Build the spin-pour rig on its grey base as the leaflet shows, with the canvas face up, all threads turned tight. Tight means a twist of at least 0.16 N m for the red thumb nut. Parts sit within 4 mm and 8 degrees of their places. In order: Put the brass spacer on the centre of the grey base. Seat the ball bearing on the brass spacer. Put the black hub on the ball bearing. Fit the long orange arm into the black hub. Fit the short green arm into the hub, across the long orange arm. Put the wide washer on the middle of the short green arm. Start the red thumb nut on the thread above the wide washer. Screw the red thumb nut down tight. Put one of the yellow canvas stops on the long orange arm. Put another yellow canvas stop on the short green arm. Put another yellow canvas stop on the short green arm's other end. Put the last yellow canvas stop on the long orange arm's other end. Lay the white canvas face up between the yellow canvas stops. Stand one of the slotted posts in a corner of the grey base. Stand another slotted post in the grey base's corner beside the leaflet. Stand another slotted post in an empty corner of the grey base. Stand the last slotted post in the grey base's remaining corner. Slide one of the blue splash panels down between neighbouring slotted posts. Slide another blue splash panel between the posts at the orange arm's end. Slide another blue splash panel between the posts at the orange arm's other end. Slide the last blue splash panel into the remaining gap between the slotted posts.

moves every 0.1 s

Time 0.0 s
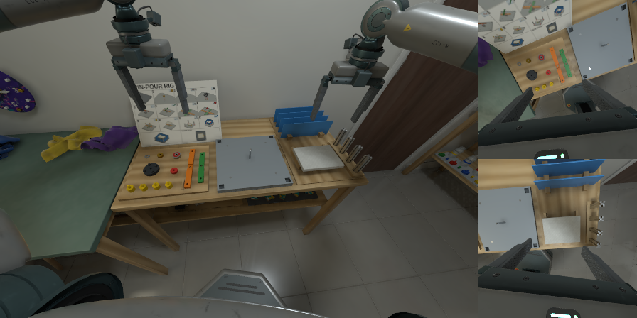C548 R581580369500600500600500490128e632525301 L442565359500600500599500490128e372511311

R500499499 L500499499
R500496499 L500496499
R500490499e498492502 L500490499e502491502
R500480499e498483502 L500480499e502482502
R500471499e498475502 L500471498e502475502
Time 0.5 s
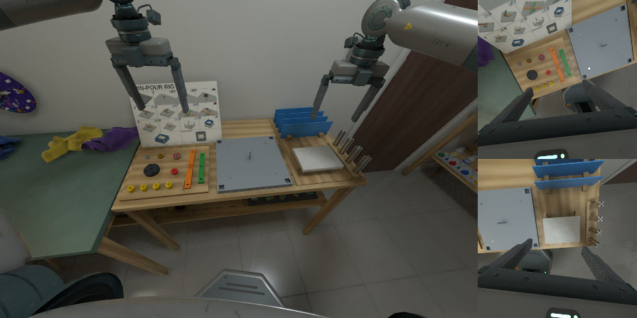C548 R581580369500600500600500490128e632525301 L442565359500600500599500490128e372510311

R500467498e498472502 L500467498e502472502
R500468498e498472502 L500468498e502472502
R500472499e498473502 L500472499e502473502
R500480499e499478502 L500480499e501477502
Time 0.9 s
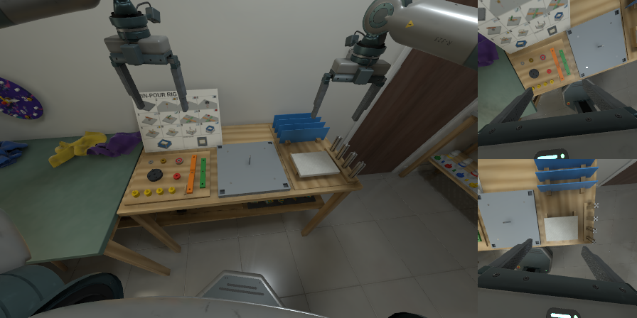C548 R581579369500600500600500490128e632524301 L442564359500600500599500490128e373509311

hold
hold
hold
hold
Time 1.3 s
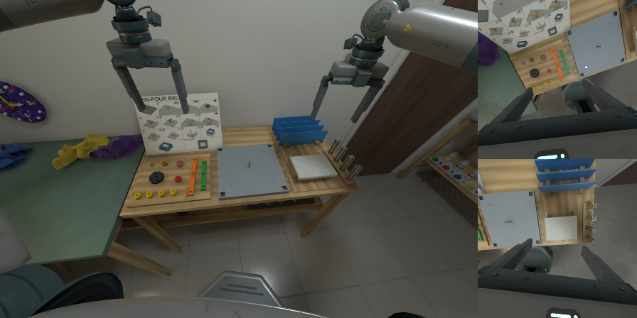C548 R581580369500600500600500490128e632525301 L442565359500600500599500490128e372510311

hold
hold
B502498503
B510492515
B523482532
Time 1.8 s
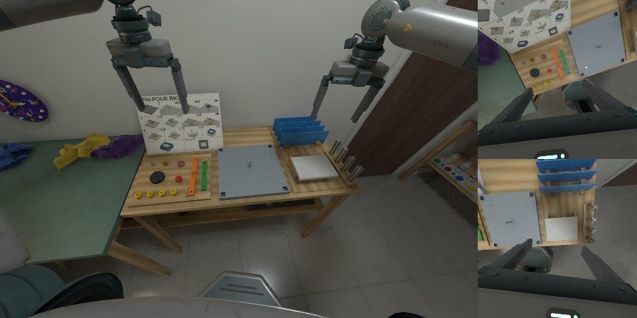C548 R582580369500600500600500490128e633526302 L442565359500600500599500490128e373511312

B534473547
B539469554
B539470553
B532475544
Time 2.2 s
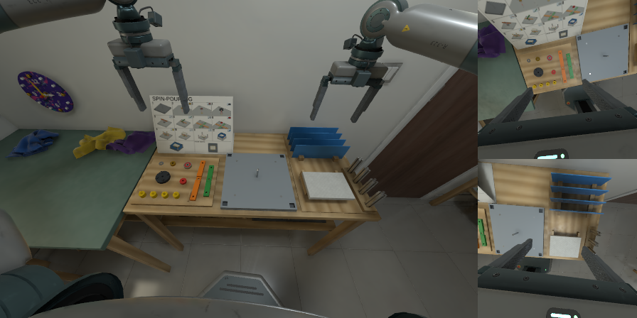C548 R581581369500600499600500490128e631526301 L442566359500600499599500490128e372510311

B520484529
B507495512
hold
hold
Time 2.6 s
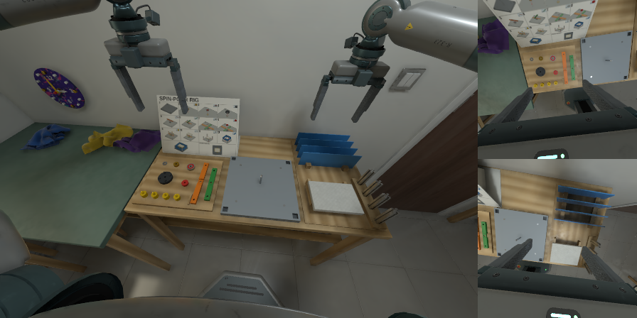C548 R581580368500600500600500490128e632525300 L442565358500600500599500490128e371510310

hold
hold
hold
hold
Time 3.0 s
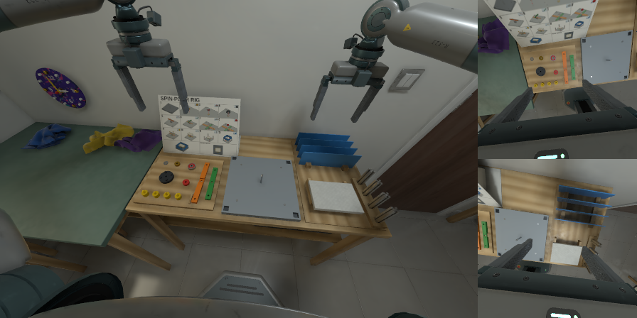C548 R581580369500600500600500491128e632525301 L442565359500600500599500490128e373510311

hold
hold
hold
hold
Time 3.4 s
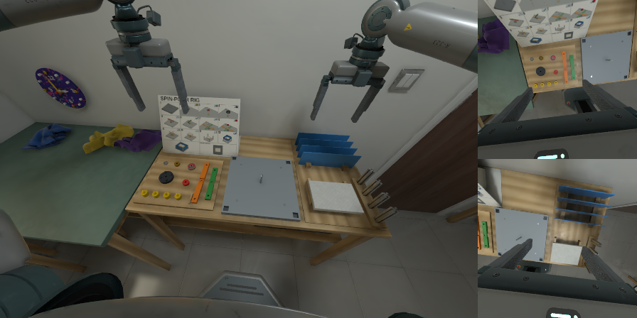C548 R581580369500600500600500490128e632525301 L442565359500600500599500490128e372510311

hold
hold
R505500492500502500460 L497505501500500500460
R510502485500505500460 L494513504500500500460
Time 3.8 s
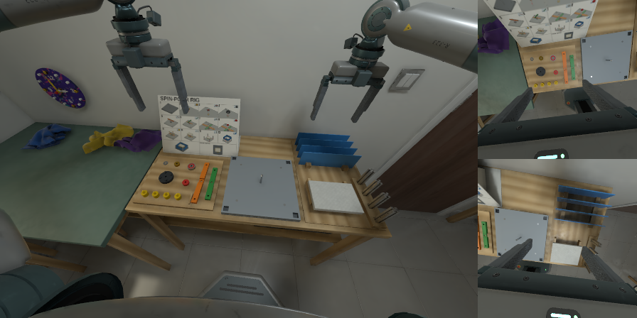C548 R582580368500600500600500490128e632525301 L442566359500600500599500490123e372511311

R519505475500508500460 L489526509500500500460
R525508468500511500500 L486537513500500500460
R529510463500513500500 L482547517500500500460e492526505
R531510460500514500500 L479553520501500500484e491527504
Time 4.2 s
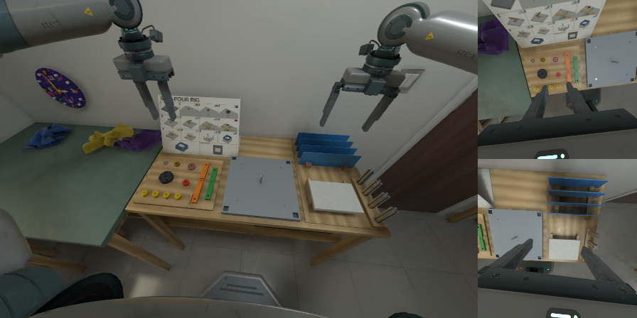C548 R589583359500600500598500479110e641528292 L437577363500600499599500490048e370517312

R531510459500514500460 L477556521e492528504
R531510459500514500460 L476557521e494528505
R531510459499514501464 L476557521
R531510459499514501500 L477557521
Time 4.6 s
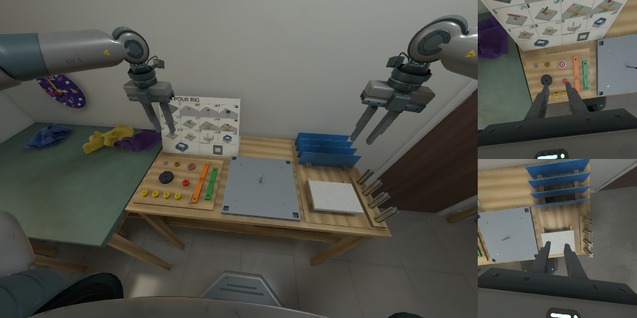C548 R600587346500600501593500463034e651531278 L430596371500600500599500490042e367526313

R531510459499514500500 L479559520
R531511459499514500500 L480560518
R531510459499514500500 L483561516e503527509
R531510459500514500500 L485561513e504527509
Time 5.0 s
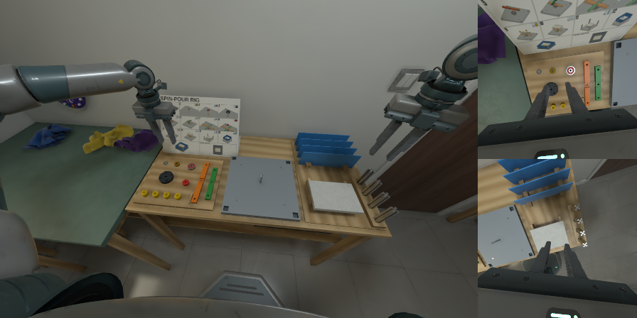C548 R610590333500600500586500448034e659536263 L423616378500600499599500490042e366536315

R531510459500514500500 L489562510e506527510
R531511460500514500500 L492561507e506527509
R529510462499513500500 L494555504
R526509465499512500500 L496545502
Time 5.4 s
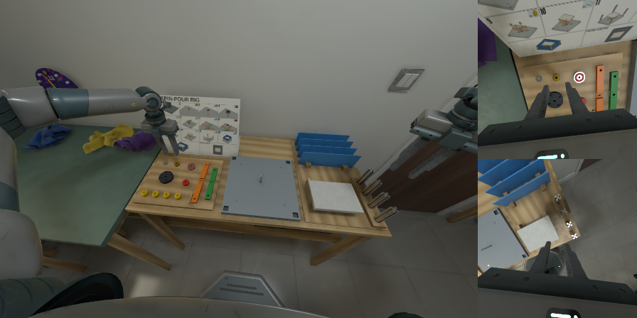C548 R620594320500600501576501435034e664541247 L420637381500600500599500490042e367545318

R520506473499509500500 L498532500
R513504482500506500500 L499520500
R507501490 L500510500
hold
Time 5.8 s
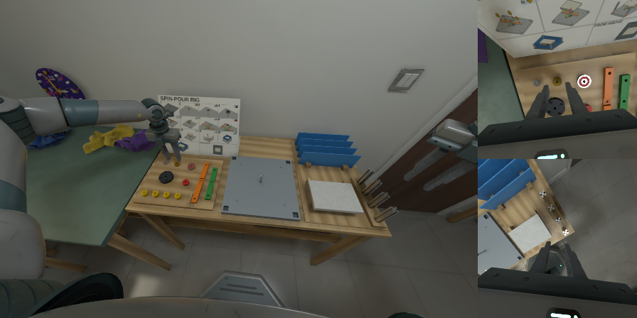C548 R626596313499600501570501429034e666545238 L419646381500600500599500490042e368549319

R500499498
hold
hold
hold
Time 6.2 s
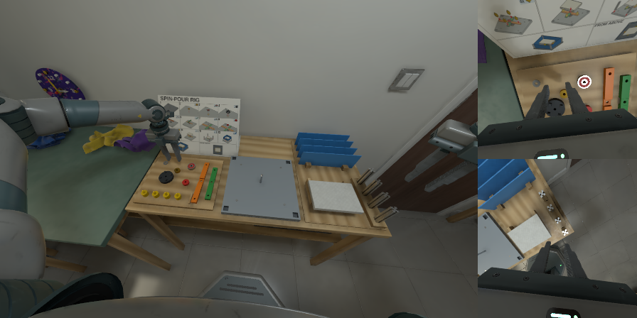C548 R626596312500600500570501429034e666545238 L420646381500600500599500490042e368549319

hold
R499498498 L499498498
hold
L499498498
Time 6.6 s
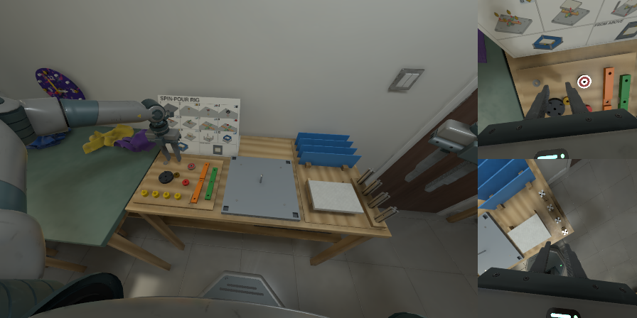C548 R626596312500600500570500429034e666545238 L419646381500600500599500490042e368549319

hold
hold
L500499498500496500500
L500498497500491500500
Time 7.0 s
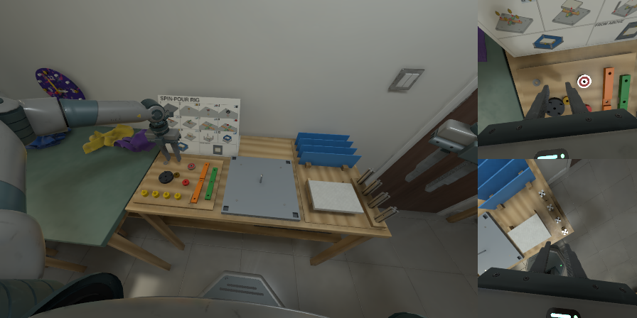C548 R626596312500600500570501429034e666545238 L420646381500600500600500492042e368549319

L501497494500482500500
L502496492500475500500
L503495489500468500500
L503495488500464500500e498496498
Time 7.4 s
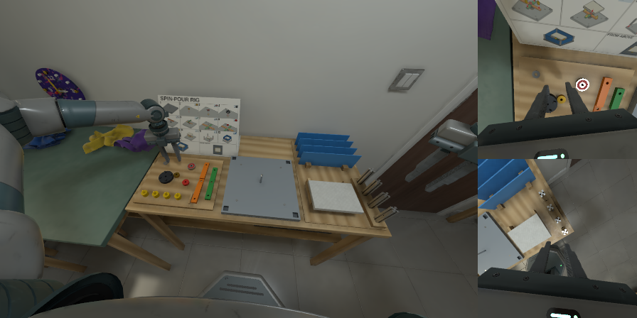C548 R626596312500600500570500429034e666545238 L420645378500600500598500521042e367549318

L503494488500462500500e498496498
L504495488500462500500e498496498
L504495488500462500500e498498498
L503495488500463500500e498498498
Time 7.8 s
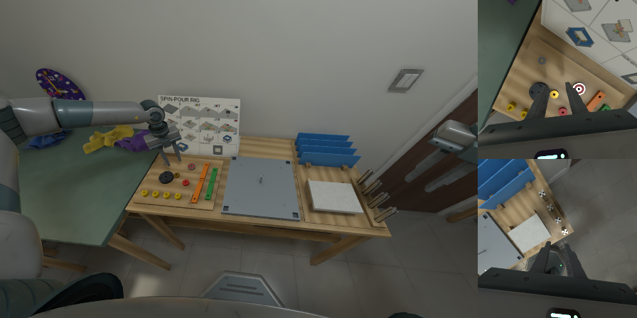C548 R626596312500600500570500429034e666545238 L422644375499600500579500561042e366548317

L503495489500463499500e498498498
L503495489500464499500e498498498
R499499499 L503496489500463499500e498499498
L503496489500462500500e498498498
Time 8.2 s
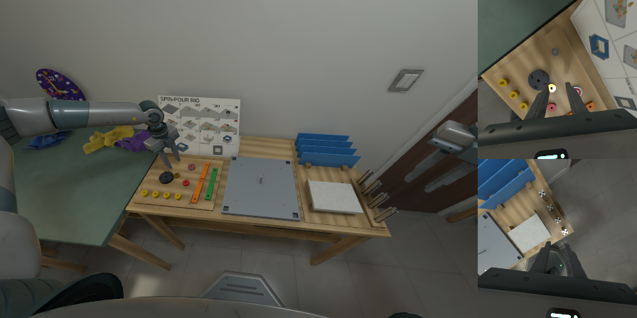C548 R626596312500600500570500429034e666545238 L423643371500600500546500589042e365547316

L503497490500461500500e498499498
L503498491500461500500e499500499
L503499491500462500500
L502500492500463500500
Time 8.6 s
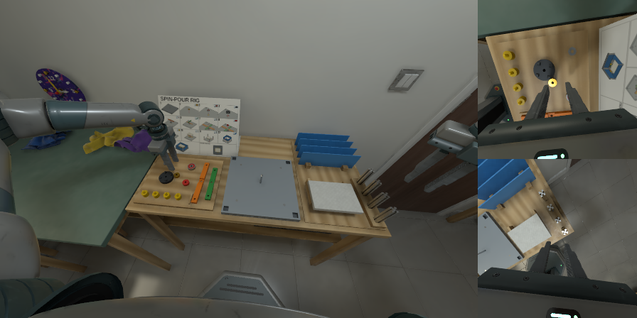C548 R626596312500600500570500429034e666545238 L424642368500600500503500600042e364547315

L502504490500468500500
L503508489500476500500
L503510490500485500500
L502510494
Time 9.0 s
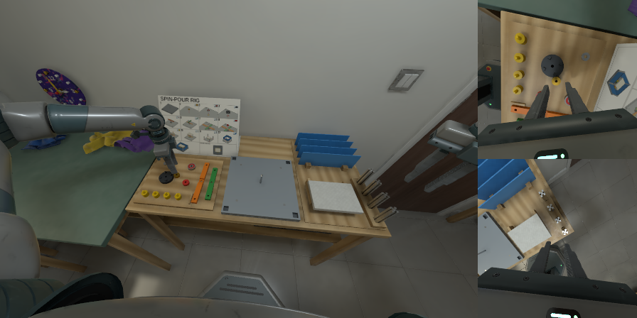C548 R626596312500600500570501429034e666545238 L425644365500600500476500597042e363548314

hold
L500503498
hold
hold
L499507499e503500503
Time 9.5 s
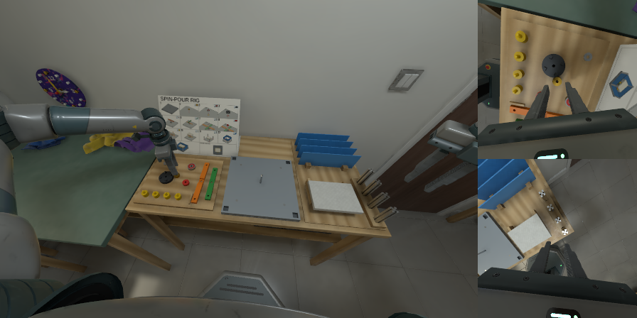C548 R626596312500600500570500429034e666545238 L425646365500600500475500597042e363549314

L499514499
L499522499
L499525499
L499522499
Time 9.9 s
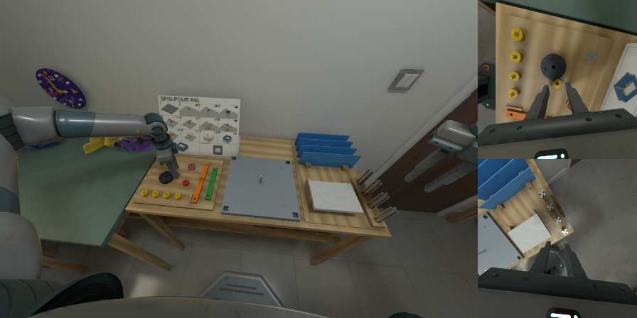C548 R626596312500600500570501429034e666545238 L425652365499600500475500597042e364551316

L500516499
L500509499
hold
hold
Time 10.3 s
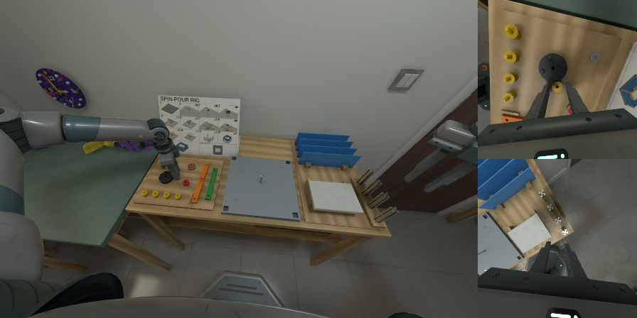C548 R626596312500600500570501429034e666545238 L425656365499600500475500597042e365553316

hold
L500500499500500499474
hold
hold
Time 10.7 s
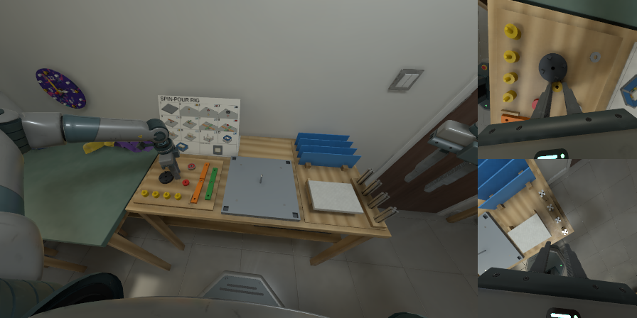C548 R626596312500600500570501429034e666545238 L425657365500600500475500597027e365553316

hold
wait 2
L499492500
L500483500
L504468499
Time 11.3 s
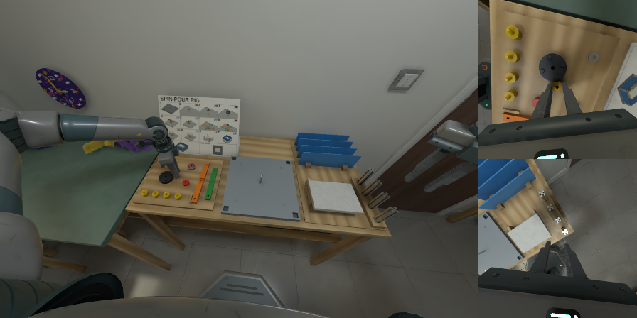C548 R626596312500600500570500429034e666545238 L425655365500600500475500597027e364553315

L509457497
L520450496e506477505
L532451495e514475512
L546460494e525478521
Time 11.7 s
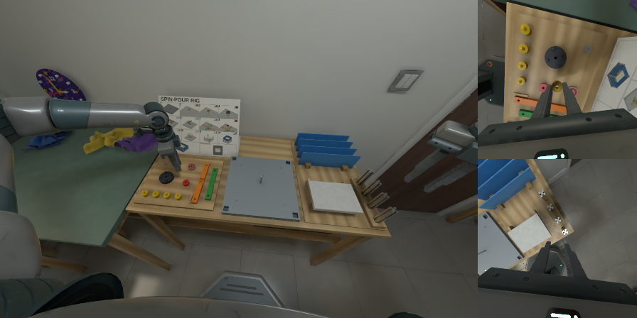C548 R626596312500600500570500429034e666545238 L431640364500600500475500597027e365546316

L555472493e534485528
L561484492e541491532
L564492491e545494533
L565497491e549497533
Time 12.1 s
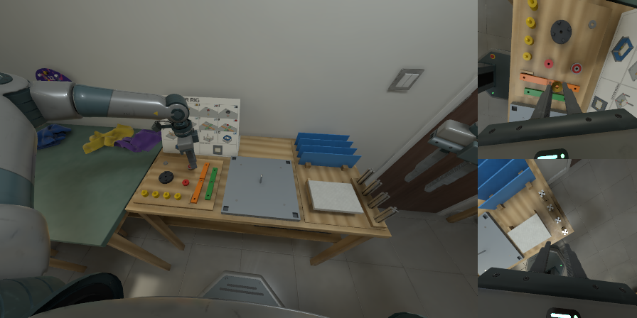C548 R626596312500600500570500429034e666545238 L453633362500600500475500597027e377541326

L565499491e552500532
L565499491e554500530
L565500491
L566500491
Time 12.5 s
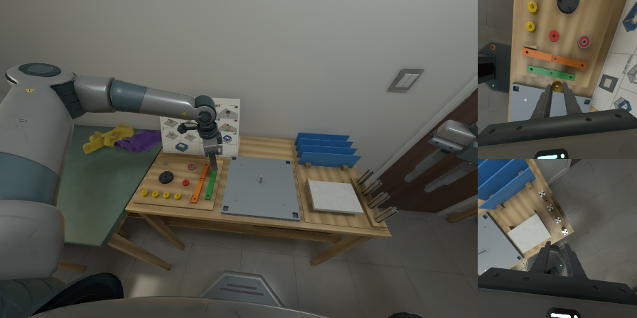C548 R626596312500600500570500429034e665545238 L472633359500600500475500597027e394540336

L566499491
L565499491
L565499491e563501517
L565499491
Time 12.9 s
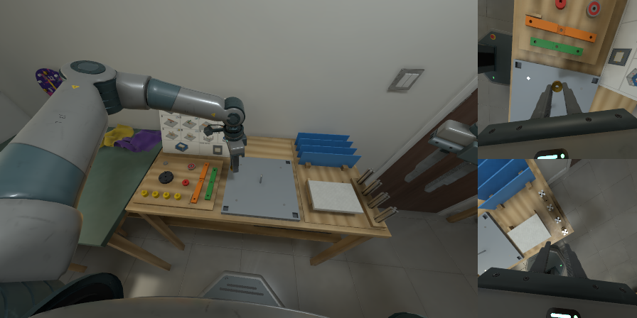C548 R626596312500600500570500429034e665545238 L497633356500600499475500597027e414541343

L564499491
L559499492
L552500492
L544501494
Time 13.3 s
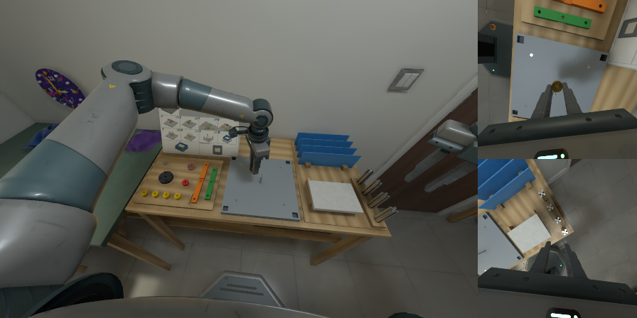C548 R626596312500600500570501429034e665545238 L515633354500600499475500597027e433542346

L536504494
L524506496
L514508497
hold
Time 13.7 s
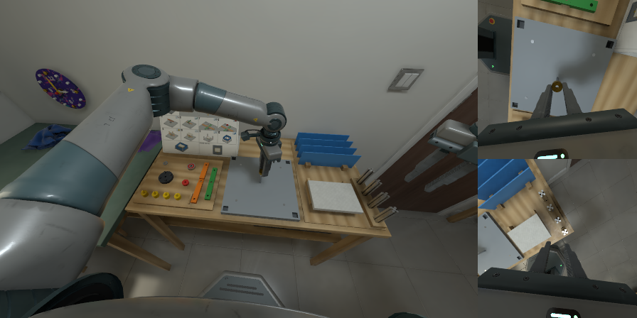C548 R626596312500600500570501429034e665545238 L525635353500600500476500597027e443544346

hold
hold
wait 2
L498501499
L497504499
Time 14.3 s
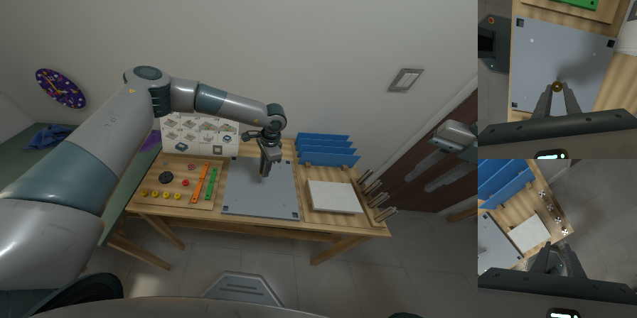C548 R626596312500600500570501429034e665545238 L525636353500600500475500597027e443545346

L497506499
L498506500
L499506500
L499506499
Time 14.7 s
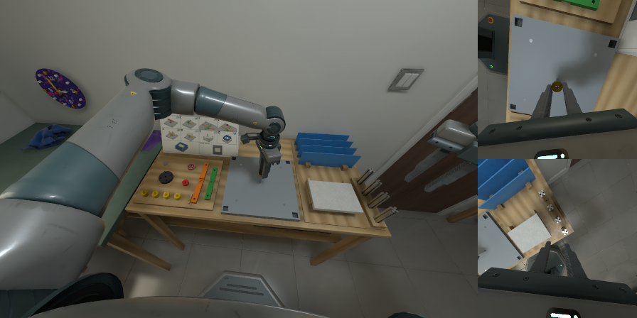C548 R626596312500600500570501429034e665545238 L525638353500600500475500597027e443546346

L499506499
L499506499
L499506499
L499507499
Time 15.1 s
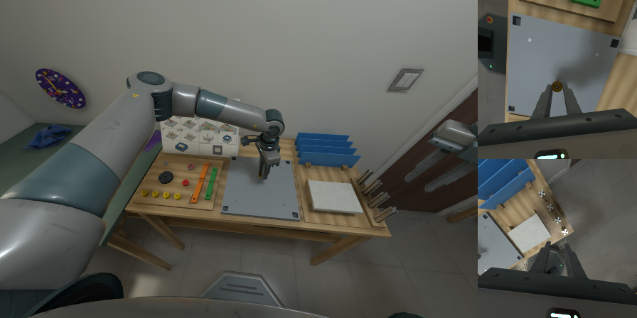C548 R626596312500600500570501429034e665545238 L525641353500600500475500597027e443548346

L499507499
L499506499
L499506499
L499506499
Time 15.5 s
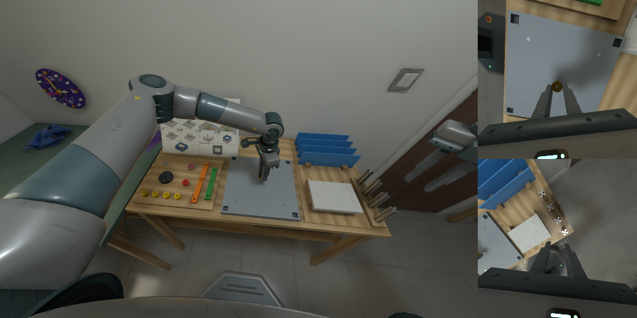C548 R626596312500600500570501429034e665545238 L525643353500600500475500597027e444550346

L499507499
L499507499
L499506499
L499506499
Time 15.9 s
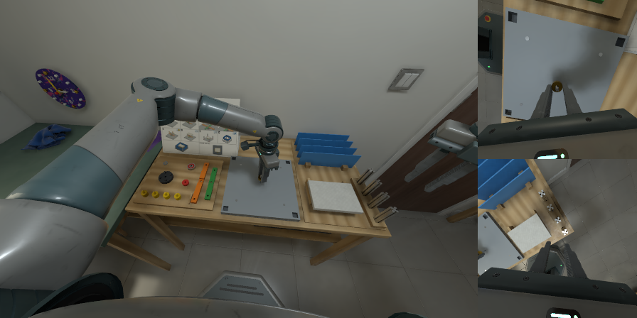C548 R626596312500600500570501429034e665545238 L525646353500600500475500597027e444551346

L499506499
L499506499
L499506499
L499506499
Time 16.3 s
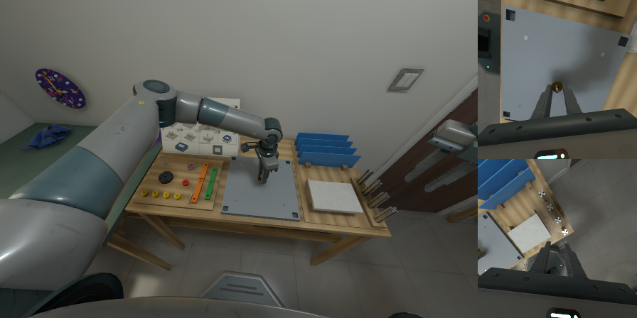C548 R626596312500600500570501429034e665545238 L525648353500600500475500597027e444553346

L499506499
L499506499
L499507499
L499507499
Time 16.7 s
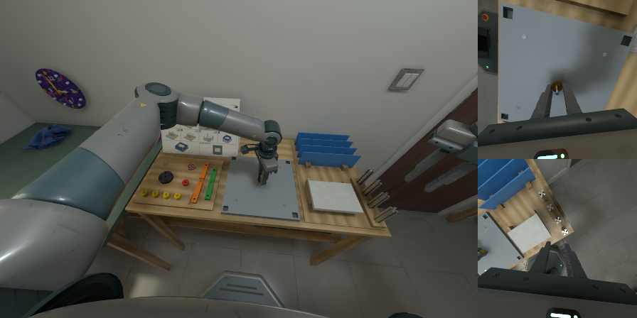C548 R626596312500600500570501429034e665545238 L525651353500600500475500597027e444554346

L499507499
L499506499e506503500
Re499499503 L499505499
L499503499
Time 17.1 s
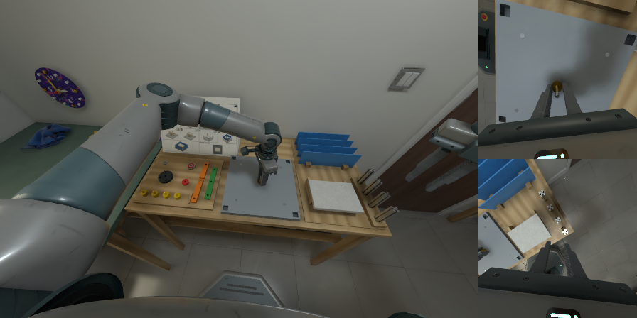C548 R626595312500600500570500429034e665544238 L525653353500600500475500597027e445555346

L499502499
L499502499
L499502499
hold
hold
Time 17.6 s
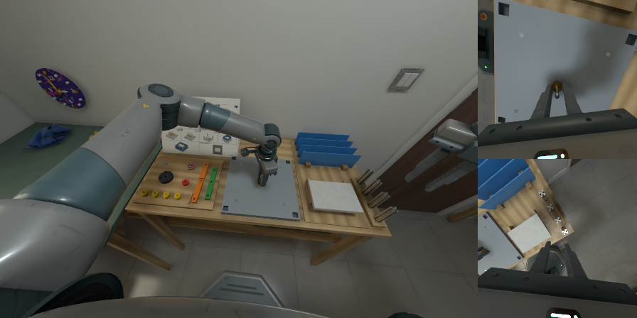C548 R626596312500600500570501429034e665544238 L525654353500600500475500597027e446555346

L499500499500500500513
hold
hold
hold
L499496499
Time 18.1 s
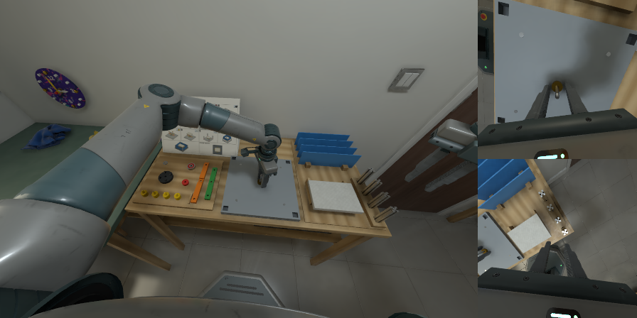C548 R626596312500600500570501429034e665544238 L525654353500600500475500597040e446555346

L499490499
L498481500500500500514
L495472501
L488469503
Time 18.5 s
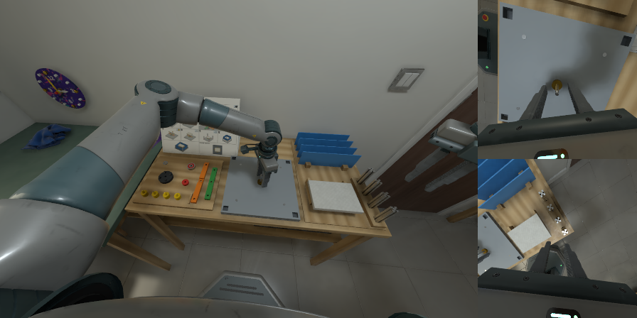C548 R626596312500600500570501429034e665544238 L525650353500600500475500597054e445552346

L477475505
L464484508
L452492512
L444496515
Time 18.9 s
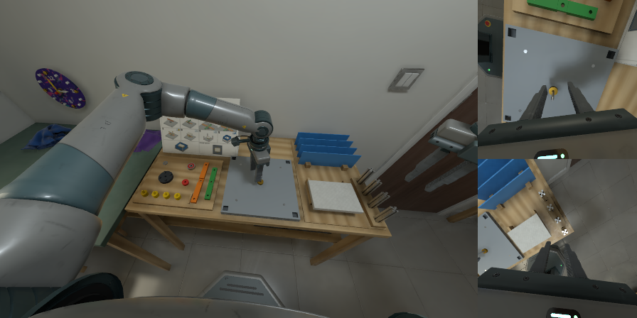C548 R626596312500600500570501429034e665544238 L515643356500600500476500597054e434548346

L438499517
L436500517
L435500516e446497489
L435499516e448496487
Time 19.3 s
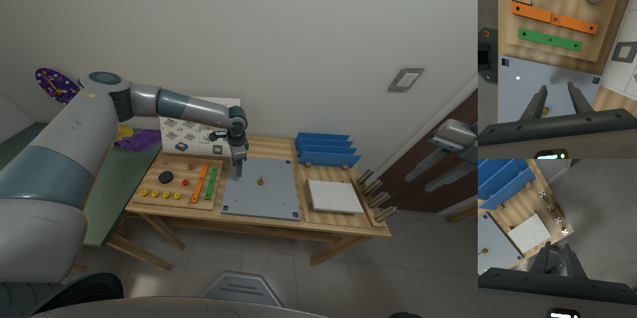C548 R626596312500600500570501429034e665544238 L497643361500600500476500597054e415547344

L435499516e450496485
L435499517
L435499517
L435499518
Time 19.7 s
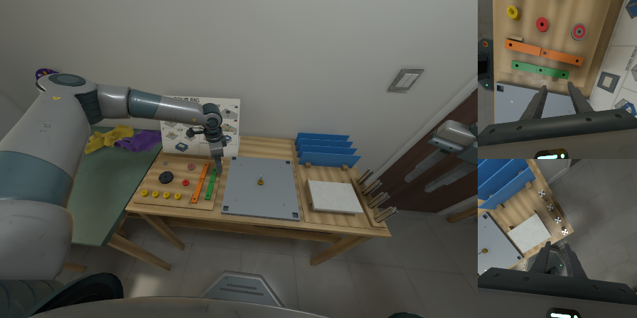C548 R626596312500600500570501429034e665544238 L473643368500600500476500597054e398546338

L435499517
L438499517e461500479
L443499515e469499482
L450500513
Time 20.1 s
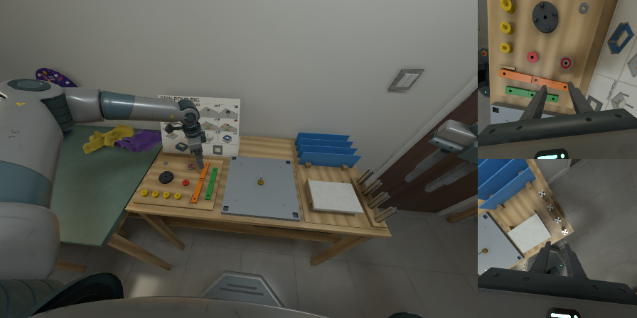C548 R626596312500600500570501429034e666544238 L452643374500600500476500597054e384546331

L457503511
L466506508
L478508505
L488508502
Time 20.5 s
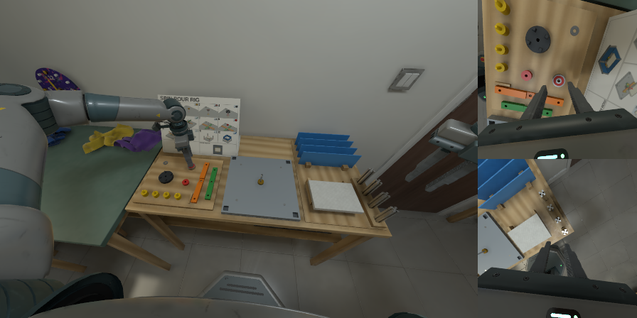C548 R626595312500600500570501429034e666544238 L440644377500600500475500597054e378547327

L495505500
hold
hold
hold
L500506500
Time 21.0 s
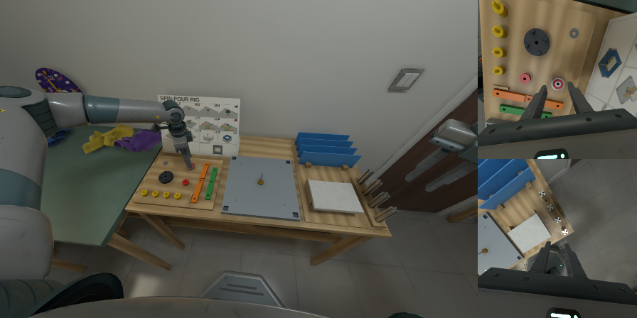C548 R626595312500600500570501429034e665544238 L439645377500600500475500597054e377548326

L500513501
L500522501
L500525501
L500522499
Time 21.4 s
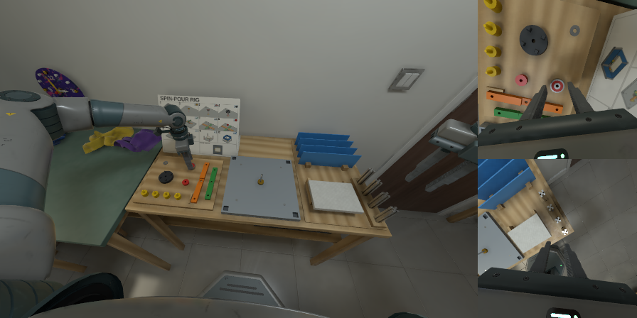C548 R626595312500600500570501429034e665544238 L439650378500600500475500597054e379551327

L500516499
L499509499501500500500
hold
hold
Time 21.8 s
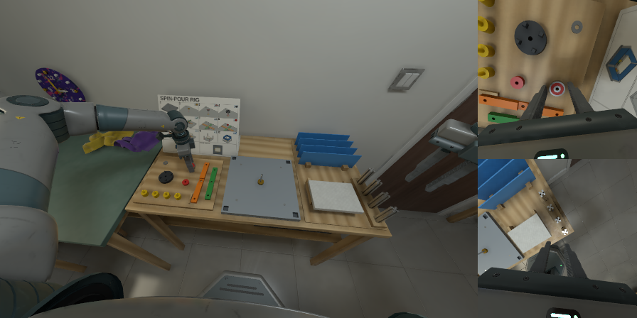C548 R626595312500600500570501429034e666544238 L439656378500600500476500597054e379554328

hold
L500499499500500500474
hold
L500500499
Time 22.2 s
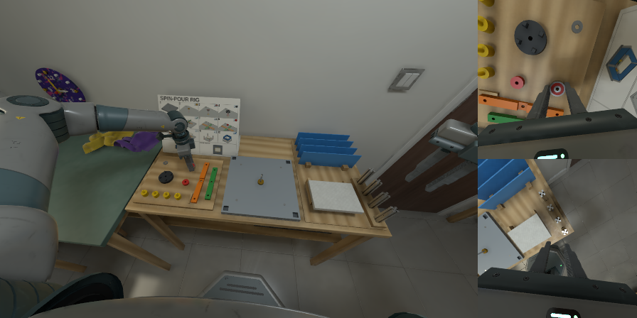C548 R626595312500600500570501429034e666544238 L439656378500600500476500597038e379554328

hold
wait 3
L499493499
L500484499e499490500
L503469499e499481499
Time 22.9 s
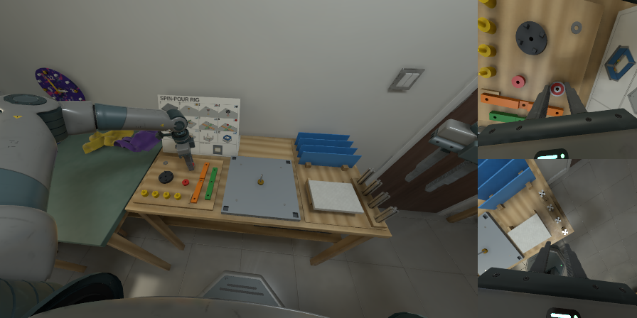C548 R626596312500600500570500429034e666544238 L439655378500600500476500597038e379553327

L507457497
L518450493
L529450490
L543459486
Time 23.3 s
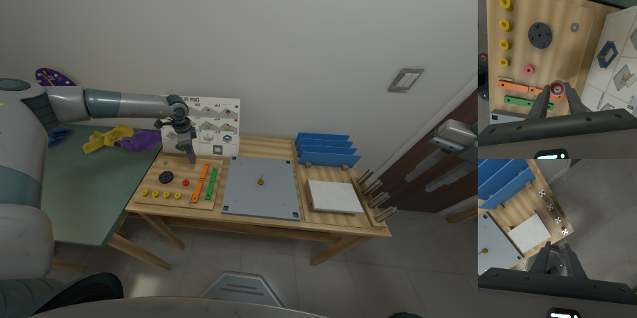C548 R626596312500600500570500429034e666544238 L444640376500600501476499597038e380545328

L551470484
L558483481e538488521
L561491481
L562497480
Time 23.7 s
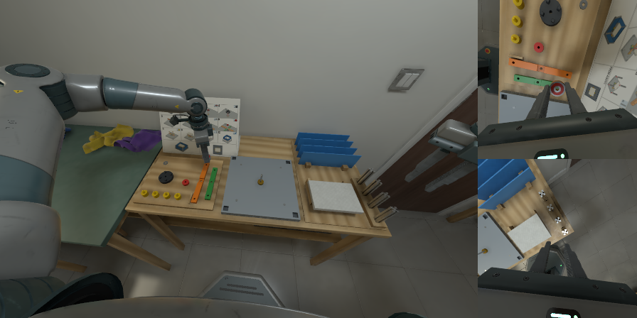C548 R626596312500600500570500429034e665544238 L465632370499600500476500597038e390540334

L562499480
L562499480
L562499480
L562499480e552499516
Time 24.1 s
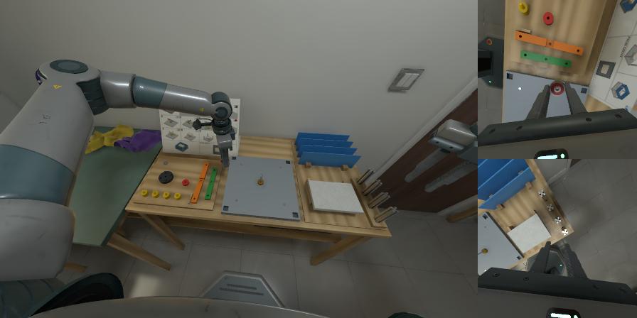C548 R626596312500600500570500429034e665544238 L484632365499600500476500597038e406540340

L562499480
L562499480
L561499481
L556499482
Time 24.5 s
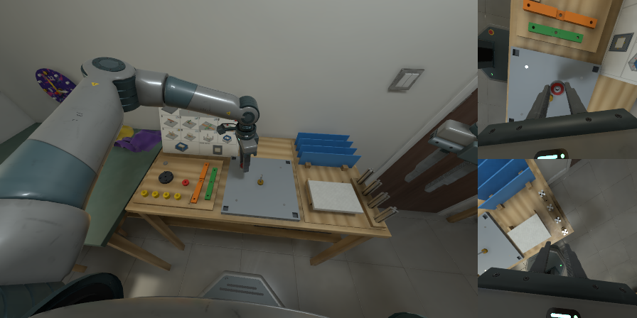C548 R626596312500600500570500429034e665544238 L507632358499600500476500597038e425540345

L550499484
L542502486
L534504489
L523506492
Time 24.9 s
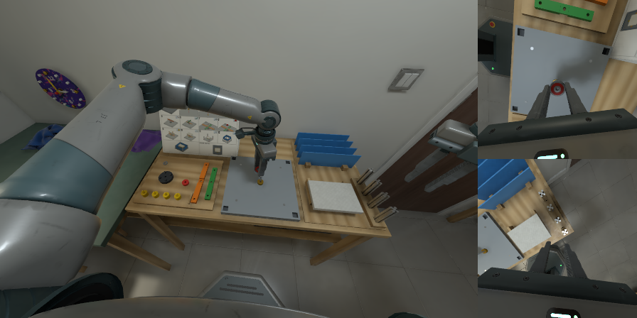C548 R626596312500600500570501429034e665544238 L521634353499600500476500597038e439542346

L513507495
hold
hold
hold
hold
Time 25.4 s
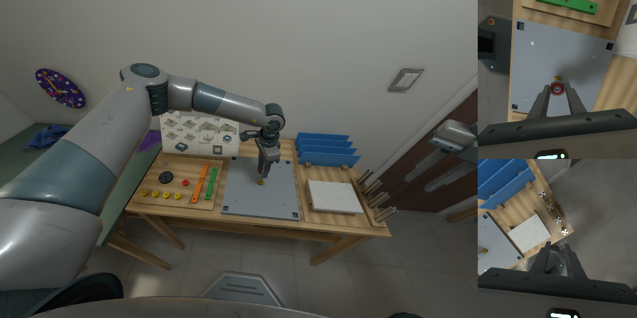C548 R626596312500600500570501429034e665544238 L524635353500600500476500597038e442543346

L499499499
hold
L499501499
L499504499e503501500
L499506499
L499506500
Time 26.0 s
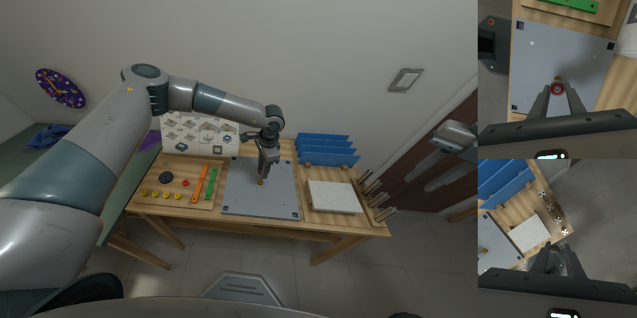C548 R626596312500600500570501429034e665544238 L524637353500600500476500597038e443544346

L499506500
L499506499
L499506499
L499507499
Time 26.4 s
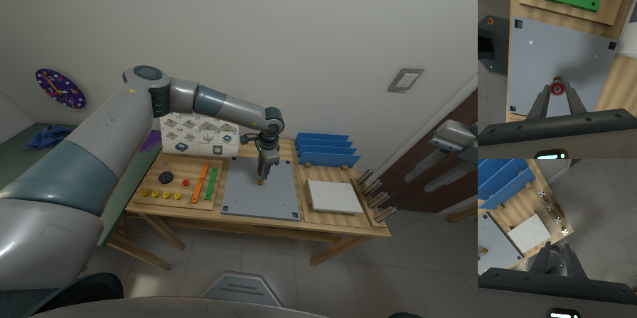C548 R626596312500600500570501429034e665544238 L524639353500600500476500597038e443545346

L498509499
L499499499
hold
hold
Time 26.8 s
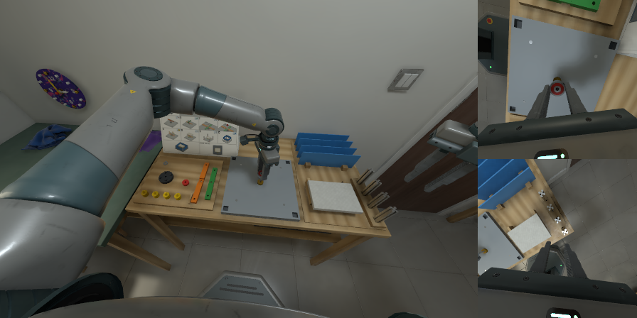C548 R626596312500600500570501429034e665544238 L524639353500600500476500597038e443545346

hold
hold
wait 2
L499500499
L499502499
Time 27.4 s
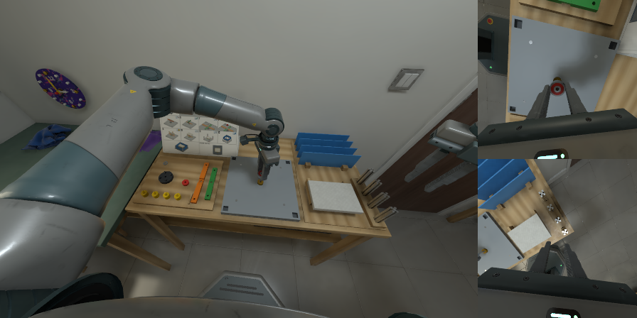C548 R626596312500600500570501429034e665544238 L524639353500600500476500597038e443545346

L499505499
L498507499
L498510499
L498512499
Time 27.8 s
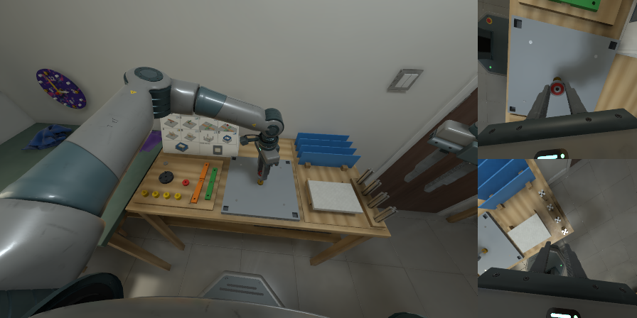C548 R626596312500600500570501429034e665544238 L524639353500600501476499597038e443546347

L498514499
L499515499
L499516499
L499498500
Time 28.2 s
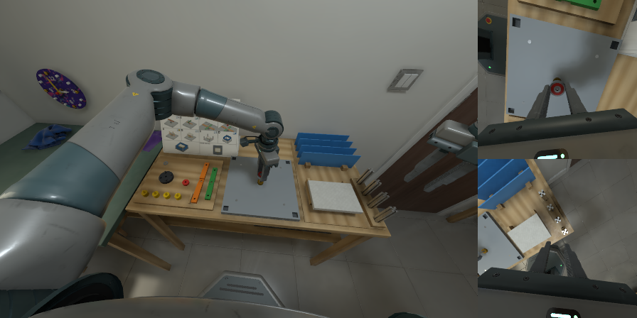C548 R626596312500600500570501429034e665544239 L524642353500600500476499597038e444547347

L499496499
hold
hold
hold
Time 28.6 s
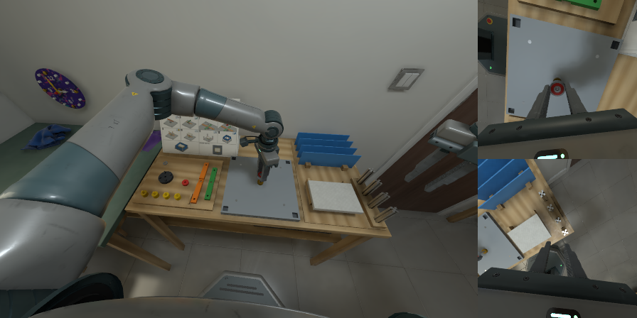C548 R626596312500600500570501429034e665544238 L524641352500600500476500597038e443547346

hold
L499498498
hold
hold
hold
L499499499
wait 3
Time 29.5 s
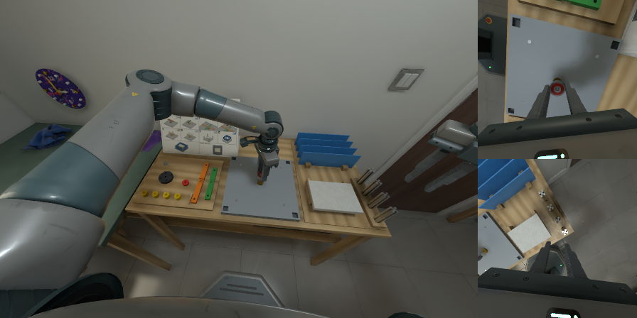C548 R626596312500600500570501429034e665544238 L524642353500600500476500597038e443547346

L499499499500500500511
hold
hold
L499495499
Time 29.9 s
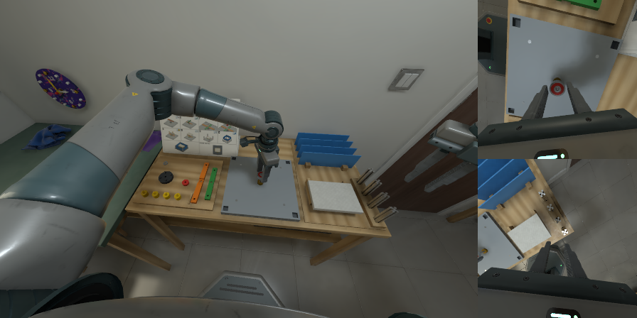C548 R626596312500600500570501429034e665544238 L524641353500600500476500597049e443547346

L499490499
L499487499
L498487499
L498491499
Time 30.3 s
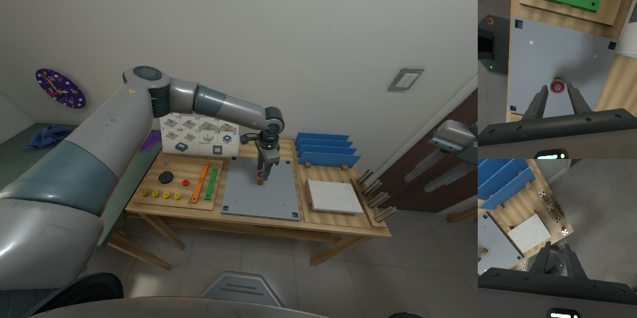C548 R626596312500600500570501429034e665544238 L524638353500600500476500597049e443545346

R499499499
L499497499
L499498499500500500468
hold
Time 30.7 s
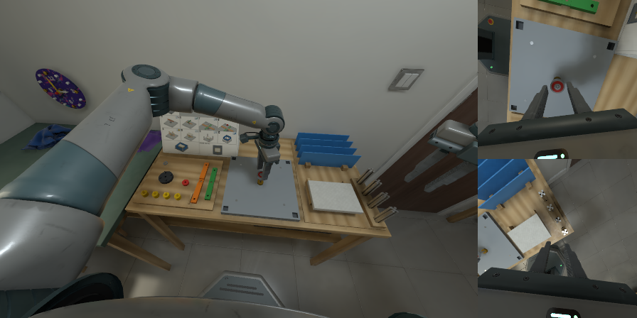C548 R626596312500600500570501429034e665544238 L524637353500600500476500597049e443544346

hold
hold
hold
L499502499
L499506499
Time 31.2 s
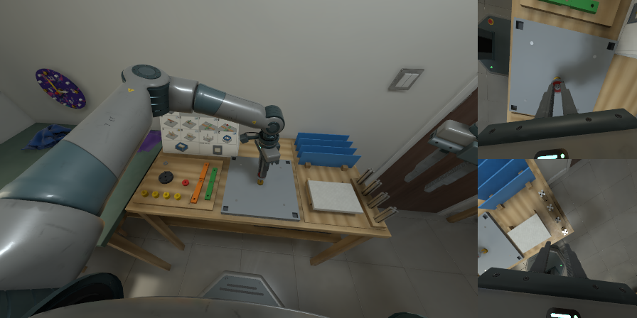C548 R626596312500600500570501429034e665544238 L524637353500600500476500597017e443544346

L499509499
L499510500
L499510500
L499512500
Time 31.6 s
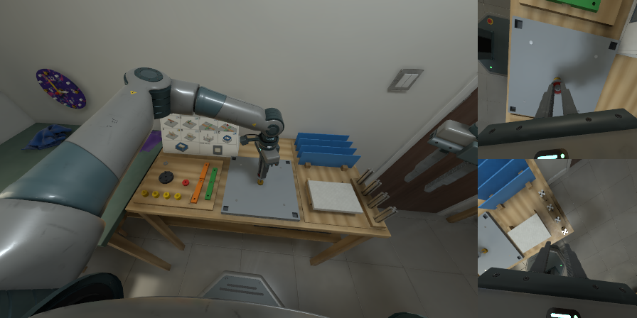C548 R626596312500600501570501429034e665544238 L524639353500600500476500597017e443546347

L499516500
L499519500
L499520500
L499519500
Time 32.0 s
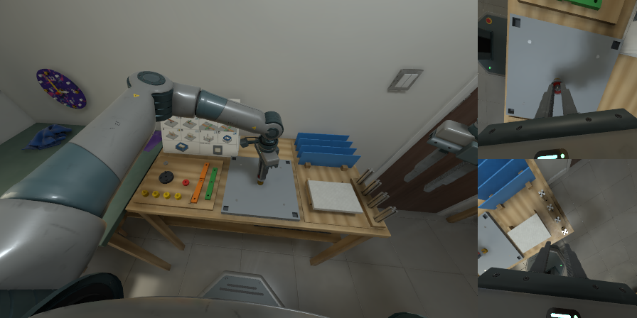C548 R626596313500600500570501429034e665544239 L524643353499600500476500597017e444548347

L499519499
L499518499
L499519500
L499519500
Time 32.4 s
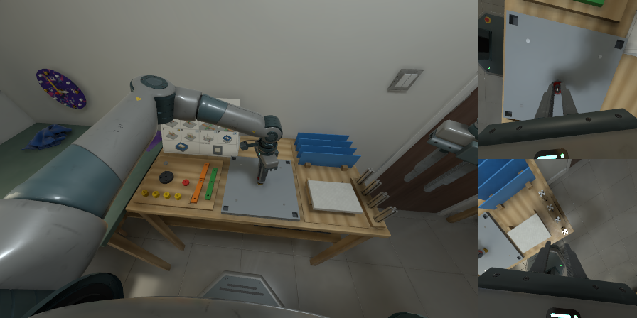C548 R626596313500600500570501429034e665544239 L524646353499600500475500597017e444550347

L499519500
L499519500
L499516500
L499513500
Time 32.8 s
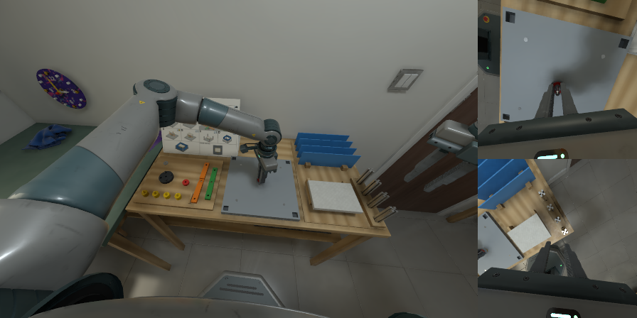C548 R626596313500600500570501429034e665544239 L524649353500600500476500597017e445553347

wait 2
L499503500
L499496500
L499488500
L499478499
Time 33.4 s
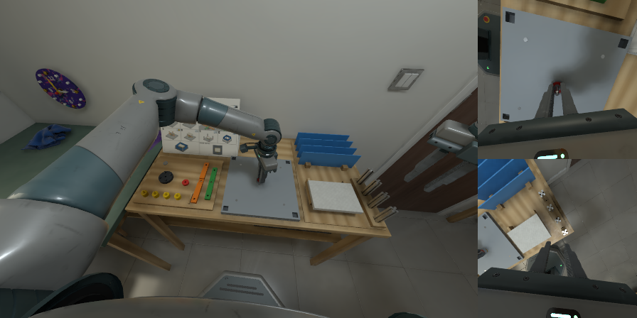C548 R626596312500600500570500429034e665544238 L524649353499600500476500597017e444552347

L498464498
L495454498500500499540
L484453500500500499540e481468498
L470458501500500500540e469470497
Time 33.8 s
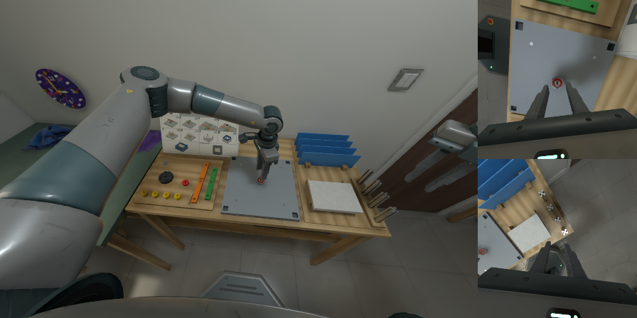C548 R626596312500600500570501429034e665544238 L522635353500600500475500597057e440543346

L455472502500500500523
L444484503
L435494503
L431498504
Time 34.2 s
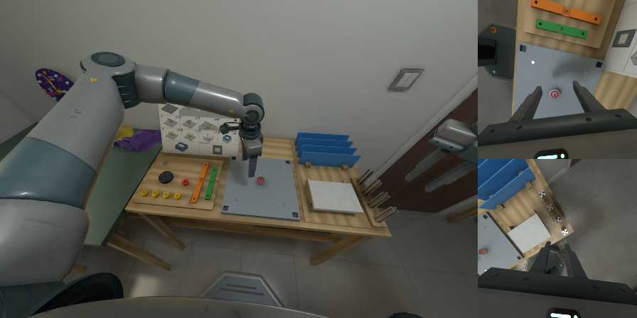C548 R626596312500600500570501429034e665544238 L506628354500600501476500597080e424537344

L430499504e439499486
L430500503e438497482
L430500503
L429500503
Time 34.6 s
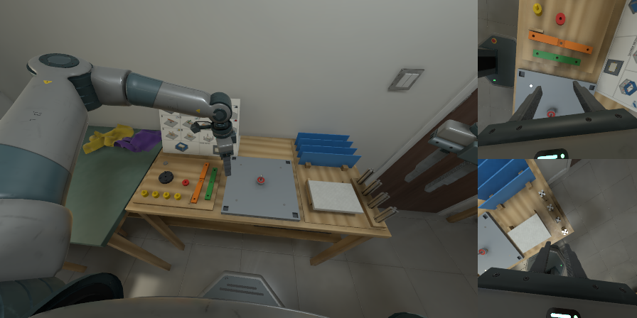C548 R626596312500600500570501429034e665544238 L483628355501600500476500597080e402537339

L429499504
L429499504
L429500504e447501468
L429500503
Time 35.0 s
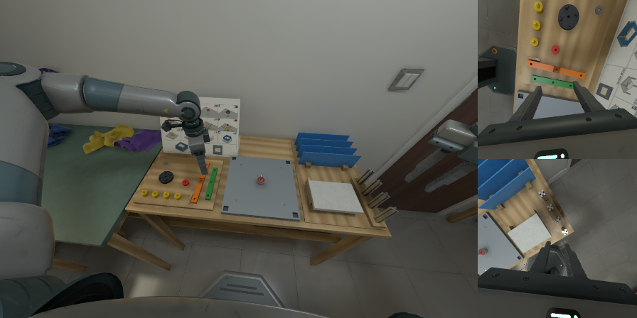C548 R626596312500600500570501429034e666544238 L459628357501600500476500597080e382538328

L430499504
L429500504
L430502504
L430506504e461508462
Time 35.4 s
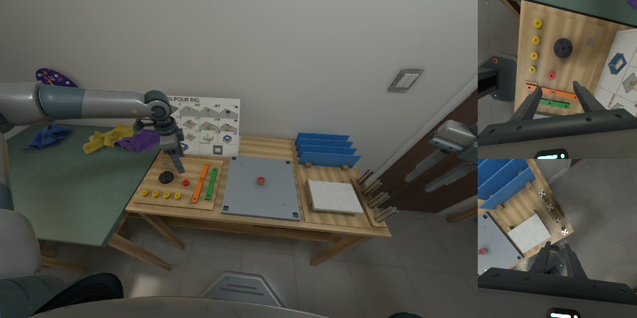C548 R626596312500600500570501429034e666544238 L436628359501600500476500597080e365540315

L434516503e469509467
L441526503e476512473
L456535502e485518484
L472537501e492518492
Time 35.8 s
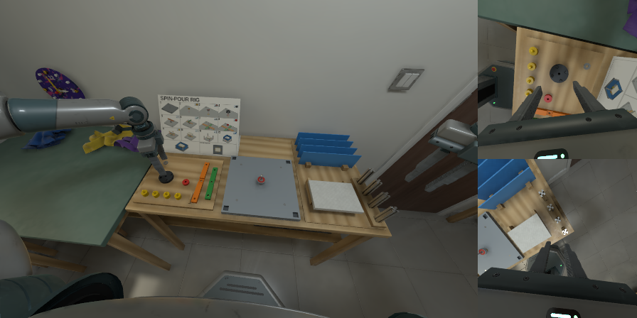C548 R626596312500600500570501429034e666544238 L416636360501600500476500597080e355544305

L486531500e498513499
L494522499
L498510499
hold
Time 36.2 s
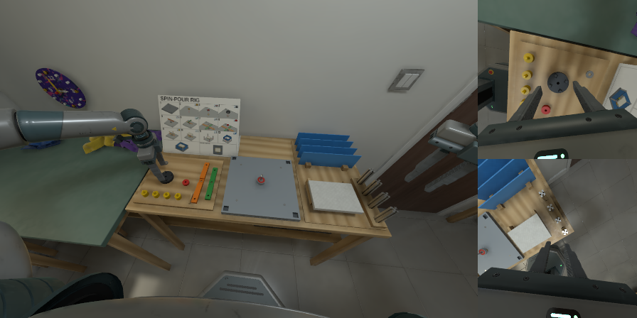C548 R626596312500600500570500429034e666544238 L412644360500600500476500597080e355547304

hold
hold
L500507500
L500515501
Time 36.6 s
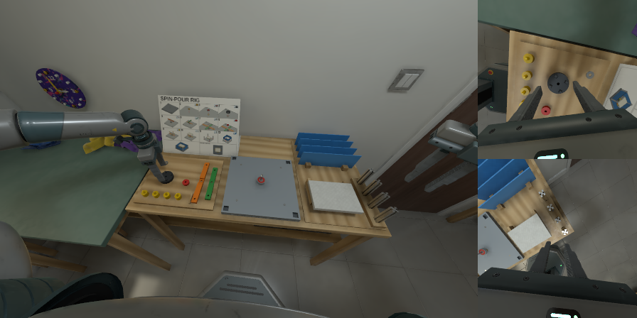C548 R626596312500600500570500429034e666544238 L412645360500600500476500597080e355548305

L500524501
L500528501
L500525501
L500518500
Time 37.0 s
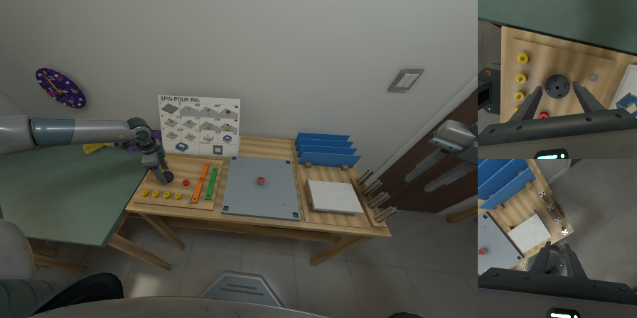C548 R626596312500600500570500429034e666544238 L412654361500600500475500597080e356551307

L500510499
hold
hold
hold
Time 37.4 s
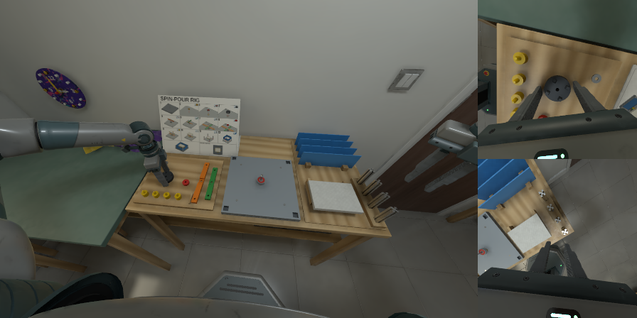C548 R626596312500600500570500429034e666544238 L412657361500600500475500597080e357553307

L500499500500500500474
hold
L500500499
hold
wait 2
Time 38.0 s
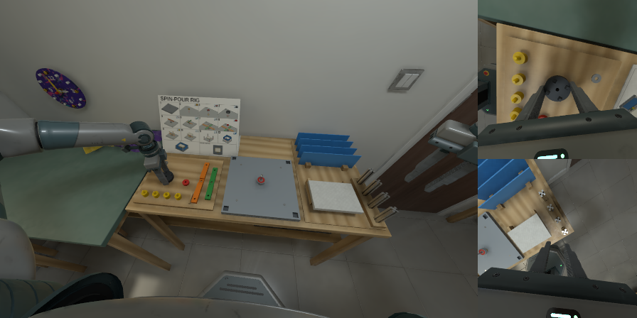C548 R626596312500600500570501429034e666544238 L412657361500600500475500597064e357553307

L499492499
L500484499
L503468499
L509457499e500480499
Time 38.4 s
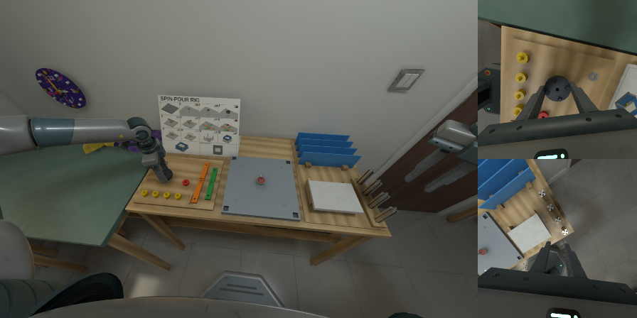C548 R626596312500600500570500429034e666544238 L413650361500600500475500597064e356551306

L520450497
L532450497500498500500
L546459495500496500500
L555471495499495500500
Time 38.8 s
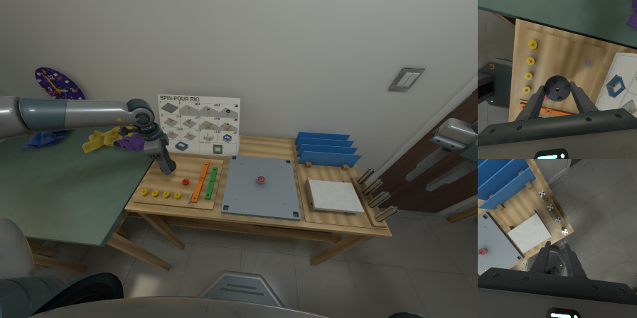C548 R626595312500600500570501429034e666544238 L424634360500600501473499596064e358543309

L561483495499495500500
L564492494500495500500e541492539
L566497494500494500500e544493539
L566499493500494499500e548494538
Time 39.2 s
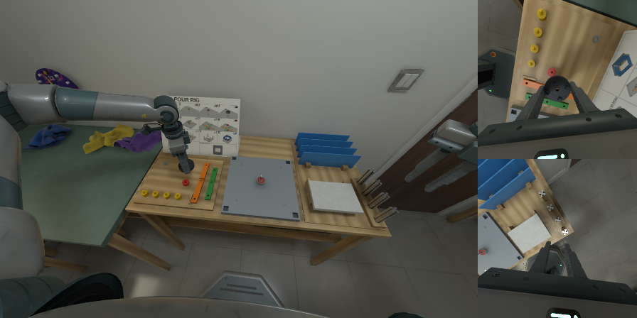C548 R626596312500600500570500429034e666544238 L446633359499600500467500594064e371541321

L566500493500495499500
L566499494500495499500
L566499494500495499500
L566499494500494499500
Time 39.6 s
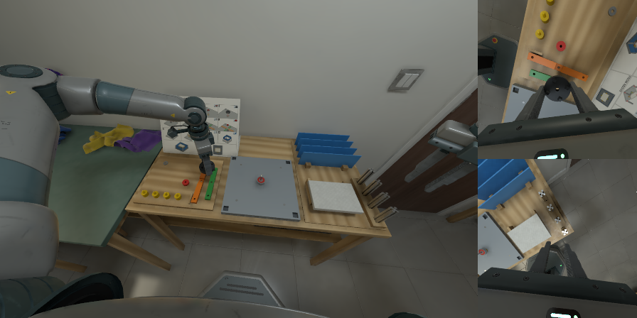C548 R626596312500600500570500429034e665544238 L468632357500600500461500592064e388540332

L565499494501494500500
L565499494501495500500e559499524
L565499494501495500500e560498521
L565499494500495499500
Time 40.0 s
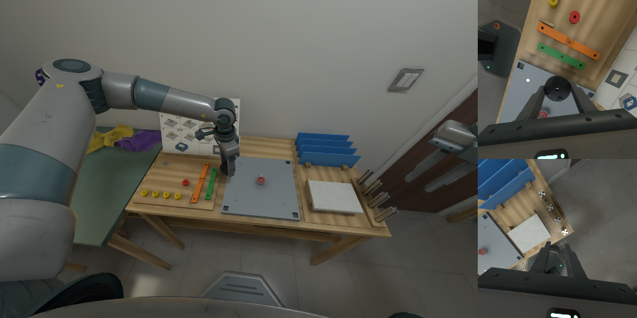C548 R626596312500600500570500429034e665544238 L490633355499600500455499589064e407540341

L565499494500495499500
L564499494500495499500
L559499494500495499500
L553499494500495499500
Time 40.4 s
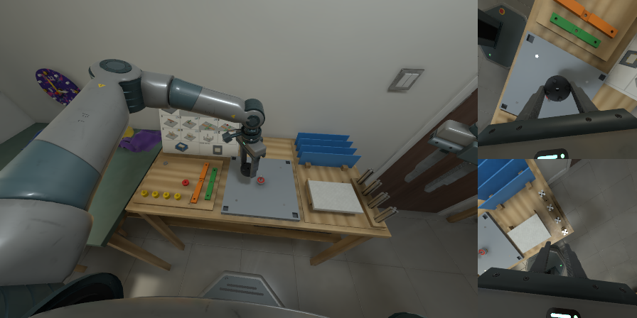C548 R626596312500600500570500429034e665544238 L511633354499600499450500586064e428541345

L544501495501496499500
L536504496501497499500
L524507497
L514507498e517504500
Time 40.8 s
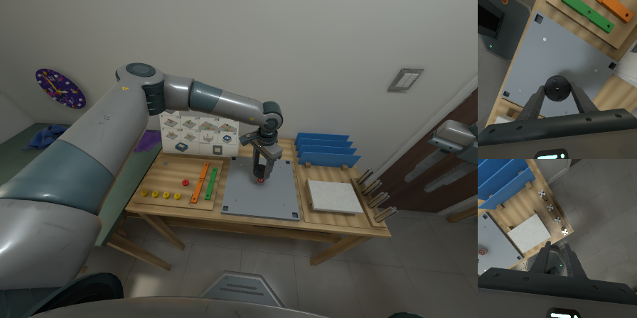C548 R626596312500600500570501429034e665544238 L523634353500600500447500585064e440543346

L505505499
hold
L500500499500500500500
hold
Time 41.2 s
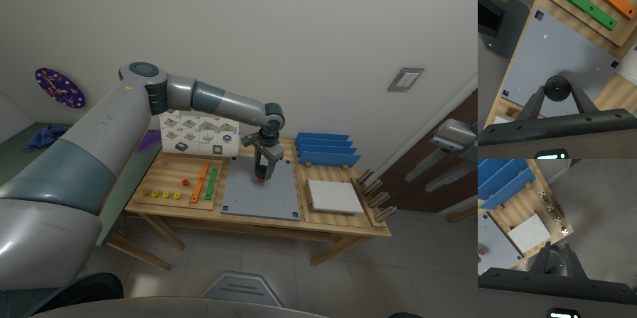C548 R626595312500600500570501429034e665544238 L524635353500600500447500585064e442543346

hold
hold
L498500499
L498502499
L498504499
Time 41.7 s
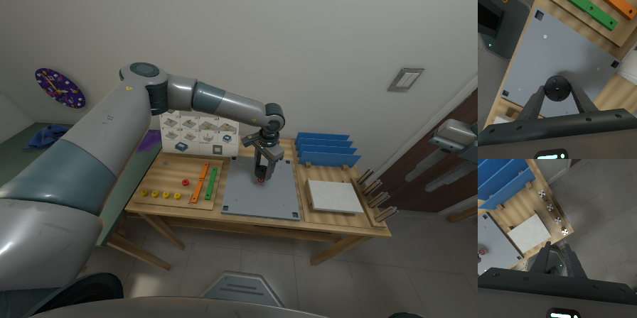C548 R626596312500600500570501429034e665544238 L524635353500600500447500585064e442543346

L499506499
L499507499
L499507499
L499506500
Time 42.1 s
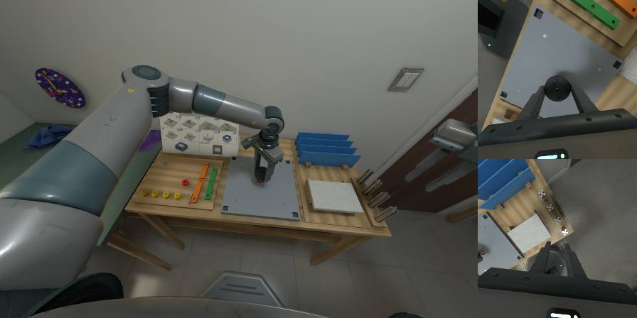C548 R626596312500600500570501429034e665544238 L524638352500600500447500585064e443545346

L499506500
L499506499
L499506499
L499506499
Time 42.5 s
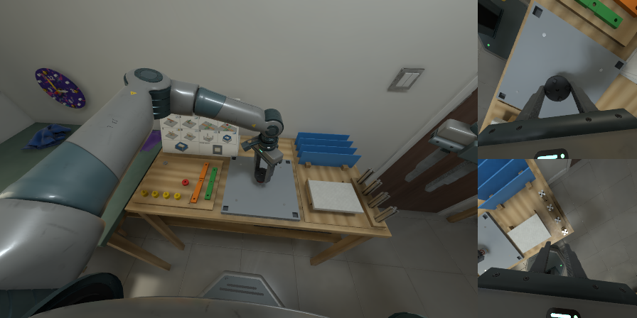C548 R626596312500600500570501429034e665544238 L524640353500600500447500585064e443546346

L499506499
L498507499
L499499499
hold
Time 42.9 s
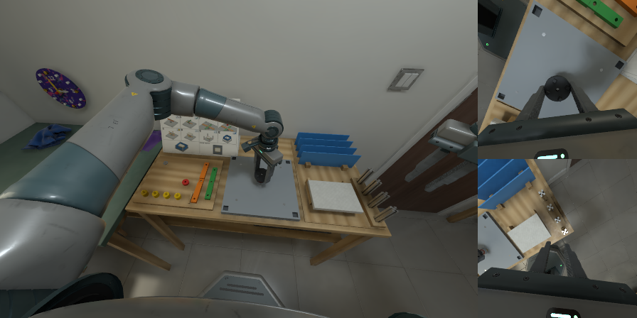C548 R626596312500600500570501429034e665544238 L524641353500600501447500585064e443547347

hold
hold
hold
hold
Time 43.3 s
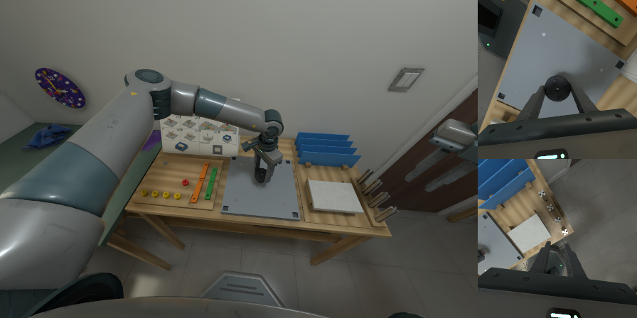C548 R626596312500600500570501429034e665544238 L524641353500600500447500585064e443547346

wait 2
L498499499
L498500499
hold
L498500499
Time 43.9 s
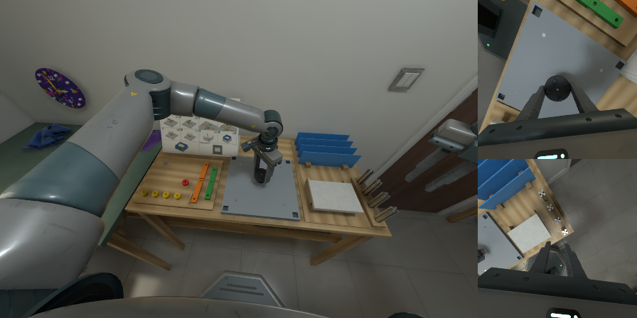C548 R626596312500600500570501429034e665544238 L523641353500600500447500585064e443547346

hold
L498499499
hold
L498500499
L498502499
L499504499
L499505499
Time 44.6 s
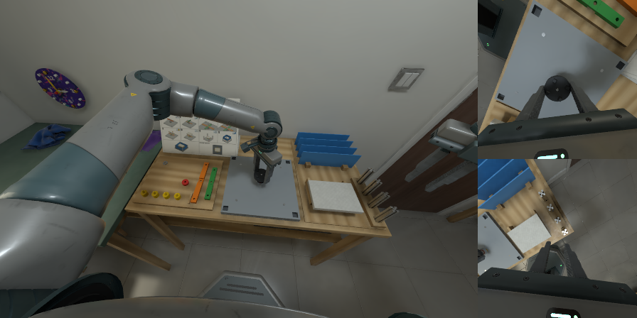C548 R626596312500600500570501429034e665544238 L523642353500600500447500585064e442547346

L499505499
L499505499
L500505499
L500506499
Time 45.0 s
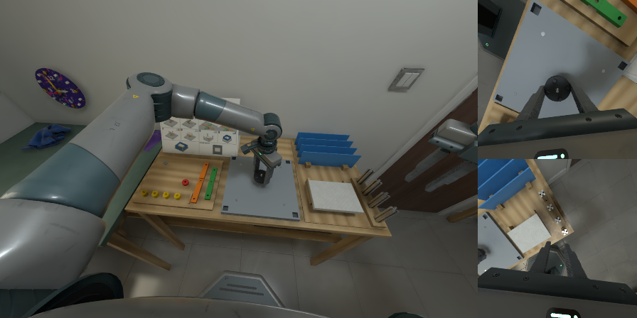C548 R626596312500600500570501429034e665544238 L523644353500600500447500585064e443549346

L500506499
L499506499
L499505499
L499505499
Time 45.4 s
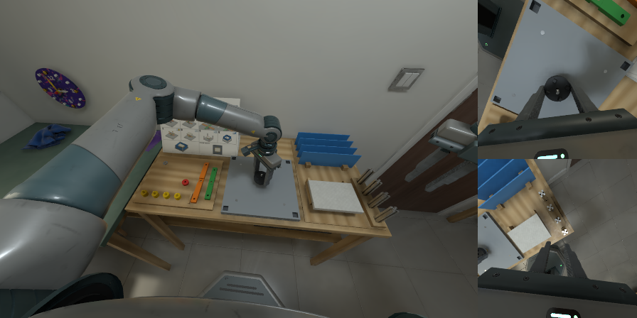C548 R626596312500600500570501429034e665544238 L524646353500600500447500585064e443550346

L499505499
L499505499
L499504499
hold
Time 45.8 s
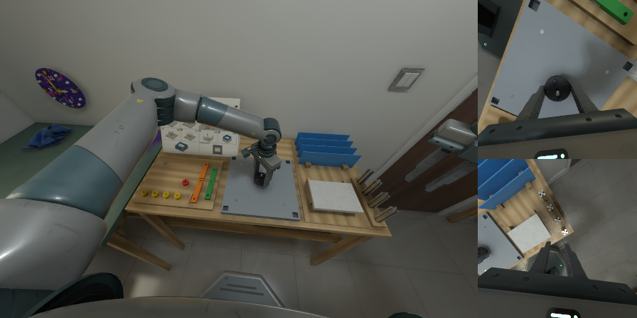C548 R626596312500600500570501429034e665544238 L524648353500600500447500585064e444552346

hold
L499500499500499500514
hold
hold
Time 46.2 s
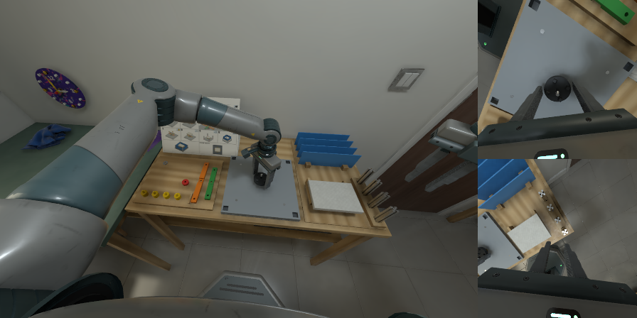C548 R626596312500600500570501429034e665544238 L524648353500600500446500584078e444552346

hold
L499497499
L499490499
L498481500
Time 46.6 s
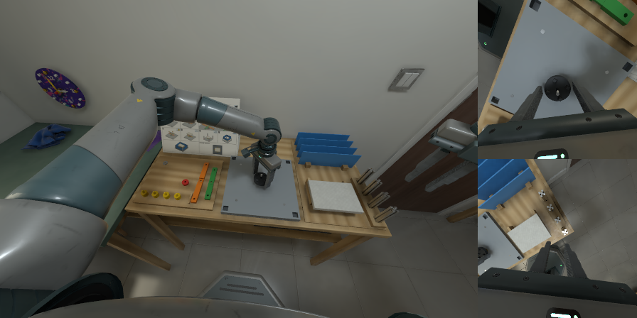C548 R626596312500600500570501429034e665544238 L524647353500600500446500584078e444551346

L495470500
L490464499500499500500
L478468500500493500500
L464477500500487500500
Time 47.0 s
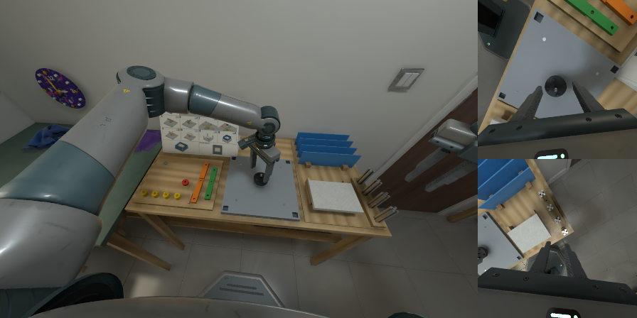C548 R626596312500600500570501429034e665544238 L519637353500600500443500582078e439545346

L450488501500481500500e455487497
L440494502500478500500
L433498502500476500500
L430499501499475500460
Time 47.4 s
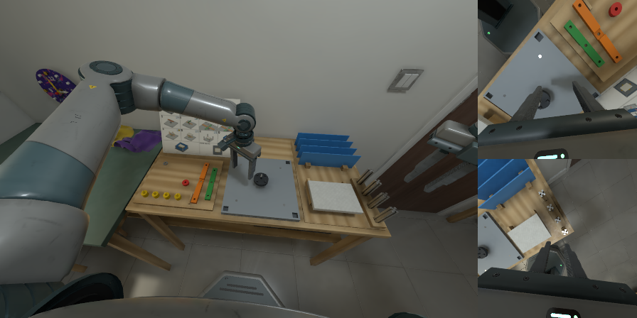C548 R626596312500600500570501429034e665544238 L500635354500600501424500565078e422542345

L430499501499474500500
L430499501500474500500e440498481
L430500501500475500500e439497477
L431501501500475500500e443498475
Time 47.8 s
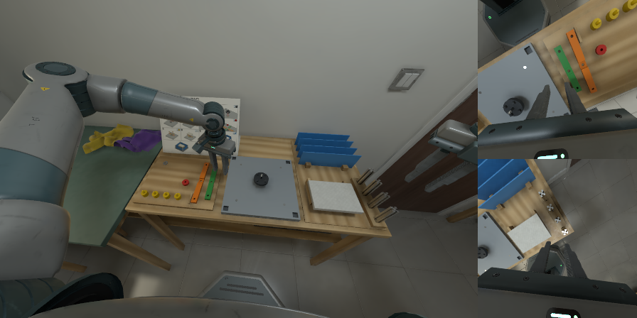C548 R626596312500600500570501429034e665544238 L477635354501600501408500539038e400540338

L434505502499473500500
L439512501499474501500
L452521501500481501500
L466527500
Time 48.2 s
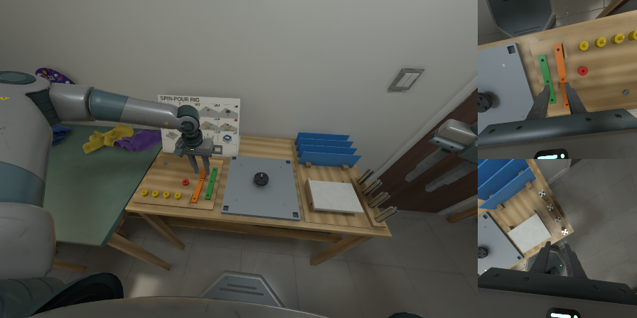C548 R626595312500600500570501429034e666544238 L458639355500600500401500514038e383542330

L481524500
L491518500
L497510499500500500500
hold
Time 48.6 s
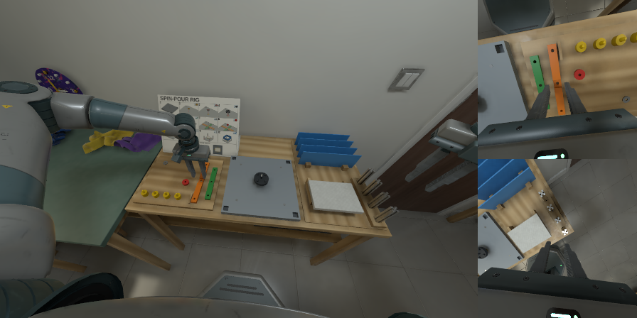C548 R626596312500600500570501429034e665544238 L455645355500600500401500512038e380546328

hold
L499499499
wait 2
L499504500
L499511500
L500519500e505508504
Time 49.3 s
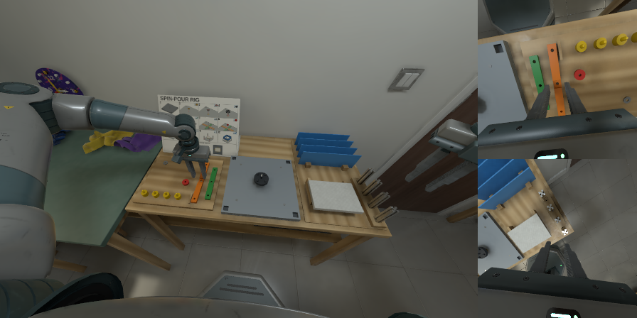C548 R626596312500600500570501429034e665544238 L455647356500600500401500512038e380547329

L500524500500501500500
L500523500
L499519500
L499512499
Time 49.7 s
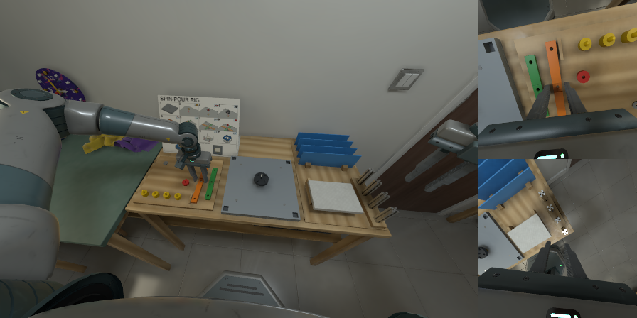C548 R626596312500600500570501429034e665544238 L455654356500600500401500513038e382551330

hold
hold
L499500499
L499500499500500500474
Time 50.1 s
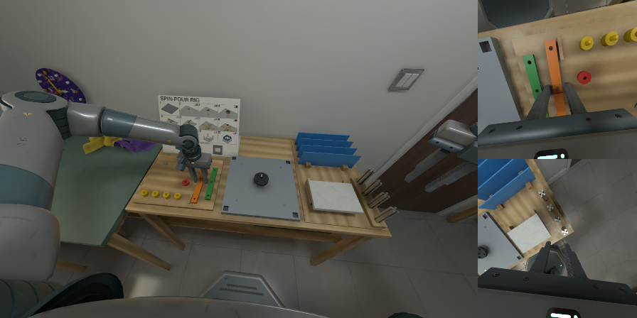C548 R626596312500600500570501429034e665544238 L455656356500600500401500513038e382552330

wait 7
L499500499
hold
hold
L499493499
L499484499
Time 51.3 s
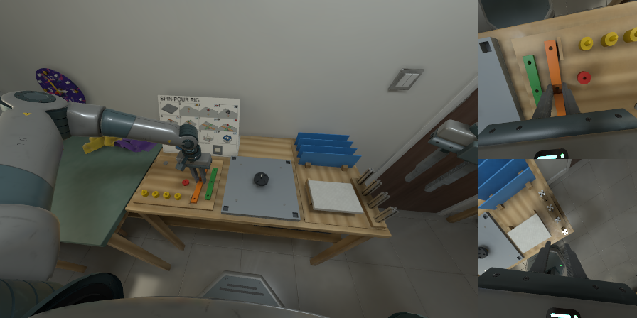C548 R626596312500600500570501429034e665544238 L455656356500600500401500513023e382552330

L503469499
L508457499500501500500
L517451499500505500500e509471504
L526453498500511500500
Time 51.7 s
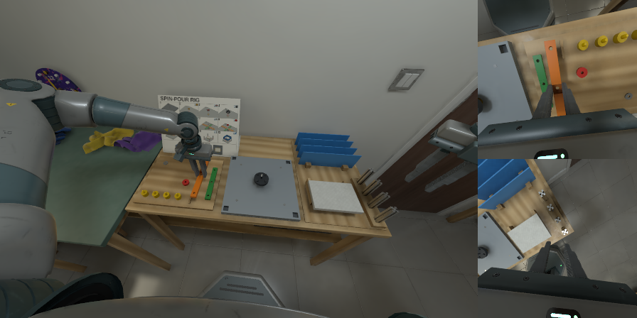C548 R626596312500600500570500429034e666544238 L458642356500600500401500516023e382546330

L534462498500521500500
L540472497500530500500
L546483497500536500500
L551490497500538500500
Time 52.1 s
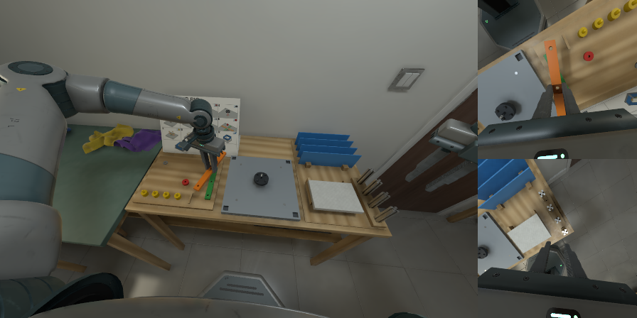C548 R626595312500600500570501429034e665544238 L472633355500600500412500548023e392539334

L556495497500539500500e552499522
L558497497500539499500e553500520
L560499496500539499500e555501518
L560499496500539499500
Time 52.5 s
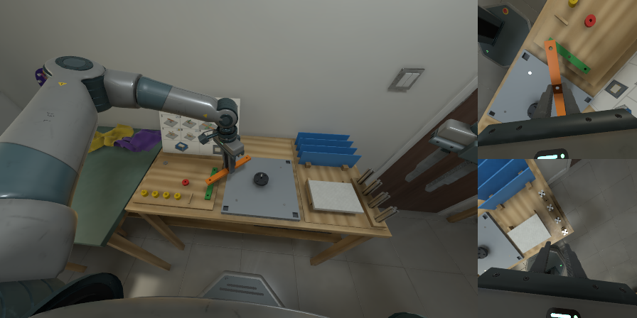C548 R626596312500600500570500429034e665544238 L489632354500600500438500578023e409539341

L560499496500539499500
L559499496500538499500
L555499496501536499500
L549500496501532499500
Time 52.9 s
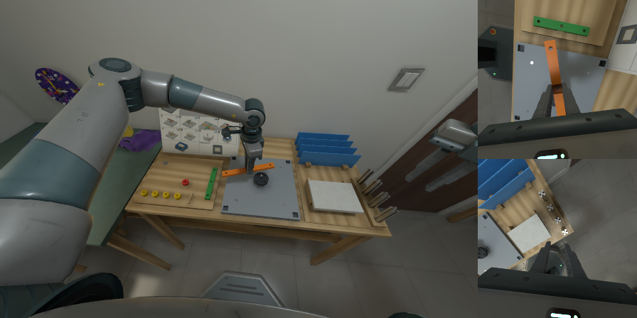C548 R626595312500600500570500429034e665544238 L511632353500600500483500598023e428541345

L542502497501529499500
L535504498500525500500
L524506498500517500500
L513507498
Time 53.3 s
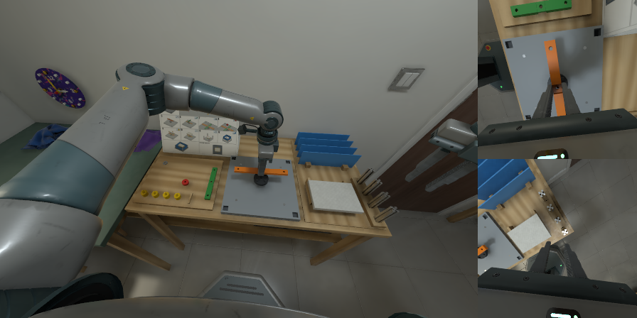C548 R626595312500600500570501429034e665544238 L523634353500600500509500600023e440543346

L505505499
hold
hold
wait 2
L499500499
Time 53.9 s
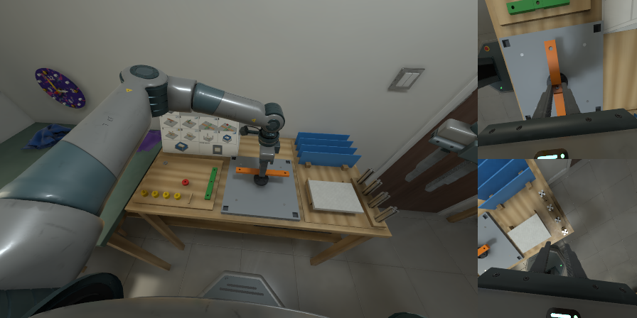C548 R626595312500600500570501429034e665544238 L524635353500600500510500599023e442544346

L499503499500501500500
L499505499500502500500
L499506499
L499506500
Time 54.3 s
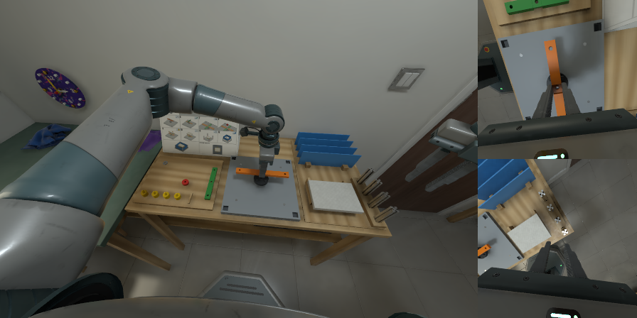C548 R626595312500600500570501429034e665544238 L524637353500600500512500599023e442545346

L499506500
L499506499
L499506499
L499506499
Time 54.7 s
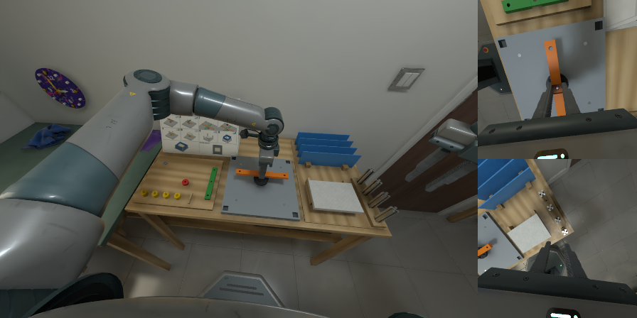C548 R626595312500600500570501429034e665544238 L524639353500600500512500599023e442547346

L499506499
L499506499
L499506499
L499506499
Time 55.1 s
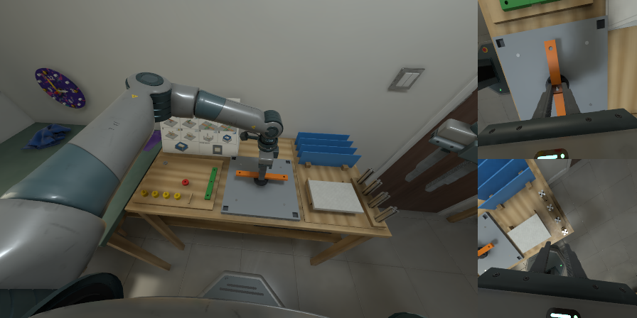C548 R626595312500600500570501429034e665544238 L524642353500600500512500599023e443549346

L499507499
L499506499e504503500
L499505499e504502500
L499503500
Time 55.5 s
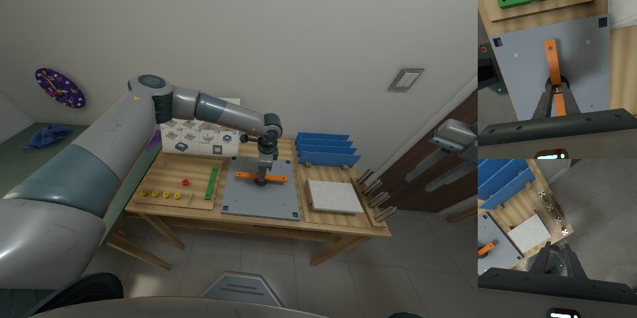C548 R626596312500600500570501429034e665544238 L524644353500600500512500599023e443550346

L499502499
L499501499
L499501499
hold
hold
L499499499
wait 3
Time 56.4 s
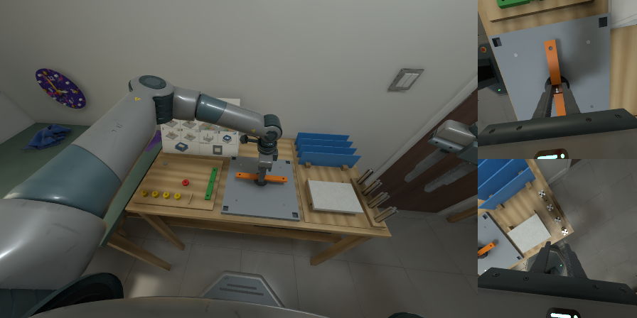C548 R626596312500600500570501429034e665544238 L524645353500600500512500599023e443550346

hold
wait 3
L499499499500500500513
hold
hold
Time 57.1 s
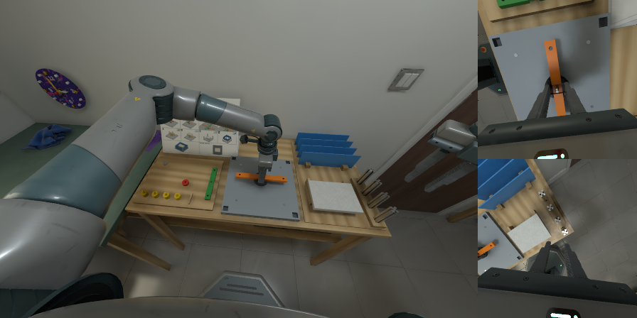C548 R626596312500600500570501429034e665544238 L524645353500600500512500599036e443550346

hold
L499497499
L499491499
L496484500500501500500
L488476501500507500500
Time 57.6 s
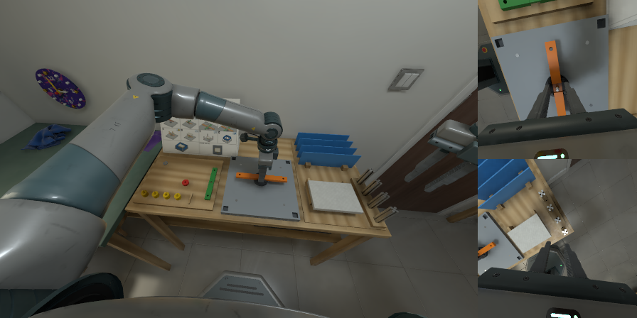C548 R626596312500600500570501429034e665544238 L524643353500600500512500599036e443549346

L479472503500514500500
L468477505500524499500
L460485506500532499500
L453493507500537500500
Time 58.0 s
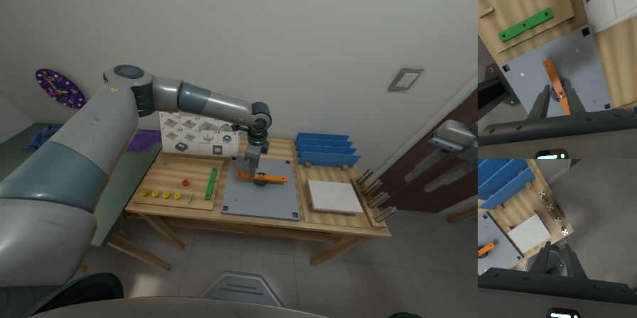C548 R626596312500600500570501429034e665544238 L515636354500600500535500594036e433544346

L450497508500540500500
L448499508500541501500
L448499508500542500500e454497491
L447499508500542500500
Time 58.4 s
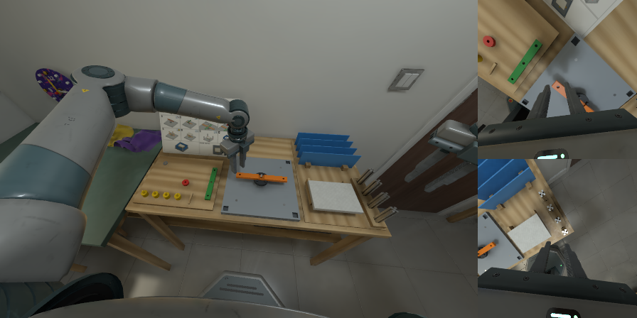C548 R626596312500600500570501429034e665544238 L496635358501600500578500563036e417544344

L448499508500541500500
L449501508500541501500
L452503508500541501500
L457506507500542501500
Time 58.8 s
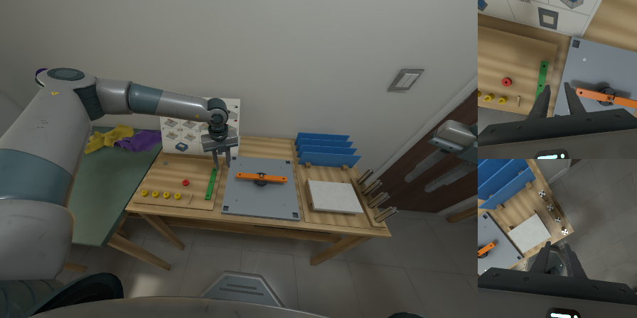C548 R626596312500600500570501429034e665544238 L480636361500600500598500520036e402544339

L462511505500539500500
L468520504500527500500e478509491
L474527503e485514494
L483525502
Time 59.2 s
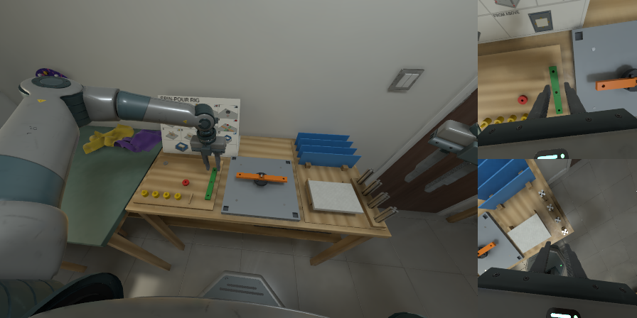C548 R626596312500600500570501429034e665544238 L470641362500600500600500491036e394547336

L491518501
L497509500
hold
L499500499
hold
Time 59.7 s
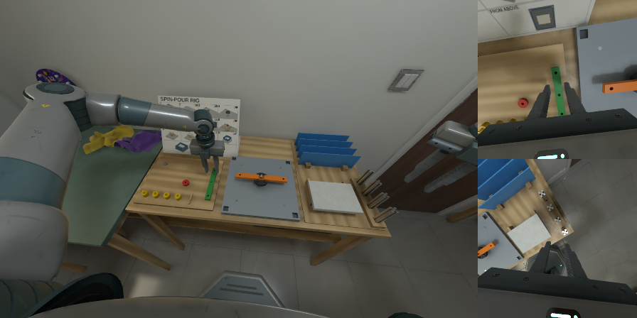C548 R626597312500600500570501429034e665545238 L468646363500600500600500490036e393550336

hold
L499507499
L500514500
L500522500
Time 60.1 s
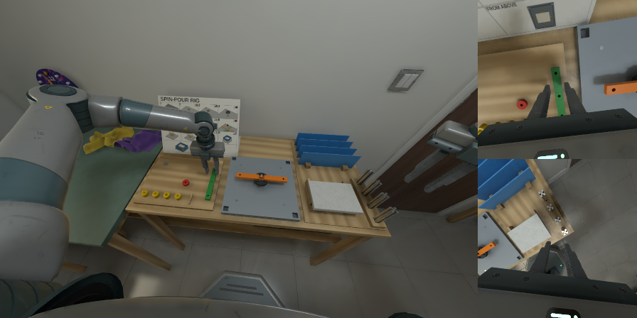C548 R626596312500600500570501429034e665545238 L468648363500600500600500490036e393551336

L499525500500501500500
L499523500
L499516499
L499509499
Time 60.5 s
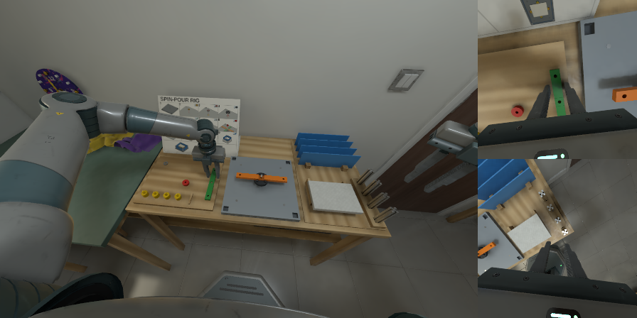C548 R626596312500600500570501429034e665544238 L468657363500600499599500490036e394556336

hold
L499501500
hold
L499500500501500500476
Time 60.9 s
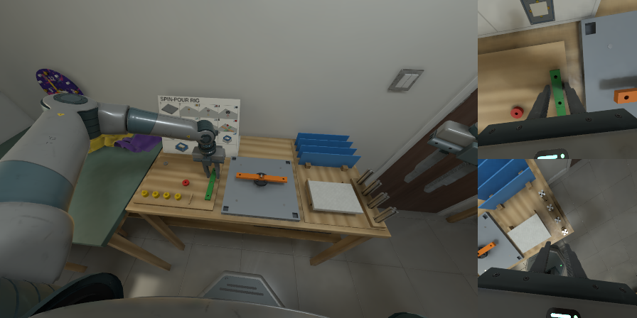C548 R626596312500600500570501429034e665545238 L468657363500600500599500490036e394557336

hold
hold
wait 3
L500492499
L500483499
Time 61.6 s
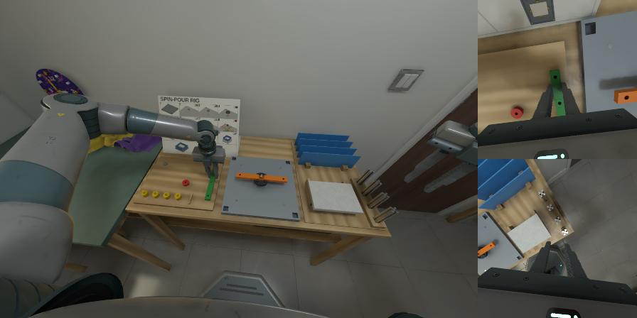C548 R626596312500600500570501429034e665545238 L468657363500600500599500490023e394557336

L503468499
L507457499e502474501
L519450499e512470505
L531450499
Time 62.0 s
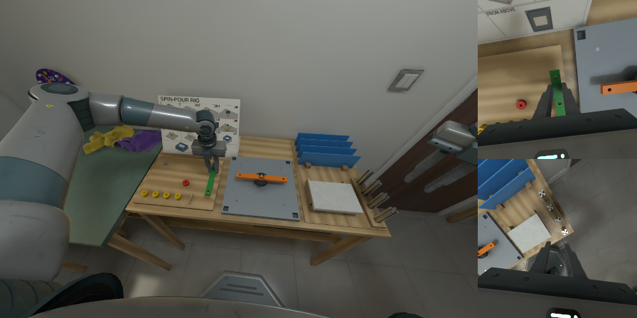C548 R626596312500600500570500429034e666545238 L471645363500600501599500490023e395549337

L545459498499500500500
L555470498
L562483498
L564492498e559497516
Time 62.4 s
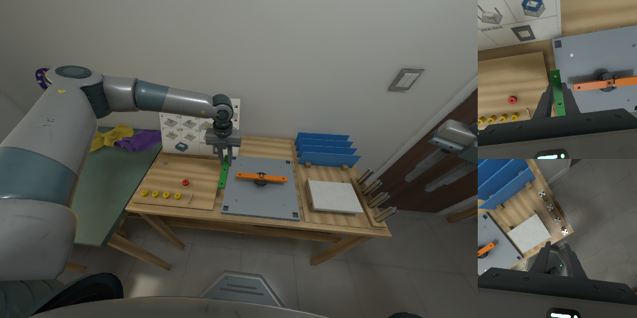C548 R626596312500600500570501429034e665544238 L485633363500600500599500490023e409543342

L565497498
L564498498
L560499498
L554500498
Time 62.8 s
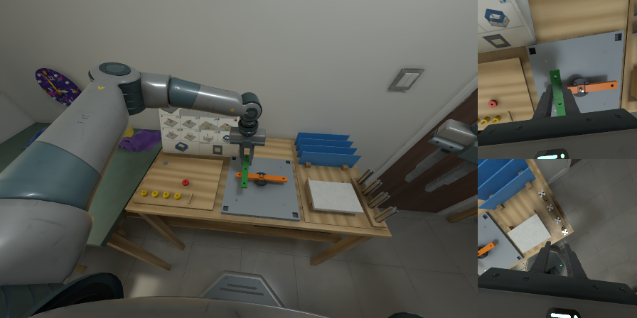C548 R626596312500600500570500429034e665544238 L509632363499600500599500490023e429543346

L545502498
L537504498
L524506498
L514507499
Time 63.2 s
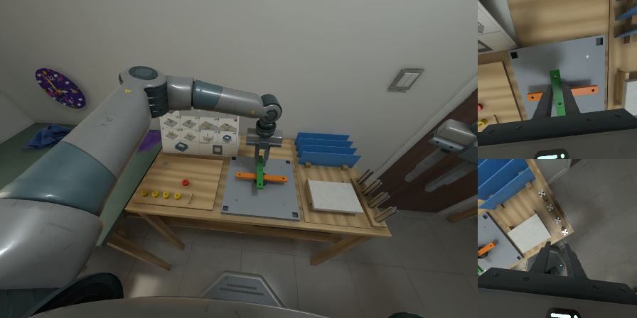C548 R626596312500600500570501429034e665544238 L522633362500600500599500490023e442545346

hold
L501503499
hold
hold
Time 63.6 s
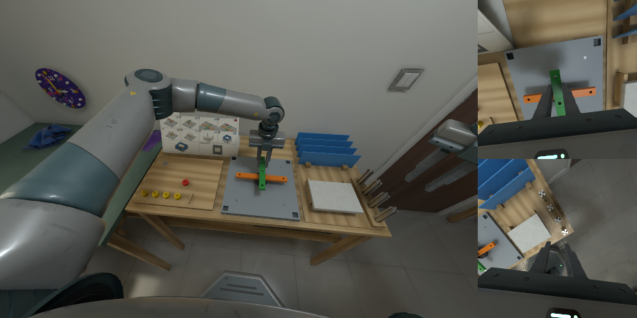C548 R626596312500600500570501429034e665544238 L525635362500600500599500490023e443547346

L499499499
hold
L499500500
L499502500500502500500
L499504500
L499506499
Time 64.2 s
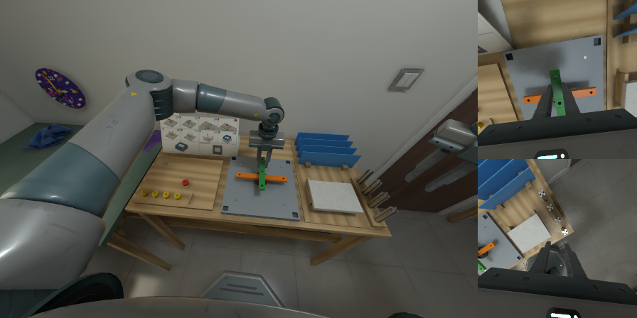C548 R626596312500600500570501429034e665544238 L525636363500600500599500488023e444547346

L500506499
L500506499
L499506499
L499506499
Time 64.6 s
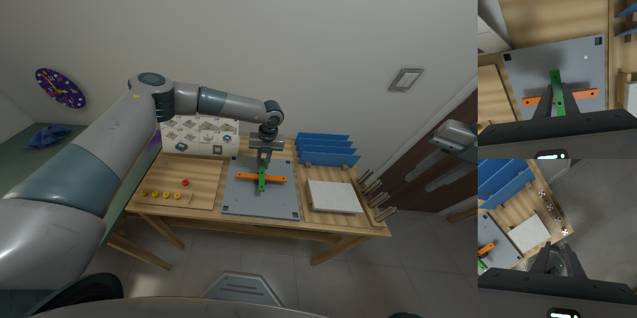C548 R626596312500600500570501429034e665544238 L525638363500600500599500488023e444549346

L499507499
L499507499
L499507499
L499506499
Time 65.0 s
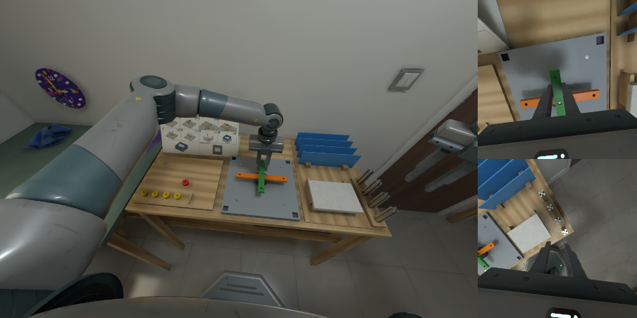C548 R626596312500600500570501429034e665544238 L525641363500600500599500488023e444550346

L499506499
L499506499
L499505499
L499504499
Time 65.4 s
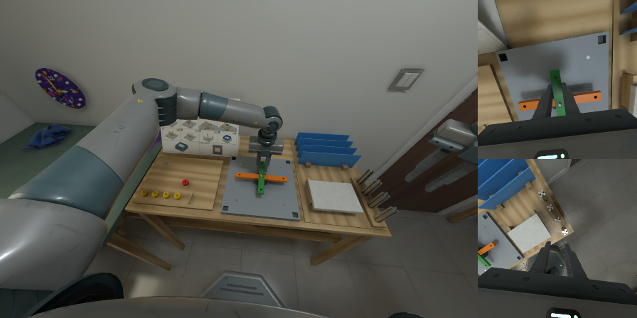C548 R626596312500600500570501429034e665544238 L525644363500600500599500488023e445552346

L499503499
L499503499
hold
hold
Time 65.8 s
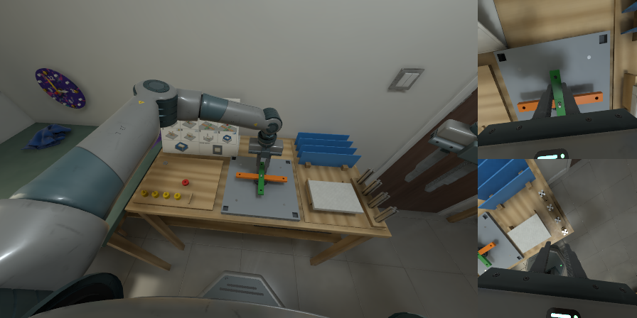C548 R626596312500600500570501429034e665544238 L525645363500600500599500488023e445553346

hold
L499499499500500500513
hold
hold
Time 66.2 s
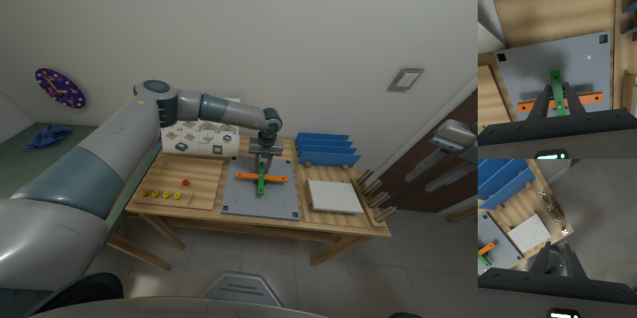C548 R626596312500600500570501429034e665544238 L525645363500600500599500488036e445553346

hold
L499498499
L498491499
L496483500
L488473502500500499503e487481500
L476469503
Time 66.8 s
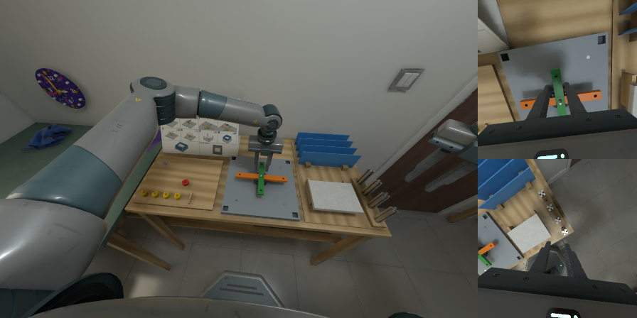C548 R626596312500600500570501429034e665544238 L524642363500600500599500488037e443550346

L461475506
L449485507500500500500
L440494509
L434498511
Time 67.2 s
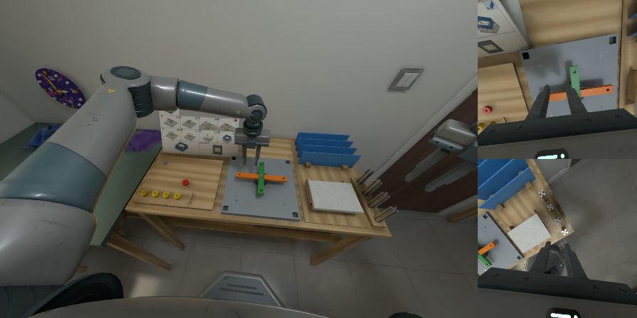C548 R626596312500600500570501429034e665544238 L509635365501600500599499488039e429545346

L431499511
L430499511
L430499511e445498485
L430499511e448497483
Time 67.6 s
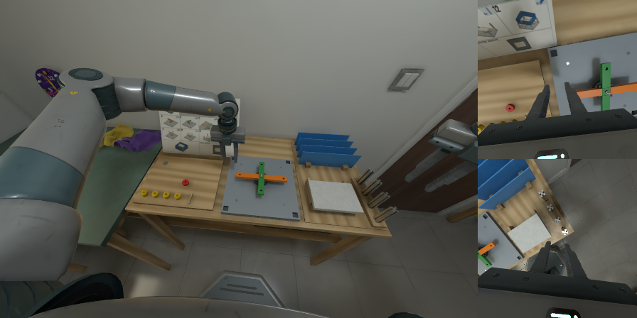C548 R626596312500600500570501429034e665544238 L486635369501600500599499488039e408545342

L430499511e450497481
L430500511
L430500511
L430499512
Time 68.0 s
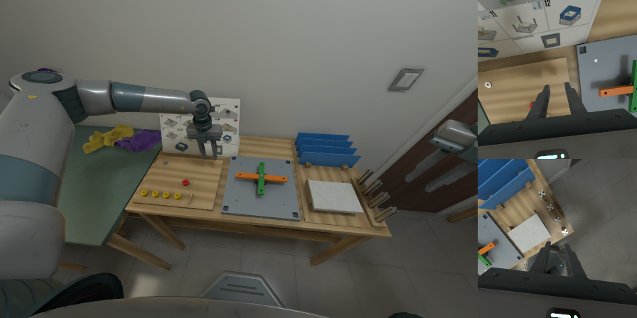C548 R626596312500600500570501429034e665544238 L463635374501600500599499488039e390544334

L430499511
L430499511e461502475
L431500511e464502475
L431499511e468501476
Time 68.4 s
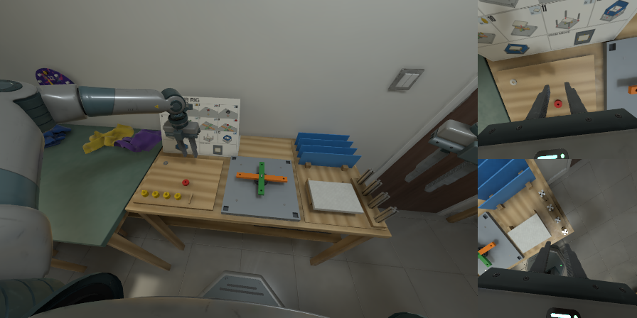C548 R626596312500600500570501429034e666544238 L440635378501600500599499488039e376545325

L431500511e470502476
L431501511
L434505511
L438512510
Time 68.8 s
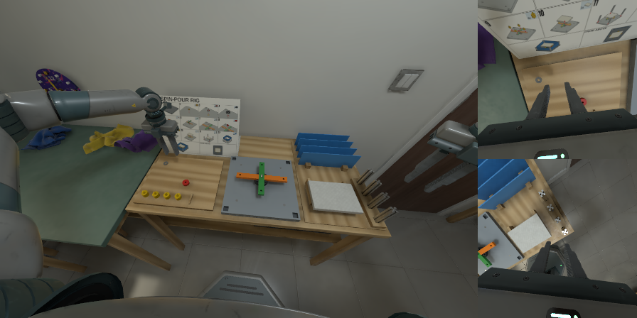C548 R626596312500600500570501429034e666545238 L418636382501600500599499488039e366546317

L451521508
L465527505
L480526502
L491519500
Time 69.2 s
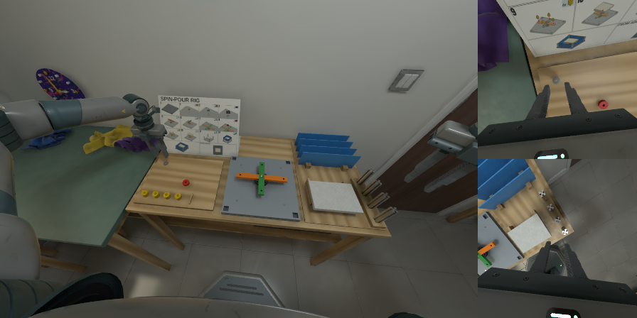C548 R626596312500600500570500429034e666544238 L405643384501600500599499488039e363551314

hold
hold
L500500499
hold
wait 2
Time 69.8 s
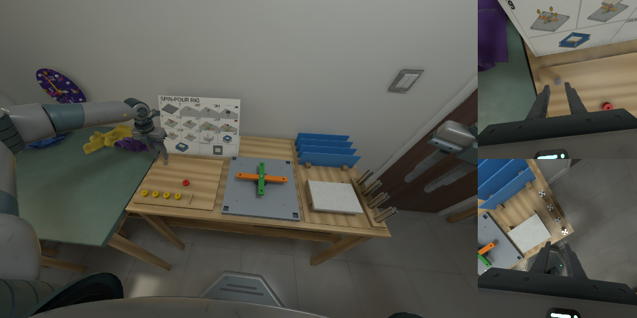C548 R626596312500600500570500429034e666544238 L403646384500600500599500488039e363552314

hold
L501499499
hold
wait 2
L500506500
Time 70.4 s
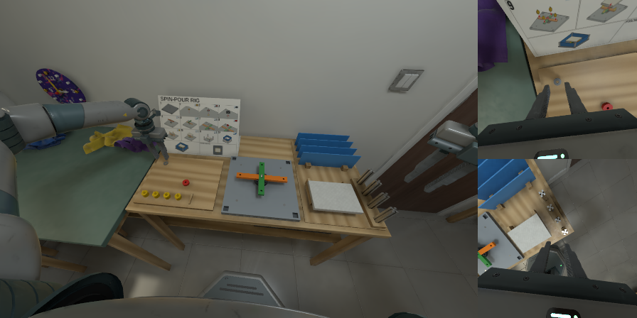C548 R626596312500600500570500429034e666545238 L404646384500600500599500488039e363552314

L501514501
L501522501e507508507
L501525501
L500522500
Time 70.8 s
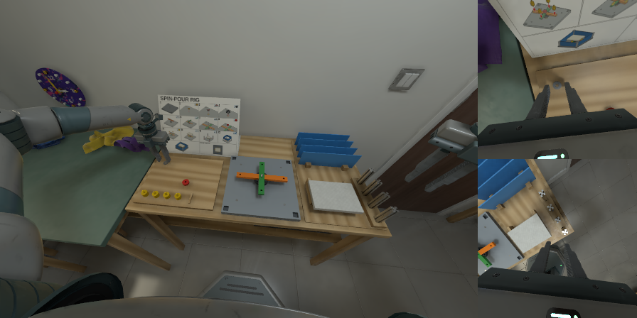C548 R626596312500600500570501429034e666544238 L404653385500600500599500488039e364554315

L500516500
L500509500
L500504500
hold
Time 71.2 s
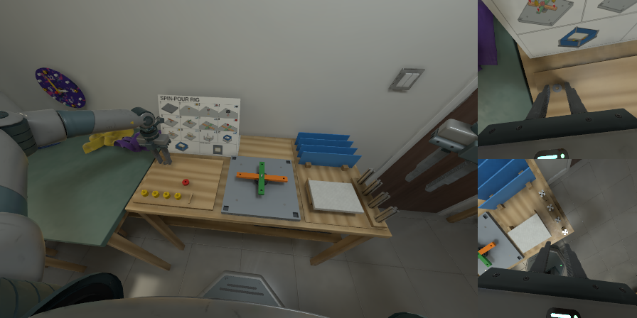C548 R626595312500600500570501429034e666544238 L404656385500600500599500488039e365556316

hold
L499499499500500500473
hold
hold
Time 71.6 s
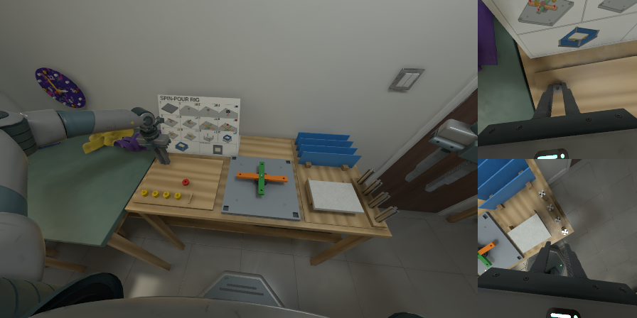C548 R626595312500600500570500429034e666544238 L404656385500600500599500488022e365556316

L500500499
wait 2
L500492499
L501483499
L503468498
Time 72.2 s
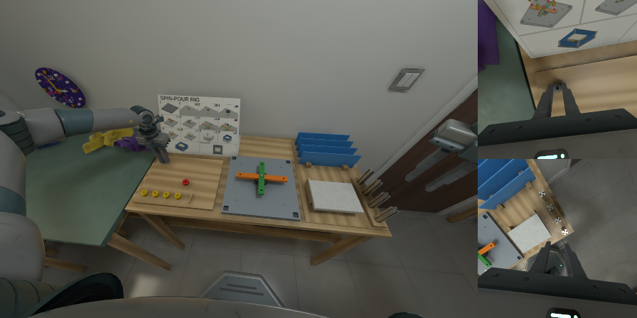C548 R626595312500600500570500429034e666544238 L404653385500600500599500488022e365555316

L508457496
L519450493
L531450490e504476503
L545460487e511480510
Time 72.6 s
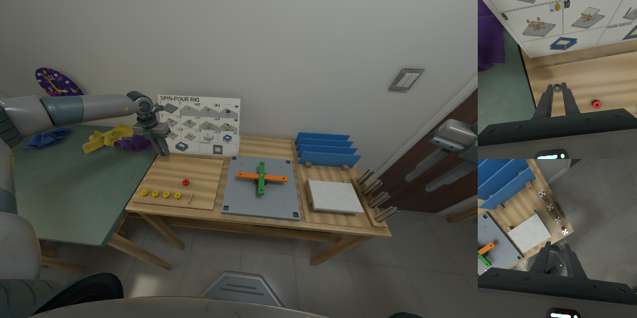C548 R626595312500600500570500429034e666544238 L409640384500600500599500488022e364548315

L554472485e517482515
L560484483
L563492482
L564497482
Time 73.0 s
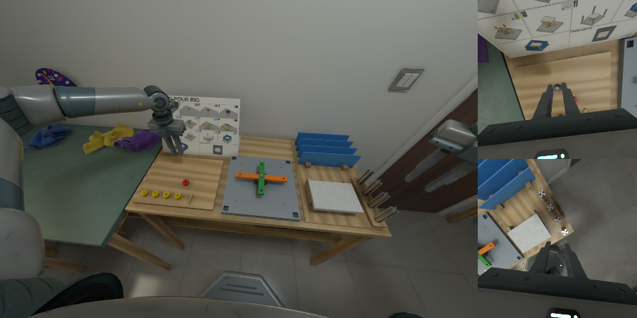C548 R626596312500600500570500429034e666544238 L431633378500600500599500488022e370544320

L564499482
L564499482
L564499481e538498526
L564499481e542496526
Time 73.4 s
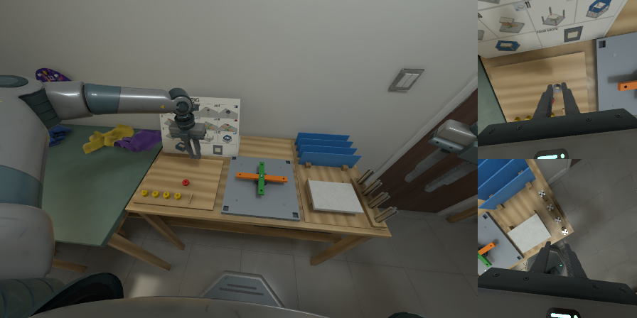C548 R626596312500600500570500429034e666545238 L453633372500600500599500488022e381544328

L564499481
L564500481
L564499482
L563499482
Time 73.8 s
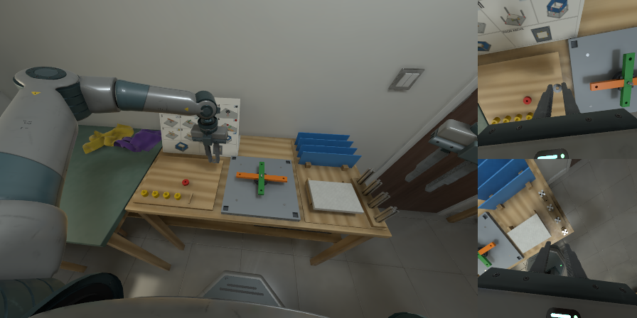C548 R626596312500600500570501429034e665544238 L475632366500600500599500488022e395542337

L563499482
L563499482e555500518
L564499482e558498516
L564499482e560501514
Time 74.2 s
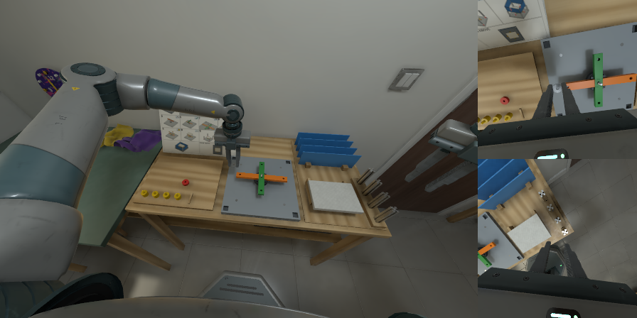C548 R626596312500600500570500429034e665544238 L496633360500600500599500488022e413542343

L563499482e559504511
L558499483e556505508
L551500484e550504505
L543502487
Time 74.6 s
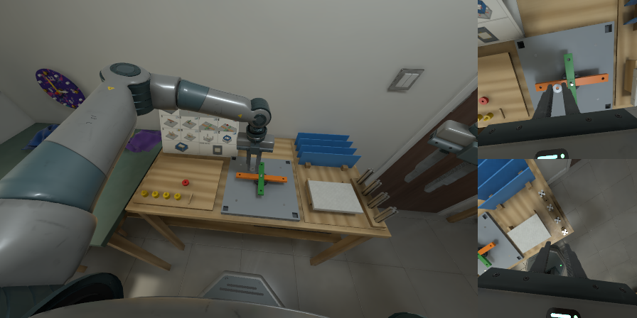C548 R626596312500600500570500429034e665544238 L515633355500600500599500488022e432543346

L535505489
L524507492
L514507495
hold
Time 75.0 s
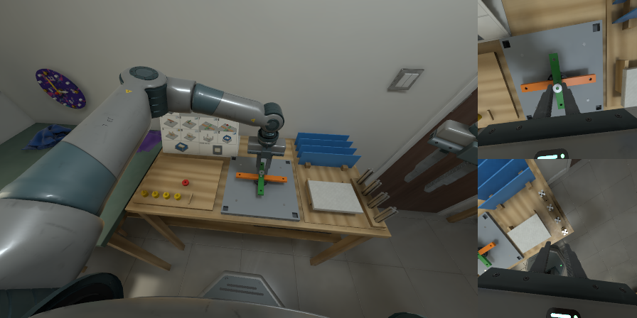C548 R626596312500600500570501429034e665544238 L524635353500600500599500488022e441545346

L501502499
hold
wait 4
L498499499
hold
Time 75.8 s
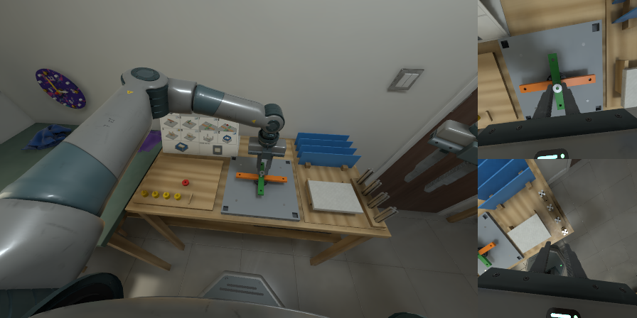C548 R626596312500600500570501429034e665544238 L524636353500600500599500488022e442546346

hold
hold
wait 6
L499501499
L499503500
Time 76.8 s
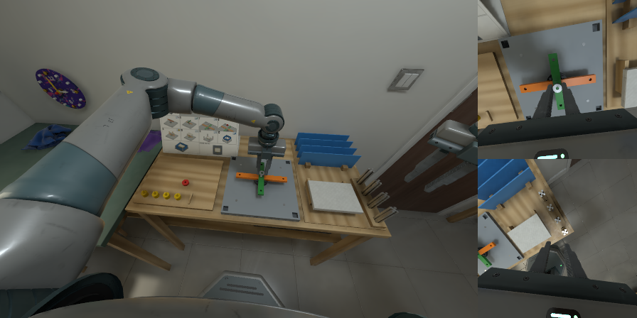C548 R626596312500600500570501429034e665544238 L524636353500600500599500488022e441546346

L499506500
L499507500
L499507499
L499506499
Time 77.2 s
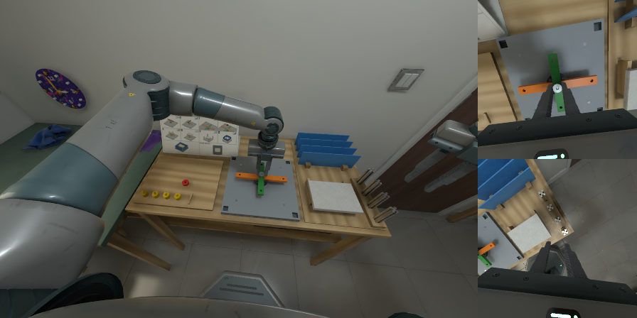C548 R626596312500600500570501429034e665544238 L524639353500600500599500488022e442547346

L499506499
L499506499
L499507499
L499506499
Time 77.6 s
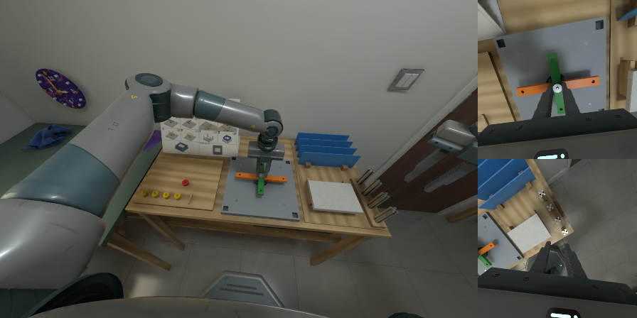C548 R626596312500600500570501429034e665544238 L524641353500600500599500488022e442549346

L499505499
L499504499
hold
hold
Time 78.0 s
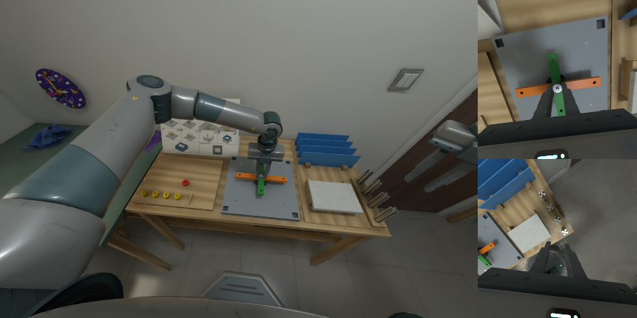C548 R626596312500600500570501429034e665544238 L524643353500600500599500488022e442550347

L499500499500500500513
hold
hold
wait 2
L498494500
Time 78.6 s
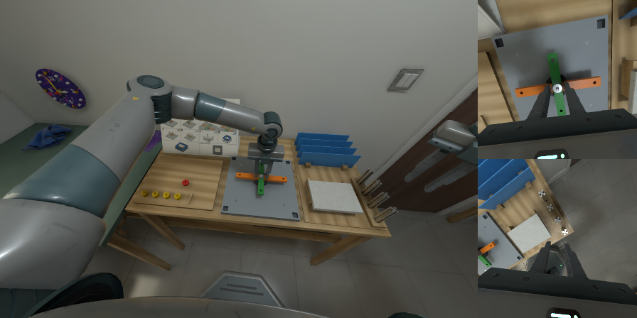C548 R626596312500600500570501429034e665544238 L524643353500600500599500488035e442550346

L497486500500500500510
L490480500500497500500
L480478499500491500500
L465483498500485500500
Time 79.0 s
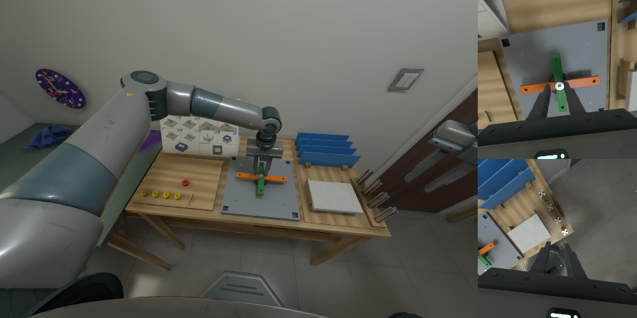C548 R626596312500600500570501429034e665544238 L521638353500600500600500491035e439547346

L452489498500479500500
L442496498500475500500e448493495
L435498499500471500500e441492491
L432499499500470500500
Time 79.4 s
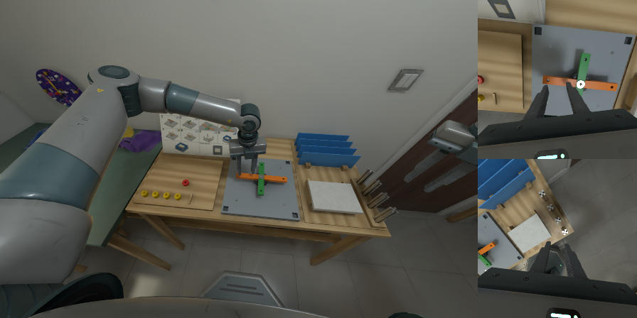C548 R626596312500600500570501429034e665544238 L507636353500600500599500514045e422544345

L431499499500469500500
L431499499500469500500
L430499498499469500500
L430500498499470500500e441500475
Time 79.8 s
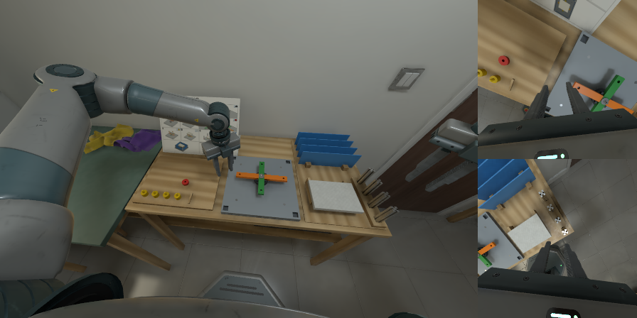C548 R626595312499600500570501429034e665544238 L481634353501600501585499552045e400542339

L430500498499470501500e442498472
L431500499500470501500e444497469
L432500499500469501500
L435503499500468500500
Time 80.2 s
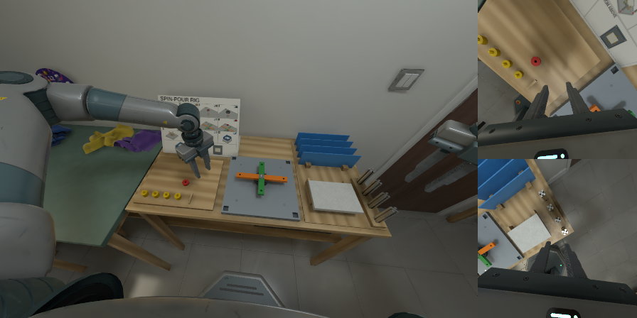C548 R626596312500600500570501429034e665544238 L458635353500600500562500579045e380542328

L438508498500467500500
L448517498500474500500
L461526499
L477526499
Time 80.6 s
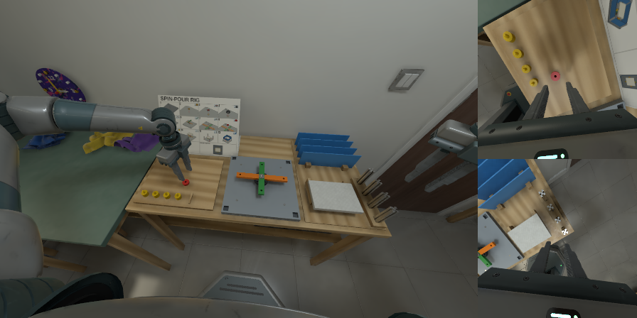C548 R626596312500600500570501429034e666544238 L440640353501600500535499594045e367546318

L488521499
L496512499
hold
hold
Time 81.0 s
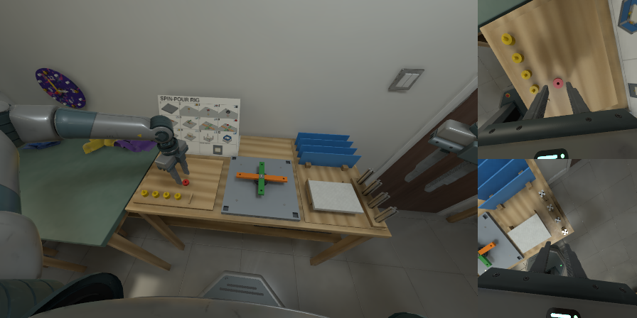C548 R626596312500600500570500429034e666544238 L437646353500600500534500594045e365549317

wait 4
L500499500
Le502497502
hold
hold
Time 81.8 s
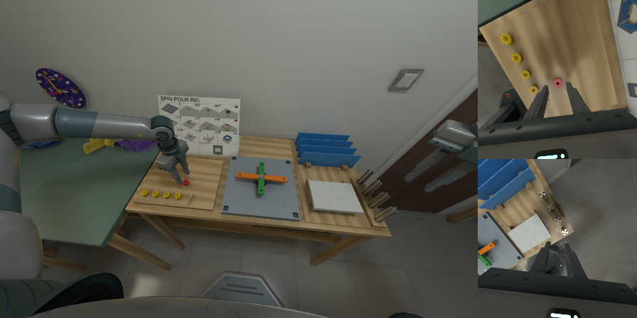C548 R626596312500600500570501429034e666544238 L438646353500600500534500594045e366548317

hold
L499500499500495500500
L499501499500490500500
L500502500500482500500
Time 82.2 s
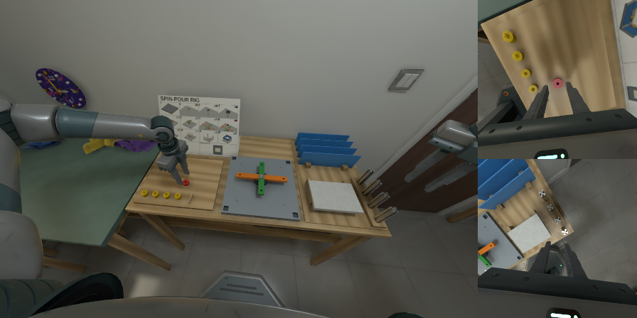C548 R626596312500600500570500429034e666544238 L437646353500600500528500596045e366548317

L500504500500477500500
L500509500500475500500
L499514500500478500500
L499519500500485500500
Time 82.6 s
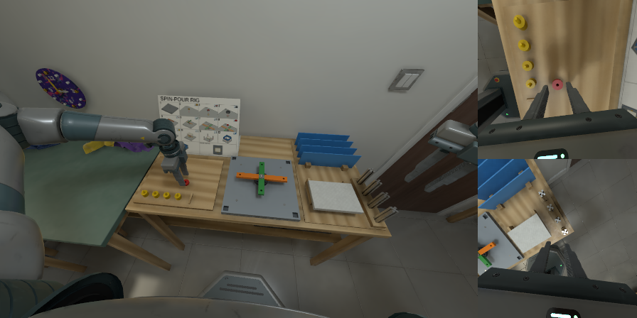C548 R626596312500600500570501429034e666544238 L437650353500600500501500600045e366551318

L499521500e505508505
L500518499
L500514499
hold
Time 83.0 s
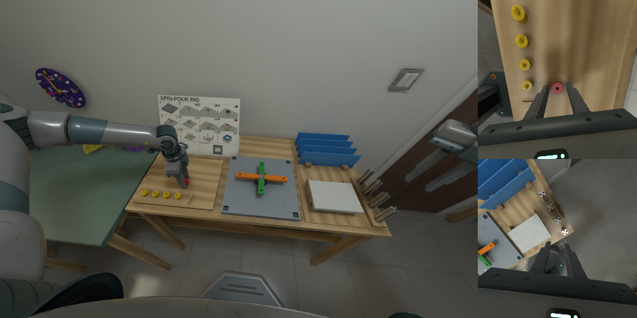C548 R626596312500600500570501429034e666544238 L438655353500600500497500600045e368553319

L500503499500500500474
L499501499
hold
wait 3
L499493499
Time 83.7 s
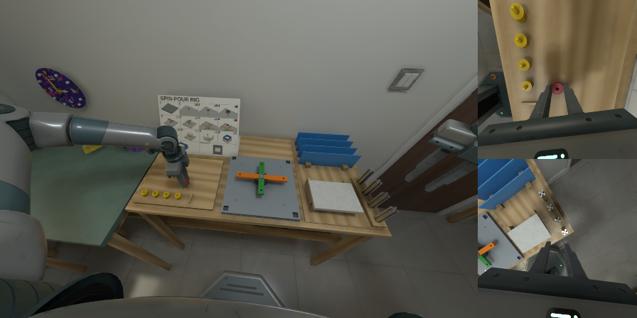C548 R626596312500600500570501429034e665544238 L438656353500600500497500600030e368553319

L500484499
L504468500
L509456499500499500500
L518451499500494500500
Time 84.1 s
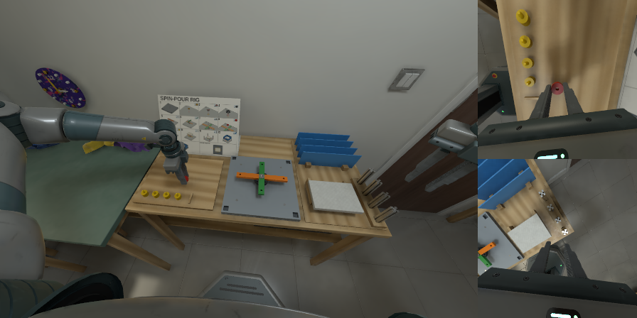C548 R626596312500600500570500429034e666544238 L439648353500600500496500600030e367550318

L527454499500488500500
L534464499500478500500e523480518
L539474499500469500500
L544483498500463500500
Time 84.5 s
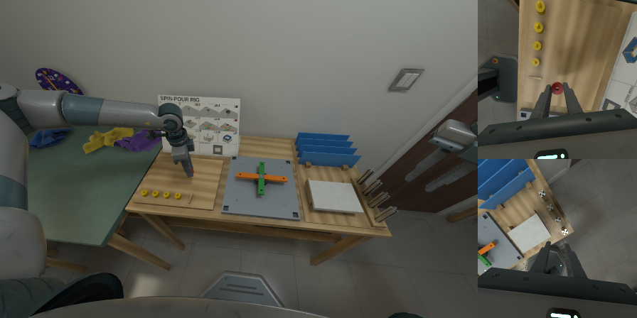C548 R626596312500600500570500429034e666544238 L447635353500600500480500598030e373543323

L549490499500461500500
L553495499500461499500
L556498499500461499500e549500529
L557498499500460499500e551498527
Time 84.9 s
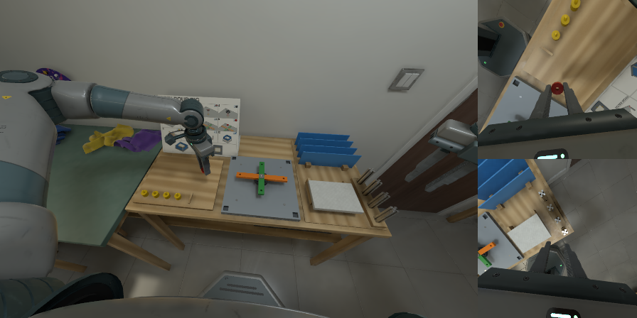C548 R626596312500600500570500429034e665544238 L464632353500600500440500580030e387542332

L558498499501460499500
L557499498501460499500
L557499498500461500500
L557500498500460500500
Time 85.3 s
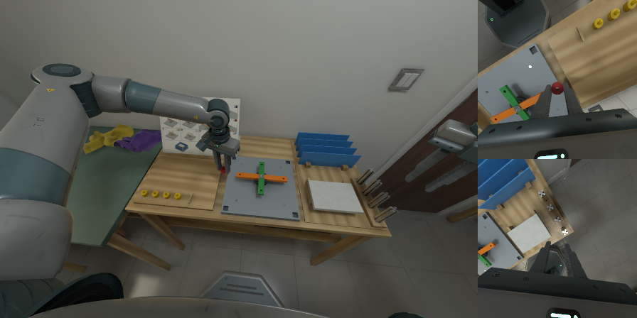C548 R626596312500600500570500429034e665544238 L486632353500600500408500539030e405542340

L557500499500460500500
L557499499501460499500e557502513
L556499499501461499500e557501510
L552499498501464499500e552500507
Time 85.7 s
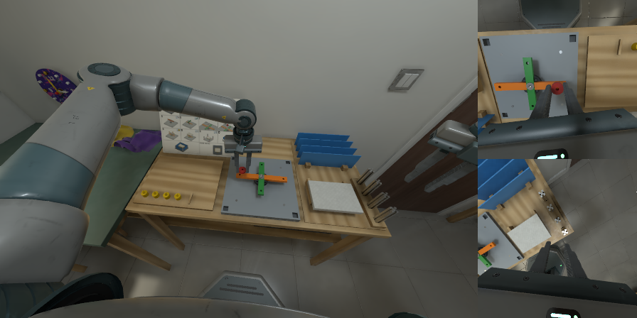C548 R626596312500600500570500429034e665544238 L503633353500600500400500500030e423543345

L547500498500467499500
L541501499500470499500
L535504499500474499500
L524507499500482500500
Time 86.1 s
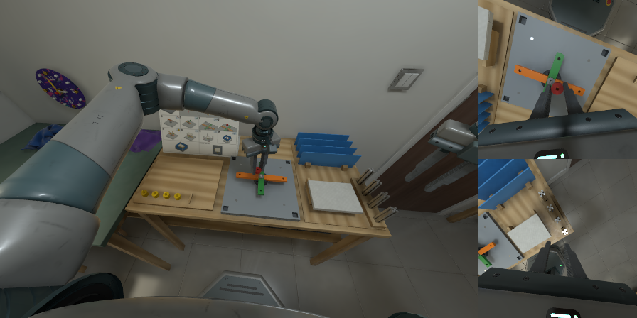C548 R626596312500600500570501429034e665544238 L520633353500600500409500459030e438543346

L514507499
L506505499
L501502499501499499500
hold
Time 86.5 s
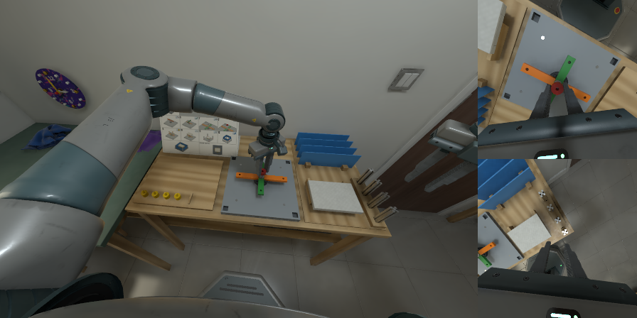C548 R626596312500600500570501429034e665544238 L524635353500600500413500451030e442545346

hold
hold
hold
L499500499
L499503499
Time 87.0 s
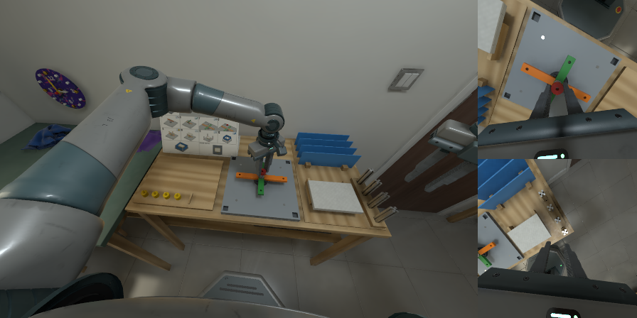C548 R626596312500600500570501429034e665544238 L524635353500600500413500451030e441545346

L499505499
L499506500
L499506500
L499507499
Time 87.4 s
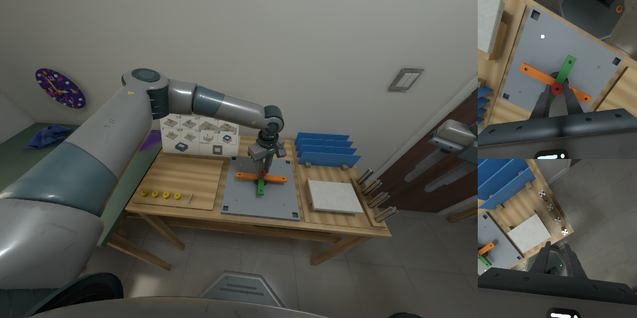C548 R626596312500600500570501429034e665544238 L524638353500600500413500451030e442546346

L499506499
L499505499
L499499499
hold
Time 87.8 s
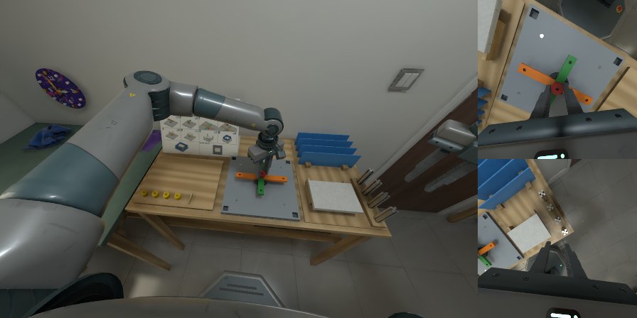C548 R626596312500600500570501429034e665544238 L524639353500600500413500451030e442548346

hold
hold
hold
hold
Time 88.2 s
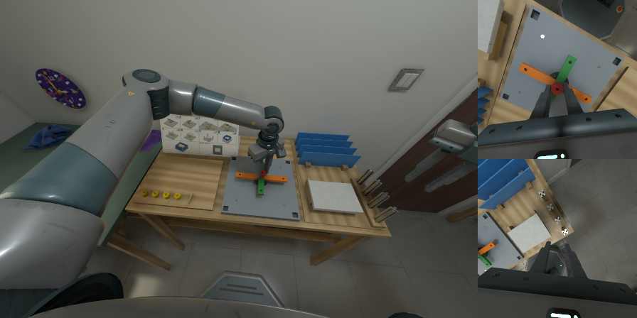C548 R626596312500600500570501429034e665544238 L524638353500600500413501451030e442547347

L499496499
L499492499
hold
L499494499
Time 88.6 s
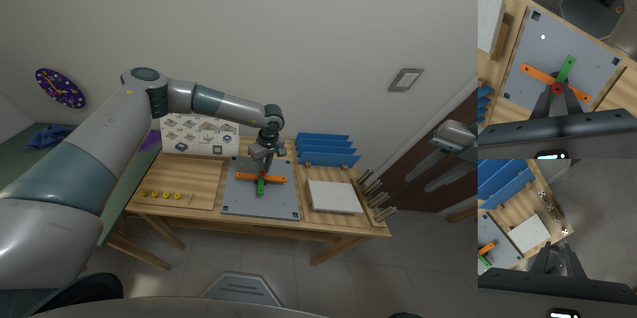C548 R626596312500600500570501429034e665544238 L524636353500600500413501451030e442546346

hold
hold
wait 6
L499500499
L499502499
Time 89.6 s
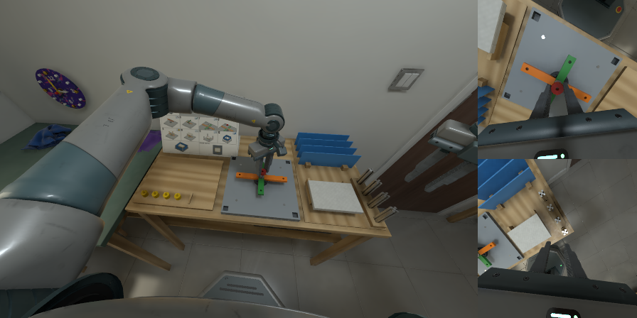C548 R626596312500600500570501429034e665544238 L524636353500600500413500451030e442545346

L499504499
L499505499
L499506499
L499507499
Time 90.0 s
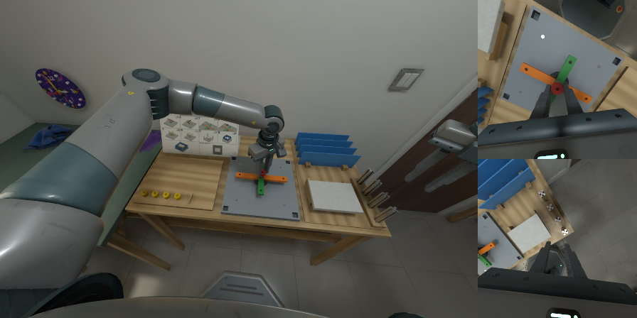C548 R626596312500600500570501429034e665544238 L524637353500600500413501451030e442547346

L499507499
L499499499
hold
hold
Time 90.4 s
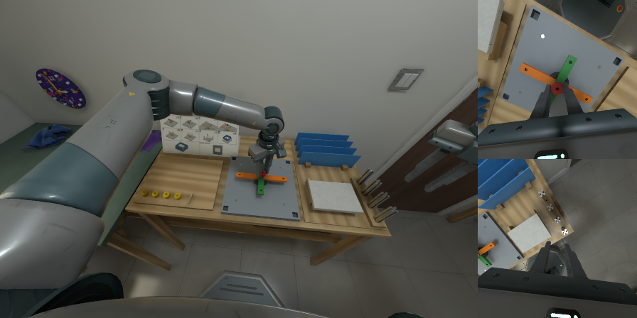C548 R626596312500600500570501429034e665544238 L524638353500600501413501451030e442547347

hold
hold
hold
L499496499
L499493499
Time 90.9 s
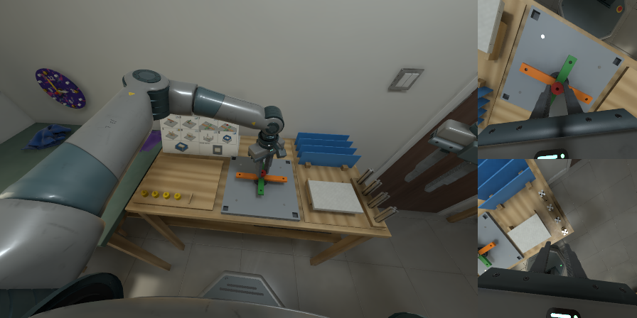C548 R626596312500600500570501429034e665544238 L524637353500600500413501451030e442547346

hold
L499495499
hold
hold
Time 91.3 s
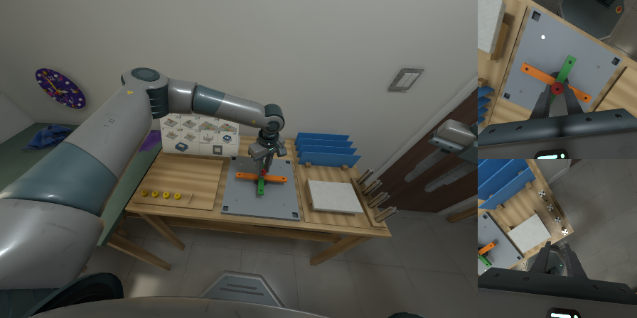C548 R626596312500600500570501429034e665544238 L524636353500600500413500451030e442546346

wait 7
L499501499
L498503499
L498505499
L498505499
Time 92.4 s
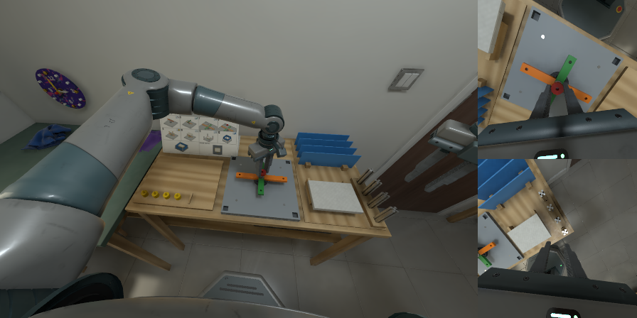C548 R626596312500600500570501429034e665544238 L524637353500600500413500451030e442546346

L499505499
L499505499
L499505499
L499499499
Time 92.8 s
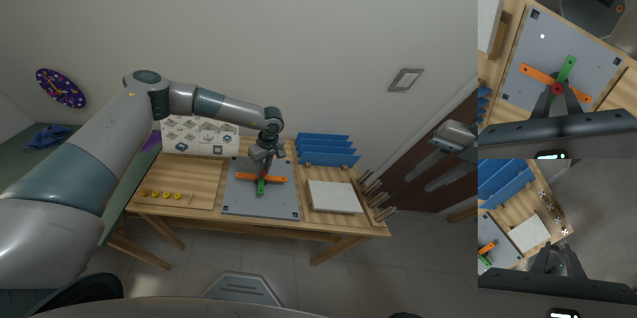C548 R626596312500600500570501429034e665544238 L524638353500600500413500451030e442547347

hold
L500494500500500500500
hold
hold
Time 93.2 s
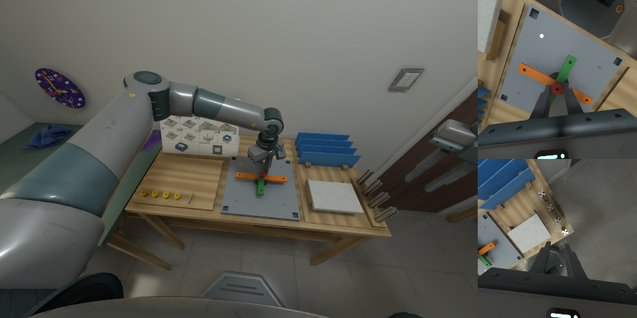C548 R626596312500600500570500429034e665544238 L524639353500600500413500451030e442548346

hold
hold
L499501499
L499502499
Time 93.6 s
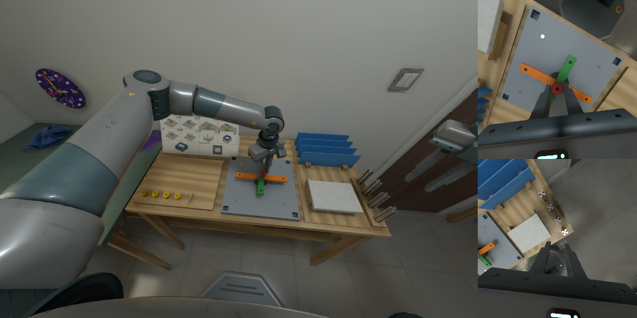C548 R626596312500600500570501429034e665544238 L524638353500600500413500451030e442547347

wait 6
L499502498
L498502499
L498502500
L499501500
L500501499
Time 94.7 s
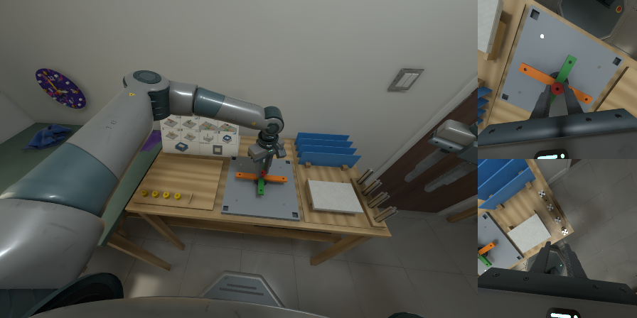C548 R626596312500600500570501429034e665544238 L524638353500600500413500451030e442548347

L500500499
L500500498
L500501498500500500500
L499502498
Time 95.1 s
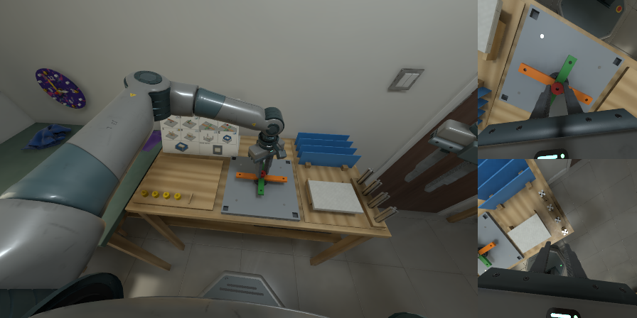C548 R626596312500600500570501429034e665544238 L524639353500600500413500451030e442548346

L499502499
L499502499500500500500
L499502499
L499503499500500501500
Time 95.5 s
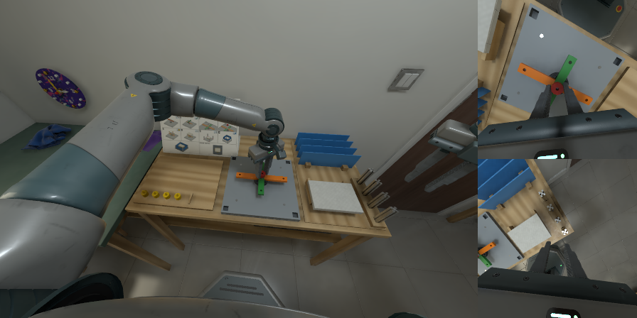C548 R626596312500600500570501429034e665544238 L524639353499600500413500451030e443548347

hold
hold
L498503499
L498502499500500500500
hold
hold
L499499499
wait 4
L499499499500508500500
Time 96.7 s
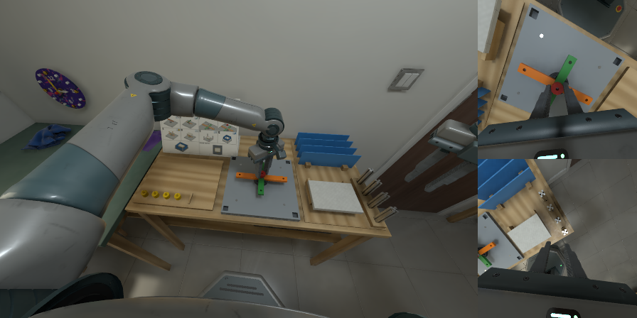C548 R626596312500600500570501429034e665544238 L524639353499600500413499451030e442548346

L499500499500518500500
L499500499500537500500
L499500499500553500500
L499500499500565500500
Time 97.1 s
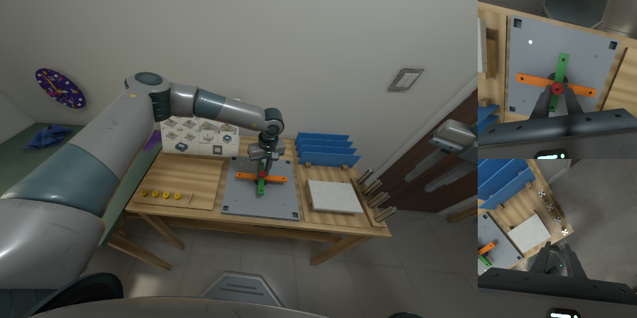C548 R626596312500600500570501429034e665544238 L524639353499600500401499484030e442548346

L499500499500570500500
L499500499499571500500
L499500499499571500500e503502500
L499499499499571500500
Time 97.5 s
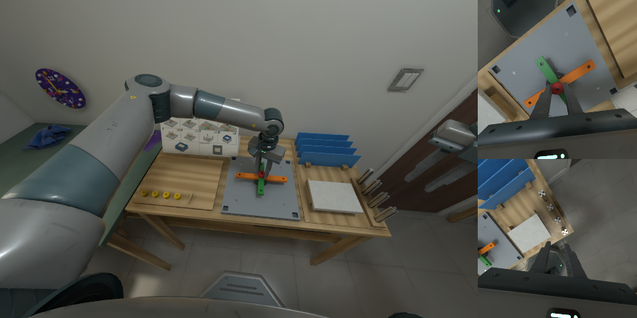C548 R626596312500600500570501429034e665544238 L524639353500600500415500552030e442549347

L499499499500572500500
L499499499500572500500
L499499499499572501500
L498499499499572501500
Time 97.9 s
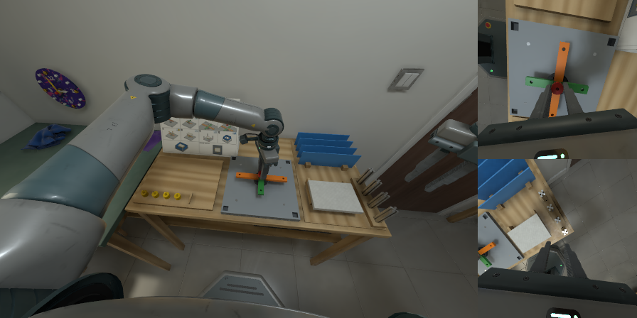C548 R626596312500600500570501429034e665544238 L524639353500600500491500600030e442550346

L498499500499572501500e504500500
L498499500499571500500
L498499500500571500500
L498499500500571500500
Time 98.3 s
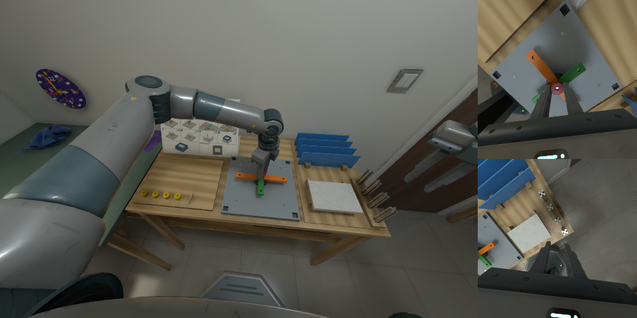C548 R626596312500600500570501429034e665544238 L524640353500600500568500574030e441550347

L499499500500572501500
L499499500500572501500
L499499500500572501500
L499499500499572501500
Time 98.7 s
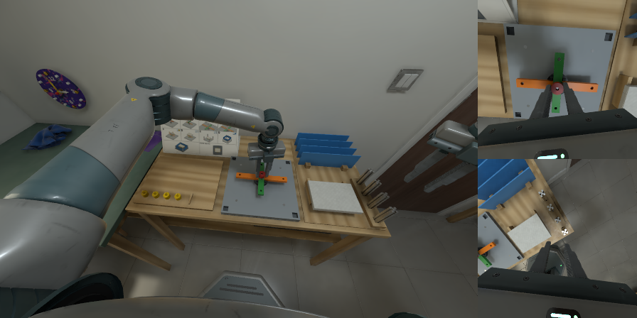C548 R626596312500600500570501429034e665544238 L524640353500600500600500510030e441551347

L499499500500572501500e504499500
L499499500500572501500
L499499500500569500500
L499499500500556500500
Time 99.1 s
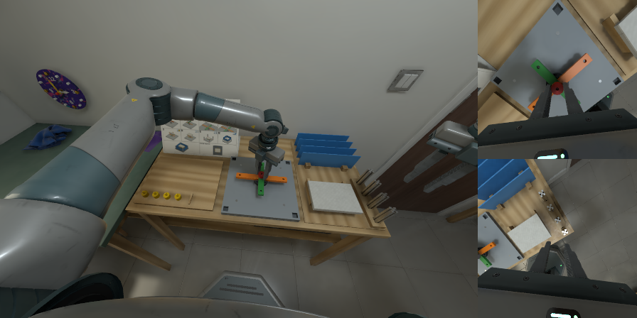C548 R626597312500600500570501429034e665545238 L524640353500600500567500426030e441551347

L499499500500540500500
L499499500500523500500
hold
hold
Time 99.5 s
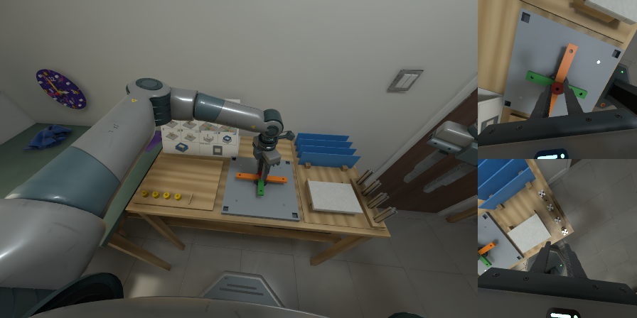C548 R626597312500600500570501429034e665545238 L524640353500600500537500407030e441552347

hold
hold
L499499500501500500511
hold
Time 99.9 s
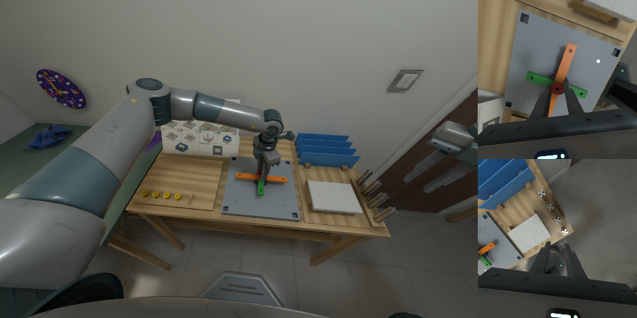C548 R626597312500600500570501429034e665545238 L524640353500600500536500407041e441552347

hold
L499499499500499500500
L499499498500498500500
L499499498500492500500
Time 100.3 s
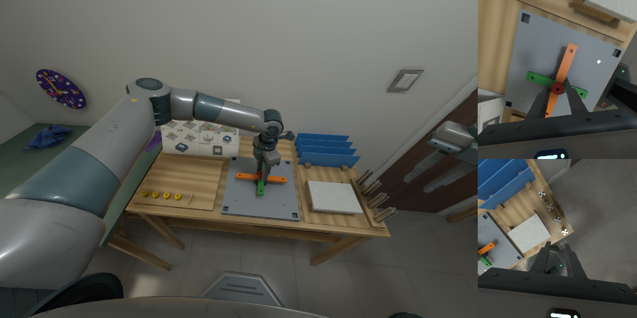C548 R626597312500600500570501429034e665544238 L524640353500600500536500407041e441552346

L499499498500482500500
L499499499500464500500
Re499500502 L499499499500447500500e503499500
L499499499500436500500
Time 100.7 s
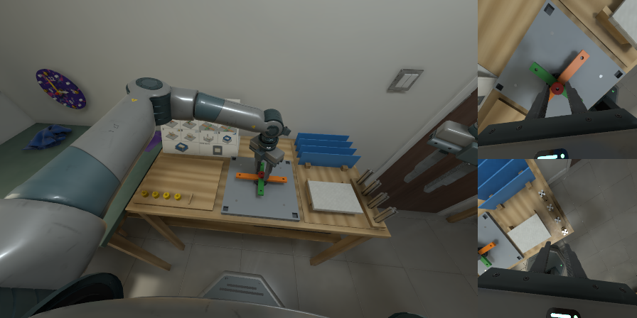C548 R626596312500600500570500429034e665544238 L524640353499600500573500431041e442551346

L499499499501431500500
L499499499501429500500
L499499499500429500500
L499500499500429499500
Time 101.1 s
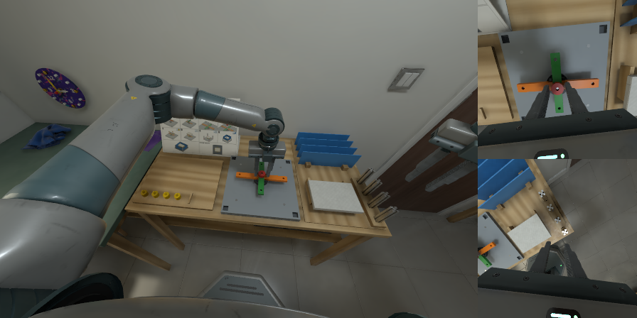C548 R626595312500600500570501429034e665543238 L524639353499600500600501506041e442550347

L499499499500429499500e502498500
L499499499501429500500
L499499499501429500500
L499499499501429500500
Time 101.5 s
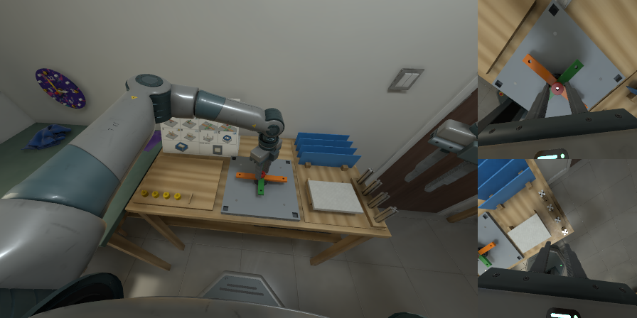C548 R626596312500600500570501429034e665543238 L524640353499600500564500577041e442549346

L499499499501428499500
L499499499500428499500
L499499499500429499500
L499499499500429500500e504500500
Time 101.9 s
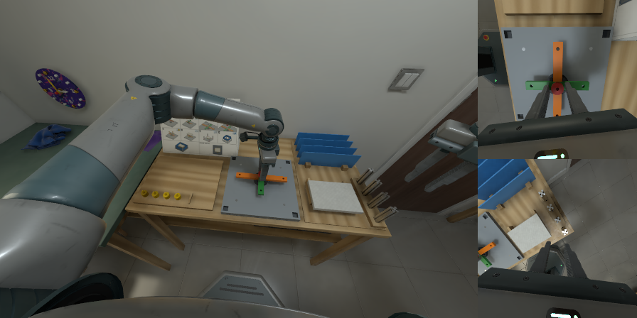C548 R626596312500600500570501429034e665543238 L524640353500600500486500599041e442550346

Re500503503 L499499499501429500500
L499499499501429500500
L499499499501429500500
L499499500500429500500e503500500
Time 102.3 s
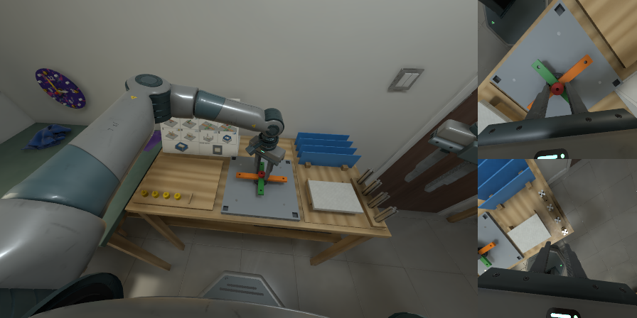C548 R626596312500600500570501429034e665544238 L524640353499600500424499565041e442549346

L499499500500429500500
L499499499501429500500
L499499499501429500500
L499499499501429500500e503499500
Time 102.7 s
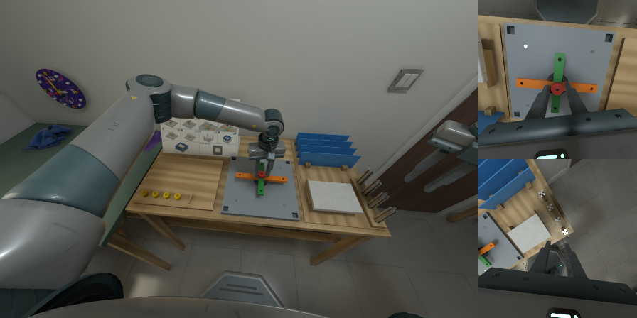C548 R626596312500600500570501429034e665544238 L524640353499600500402499478041e442550346

L499499499501431500500
L499499499501444500500
L499500499500460500500
L499499499500477499500
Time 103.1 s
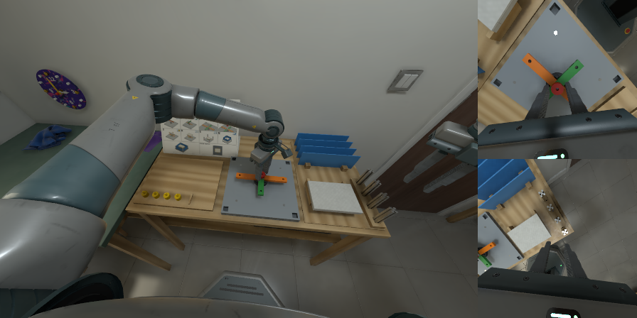C548 R626597312500600500570501429034e665544238 L524641353499600500433499426041e442550346

hold
hold
L499499499
hold
L499499499500500500483
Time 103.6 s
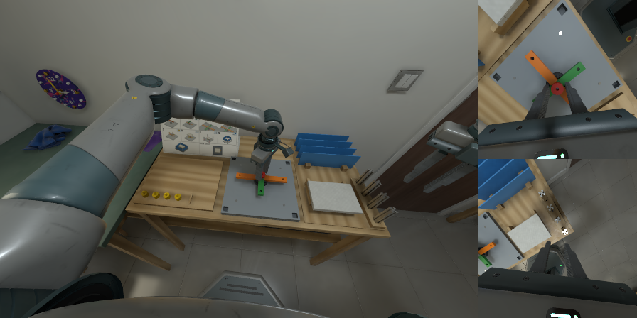C548 R626597312500600500570501429034e665544238 L524640353500600500438500422041e442550346

hold
hold
hold
L499500499500504500500
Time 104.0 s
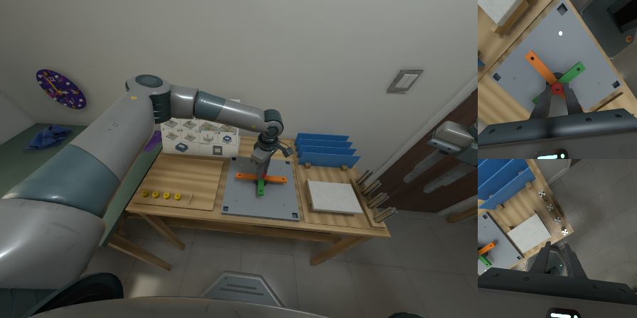C548 R626597312500600500570501429034e665544238 L524640353500600500437500422030e442550346

L499500499500512500493
L499500499500527500504
L499500499500545500500
L499500499500559500500e504501500
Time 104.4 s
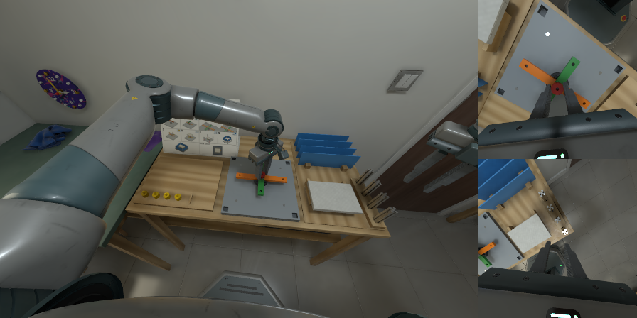C548 R626597312500600500570501429034e665544238 L524641353500600500415500448030e442550347

L499500499500567500500
L499500499500570500500
L499500499500571500500
L499500499500571500500
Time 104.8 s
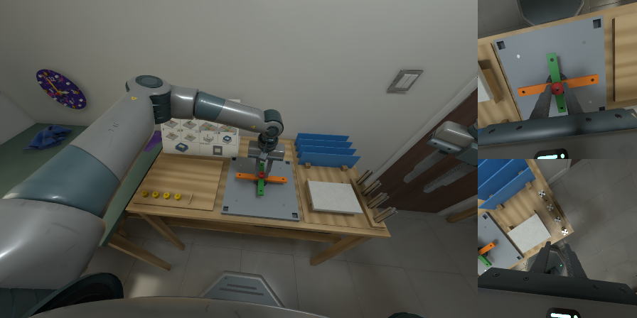C548 R626597312500600500570501429034e665544238 L524641353500600500401500515030e442550347

L499500499500571500500
L499500499500570501500
L499500499500570501500
L499500499500571501500
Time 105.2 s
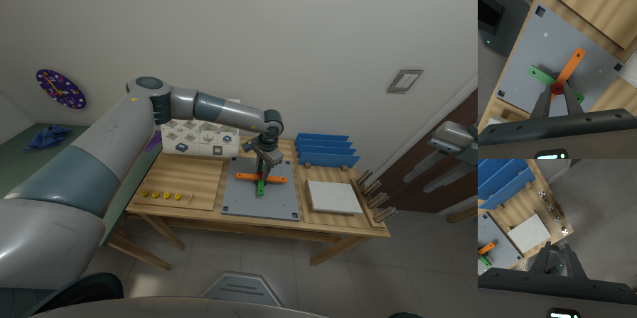C548 R626597312500600500570501429034e665544238 L524641353500600500452500588030e442551347

Re499500502 L499500499500571500500e503500500
L499499499500571500500
L499499499500571500500
L499499499500571501500
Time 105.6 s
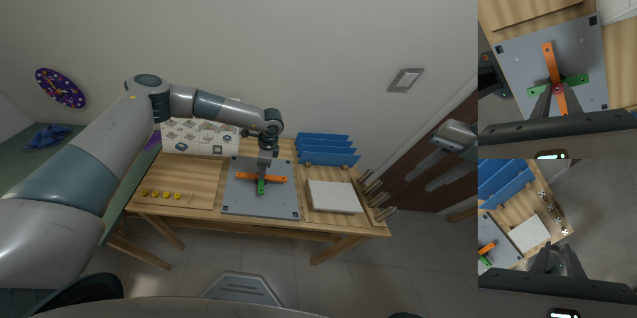C548 R626596312500600500570501429034e665543238 L524639353500600500532500595030e442549346

L499499499500571501500
L499499499500571501500
L499499499499571500500
L499499499499571500500e503500500
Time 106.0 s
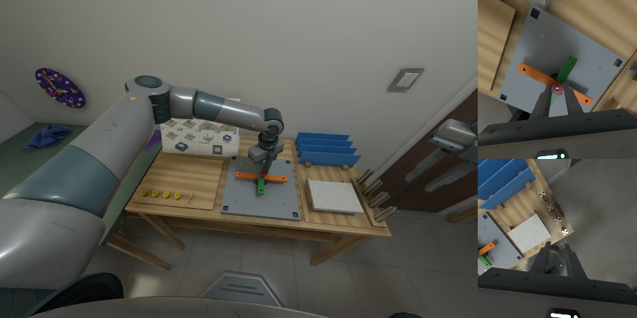C548 R626596312500600500570501429034e665543238 L524639353500600500591500541030e442550346

Re500502503 L499499499500570501500
L499499499500570501500
L499499499500571501500
L499499499500571501500
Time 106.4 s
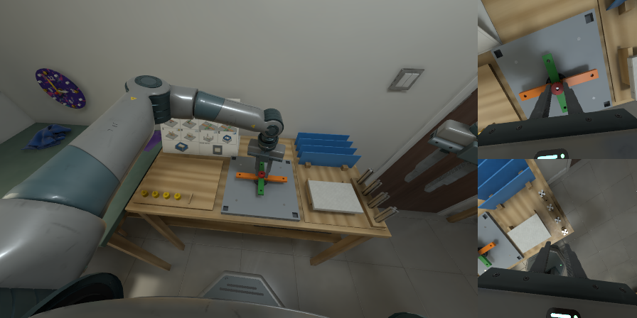C548 R626596312500600500570500429034e665544238 L524640353500600500596500471030e442550346

L499499499500571501500
L499499499500563501500
L499499499500548501500
L499499499500531501500
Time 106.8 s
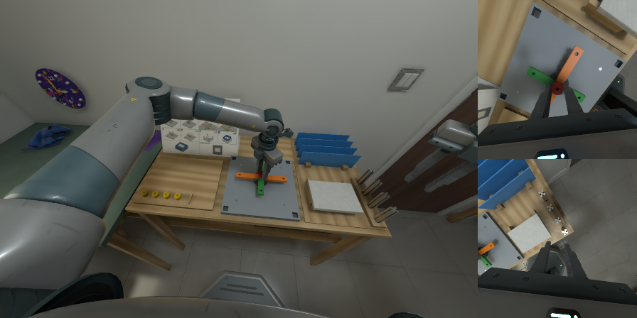C548 R626596312500600500570501429034e665544238 L524640353500600500548500412030e442551346

hold
L499499499500506500500
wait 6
L498499499
hold
hold
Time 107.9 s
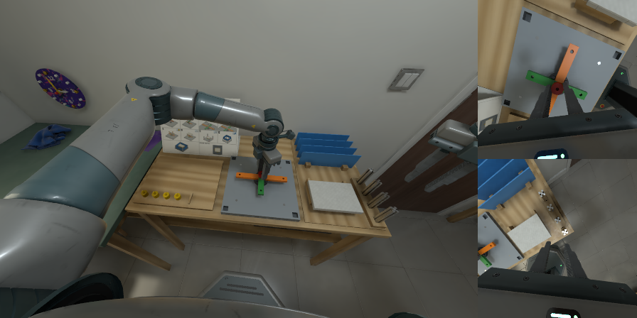C548 R626596312500600500570501429034e665544238 L524640353500600500540500408030e441551346

L498499499500500500511
hold
hold
hold
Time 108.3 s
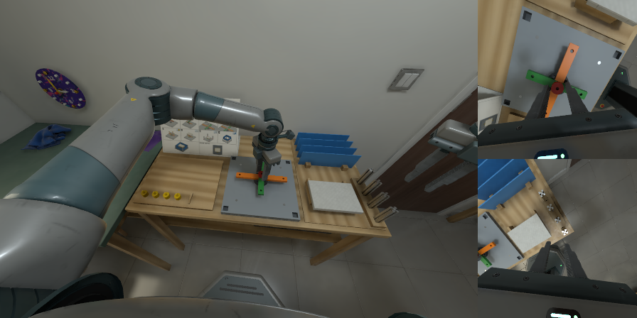C548 R626596312500600500570501429034e665544238 L523640353500600500540500408041e441551347

L500499499500496500500
L500499499500489500500
L499499499500474500500
L499499499501455500500e504499500
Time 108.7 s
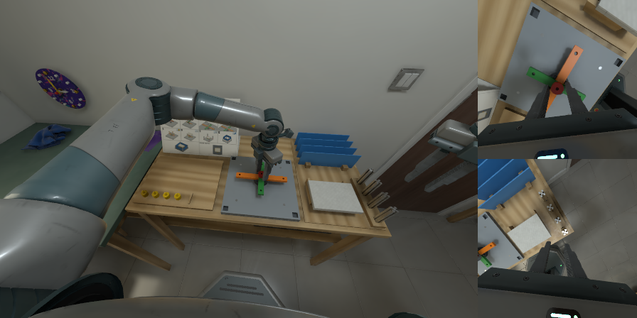C548 R626596312500600500570501429034e665544238 L524640353499600500550500414041e441551346

L499499499501440500500
L499499499501433500500
L499499499500430500500e503500500
L499499499500429500500
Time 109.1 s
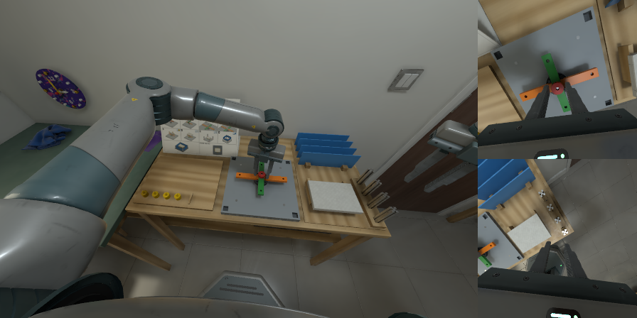C548 R626596312500600500570501429034e665544238 L524640353499600500598501479041e442551346

L499499499501429499500
L499500499501429499500
Re499500502 L499499499501429499500e501499500
L499499499500429500500
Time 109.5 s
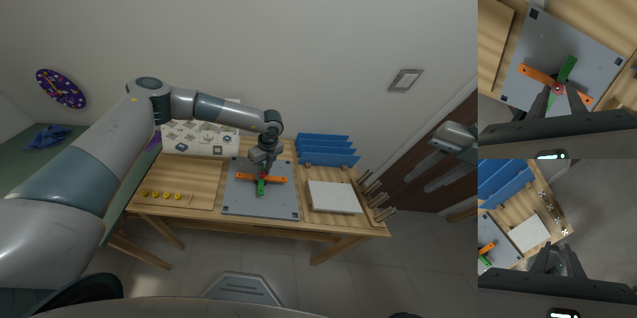C548 R626596312500600500570500429034e665544238 L524640353500600501582500557041e442551346

L499499499500429500500
L499499499500429500500
L499499499501428500500
L499499499501428500500
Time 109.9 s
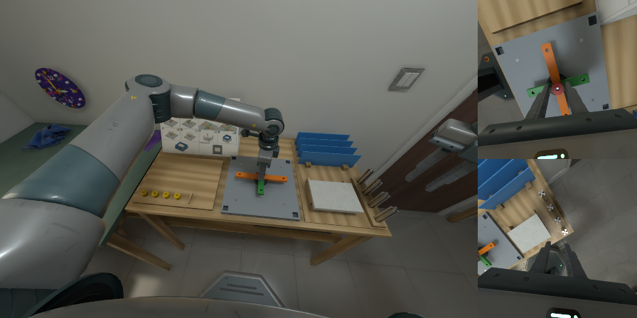C548 R626595312500600500570501429034e665543238 L524639353499600500513500599041e442550346

L499499499501429499500e501498500
Re500501503 L499499499501429499500
L499499500501429499500
L499499499500429500500
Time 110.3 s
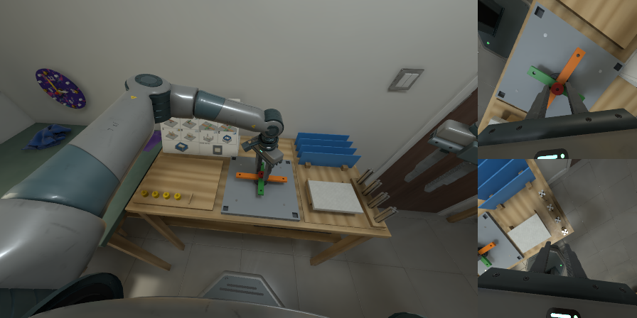C548 R626596312500600500570500429034e665544238 L524640353500600501436499577041e442549346

L499499499500429500500
L499499499500429500500
L499499499501429500500
L499499499501429500500e503498500
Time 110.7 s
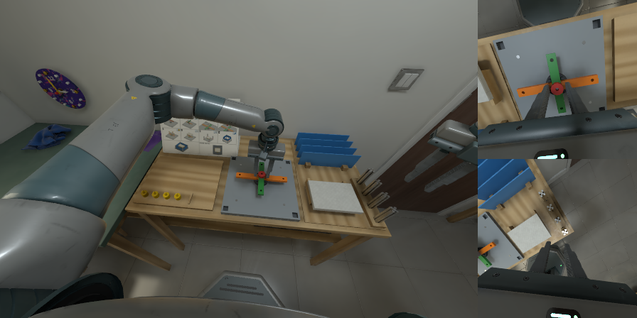C548 R626596312500600500570501429034e665544238 L524640353499600500401499516041e442550346

L499499499501429500500
L499499499501429500500
L499500499500437500500
L499499499500451500500
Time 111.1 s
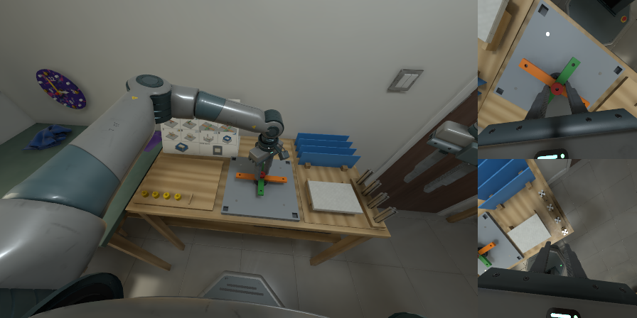C548 R626597312500600500570501429034e665544238 L524641353499600500425499434041e442550346

L499499499500469499500
L499499500501484500500
hold
L499499499
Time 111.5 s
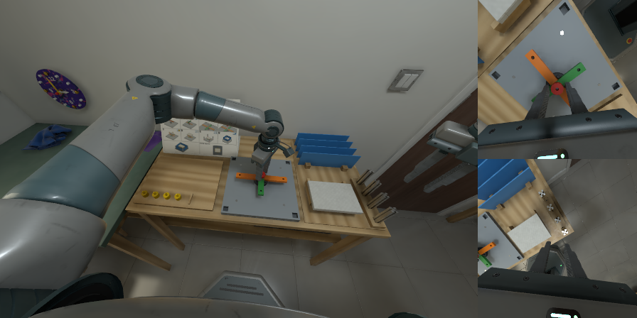C548 R626597312500600500570501429034e665544238 L524641353499600500440500420041e442550346

hold
hold
L499499499500500499483
hold
hold
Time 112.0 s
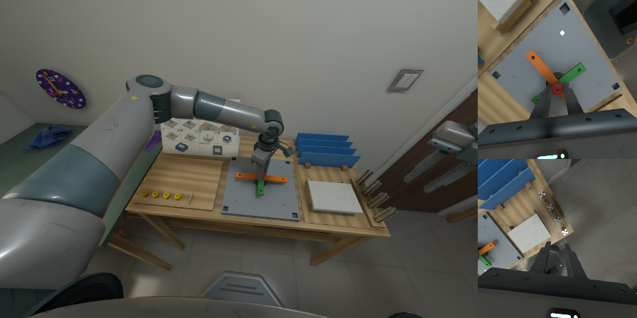C548 R626597312500600500570501429034e665544238 L524641353499600500440500420030e442550346

L499499499500500500500
L499499499500504500500
L499499499500512500493
L499500499500527500504
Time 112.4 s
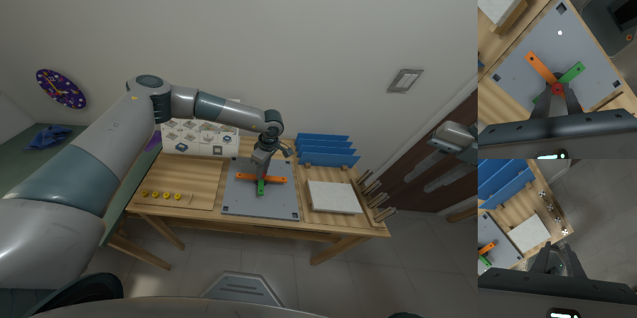C548 R626597312500600500570501429034e665544238 L524641353499600500434500425030e442550346

L498500499500545500500
Re499500502 L498500499499559500500e501500500
L498500499499567500500
L498500499499570500500
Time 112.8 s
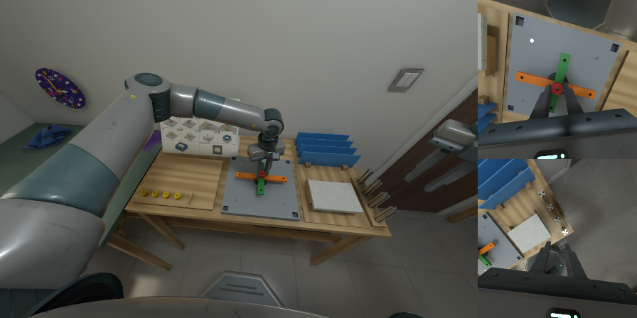C548 R626596312500600500570501429034e665543238 L524639353500600500402500481030e442549347

L498499499500570500500
L498499499500570500500
L498499499500571501500
L498499499500571501500e503501500
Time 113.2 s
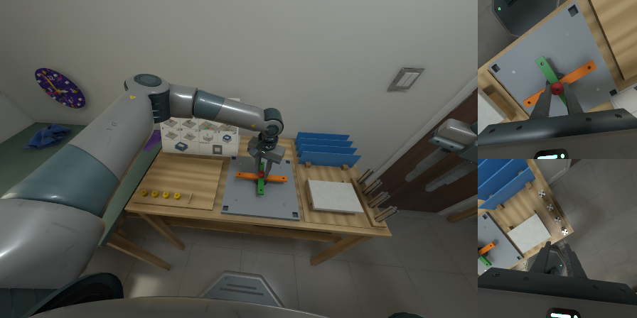C548 R626595312500600500570501429034e665543238 L524639353500600501419500559030e441549346

Re501503501 L498499499500571501500
L498499499499571501500
L498499499499571501500
L498499499500571501500
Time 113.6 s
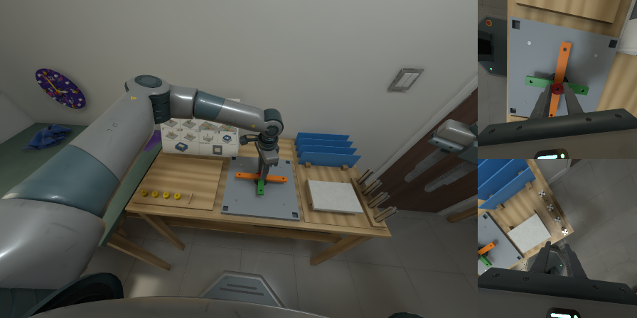C548 R626596312500600500570501429034e665544238 L524640353500600500488500599030e441550346

L498499499500570501500
L498499499500570501500e504501500
L498499499500571501500
L498499499500571501500
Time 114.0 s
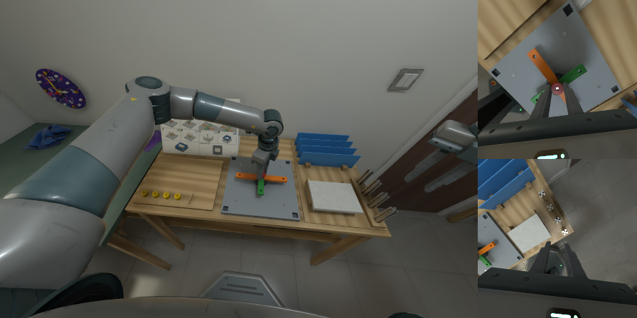C548 R626596312500600500570501429034e665544238 L524640353500600500564500576030e441551346

L498499499500571501500
L498499499500571501500
L498499499500571501500
L498499499500571501500e504500500
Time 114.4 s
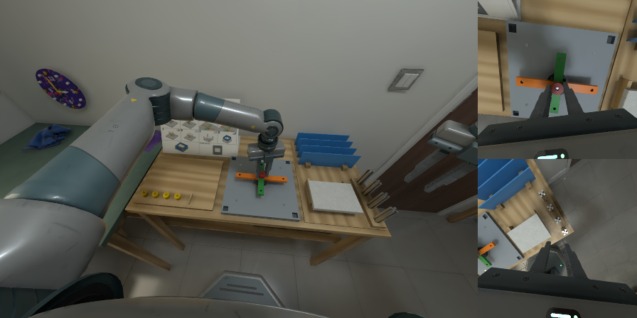C548 R626596312500600500570501429034e665544238 L524640353500600500600500505030e441551346

L498499499500571501500
L498499499500571501500
L498499499500570501500
L498499499500562501500
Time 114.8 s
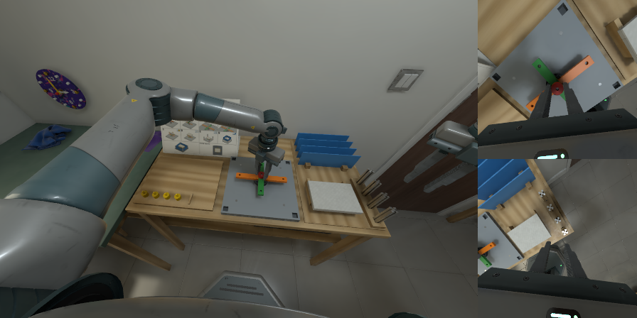C548 R626597312500600500570501429034e665544238 L524641353500600500572500431030e441552346

L498499499500548501500
L498499499500531501500
L498499499500516501500
hold
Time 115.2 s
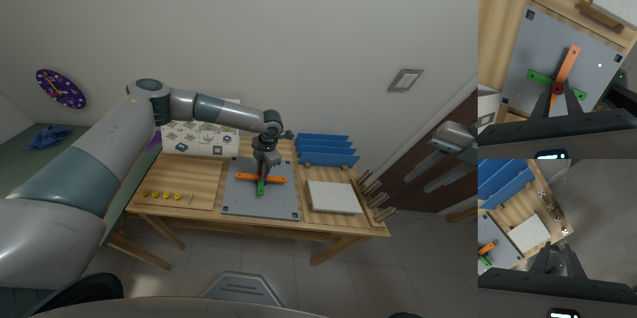C548 R626597312500600500570501429034e665544238 L524641353500600500544500410030e441552346

hold
hold
hold
L498499499500500500511
hold
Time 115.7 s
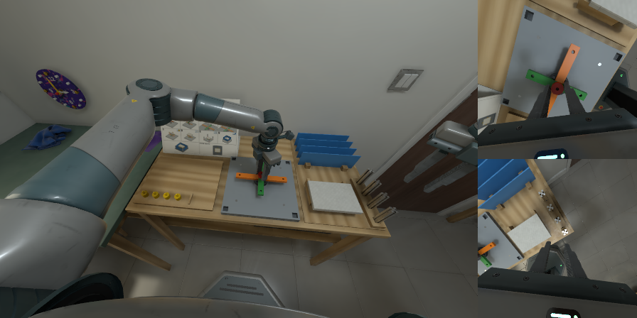C548 R626597312500600500570501429034e665544238 L523641353500600500542500409041e441552346

hold
hold
L500499499500495500500
L500499499500488500500
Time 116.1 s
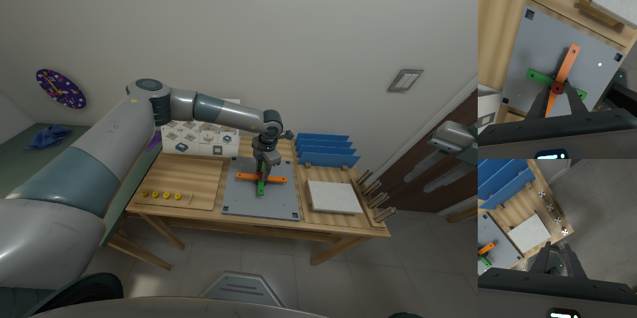C548 R626597312500600500570501429034e665544238 L523641353500600500545500411041e441552346

Re500500501 L500499499500473500500e504497500
L499499499500455500500
L499499499501440500500
L499499499501433500500
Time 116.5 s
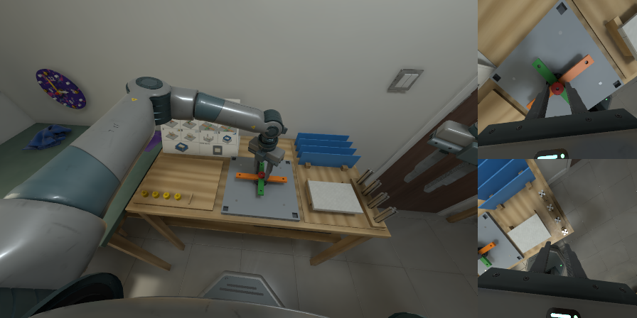C548 R626596312500600500570501429034e665544238 L524641353500600500583501445041e442551346

L499499499501430500500
L499499499500429500500
Re500500501 L499499499500429500500e502500500
L499499499500429499500
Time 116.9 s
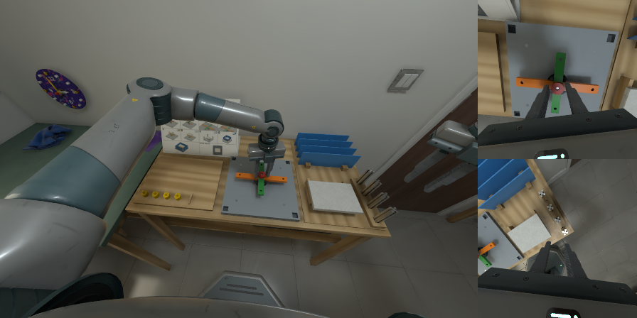C548 R626596312500600500570501429034e665544238 L524641353499600500599501513041e442551346

L499499499501429500500
L499499499501429500500
L499499499501429500500
L499499499500429499500e502500500
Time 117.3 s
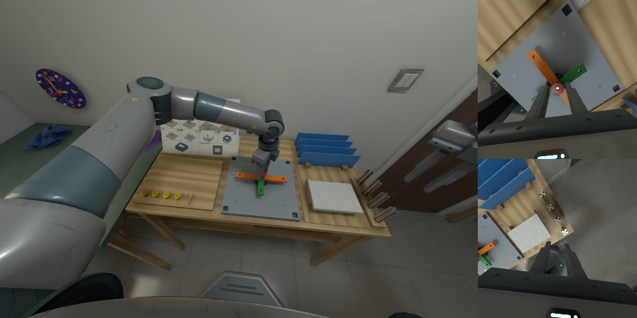C548 R626596312500600500570501429034e665544238 L524640353499600500549500587041e442551346

L499499499500429499500
L498499500501429499500
L499499499501429500500
L499499499501428500500
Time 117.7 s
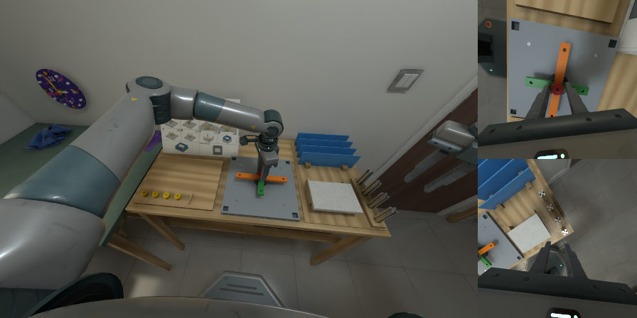C548 R626596312500600500570501429034e665544238 L524641353499600500469500595041e442551346

Re500500501 L500499499500428500500e503499500
L499499499500429500500
L499499499501429500500
L499499499501429500500
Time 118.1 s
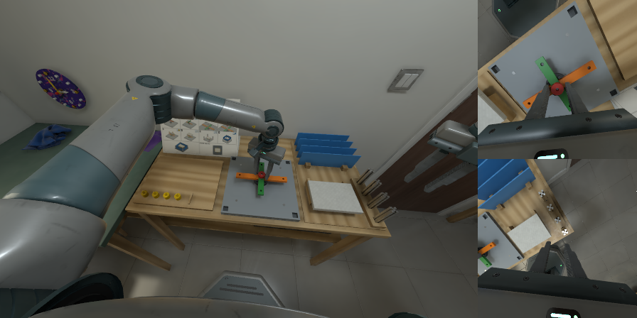C548 R626596312500600500570501429034e665544238 L524641353499600500414499551041e442550346

L499499499501429500500
L499499499501429499500e502500500
L499499499501429499500
L499499499501429500500
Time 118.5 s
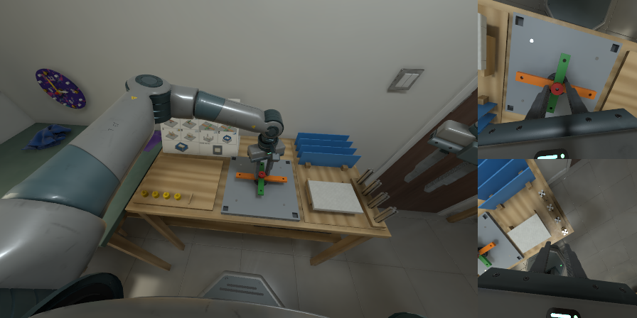C548 R626596312500600500570501429034e665544238 L524640353500600501408500462041e442550346

L499499499500437500500
L499499499500451500500
L499499499500469500500
L499499499500484500500
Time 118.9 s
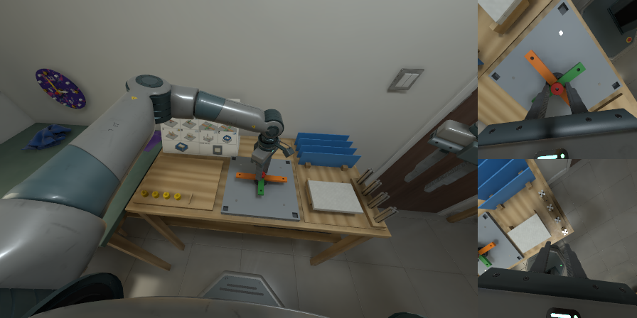C548 R626596312500600500570501429034e665544238 L524640353499600500441500420041e442550346

hold
hold
hold
L499499500500500500483
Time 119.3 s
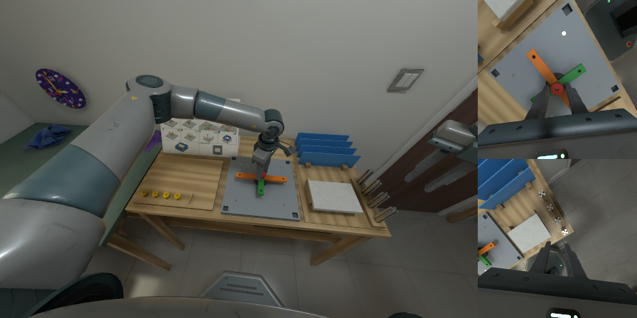C548 R626596312500600500570501429034e665544238 L524640353499600500443500418040e442550346

hold
L498499499
hold
L498499499500502500493
L498499499500508500504e503499500
L498500499500518500500
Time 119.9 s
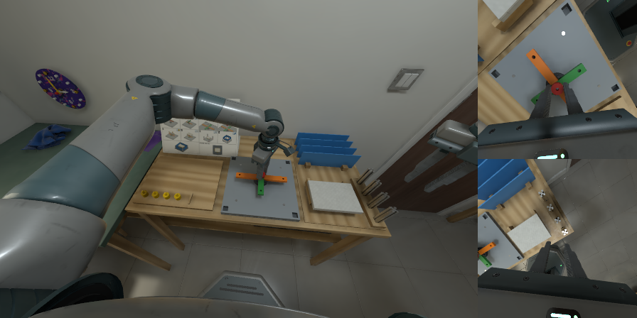C548 R626596312500600500570501429034e665544238 L524640353499600500442499418030e442550346

L498500499500536500500
L498500499500553500500
L498500499500564500500
L498500499500569500500
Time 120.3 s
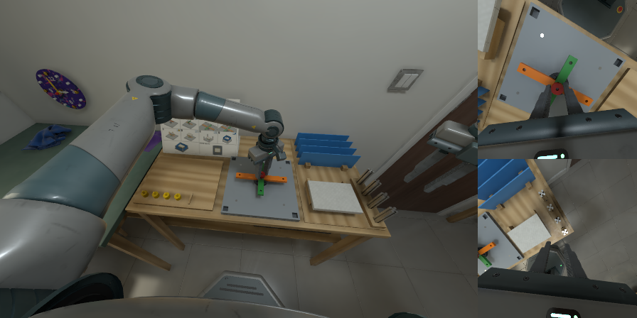C548 R626597312500600500570501429034e665544238 L524641353499600500409499458030e442550347

L498500499499571500500
Re500500501 L498500499499571500500e502500500
L498499499499571500500
L498499499499571500500
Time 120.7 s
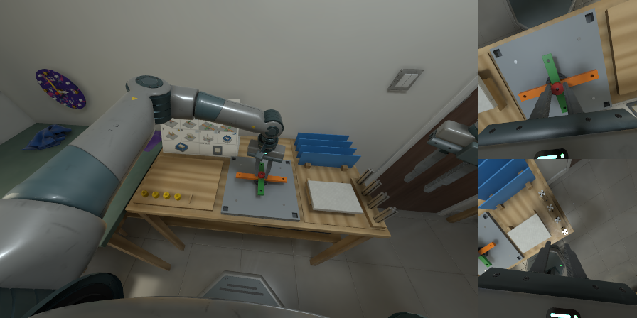C548 R626596312500600500570501429034e665544238 L524641353500600500404500528030e442550347

L498499499500571500500
L498499499500571500500
L499499499500571500500
L499499499499571501500
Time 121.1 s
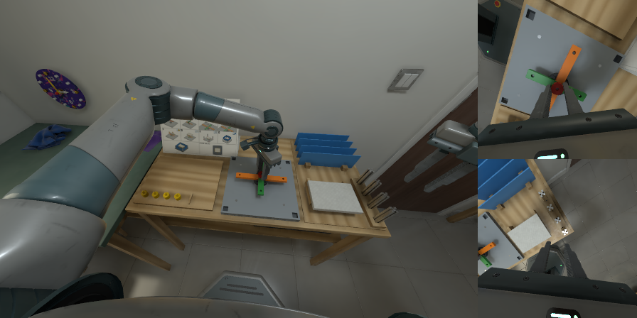C548 R626596312500600500570501429034e665544238 L524641353500600501455500589030e441551346

L499499499499571501500
L499499499500571501500e504500500
Re500503502 L498499499500571500500
L498499499499571500500
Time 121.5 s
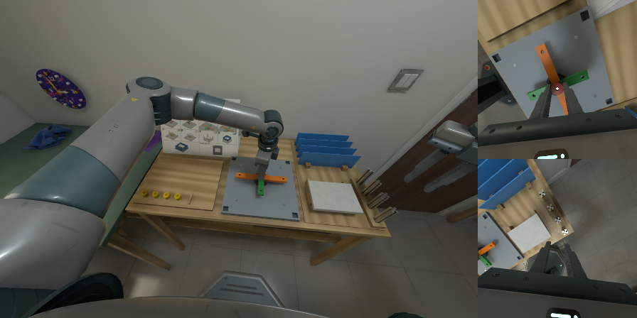C548 R626596312500600500570501429034e665544238 L524641353500600501544500590030e442551346

L498499499499571501500
L498499499500571501500e504501500
L498499499500571501500
L498499499500570501500
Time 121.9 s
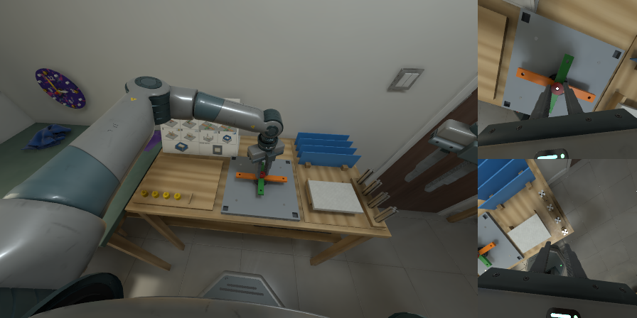C548 R626596312500600500570501429034e665544238 L524640353500600500596500528030e441551346

L498499499500570501500
L498499499500571501500
L498499499500571501500e505500500
L498499499500568501500
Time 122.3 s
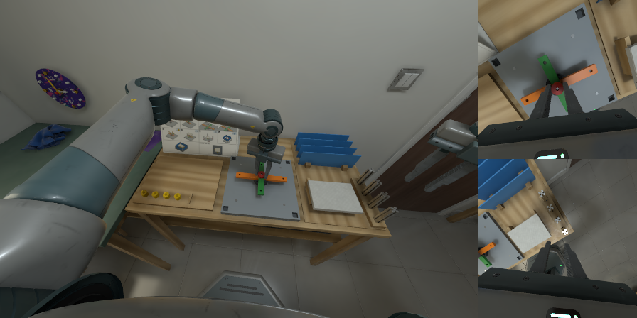C548 R626596312500600500570501429034e665544238 L524640353500600500586500449030e441551346

L498499499500556501500
L498499499500540501500
L498499499500523501500
hold
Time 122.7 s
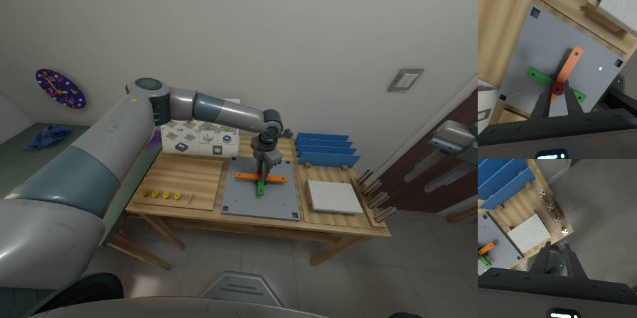C548 R626596312500600500570501429034e665544238 L524641353500600500551500414030e441552346

hold
hold
hold
L498499499500500501511
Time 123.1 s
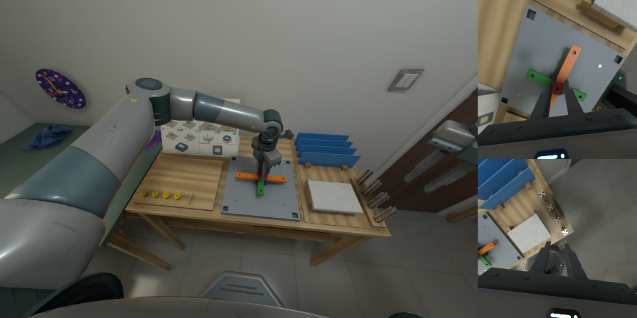C548 R626596312500600500570501429034e665544238 L524641353500600500545500411030e441552346

hold
hold
hold
L499499499500498500500
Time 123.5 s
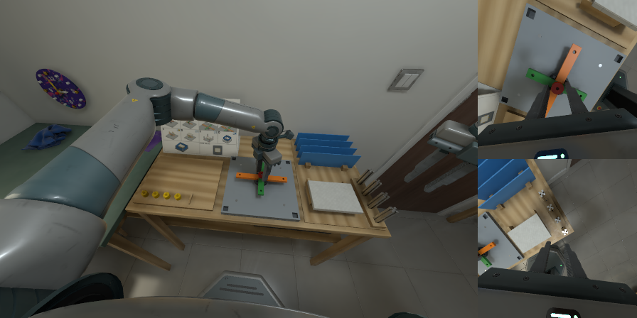C548 R626596312500600500570501429034e665544238 L524641353499600500545500411041e442552347

L499499499501492500500
L499499499501482500500
L499499499501464500500
L499499499500447500500e502498499
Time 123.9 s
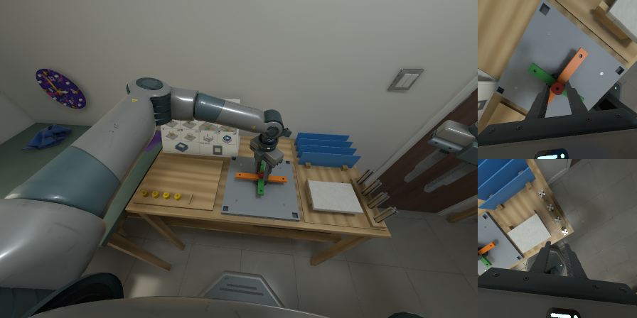C548 R626596312500600500570501429034e665544238 L523641353499600500561501421041e442551346

L499499499500435499500
L499499499500431499500
L499499499500429500500
L499499499500429500500
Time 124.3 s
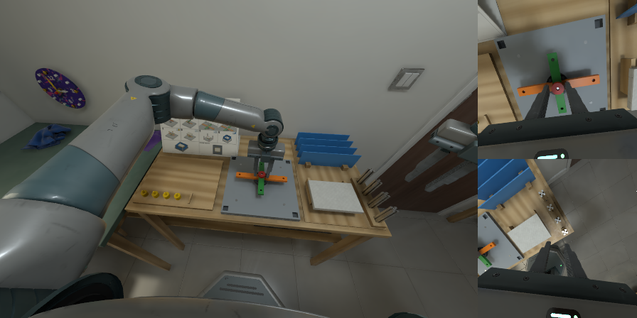C548 R626596312500600500570501429034e665544238 L523640353500600500599500485041e441550346

L500499499501429500500
L500499499501429500500
L499499499501429500500e503500500
L499499499500429499500
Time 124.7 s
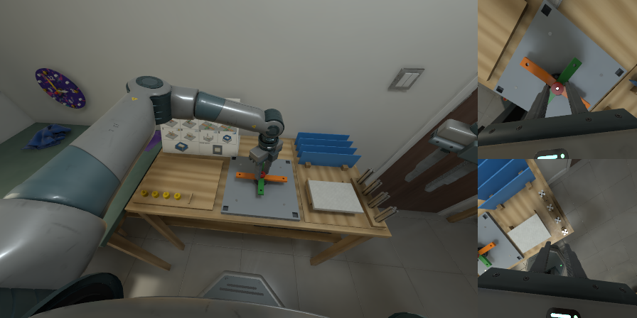C548 R626596312500600500570501429034e665544238 L524640353499600500571501571041e442551346

L498499499500429499500
L499499499501429499500
L499499499501429500500e503499500
L499499499501429500500
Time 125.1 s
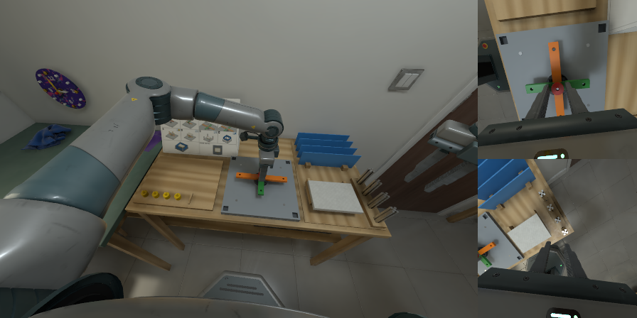C548 R626596312500600500570500429034e665544238 L524641353499600500496500600041e442551346

L499499499500428500500
L499499499500428500500
Re500500501 L499499499500429500500e502499500
L499499500501429500500
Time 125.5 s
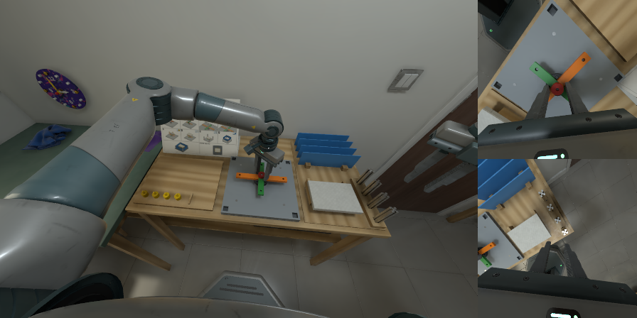C548 R626596312500600500570501429034e665544238 L524641353499600500424500565041e442551346

L499499499501429500500
L499499499501429500500
L499499499501429500500
L499499499501429500500e503499500
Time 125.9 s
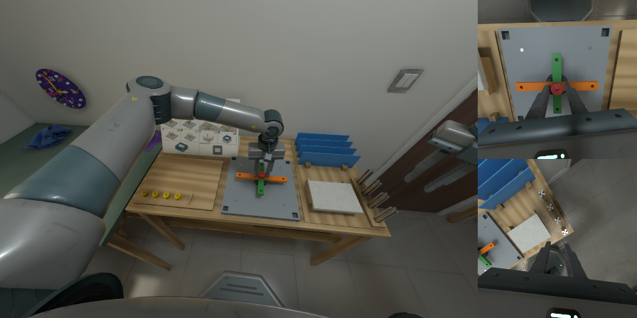C548 R626596312500600500570501429034e665544238 L523641353499600500400499498041e442550346

L499499499501429500500
L499499499501431499500
L499500499500444499500
L499499499500460499500
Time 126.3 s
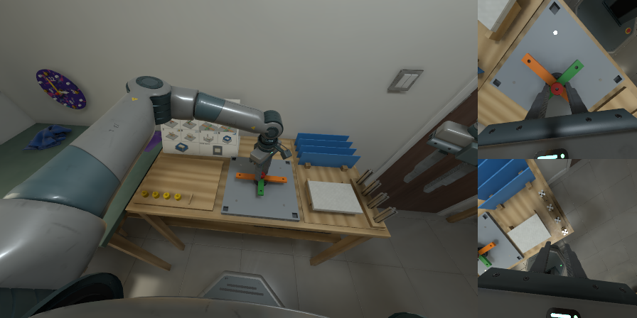C548 R626597312500600500570501429034e665544238 L523641353500600500430500428041e442551347

L499499499500477500500
hold
hold
hold
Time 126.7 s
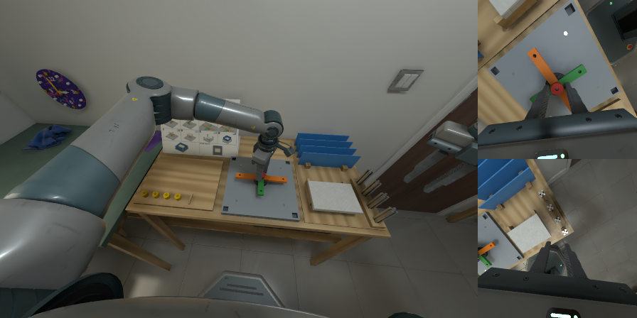C548 R626597312500600500570501429034e665544238 L524641353499600500446500416041e442551346

hold
L499499500500500500478
hold
hold
hold
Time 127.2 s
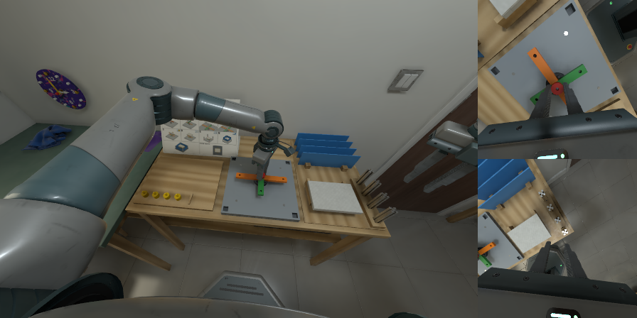C548 R626597312500600500570501429034e665544238 L524641353499600500446500416030e442551346

L499499499500505500500
L499499499500512500500
L499499499500527500500
Re499500502 L499499499500545500500e502499500
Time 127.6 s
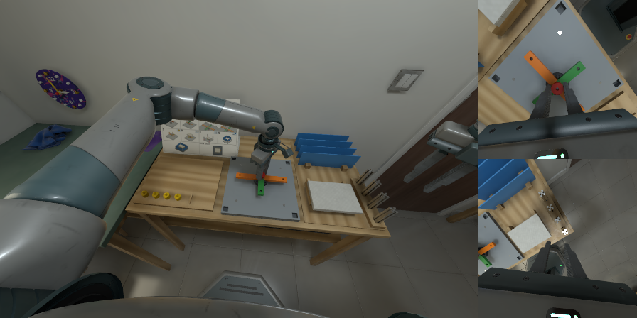C548 R626597312500600500570501429034e665544238 L524641353499600500436500423030e442551346

L499499499500559500500
L499499499500567500500
L499499498499570500500
L498499498499571500500
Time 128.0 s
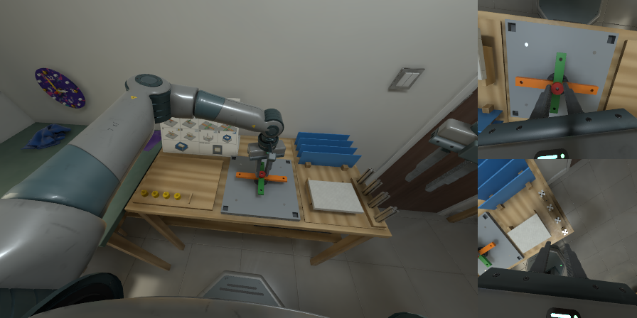C548 R626595312500600500570501429034e665543238 L524640353500600500400500495030e442549346

L498499498499571500500e501501500
Re500503504 L498499498499571500500
L498499498499571501500
L498499498499571501500
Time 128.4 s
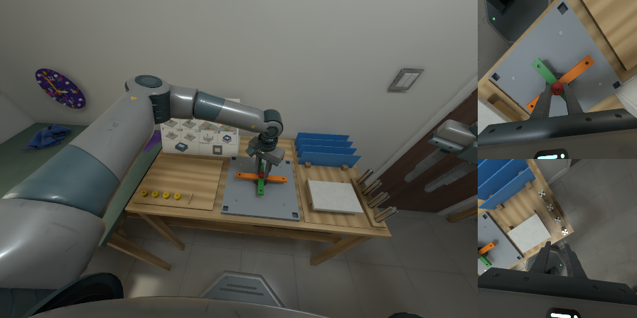C548 R626596312500600500570501429034e665544238 L524640353500600500428500570030e441550346

L498499498500571501500
L498499499500571501500
L498499499500571501500
L498499499500571501500
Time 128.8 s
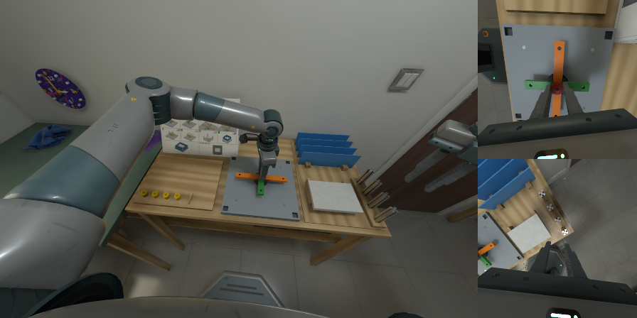C548 R626596312500600500570501429034e665544238 L524641353500600500502500600030e441551346

L498499499500571501500e505500500
L498499499500570501500
L498499499500570501500
L498499499500571501500
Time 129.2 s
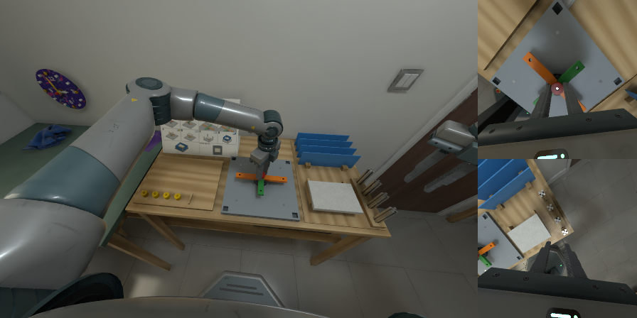C548 R626596312500600500570501429034e665545238 L524641353500600500574500567030e441551346

L498499499500563501500
L498499499500549501500
L498499499500531501500
hold
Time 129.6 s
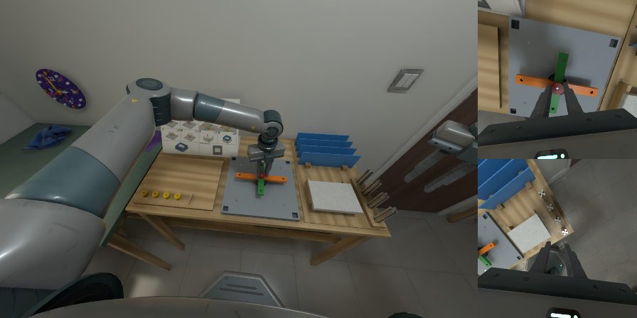C548 R626596312500600500570501429034e665545238 L524641353500600500598500521030e441552346

hold
hold
hold
L498499499500506500500
L498499499500512500500
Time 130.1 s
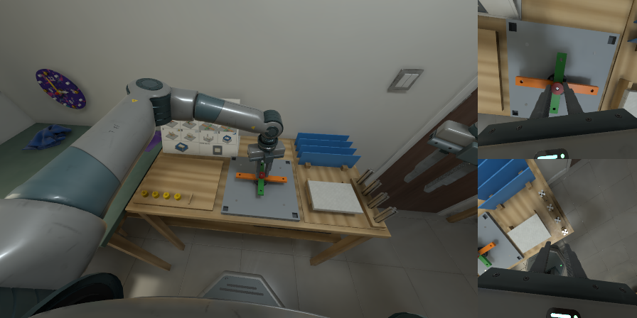C548 R626596312500600500570501429034e665545238 L524641353500600500599500515030e441552346

L498499499500517500500
L498499499500518501500
L498499499500518501500
L498499499500518501500
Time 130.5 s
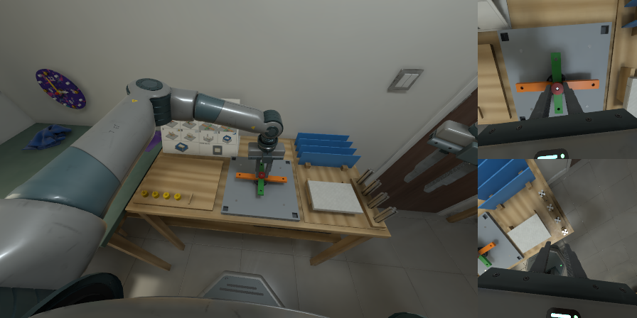C548 R626596312500600500570501429034e665545238 L524641353500600500600500496030e441552346

L498499499500518500500e503498501
L498499499500518500500
L498499499500518500500
L498499499500518501500
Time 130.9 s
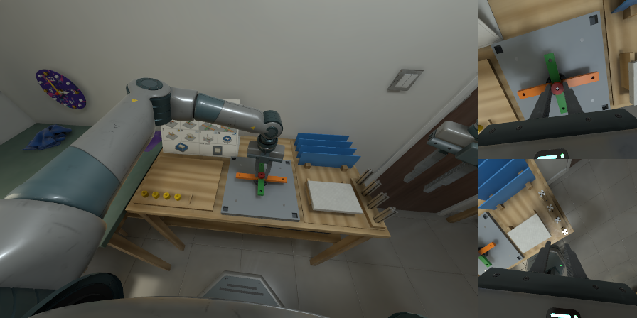C548 R626597312500600500570501429034e665545238 L524641353500600500597500475030e441552346

L498499499500519501500
L498499499500518500500
L499499499500513500500
hold
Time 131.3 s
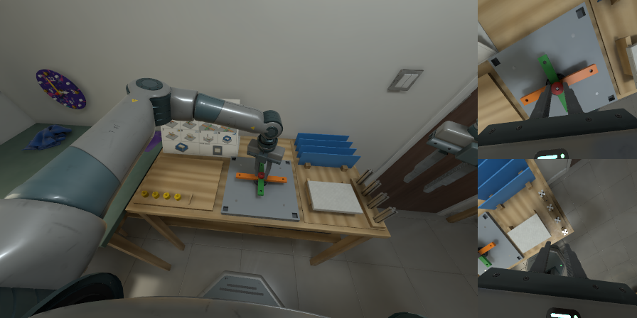C548 R626597312500600500570501429034e665545238 L524641353500600500591500458030e441552346

hold
hold
hold
L498499499500501500513
hold
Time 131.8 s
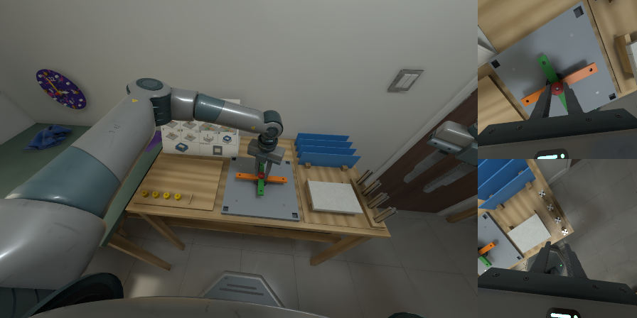C548 R626597312500600500570501429034e665545238 L524641353500600500590500456038e441552346

hold
hold
L499495499
R499499499 L499488499
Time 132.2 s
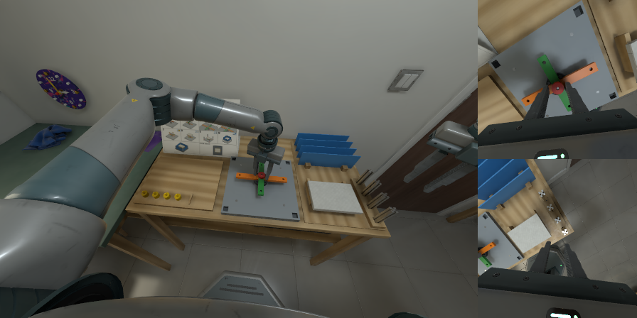C548 R626597312500600500570501429034e665545238 L523641353500600500589500455043e441552346

L494479498500499500500
L485471496500496500500
L472471493500492500500
L459479491500486500500
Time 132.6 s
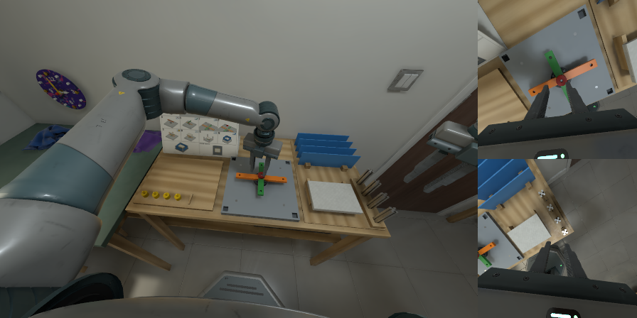C548 R626597312500600500570501429034e665545238 L518632352500600500592500460043e436547346

L448489489500482500500
L440496488500480500500e444491492
L436498487500479500500
L435499486500478500500
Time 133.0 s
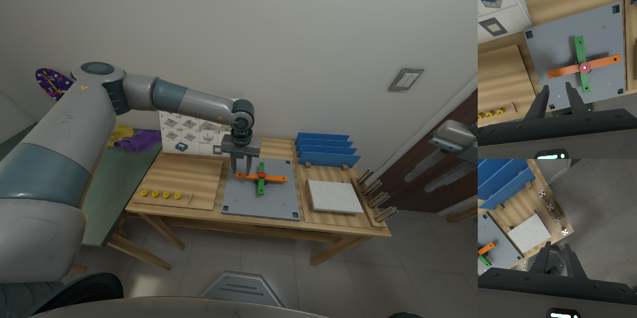C548 R626596312499600500570501429034e665544238 L499630348500600501598500482043e419542344

L434499485499478500497
L433499485499478500500
L433499485499478500500
L433500485500478501500e440499472
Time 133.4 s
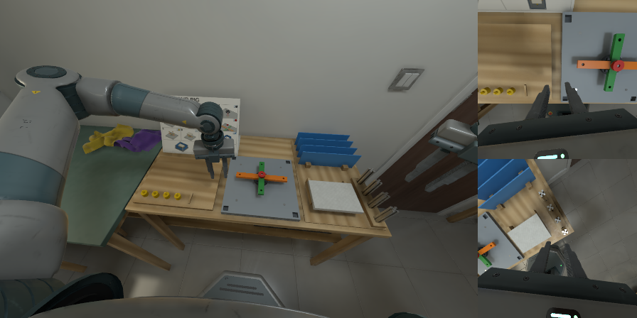C548 R626596312499600500570501429034e665544238 L479630344501600500600499505040e396542337

L433500486500478501500e441499468
L433500486500478501500e439500463
L434501486499478500500e441503459
L434503486499477500500
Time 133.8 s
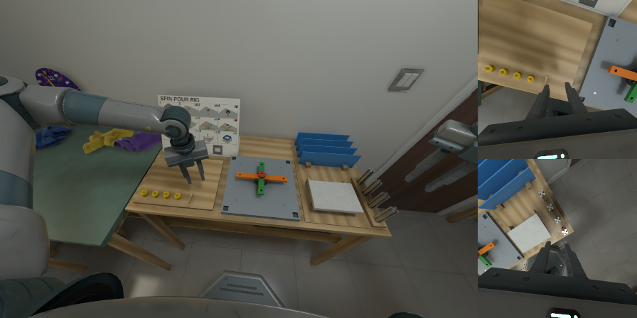C548 R626596312499600500570501429034e665545238 L457630339500600501595500530040e376542325

L437510486500477500500
L441521487500478501500
L452531489500483501500
L467536492
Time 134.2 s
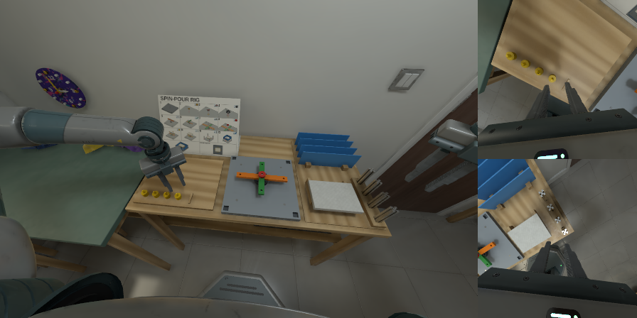C548 R626596312500600500570501429034e666544238 L436637335500600500584500555040e359547310

L481533495e492514491
L491524498
L497514499500500500500
hold
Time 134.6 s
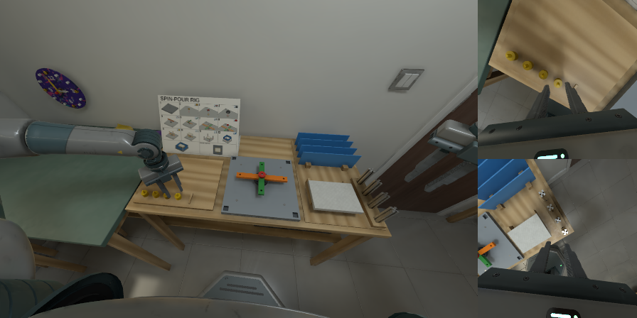C548 R626596312500600500570500429034e666544238 L433646335500600500583500556040e357551307

hold
hold
hold
L500505501500495500500
L500511502500491500500
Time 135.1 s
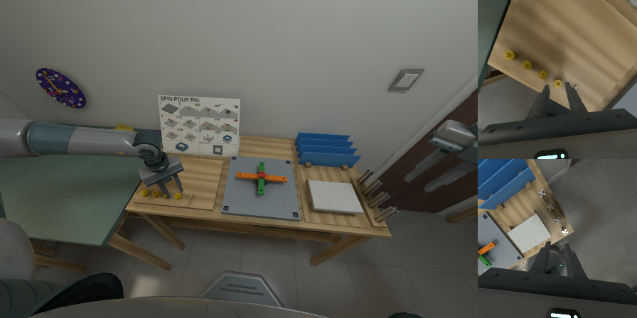C548 R626596312500600500570501429034e666545238 L433647335500600500581500558040e357551308

L500519501
L500524501500495500500
L500523499
L500517499
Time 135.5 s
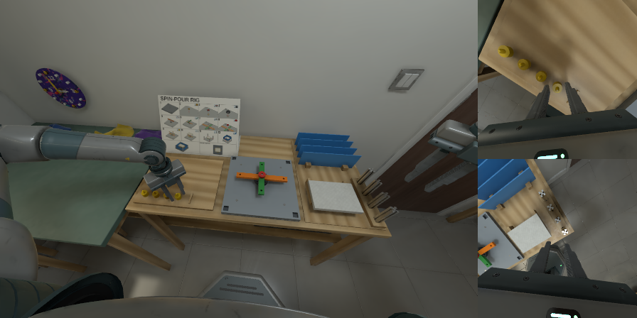C548 R626596312500600500570500429034e666545238 L433654335500600499578500563040e358555309

L499510499
hold
hold
hold
L500500499501500500474
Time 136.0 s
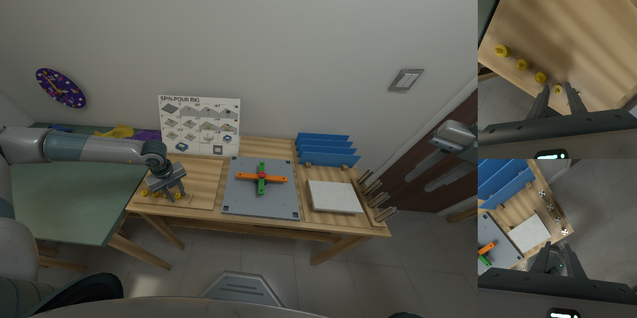C548 R626596312500600500570501429034e666545238 L433656335500600500578500563040e359557309

hold
hold
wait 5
L500500500
hold
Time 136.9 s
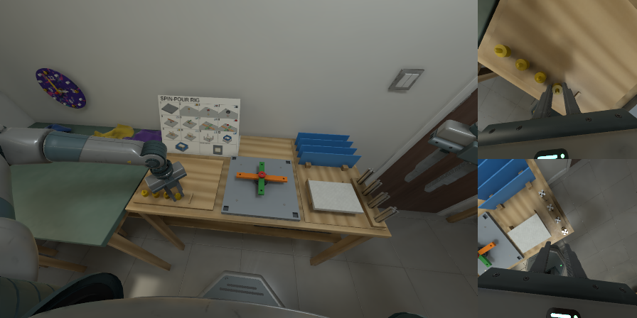C548 R626596312500600500570501429034e666545238 L433656335500600500578500563024e359557309

hold
L499493499
L500483499
L502466500
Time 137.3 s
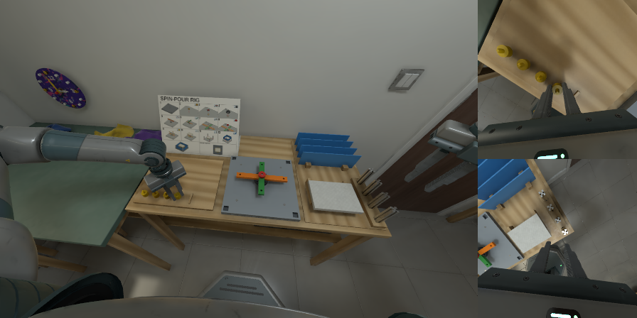C548 R626596312500600500570500429034e666544238 L433653335500600500578500563024e358556309

Re500501502 L507453500e501476501
L518446502e509472510
L530447503e520471521
L545457505e534476534
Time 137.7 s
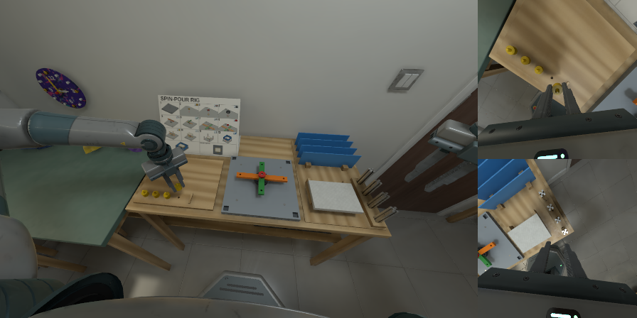C548 R626596312500600500570500429034e666545238 L440636336500600501577499563024e360548311

L556469506e545482542
L563482507e553489546
L567491507e559494546
L568496508e562497543
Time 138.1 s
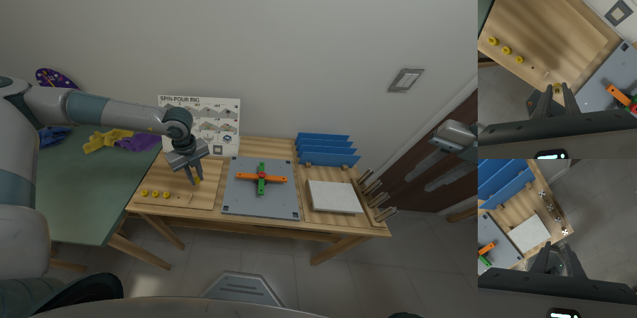C548 R626596312500600500570500429034e665545238 L461630339499600500578500563024e377543326

L568499507e565499539
L568499508500500499500e565500534
L568499508e567503530
L568499508e568504526
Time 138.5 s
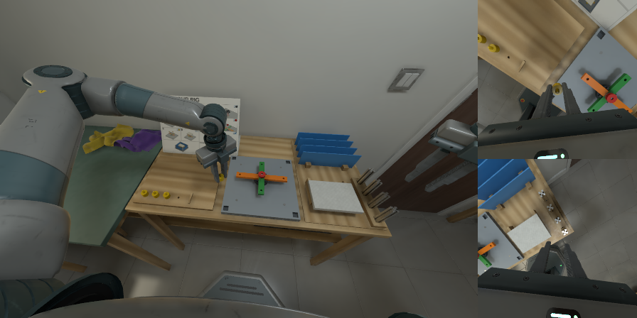C548 R626596312500600500570500429034e665545238 L484630342499600500577501563024e399542338

L568500508e568504522
L568499508e567502517
Re500500501 L568499507
L568499507
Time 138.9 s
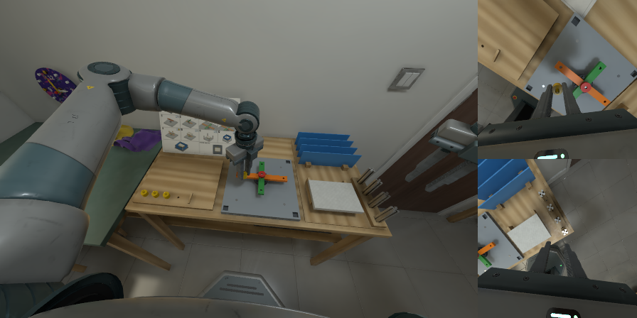C548 R626596312500600500570500429034e665545238 L504630344499600499577501563024e422542345

L568498508
L567499508
L566499508
L562500507
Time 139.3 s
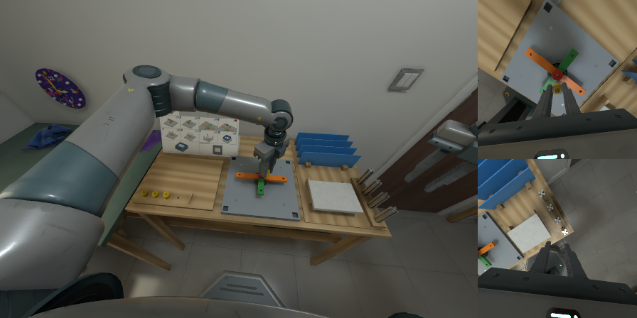C548 R626596312500600500570500429034e665544238 L527630347499600499578501563024e444544346

L557502506
L548507505
L537513504
L523515503
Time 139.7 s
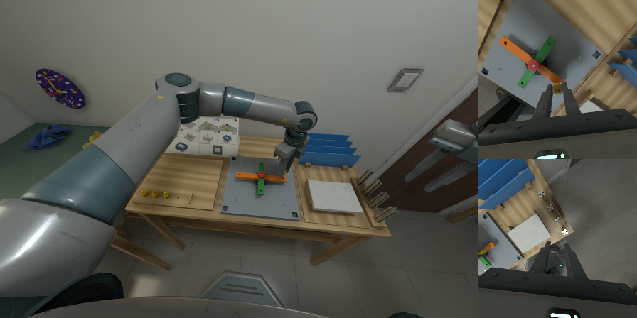C548 R626596312500600500570501429034e665544238 L545633350499600500577501563024e461548344

L511513502
L504508500
L500504499
hold
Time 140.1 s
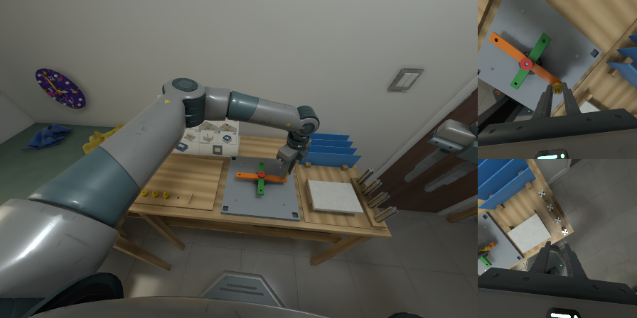C548 R625596312500600500570500429034e665544238 L548636350500600500578500563024e464551343

hold
hold
hold
hold
L498498499
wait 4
L499501500
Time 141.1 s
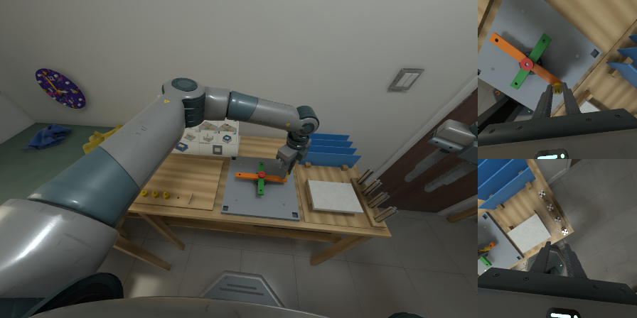C548 R626596312500600500570501429034e665544238 L547636350500600500578500563024e464551344

L498503500
L498506500
L498506500
L499506500
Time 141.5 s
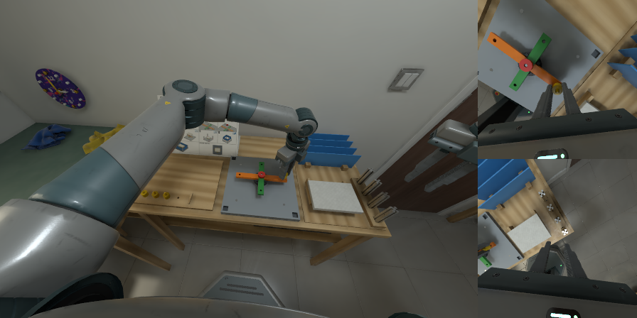C548 R626596312500600500570501429034e665544238 L547638350500600500578500563024e464552344

L499506499
L499507499
L499507499
L499506499
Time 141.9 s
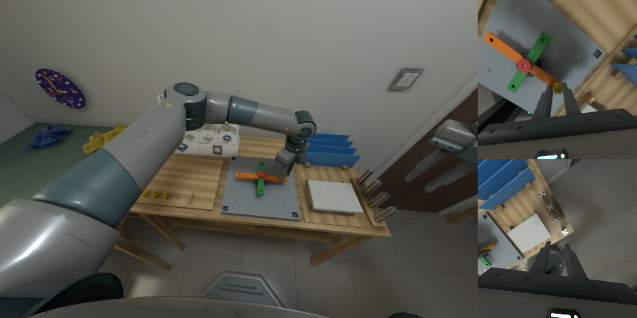C548 R626596312500600500570501429034e665544238 L547640350500600500578500563024e464553344

L499504499
L499502499
hold
hold
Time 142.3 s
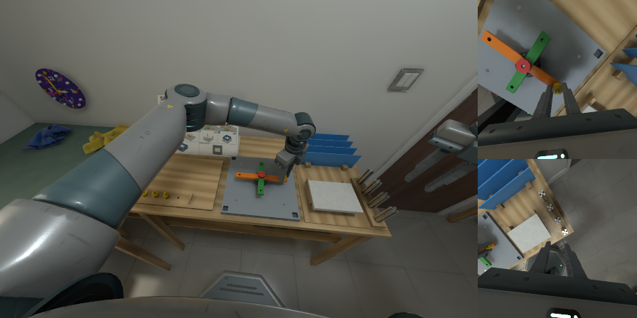C548 R626596312500600500570501429034e665544238 L547642350500600500578500563024e464554344

L499499499500500500514
hold
hold
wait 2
L499492499
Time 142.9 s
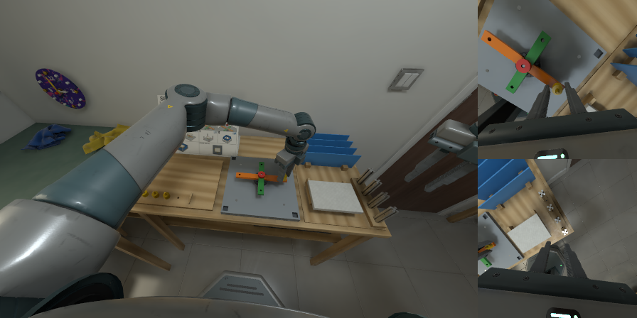C548 R626596312500600500570501429034e665544238 L547642350500600500578500563038e464554343

L499484499
L498471499
L494461498
L484460497
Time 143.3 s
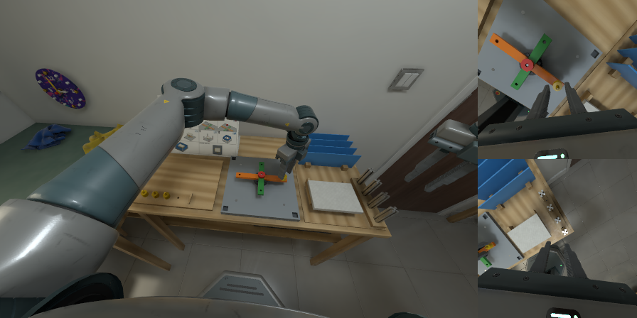C548 R626596312500600500570501429034e665544238 L547634350500600500578500563038e463550344

L471465496
L456477495
L446488494
L439495493e443491504
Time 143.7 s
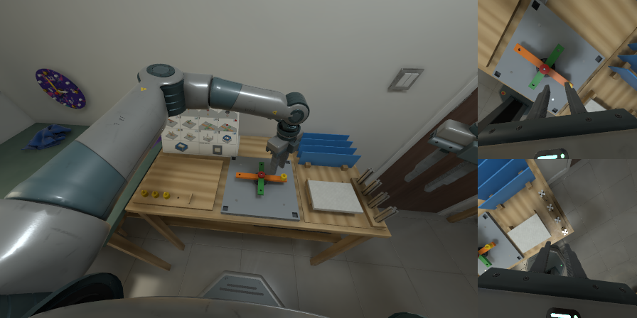C548 R625596312500600500570501429034e665544238 L535625349500600500578500563038e451543346

L435498492
L433499491
L432499490
L431499491
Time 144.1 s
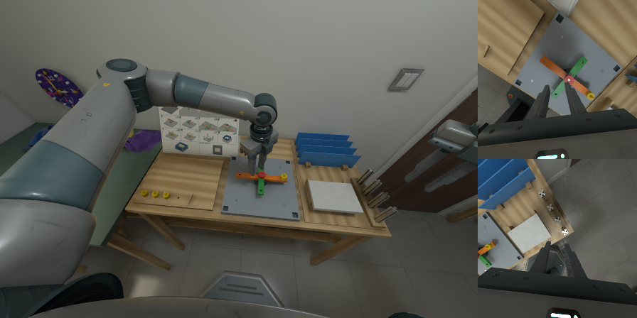C548 R626596312500600500570501429034e665544238 L513625346500600500578499563038e429541345

L431499491
L431500491e435497485
L432500491
L432500491
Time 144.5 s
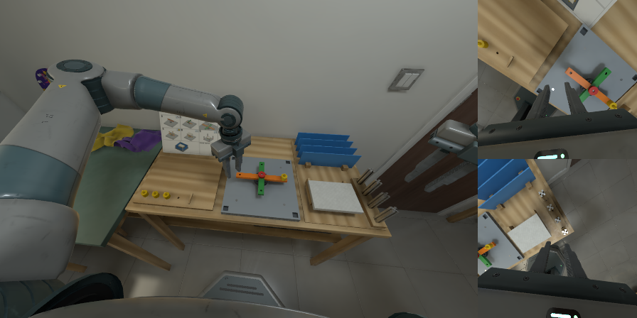C548 R626596312500600500570501429034e665545238 L491625344501600500578499563038e407540341

L432500491
L432499491
L432499491e438501466
L432499491e439501462
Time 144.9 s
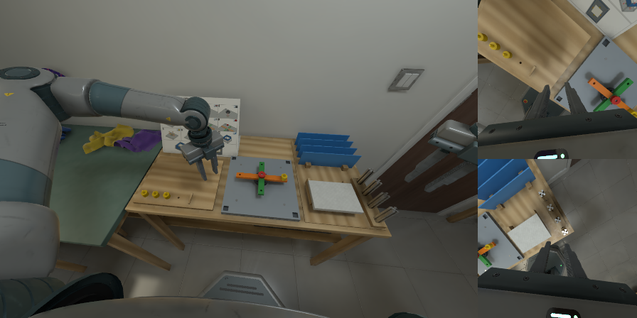C548 R626596312500600500570501429034e665545238 L468625341501600500578499563038e385541331

L432500491e441501458
L432500491e442505454
L432501491e446505451
L432506492e449510449
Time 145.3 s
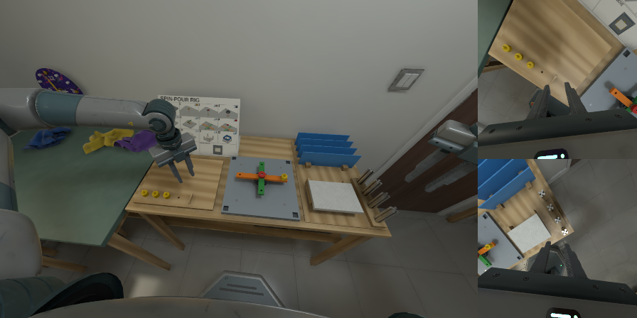C548 R626596312500600500570501429034e666545238 L446625339501600500578499563038e365542316

L435513492e454512449
L442526492e464517456
L452538493e473518465
L466543495
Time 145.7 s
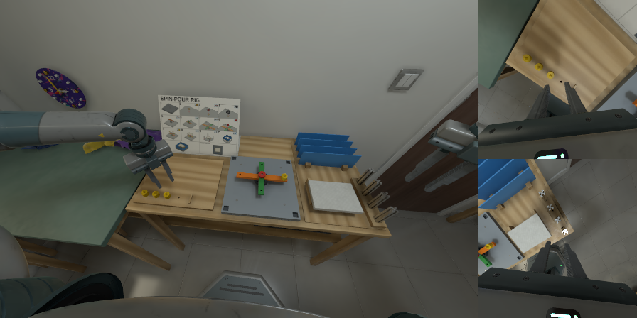C548 R626596312500600500570501429034e666545238 L426632337501600500578500563038e351547300

L479542497
L490532499
L496521499
L499510499
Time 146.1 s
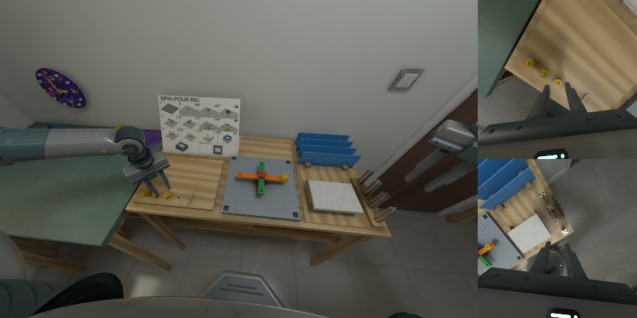C548 R626596312500600500570500429034e666545238 L421644336500600500578500563038e349552297

hold
L500501499
hold
hold
hold
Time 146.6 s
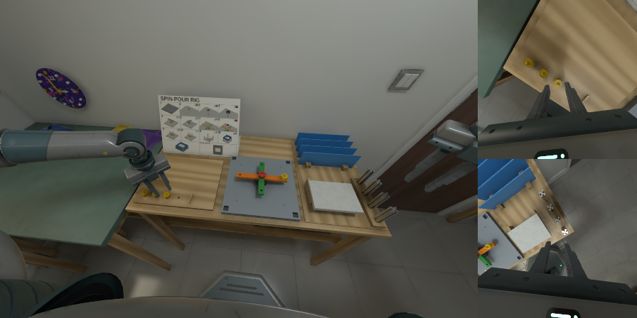C548 R626596312500600500570500429034e666545238 L421646336500600500578500563038e350552297

hold
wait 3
L501506500
L501514501
L501522501
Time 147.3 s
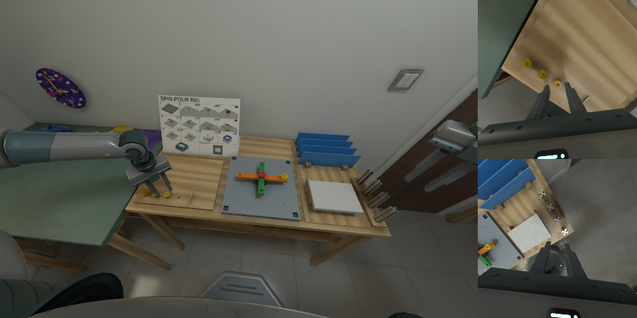C548 R626596312500600500570501429034e666545238 L421648336500600500578500563038e350553298

L500525500
L500521500
L499515499
L499508499
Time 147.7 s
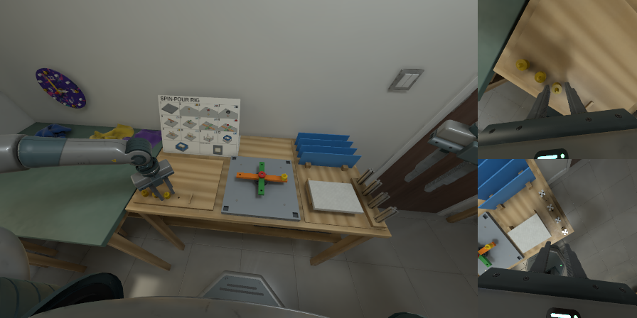C548 R626596312500600500570500429034e666545238 L421655337500600500578500563038e351556300

L499504499
L500501499
hold
L500499499500500500476
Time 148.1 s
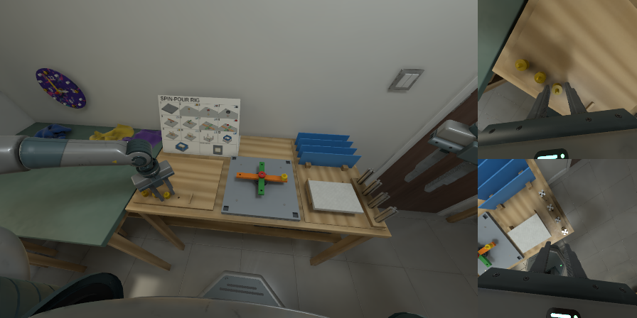C548 R626596312500600500570500429034e666545238 L421656337500600500578500563038e351557300

hold
L500500499
hold
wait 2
L500492499
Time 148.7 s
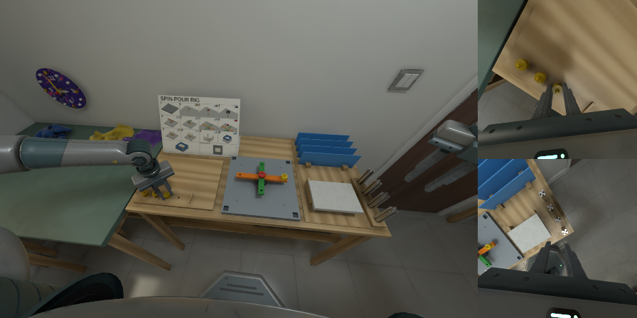C548 R626596312500600500570501429034e666545238 L421656337500600500578500563024e351557300

L501482500
L505465501e499485500
Re500500501 L511453503e502479504
L524449507e512477517
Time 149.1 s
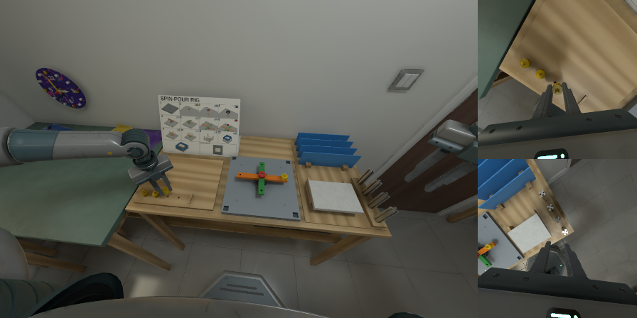C548 R626596312500600500570500429034e666545238 L423647337500600500577500563024e351553299

L537452511e521478529
L551465516e535481544
L559477519
L565488520
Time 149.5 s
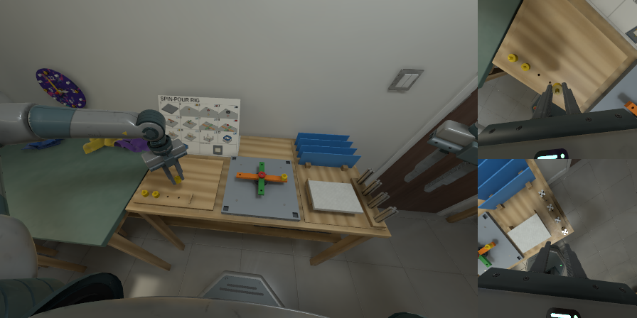C548 R626596312500600500570500429034e666545238 L437634342500600500578500563024e361547312

L566495520
L567498520
L567499520e559499543
L567499520e561499539
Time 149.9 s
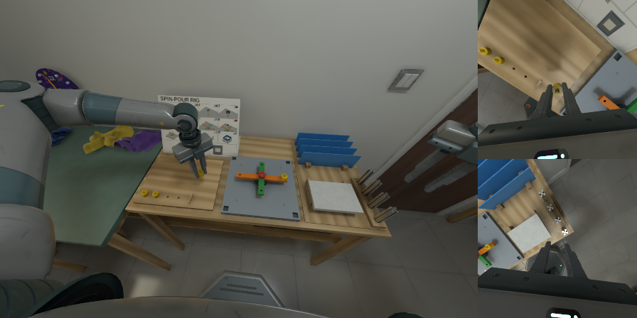C548 R626596312500600500570500429034e666545238 L462633350499600499577501563024e380546328

L567499521501500499500e563499535
L566499520e564503531
L566499520e565503527
L566499521e565503523
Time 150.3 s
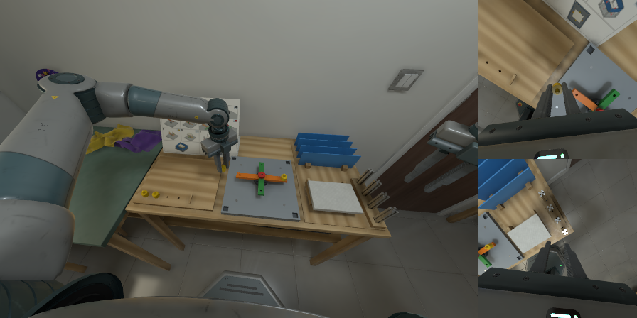C548 R626596312500600500570500429034e665544238 L485633357499600499578501563024e401546339

L566499521
L566499521
L565499520
L562499519
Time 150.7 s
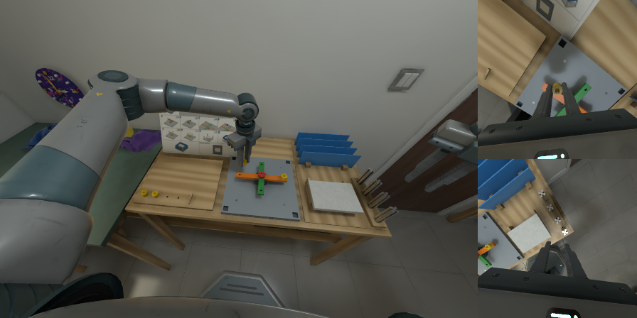C548 R626596312500600500570500429034e665544238 L507633364499600499578501563024e424547345

L556499517
L548501515
L539504512
L526507508
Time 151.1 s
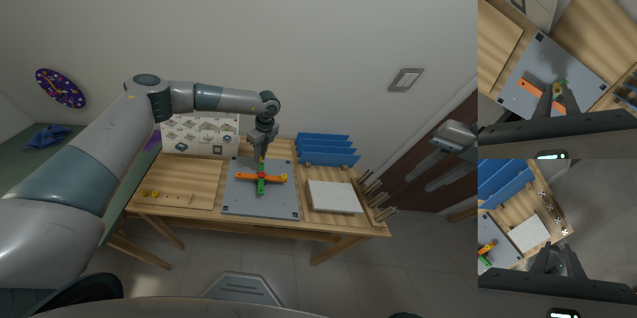C548 R626596312500600500570501429034e665544238 L523634369500600499577501563024e441549346

L515508504
hold
L501502500
hold
hold
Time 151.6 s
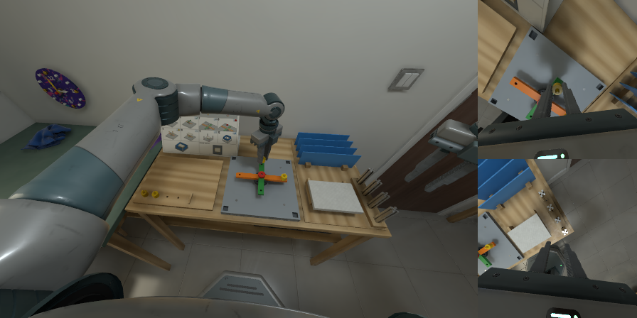C548 R626596312500600500570501429034e665544238 L526636370500600500578500563024e446551346

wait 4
L498500499
L498502499
L498505499
L499506500
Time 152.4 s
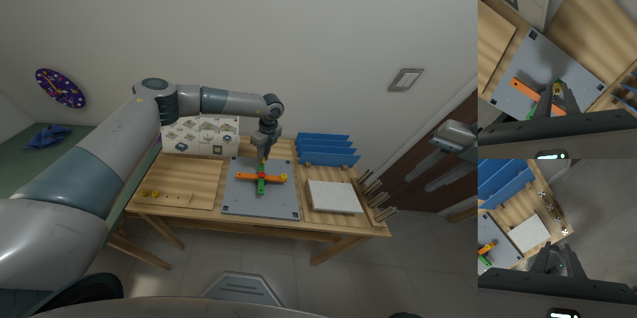C548 R626596312500600500570501429034e665544238 L526637370500600500578500563024e445552346

L499507500
L499506499
L499507499
L499506499
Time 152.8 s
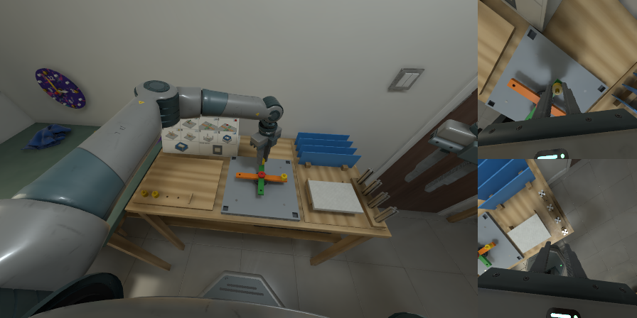C548 R626596312500600500570501429034e665544238 L526639371500600500578500563024e446553346

L499507499
L499505499
L498504499
hold
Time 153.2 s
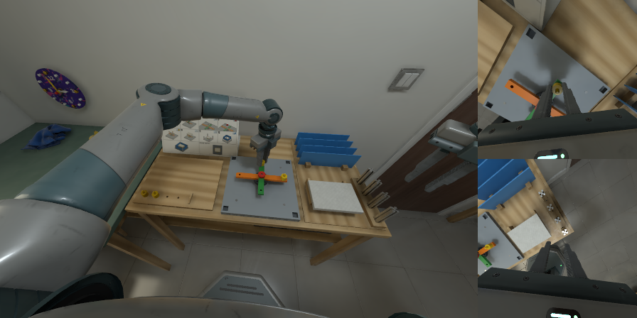C548 R626596312500600500570501429034e665544238 L526641371500600500578500563024e446555346

hold
L499499499
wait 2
L499499499500500500514
hold
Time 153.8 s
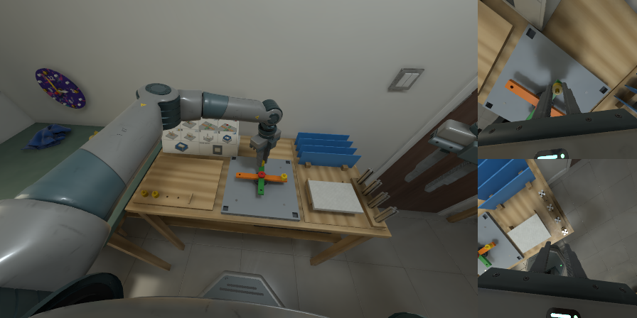C548 R626596312500600500570501429034e665544238 L526642371500600500578500563026e446555346

hold
hold
L499495499
L499488499
L498476499
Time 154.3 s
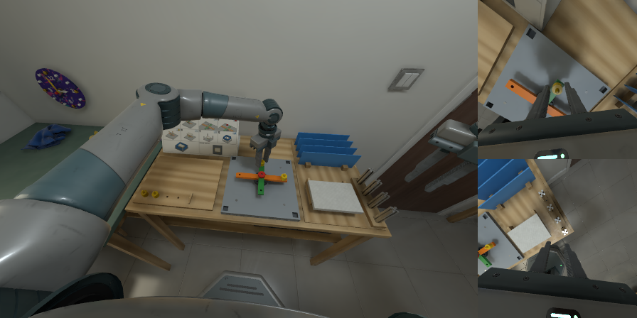C548 R626596312500600500570501429034e665544238 L526641370500600500578500563038e446554346

L496464498
L489458496
L477462492e477475500
L462472488e464478499
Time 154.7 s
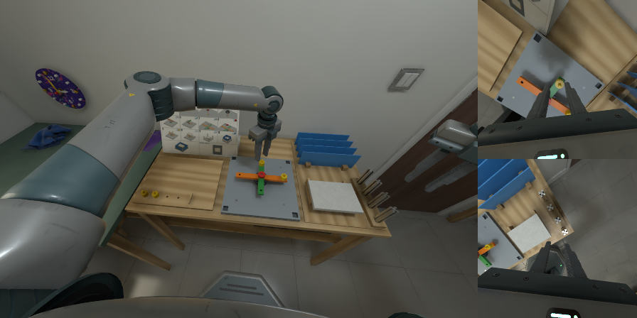C548 R626596312500600500570501429034e665544238 L524630370500600500578500563038e441547346

L449484485
L440494483
L435497481
L433499480
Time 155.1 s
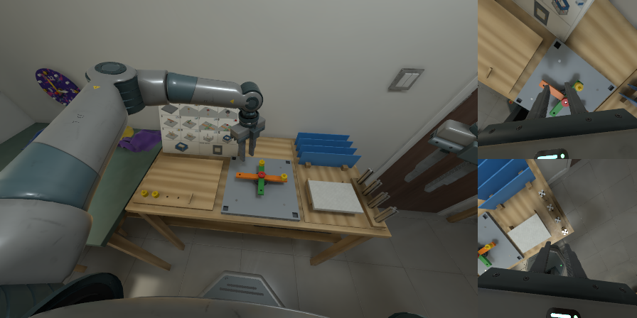C548 R626596312500600500570501429034e665544238 L507625365500600501578499563038e423542345

L432499479
L432499479
L431499480e436499477
L431500480e439498474
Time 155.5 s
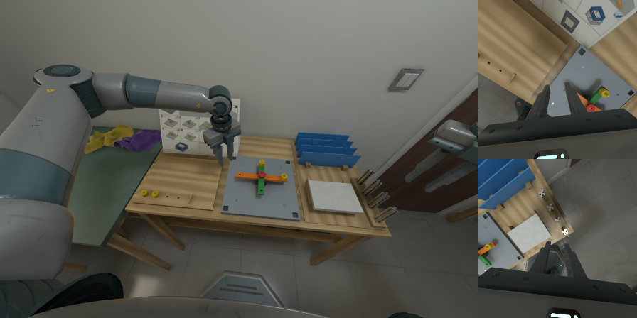C548 R626596312499600500570501429034e665544238 L482625358500600501578499563038e400542339

L431500480e439498470
L432500479
L432500479
L432500479
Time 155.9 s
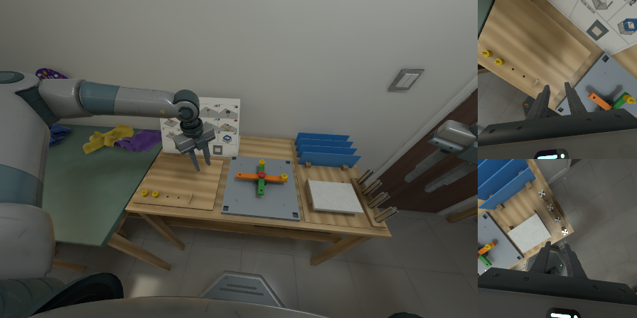C548 R626596312500600500570501429034e665545238 L463625353500600500578499563038e379542327

L431499480
L431499480e447503451
L432499480e450503448
L433502480e454506446
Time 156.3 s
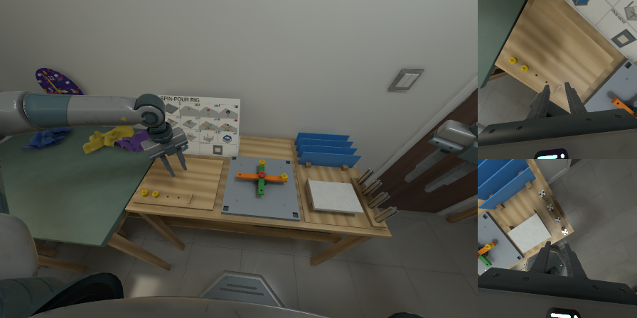C548 R626596312500600500570501429034e666545238 L437625345500600500578499563038e360543311

L433507480e457510444
L437517481e461514445
L444531483e470516453
L456542486
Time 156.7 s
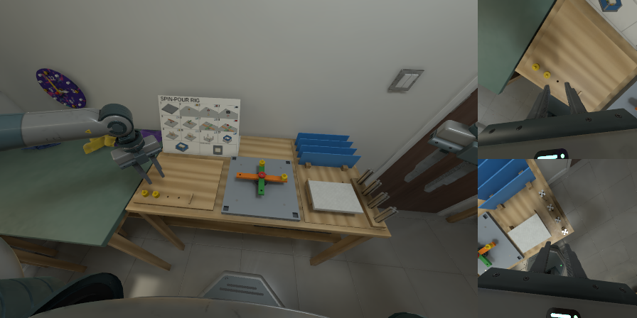C548 R626596312500600500570501429034e666545238 L416630340501600500578499563038e347548292

L471545491
L484539495
L493528497
L498517498
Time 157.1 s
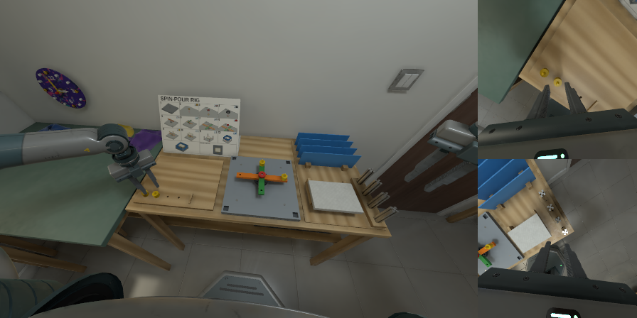C548 R626596312500600500570500429034e666544238 L408643337500600500578500563038e344552287

hold
L500503499
hold
hold
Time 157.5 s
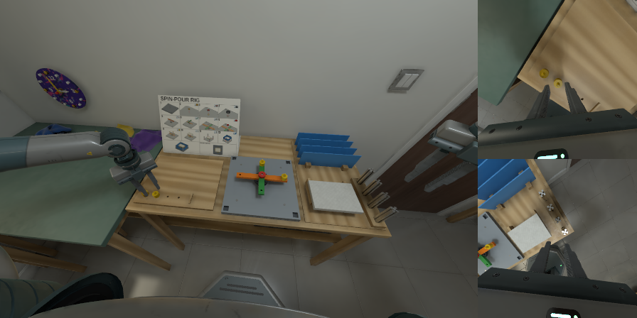C548 R626596312500600500570500429034e666545238 L408646337500600500578500563038e344553287

hold
hold
hold
L500499499
hold
L501499499
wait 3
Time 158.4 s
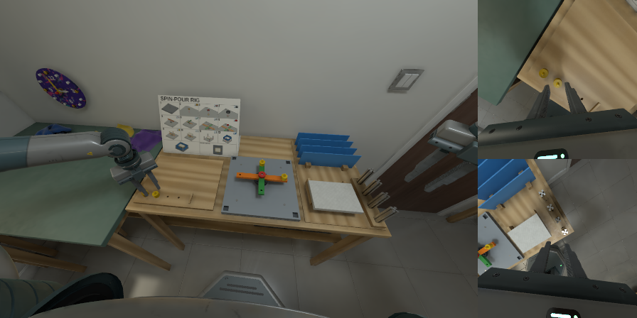C548 R626596312500600500570500429034e666545238 L408646337500600500578500563038e344553288

L500506500
L500514500
L499521501
L499524501
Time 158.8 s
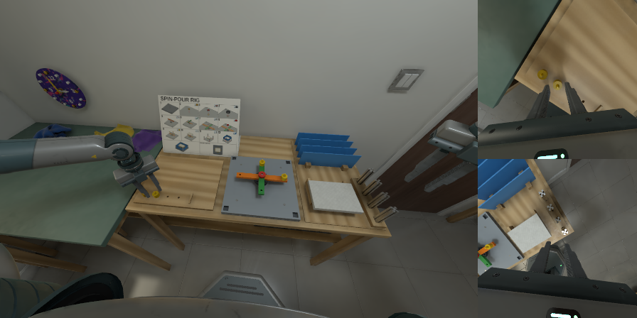C548 R626596312500600500570500429034e666545238 L408651338500600500578500563038e345554289

L499521501
L500516500
hold
L500504499
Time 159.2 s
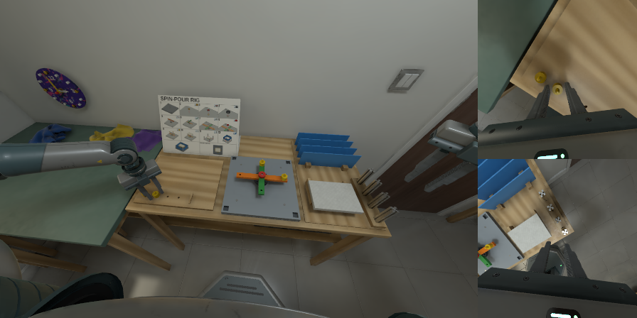C548 R626596312500600500570500429034e666545238 L408656338500600500578500563038e346557290

hold
hold
hold
L500499499500500500476
hold
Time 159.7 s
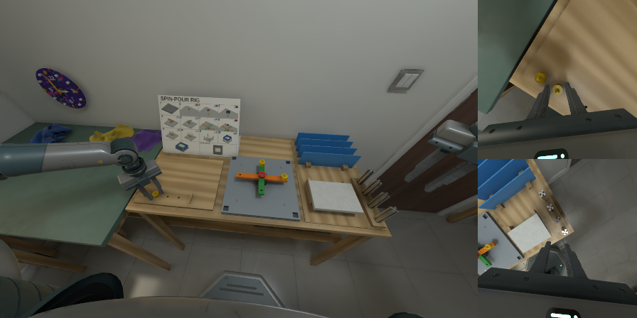C548 R626596312500600500570500429034e666545238 L408656338500600500578500563038e346557290

hold
hold
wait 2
L500492500
L501483500
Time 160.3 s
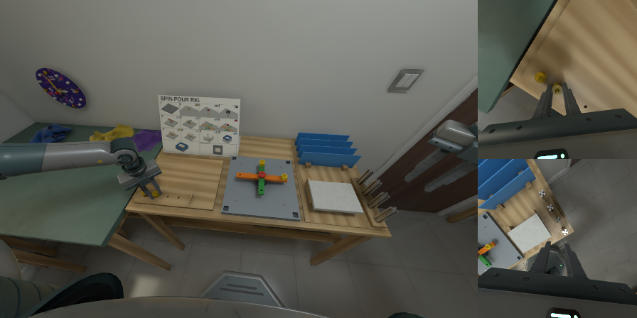C548 R626596312500600500570500429034e666545238 L409655338500600500578500563024e346557290

L504469499e498488498
L509457498e500485501
L521451498e504483508
L534452498e511483520
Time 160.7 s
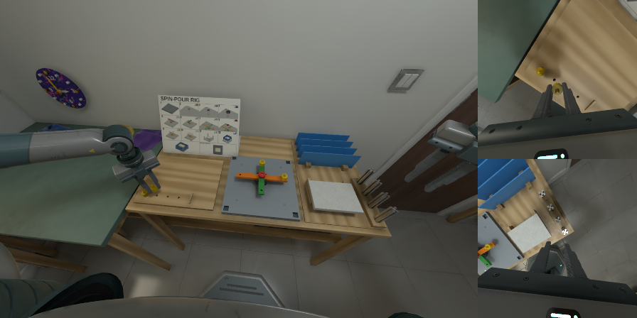C548 R626596312500600500570500429034e666545238 L413642338500600500577500563024e345552290

L548462498e522485536
L557474498e530487546
L563486498e538491553
L565494498e542493554
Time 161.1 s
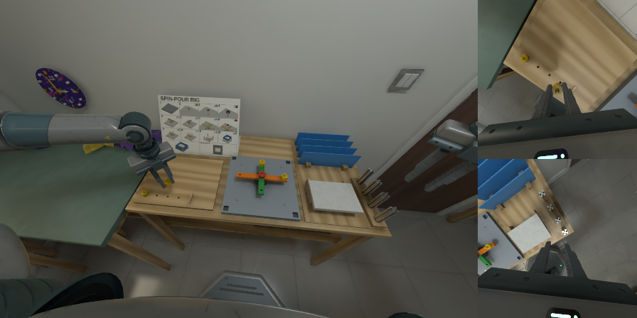C548 R626596312500600500570500429034e666545238 L432633337499600500578501563024e354548303

L566498497
L567499497
L567499497
L567499498e556501546
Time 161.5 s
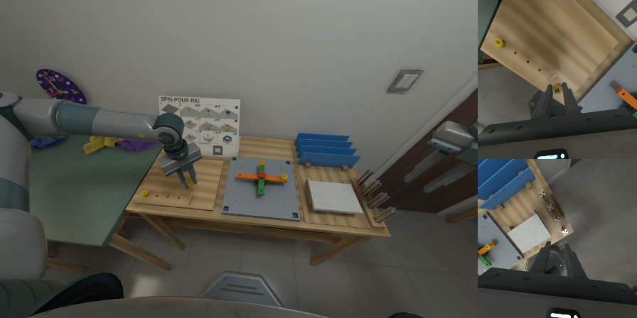C548 R626597312500600500570500429034e666545238 L454634337499600500578501563024e370548321

L566499498e561499543
L566499498e562499539
L566499497e563501535
L566500497e565503531
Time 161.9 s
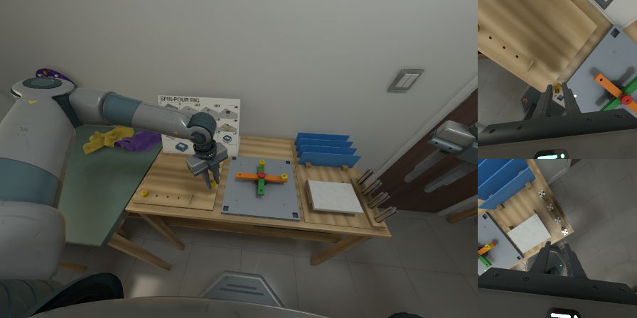C548 R626596312500600500570500429034e665544238 L476633336499600500577501563024e391547335

L566499497e566502527
L566499497
L566499497
L565499498
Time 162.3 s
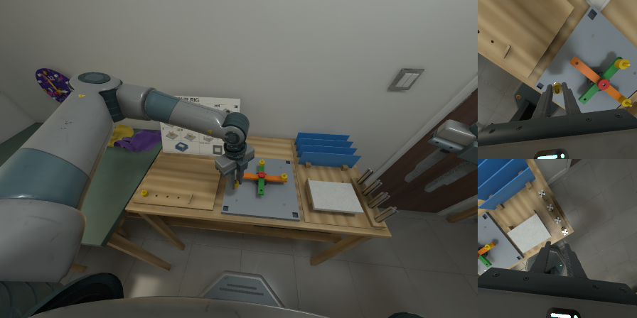C548 R626596312500600500570500429034e665544238 L499633336499600499577501563024e414547343

L560499498
L553500498
L544502498
L536504498
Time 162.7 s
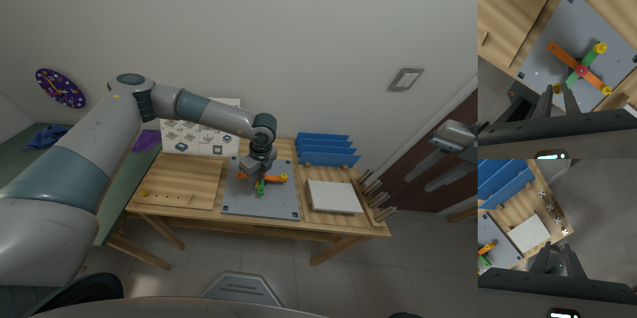C548 R626596312500600500570501429034e665544238 L516633335499600499578501563024e432549346

L525507498e527505501
L514507499
L505505499
L501502499
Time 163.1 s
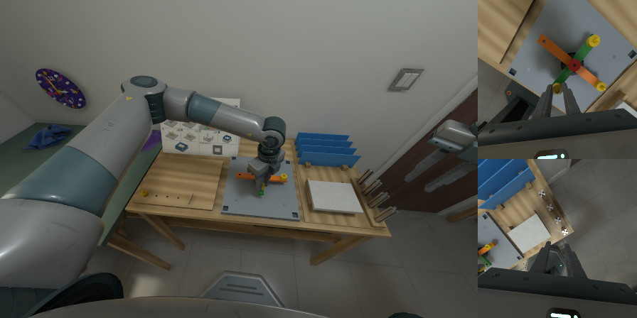C548 R626596312500600500570501429034e665544238 L522636335500600500578500563024e439550347

hold
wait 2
L499500500
L499503500
L499505500
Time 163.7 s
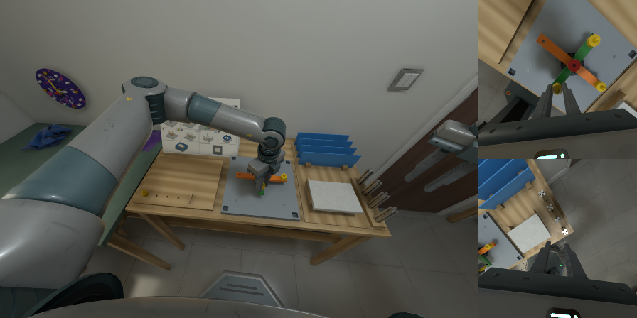C548 R626596312500600500570501429034e665544238 L522636335500600500578500563024e439551347

L499506500
L499506499
L499507499
L499507499
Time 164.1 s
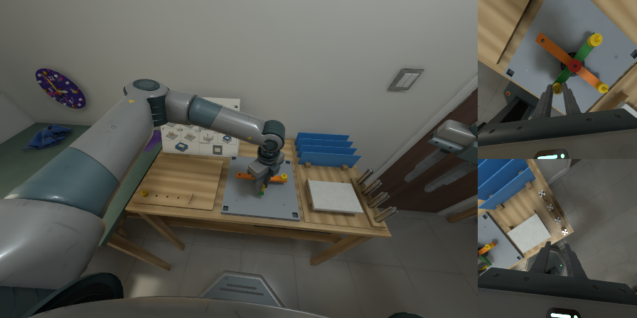C548 R626596312500600500570501429034e665544238 L522639335500600500578500563024e440552347

L499507499
L499506499
L499505499
L499504499
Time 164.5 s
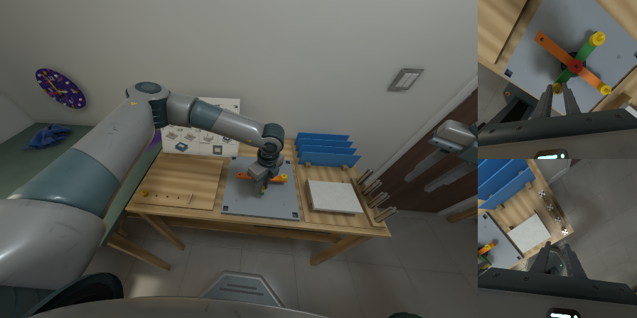C548 R626596312500600500570501429034e665544238 L522641335500600500578500563024e440554347

hold
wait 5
L498499499
hold
hold
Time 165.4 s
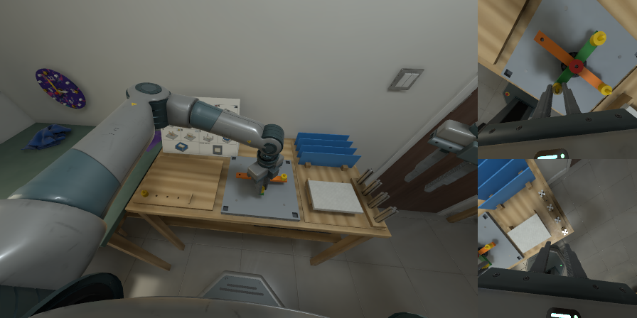C548 R626596312500600500570501429034e665544238 L522642335500600500578500563024e440554347

hold
L499499500501500500514
hold
hold
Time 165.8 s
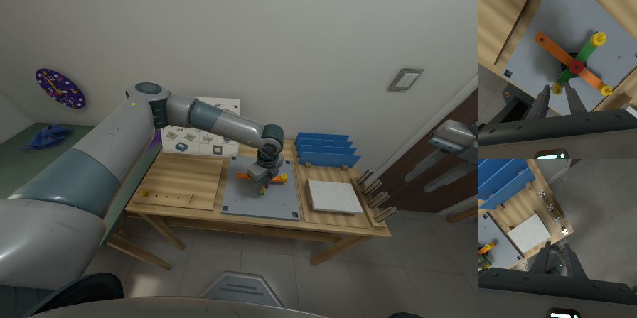C548 R626596312500600500570501429034e665544238 L522642335500600500578500563038e440554347

hold
hold
L499494499
L499486499
L498473499
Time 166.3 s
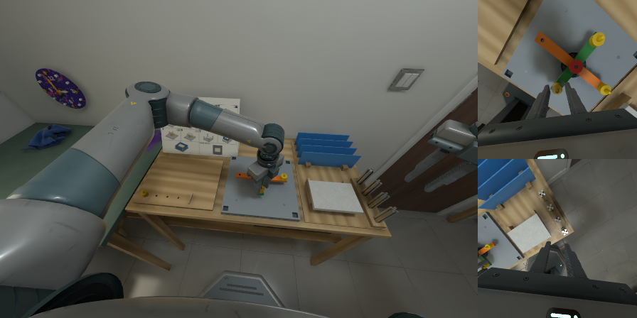C548 R626596312500600500570501429034e665544238 L522640335500600501578500563038e440553346

L496462499
L486460499
L474463499
L458476500
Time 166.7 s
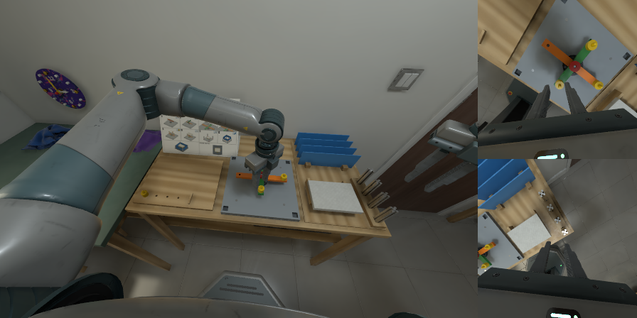C548 R626596312500600500570501429034e665544238 L518628336500600501578500563038e435546346

L448486500e450488494
L439495500499500500500
L435498500
L433499500
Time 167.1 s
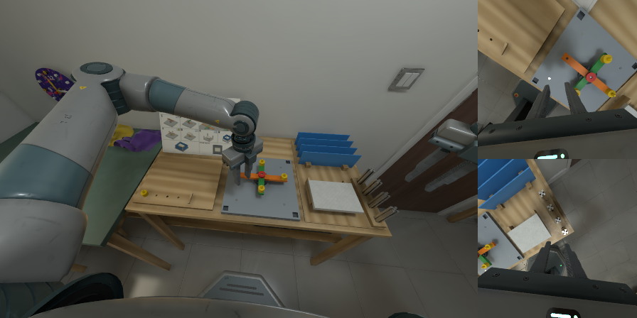C548 R626595312500600500570501429034e665544238 L500624336500600500578499563038e416542343

L433500500
L432500500e436500476
L432500500e434498471
L432499501
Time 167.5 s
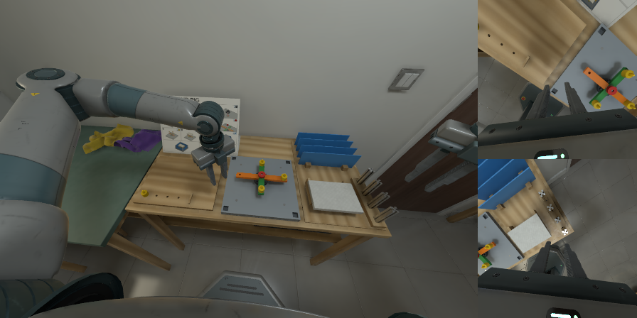C548 R626596312500600500570501429034e665544238 L477625336500600500578500563038e393543336

L432499500
L432499500
L432500500e441503456
L432500501e444502453
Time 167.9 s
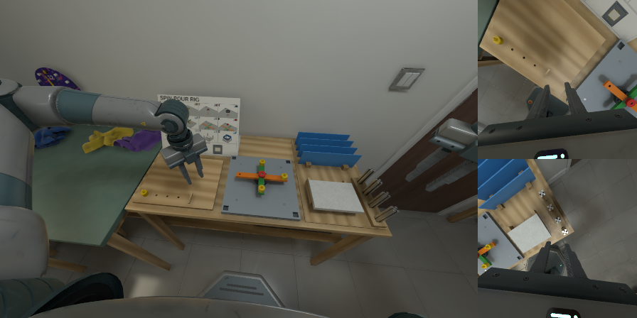C548 R626595312499600500570501429034e665544238 L455624337501600500578499563038e372543322

L432500500e448502450
L432500500e453505449
L432500500e455506446
L432499501e460507446
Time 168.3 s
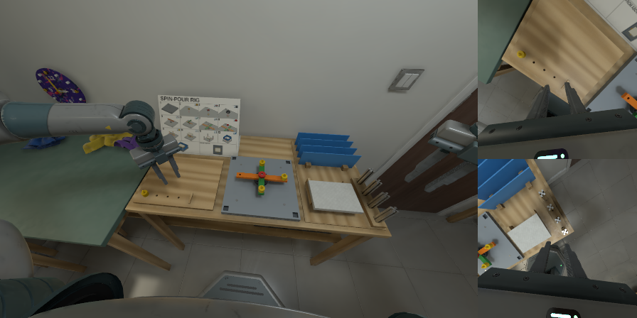C548 R626596312500600500570501429034e666545238 L432625337501600500578500563038e355545304

L432500500e465506446
L433505500
L435512500
L442525500
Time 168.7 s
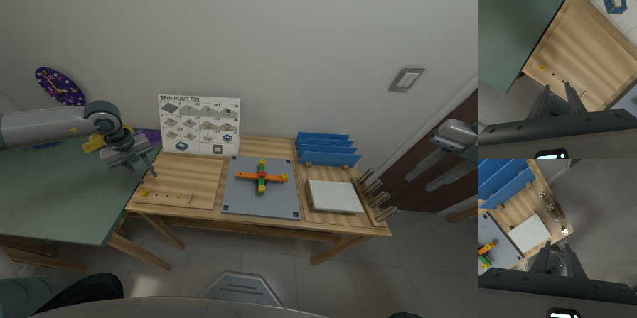C548 R626595312500600500570501429034e666544238 L410626338501600500578499563038e343547286

L451537500
L466543500
L479542500
L490533500
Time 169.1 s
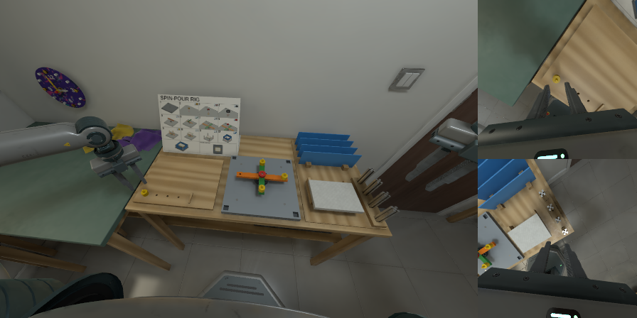C548 R626595312500600500570501429034e666544239 L398637338500600500578500563038e340552278

L495522499
L499511499
hold
L500501499
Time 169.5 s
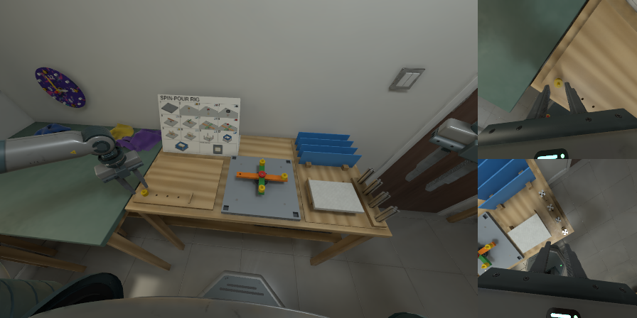C548 R626595312500600500570500429034e666544238 L396645338500600500578500563038e340553279

L500500499
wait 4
L501499499
hold
hold
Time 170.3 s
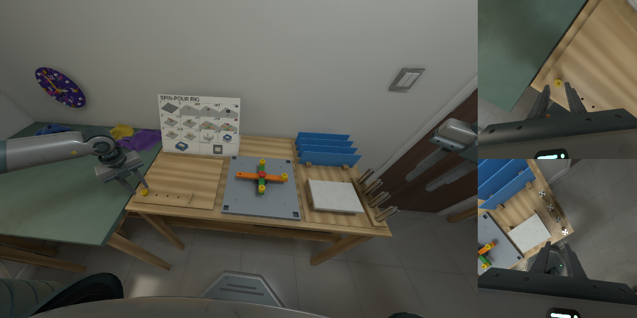C548 R626595312500600500570500429034e666544238 L396645338500600500578500563038e340553279

hold
L500506500e502498505
L500513501
L500521502
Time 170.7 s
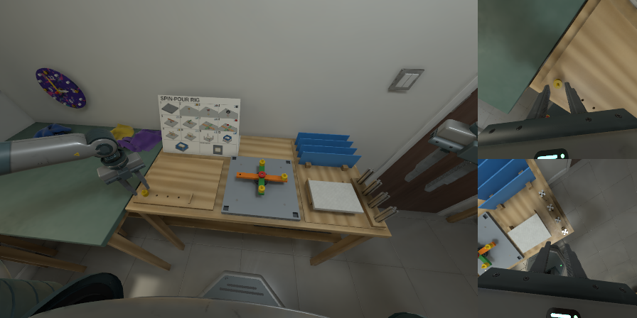C548 R626596312500600500570500429034e666544238 L396647339500600500578500563038e340554280

L500525501
L500521501
L500515500
L500508500
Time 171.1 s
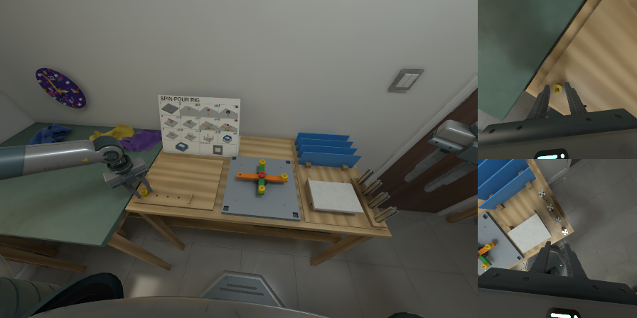C548 R626596312500600500570500429034e666544238 L396655339500600500578500563038e342556282

hold
hold
hold
L500499499500500500476
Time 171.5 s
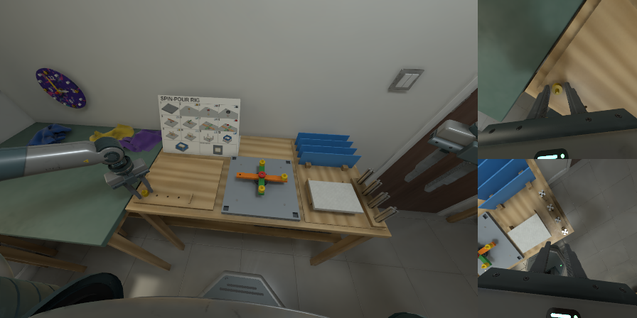C548 R626596312500600500570500429034e666544238 L396656339500600500578500563038e342556282

hold
L500500499
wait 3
L500492499
L501483499
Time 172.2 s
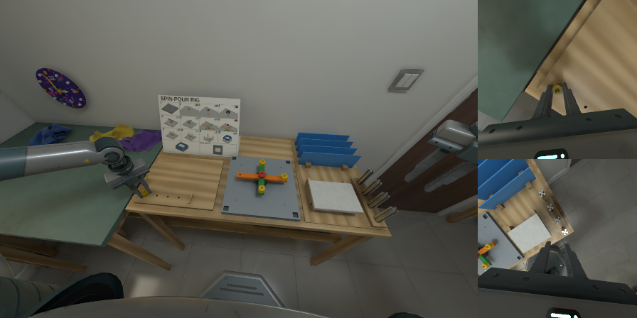C548 R626596312500600500570500429034e666544238 L396656339500600500578500563024e342556282

L504467500
L510456501
L523450503
Re500500501 L536452505e510485523
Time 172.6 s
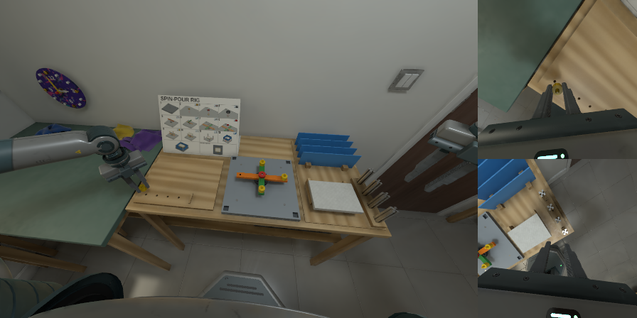C548 R626596312500600500570500429034e666544238 L398645340500600500577500563024e341553281

L550463507e518486538
L558475509e525487548
L564487509e531491554
L566494509e538494557
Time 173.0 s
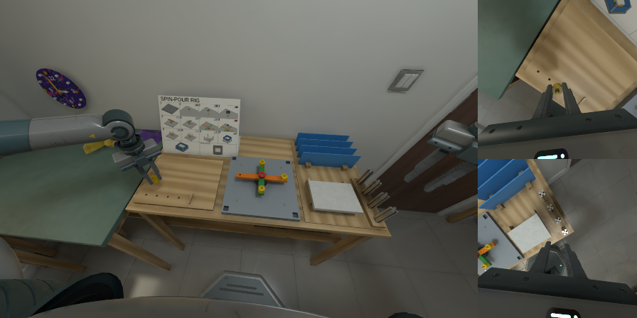C548 R626596312500600500570500429034e666545238 L417634343499600500578500563024e349549296

L567498509e541497556
L567499509e544497554
L568498510e549498553
L567499510e551498550
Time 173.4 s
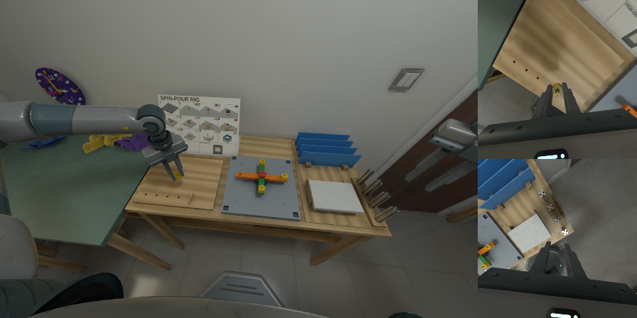C548 R626595312500600500570500429034e666544238 L440632346499600500578501563024e363547314

L567500510e556499548
L567500510
L567500510
L567499510
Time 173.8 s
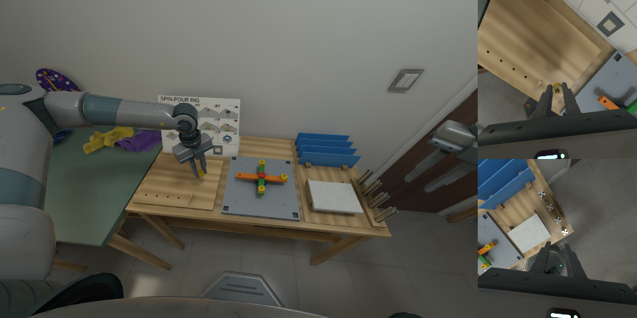C548 R626596312500600500570500429034e666545238 L459633349499600499578501563024e382548330

L567499509
L566499509e563501529
L561498509
L555499508
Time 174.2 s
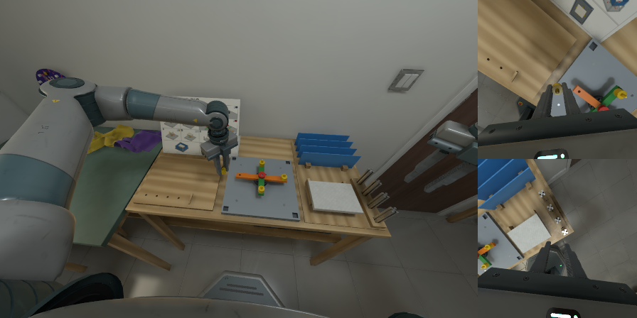C548 R626597312500600500570500429034e665545238 L485634353499600499578501563024e403548340

L546502506
L538505505
L525507503
L514507502
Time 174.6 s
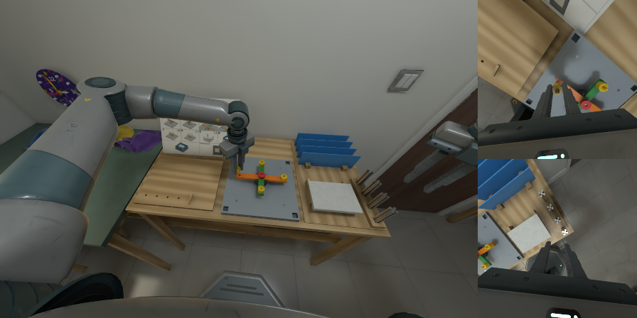C548 R626597312500600500570500429034e665545238 L498635355499600500578501563024e416550344

L506505500
hold
hold
hold
hold
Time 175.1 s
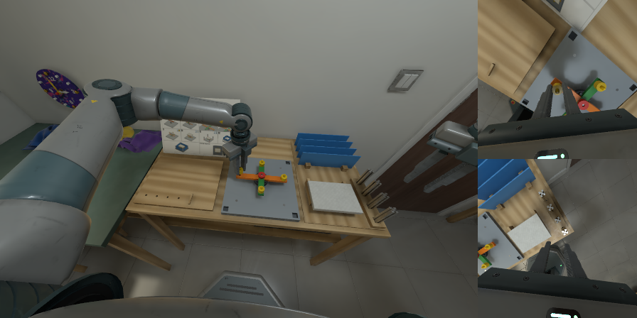C548 R626597312500600500570501429034e665545238 L500637356500600500578500563024e418551344

L499501500
L498504500
L498506500
L498507499
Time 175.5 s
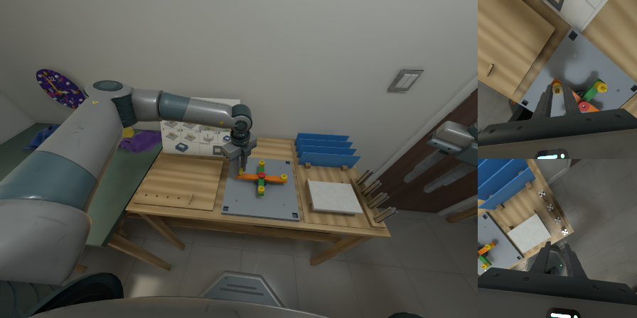C548 R626597312500600500570501429034e665545238 L500638356500600500578500563024e418552344

L499507499
L499507499
L499507499
L499506499
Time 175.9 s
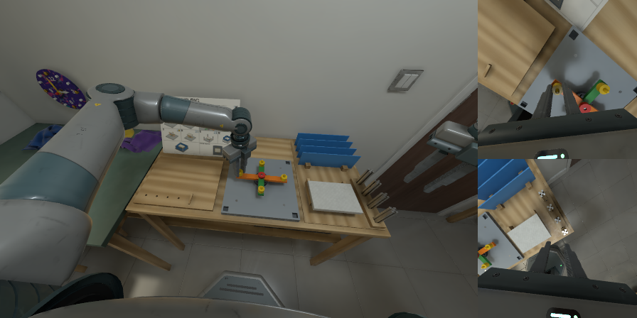C548 R626597312500600500570501429034e665545238 L500641356500600500578500563024e418554344

L499506499
L499504499
hold
L499501499
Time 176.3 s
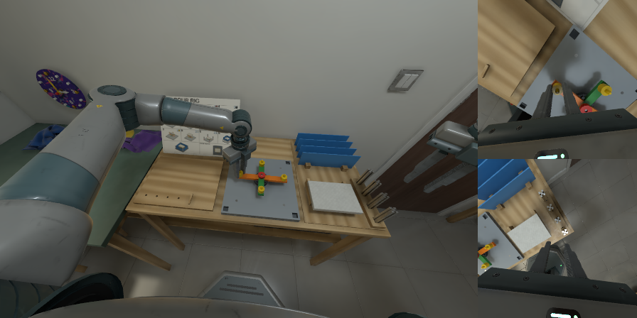C548 R626597312500600500570501429034e665545238 L500643356500600500578500563024e418555344

L499500499
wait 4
L498499499
hold
hold
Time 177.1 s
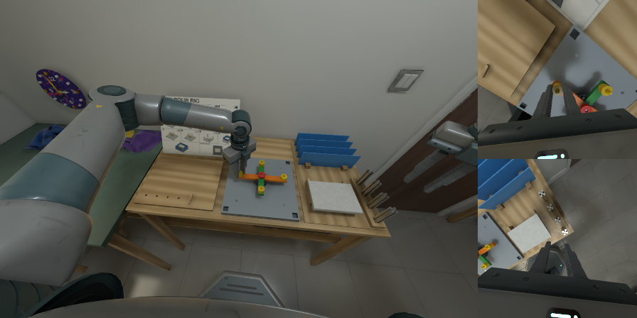C548 R626597312500600500570501429034e665545238 L500643356500600500578500563024e418555344

hold
L499500499500500500514
hold
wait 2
L499498499
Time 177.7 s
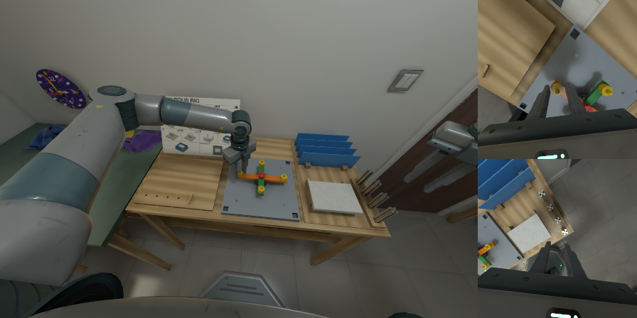C548 R626597312500600500570501429034e665545238 L500643356500600500578500563038e418555344

L499492499
L499483499
L498469499
L496458499e497474499
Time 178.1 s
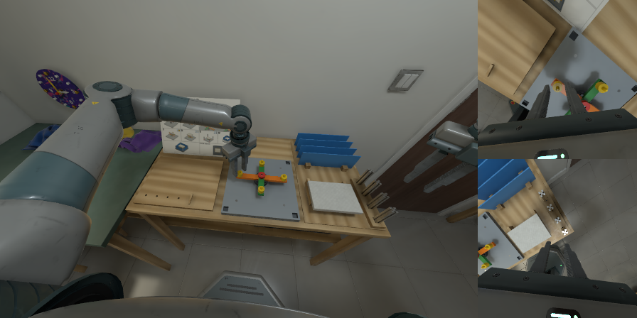C548 R626597312500600500570501429034e665545238 L500637356500600500578500563038e417553344

L488455497e487469496
L478457494500501500500e478472493
L462465490500502500500
L451472487
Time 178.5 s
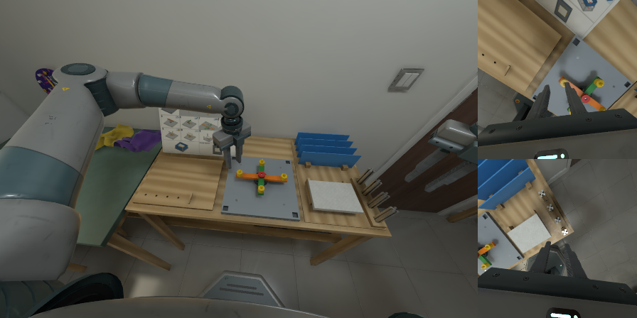C548 R626596312499600500570501429034e665545238 L494623354500600500578500562038e410542342

L441478485500502500500
L437479485500502500540
L435480484500502500540e441490470
L435479484499503500540e441490466
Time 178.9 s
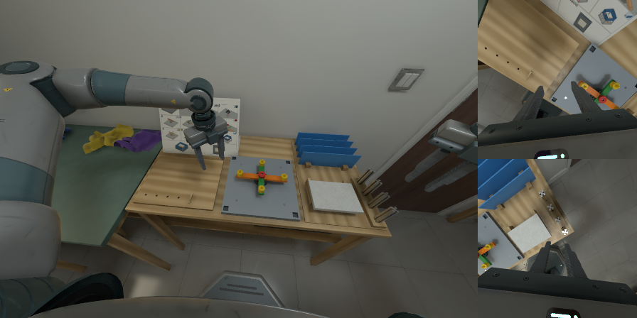C548 R626596312500600500570501429034e665545238 L474616350501600501580499561071e390539334

L434479483499503501540e441491462
L434479483499502501540e443496459
L435480483500502501518e446496456
L436480484500502500500
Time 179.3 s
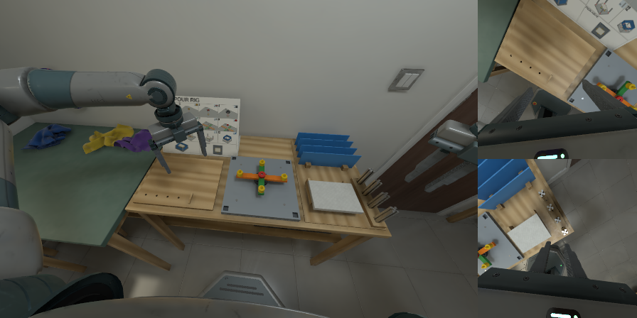C548 R626596312500600500570501429034e666545238 L450608344500600501581499558128e371536320

L442482485500502500500
L450484487499502501500
L464489490
L477493494
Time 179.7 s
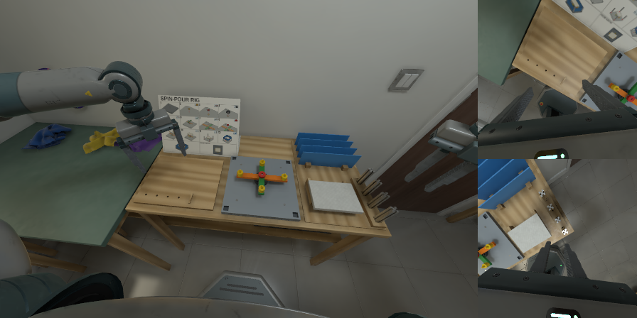C548 R626596312500600500570501429034e666545238 L435604340500600500583499556128e357537306

L489496497
L495498498500500500500
hold
L499499499
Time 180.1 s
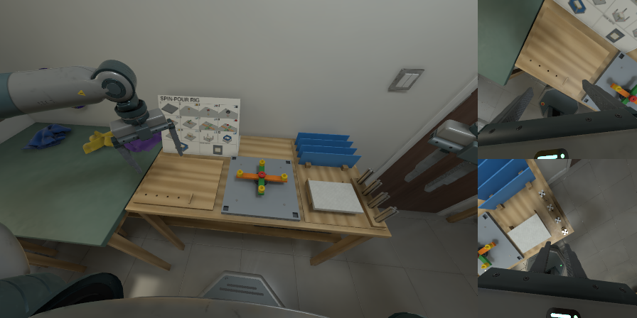C548 R626596312500600500570500429034e666545238 L432603340500600500583500556128e355537303

hold
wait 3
R499499499
R498500500
R496502501501501501500
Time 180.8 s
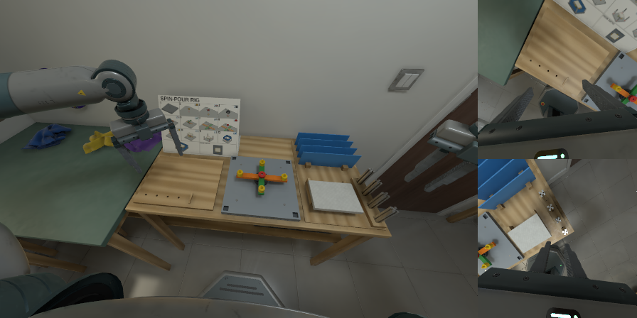C548 R626596312500600500570501429034e666545238 L432603340500600500583500556128e355537303

R494504502501502502500
R492506503502503503500
R489507504502504504500
R487508506502505505500
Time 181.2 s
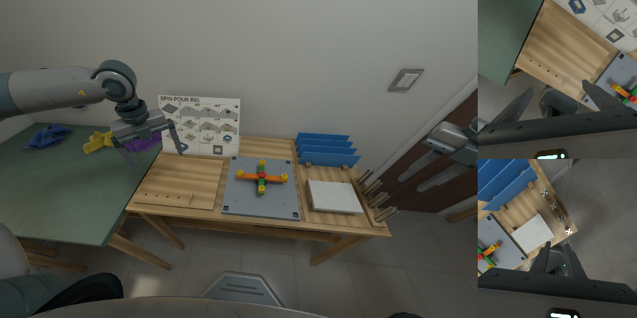C548 R624598314497600502568504427034e666545238 L432603340500600500583500556128e355537303

R484510507502505506500
R482511508503506507500
R480513509503507508500
R478514509503508509500
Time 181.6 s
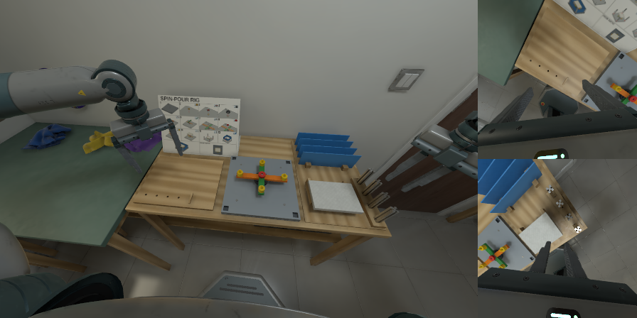C548 R617603317488599506561512422034e666546239 L432603340500600500583500556128e355537303

R476515510503510510500e501508502
R474515510503510511500e500509503
R472515511503511512500e500509503
R470515511503512513500e501509501
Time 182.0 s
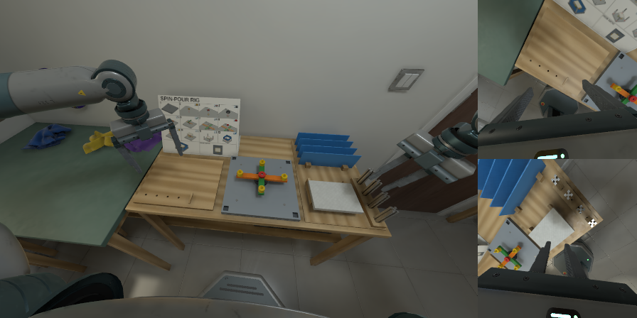C548 R609608321477597511549521416034e666549239 L432603340500600500583500556128e355537303

R468515511503513514500e501509501
R467515510502514515500e501510501
R466514511502515516500e500510501
R465514511501516517500e500511501 Le500502501
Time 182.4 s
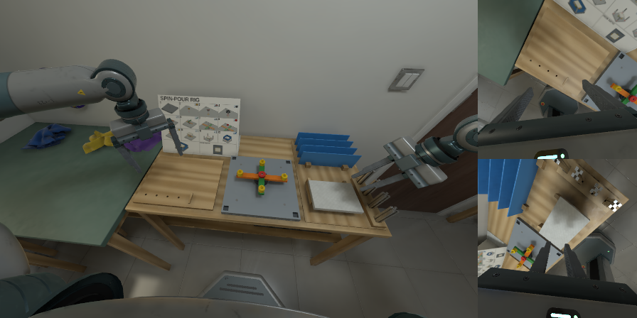C548 R598613325463591518530530410034e666551239 L432603340500600500583500556128e355537303

R465512510500517518500e499511500
R464511510499518519500e500511499
R465509509499519520500e499511499
R466507510498519521500e500513498 Le502495501
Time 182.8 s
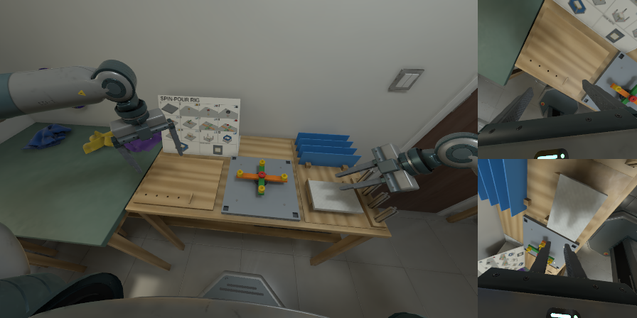C548 R587617328450583525508532406034e666555239 L432603340500600500583500556128e355538304

R467506509497520522500e500514496
R469504509496520523500
R471503508496520523500
R473501509495521524500
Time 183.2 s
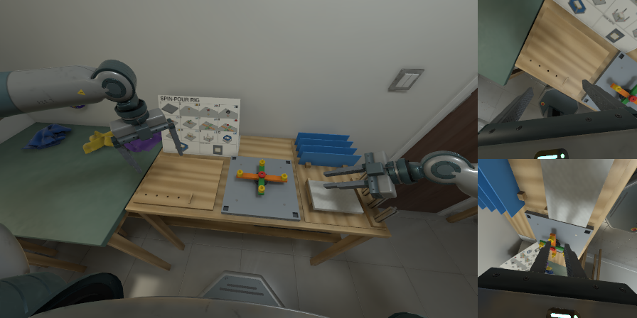C548 R575619332436568536474525407034e666559238 L432603340500600500583500556128e355536303

R476499508494522525500e499512495
R479498508493522526500e499515494
R483497507493522526500e499514493
R487496507493522526500e499512493
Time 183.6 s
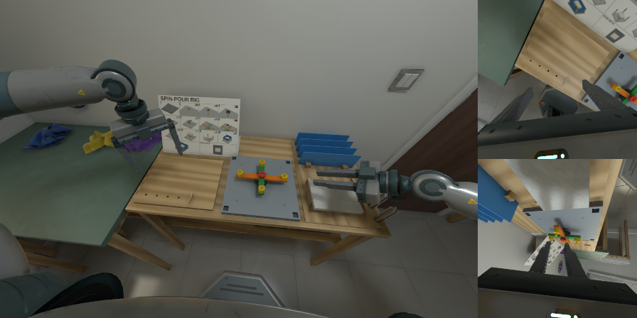C548 R569619334429553547449508414034e666563236 L432603340500600500583500556128e355536303

R490495507492522526500e499512493
R494494507492521527500e499513492
R497494506492521527500e499511493
R502495505492521527500e498510492
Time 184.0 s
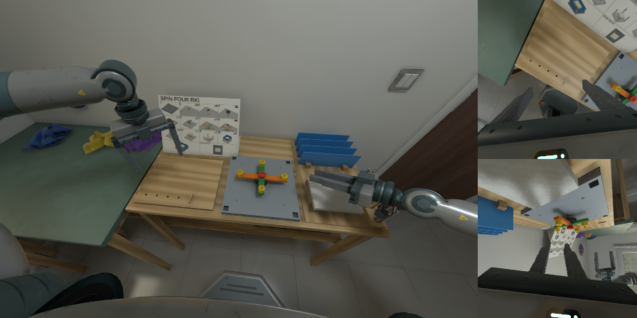C548 R567618337429537560431481430034e665567233 L432603340500600500583500556128e355536303

R506495504492521527500e499509492
R510495503492521527500e499509491
R513495502492521527500e499509490
R516497501492521526500e499509490
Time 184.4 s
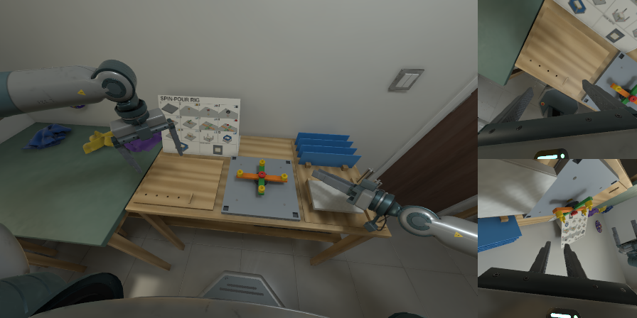C548 R569616339436522574427453451034e665569230 L432603340500600500583500556128e355536303

R519498499493520526500
R522499498494519525500
R524499496495519524500
R526500495495519524500e499506491
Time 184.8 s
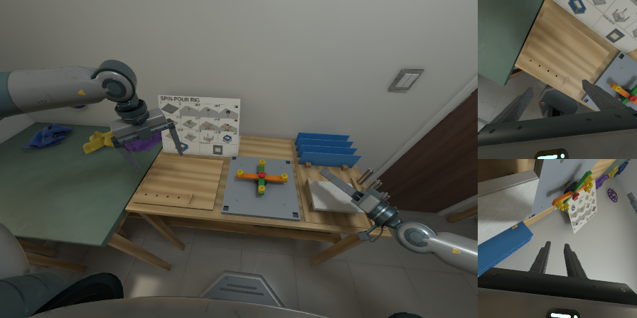C548 R576616338450511586436429472034e665571227 L432603340500600500583500556128e355536303

R527501493495518523500e499506489
R528501492496518522500e499506489
R529501491497517521500e499505490
R529501489498516520500e498505491
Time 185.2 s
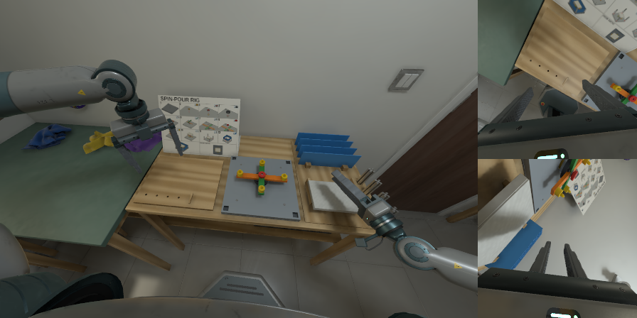C548 R587616336469505595455411489034e664572223 L432603340500600500583500556128e355536304

R528502488498516519500e499504491
R527503487498515517500e499503492
R527503487499514516500e499503492
R526503486500514515500
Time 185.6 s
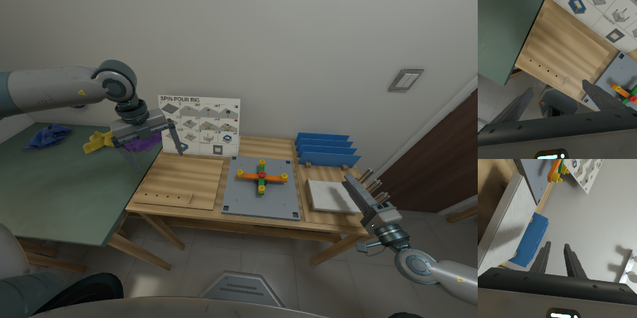C548 R595617332483502598471404497034e664573220 L432603340500600500583500556128e355536304

R525502486500513514500
R523502486500512513500
R521502487500511511500
R519501487501510510500e499503493
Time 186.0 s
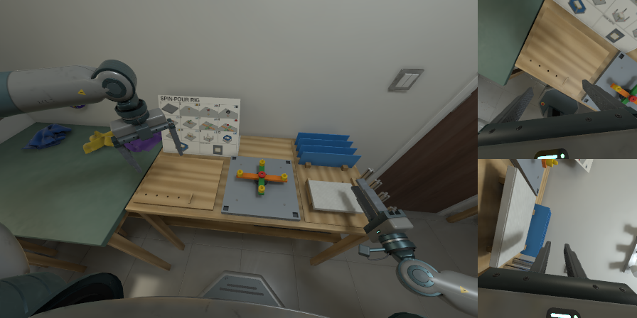C548 R604619328498501600487401501034e664572219 L432603340500600500583500556128e355536304

R517501488501509509500e500502493
R515501489501508508500e500502494
R513501490501506506500e499502496
R510501491501505505500
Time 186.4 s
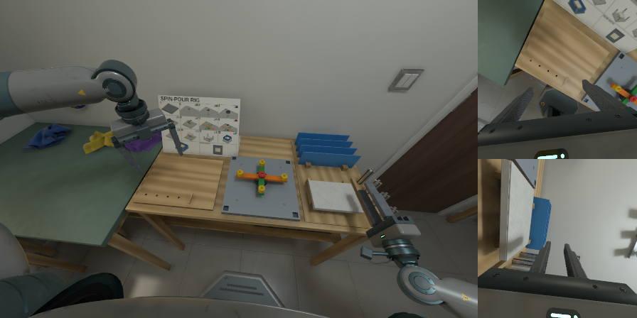C548 R609619324506500600497400500034e664573217 L432603340500600500583500556128e355536304

R508500492501504504500
R506499494500503503500
R504499496500503502500
hold
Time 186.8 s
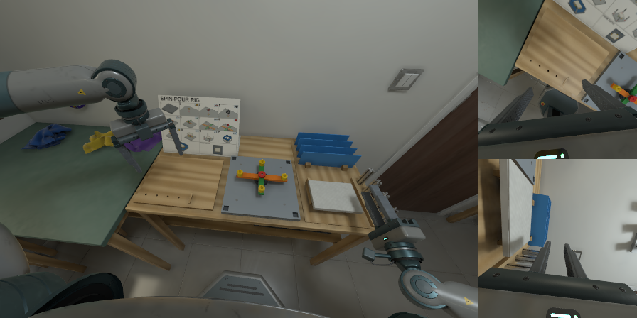C548 R611619323510500599500400500034e664572216 L432603340500600500583500556128e355536304

hold
hold
R498503495
R495507489
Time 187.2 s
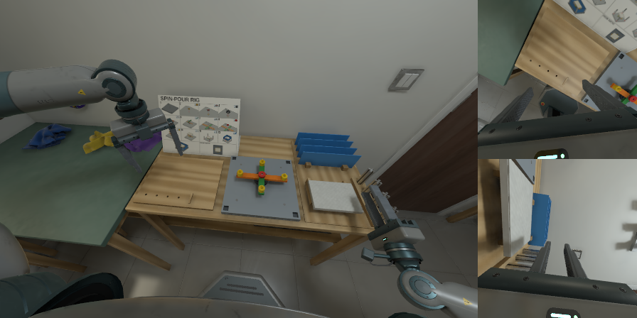C548 R611619322511500599500400500034e664573216 L432603340500600500583500556128e355536304

R490515480
R487521474
R484529469
R484534469
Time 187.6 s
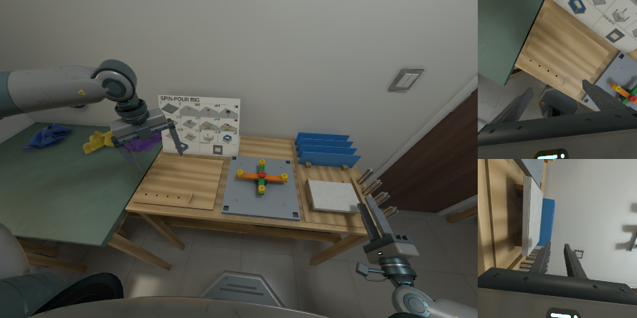C548 R607627314511500599500400500034e662579212 L432603340500600500583500556128e355536304

R487539476
R491541484500499500500
R495538494
R497533499
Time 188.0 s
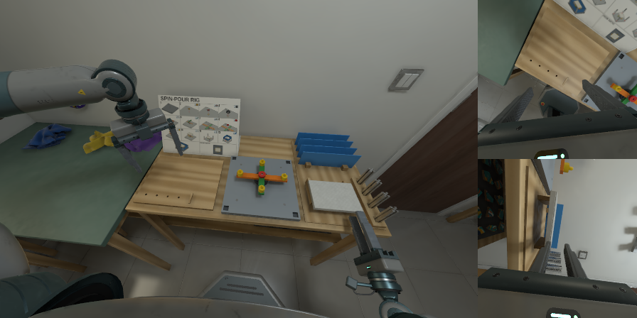C548 R604641309510500599500400500034e657590207 L432603340500600500583500556128e355536304

R499524502
R500515502
R500507501
hold
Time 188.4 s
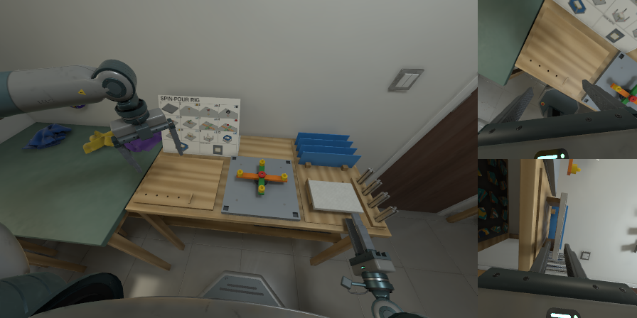C548 R604646310510500600500400500034e655595206 L432603340500600500583500556128e355536304

hold
R500500499
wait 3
R501499507
R501499516
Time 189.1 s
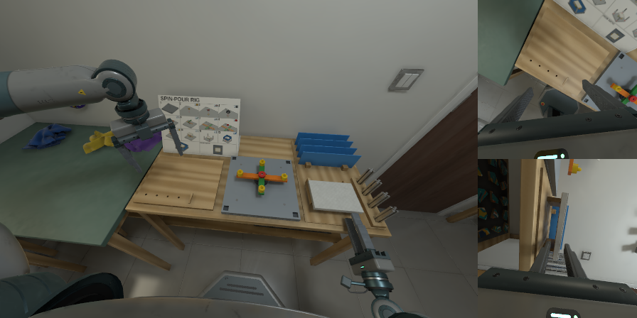C548 R604646310510500600500400500034e655596206 L432603340500600500583500556128e355536304

R502498525
R502498529
R503499525
R502499518
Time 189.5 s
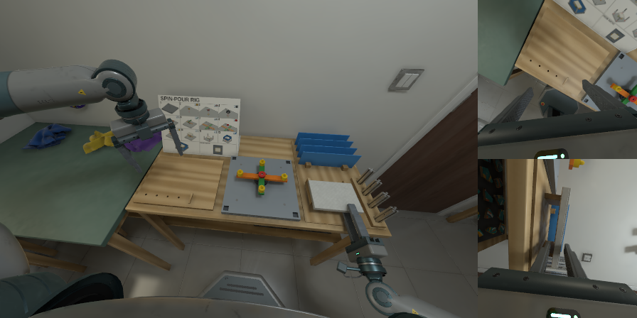C548 R605646319510500599500400500034e654599209 L432603340500600500583500556128e355536304

R501499510
hold
R500499501
hold
R500500499500500500477
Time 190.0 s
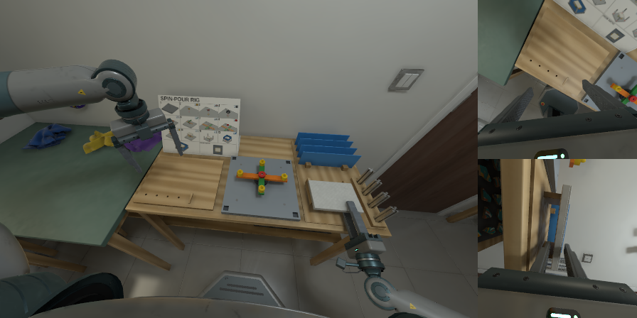C548 R605646322510500600500400500034e654600210 L432603340500600500583500556128e355536304

hold
hold
R499499499
hold
R499499500500500500494
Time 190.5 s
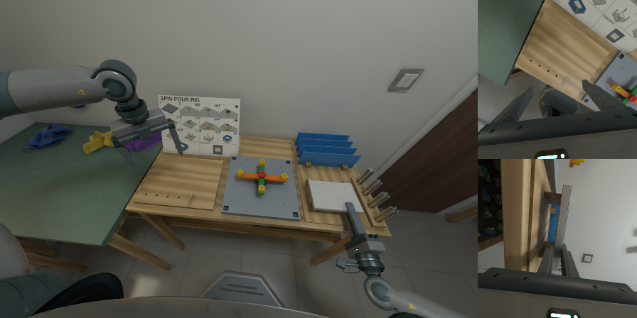C548 R605646322510500599500400500016e654600210 L432603340500600500583500556128e355536304

hold
hold
R500499499
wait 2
R500492499
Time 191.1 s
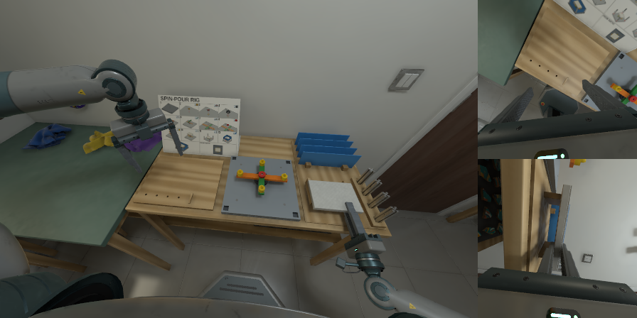C548 R605646322510500600500400500016e654600210 L432603340500600500583500556128e355536304

R499484500
R495474504
R490469509
R482468518501501500500
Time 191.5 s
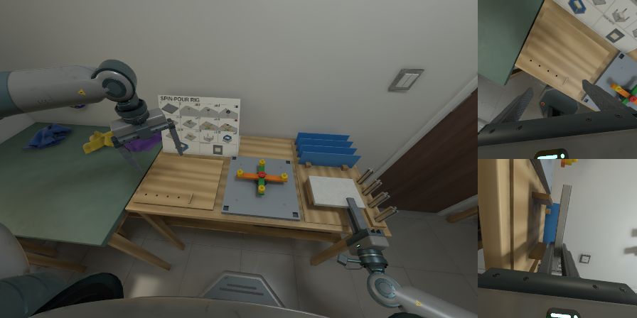C548 R603638324510501599500400501016e655597211 L432603340500600500583500556128e355536304

R474472526
R467476530e484535518
R461480530501500500500e479541522
R455485526
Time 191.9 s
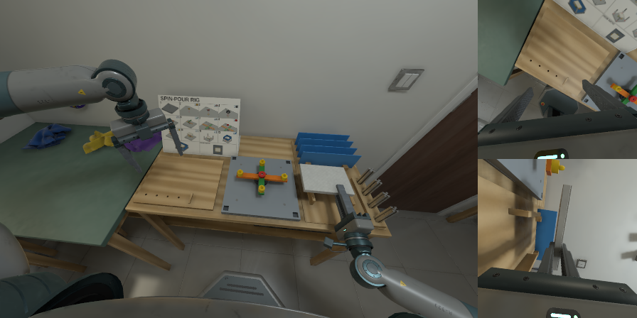C548 R593631334512500599500400500016e651607216 L432603340500600500583500556128e355536304

R449489521
R444494515
R441496510e455553522
R440499508e452551522
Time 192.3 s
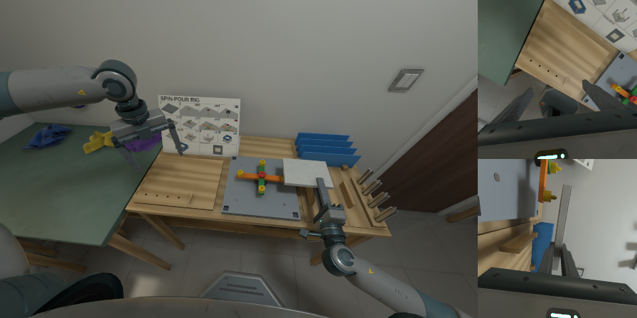C548 R577629339512500599500400500016e638625222 L432603340500600500583500556128e355536304

R440500507e449547522
R440500506e446544521
R440500506e444540520
R440500506e443536520
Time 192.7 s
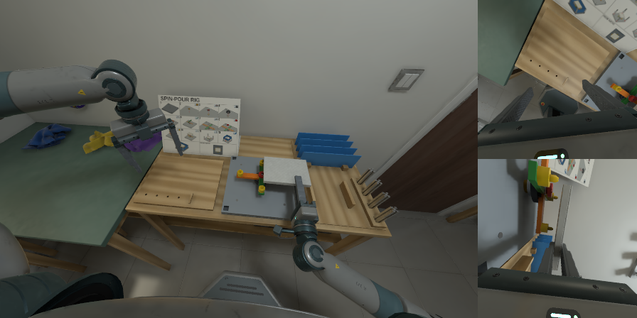C548 R554630341512500599500400500016e620640229 L432603340500600500583500556128e356536303

R442500506e443532519
R448500505e448526517
R456500504e456520514
R469500502e469512510
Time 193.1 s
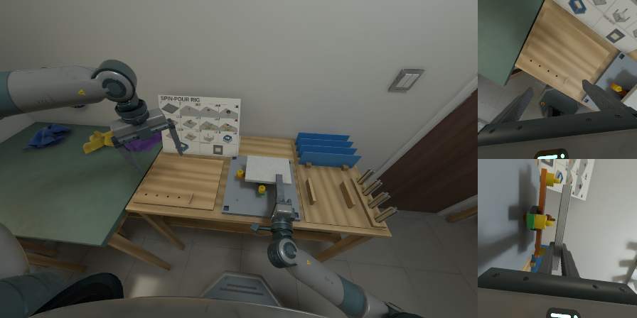C548 R539630343512500599500400500016e602650235 L432603340500600500583500556128e356536303

R481499501
R491499500
hold
hold
hold
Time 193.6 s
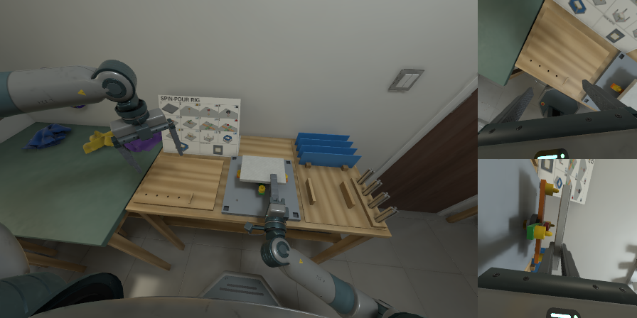C548 R534630344511500599500400500016e598652236 L432603340500600500583500556128e356536303

hold
hold
hold
R502499499
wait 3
R501500499
R502502499
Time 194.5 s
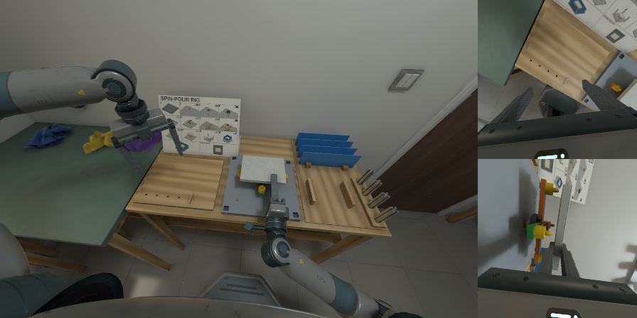C548 R534630344511500599500400500016e598652236 L432603340500600500583500556128e356536303

R502504498
R502505498
R502506499
R501506499
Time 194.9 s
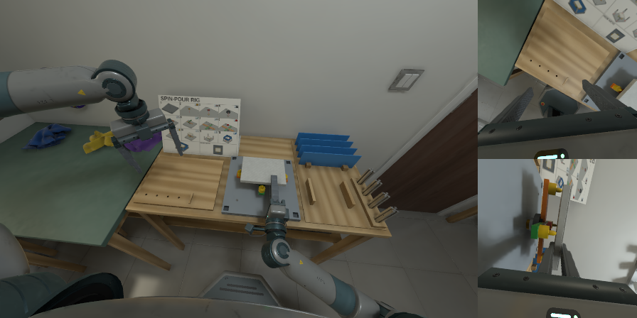C548 R534632344511500599500400500016e598652235 L432603340500600500583500556128e356536303

R501507499
R501506499
R501506499
R501505499
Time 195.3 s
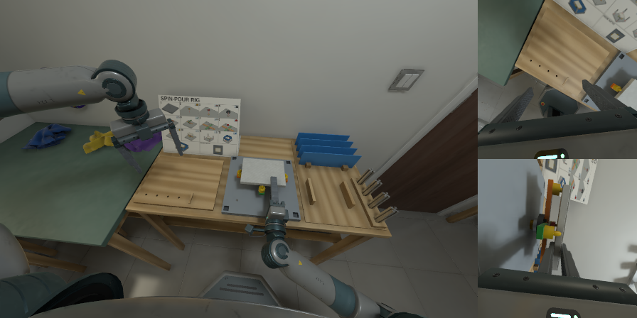C548 R534634344511500599500400500016e599652235 L432603340500600500583500556128e356536303

R501504499
R500503499
R500502499
hold
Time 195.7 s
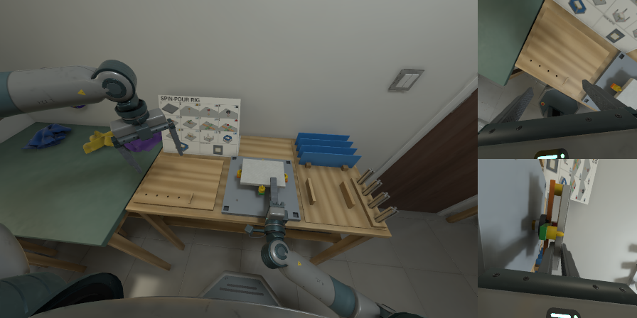C548 R534636344511499599500400499016e598652234 L432603340500600500583500556128e356536303

R501501499
hold
hold
R501501499499500500517
hold
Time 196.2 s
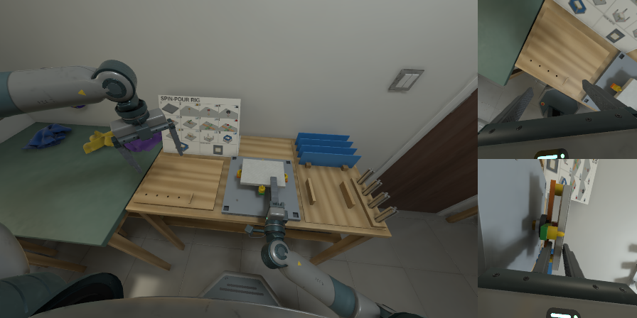C548 R534636344511500599500400500033e599652234 L432603340500600500583500556128e356536304

hold
hold
R500499495
R499499488
R498499479
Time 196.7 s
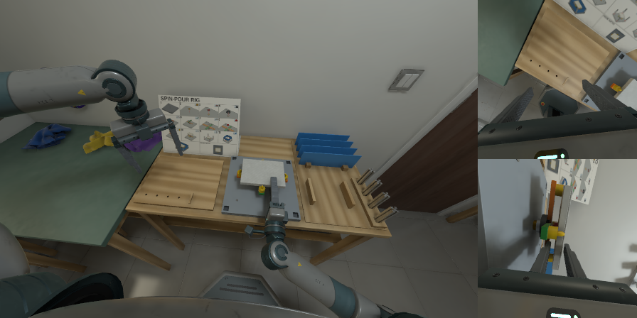C548 R534636343511500599500400500033e598652233 L432603340500600500583500556128e356536303

R498499469e502500481
R502498466500500500503e507497478
R511497470e515494480
R524495479e526488483
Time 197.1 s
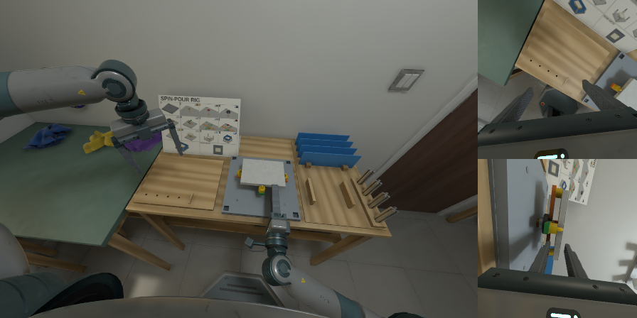C548 R535636333511500599500400500036e601651226 L432603340500600500583500556128e356536304

R539493487e541480487
R551491494e552472490
R561490498501499500500e561464493
R565488504e564458496
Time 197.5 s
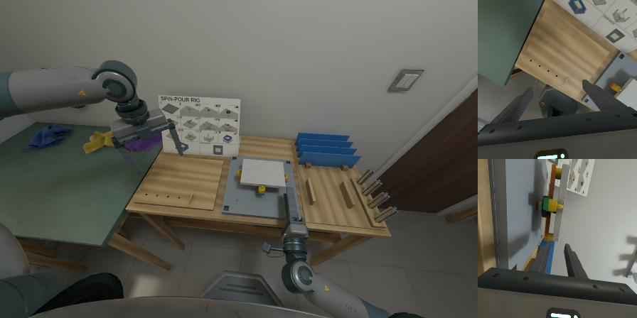C548 R549634330511500599500400500036e616643222 L432603340500600500583500556128e356536304

R567488510e562453500
R566487517e557451504
R565487521e552450506
R564487524e547449507
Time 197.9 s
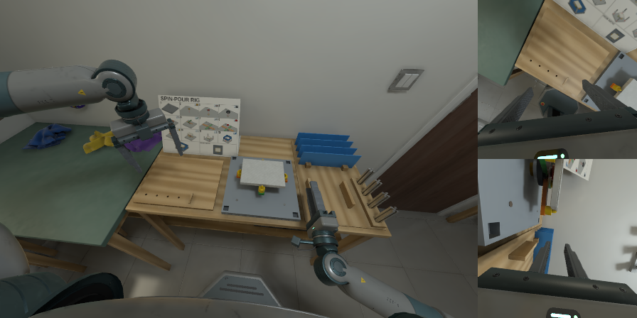C548 R569630334510500600500400500036e636626222 L432603340500600500583500556128e355536304

R563486526e543448507
R560486526496501500500e540446510
R554488524487501501500
R545490519479501502500
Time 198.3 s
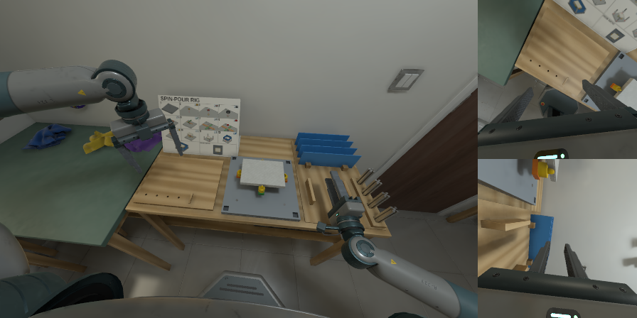C548 R591626344510504599500400504036e651608225 L432603340500600500583500556128e355536304

R535492515473501503500
R527495510471500503500
R523495507470500503500
R521495505470500503500
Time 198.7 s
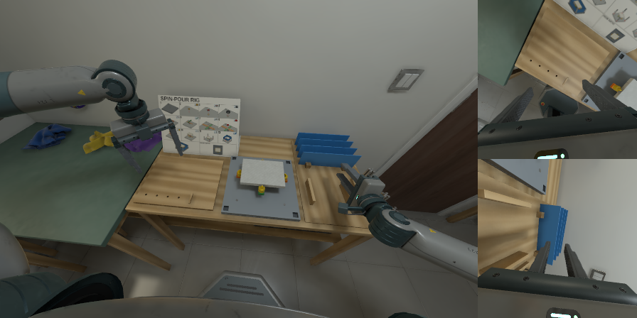C548 R602624349510535593503406535036e660588232 L432603340500600500583500556128e355536303

R521495504470500503500
R520495501470501504500
R521495497469501504500
R520494492469504506500
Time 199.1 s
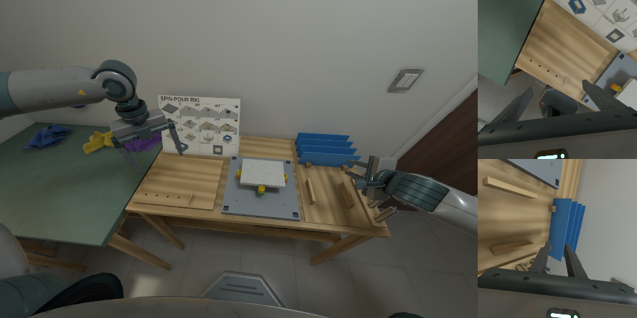C548 R610622350509565576507424565036e663576238 L432603340500600500583500556128e355536303

R522493487469511509500
R522493481470518511500
R522493475470523512500
R521494470470526512500
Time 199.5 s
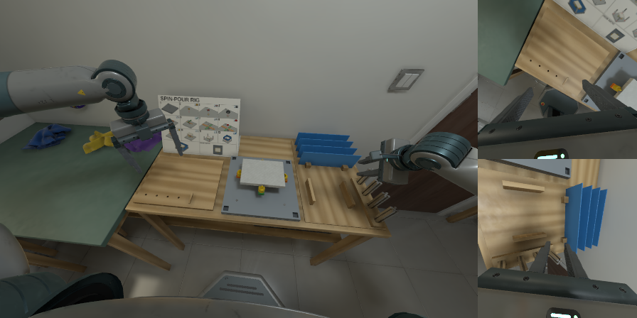C548 R618620345510588547526452584036e662574247 L432603340500600500583500556128e355536303

R520495465471527512500
R519496463473528511500
R518498463478530510500
R516499465484534509500
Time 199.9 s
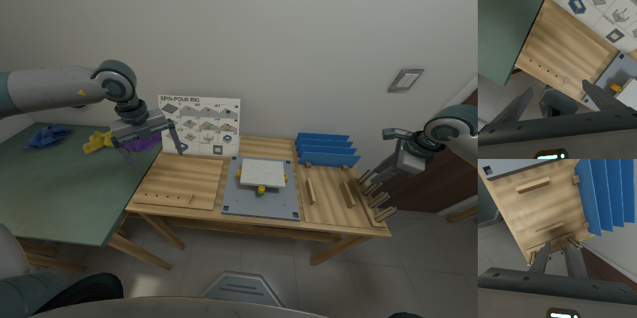C548 R625619334507599515558484580036e661573252 L432603340500600500583500556128e355536303

R515501467491537506500
R514502468495539505500
R513504468498540503500
R512505468498540503500
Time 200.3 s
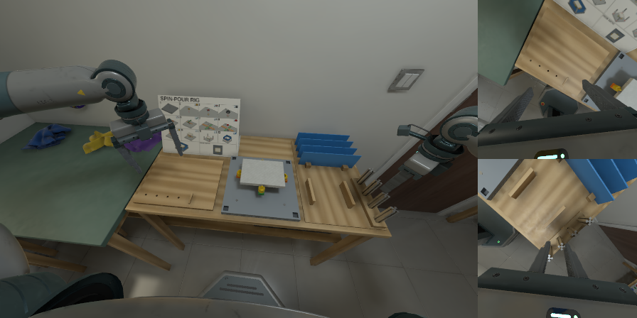C548 R629620325504600504584494553036e663570245 L432603340500600500583500556128e355536303

R511505469498539503500
R510505471499538503500
R509507473499535503500
R507508478499529503500
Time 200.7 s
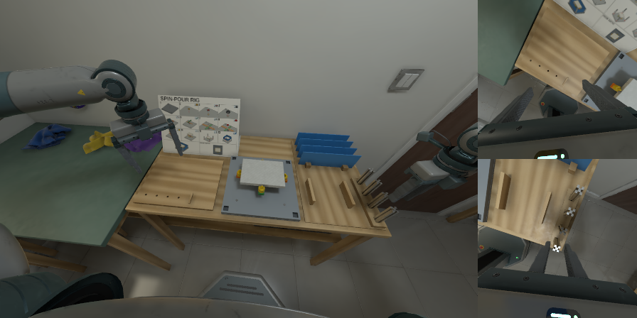C548 R633622314502600501600498506036e666563235 L432603340500600500583500556128e355536303

R504509485499518502500
R502509492
hold
hold
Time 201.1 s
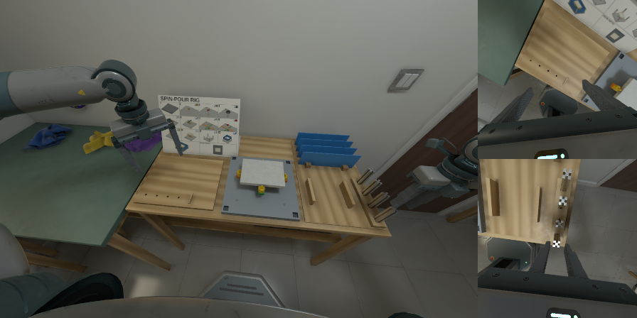C548 R635625310500600500600500490036e666560231 L432603340500600500583500556128e355536303

hold
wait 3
R498499499
hold
hold
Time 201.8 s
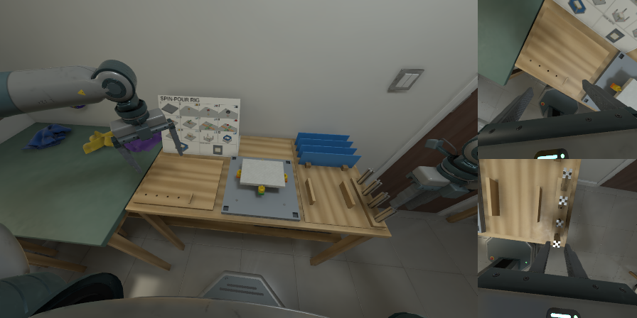C548 R634626310500600500600500490036e666560231 L432603340500600500583500556128e355536303

hold
R499505499
R499512499
R499524499
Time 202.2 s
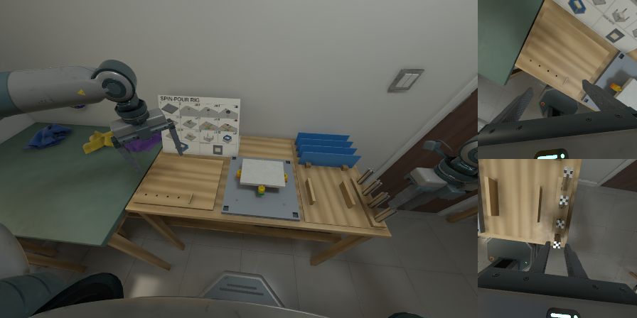C548 R634627310500600500600500490036e666560231 L432603340500600500583500556128e355536303

R500533498
R499540498
R500541498
R499536498
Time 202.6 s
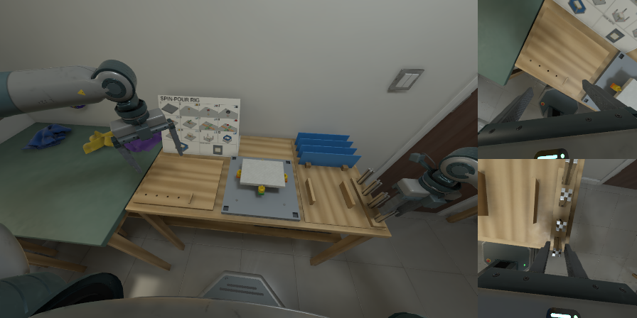C548 R634641310500600500600500490036e666563231 L432603340500600500583500556128e355536303

R499529498
R499520499
R499513499
R500507499
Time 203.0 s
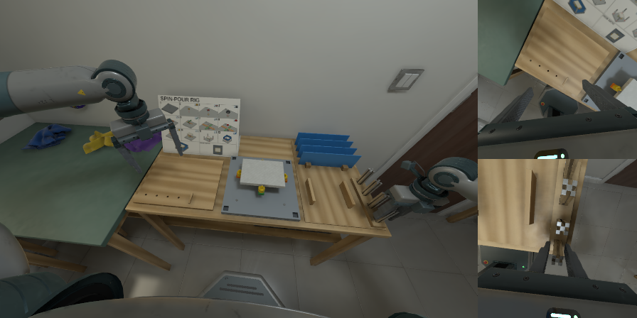C548 R634648310500600500600500490036e665566232 L432603340500600500583500556128e355536303

hold
hold
hold
R500499499500499500473
hold
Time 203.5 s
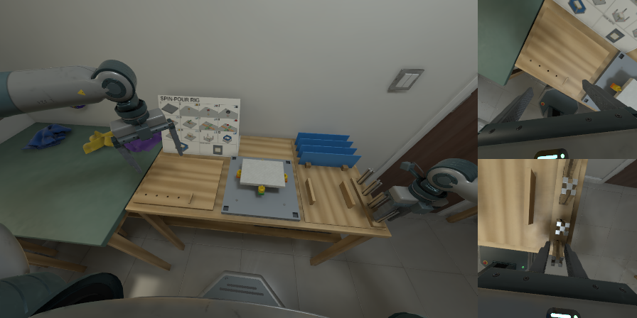C548 R634649310500600500600500491028e665566232 L432603340500600500583500556128e355536303

hold
hold
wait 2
R499492499
R499483499
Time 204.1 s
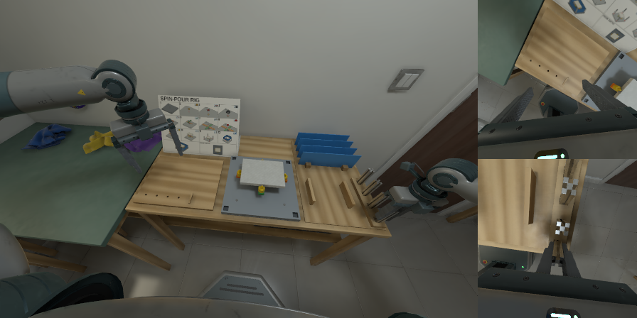C548 R634649309500600500600500491019e665566232 L432603340500600500583500556128e355536303

R496471500
R491465500
R480468501
R467477502e498509517
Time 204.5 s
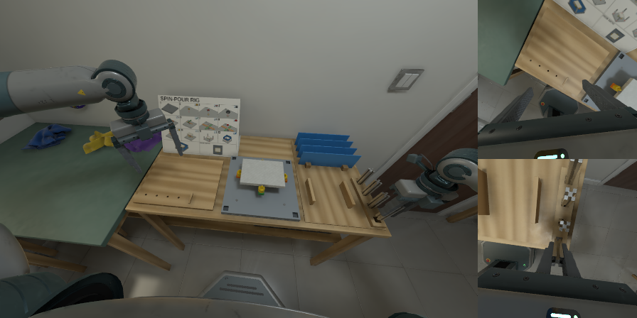C548 R632639310500600500600500491019e666564232 L432603340500600500583500556128e355536303

R453487503e495523526
R443494504e491531536
R436498504
R434499505500501500500
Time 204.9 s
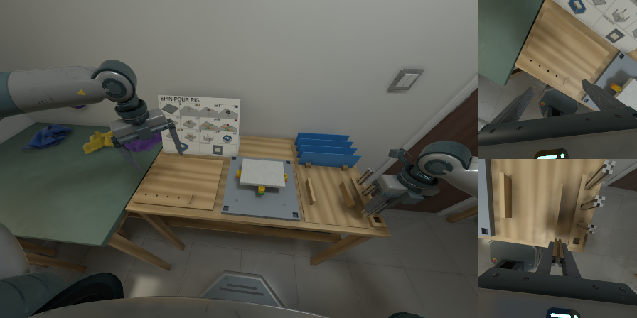C548 R614636311500600500600500491019e663573242 L432603340500600500583500556128e355536303

R432499504
R432499505e475535557
R431499505e474522561
R431499505e474508564
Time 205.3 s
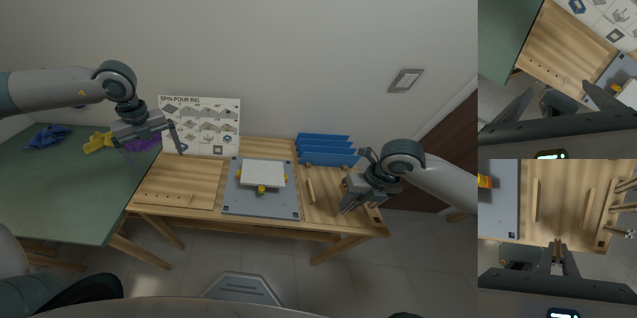C548 R592636313501600500600499490019e656585260 L432603340500600500583500556128e355536303

R431499505e471502565
R432499504e467496566
R432499504e463492566
R432499504e459489566
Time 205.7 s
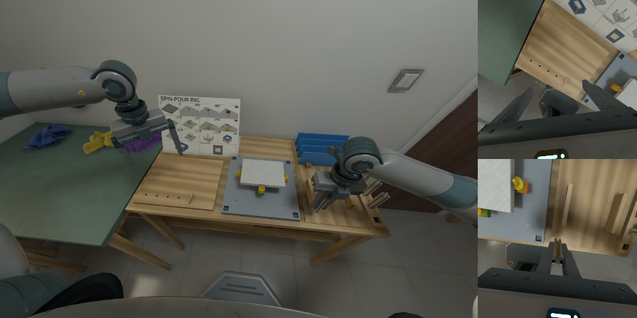C548 R572636315501600500600499490019e645584282 L432603340500600500583500556128e355536303

R432499505e453491564
R432499505e449490561
R432499504e445490557
R432499504e441495552
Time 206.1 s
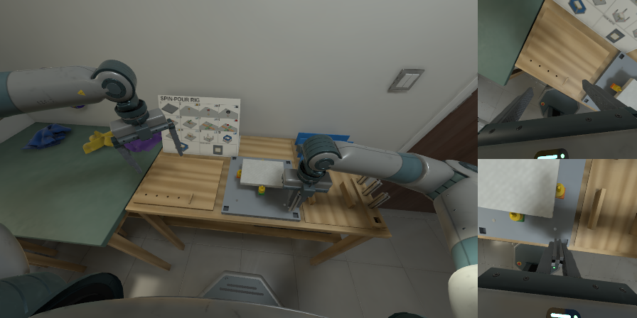C548 R546636317501600500600499490019e628581304 L432603340500600500583500556128e355536303

R433499504e439492548
R433499504e437490544
R433498505e435490539
R432499505
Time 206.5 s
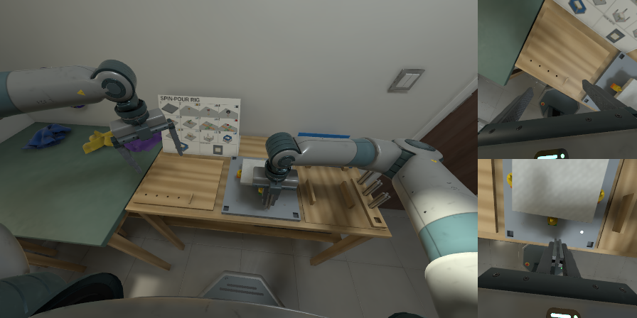C548 R526636318501600500600499490019e607578319 L432603339500600500583500556128e356536303

R433499505
R434499504
R439500504
R445502503501501501500
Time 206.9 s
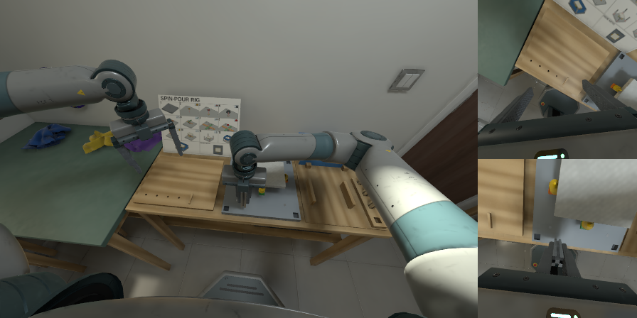C548 R504636320501600500600499490019e584578328 L432603339500600500583500556128e356536303

R454508503
R463513502
R477515501
R488513500
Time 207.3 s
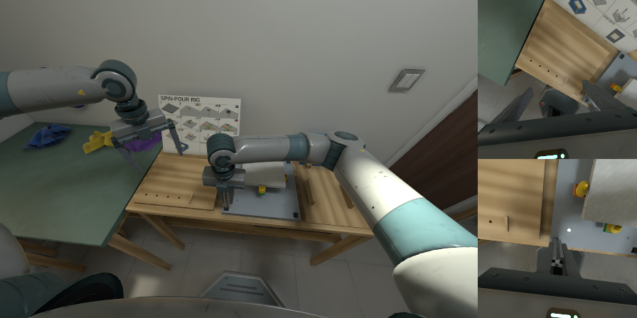C548 R487640322501600500599499489019e571581329 L433603339500600500583500556128e356536303

R496508499
R500503499
hold
hold
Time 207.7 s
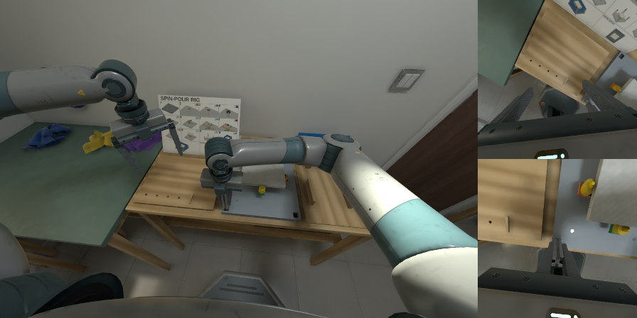C548 R486642321500600500599500489019e570583329 L433603339500600500583500556128e356536303

hold
hold
R501499499
R502499499
hold
R502499499
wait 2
R501500499
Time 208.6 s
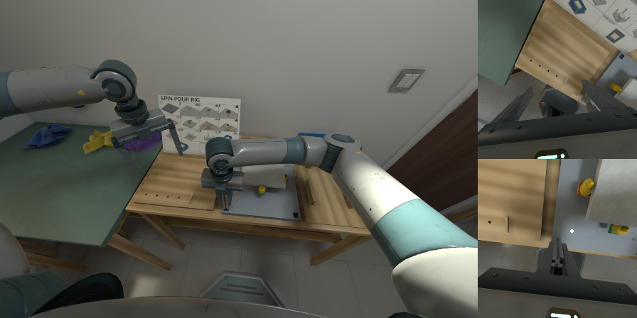C548 R487642322500600500599500489019e571583329 L433603339500600500583500556128e356536303

R501502498
R500505497500499500500
R500506498
R500506498
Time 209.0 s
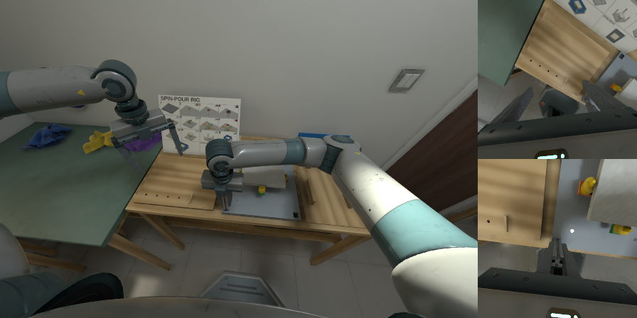C548 R487644321500600500600500490019e571584329 L433603339500600500583500556128e356536303

R501506499
R501507499
R501507499
R501507499
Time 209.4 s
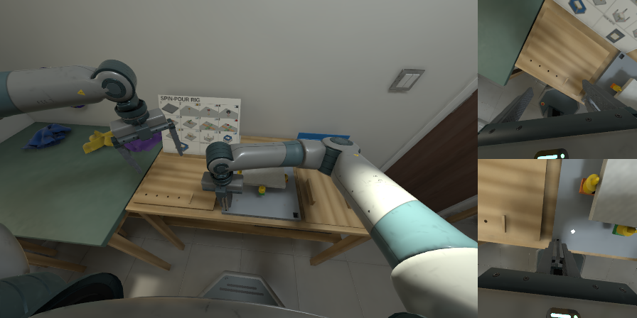C548 R487646321500600500600500490019e571585328 L433603339500600500583500556128e356536303

R501506499
R501506499
R501505499
R501504499
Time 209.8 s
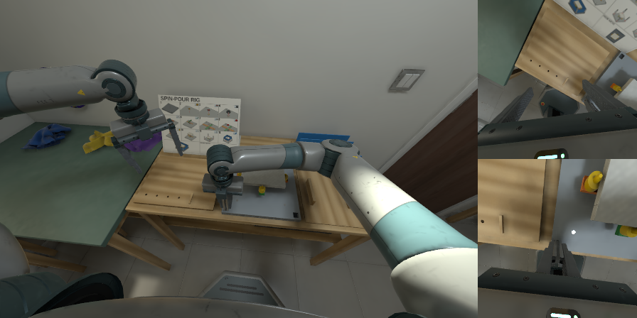C548 R487648321500600500600500490019e571587328 L433603339500600500583500556128e356536303

hold
hold
R501499499
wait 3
R501499499500500500512
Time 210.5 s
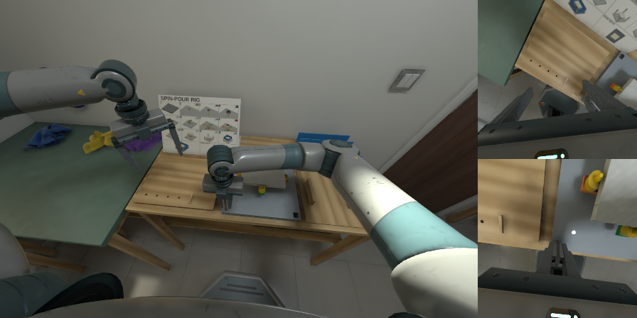C548 R487649321500600500600500490019e571587328 L433603340500600500583500556128e356536303

hold
hold
hold
R500498499
R500492499
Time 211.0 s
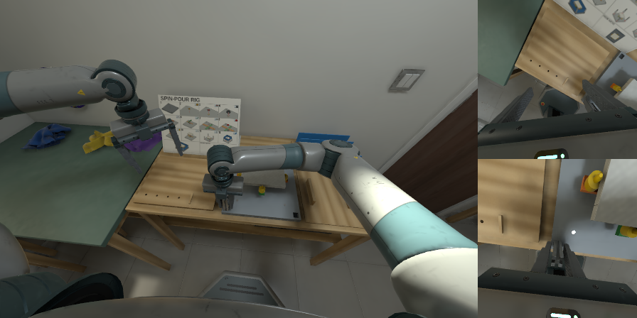C548 R487649321500600500600500490031e571587328 L433603339500600500583500556128e356536303

R501482499
R501466499
R501452499e498467510
R502443499e499449513
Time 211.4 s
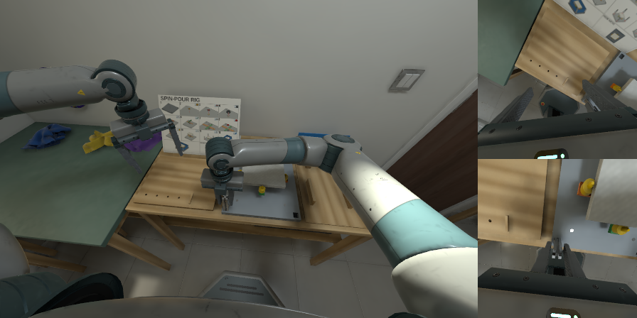C548 R487640321500600500600500490031e571581329 L433603339500600500583500556128e356536303

R506442499500500500504e502448511
R517449499e514458506
R531460499e528472500
R546475499e544484495
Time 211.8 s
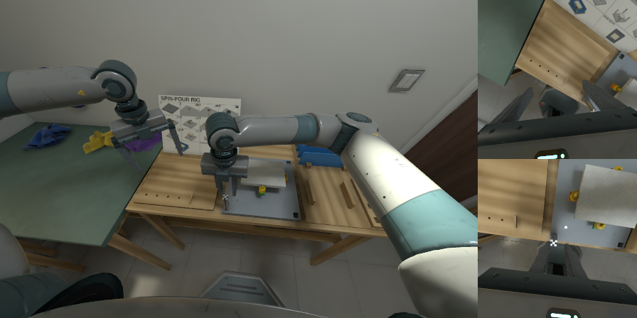C548 R490624321500600500600500490035e575566332 L433603339500600500583500556128e356536303

R557488500e555493489
R564496500e563498484
R568498500
R569499499
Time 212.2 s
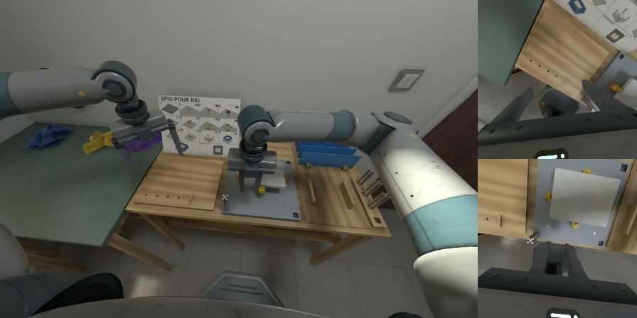C548 R511620322500600500600500490035e595564327 L432604339500600500583500556128e356536303

R570499500
R570499500
R571499500
R571499500
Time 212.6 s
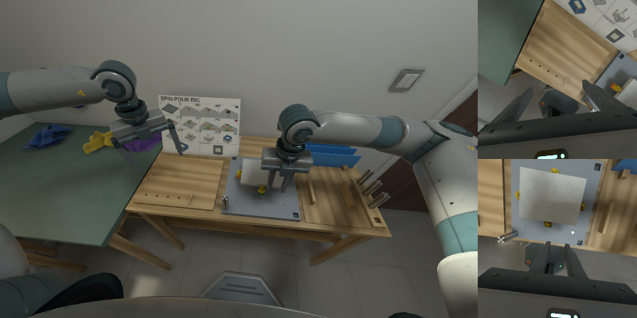C548 R534619322499600500600501490035e618564316 L432603339500600500583500556128e355536303

R571500499
R571500499
R570500499
R570499500
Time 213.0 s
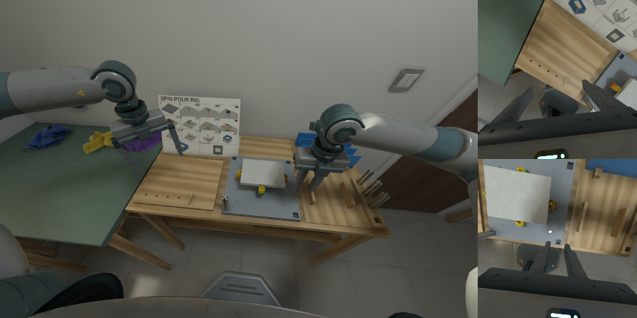C548 R557620322499600500600501490035e639563298 L432603340500600500583500556128e355536303

R570499500
R570499500
R570499500
R570499500
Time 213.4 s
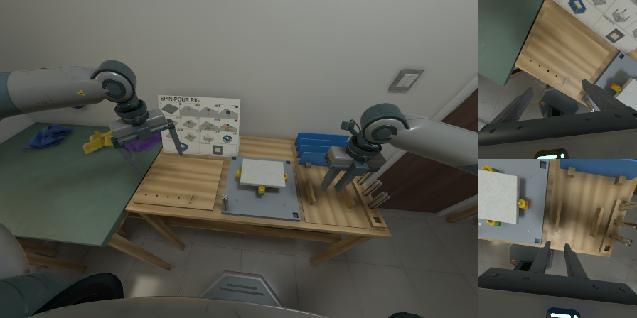C548 R578620323499600500600501490035e653561278 L432603340500600500583500556128e355536303

R570499500
R570499500e523490447
R570499500e518489452
R570499500
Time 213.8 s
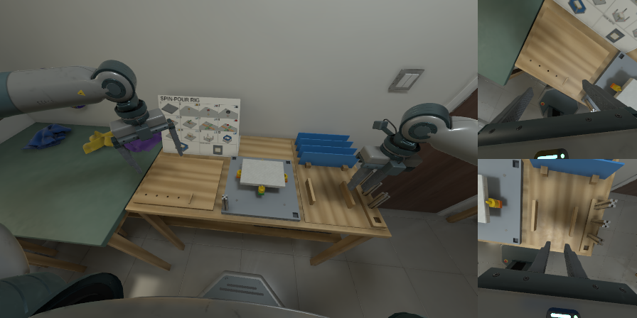C548 R604619323499600500600501490035e661558260 L432603340500600500583500556128e355536303

R569499500
R564499500
R557501500
R547508500
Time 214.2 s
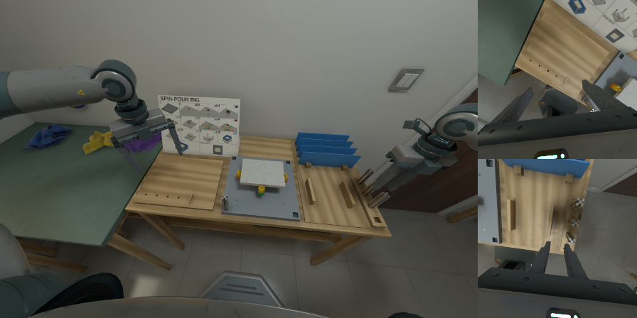C548 R626619324499600500600501490035e664556248 L432603340500600500583500556128e355536303

R535514499
R521516499
R510514499
hold
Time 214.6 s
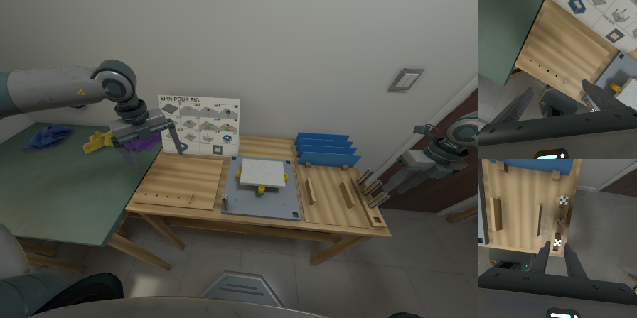C548 R636624324500600500600500490035e665557244 L432603340500600500583500556128e355536303

hold
hold
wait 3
R498499499
hold
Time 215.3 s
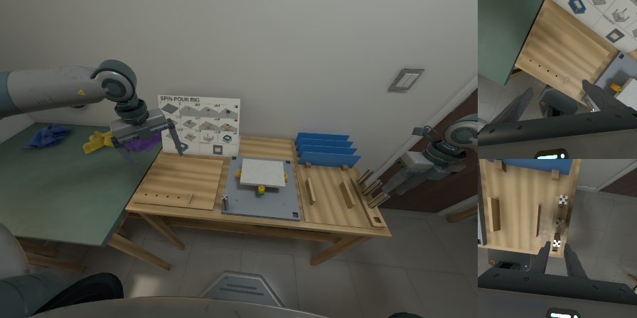C548 R636625324500600500600500490035e665557244 L432603340500600500583500556128e355536303

hold
hold
R499500500
R499505500
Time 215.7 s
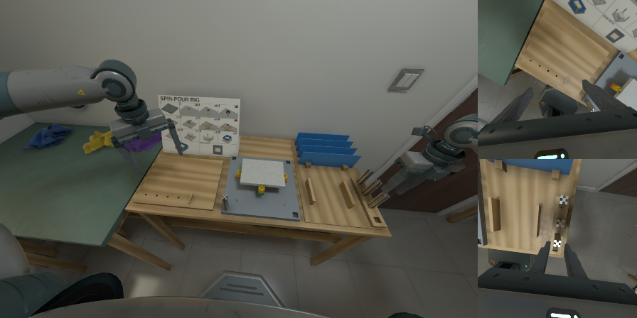C548 R635626324500600500600500490035e665557244 L432603340500600500583500556128e355536303

R499512499
R499523499
R500533499
R500540499
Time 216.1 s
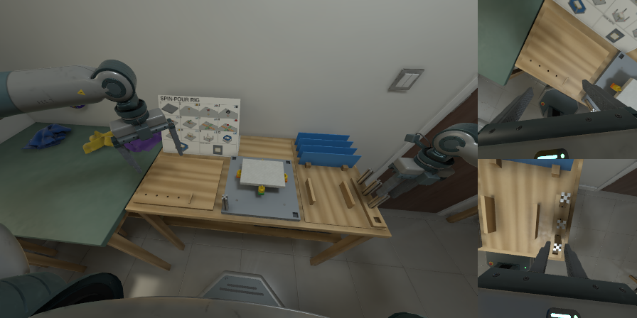C548 R635634324500600500600500490035e665559244 L432603340500600500583500556128e355536303

R500541499
R499536499
R499529499
R500520499
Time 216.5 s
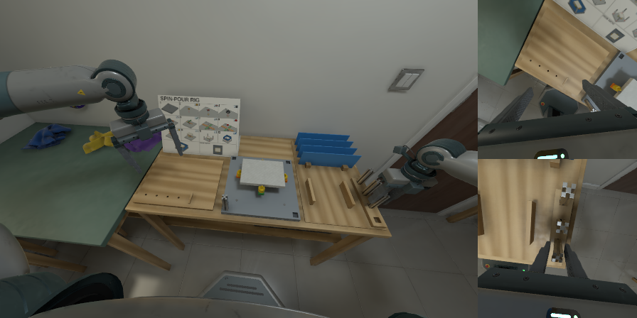C548 R635645324500600499600500490035e664562245 L432603340500600500583500556128e355536303

R500513499
R500507499
hold
hold
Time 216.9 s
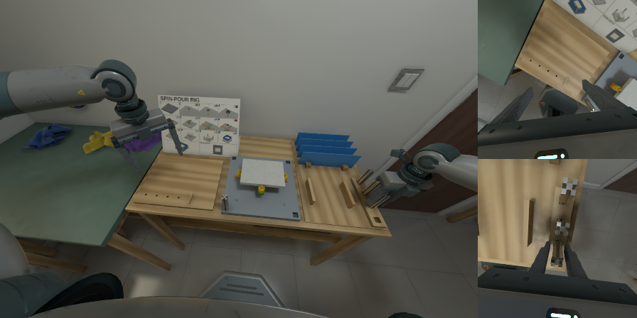C548 R635649324500600500600500490035e664563246 L432603340500600500583500556128e355536303

R499499500
R499499500500499500474
hold
hold
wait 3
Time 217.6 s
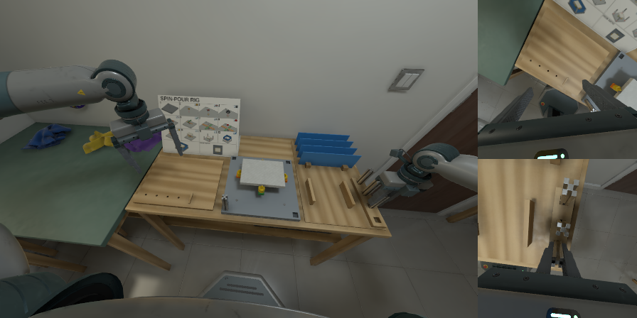C548 R635649324500600500600500491019e664563246 L432603340500600500583500556128e355536303

R499491499
R499481499
R498465500e501489500
R495453501e501487501
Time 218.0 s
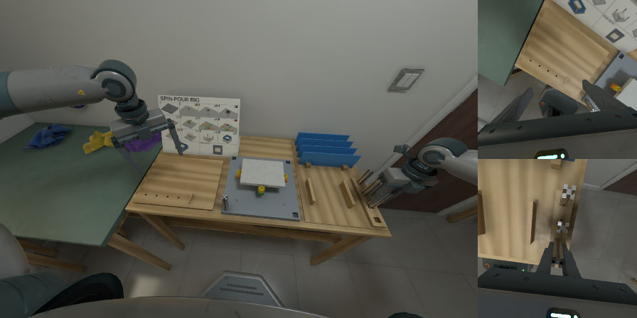C548 R635642324500600500600500491019e664562245 L432603340500600500583500556128e355536303

R488444504e500486507
R477443509
R464450516
R453462521
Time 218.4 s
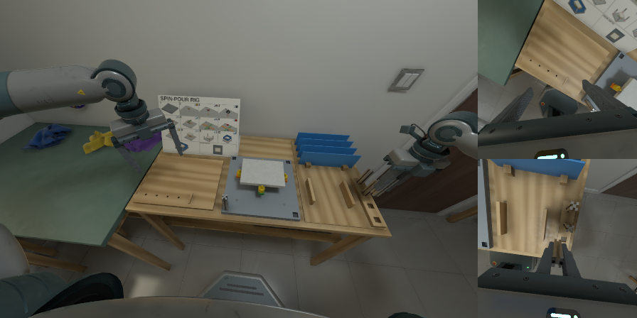C548 R627624328500600500600500491019e664558249 L432603340500600500583500556128e355536303

R444476525
R440487527500501500500
R437494528
R437497528
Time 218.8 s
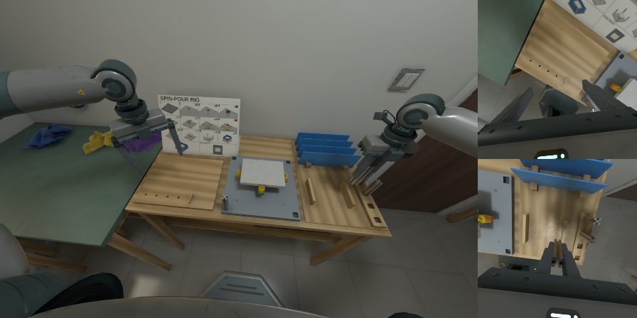C548 R607620337500600500600500490019e659559267 L432603340500600500583500556128e355536303

R437499528e471505558
R437499529e468504557
R437499529e464503557
R437499529e461505555
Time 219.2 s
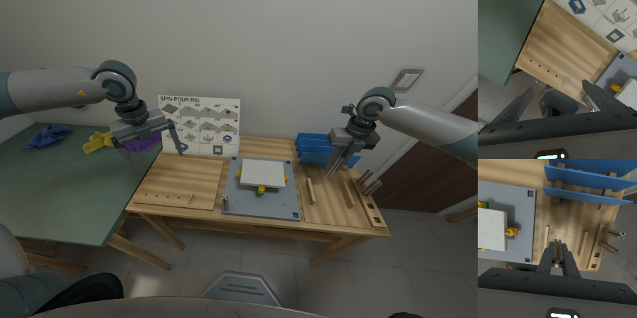C548 R586620347500600500600500490019e648561286 L432603340500600500583500556128e355536303

R437499528e458505553
R437499528e455504551
R437499528e452502549
R437499528
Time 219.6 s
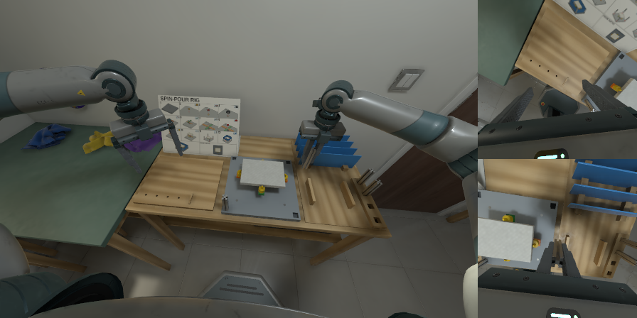C548 R565620357500600499600499490019e634562303 L432603339500600500583500556128e355536303

R438499528
R438499528
R438499529
R438499529
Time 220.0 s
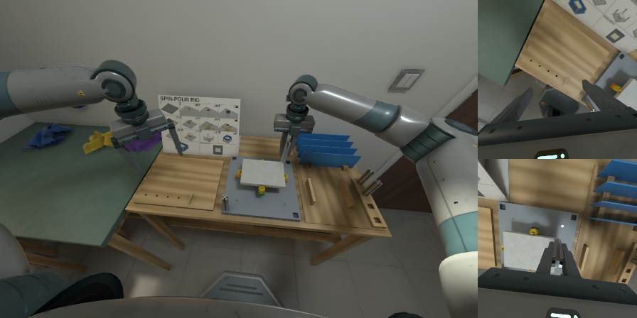C548 R544620367500600499600500490019e616563317 L432603339500600500583500556128e355536303

R438499528
R438499528e437496529
R438499528e437493525
R438499528e434493522
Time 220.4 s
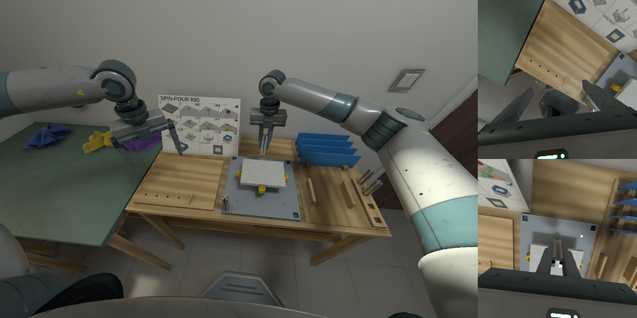C548 R526620375501600499600499490019e595561327 L432603339500600500583500556128e355536303

R439500528
R440504528
R445513525
R452522522
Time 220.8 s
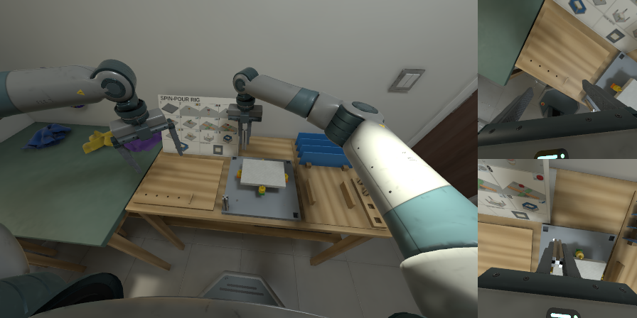C548 R503623386501600499600499490019e572560333 L432603339500600500583500556128e356536303

R464531517
R474535512
R485537508
R492537504
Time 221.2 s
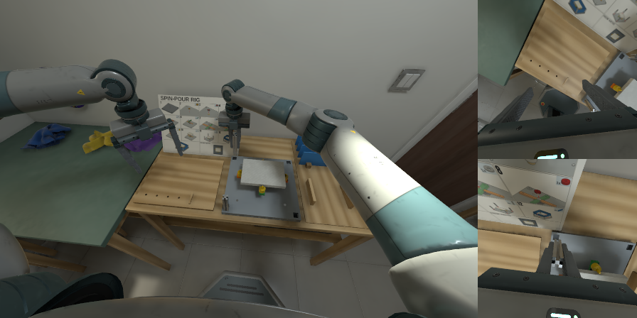C548 R495633390500600499600499490019e558566333 L433603339500600500583500556128e356536303

R496530502
R499521500
hold
hold
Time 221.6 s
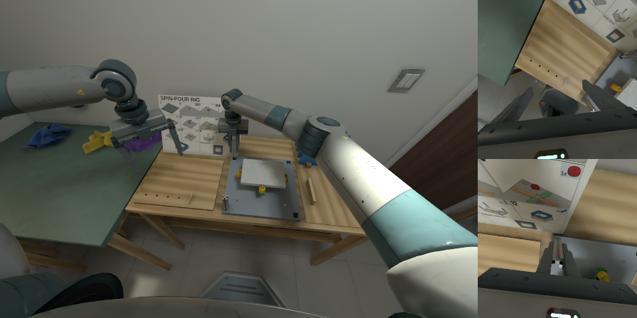C548 R493642391500600500600500490019e556571332 L433603339500600500583500556128e356536303

R501500498500501500500
hold
hold
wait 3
R502498498
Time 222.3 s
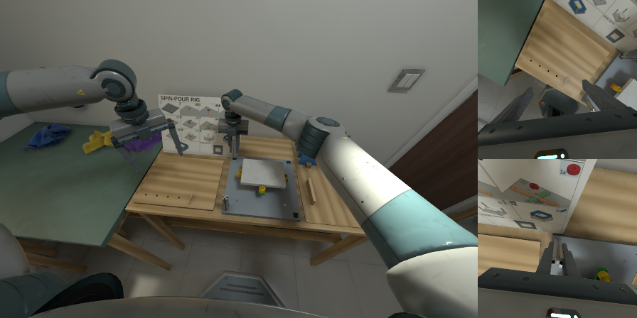C548 R493642391500600500599500489019e556571332 L433603339500600500583500556128e356536303

hold
hold
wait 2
R501500499
R501502498500499500500
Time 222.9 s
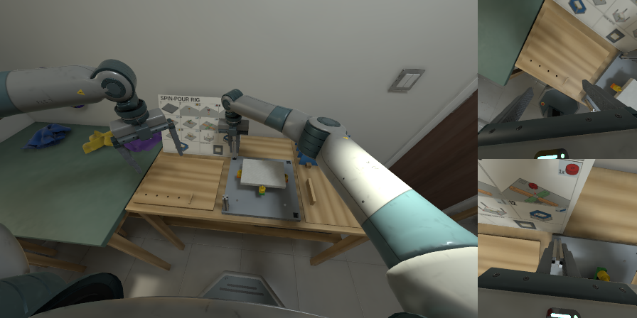C548 R494642391500600500599500489019e556571332 L433603339500600500583500556128e356536303

R501505498
R501506498
R501506499e496501499
R501506499
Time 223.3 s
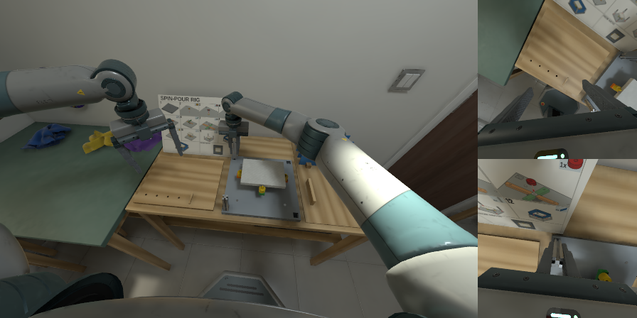C548 R494645391500600500600500490019e556572332 L433603339500600500583500556128e356536303

R500505499
R500506498
R501506498
R501506499
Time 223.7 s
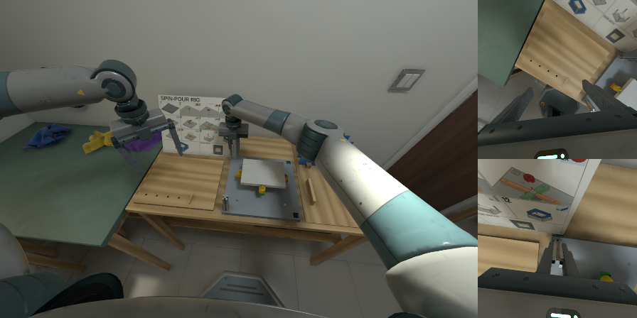C548 R494647391500600500600500490019e555573332 L433603339500600500583500556128e356536303

R501506499
R501505499
R501504498
hold
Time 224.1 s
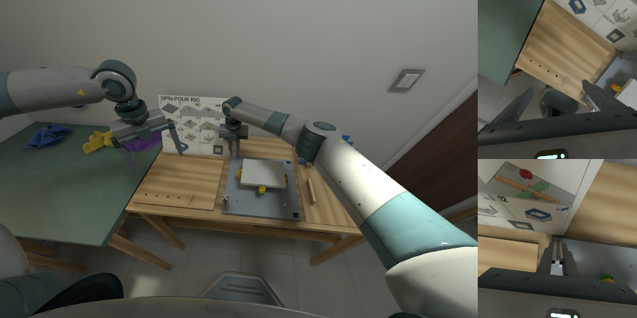C548 R494649391500600500600500490019e555574331 L433603339500600500583500556128e356536303

hold
hold
R501499499500500500512
hold
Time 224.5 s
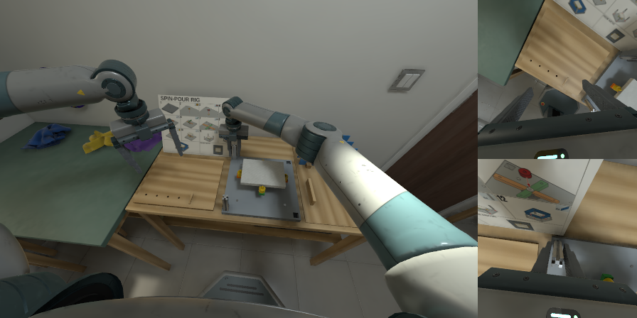C548 R494649391500600500600500490031e555574331 L433603339500600500583500556128e356536303

hold
hold
R501497499
R501489499
R501478499
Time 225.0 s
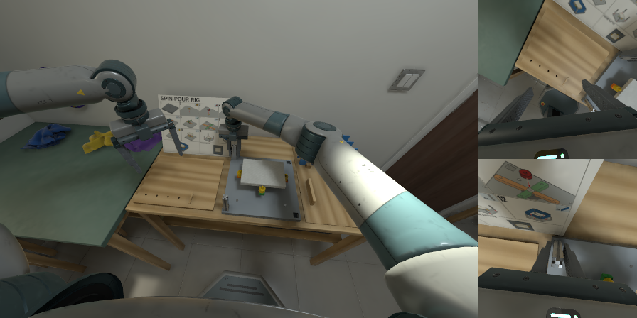C548 R494649391500600500600500490031e555574331 L433603339500600500583500556128e356536303

R501461498
R501449498
R502441498e505466504
R507442496500500501504
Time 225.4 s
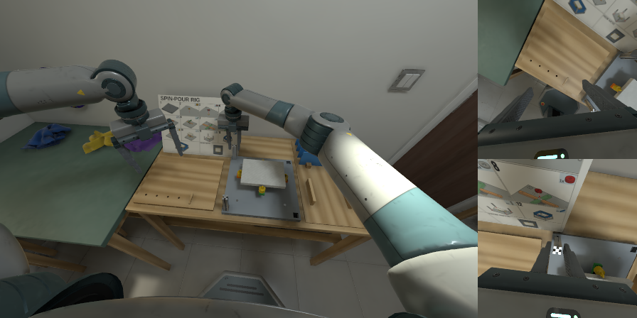C548 R494634391500600500600500490031e557566333 L433603339500600500583500556128e356536303

R520450492
R533462487
R547478482
R556489478
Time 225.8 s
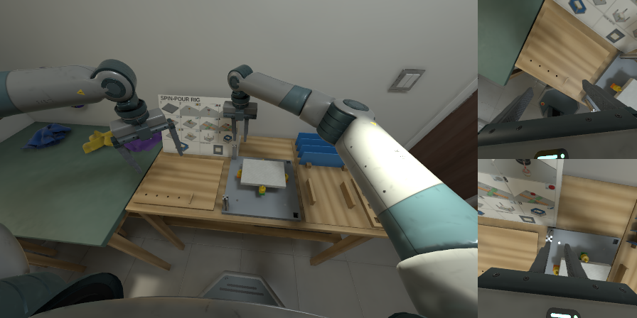C548 R500621388500600500600500490035e569559333 L433603339500600500583500556128e356536303

R563496476
R566499474e566505485
R567500474e566503481
R568500473
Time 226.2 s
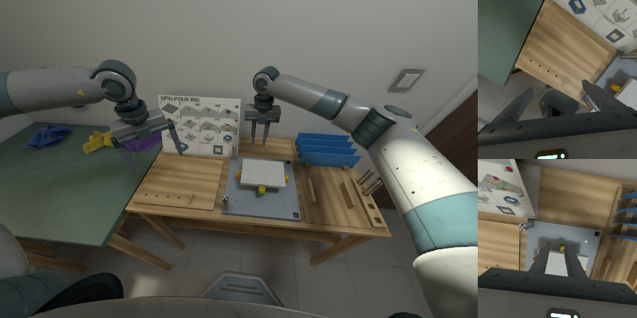C548 R523619380499600501600501490035e592561328 L432603339500600500583500556128e356536303

R568500473
R568499474
R568499474
R567499474
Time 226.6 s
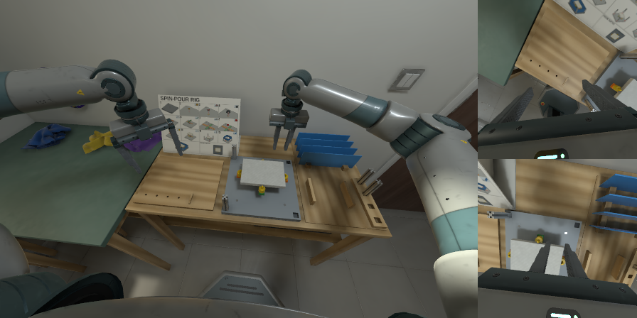C548 R546619372499600501600501490035e613562319 L432603339500600500583500556128e355536303

R567500474e553497464
R567500474e550497462
R567499474500500499500
R567499474
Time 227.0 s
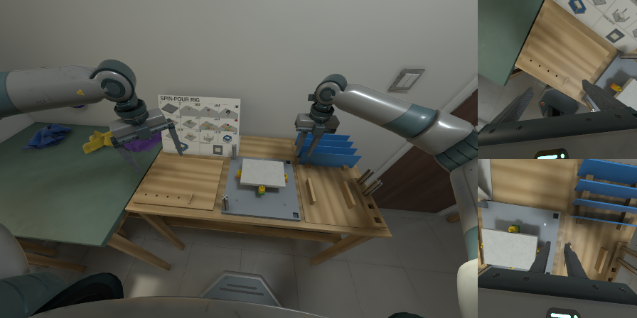C548 R568619363499600500600501490035e631561306 L432603339500600500583500556128e355536303

R567499474
R567499474
R567499474
R567500474
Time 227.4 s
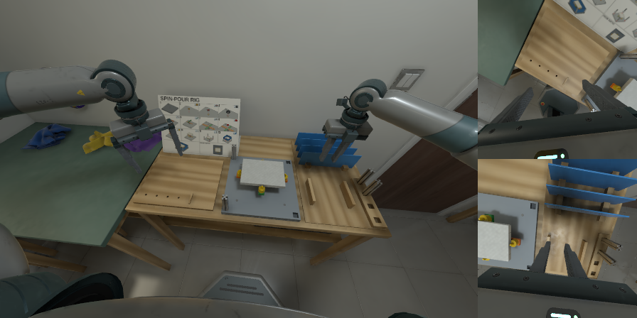C548 R591619355500600501600500490035e646561290 L432603339500600500583500556128e355536303

R567499474e531494452
R567499474e528493452
R567499475e524494454
R565499475e521495455
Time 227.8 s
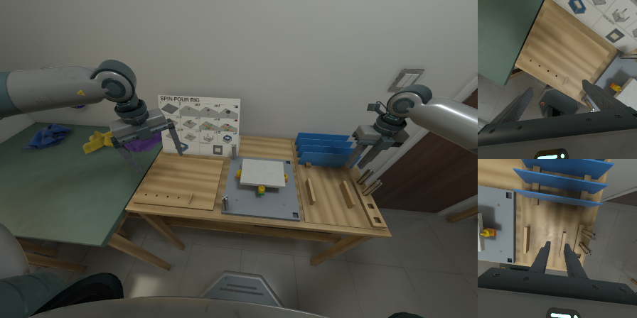C548 R610619348500600501600500491035e656559273 L432603340500600500583500556128e355536303

R561499477e517494460
R555501479
R544508483
R533514487
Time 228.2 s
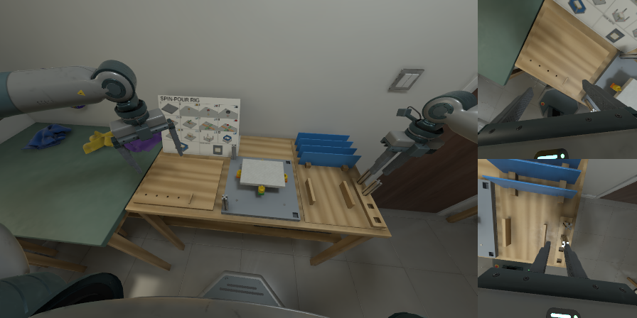C548 R632620340500600500600500491035e661558260 L432603340500600500583500556128e355536303

R519516492
R509514495
R502508498
hold
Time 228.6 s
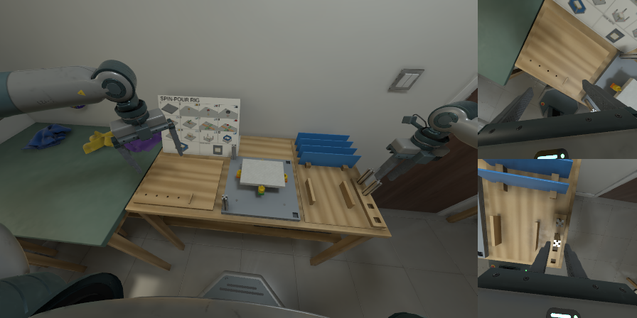C548 R637625338500600500600500491035e662559256 L432603340500600500583500556128e355536303

hold
hold
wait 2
R498499499
R498499500
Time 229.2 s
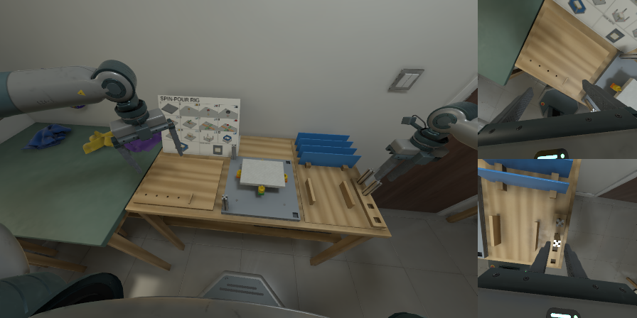C548 R637626338500600500600500490035e662559256 L432603340500600500583500556128e355536303

hold
hold
R499499499
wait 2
R499505499
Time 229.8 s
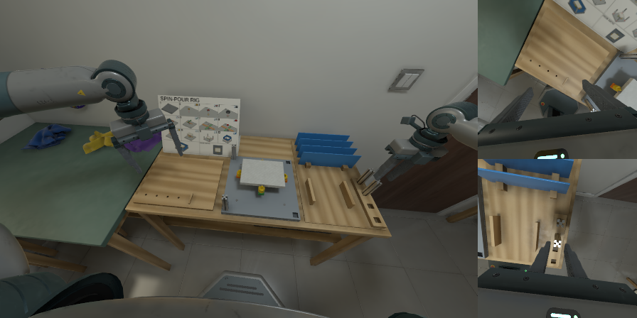C548 R637626338500600500600500490035e662559256 L432603340500600500583500556128e355536303

R500512499
R500524499
R500533500
R500540499
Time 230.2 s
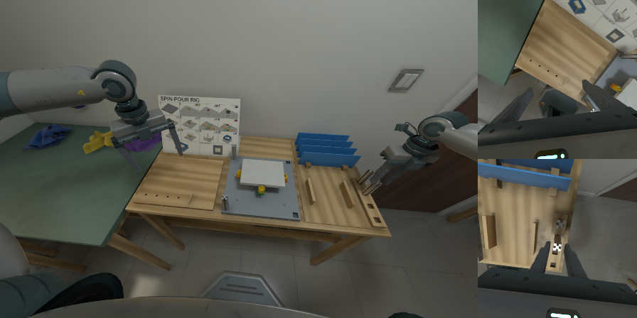C548 R637634338500600500600500491035e662561257 L432603340500600500583500556128e355536303

R499541499
R500536499
R500529499
R500520499
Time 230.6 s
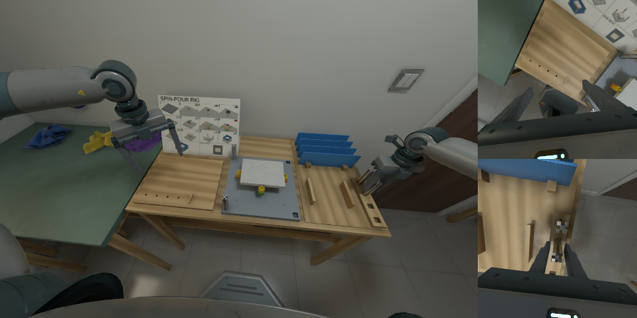C548 R637645338500600500600500490035e661565257 L432603340500600500583500556128e355536303

R499513499
R499506499
R499503499
hold
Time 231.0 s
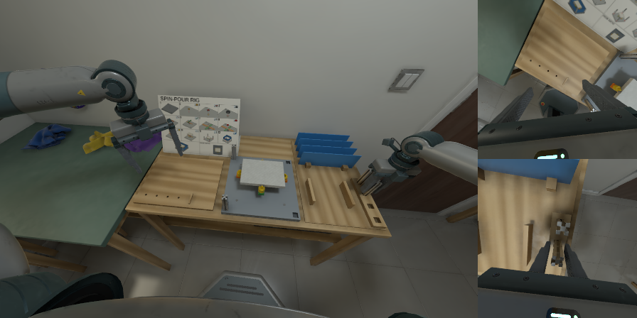C548 R637649338500600500600500491035e661566257 L432603340500600500583500556128e355536303

hold
R500499499500500500474
hold
hold
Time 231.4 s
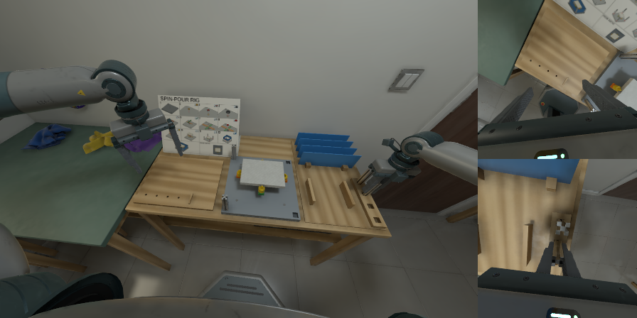C548 R637649338500600500600500491019e661566257 L432603340500600500583500556128e355536303

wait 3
R499491499
R499482499
R496469499
R490463497e501487502
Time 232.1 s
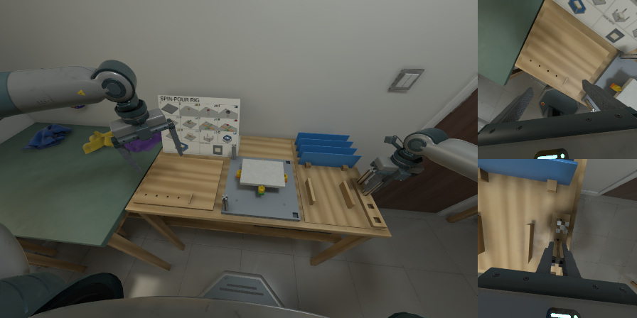C548 R637645338500600500600500490019e661565257 L432603340500600500583500556128e355536303

R478467493
R465478489
R451489485
R441495482
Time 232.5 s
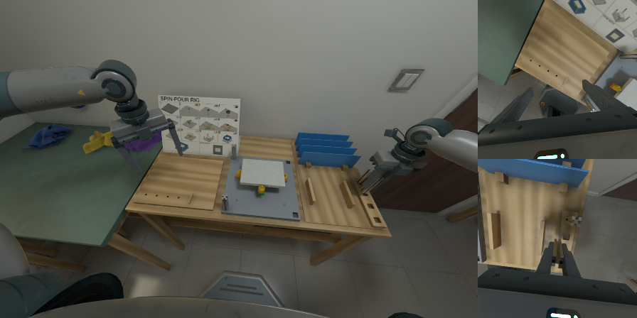C548 R627636336501600501600499490019e662562257 L432603340500600500583500556128e355536303

R435498480
R433499479
R432499479
R432499479e487508531
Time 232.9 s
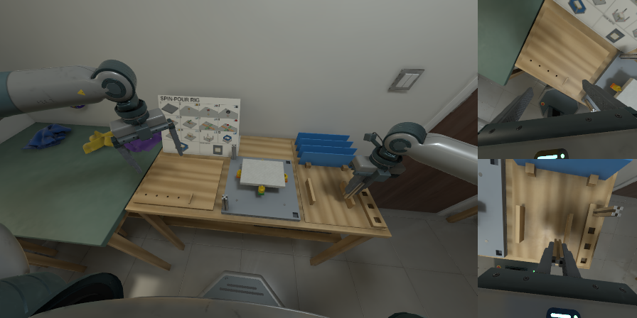C548 R608636330501600501600499490019e659565263 L432603340500600500583500556128e355536303

R431499479e483508537
R431499479
R431499479
R432499480
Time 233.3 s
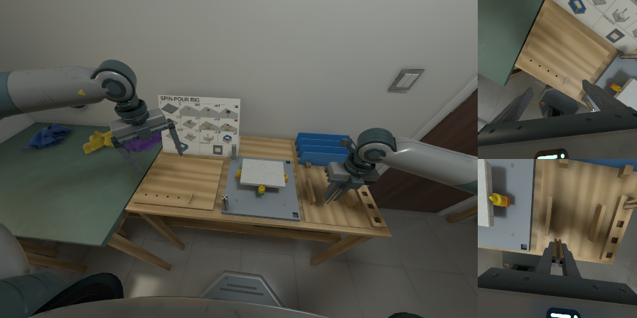C548 R582636322501600501600499490019e653568276 L432603340500600500583500556128e355536303

R437500480499501501500
R443502482
R452508485
R461513487
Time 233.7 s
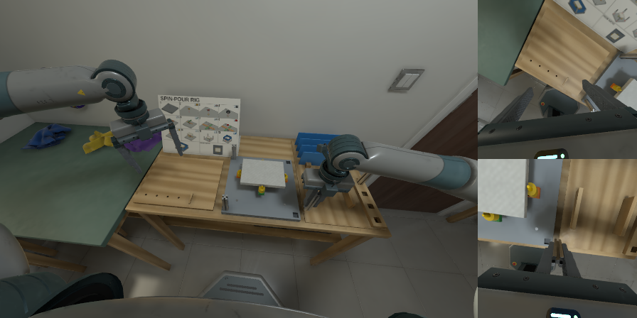C548 R562637316500600500599500489019e643573291 L432603340500600500583500556128e355536303

R474515491
R486513494
R495508498
hold
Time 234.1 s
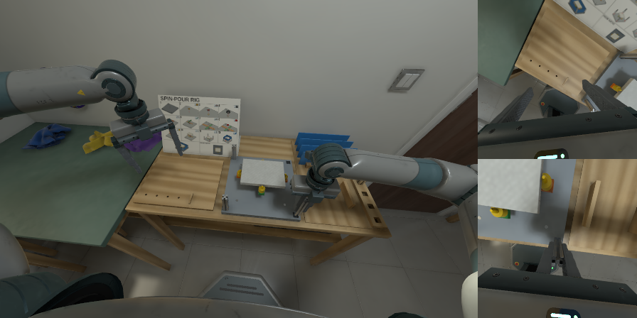C548 R556641314500600500599500490019e638578295 L432603340500600500583500556128e355536303

hold
R501500499
Re500496501
hold
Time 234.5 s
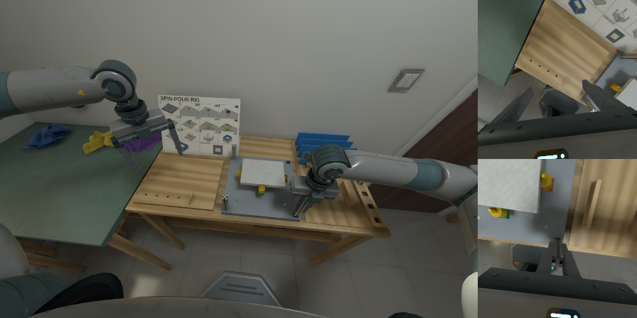C548 R556642314500600500599500490019e638578295 L432603340500600500583500556128e355536303

hold
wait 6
R501500499
R501503499501500500500
R500505498
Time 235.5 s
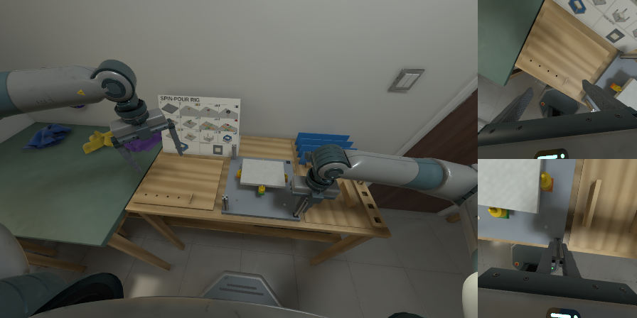C548 R556642314500600500599500489019e639577295 L432603340500600500583500556128e355536303

R500506498
R500506498
R500507499
R500507499
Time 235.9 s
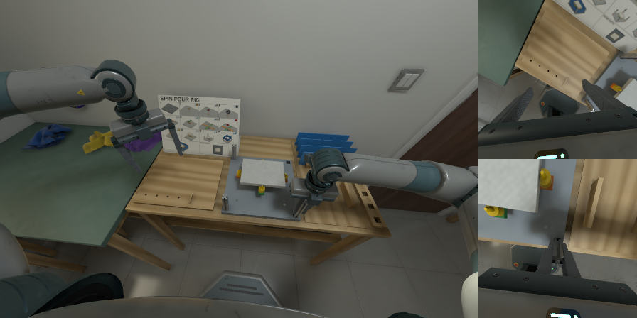C548 R556645314500600500599500489019e638579294 L432603340500600500583500556128e355536303

R500507499
R500506499
R501506499
R501506499
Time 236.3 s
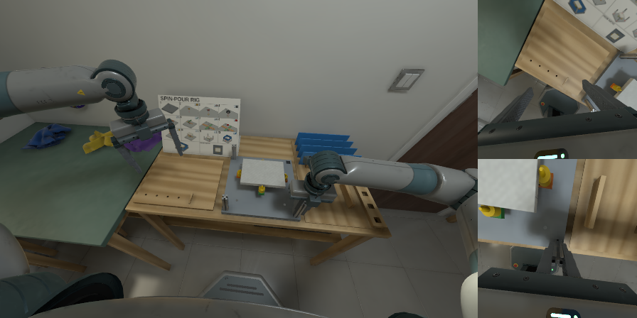C548 R556647314500600500599500490019e638580294 L432603340500600500583500556128e355536303

R500505499
R500503499
R500502499
hold
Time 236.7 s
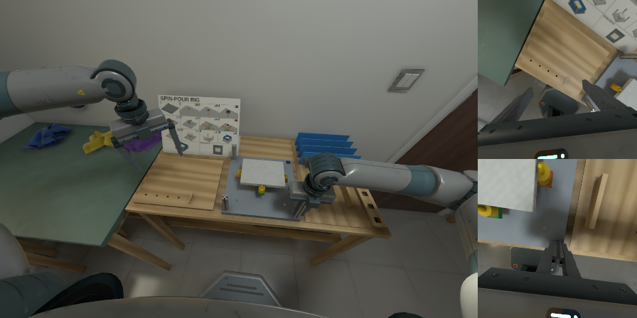C548 R556649314500600500599500490019e638581293 L432603340500600500583500556128e355536303

R500501499
hold
hold
R500500499500500500512
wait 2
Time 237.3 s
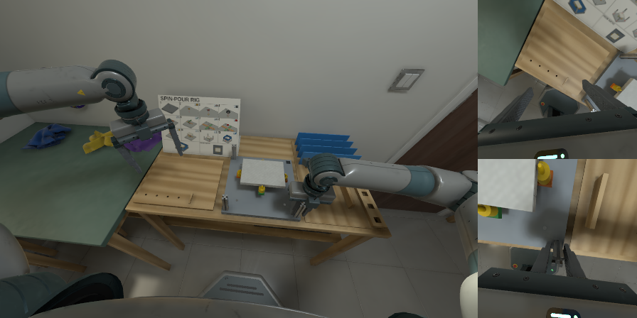C548 R556649314500600500599500490031e638582294 L432603340500600500583500556128e355536303

hold
R501496499
R501488499
R500476499
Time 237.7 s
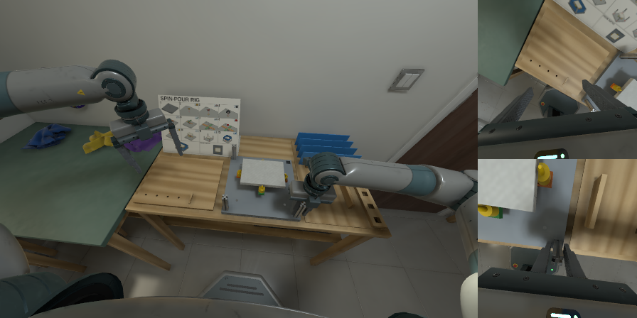C548 R556648314500600500599500490031e638581294 L432603340500600500583500556128e355536303

R500460499
R500448499
R502442500
R508444502500500500504
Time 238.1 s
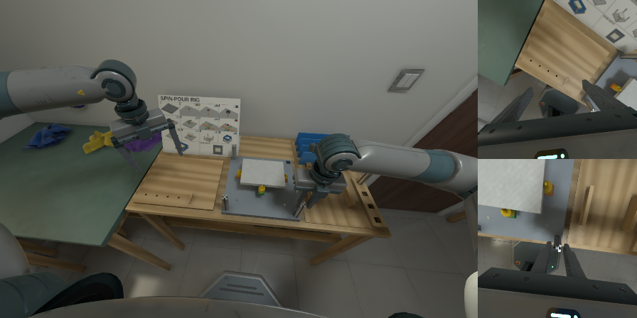C548 R556631314500600501599500490032e639573296 L432603340500600500583500556128e355536303

R519452507
R532465513
R544480519
R554491523
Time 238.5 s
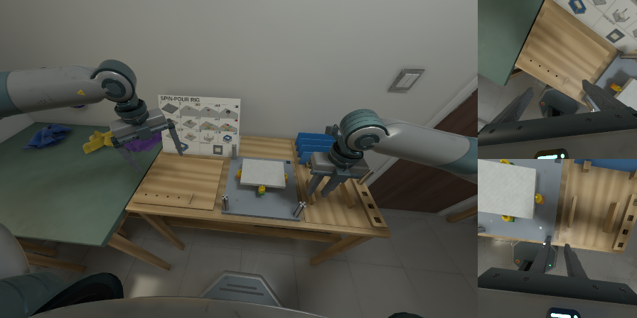C548 R567620319500600501599500490035e645564291 L432603340500600500583500556128e355536303

R560497526e529490459
R563499528
R564499528500499499500
R564499528
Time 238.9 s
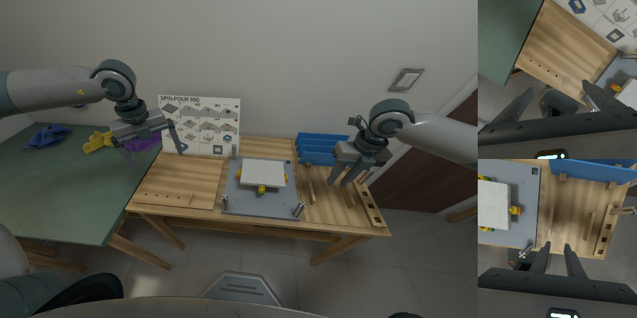C548 R587619329499600500600500490035e653561278 L432603340500600500583500556128e355536303

R564499528
R564499529
R564499529
R563499529
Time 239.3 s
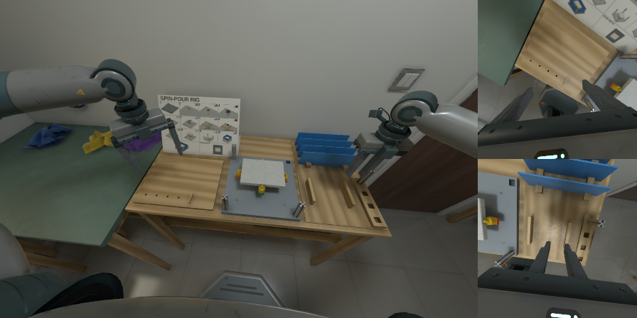C548 R606619338500600500600500490035e657560270 L432603340500600500583500556128e355536303

R563499528
R561500528e501496498
R558500526
R550503523
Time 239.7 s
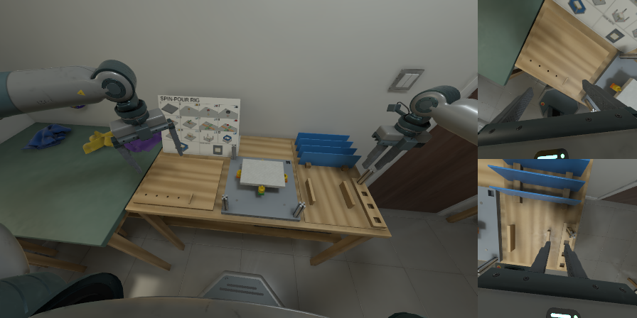C548 R629620348499600499600501490035e658559268 L432603340500600500583500556128e355536303

R540510518
R527515513
R515516507
R506512503
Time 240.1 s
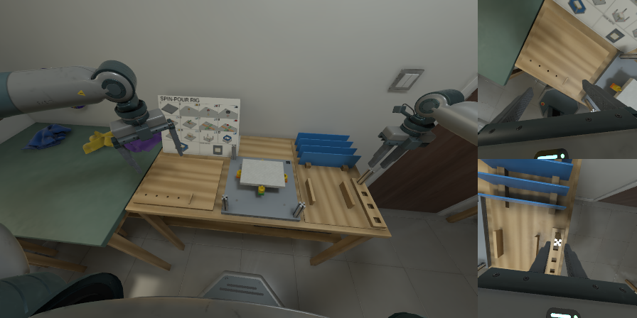C548 R638625352500600500600500490035e657560269 L432603340500600500583500556128e355536303

hold
hold
R499500499
hold
hold
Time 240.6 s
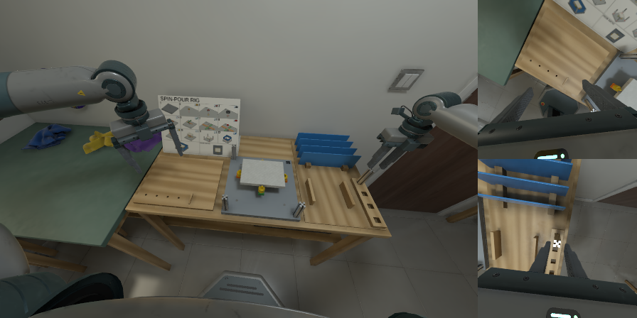C548 R639626353500600500600500490035e657561269 L432603340500600500583500556128e355536303

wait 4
R499498499
hold
hold
R499505499
R499512499
R500524499
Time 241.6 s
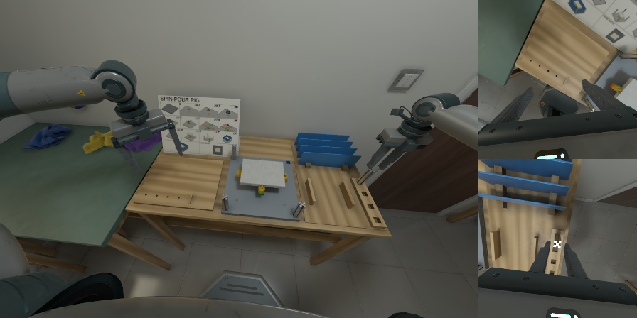C548 R638627353500600500600500490035e657562269 L432603340500600500583500556128e355536303

R500533499
R500540499
R500542499
R500536499
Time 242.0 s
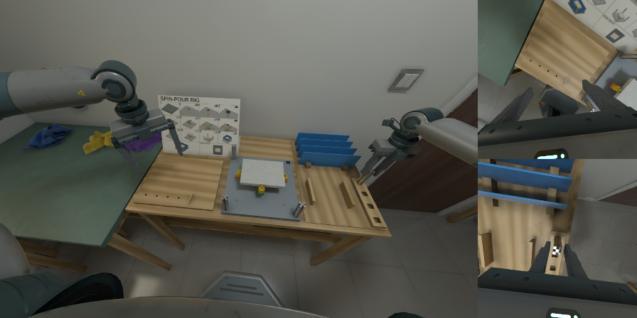C548 R638640353500600500600500490035e657566269 L432603340500600500583500556128e355536303

R500529499e497509504
R500519499
R499513499
hold
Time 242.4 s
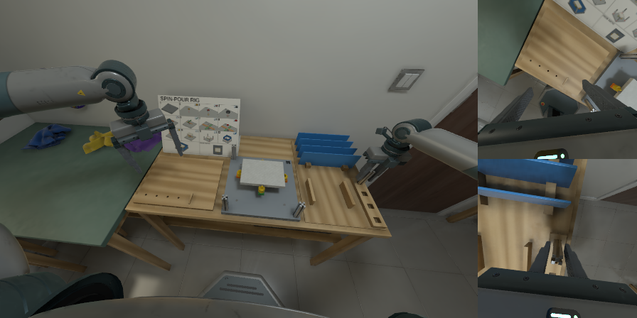C548 R638648353500600500600500490035e656569270 L432603340500600500583500556128e355536303

R499503499
hold
hold
R500499499500500500474
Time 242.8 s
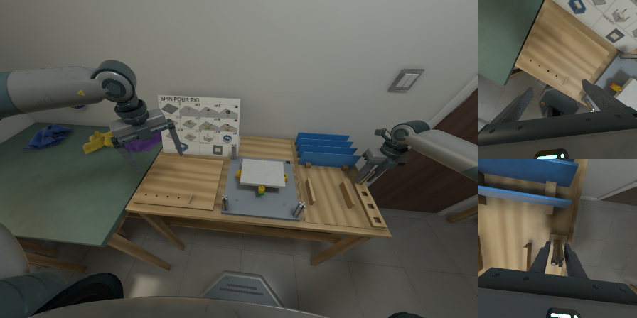C548 R638649353500600500600500490035e656569270 L432603340500600500583500556128e355536303

hold
hold
hold
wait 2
R499492500
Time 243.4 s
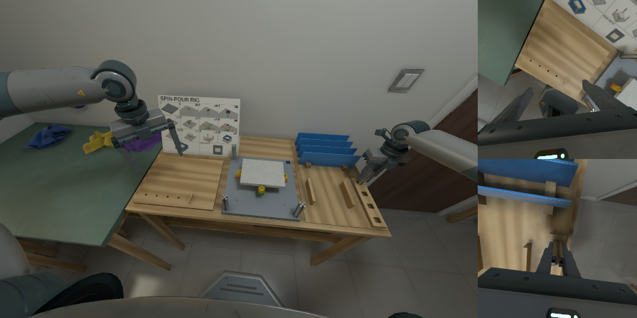C548 R638649353500600500600500490019e656569270 L432603340500600500583500556128e355536303

R499483500
R498468500
R496455500
R489445503
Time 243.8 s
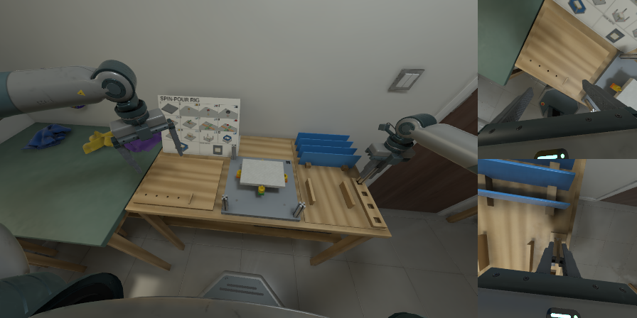C548 R638641353500600500600500490019e656566269 L432603340500600500583500556128e355536303

R480443507
R467449513e490484525
R456460517e486486531
R446474521
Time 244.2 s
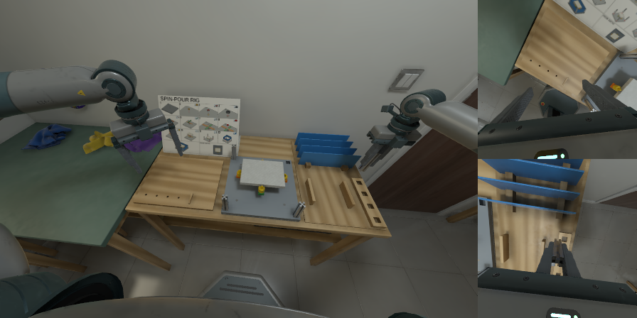C548 R631625356500600500600500490019e654561275 L432603340500600500583500556128e355536303

R441485523
R439492524
R438496524500500501500
R438498524
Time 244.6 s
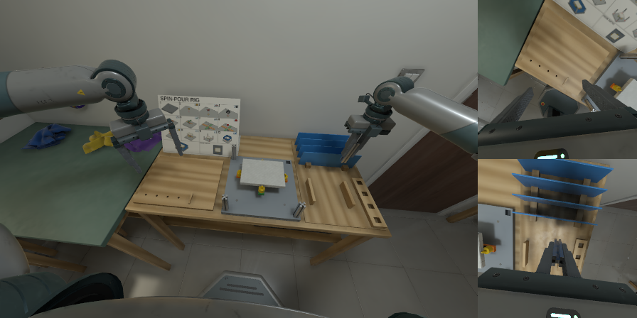C548 R609620365501600500600499490019e647561288 L432603340500600500583500556128e355536303

R438499524
R439499524e463501542
R439500524
R439503524
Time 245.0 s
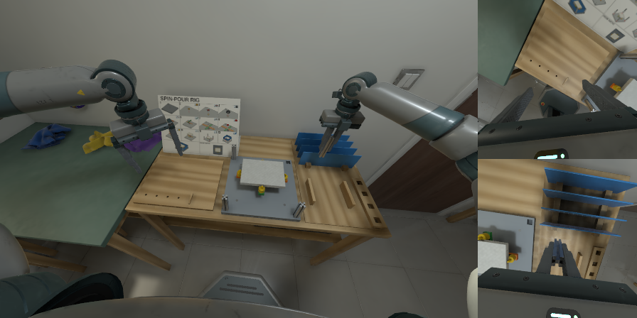C548 R591620372500600499600500490019e635561302 L432603339500600500583500556128e355536303

R440507524
R446515521
R455523518
R466530513501501500500
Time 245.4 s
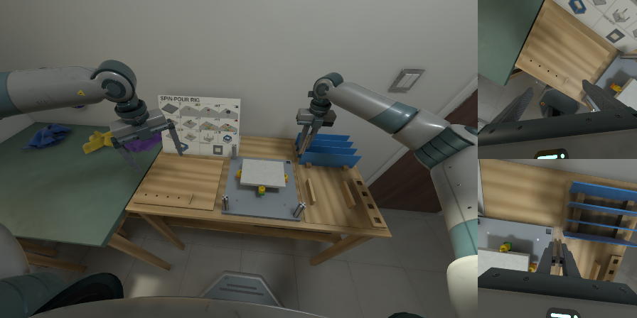C548 R570625381500600499600500490019e622564313 L432603339500600500583500556128e355536303

R476535509
R485536505e485517507
R492535502
R496527501
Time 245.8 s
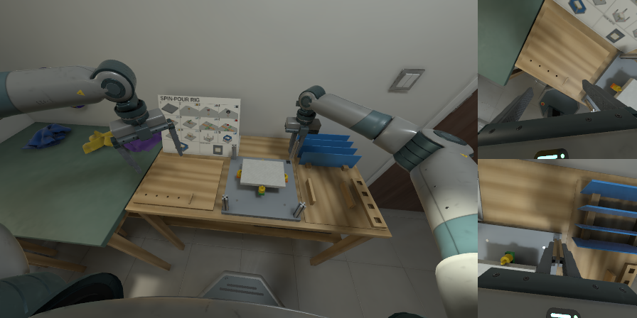C548 R564635383500600500599500489019e616570316 L432603339500600500583500556128e355536303

R498518500
R500509499
hold
hold
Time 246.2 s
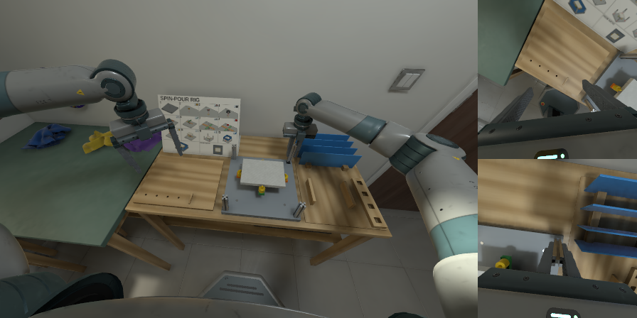C548 R563642384500600500599500490019e615573316 L432603339500600500583500556128e355536303

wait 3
R501499499
hold
hold
R501500499
R501502499
R500505499
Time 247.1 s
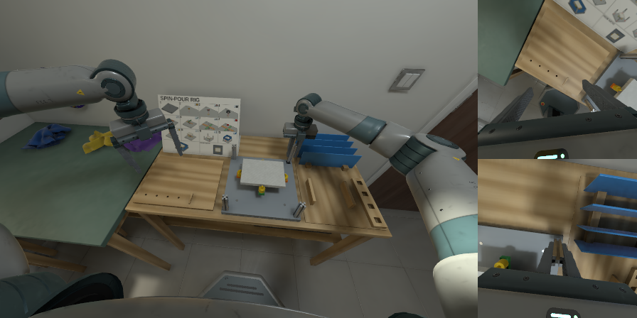C548 R563642384500600500599500490019e615573316 L432603339500600500583500556128e355536303

R500506499
R500506498
R500506498
R500507498
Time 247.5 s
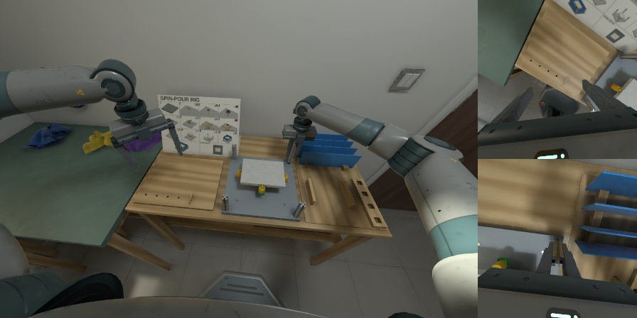C548 R563644384500600500599500490019e615574316 L432603339500600500583500556128e355536303

R501507499
R501507499
R501506499
R500505499
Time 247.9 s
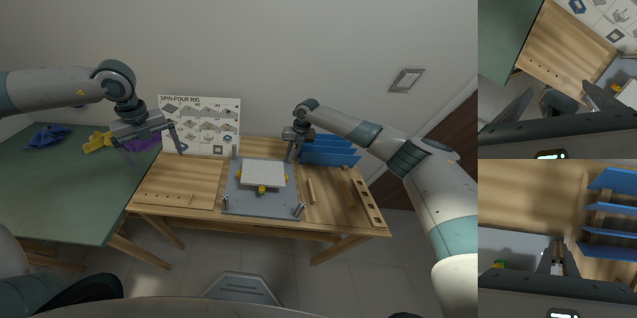C548 R563647384500600500599500490019e615575315 L432603339500600500583500556128e355536303

R500504499
R500503499
R501502499
R501501499
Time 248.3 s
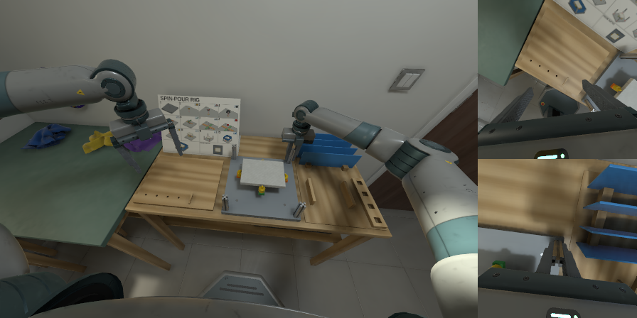C548 R563649384500600500599500490019e615576315 L432603339500600500583500556128e355536303

hold
hold
hold
R501500499500500500512
hold
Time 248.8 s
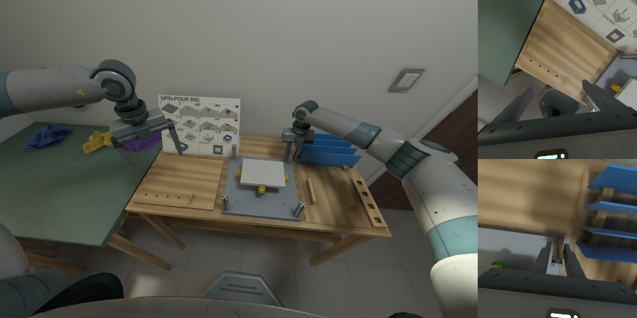C548 R563649384500600500599500490031e615576315 L432603339500600500583500556128e355536303

hold
hold
R500498499
R500491499
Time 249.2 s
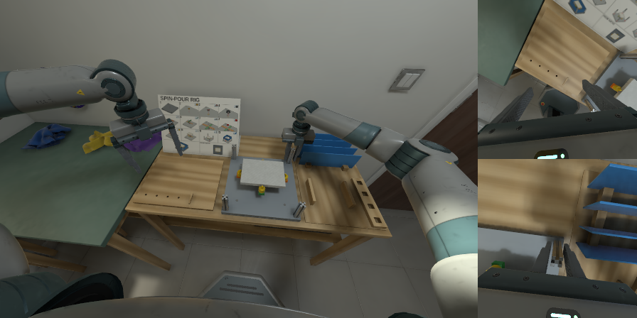C548 R563649384500600500599500490031e615576315 L432603339500600500583500556128e355536303

R500482499
R500466499
R501453499e502476504
R502444498e502471505
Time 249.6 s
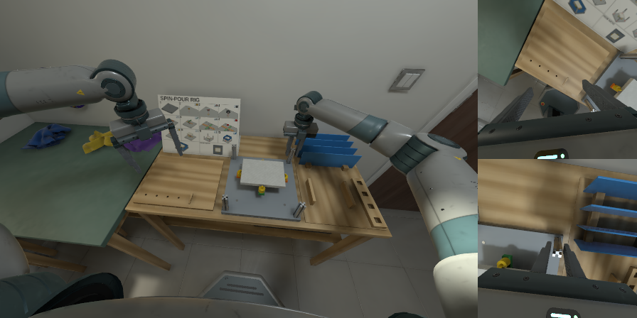C548 R563638384500600500599500490031e615572316 L432603339500600500583500556128e355536303

R505444498500499500500e503470504
R512452497500491500500
R521463497500482500500
R531477497499473500500
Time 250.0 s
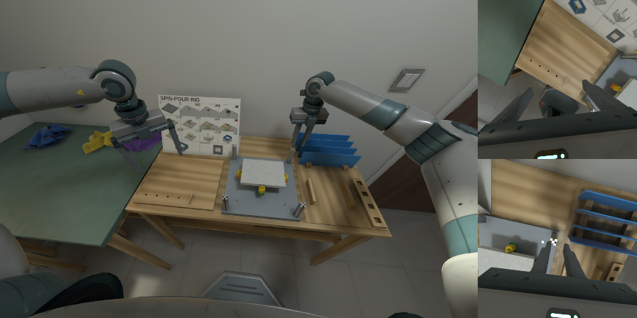C548 R567623383500600500600500502031e619563316 L432603339500600500583500556128e355536303

R538487497500467500500
R543495496500463500500
R546498495500461500490
R547499495500460500500
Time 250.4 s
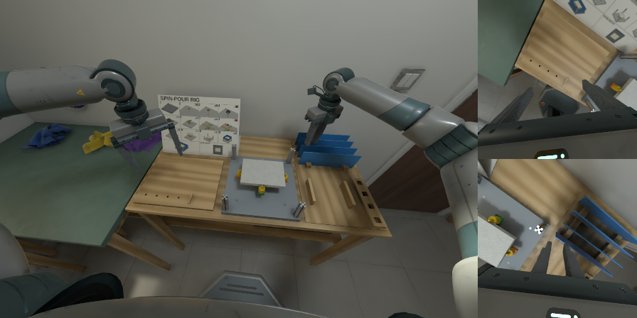C548 R581621382500600500590500543021e626561311 L432603339500600500583500556128e355536303

R547499495500460500500e519496485
R548499496500459500500e518494485
R548499496500459499500
R547499496500460500500
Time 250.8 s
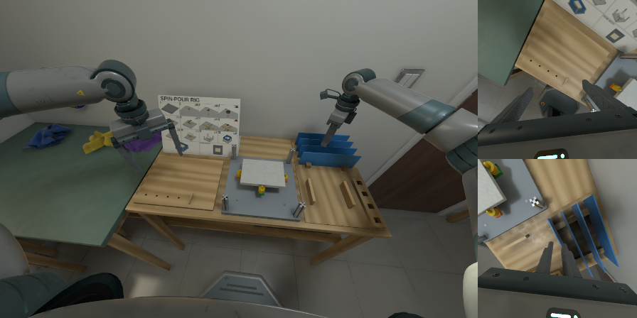C548 R597621381500600500561500579021e633560305 L432603339500600500583500556128e355536303

R545500495500461500500
R543502496501461500500
R538506496501462500500
R531515497501471499500
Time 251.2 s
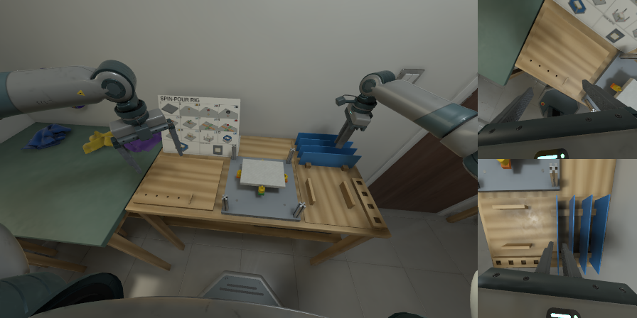C548 R611622380499600500521500598021e638559300 L432603339500600500583500556128e355536303

R523523497500482499500
R514523498500491499500
R507518498
R502509499
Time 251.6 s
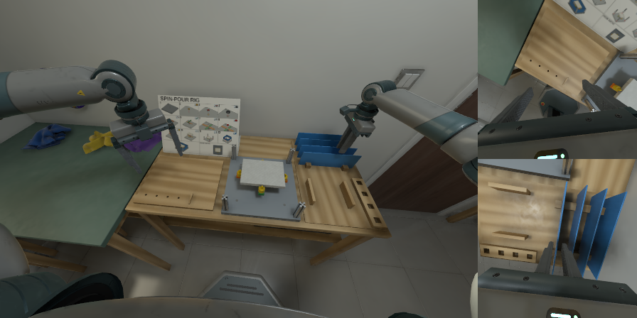C548 R616629380500600500509500600021e639563298 L432603339500600500583500556128e355536303

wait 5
R499499499
hold
hold
R499499499
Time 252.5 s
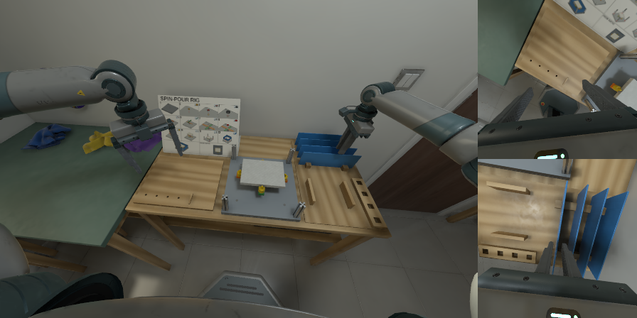C548 R616630380500600500509500600021e639563298 L432603339500600500583500556128e355536303

hold
hold
R500505499
R500511499e498503501
R501521499e497507502
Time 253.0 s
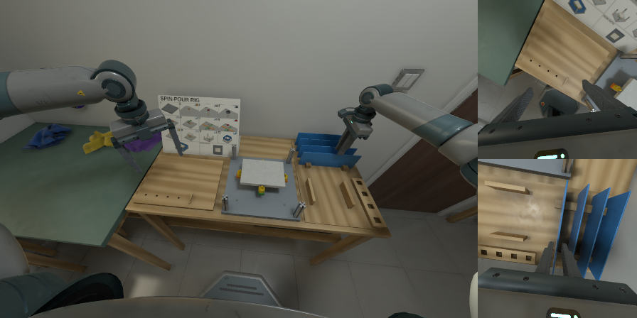C548 R616633380500600500509500600021e639564298 L432603339500600500583500556128e355536303

R501527499
R501528499
R501525499
R501518499
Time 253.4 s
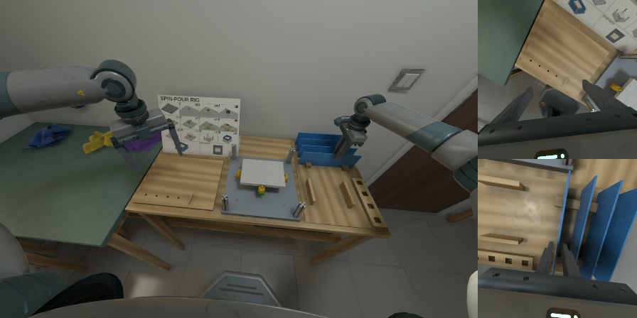C548 R616642380500600500509500600021e638567298 L432603339500600500583500556128e355536303

R501512499
R500506499
hold
R500500499
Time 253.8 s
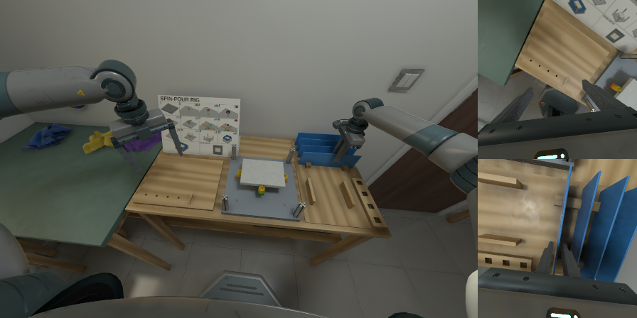C548 R616644380500600500509500600021e638569298 L432603339500600500583500556128e355536303

R500499499500500500478
hold
R500499499
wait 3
R500492499
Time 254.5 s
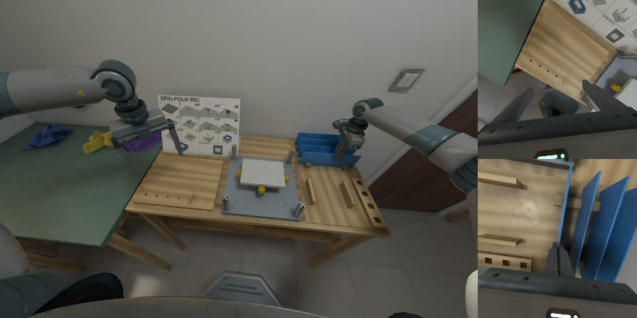C548 R616644380500600500509500600003e638569298 L432603339500600500583500556128e355536303

R500482499
R499465499
R498452498
R494441495e503474500
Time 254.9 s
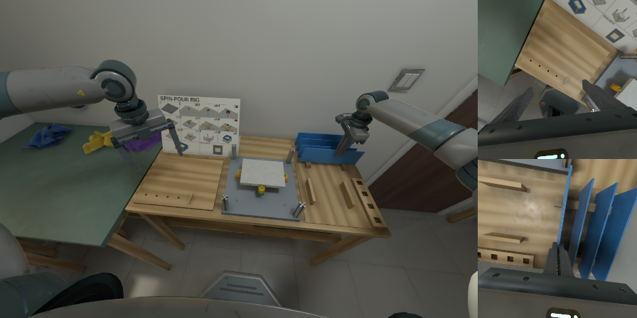C548 R616635380500600500509500600003e639565297 L432603339500600500583500556128e355536303

R488437491e503472500
R476441483e504473498
R466450475
R456465467
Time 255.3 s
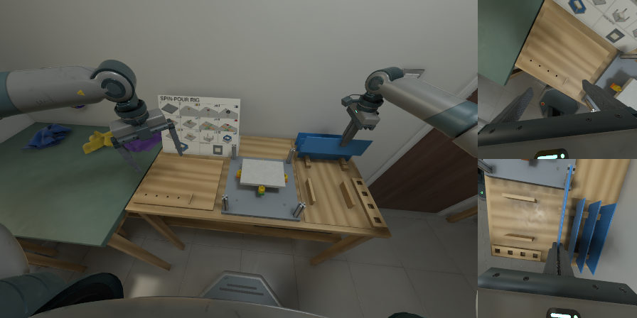C548 R611618377500600500509499600003e641556296 L432603339500600500583500556128e355536303

R450478463
R445490460
R443496459
R443499458499501501500
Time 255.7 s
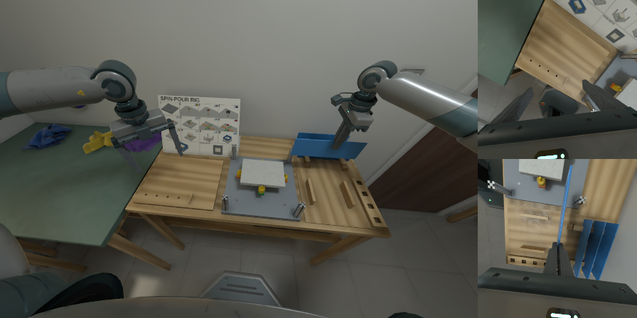C548 R592611364501600501509499600003e642555295 L432603339500600500583500556128e355536303

R442500458
R442500458e491500511
R442500459e487499515
R443500459e485501517
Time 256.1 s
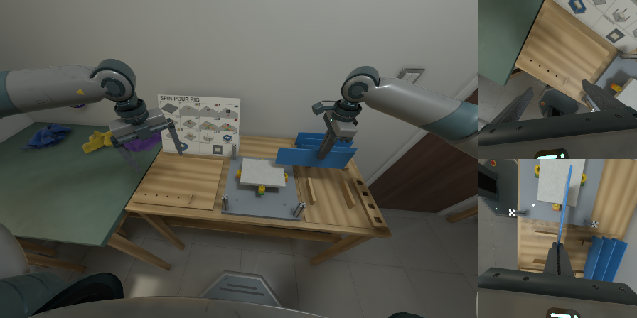C548 R574610350501600501510499599003e640554298 L432603339500600500583500556128e355536303

R442500458e480504521
R442501458e476503524
R442500458
R443500459
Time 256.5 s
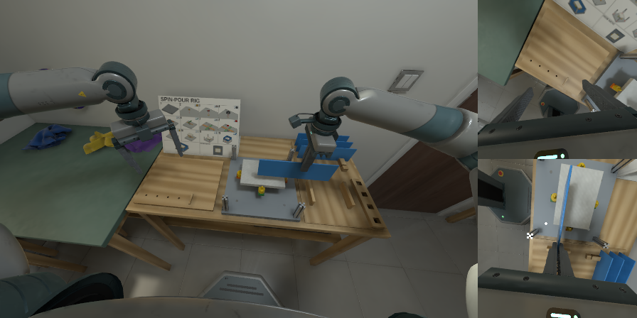C548 R554612337501600501510499599003e632557305 L432604340500600500583500556128e355537303

R444499459
R448499462
R453499465
R460502470
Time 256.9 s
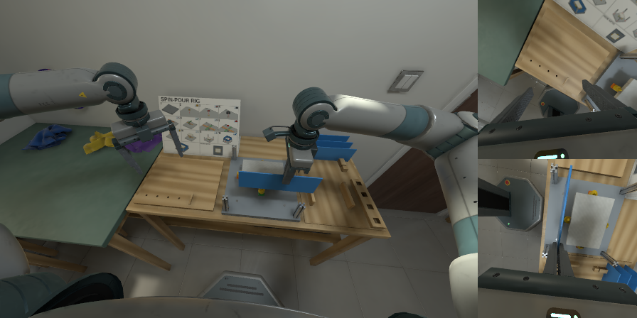C548 R538612325501600500510500599003e620557315 L432605339500600500583500556128e355537303

R468504475
R478507483
R488508490
R495506495
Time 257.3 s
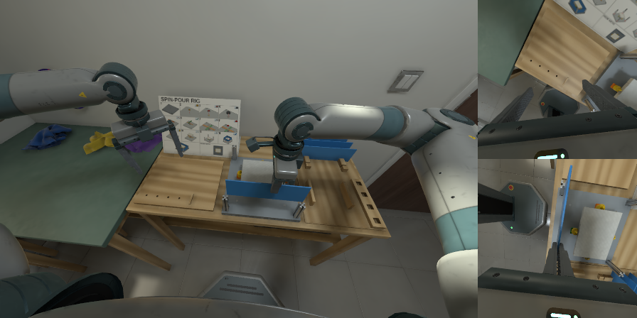C548 R528614318500600500510500599003e611558321 L432604339500600500583500556128e356537303

hold
R500500498
hold
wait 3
R502499499
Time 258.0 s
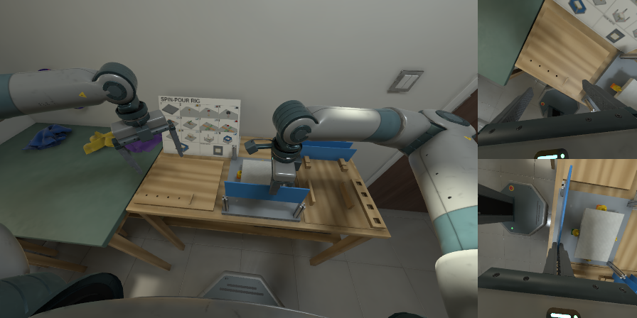C548 R527615317500600500510500599003e611559321 L432604339500600500583500556128e355537303

hold
hold
hold
R501500499
R501502499
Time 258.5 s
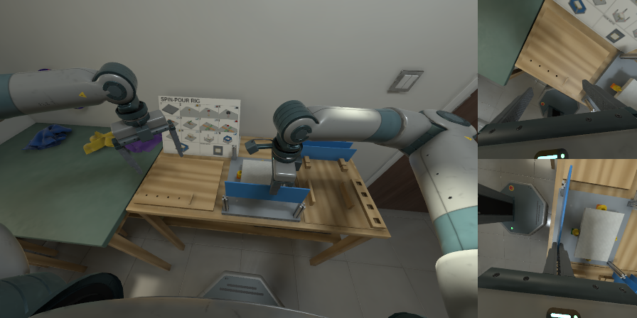C548 R527615317500600500510500599003e611559321 L432604339500600500583500556128e355537303

R502504499
R502505499
R501506499
R501506498
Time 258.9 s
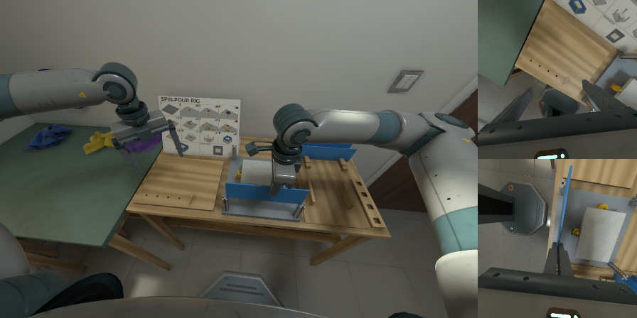C548 R528617317500600500510500599003e611561320 L432604339500600500583500556128e355537303

R501507498
R501507499
R501507499
R500506499
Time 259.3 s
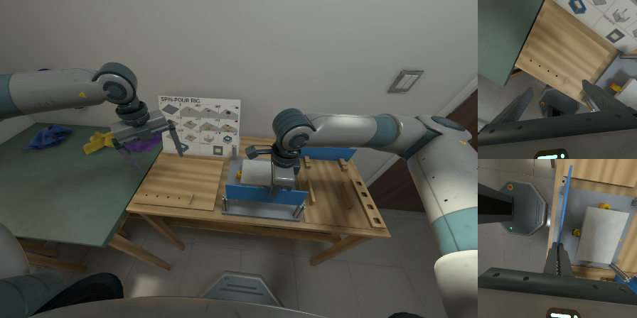C548 R528620317500600500510500599003e612562320 L432604340500600500583500556128e355537303

R500506499
hold
hold
hold
hold
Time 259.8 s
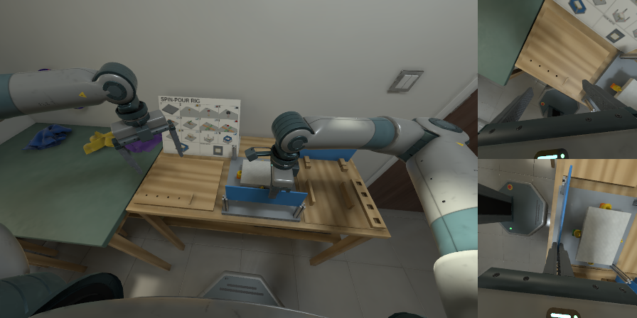C548 R527621317500600500510500599003e612564320 L432604339500600500583500556128e355537303

R501506499
R501513499
R501522499
R501526499
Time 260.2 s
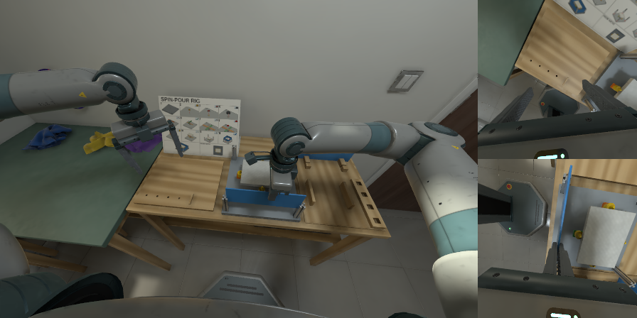C548 R527625317500600500510500599003e612566319 L432604340500600500583500556128e355537303

R501528499
R501528499
R501529498
R501528499
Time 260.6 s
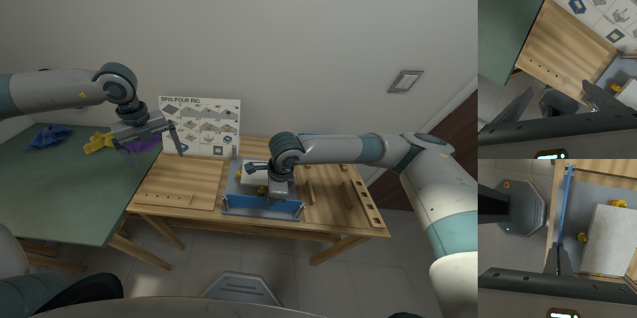C548 R527636317500600500510500599003e612573318 L432604340500600500583500556128e355537303

R501523499
R501516499
hold
R501503499
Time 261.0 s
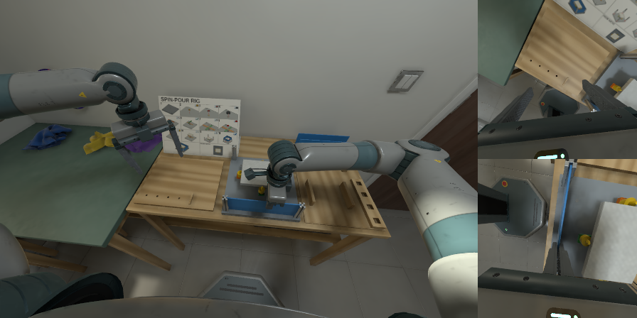C548 R528641317500600500510500599003e612578317 L432604340500600500583500556128e355537303

hold
hold
R501499499
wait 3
R501499499500500500513
hold
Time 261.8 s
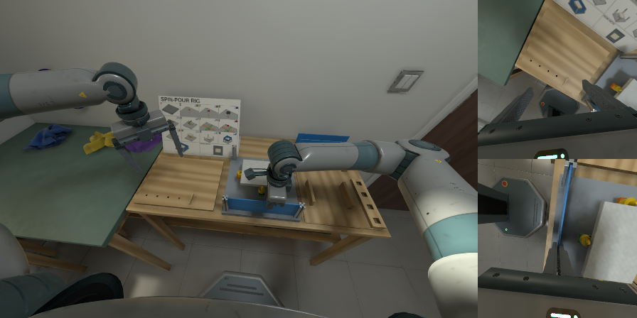C548 R528641317500600500510500599008e612577317 L432604340500600500583500556128e355537303

hold
hold
R500497499
R500490499
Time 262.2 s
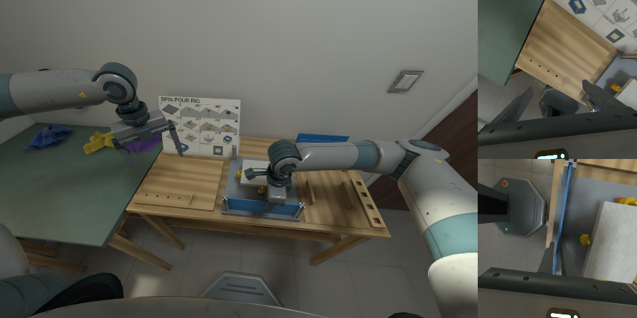C548 R528641317500600499510501599016e612577317 L432604340500600500583500556128e355537303

R501479499
R502464500
R507455504501500500506
R516455512
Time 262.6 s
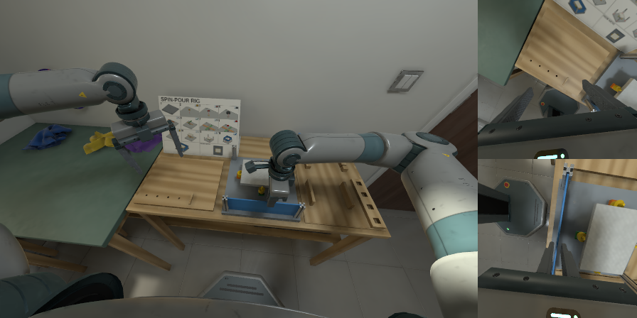C548 R528632318500600500510500599022e613571318 L432604339500600500583500556128e355537303

R527463521500500500500
R539477530
R547489537
R552496541
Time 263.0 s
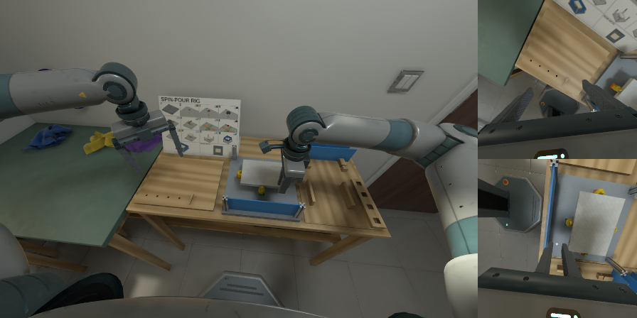C548 R539622327500600500510500599022e622564313 L432604340500600500583500556128e356537303

R554498544
R555499544
R556499544
R556500544
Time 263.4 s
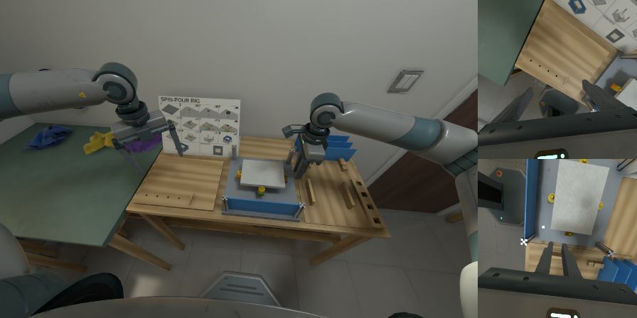C548 R554622340500600499510501599022e633562304 L432604340500600500583500556128e355537303

R556499545
R555499545
R555499545
R555499544e506494494
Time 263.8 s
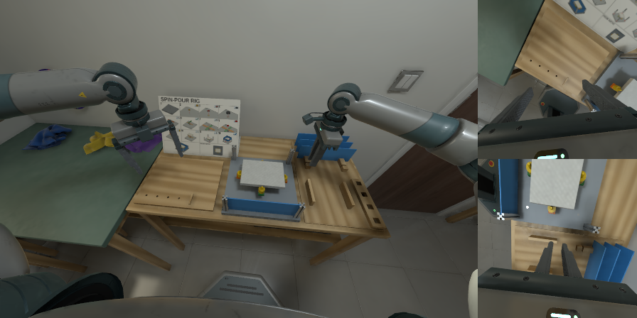C548 R575622357500600499510501599022e637561300 L432604339500600500583500556128e355537303

R555499544
R555499545
R554499545
R554499545
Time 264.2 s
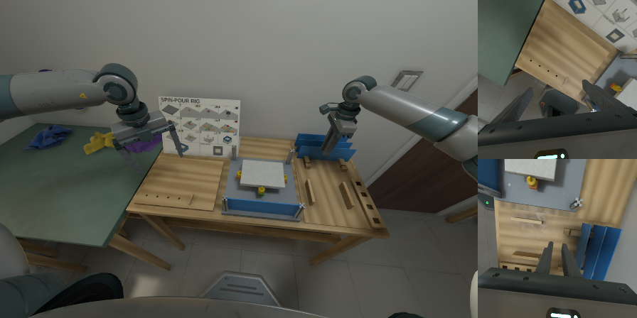C548 R594622373499600499510501599022e638560300 L432605339500600500583500556128e355537303

R553500544
R550503541
R544509536
R535518529
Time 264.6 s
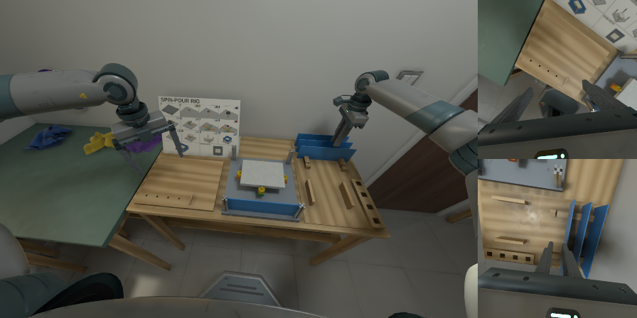C548 R611624387499600499510501599022e633560304 L432605339500600500583500556128e355537303

R525524521
R514522512
R506516506
R501508502
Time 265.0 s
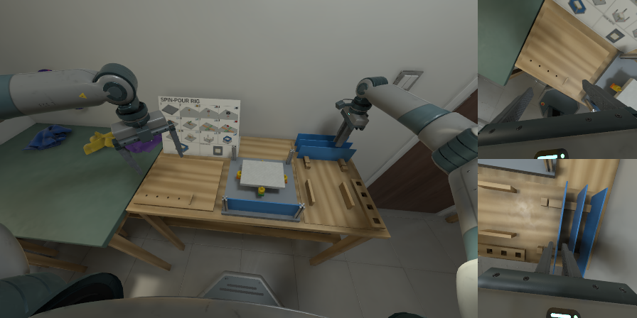C548 R617630392500600499510501599022e629563307 L432605339500600500583500556128e355537303

hold
hold
hold
hold
hold
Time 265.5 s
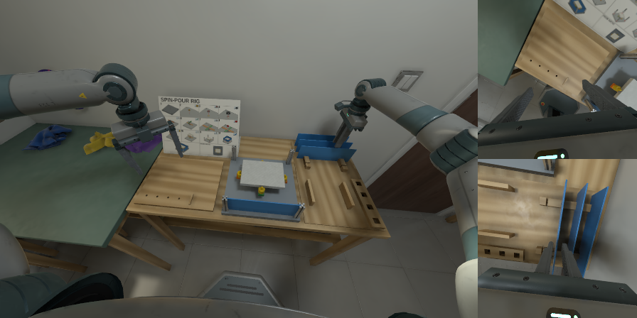C548 R618632393500600500510500599022e629563308 L432605339500600500583500556128e355537303

hold
R499499498
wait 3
R500504499
R500511499
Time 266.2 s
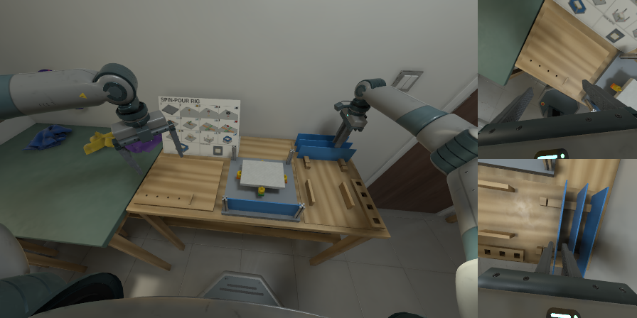C548 R617632392500600500510500599022e629563308 L432605339500600500583500556128e355537303

R500520499e495508503
R500527499e494511504
R500528499
R500525499
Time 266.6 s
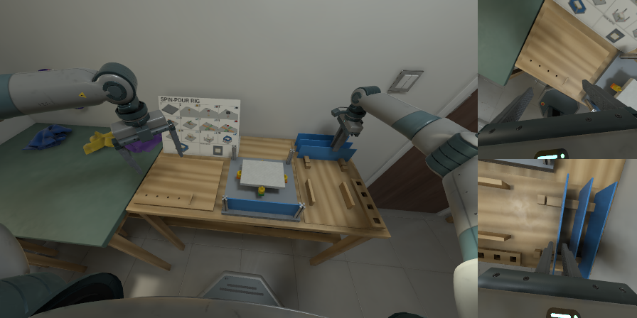C548 R617640393500600500510500599022e628566308 L432604339500600500583500556128e355537303

R500518499
R500512499
R499506499
R499502499
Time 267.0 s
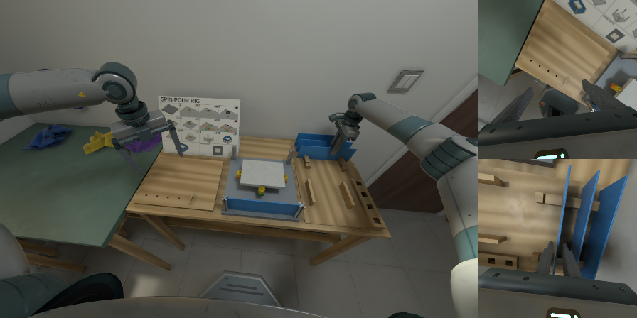C548 R618645393500600500510500599022e627569308 L432604339500600500583500556128e355537303

hold
R500499499501499500478
hold
hold
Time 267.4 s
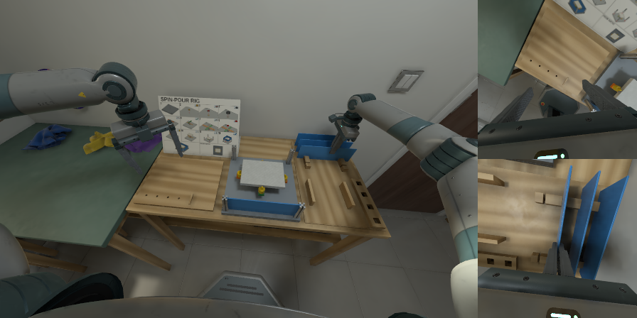C548 R617645393500600500509500600003e628569308 L432604339500600500583500556128e355537303

hold
R500499499
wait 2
R500492499
R500483499
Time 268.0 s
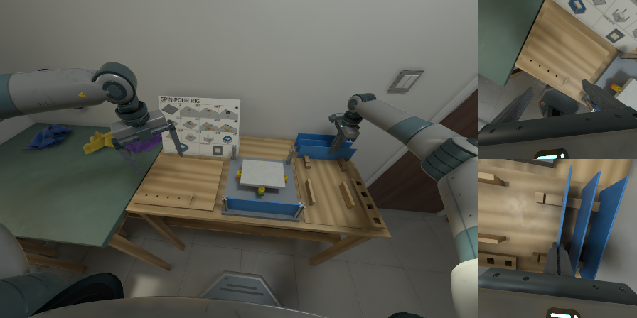C548 R617645393500600500509500600003e628569308 L432604339500600500583500556128e355537303

R500467499
R499454498
R495443495
R491439490500501500500e507471497
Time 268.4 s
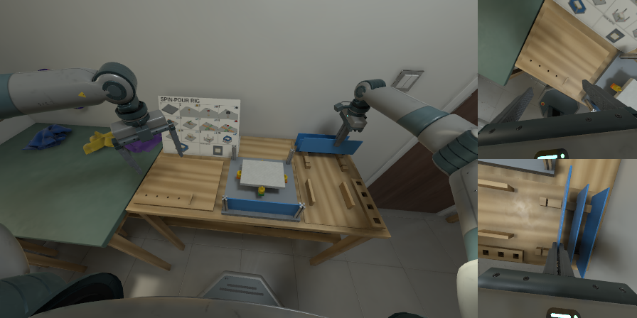C548 R617630392500600501509499600003e630563307 L432604339500600500583500556128e355537303

R483443484499508501500e507474496
R476452478499516501500e509479493
R469465472499525501500e510486492
R464475468499532500500
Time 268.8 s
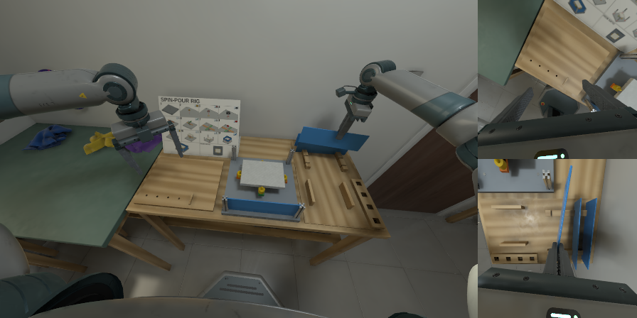C548 R609615385500600501528499596003e634555304 L432605339500600500583500556128e355537303

R459485463499537501500
R454492460499539501500
R451497457499539501500
R449499456499539501500
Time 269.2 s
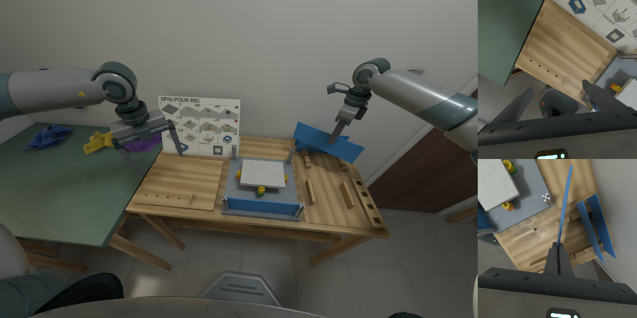C548 R594611372501600501567499574003e638555300 L432604339500600500583500556128e355537303

R448500455499539501500
R448500455499540501500
R449500455499540501500
R449499456499539501500e492502508
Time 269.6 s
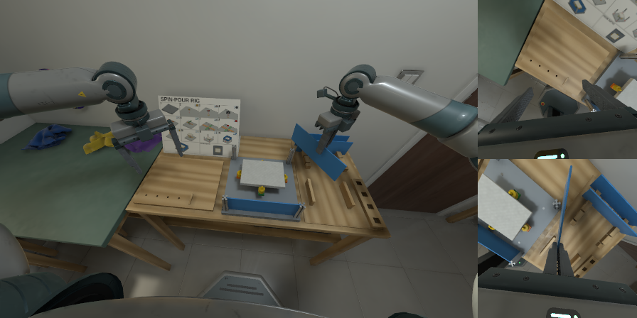C548 R577611358501600501593499537003e638557299 L432604339500600500583500556128e355537303

R453500459499536501500e490501510
R457500463499533501500e489501511
R464503468499528501500e490504510
R470505474500524501500e492505508
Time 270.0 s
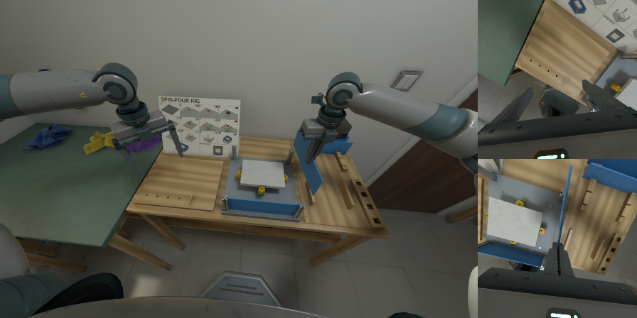C548 R563612346501600500600499500003e635557302 L432605339500600500583500556128e355537303

R480508482500516501500
R488508489
hold
R498502497
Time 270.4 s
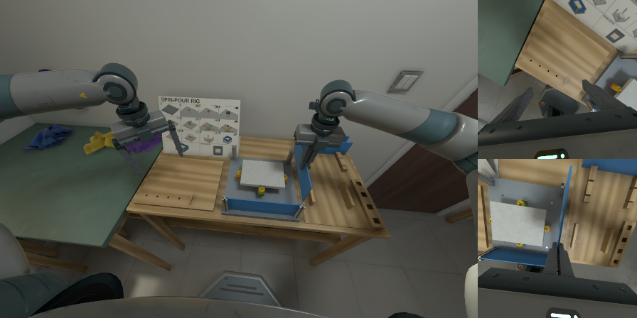C548 R559615343500600500599500490003e634559304 L432605339500600500583500556128e355537303

hold
R500499499
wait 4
R501502499
R501504499499500500500
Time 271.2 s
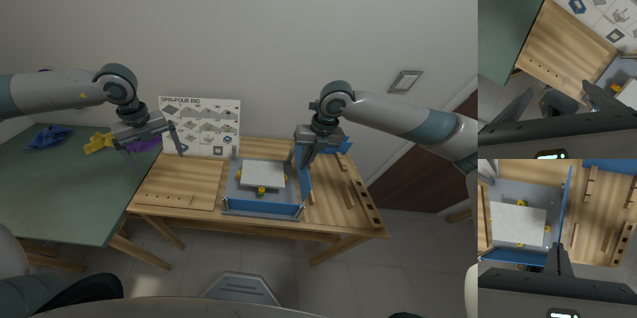C548 R559615343500600500599500490003e634559304 L432605339500600500583500556128e355537303

R501506499
R501506499
R500506499
R500507499
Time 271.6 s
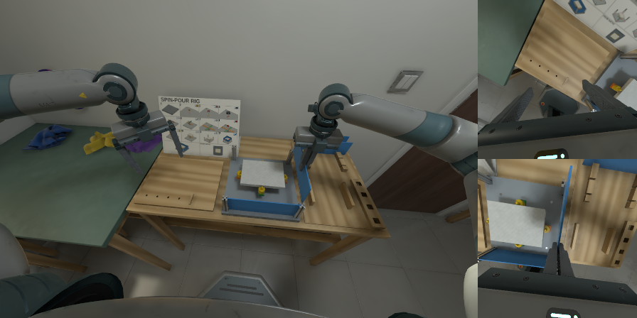C548 R559618343500600499599500490003e634561304 L432605339500600500583500556128e355537303

R500507498
R501507498
R501506499
R501506499
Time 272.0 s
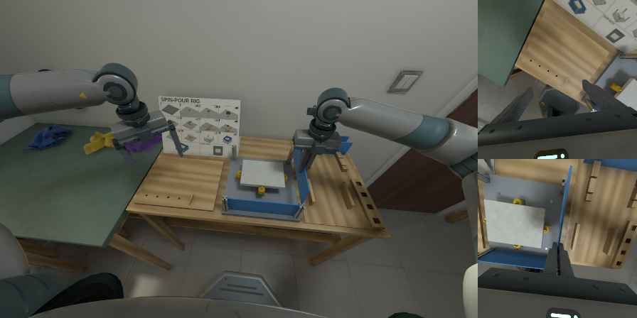C548 R559620343500600499599500490003e634562303 L432605339500600500583500556128e355537303

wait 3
R500499499
hold
hold
R500506499
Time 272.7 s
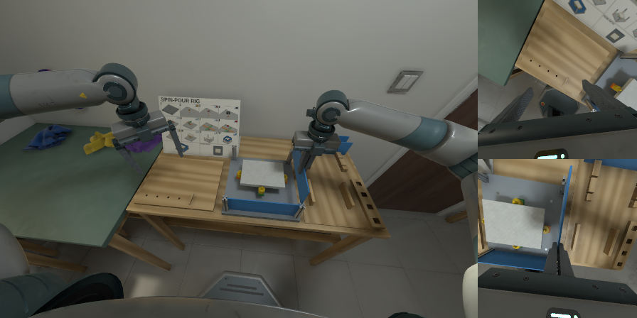C548 R559622343500600499599500490003e634563303 L432605339500600500583500556128e355537303

R500513499
R500521499
R500526499
R501528499
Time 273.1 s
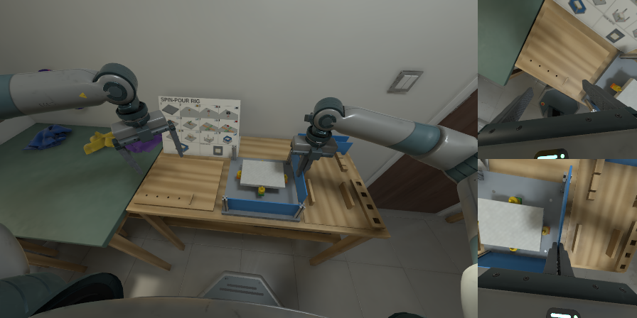C548 R559628343500600499599500490003e634566303 L432605339500600500583500556128e355537303

R501529499
R501529499
R500528499
R500522499
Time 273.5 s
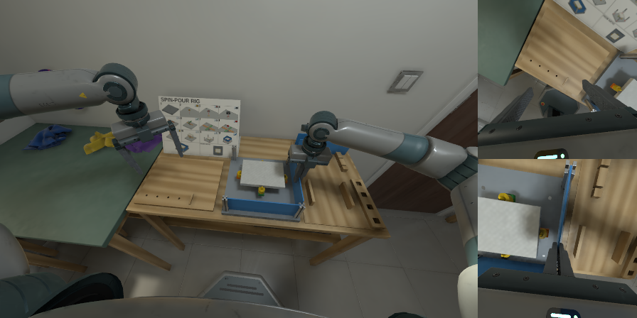C548 R559638343500600499600500490003e633572302 L432605339500600500583500556128e355537303

R500516499
hold
hold
hold
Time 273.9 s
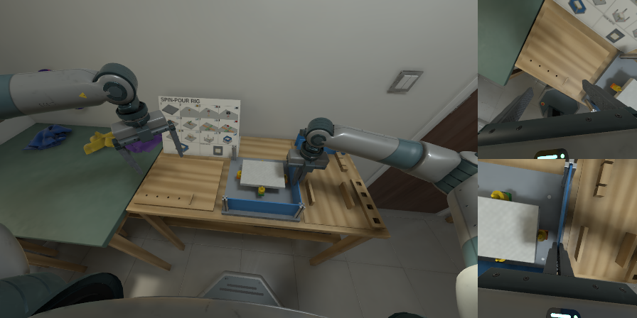C548 R559642343500600500599500490003e633574301 L432605339500600500583500556128e355537303

hold
R501501498499500500513
hold
hold
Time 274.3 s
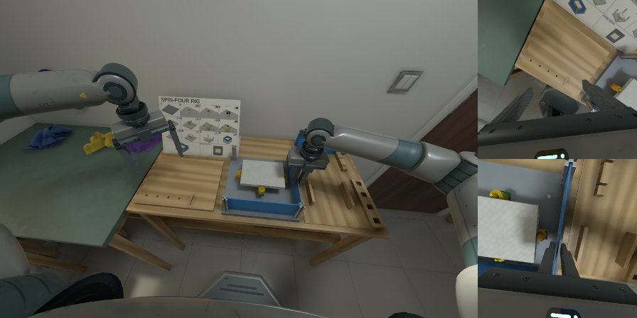C548 R559642343500600499599500490016e633574301 L432605340500600500583500556128e355537303

R500499499500500500500
R500495499
R500488499
R501477500e501487503
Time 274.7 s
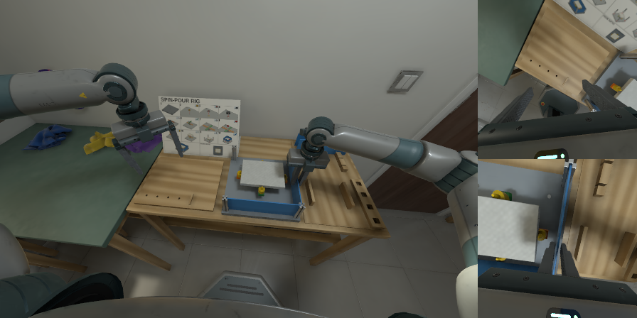C548 R559640343500600499600500490016e633574301 L432605339500600500583500556128e355537303

R502465500e502478504
R509460502500497500506
R520462504500492500500
R534472508500487500500
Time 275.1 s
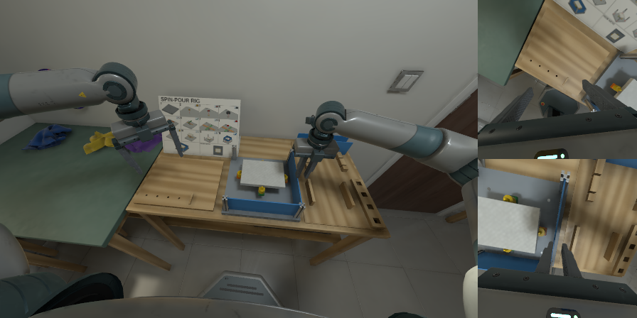C548 R563628344500600499600500495022e635566301 L432604339500600500583500556128e355537303

R545483511500482500500
R555493513500478500500
R560497514500476500500
R563499515501475500500
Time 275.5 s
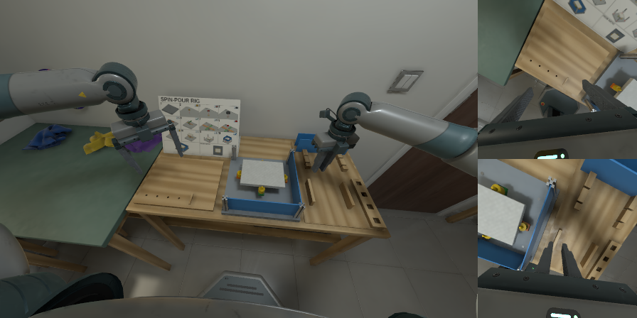C548 R580625349500600499598501520022e643563293 L432604340500600500583500556128e355537303

R564499515501474500500
R565499515501474500500
R564499515501474500500e514493480
R564499515501474499500
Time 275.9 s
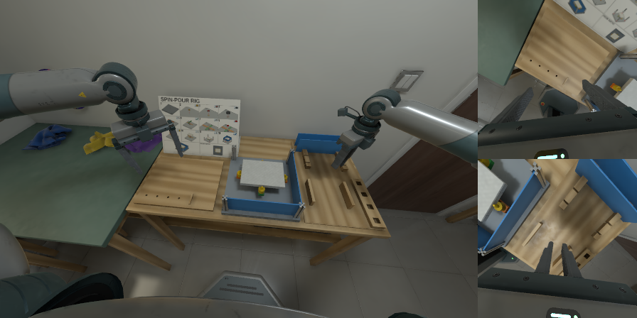C548 R602625354499600499588501548022e649561284 L432604340500600500583500556128e355537303

R564499516501474499500
R564499516501474499500
R564499516501474499500
R564499515501474499500
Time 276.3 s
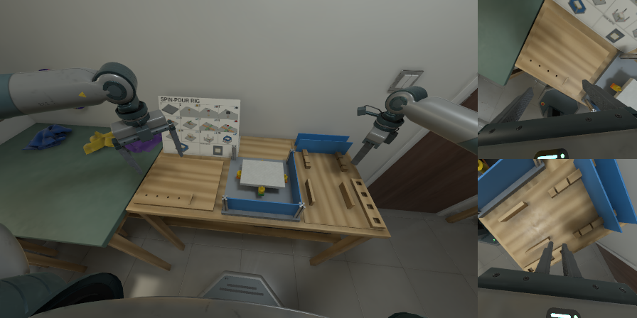C548 R623625360499600500569501572022e652560280 L432604340500600500583500556128e355537303

R564499515501474499500
R561499514501475499500
R556499513501477499500e497496506
R548501512500480499500e494496510
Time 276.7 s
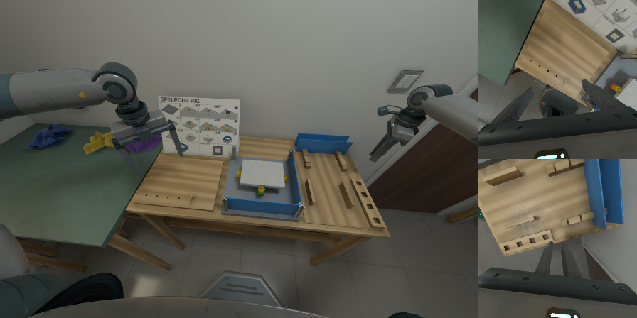C548 R644625365499600500547501588022e652559279 L432604340500600500583500556128e355537303

R540503510500482499500
R529505507501487499500
R518507504501492499500
R509506502
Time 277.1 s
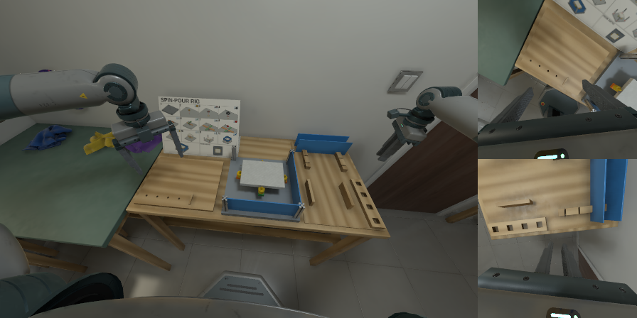C548 R653628367499600500534500594022e651559281 L432605339500600500583500556128e355537303

hold
hold
hold
hold
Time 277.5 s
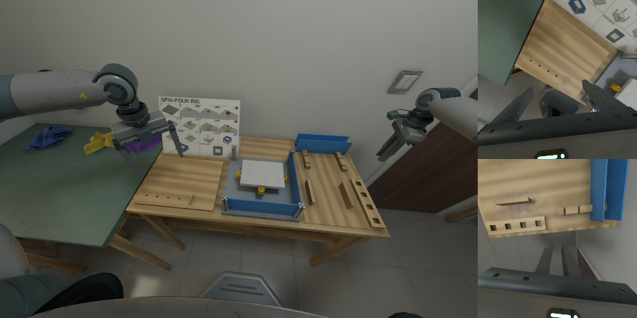C548 R654629368500600500533500594022e651560282 L432605339500600500583500556128e355537303

hold
B500500501
B501498511
R499499499 B503495528
B506492545
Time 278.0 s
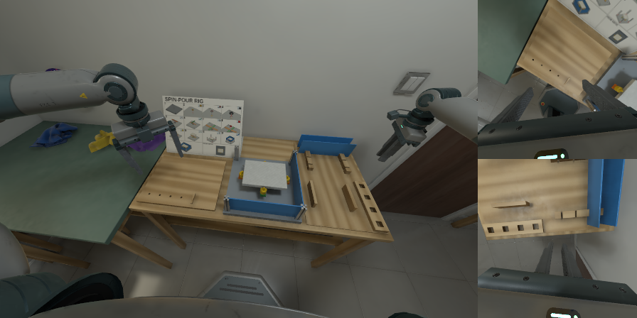C548 R654629368500600500533500594022e651560282 L432605340500600500583500556128e355537303

B508490555
B508489558
B507490553
B505493541
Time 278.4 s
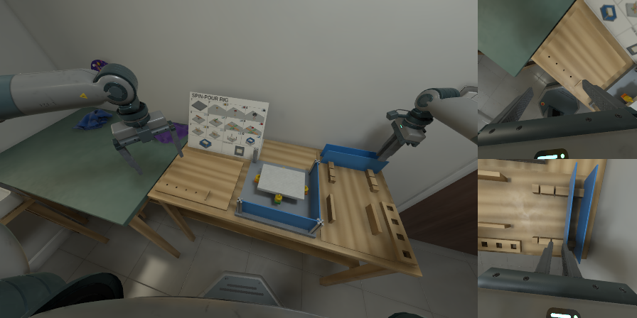C548 R654629367500600500533500594022e651560281 L432605339500600500583500556128e355537303

B502497523
hold
hold
hold
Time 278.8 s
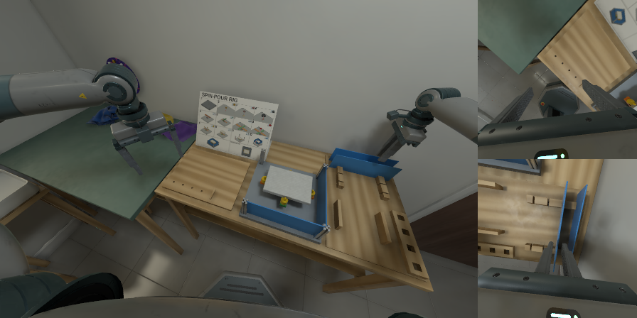C548 R654629367500600500533500594022e651560282 L432605339500600500583500556128e355537303

hold
hold
hold
hold
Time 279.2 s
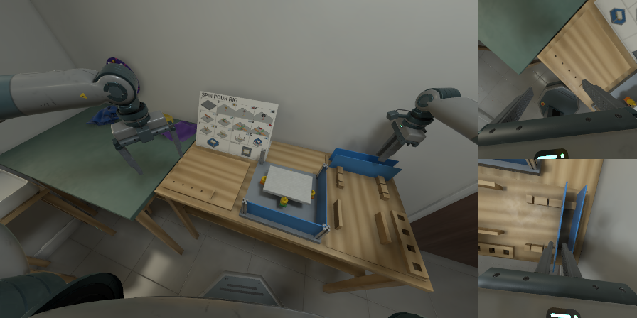C548 R654629368500600500533500594022e651560282 L432605339500600500583500556128e355537303

R499505499
R499513499
R499525500
R499533500
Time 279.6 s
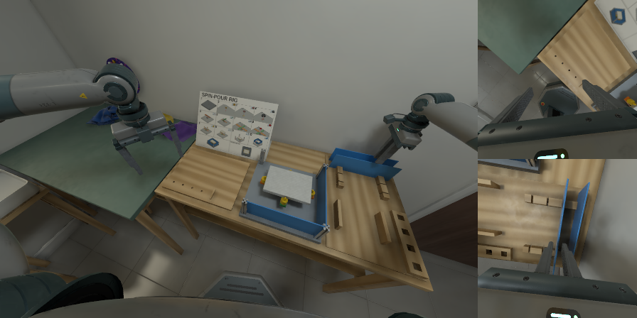C548 R654633368500600500533500594022e651562282 L432605340500600500583500556128e355537303

R499534501
R499531500
R499522500
R499515499
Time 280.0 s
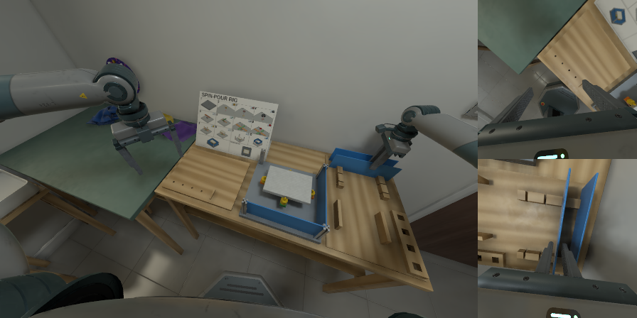C548 R654644368500600500533500594022e649567283 L432605339500600500583500556128e355537303

R499507499
hold
hold
R500499499500500500478
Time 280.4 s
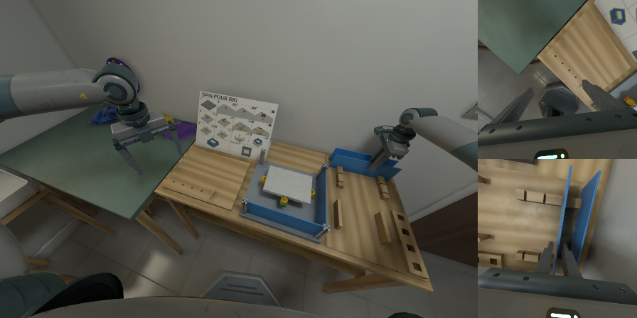C548 R653646368500600500533500594022e649568283 L432605339500600500583500556128e355537303

hold
hold
R499499499
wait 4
R499499499
hold
hold
R499492500
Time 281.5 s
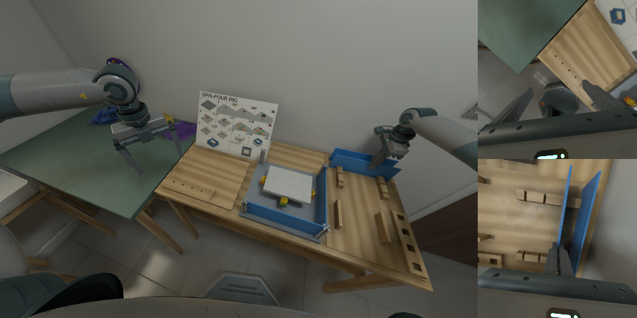C548 R653646368500600500533500594003e649568283 L432605340500600500583500556128e355537303

R499483500
R499466500
R498453498e503479500
R493442497
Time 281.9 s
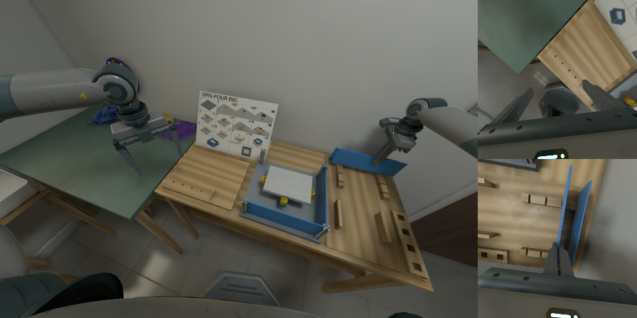C548 R653635368500600500533500594003e650564283 L432605339500600500583500556128e355537303

R486438496500501500500
R473441494500506500500
R460450493500512500500
R447464491499518500500
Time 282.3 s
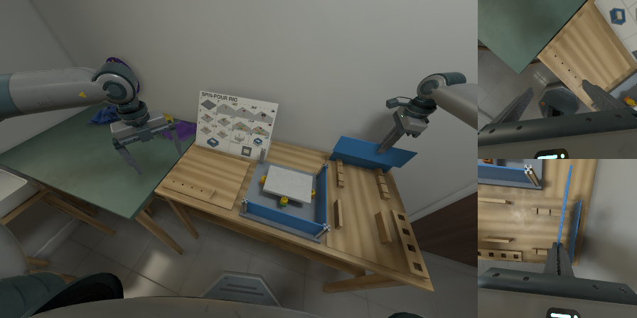C548 R644616367501600501541499591003e651556281 L432604340500600500583500556128e355537303

R439477490499522501500
R435488489499523501500e495498508
R433495488500523501500e494499510
R432498488500522501500e492499513
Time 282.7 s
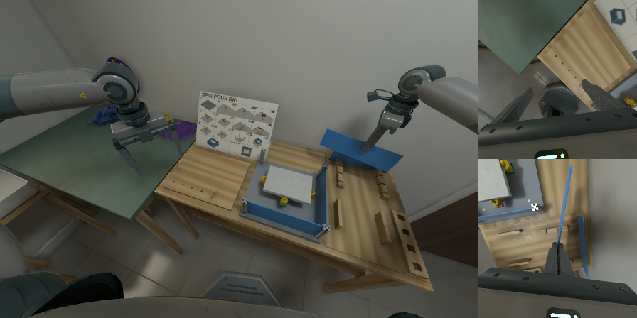C548 R623612363501600500563499577003e651555283 L432605340500600500583500556128e355537303

R431499488500522501500
R432499488500522501500
R431500488500522501500
R432500488499522501500
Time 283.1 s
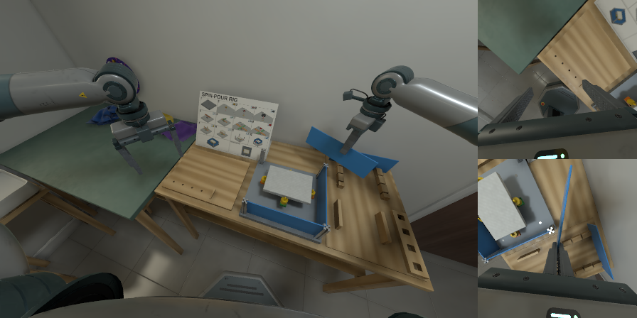C548 R600612360501600501581499559003e647555288 L432605340500600500583500556128e355537303

R432499488499522501500
R433499488500522501500
R433499487500522501500e473501531
R433499487500522501500e472501531
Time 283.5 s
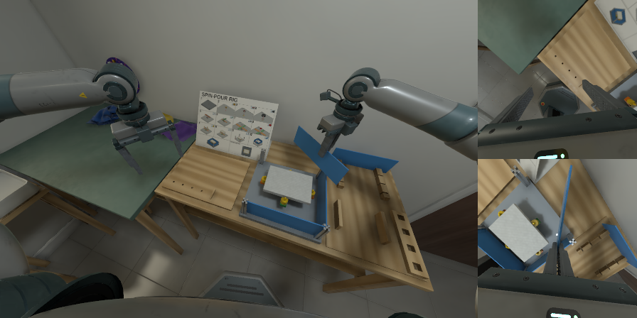C548 R577613356501600500593499536003e640557297 L432605339500600500583500556128e355537303

R433499487500522501500e469500532
R433499488500522501500
R433498489500522500500
R433499488500521500500
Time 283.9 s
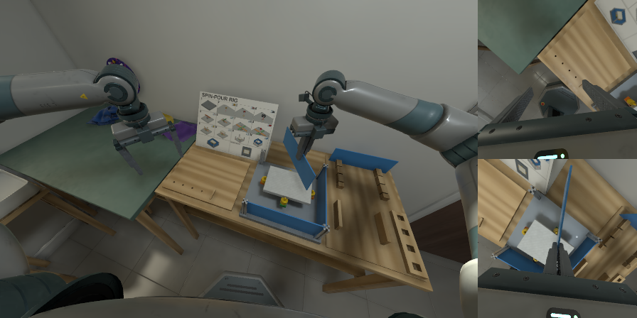C548 R555613352501600500599499511003e629557308 L432605339500600500583500556128e355537303

R433499488500521501500
R433499488500522501500
R434499488500522501500e452499530
R439499488500520501500
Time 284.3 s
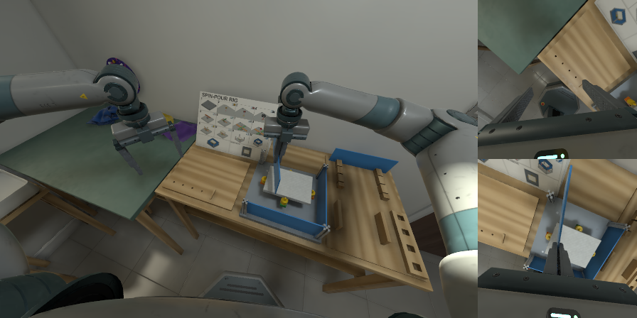C548 R535613349500600500599500489003e614558319 L432605339500600500583500556128e355537303

R445499490500518501500
R454501491500516501500
R462504492500514500500
R475507494
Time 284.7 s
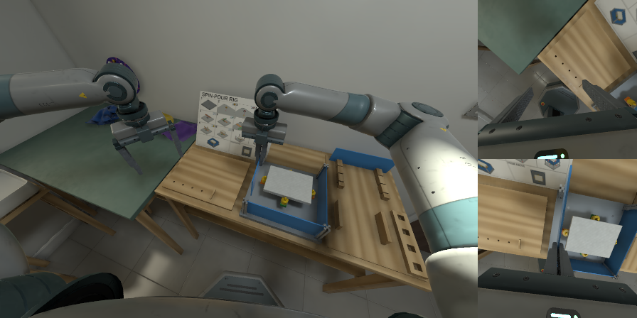C548 R518613346500600500595500470003e600557326 L432605339500600500583500556128e356537303

R486507496
R495505498
R499502499
hold
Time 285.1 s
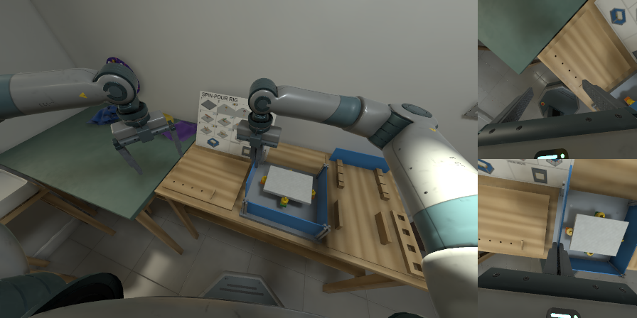C548 R514615346500600500594500467003e597559327 L432605339500600500583500556128e356537303

hold
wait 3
R503499498
hold
hold
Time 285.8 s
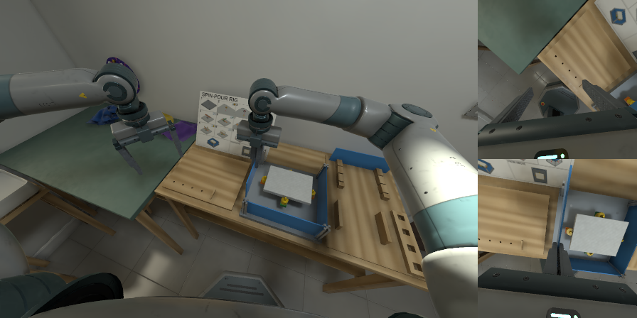C548 R515615345500600500594500467003e597559327 L432605339500600500583500556128e356537303

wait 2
R501500499
R501502498501501500500
R502505498
R502506498
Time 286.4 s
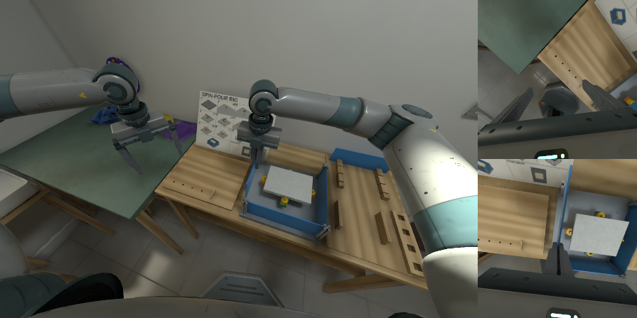C548 R515616345500600500594500466003e597559327 L432605339500600500583500556128e356537303

R501506499
R501506499
R500506499
R501506499
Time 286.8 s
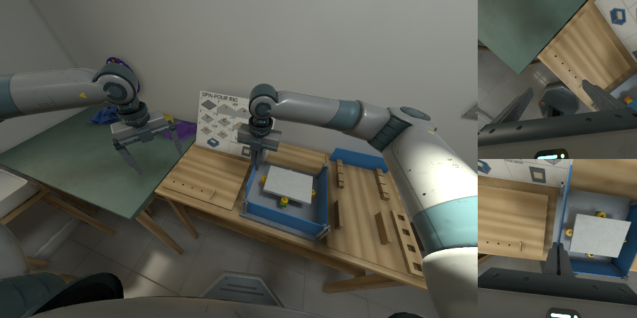C548 R515619345501600501594500466003e597561327 L432605339500600500583500556128e356537303

R500507498
R501508498
R501498498498500501500
hold
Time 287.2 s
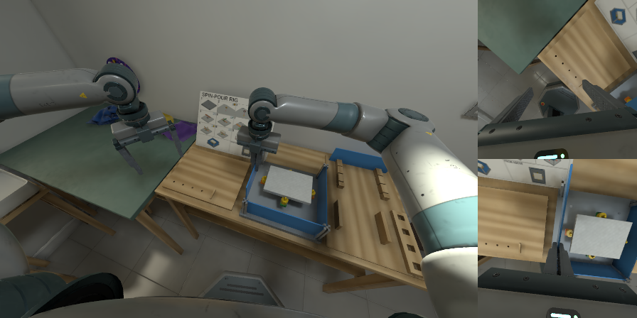C548 R515620346501600503594500466003e597561327 L432605340500600500583500556128e356537303

hold
hold
hold
R500498499
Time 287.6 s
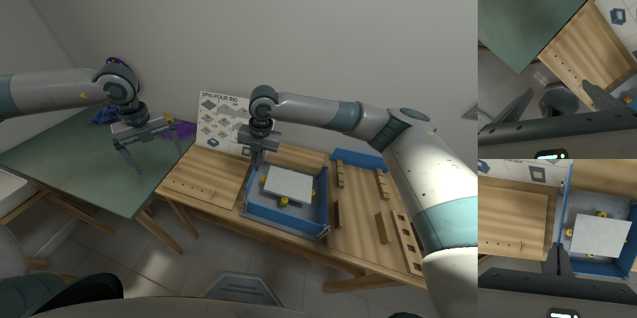C548 R515619345500600501594500466003e597561327 L432605339500600500583500556128e356537303

R500498499
R500496499500499500500
R501492499
R501489499
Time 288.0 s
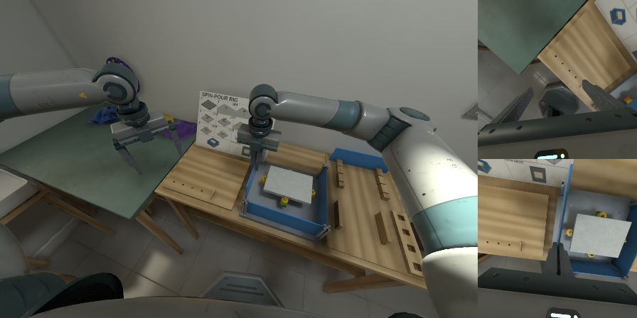C548 R515619345500600501594500466003e597560327 L432605339500600500583500556128e356537303

R501488499
R501491499
R501494499
hold
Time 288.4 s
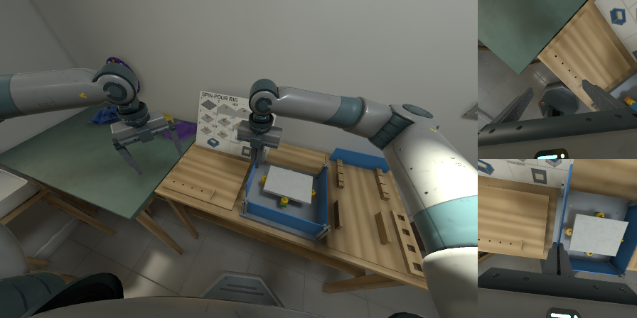C548 R515615345500600501594500467003e597559327 L432605339500600500583500556128e356537303

hold
hold
R501500498499500501500
R501502498
R501505498498500501500
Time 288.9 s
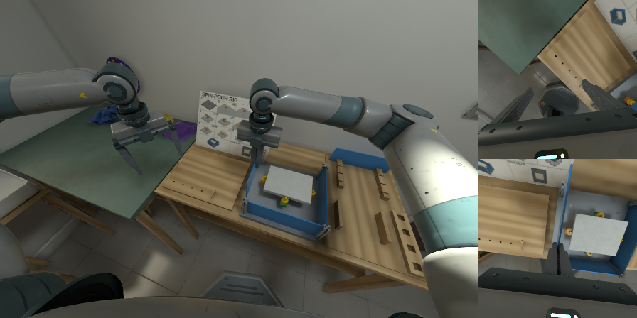C548 R515615345500600500594500467003e597559327 L432605339500600500583500556128e356537303

R501506498
R501507498
R501506498
R501506499
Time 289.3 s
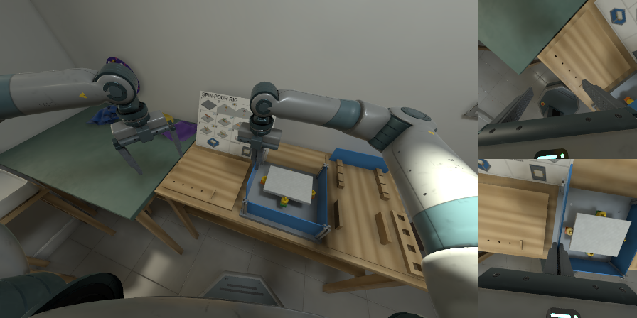C548 R515618345500600498594500467003e598561327 L432605339500600500583500556128e356537303

R501506499
R501506499
R500507498
R501498499
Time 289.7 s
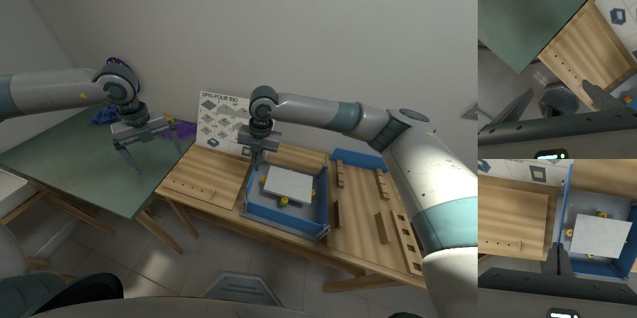C548 R515620345500600501594500467003e598562327 L432605340500600500583500556128e356537303

R501496499498500501500
hold
hold
hold
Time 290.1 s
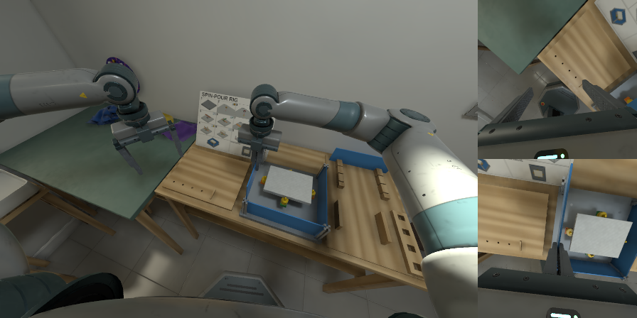C548 R515619345500600499594500467003e598562326 L432605339500600500583500556128e356537303

hold
R500495498500500500500
R500492499
R501489499
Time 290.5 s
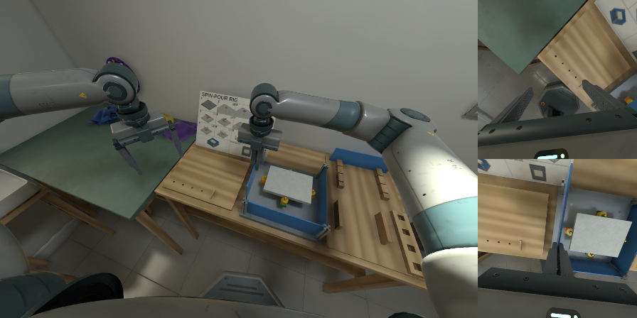C548 R515618345500600499594500467003e598561327 L432605339500600500583500556128e356537303

R501489499
R501492499
R501495499
hold
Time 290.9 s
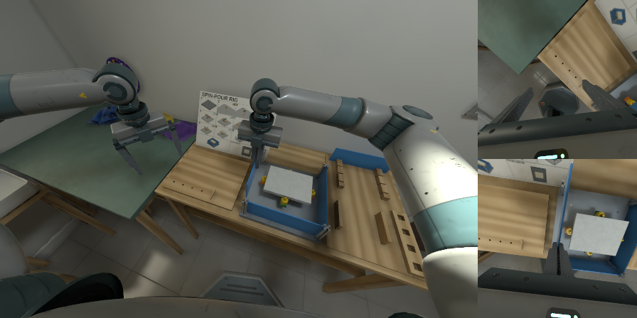C548 R515615345500600499594500467003e597559327 L432605339500600500583500556128e356537303

hold
hold
hold
hold
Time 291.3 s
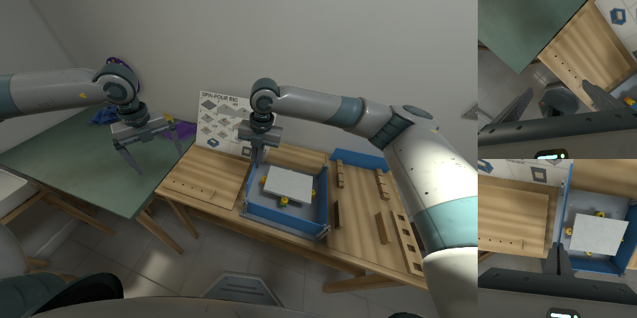C548 R515615345500600499594500467003e597559327 L432605339500600500583500556128e356537303

hold
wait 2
R501501498499500501500
R501504498498500501500
R501506498
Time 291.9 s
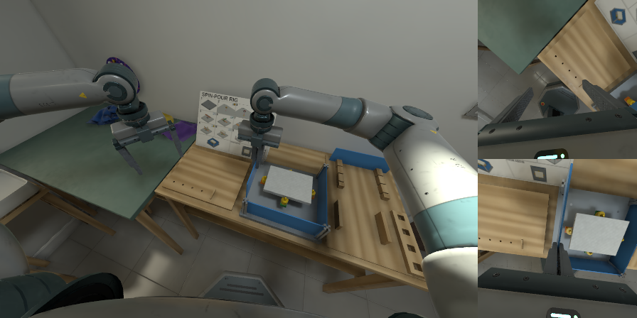C548 R515616345499600498594500467003e598560327 L432605339500600500583500556128e356537303

R500506498
R500506498
R500506499
R501506499
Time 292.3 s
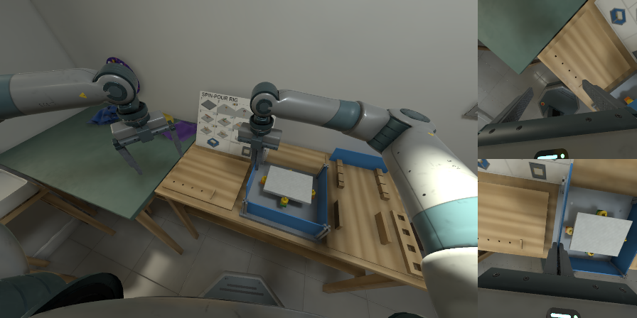C548 R515618345499600497594500467003e598562327 L432605339500600500583500556128e356537303

R501507499
R501507499
R501506499
R501504499
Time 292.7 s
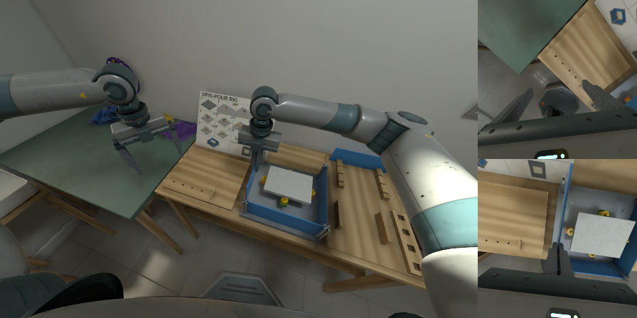C548 R515621345499600497594500467003e598563326 L432605339500600500583500556128e356537303

hold
hold
hold
R501505499
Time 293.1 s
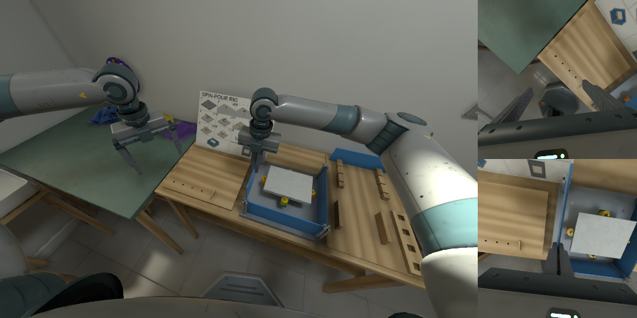C548 R515622345499600497594500467003e598564326 L432605339500600500583500556128e356537303

R501513499
R501521499
R501526499
R501528499
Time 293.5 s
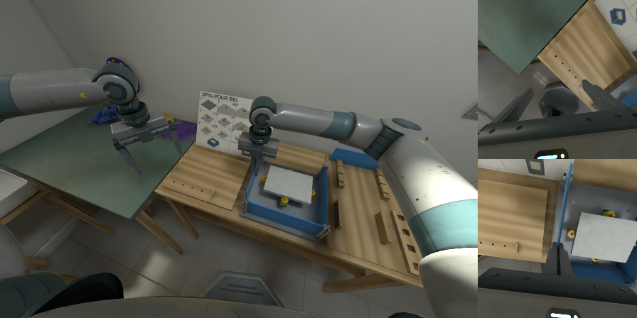C548 R515629345499600497594500467003e598567326 L432605339500600500583500556128e356537303

R501529498
R501529499
R501528498
R500522499
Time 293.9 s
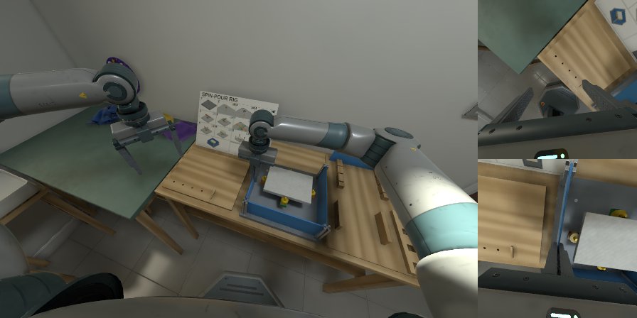C548 R515639345499600497594500467003e598574324 L432605339500600500583500556128e356537303

R500516499
R501508499
hold
hold
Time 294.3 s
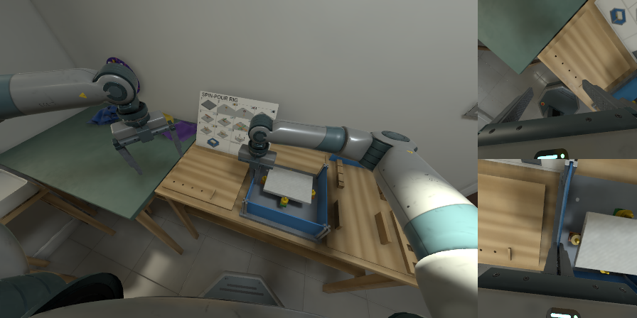C548 R515642345499600497594500467003e598576324 L432605339500600500583500556128e356537303

R501499499
hold
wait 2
R501499499500500500513
hold
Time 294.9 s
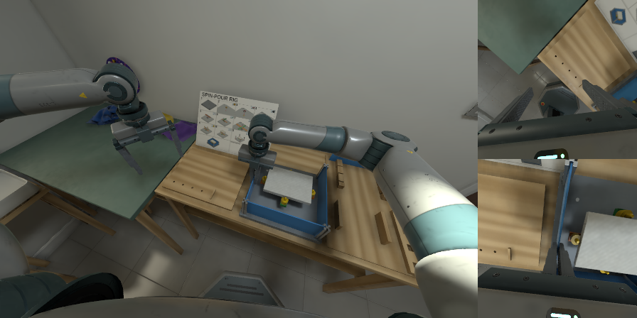C548 R515642345499600497594500467016e598576324 L432605339500600500583500556128e356537303

hold
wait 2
R500494499
R501487499
R501473499
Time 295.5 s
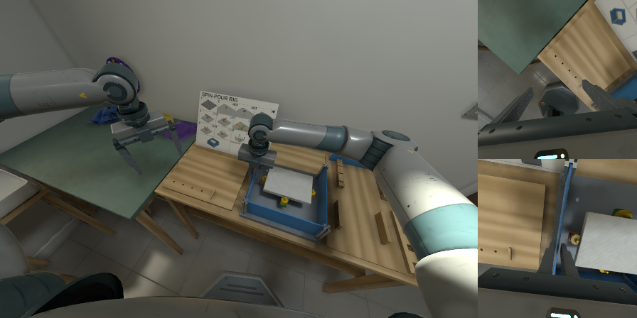C548 R515640345499600497594500467016e598575324 L432605339500600500583500556128e356537303

R502461500500501500512
R505456501500500500500
R511458502500498500500
R522469504500493500500
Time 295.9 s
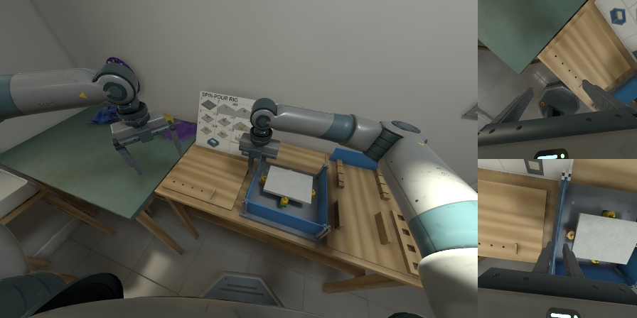C548 R516627346499600497594500467028e599568325 L432605339500600500583500556128e356537303

R534481507501489500500
R548491510501485500500
R557497512501482500500
R563499513501480500500e546495475
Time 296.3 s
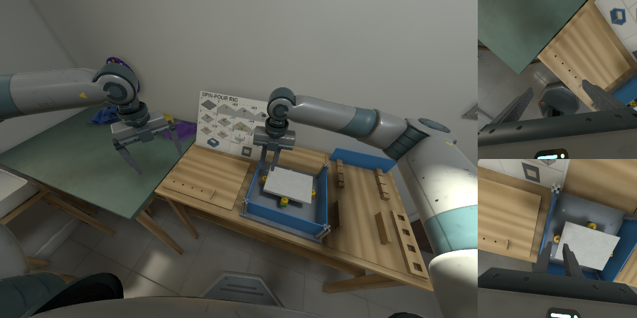C548 R530623349499600498598501482028e610565321 L432605339500600500583500556128e356537303

R566499513501480500500e545494473
R567499514501479500500e543492472
R567499514501479500500
R567499514501479499500
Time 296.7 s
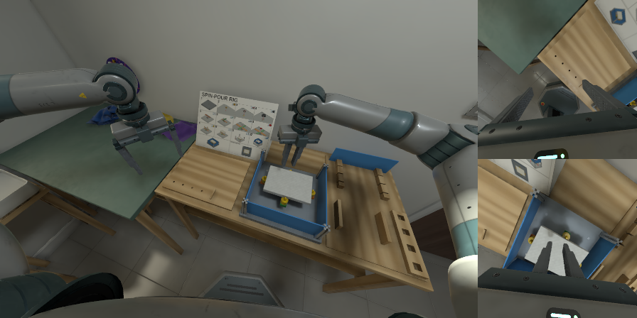C548 R549623353499600498600501503028e625563311 L432605339500600500583500556128e355537303

R567499514501479499500
R566499514501479499500
R566500514501479500500
R566500514501479500500
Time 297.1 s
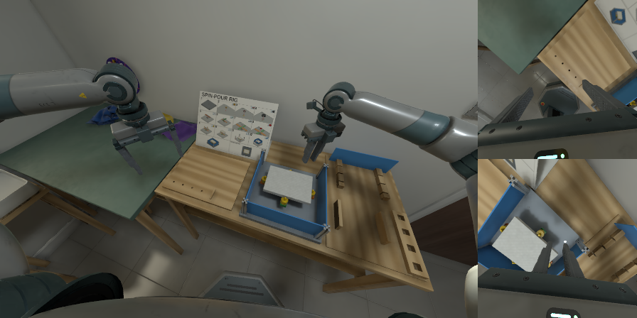C548 R574623359500600499595501530028e636562301 L432605339500600500583500556128e355537303

R567499514502479499500
R567499514502479499500e519493479
R566499514502479499500
R566499514502479499500
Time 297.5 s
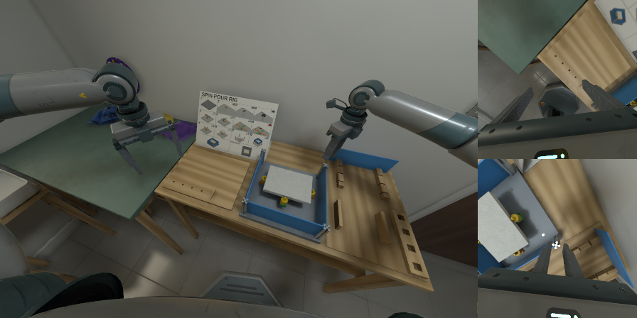C548 R596623364500600500585500552028e643560293 L432605339500600500583500556128e355537303

R566499514502479498500
R566499514502479498500
R566499514501479498500
R566499514501479498500
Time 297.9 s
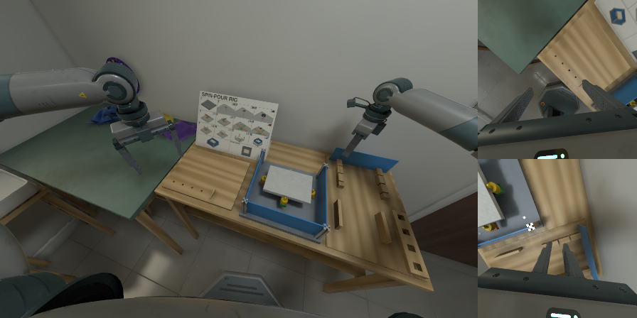C548 R615623369500600502572499569028e647559288 L432604340500600500583500556128e355537303

R566499514502479498500e502497498
R565499514502479498500e500495500
R564499514502479498500
R560501513502480498500
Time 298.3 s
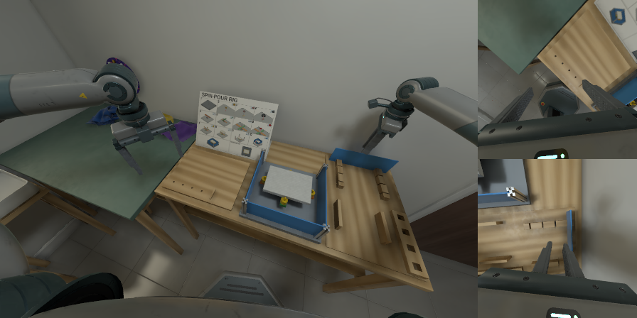C548 R640623374501600503551497586028e648558287 L432605339500600500583500556128e355537303

R554505512502481499500
R541513510502486499500
R529522508501491499500
R516523505
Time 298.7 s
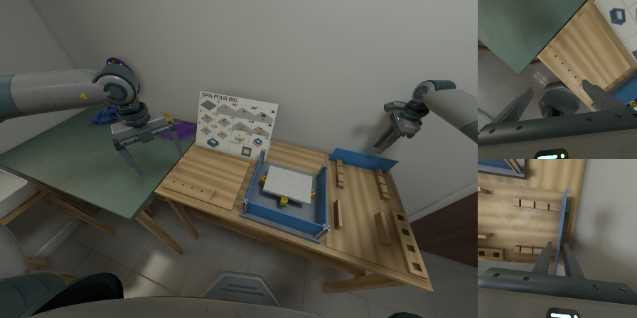C548 R656627378501600504535496594028e645559290 L432605339500600500583500556128e355537303

R507519502
R502510500
hold
hold
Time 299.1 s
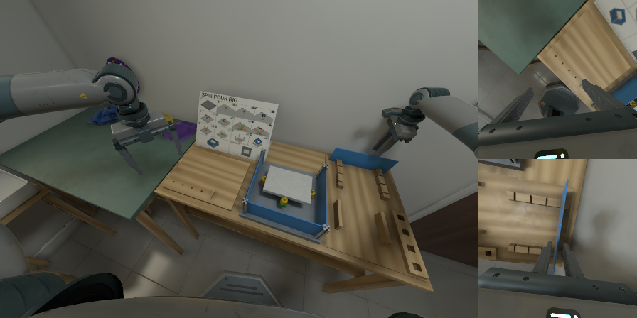C548 R658632379501600505533495594028e644562291 L432605339500600500583500556128e355537303

hold
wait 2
R498499499
hold
R498499499
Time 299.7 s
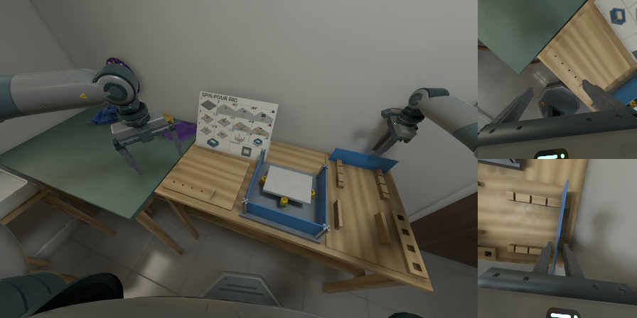C548 R658632379501600505533495594028e644562291 L432605339500600500583500556128e355537303

hold
hold
R499504499
R499510499
R499520499
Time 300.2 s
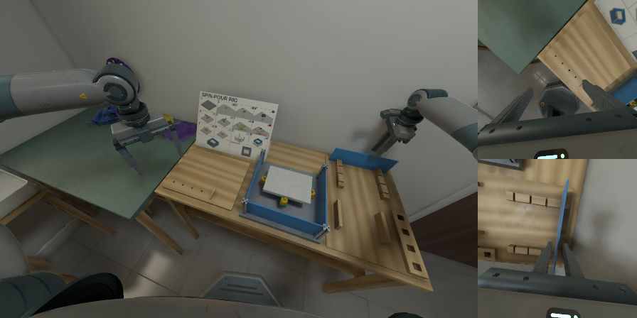C548 R657633379501600505534495594028e644563291 L432605339500600500583500556128e355537303

R499526500
R499527500501499499500
R499524499
R500517499
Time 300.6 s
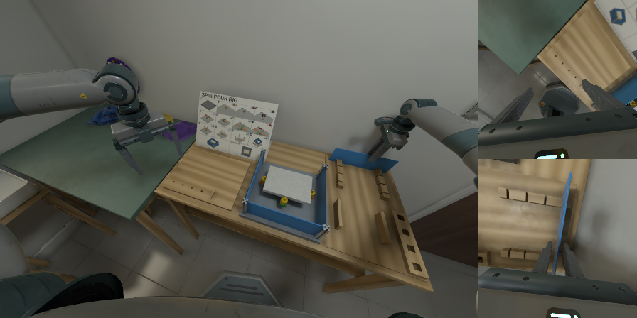C548 R657643379502600505533495594028e643567291 L432605339500600500583500556128e355537303

R500511498500500500500e496503505
R500505499
hold
R499500499
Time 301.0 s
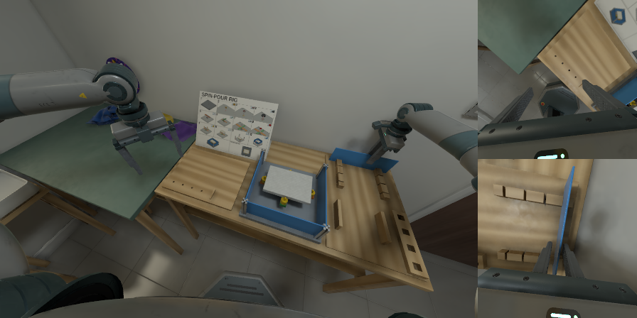C548 R657646379502600505533495594028e643567292 L432605339500600500583500556128e355537303

hold
R499499499500500500472
hold
hold
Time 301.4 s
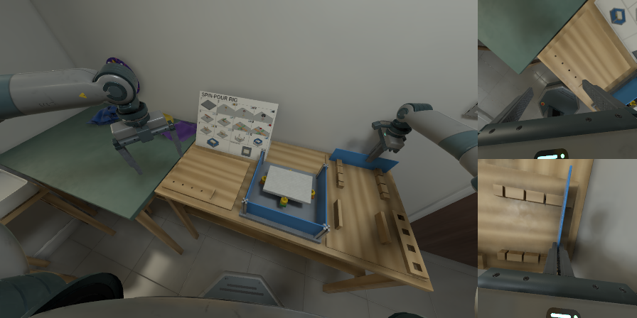C548 R657646379502600505533495594003e643567292 L432605339500600500583500556128e355537303

hold
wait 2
R499491498
R499481498
R499464497
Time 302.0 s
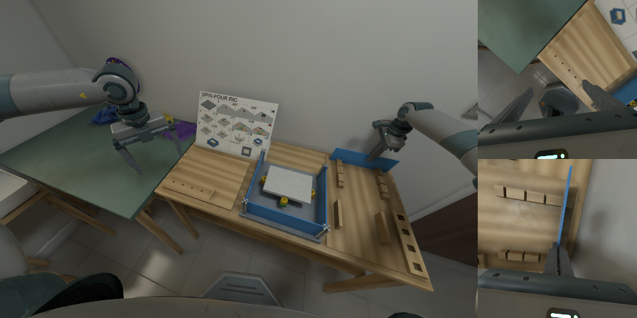C548 R657645379502600505533495594003e643566291 L432605339500600500583500556128e355537303

R497449496
R491438495
R482436494
R467442493499500501500e503475498
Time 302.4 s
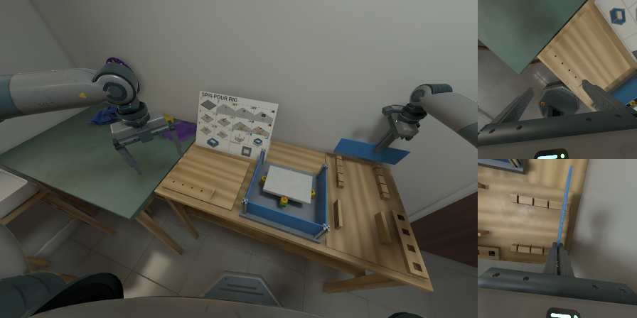C548 R655626378502600505533494594003e646559289 L432605339500600500583500556128e355537303

R454452493498500501500
R442467492497500501500
R434480493497500501500
R430490493497500501500
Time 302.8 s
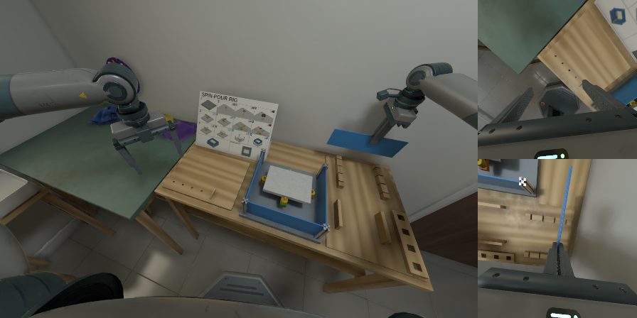C548 R641614376502600504533496594003e646554289 L432605339500600500583500556128e355537303

R428495493498500502500e489499516
R428498493498500502500
R428499493498500502500
R428499493
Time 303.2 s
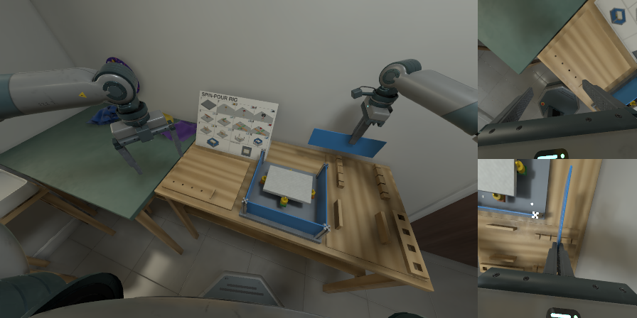C548 R614612374501600501533499594003e643553294 L432604339500600500583500556128e355537303

R428500493
R429499493
R430499493e475500527
R433499494
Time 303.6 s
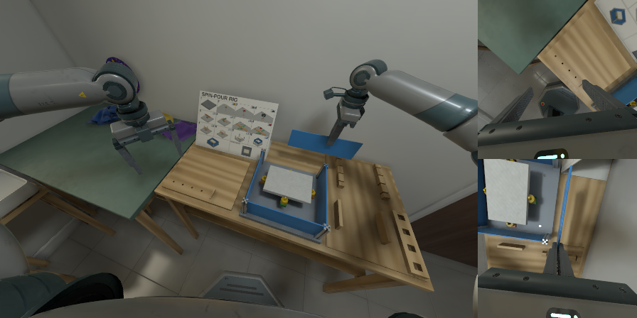C548 R593612372500600500533500594003e637554301 L432604339500600500583500556128e355537303

R439499495
R448501495
R457504495500501500500
R471507496
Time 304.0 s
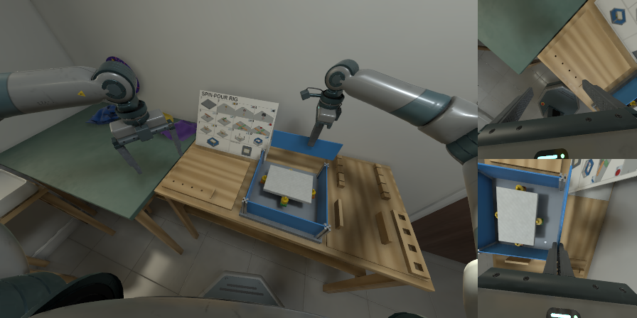C548 R572612371500600500534500594003e629554308 L432604339500600500583500556128e355536303

R483507497
R493505498
hold
hold
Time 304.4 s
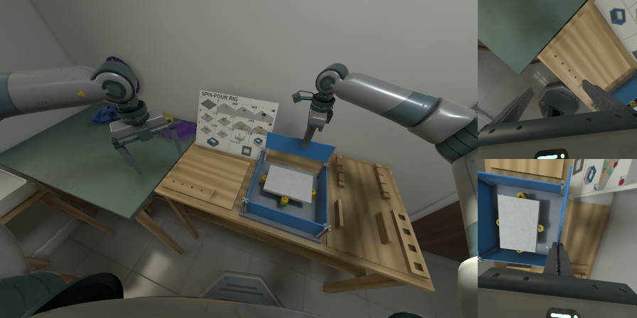C548 R567614370500600500534500594003e627555310 L432604339500600500583500556128e355536303

hold
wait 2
R502499499
hold
R502499499
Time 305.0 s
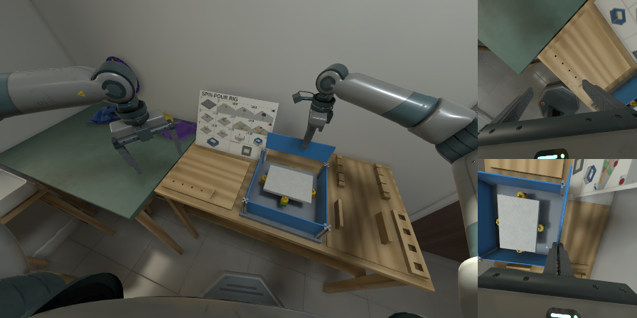C548 R567614370500600500534500594003e627556310 L432604339500600500583500556128e355536303

hold
hold
R500501499
R500503499
R500505500
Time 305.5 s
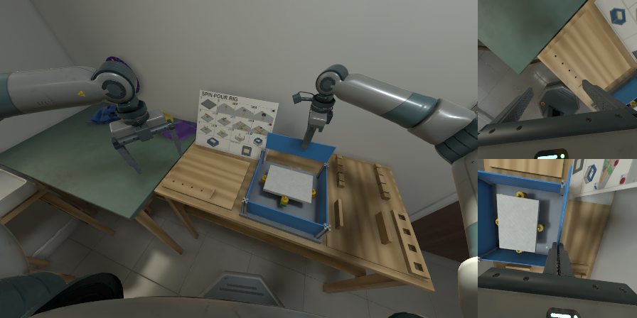C548 R567615371500600500534500594003e627556310 L432604339500600500583500556128e355536303

R500506500
R500506499
R500506499
R500506499
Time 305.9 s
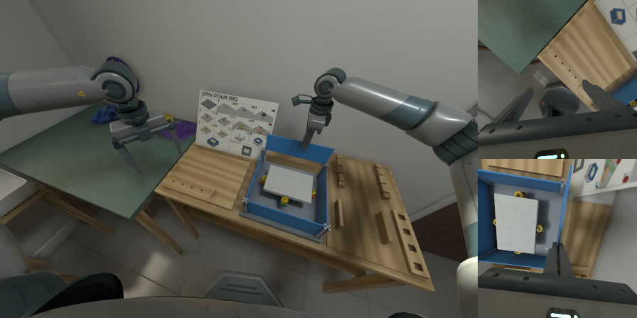C548 R567617371500600500534500594003e627557310 L432604339500600500583500556128e355536303

R501506499500499500500
R501507498
R500499499500500500500
R501498499499500498500
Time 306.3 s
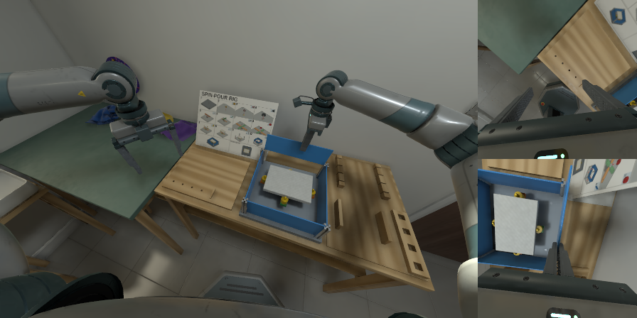C548 R567618371498600501534500594003e628558309 L432604340500600500583500556128e355536303

R501497499499500498500
hold
hold
hold
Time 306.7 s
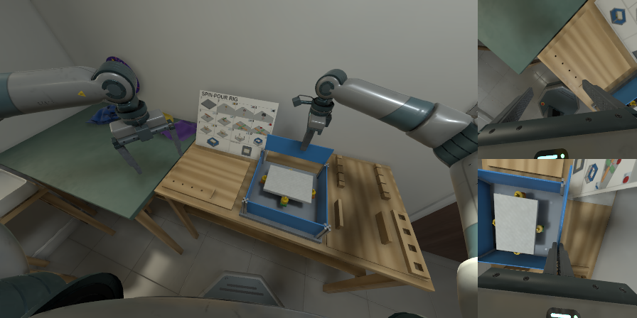C548 R567618371499600501534500594003e627558310 L432604339500600500583500556128e355536303

R501496498
R500492499
R500489499500500499500
R500488500
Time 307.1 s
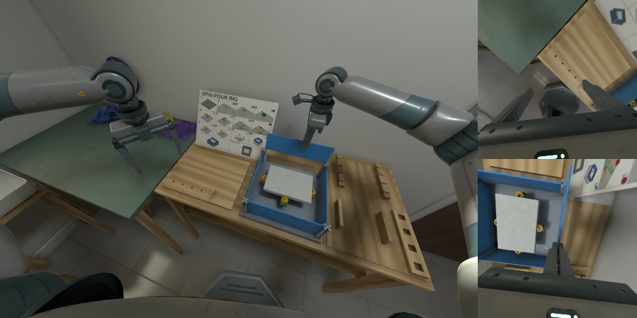C548 R567616371500600500534500594003e627557310 L432604339500600500583500556128e355536303

R501491499
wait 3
R500499499
hold
R500500499
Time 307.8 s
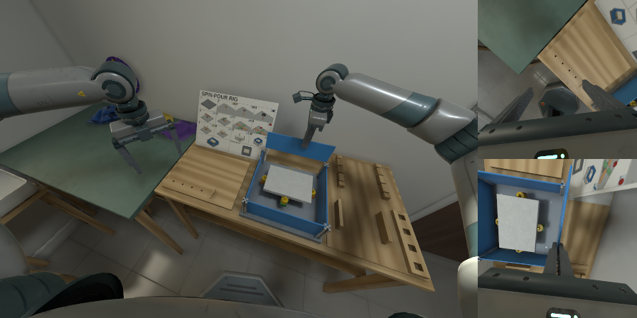C548 R567614371500600500534500594003e627556310 L432604339500600500583500556128e355536303

R500502498
R500505498
R500506498
R500506499
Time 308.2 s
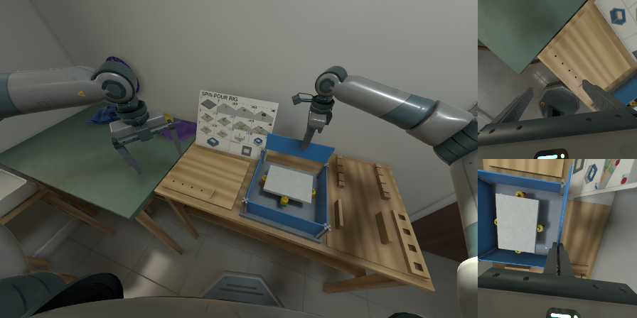C548 R567616371500600500534500594003e627557310 L432604339500600500583500556128e355536303

R500506499
R500506499
R500506499
R501507499
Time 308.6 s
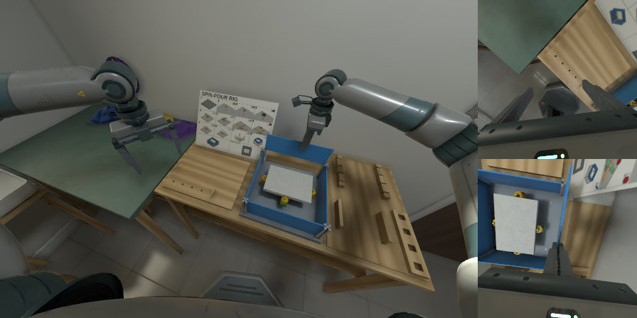C548 R567618371499600501534499594003e627558310 L432604339500600500583500556128e355536303

R501508498499500499500
R500499499500500500500
R501497499499500498500
hold
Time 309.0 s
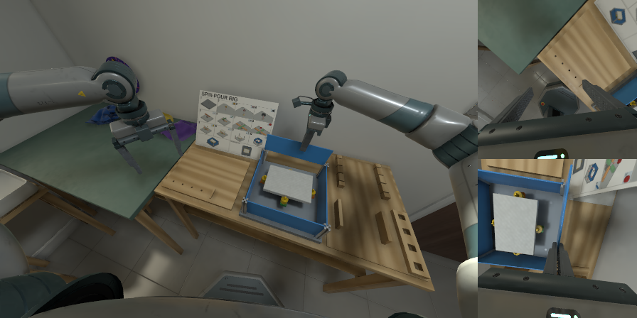C548 R567619371499600501534500594003e627559309 L432604339500600500583500556128e355536303

hold
hold
hold
R501495498500500499500
R500491499
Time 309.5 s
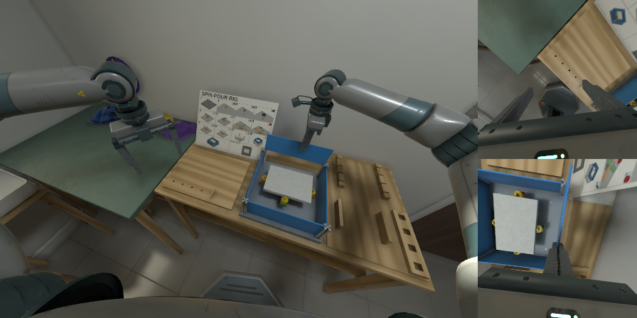C548 R567618371500600500534500594003e627558310 L432604339500600500583500556128e355536303

R500488499
R500487499
hold
hold
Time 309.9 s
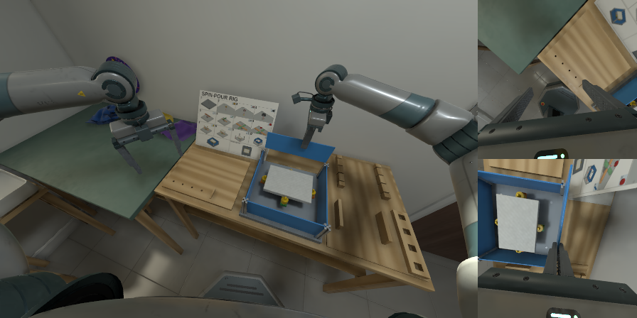C548 R567615371501600500534500594003e627556310 L432604339500600500583500556128e355536303

hold
hold
R500500499
R500502499499500500500
R501504498
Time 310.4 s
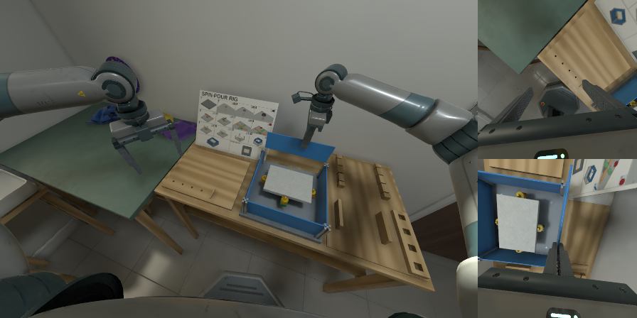C548 R567615371501600500534500594003e626556310 L432604339500600500583500556128e355536303

R501506498
R501506499
R501506499
R500506499
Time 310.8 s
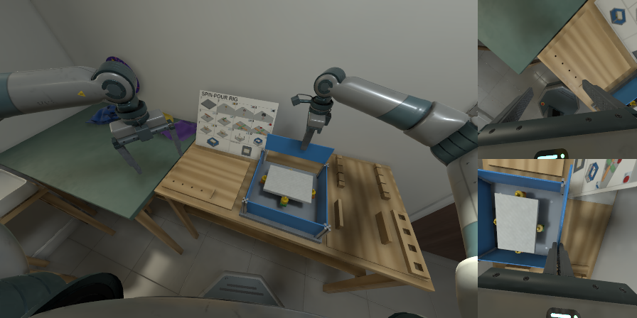C548 R567617371501600499534501594003e626558310 L432604339500600500583500556128e355536303

R500507499
R500507498
R501508498500500499500
R501498499
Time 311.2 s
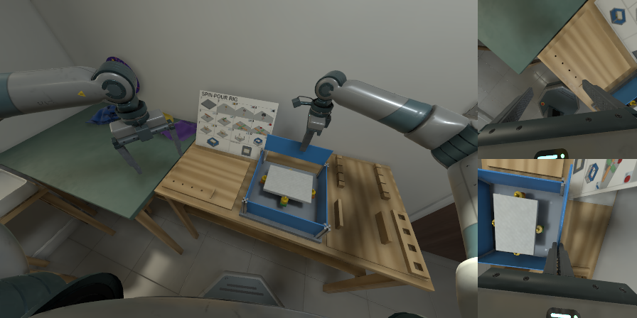C548 R567619371498600501534500594003e627559310 L432604340500600500583500556128e355536303

R501496499
R500495499499500498500
hold
hold
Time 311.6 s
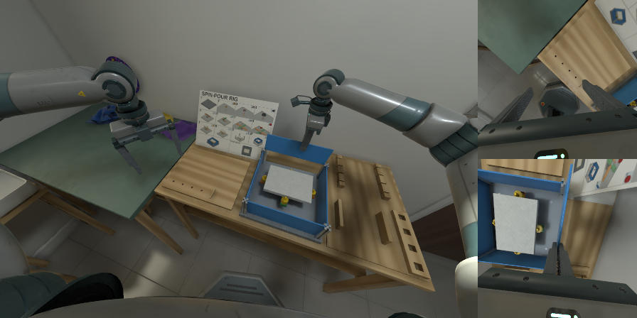C548 R567618371501600499534500594003e626558310 L432604339500600500583500556128e355536303

hold
R501495499
R501491499500500499500
R500488500
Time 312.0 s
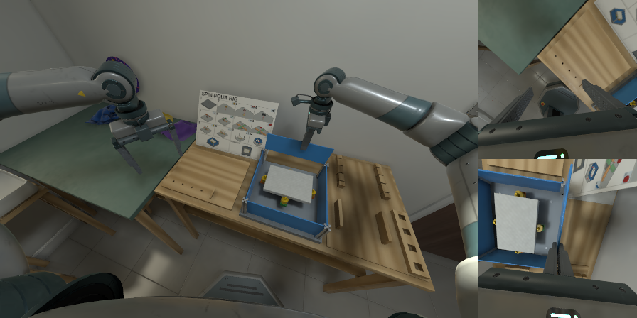C548 R567617371501600499534500594003e626558310 L432604339500600500583500556128e355536303

R499488500
R499491500
R500494499
hold
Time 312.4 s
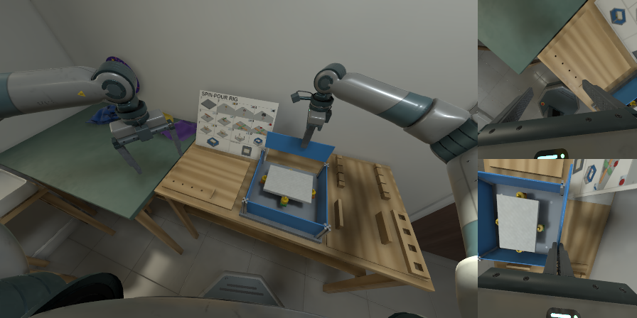C548 R567614371502600499534500594003e626556311 L432604339500600500583500556128e355536303

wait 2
R501499499
R501501498
R502504497
R501506497
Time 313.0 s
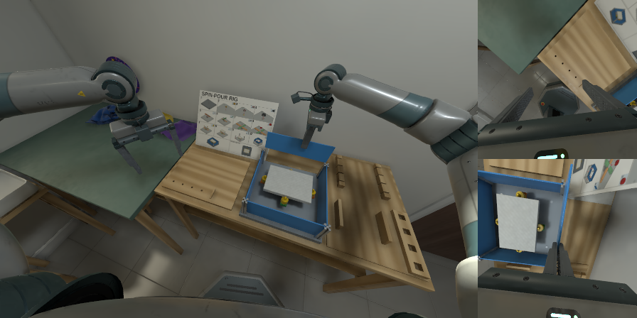C548 R567615371502600499534500594003e626557311 L432604339500600500583500556128e355536303

R501506498
R500506499
R500506499
R500506499
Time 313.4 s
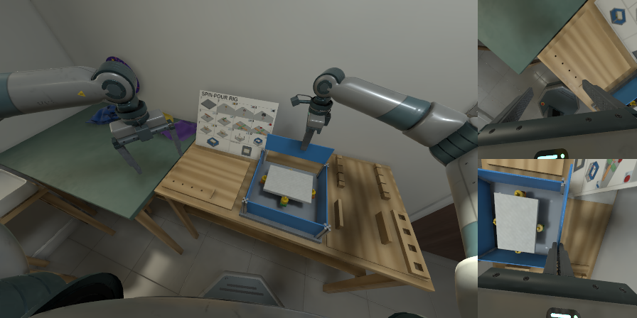C548 R567618371502600499534500594003e626558311 L432604339500600500583500556128e355536303

R501506499
R501507499
R501507498
R501499499500500500500
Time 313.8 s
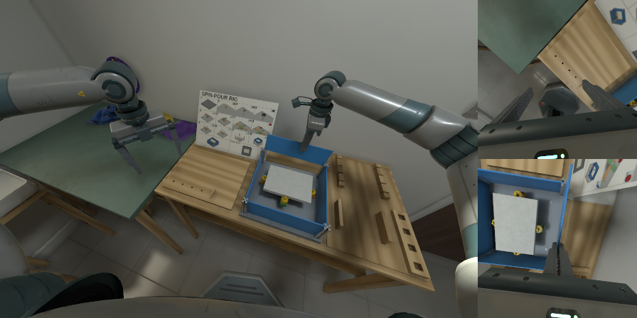C548 R567619371499600500534500594003e627560310 L432604339500600500583500556128e355536303

R501497499499500498500
hold
hold
hold
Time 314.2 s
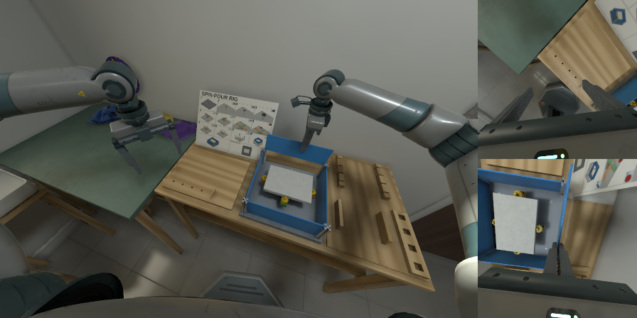C548 R567618371501600499534500594003e626559310 L432604339500600500583500556128e355536303

hold
R501496498500499499500
R500494498
R500491497500499499500
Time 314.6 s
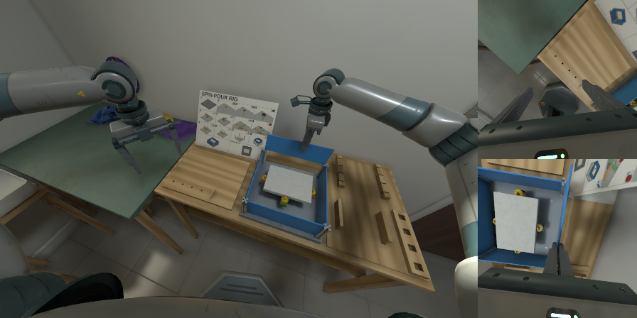C548 R567618371502600499533500594003e626559310 L432604339500600500583500556128e355536303

R500491497
R500492498
hold
hold
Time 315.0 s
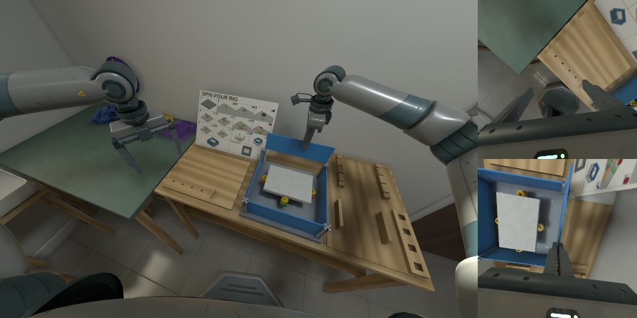C548 R567616370502600499533500594003e626558311 L432604339500600500583500556128e355536303

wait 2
R500501499
R500503499500499499500
R500505499
R501506499
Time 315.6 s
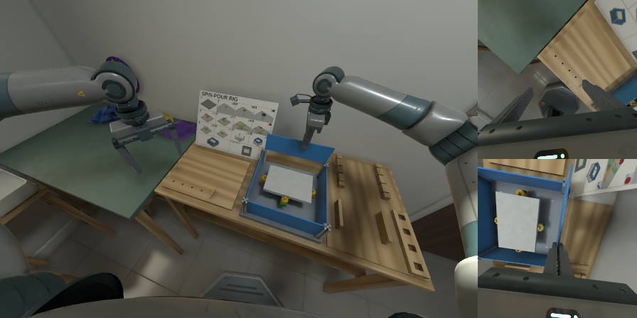C548 R567617370503600499532500595003e626558311 L432604339500600500583500556128e355536303

R501506499
R501506499
R500506499
R500506499
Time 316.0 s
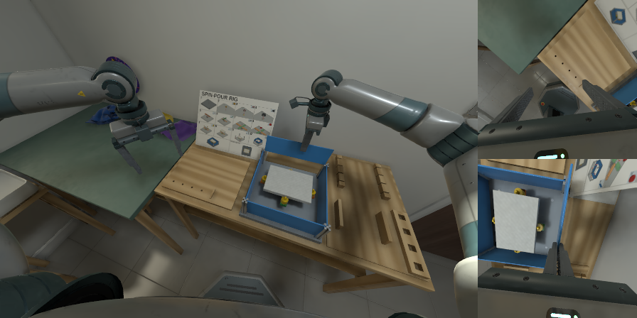C548 R567619370503600499532500595003e626559311 L432604339500600500583500556128e355536303

R500504499
hold
hold
hold
R500506499
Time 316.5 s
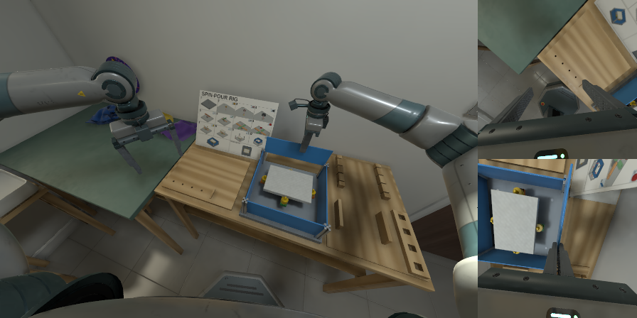C548 R567620370503600499532500595003e626560311 L432604339500600500583500556128e355536303

R500513499
R500522498
R501526499
R501529498
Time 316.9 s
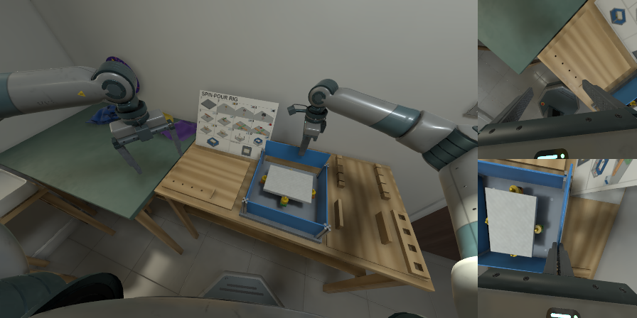C548 R567626370503600499532500595003e625563310 L432604339500600500583500556128e355536303

R501529499
R500529499
R500528499
R500522499e497511500
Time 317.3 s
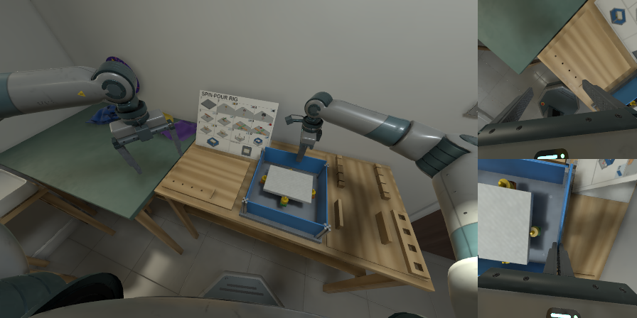C548 R567637370503600499532500595003e625569310 L432604339500600500583500556128e355536303

R501516499e498507500
R500508499e498502501
hold
R500500499
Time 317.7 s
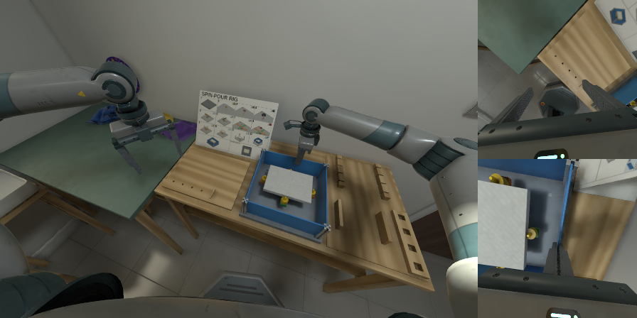C548 R567641370503600499532500595003e625570310 L432604339500600500583500556128e355537303

hold
hold
R500500499500500501513
hold
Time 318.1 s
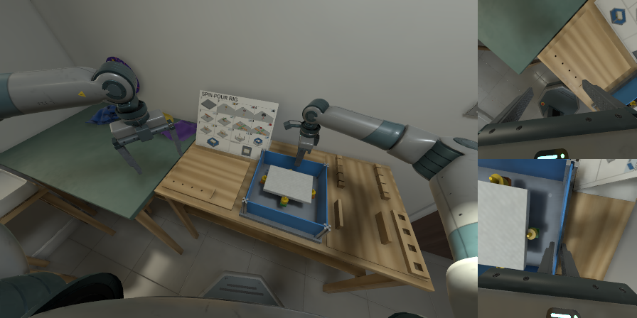C548 R567641370503600499532500595016e625570310 L432604339500600500583500556128e355537303

hold
hold
R501495499
R501488499
R501476499
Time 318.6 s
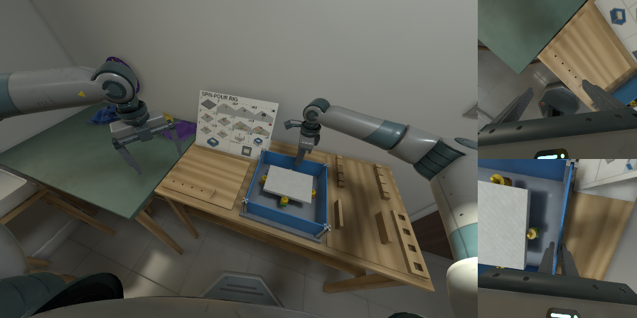C548 R567640370503600499532500595016e625570310 L432604339500600500583500556128e355537303

R501463498
R504455494500502500500
R509454487500504500500
R517458477500507500500
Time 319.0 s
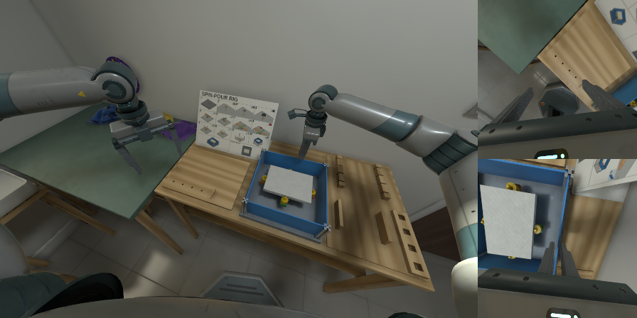C548 R568627369503600499534500594016e627564309 L432604339500600500583500556128e355537303

R525465466500510501500
R532470458501512501500
R536473453500514502500e540486460
R537474450500515502540
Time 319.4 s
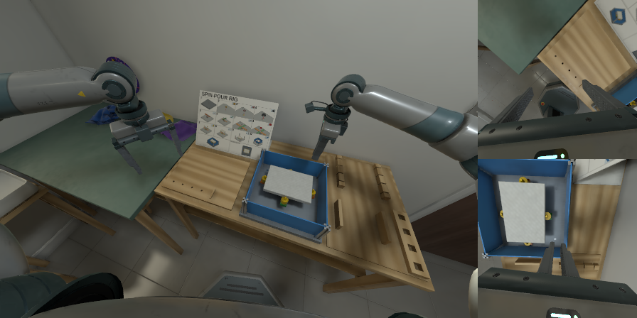C548 R578616357501600500545499589016e639559299 L432604339500600500583500556128e355536303

R537473450500515502540
R537473449500515501540
R538473449499515500540
R538473449499515500540
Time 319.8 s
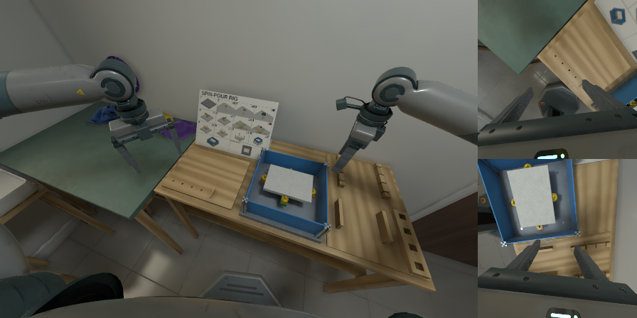C548 R590606341500600501560499580096e651553282 L432603340500600500583500556128e355536303

R538474450499515500532
R535475453499514500500
R530479460499512500500
R523483469499509500500
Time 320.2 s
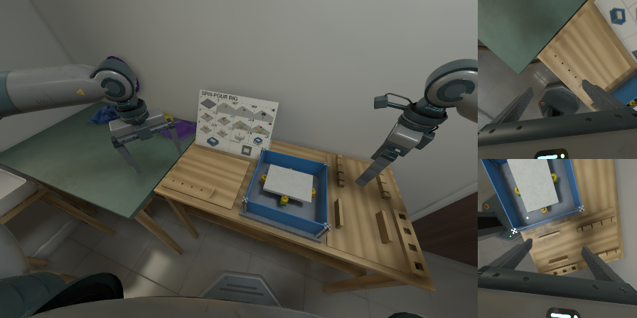C548 R601599327500600501571499570128e660550265 L432603340500600500583500556128e355536303

R515489479499506500500
R508493488
hold
R501498497
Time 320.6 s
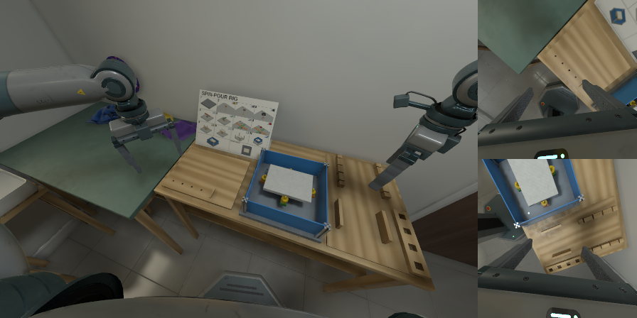C548 R606596320500600500576500565128e662549259 L432603340500600500583500556128e355536303

hold
hold
hold
hold
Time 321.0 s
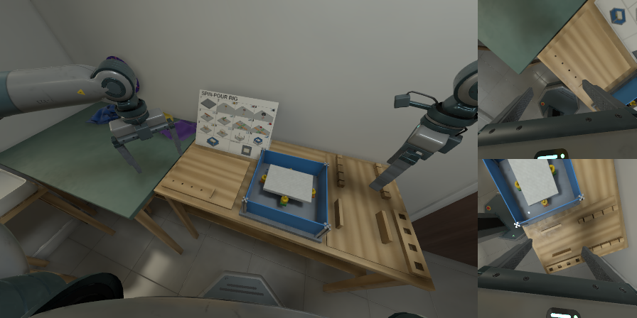C548 R606595320500600500576500565128e662549259 L432603340500600500583500556128e355536303

hold
hold
hold
hold
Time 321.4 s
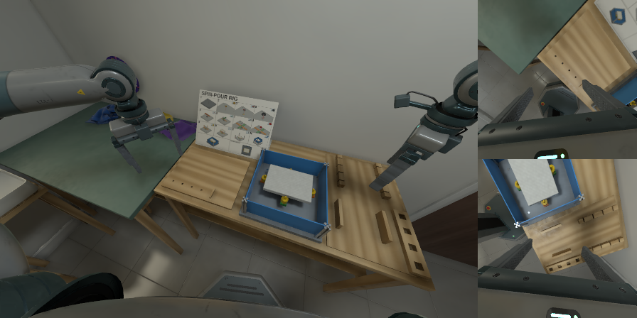C548 R606595320500600500576500565128e662549259 L432603340500600500583500556128e355536303

done
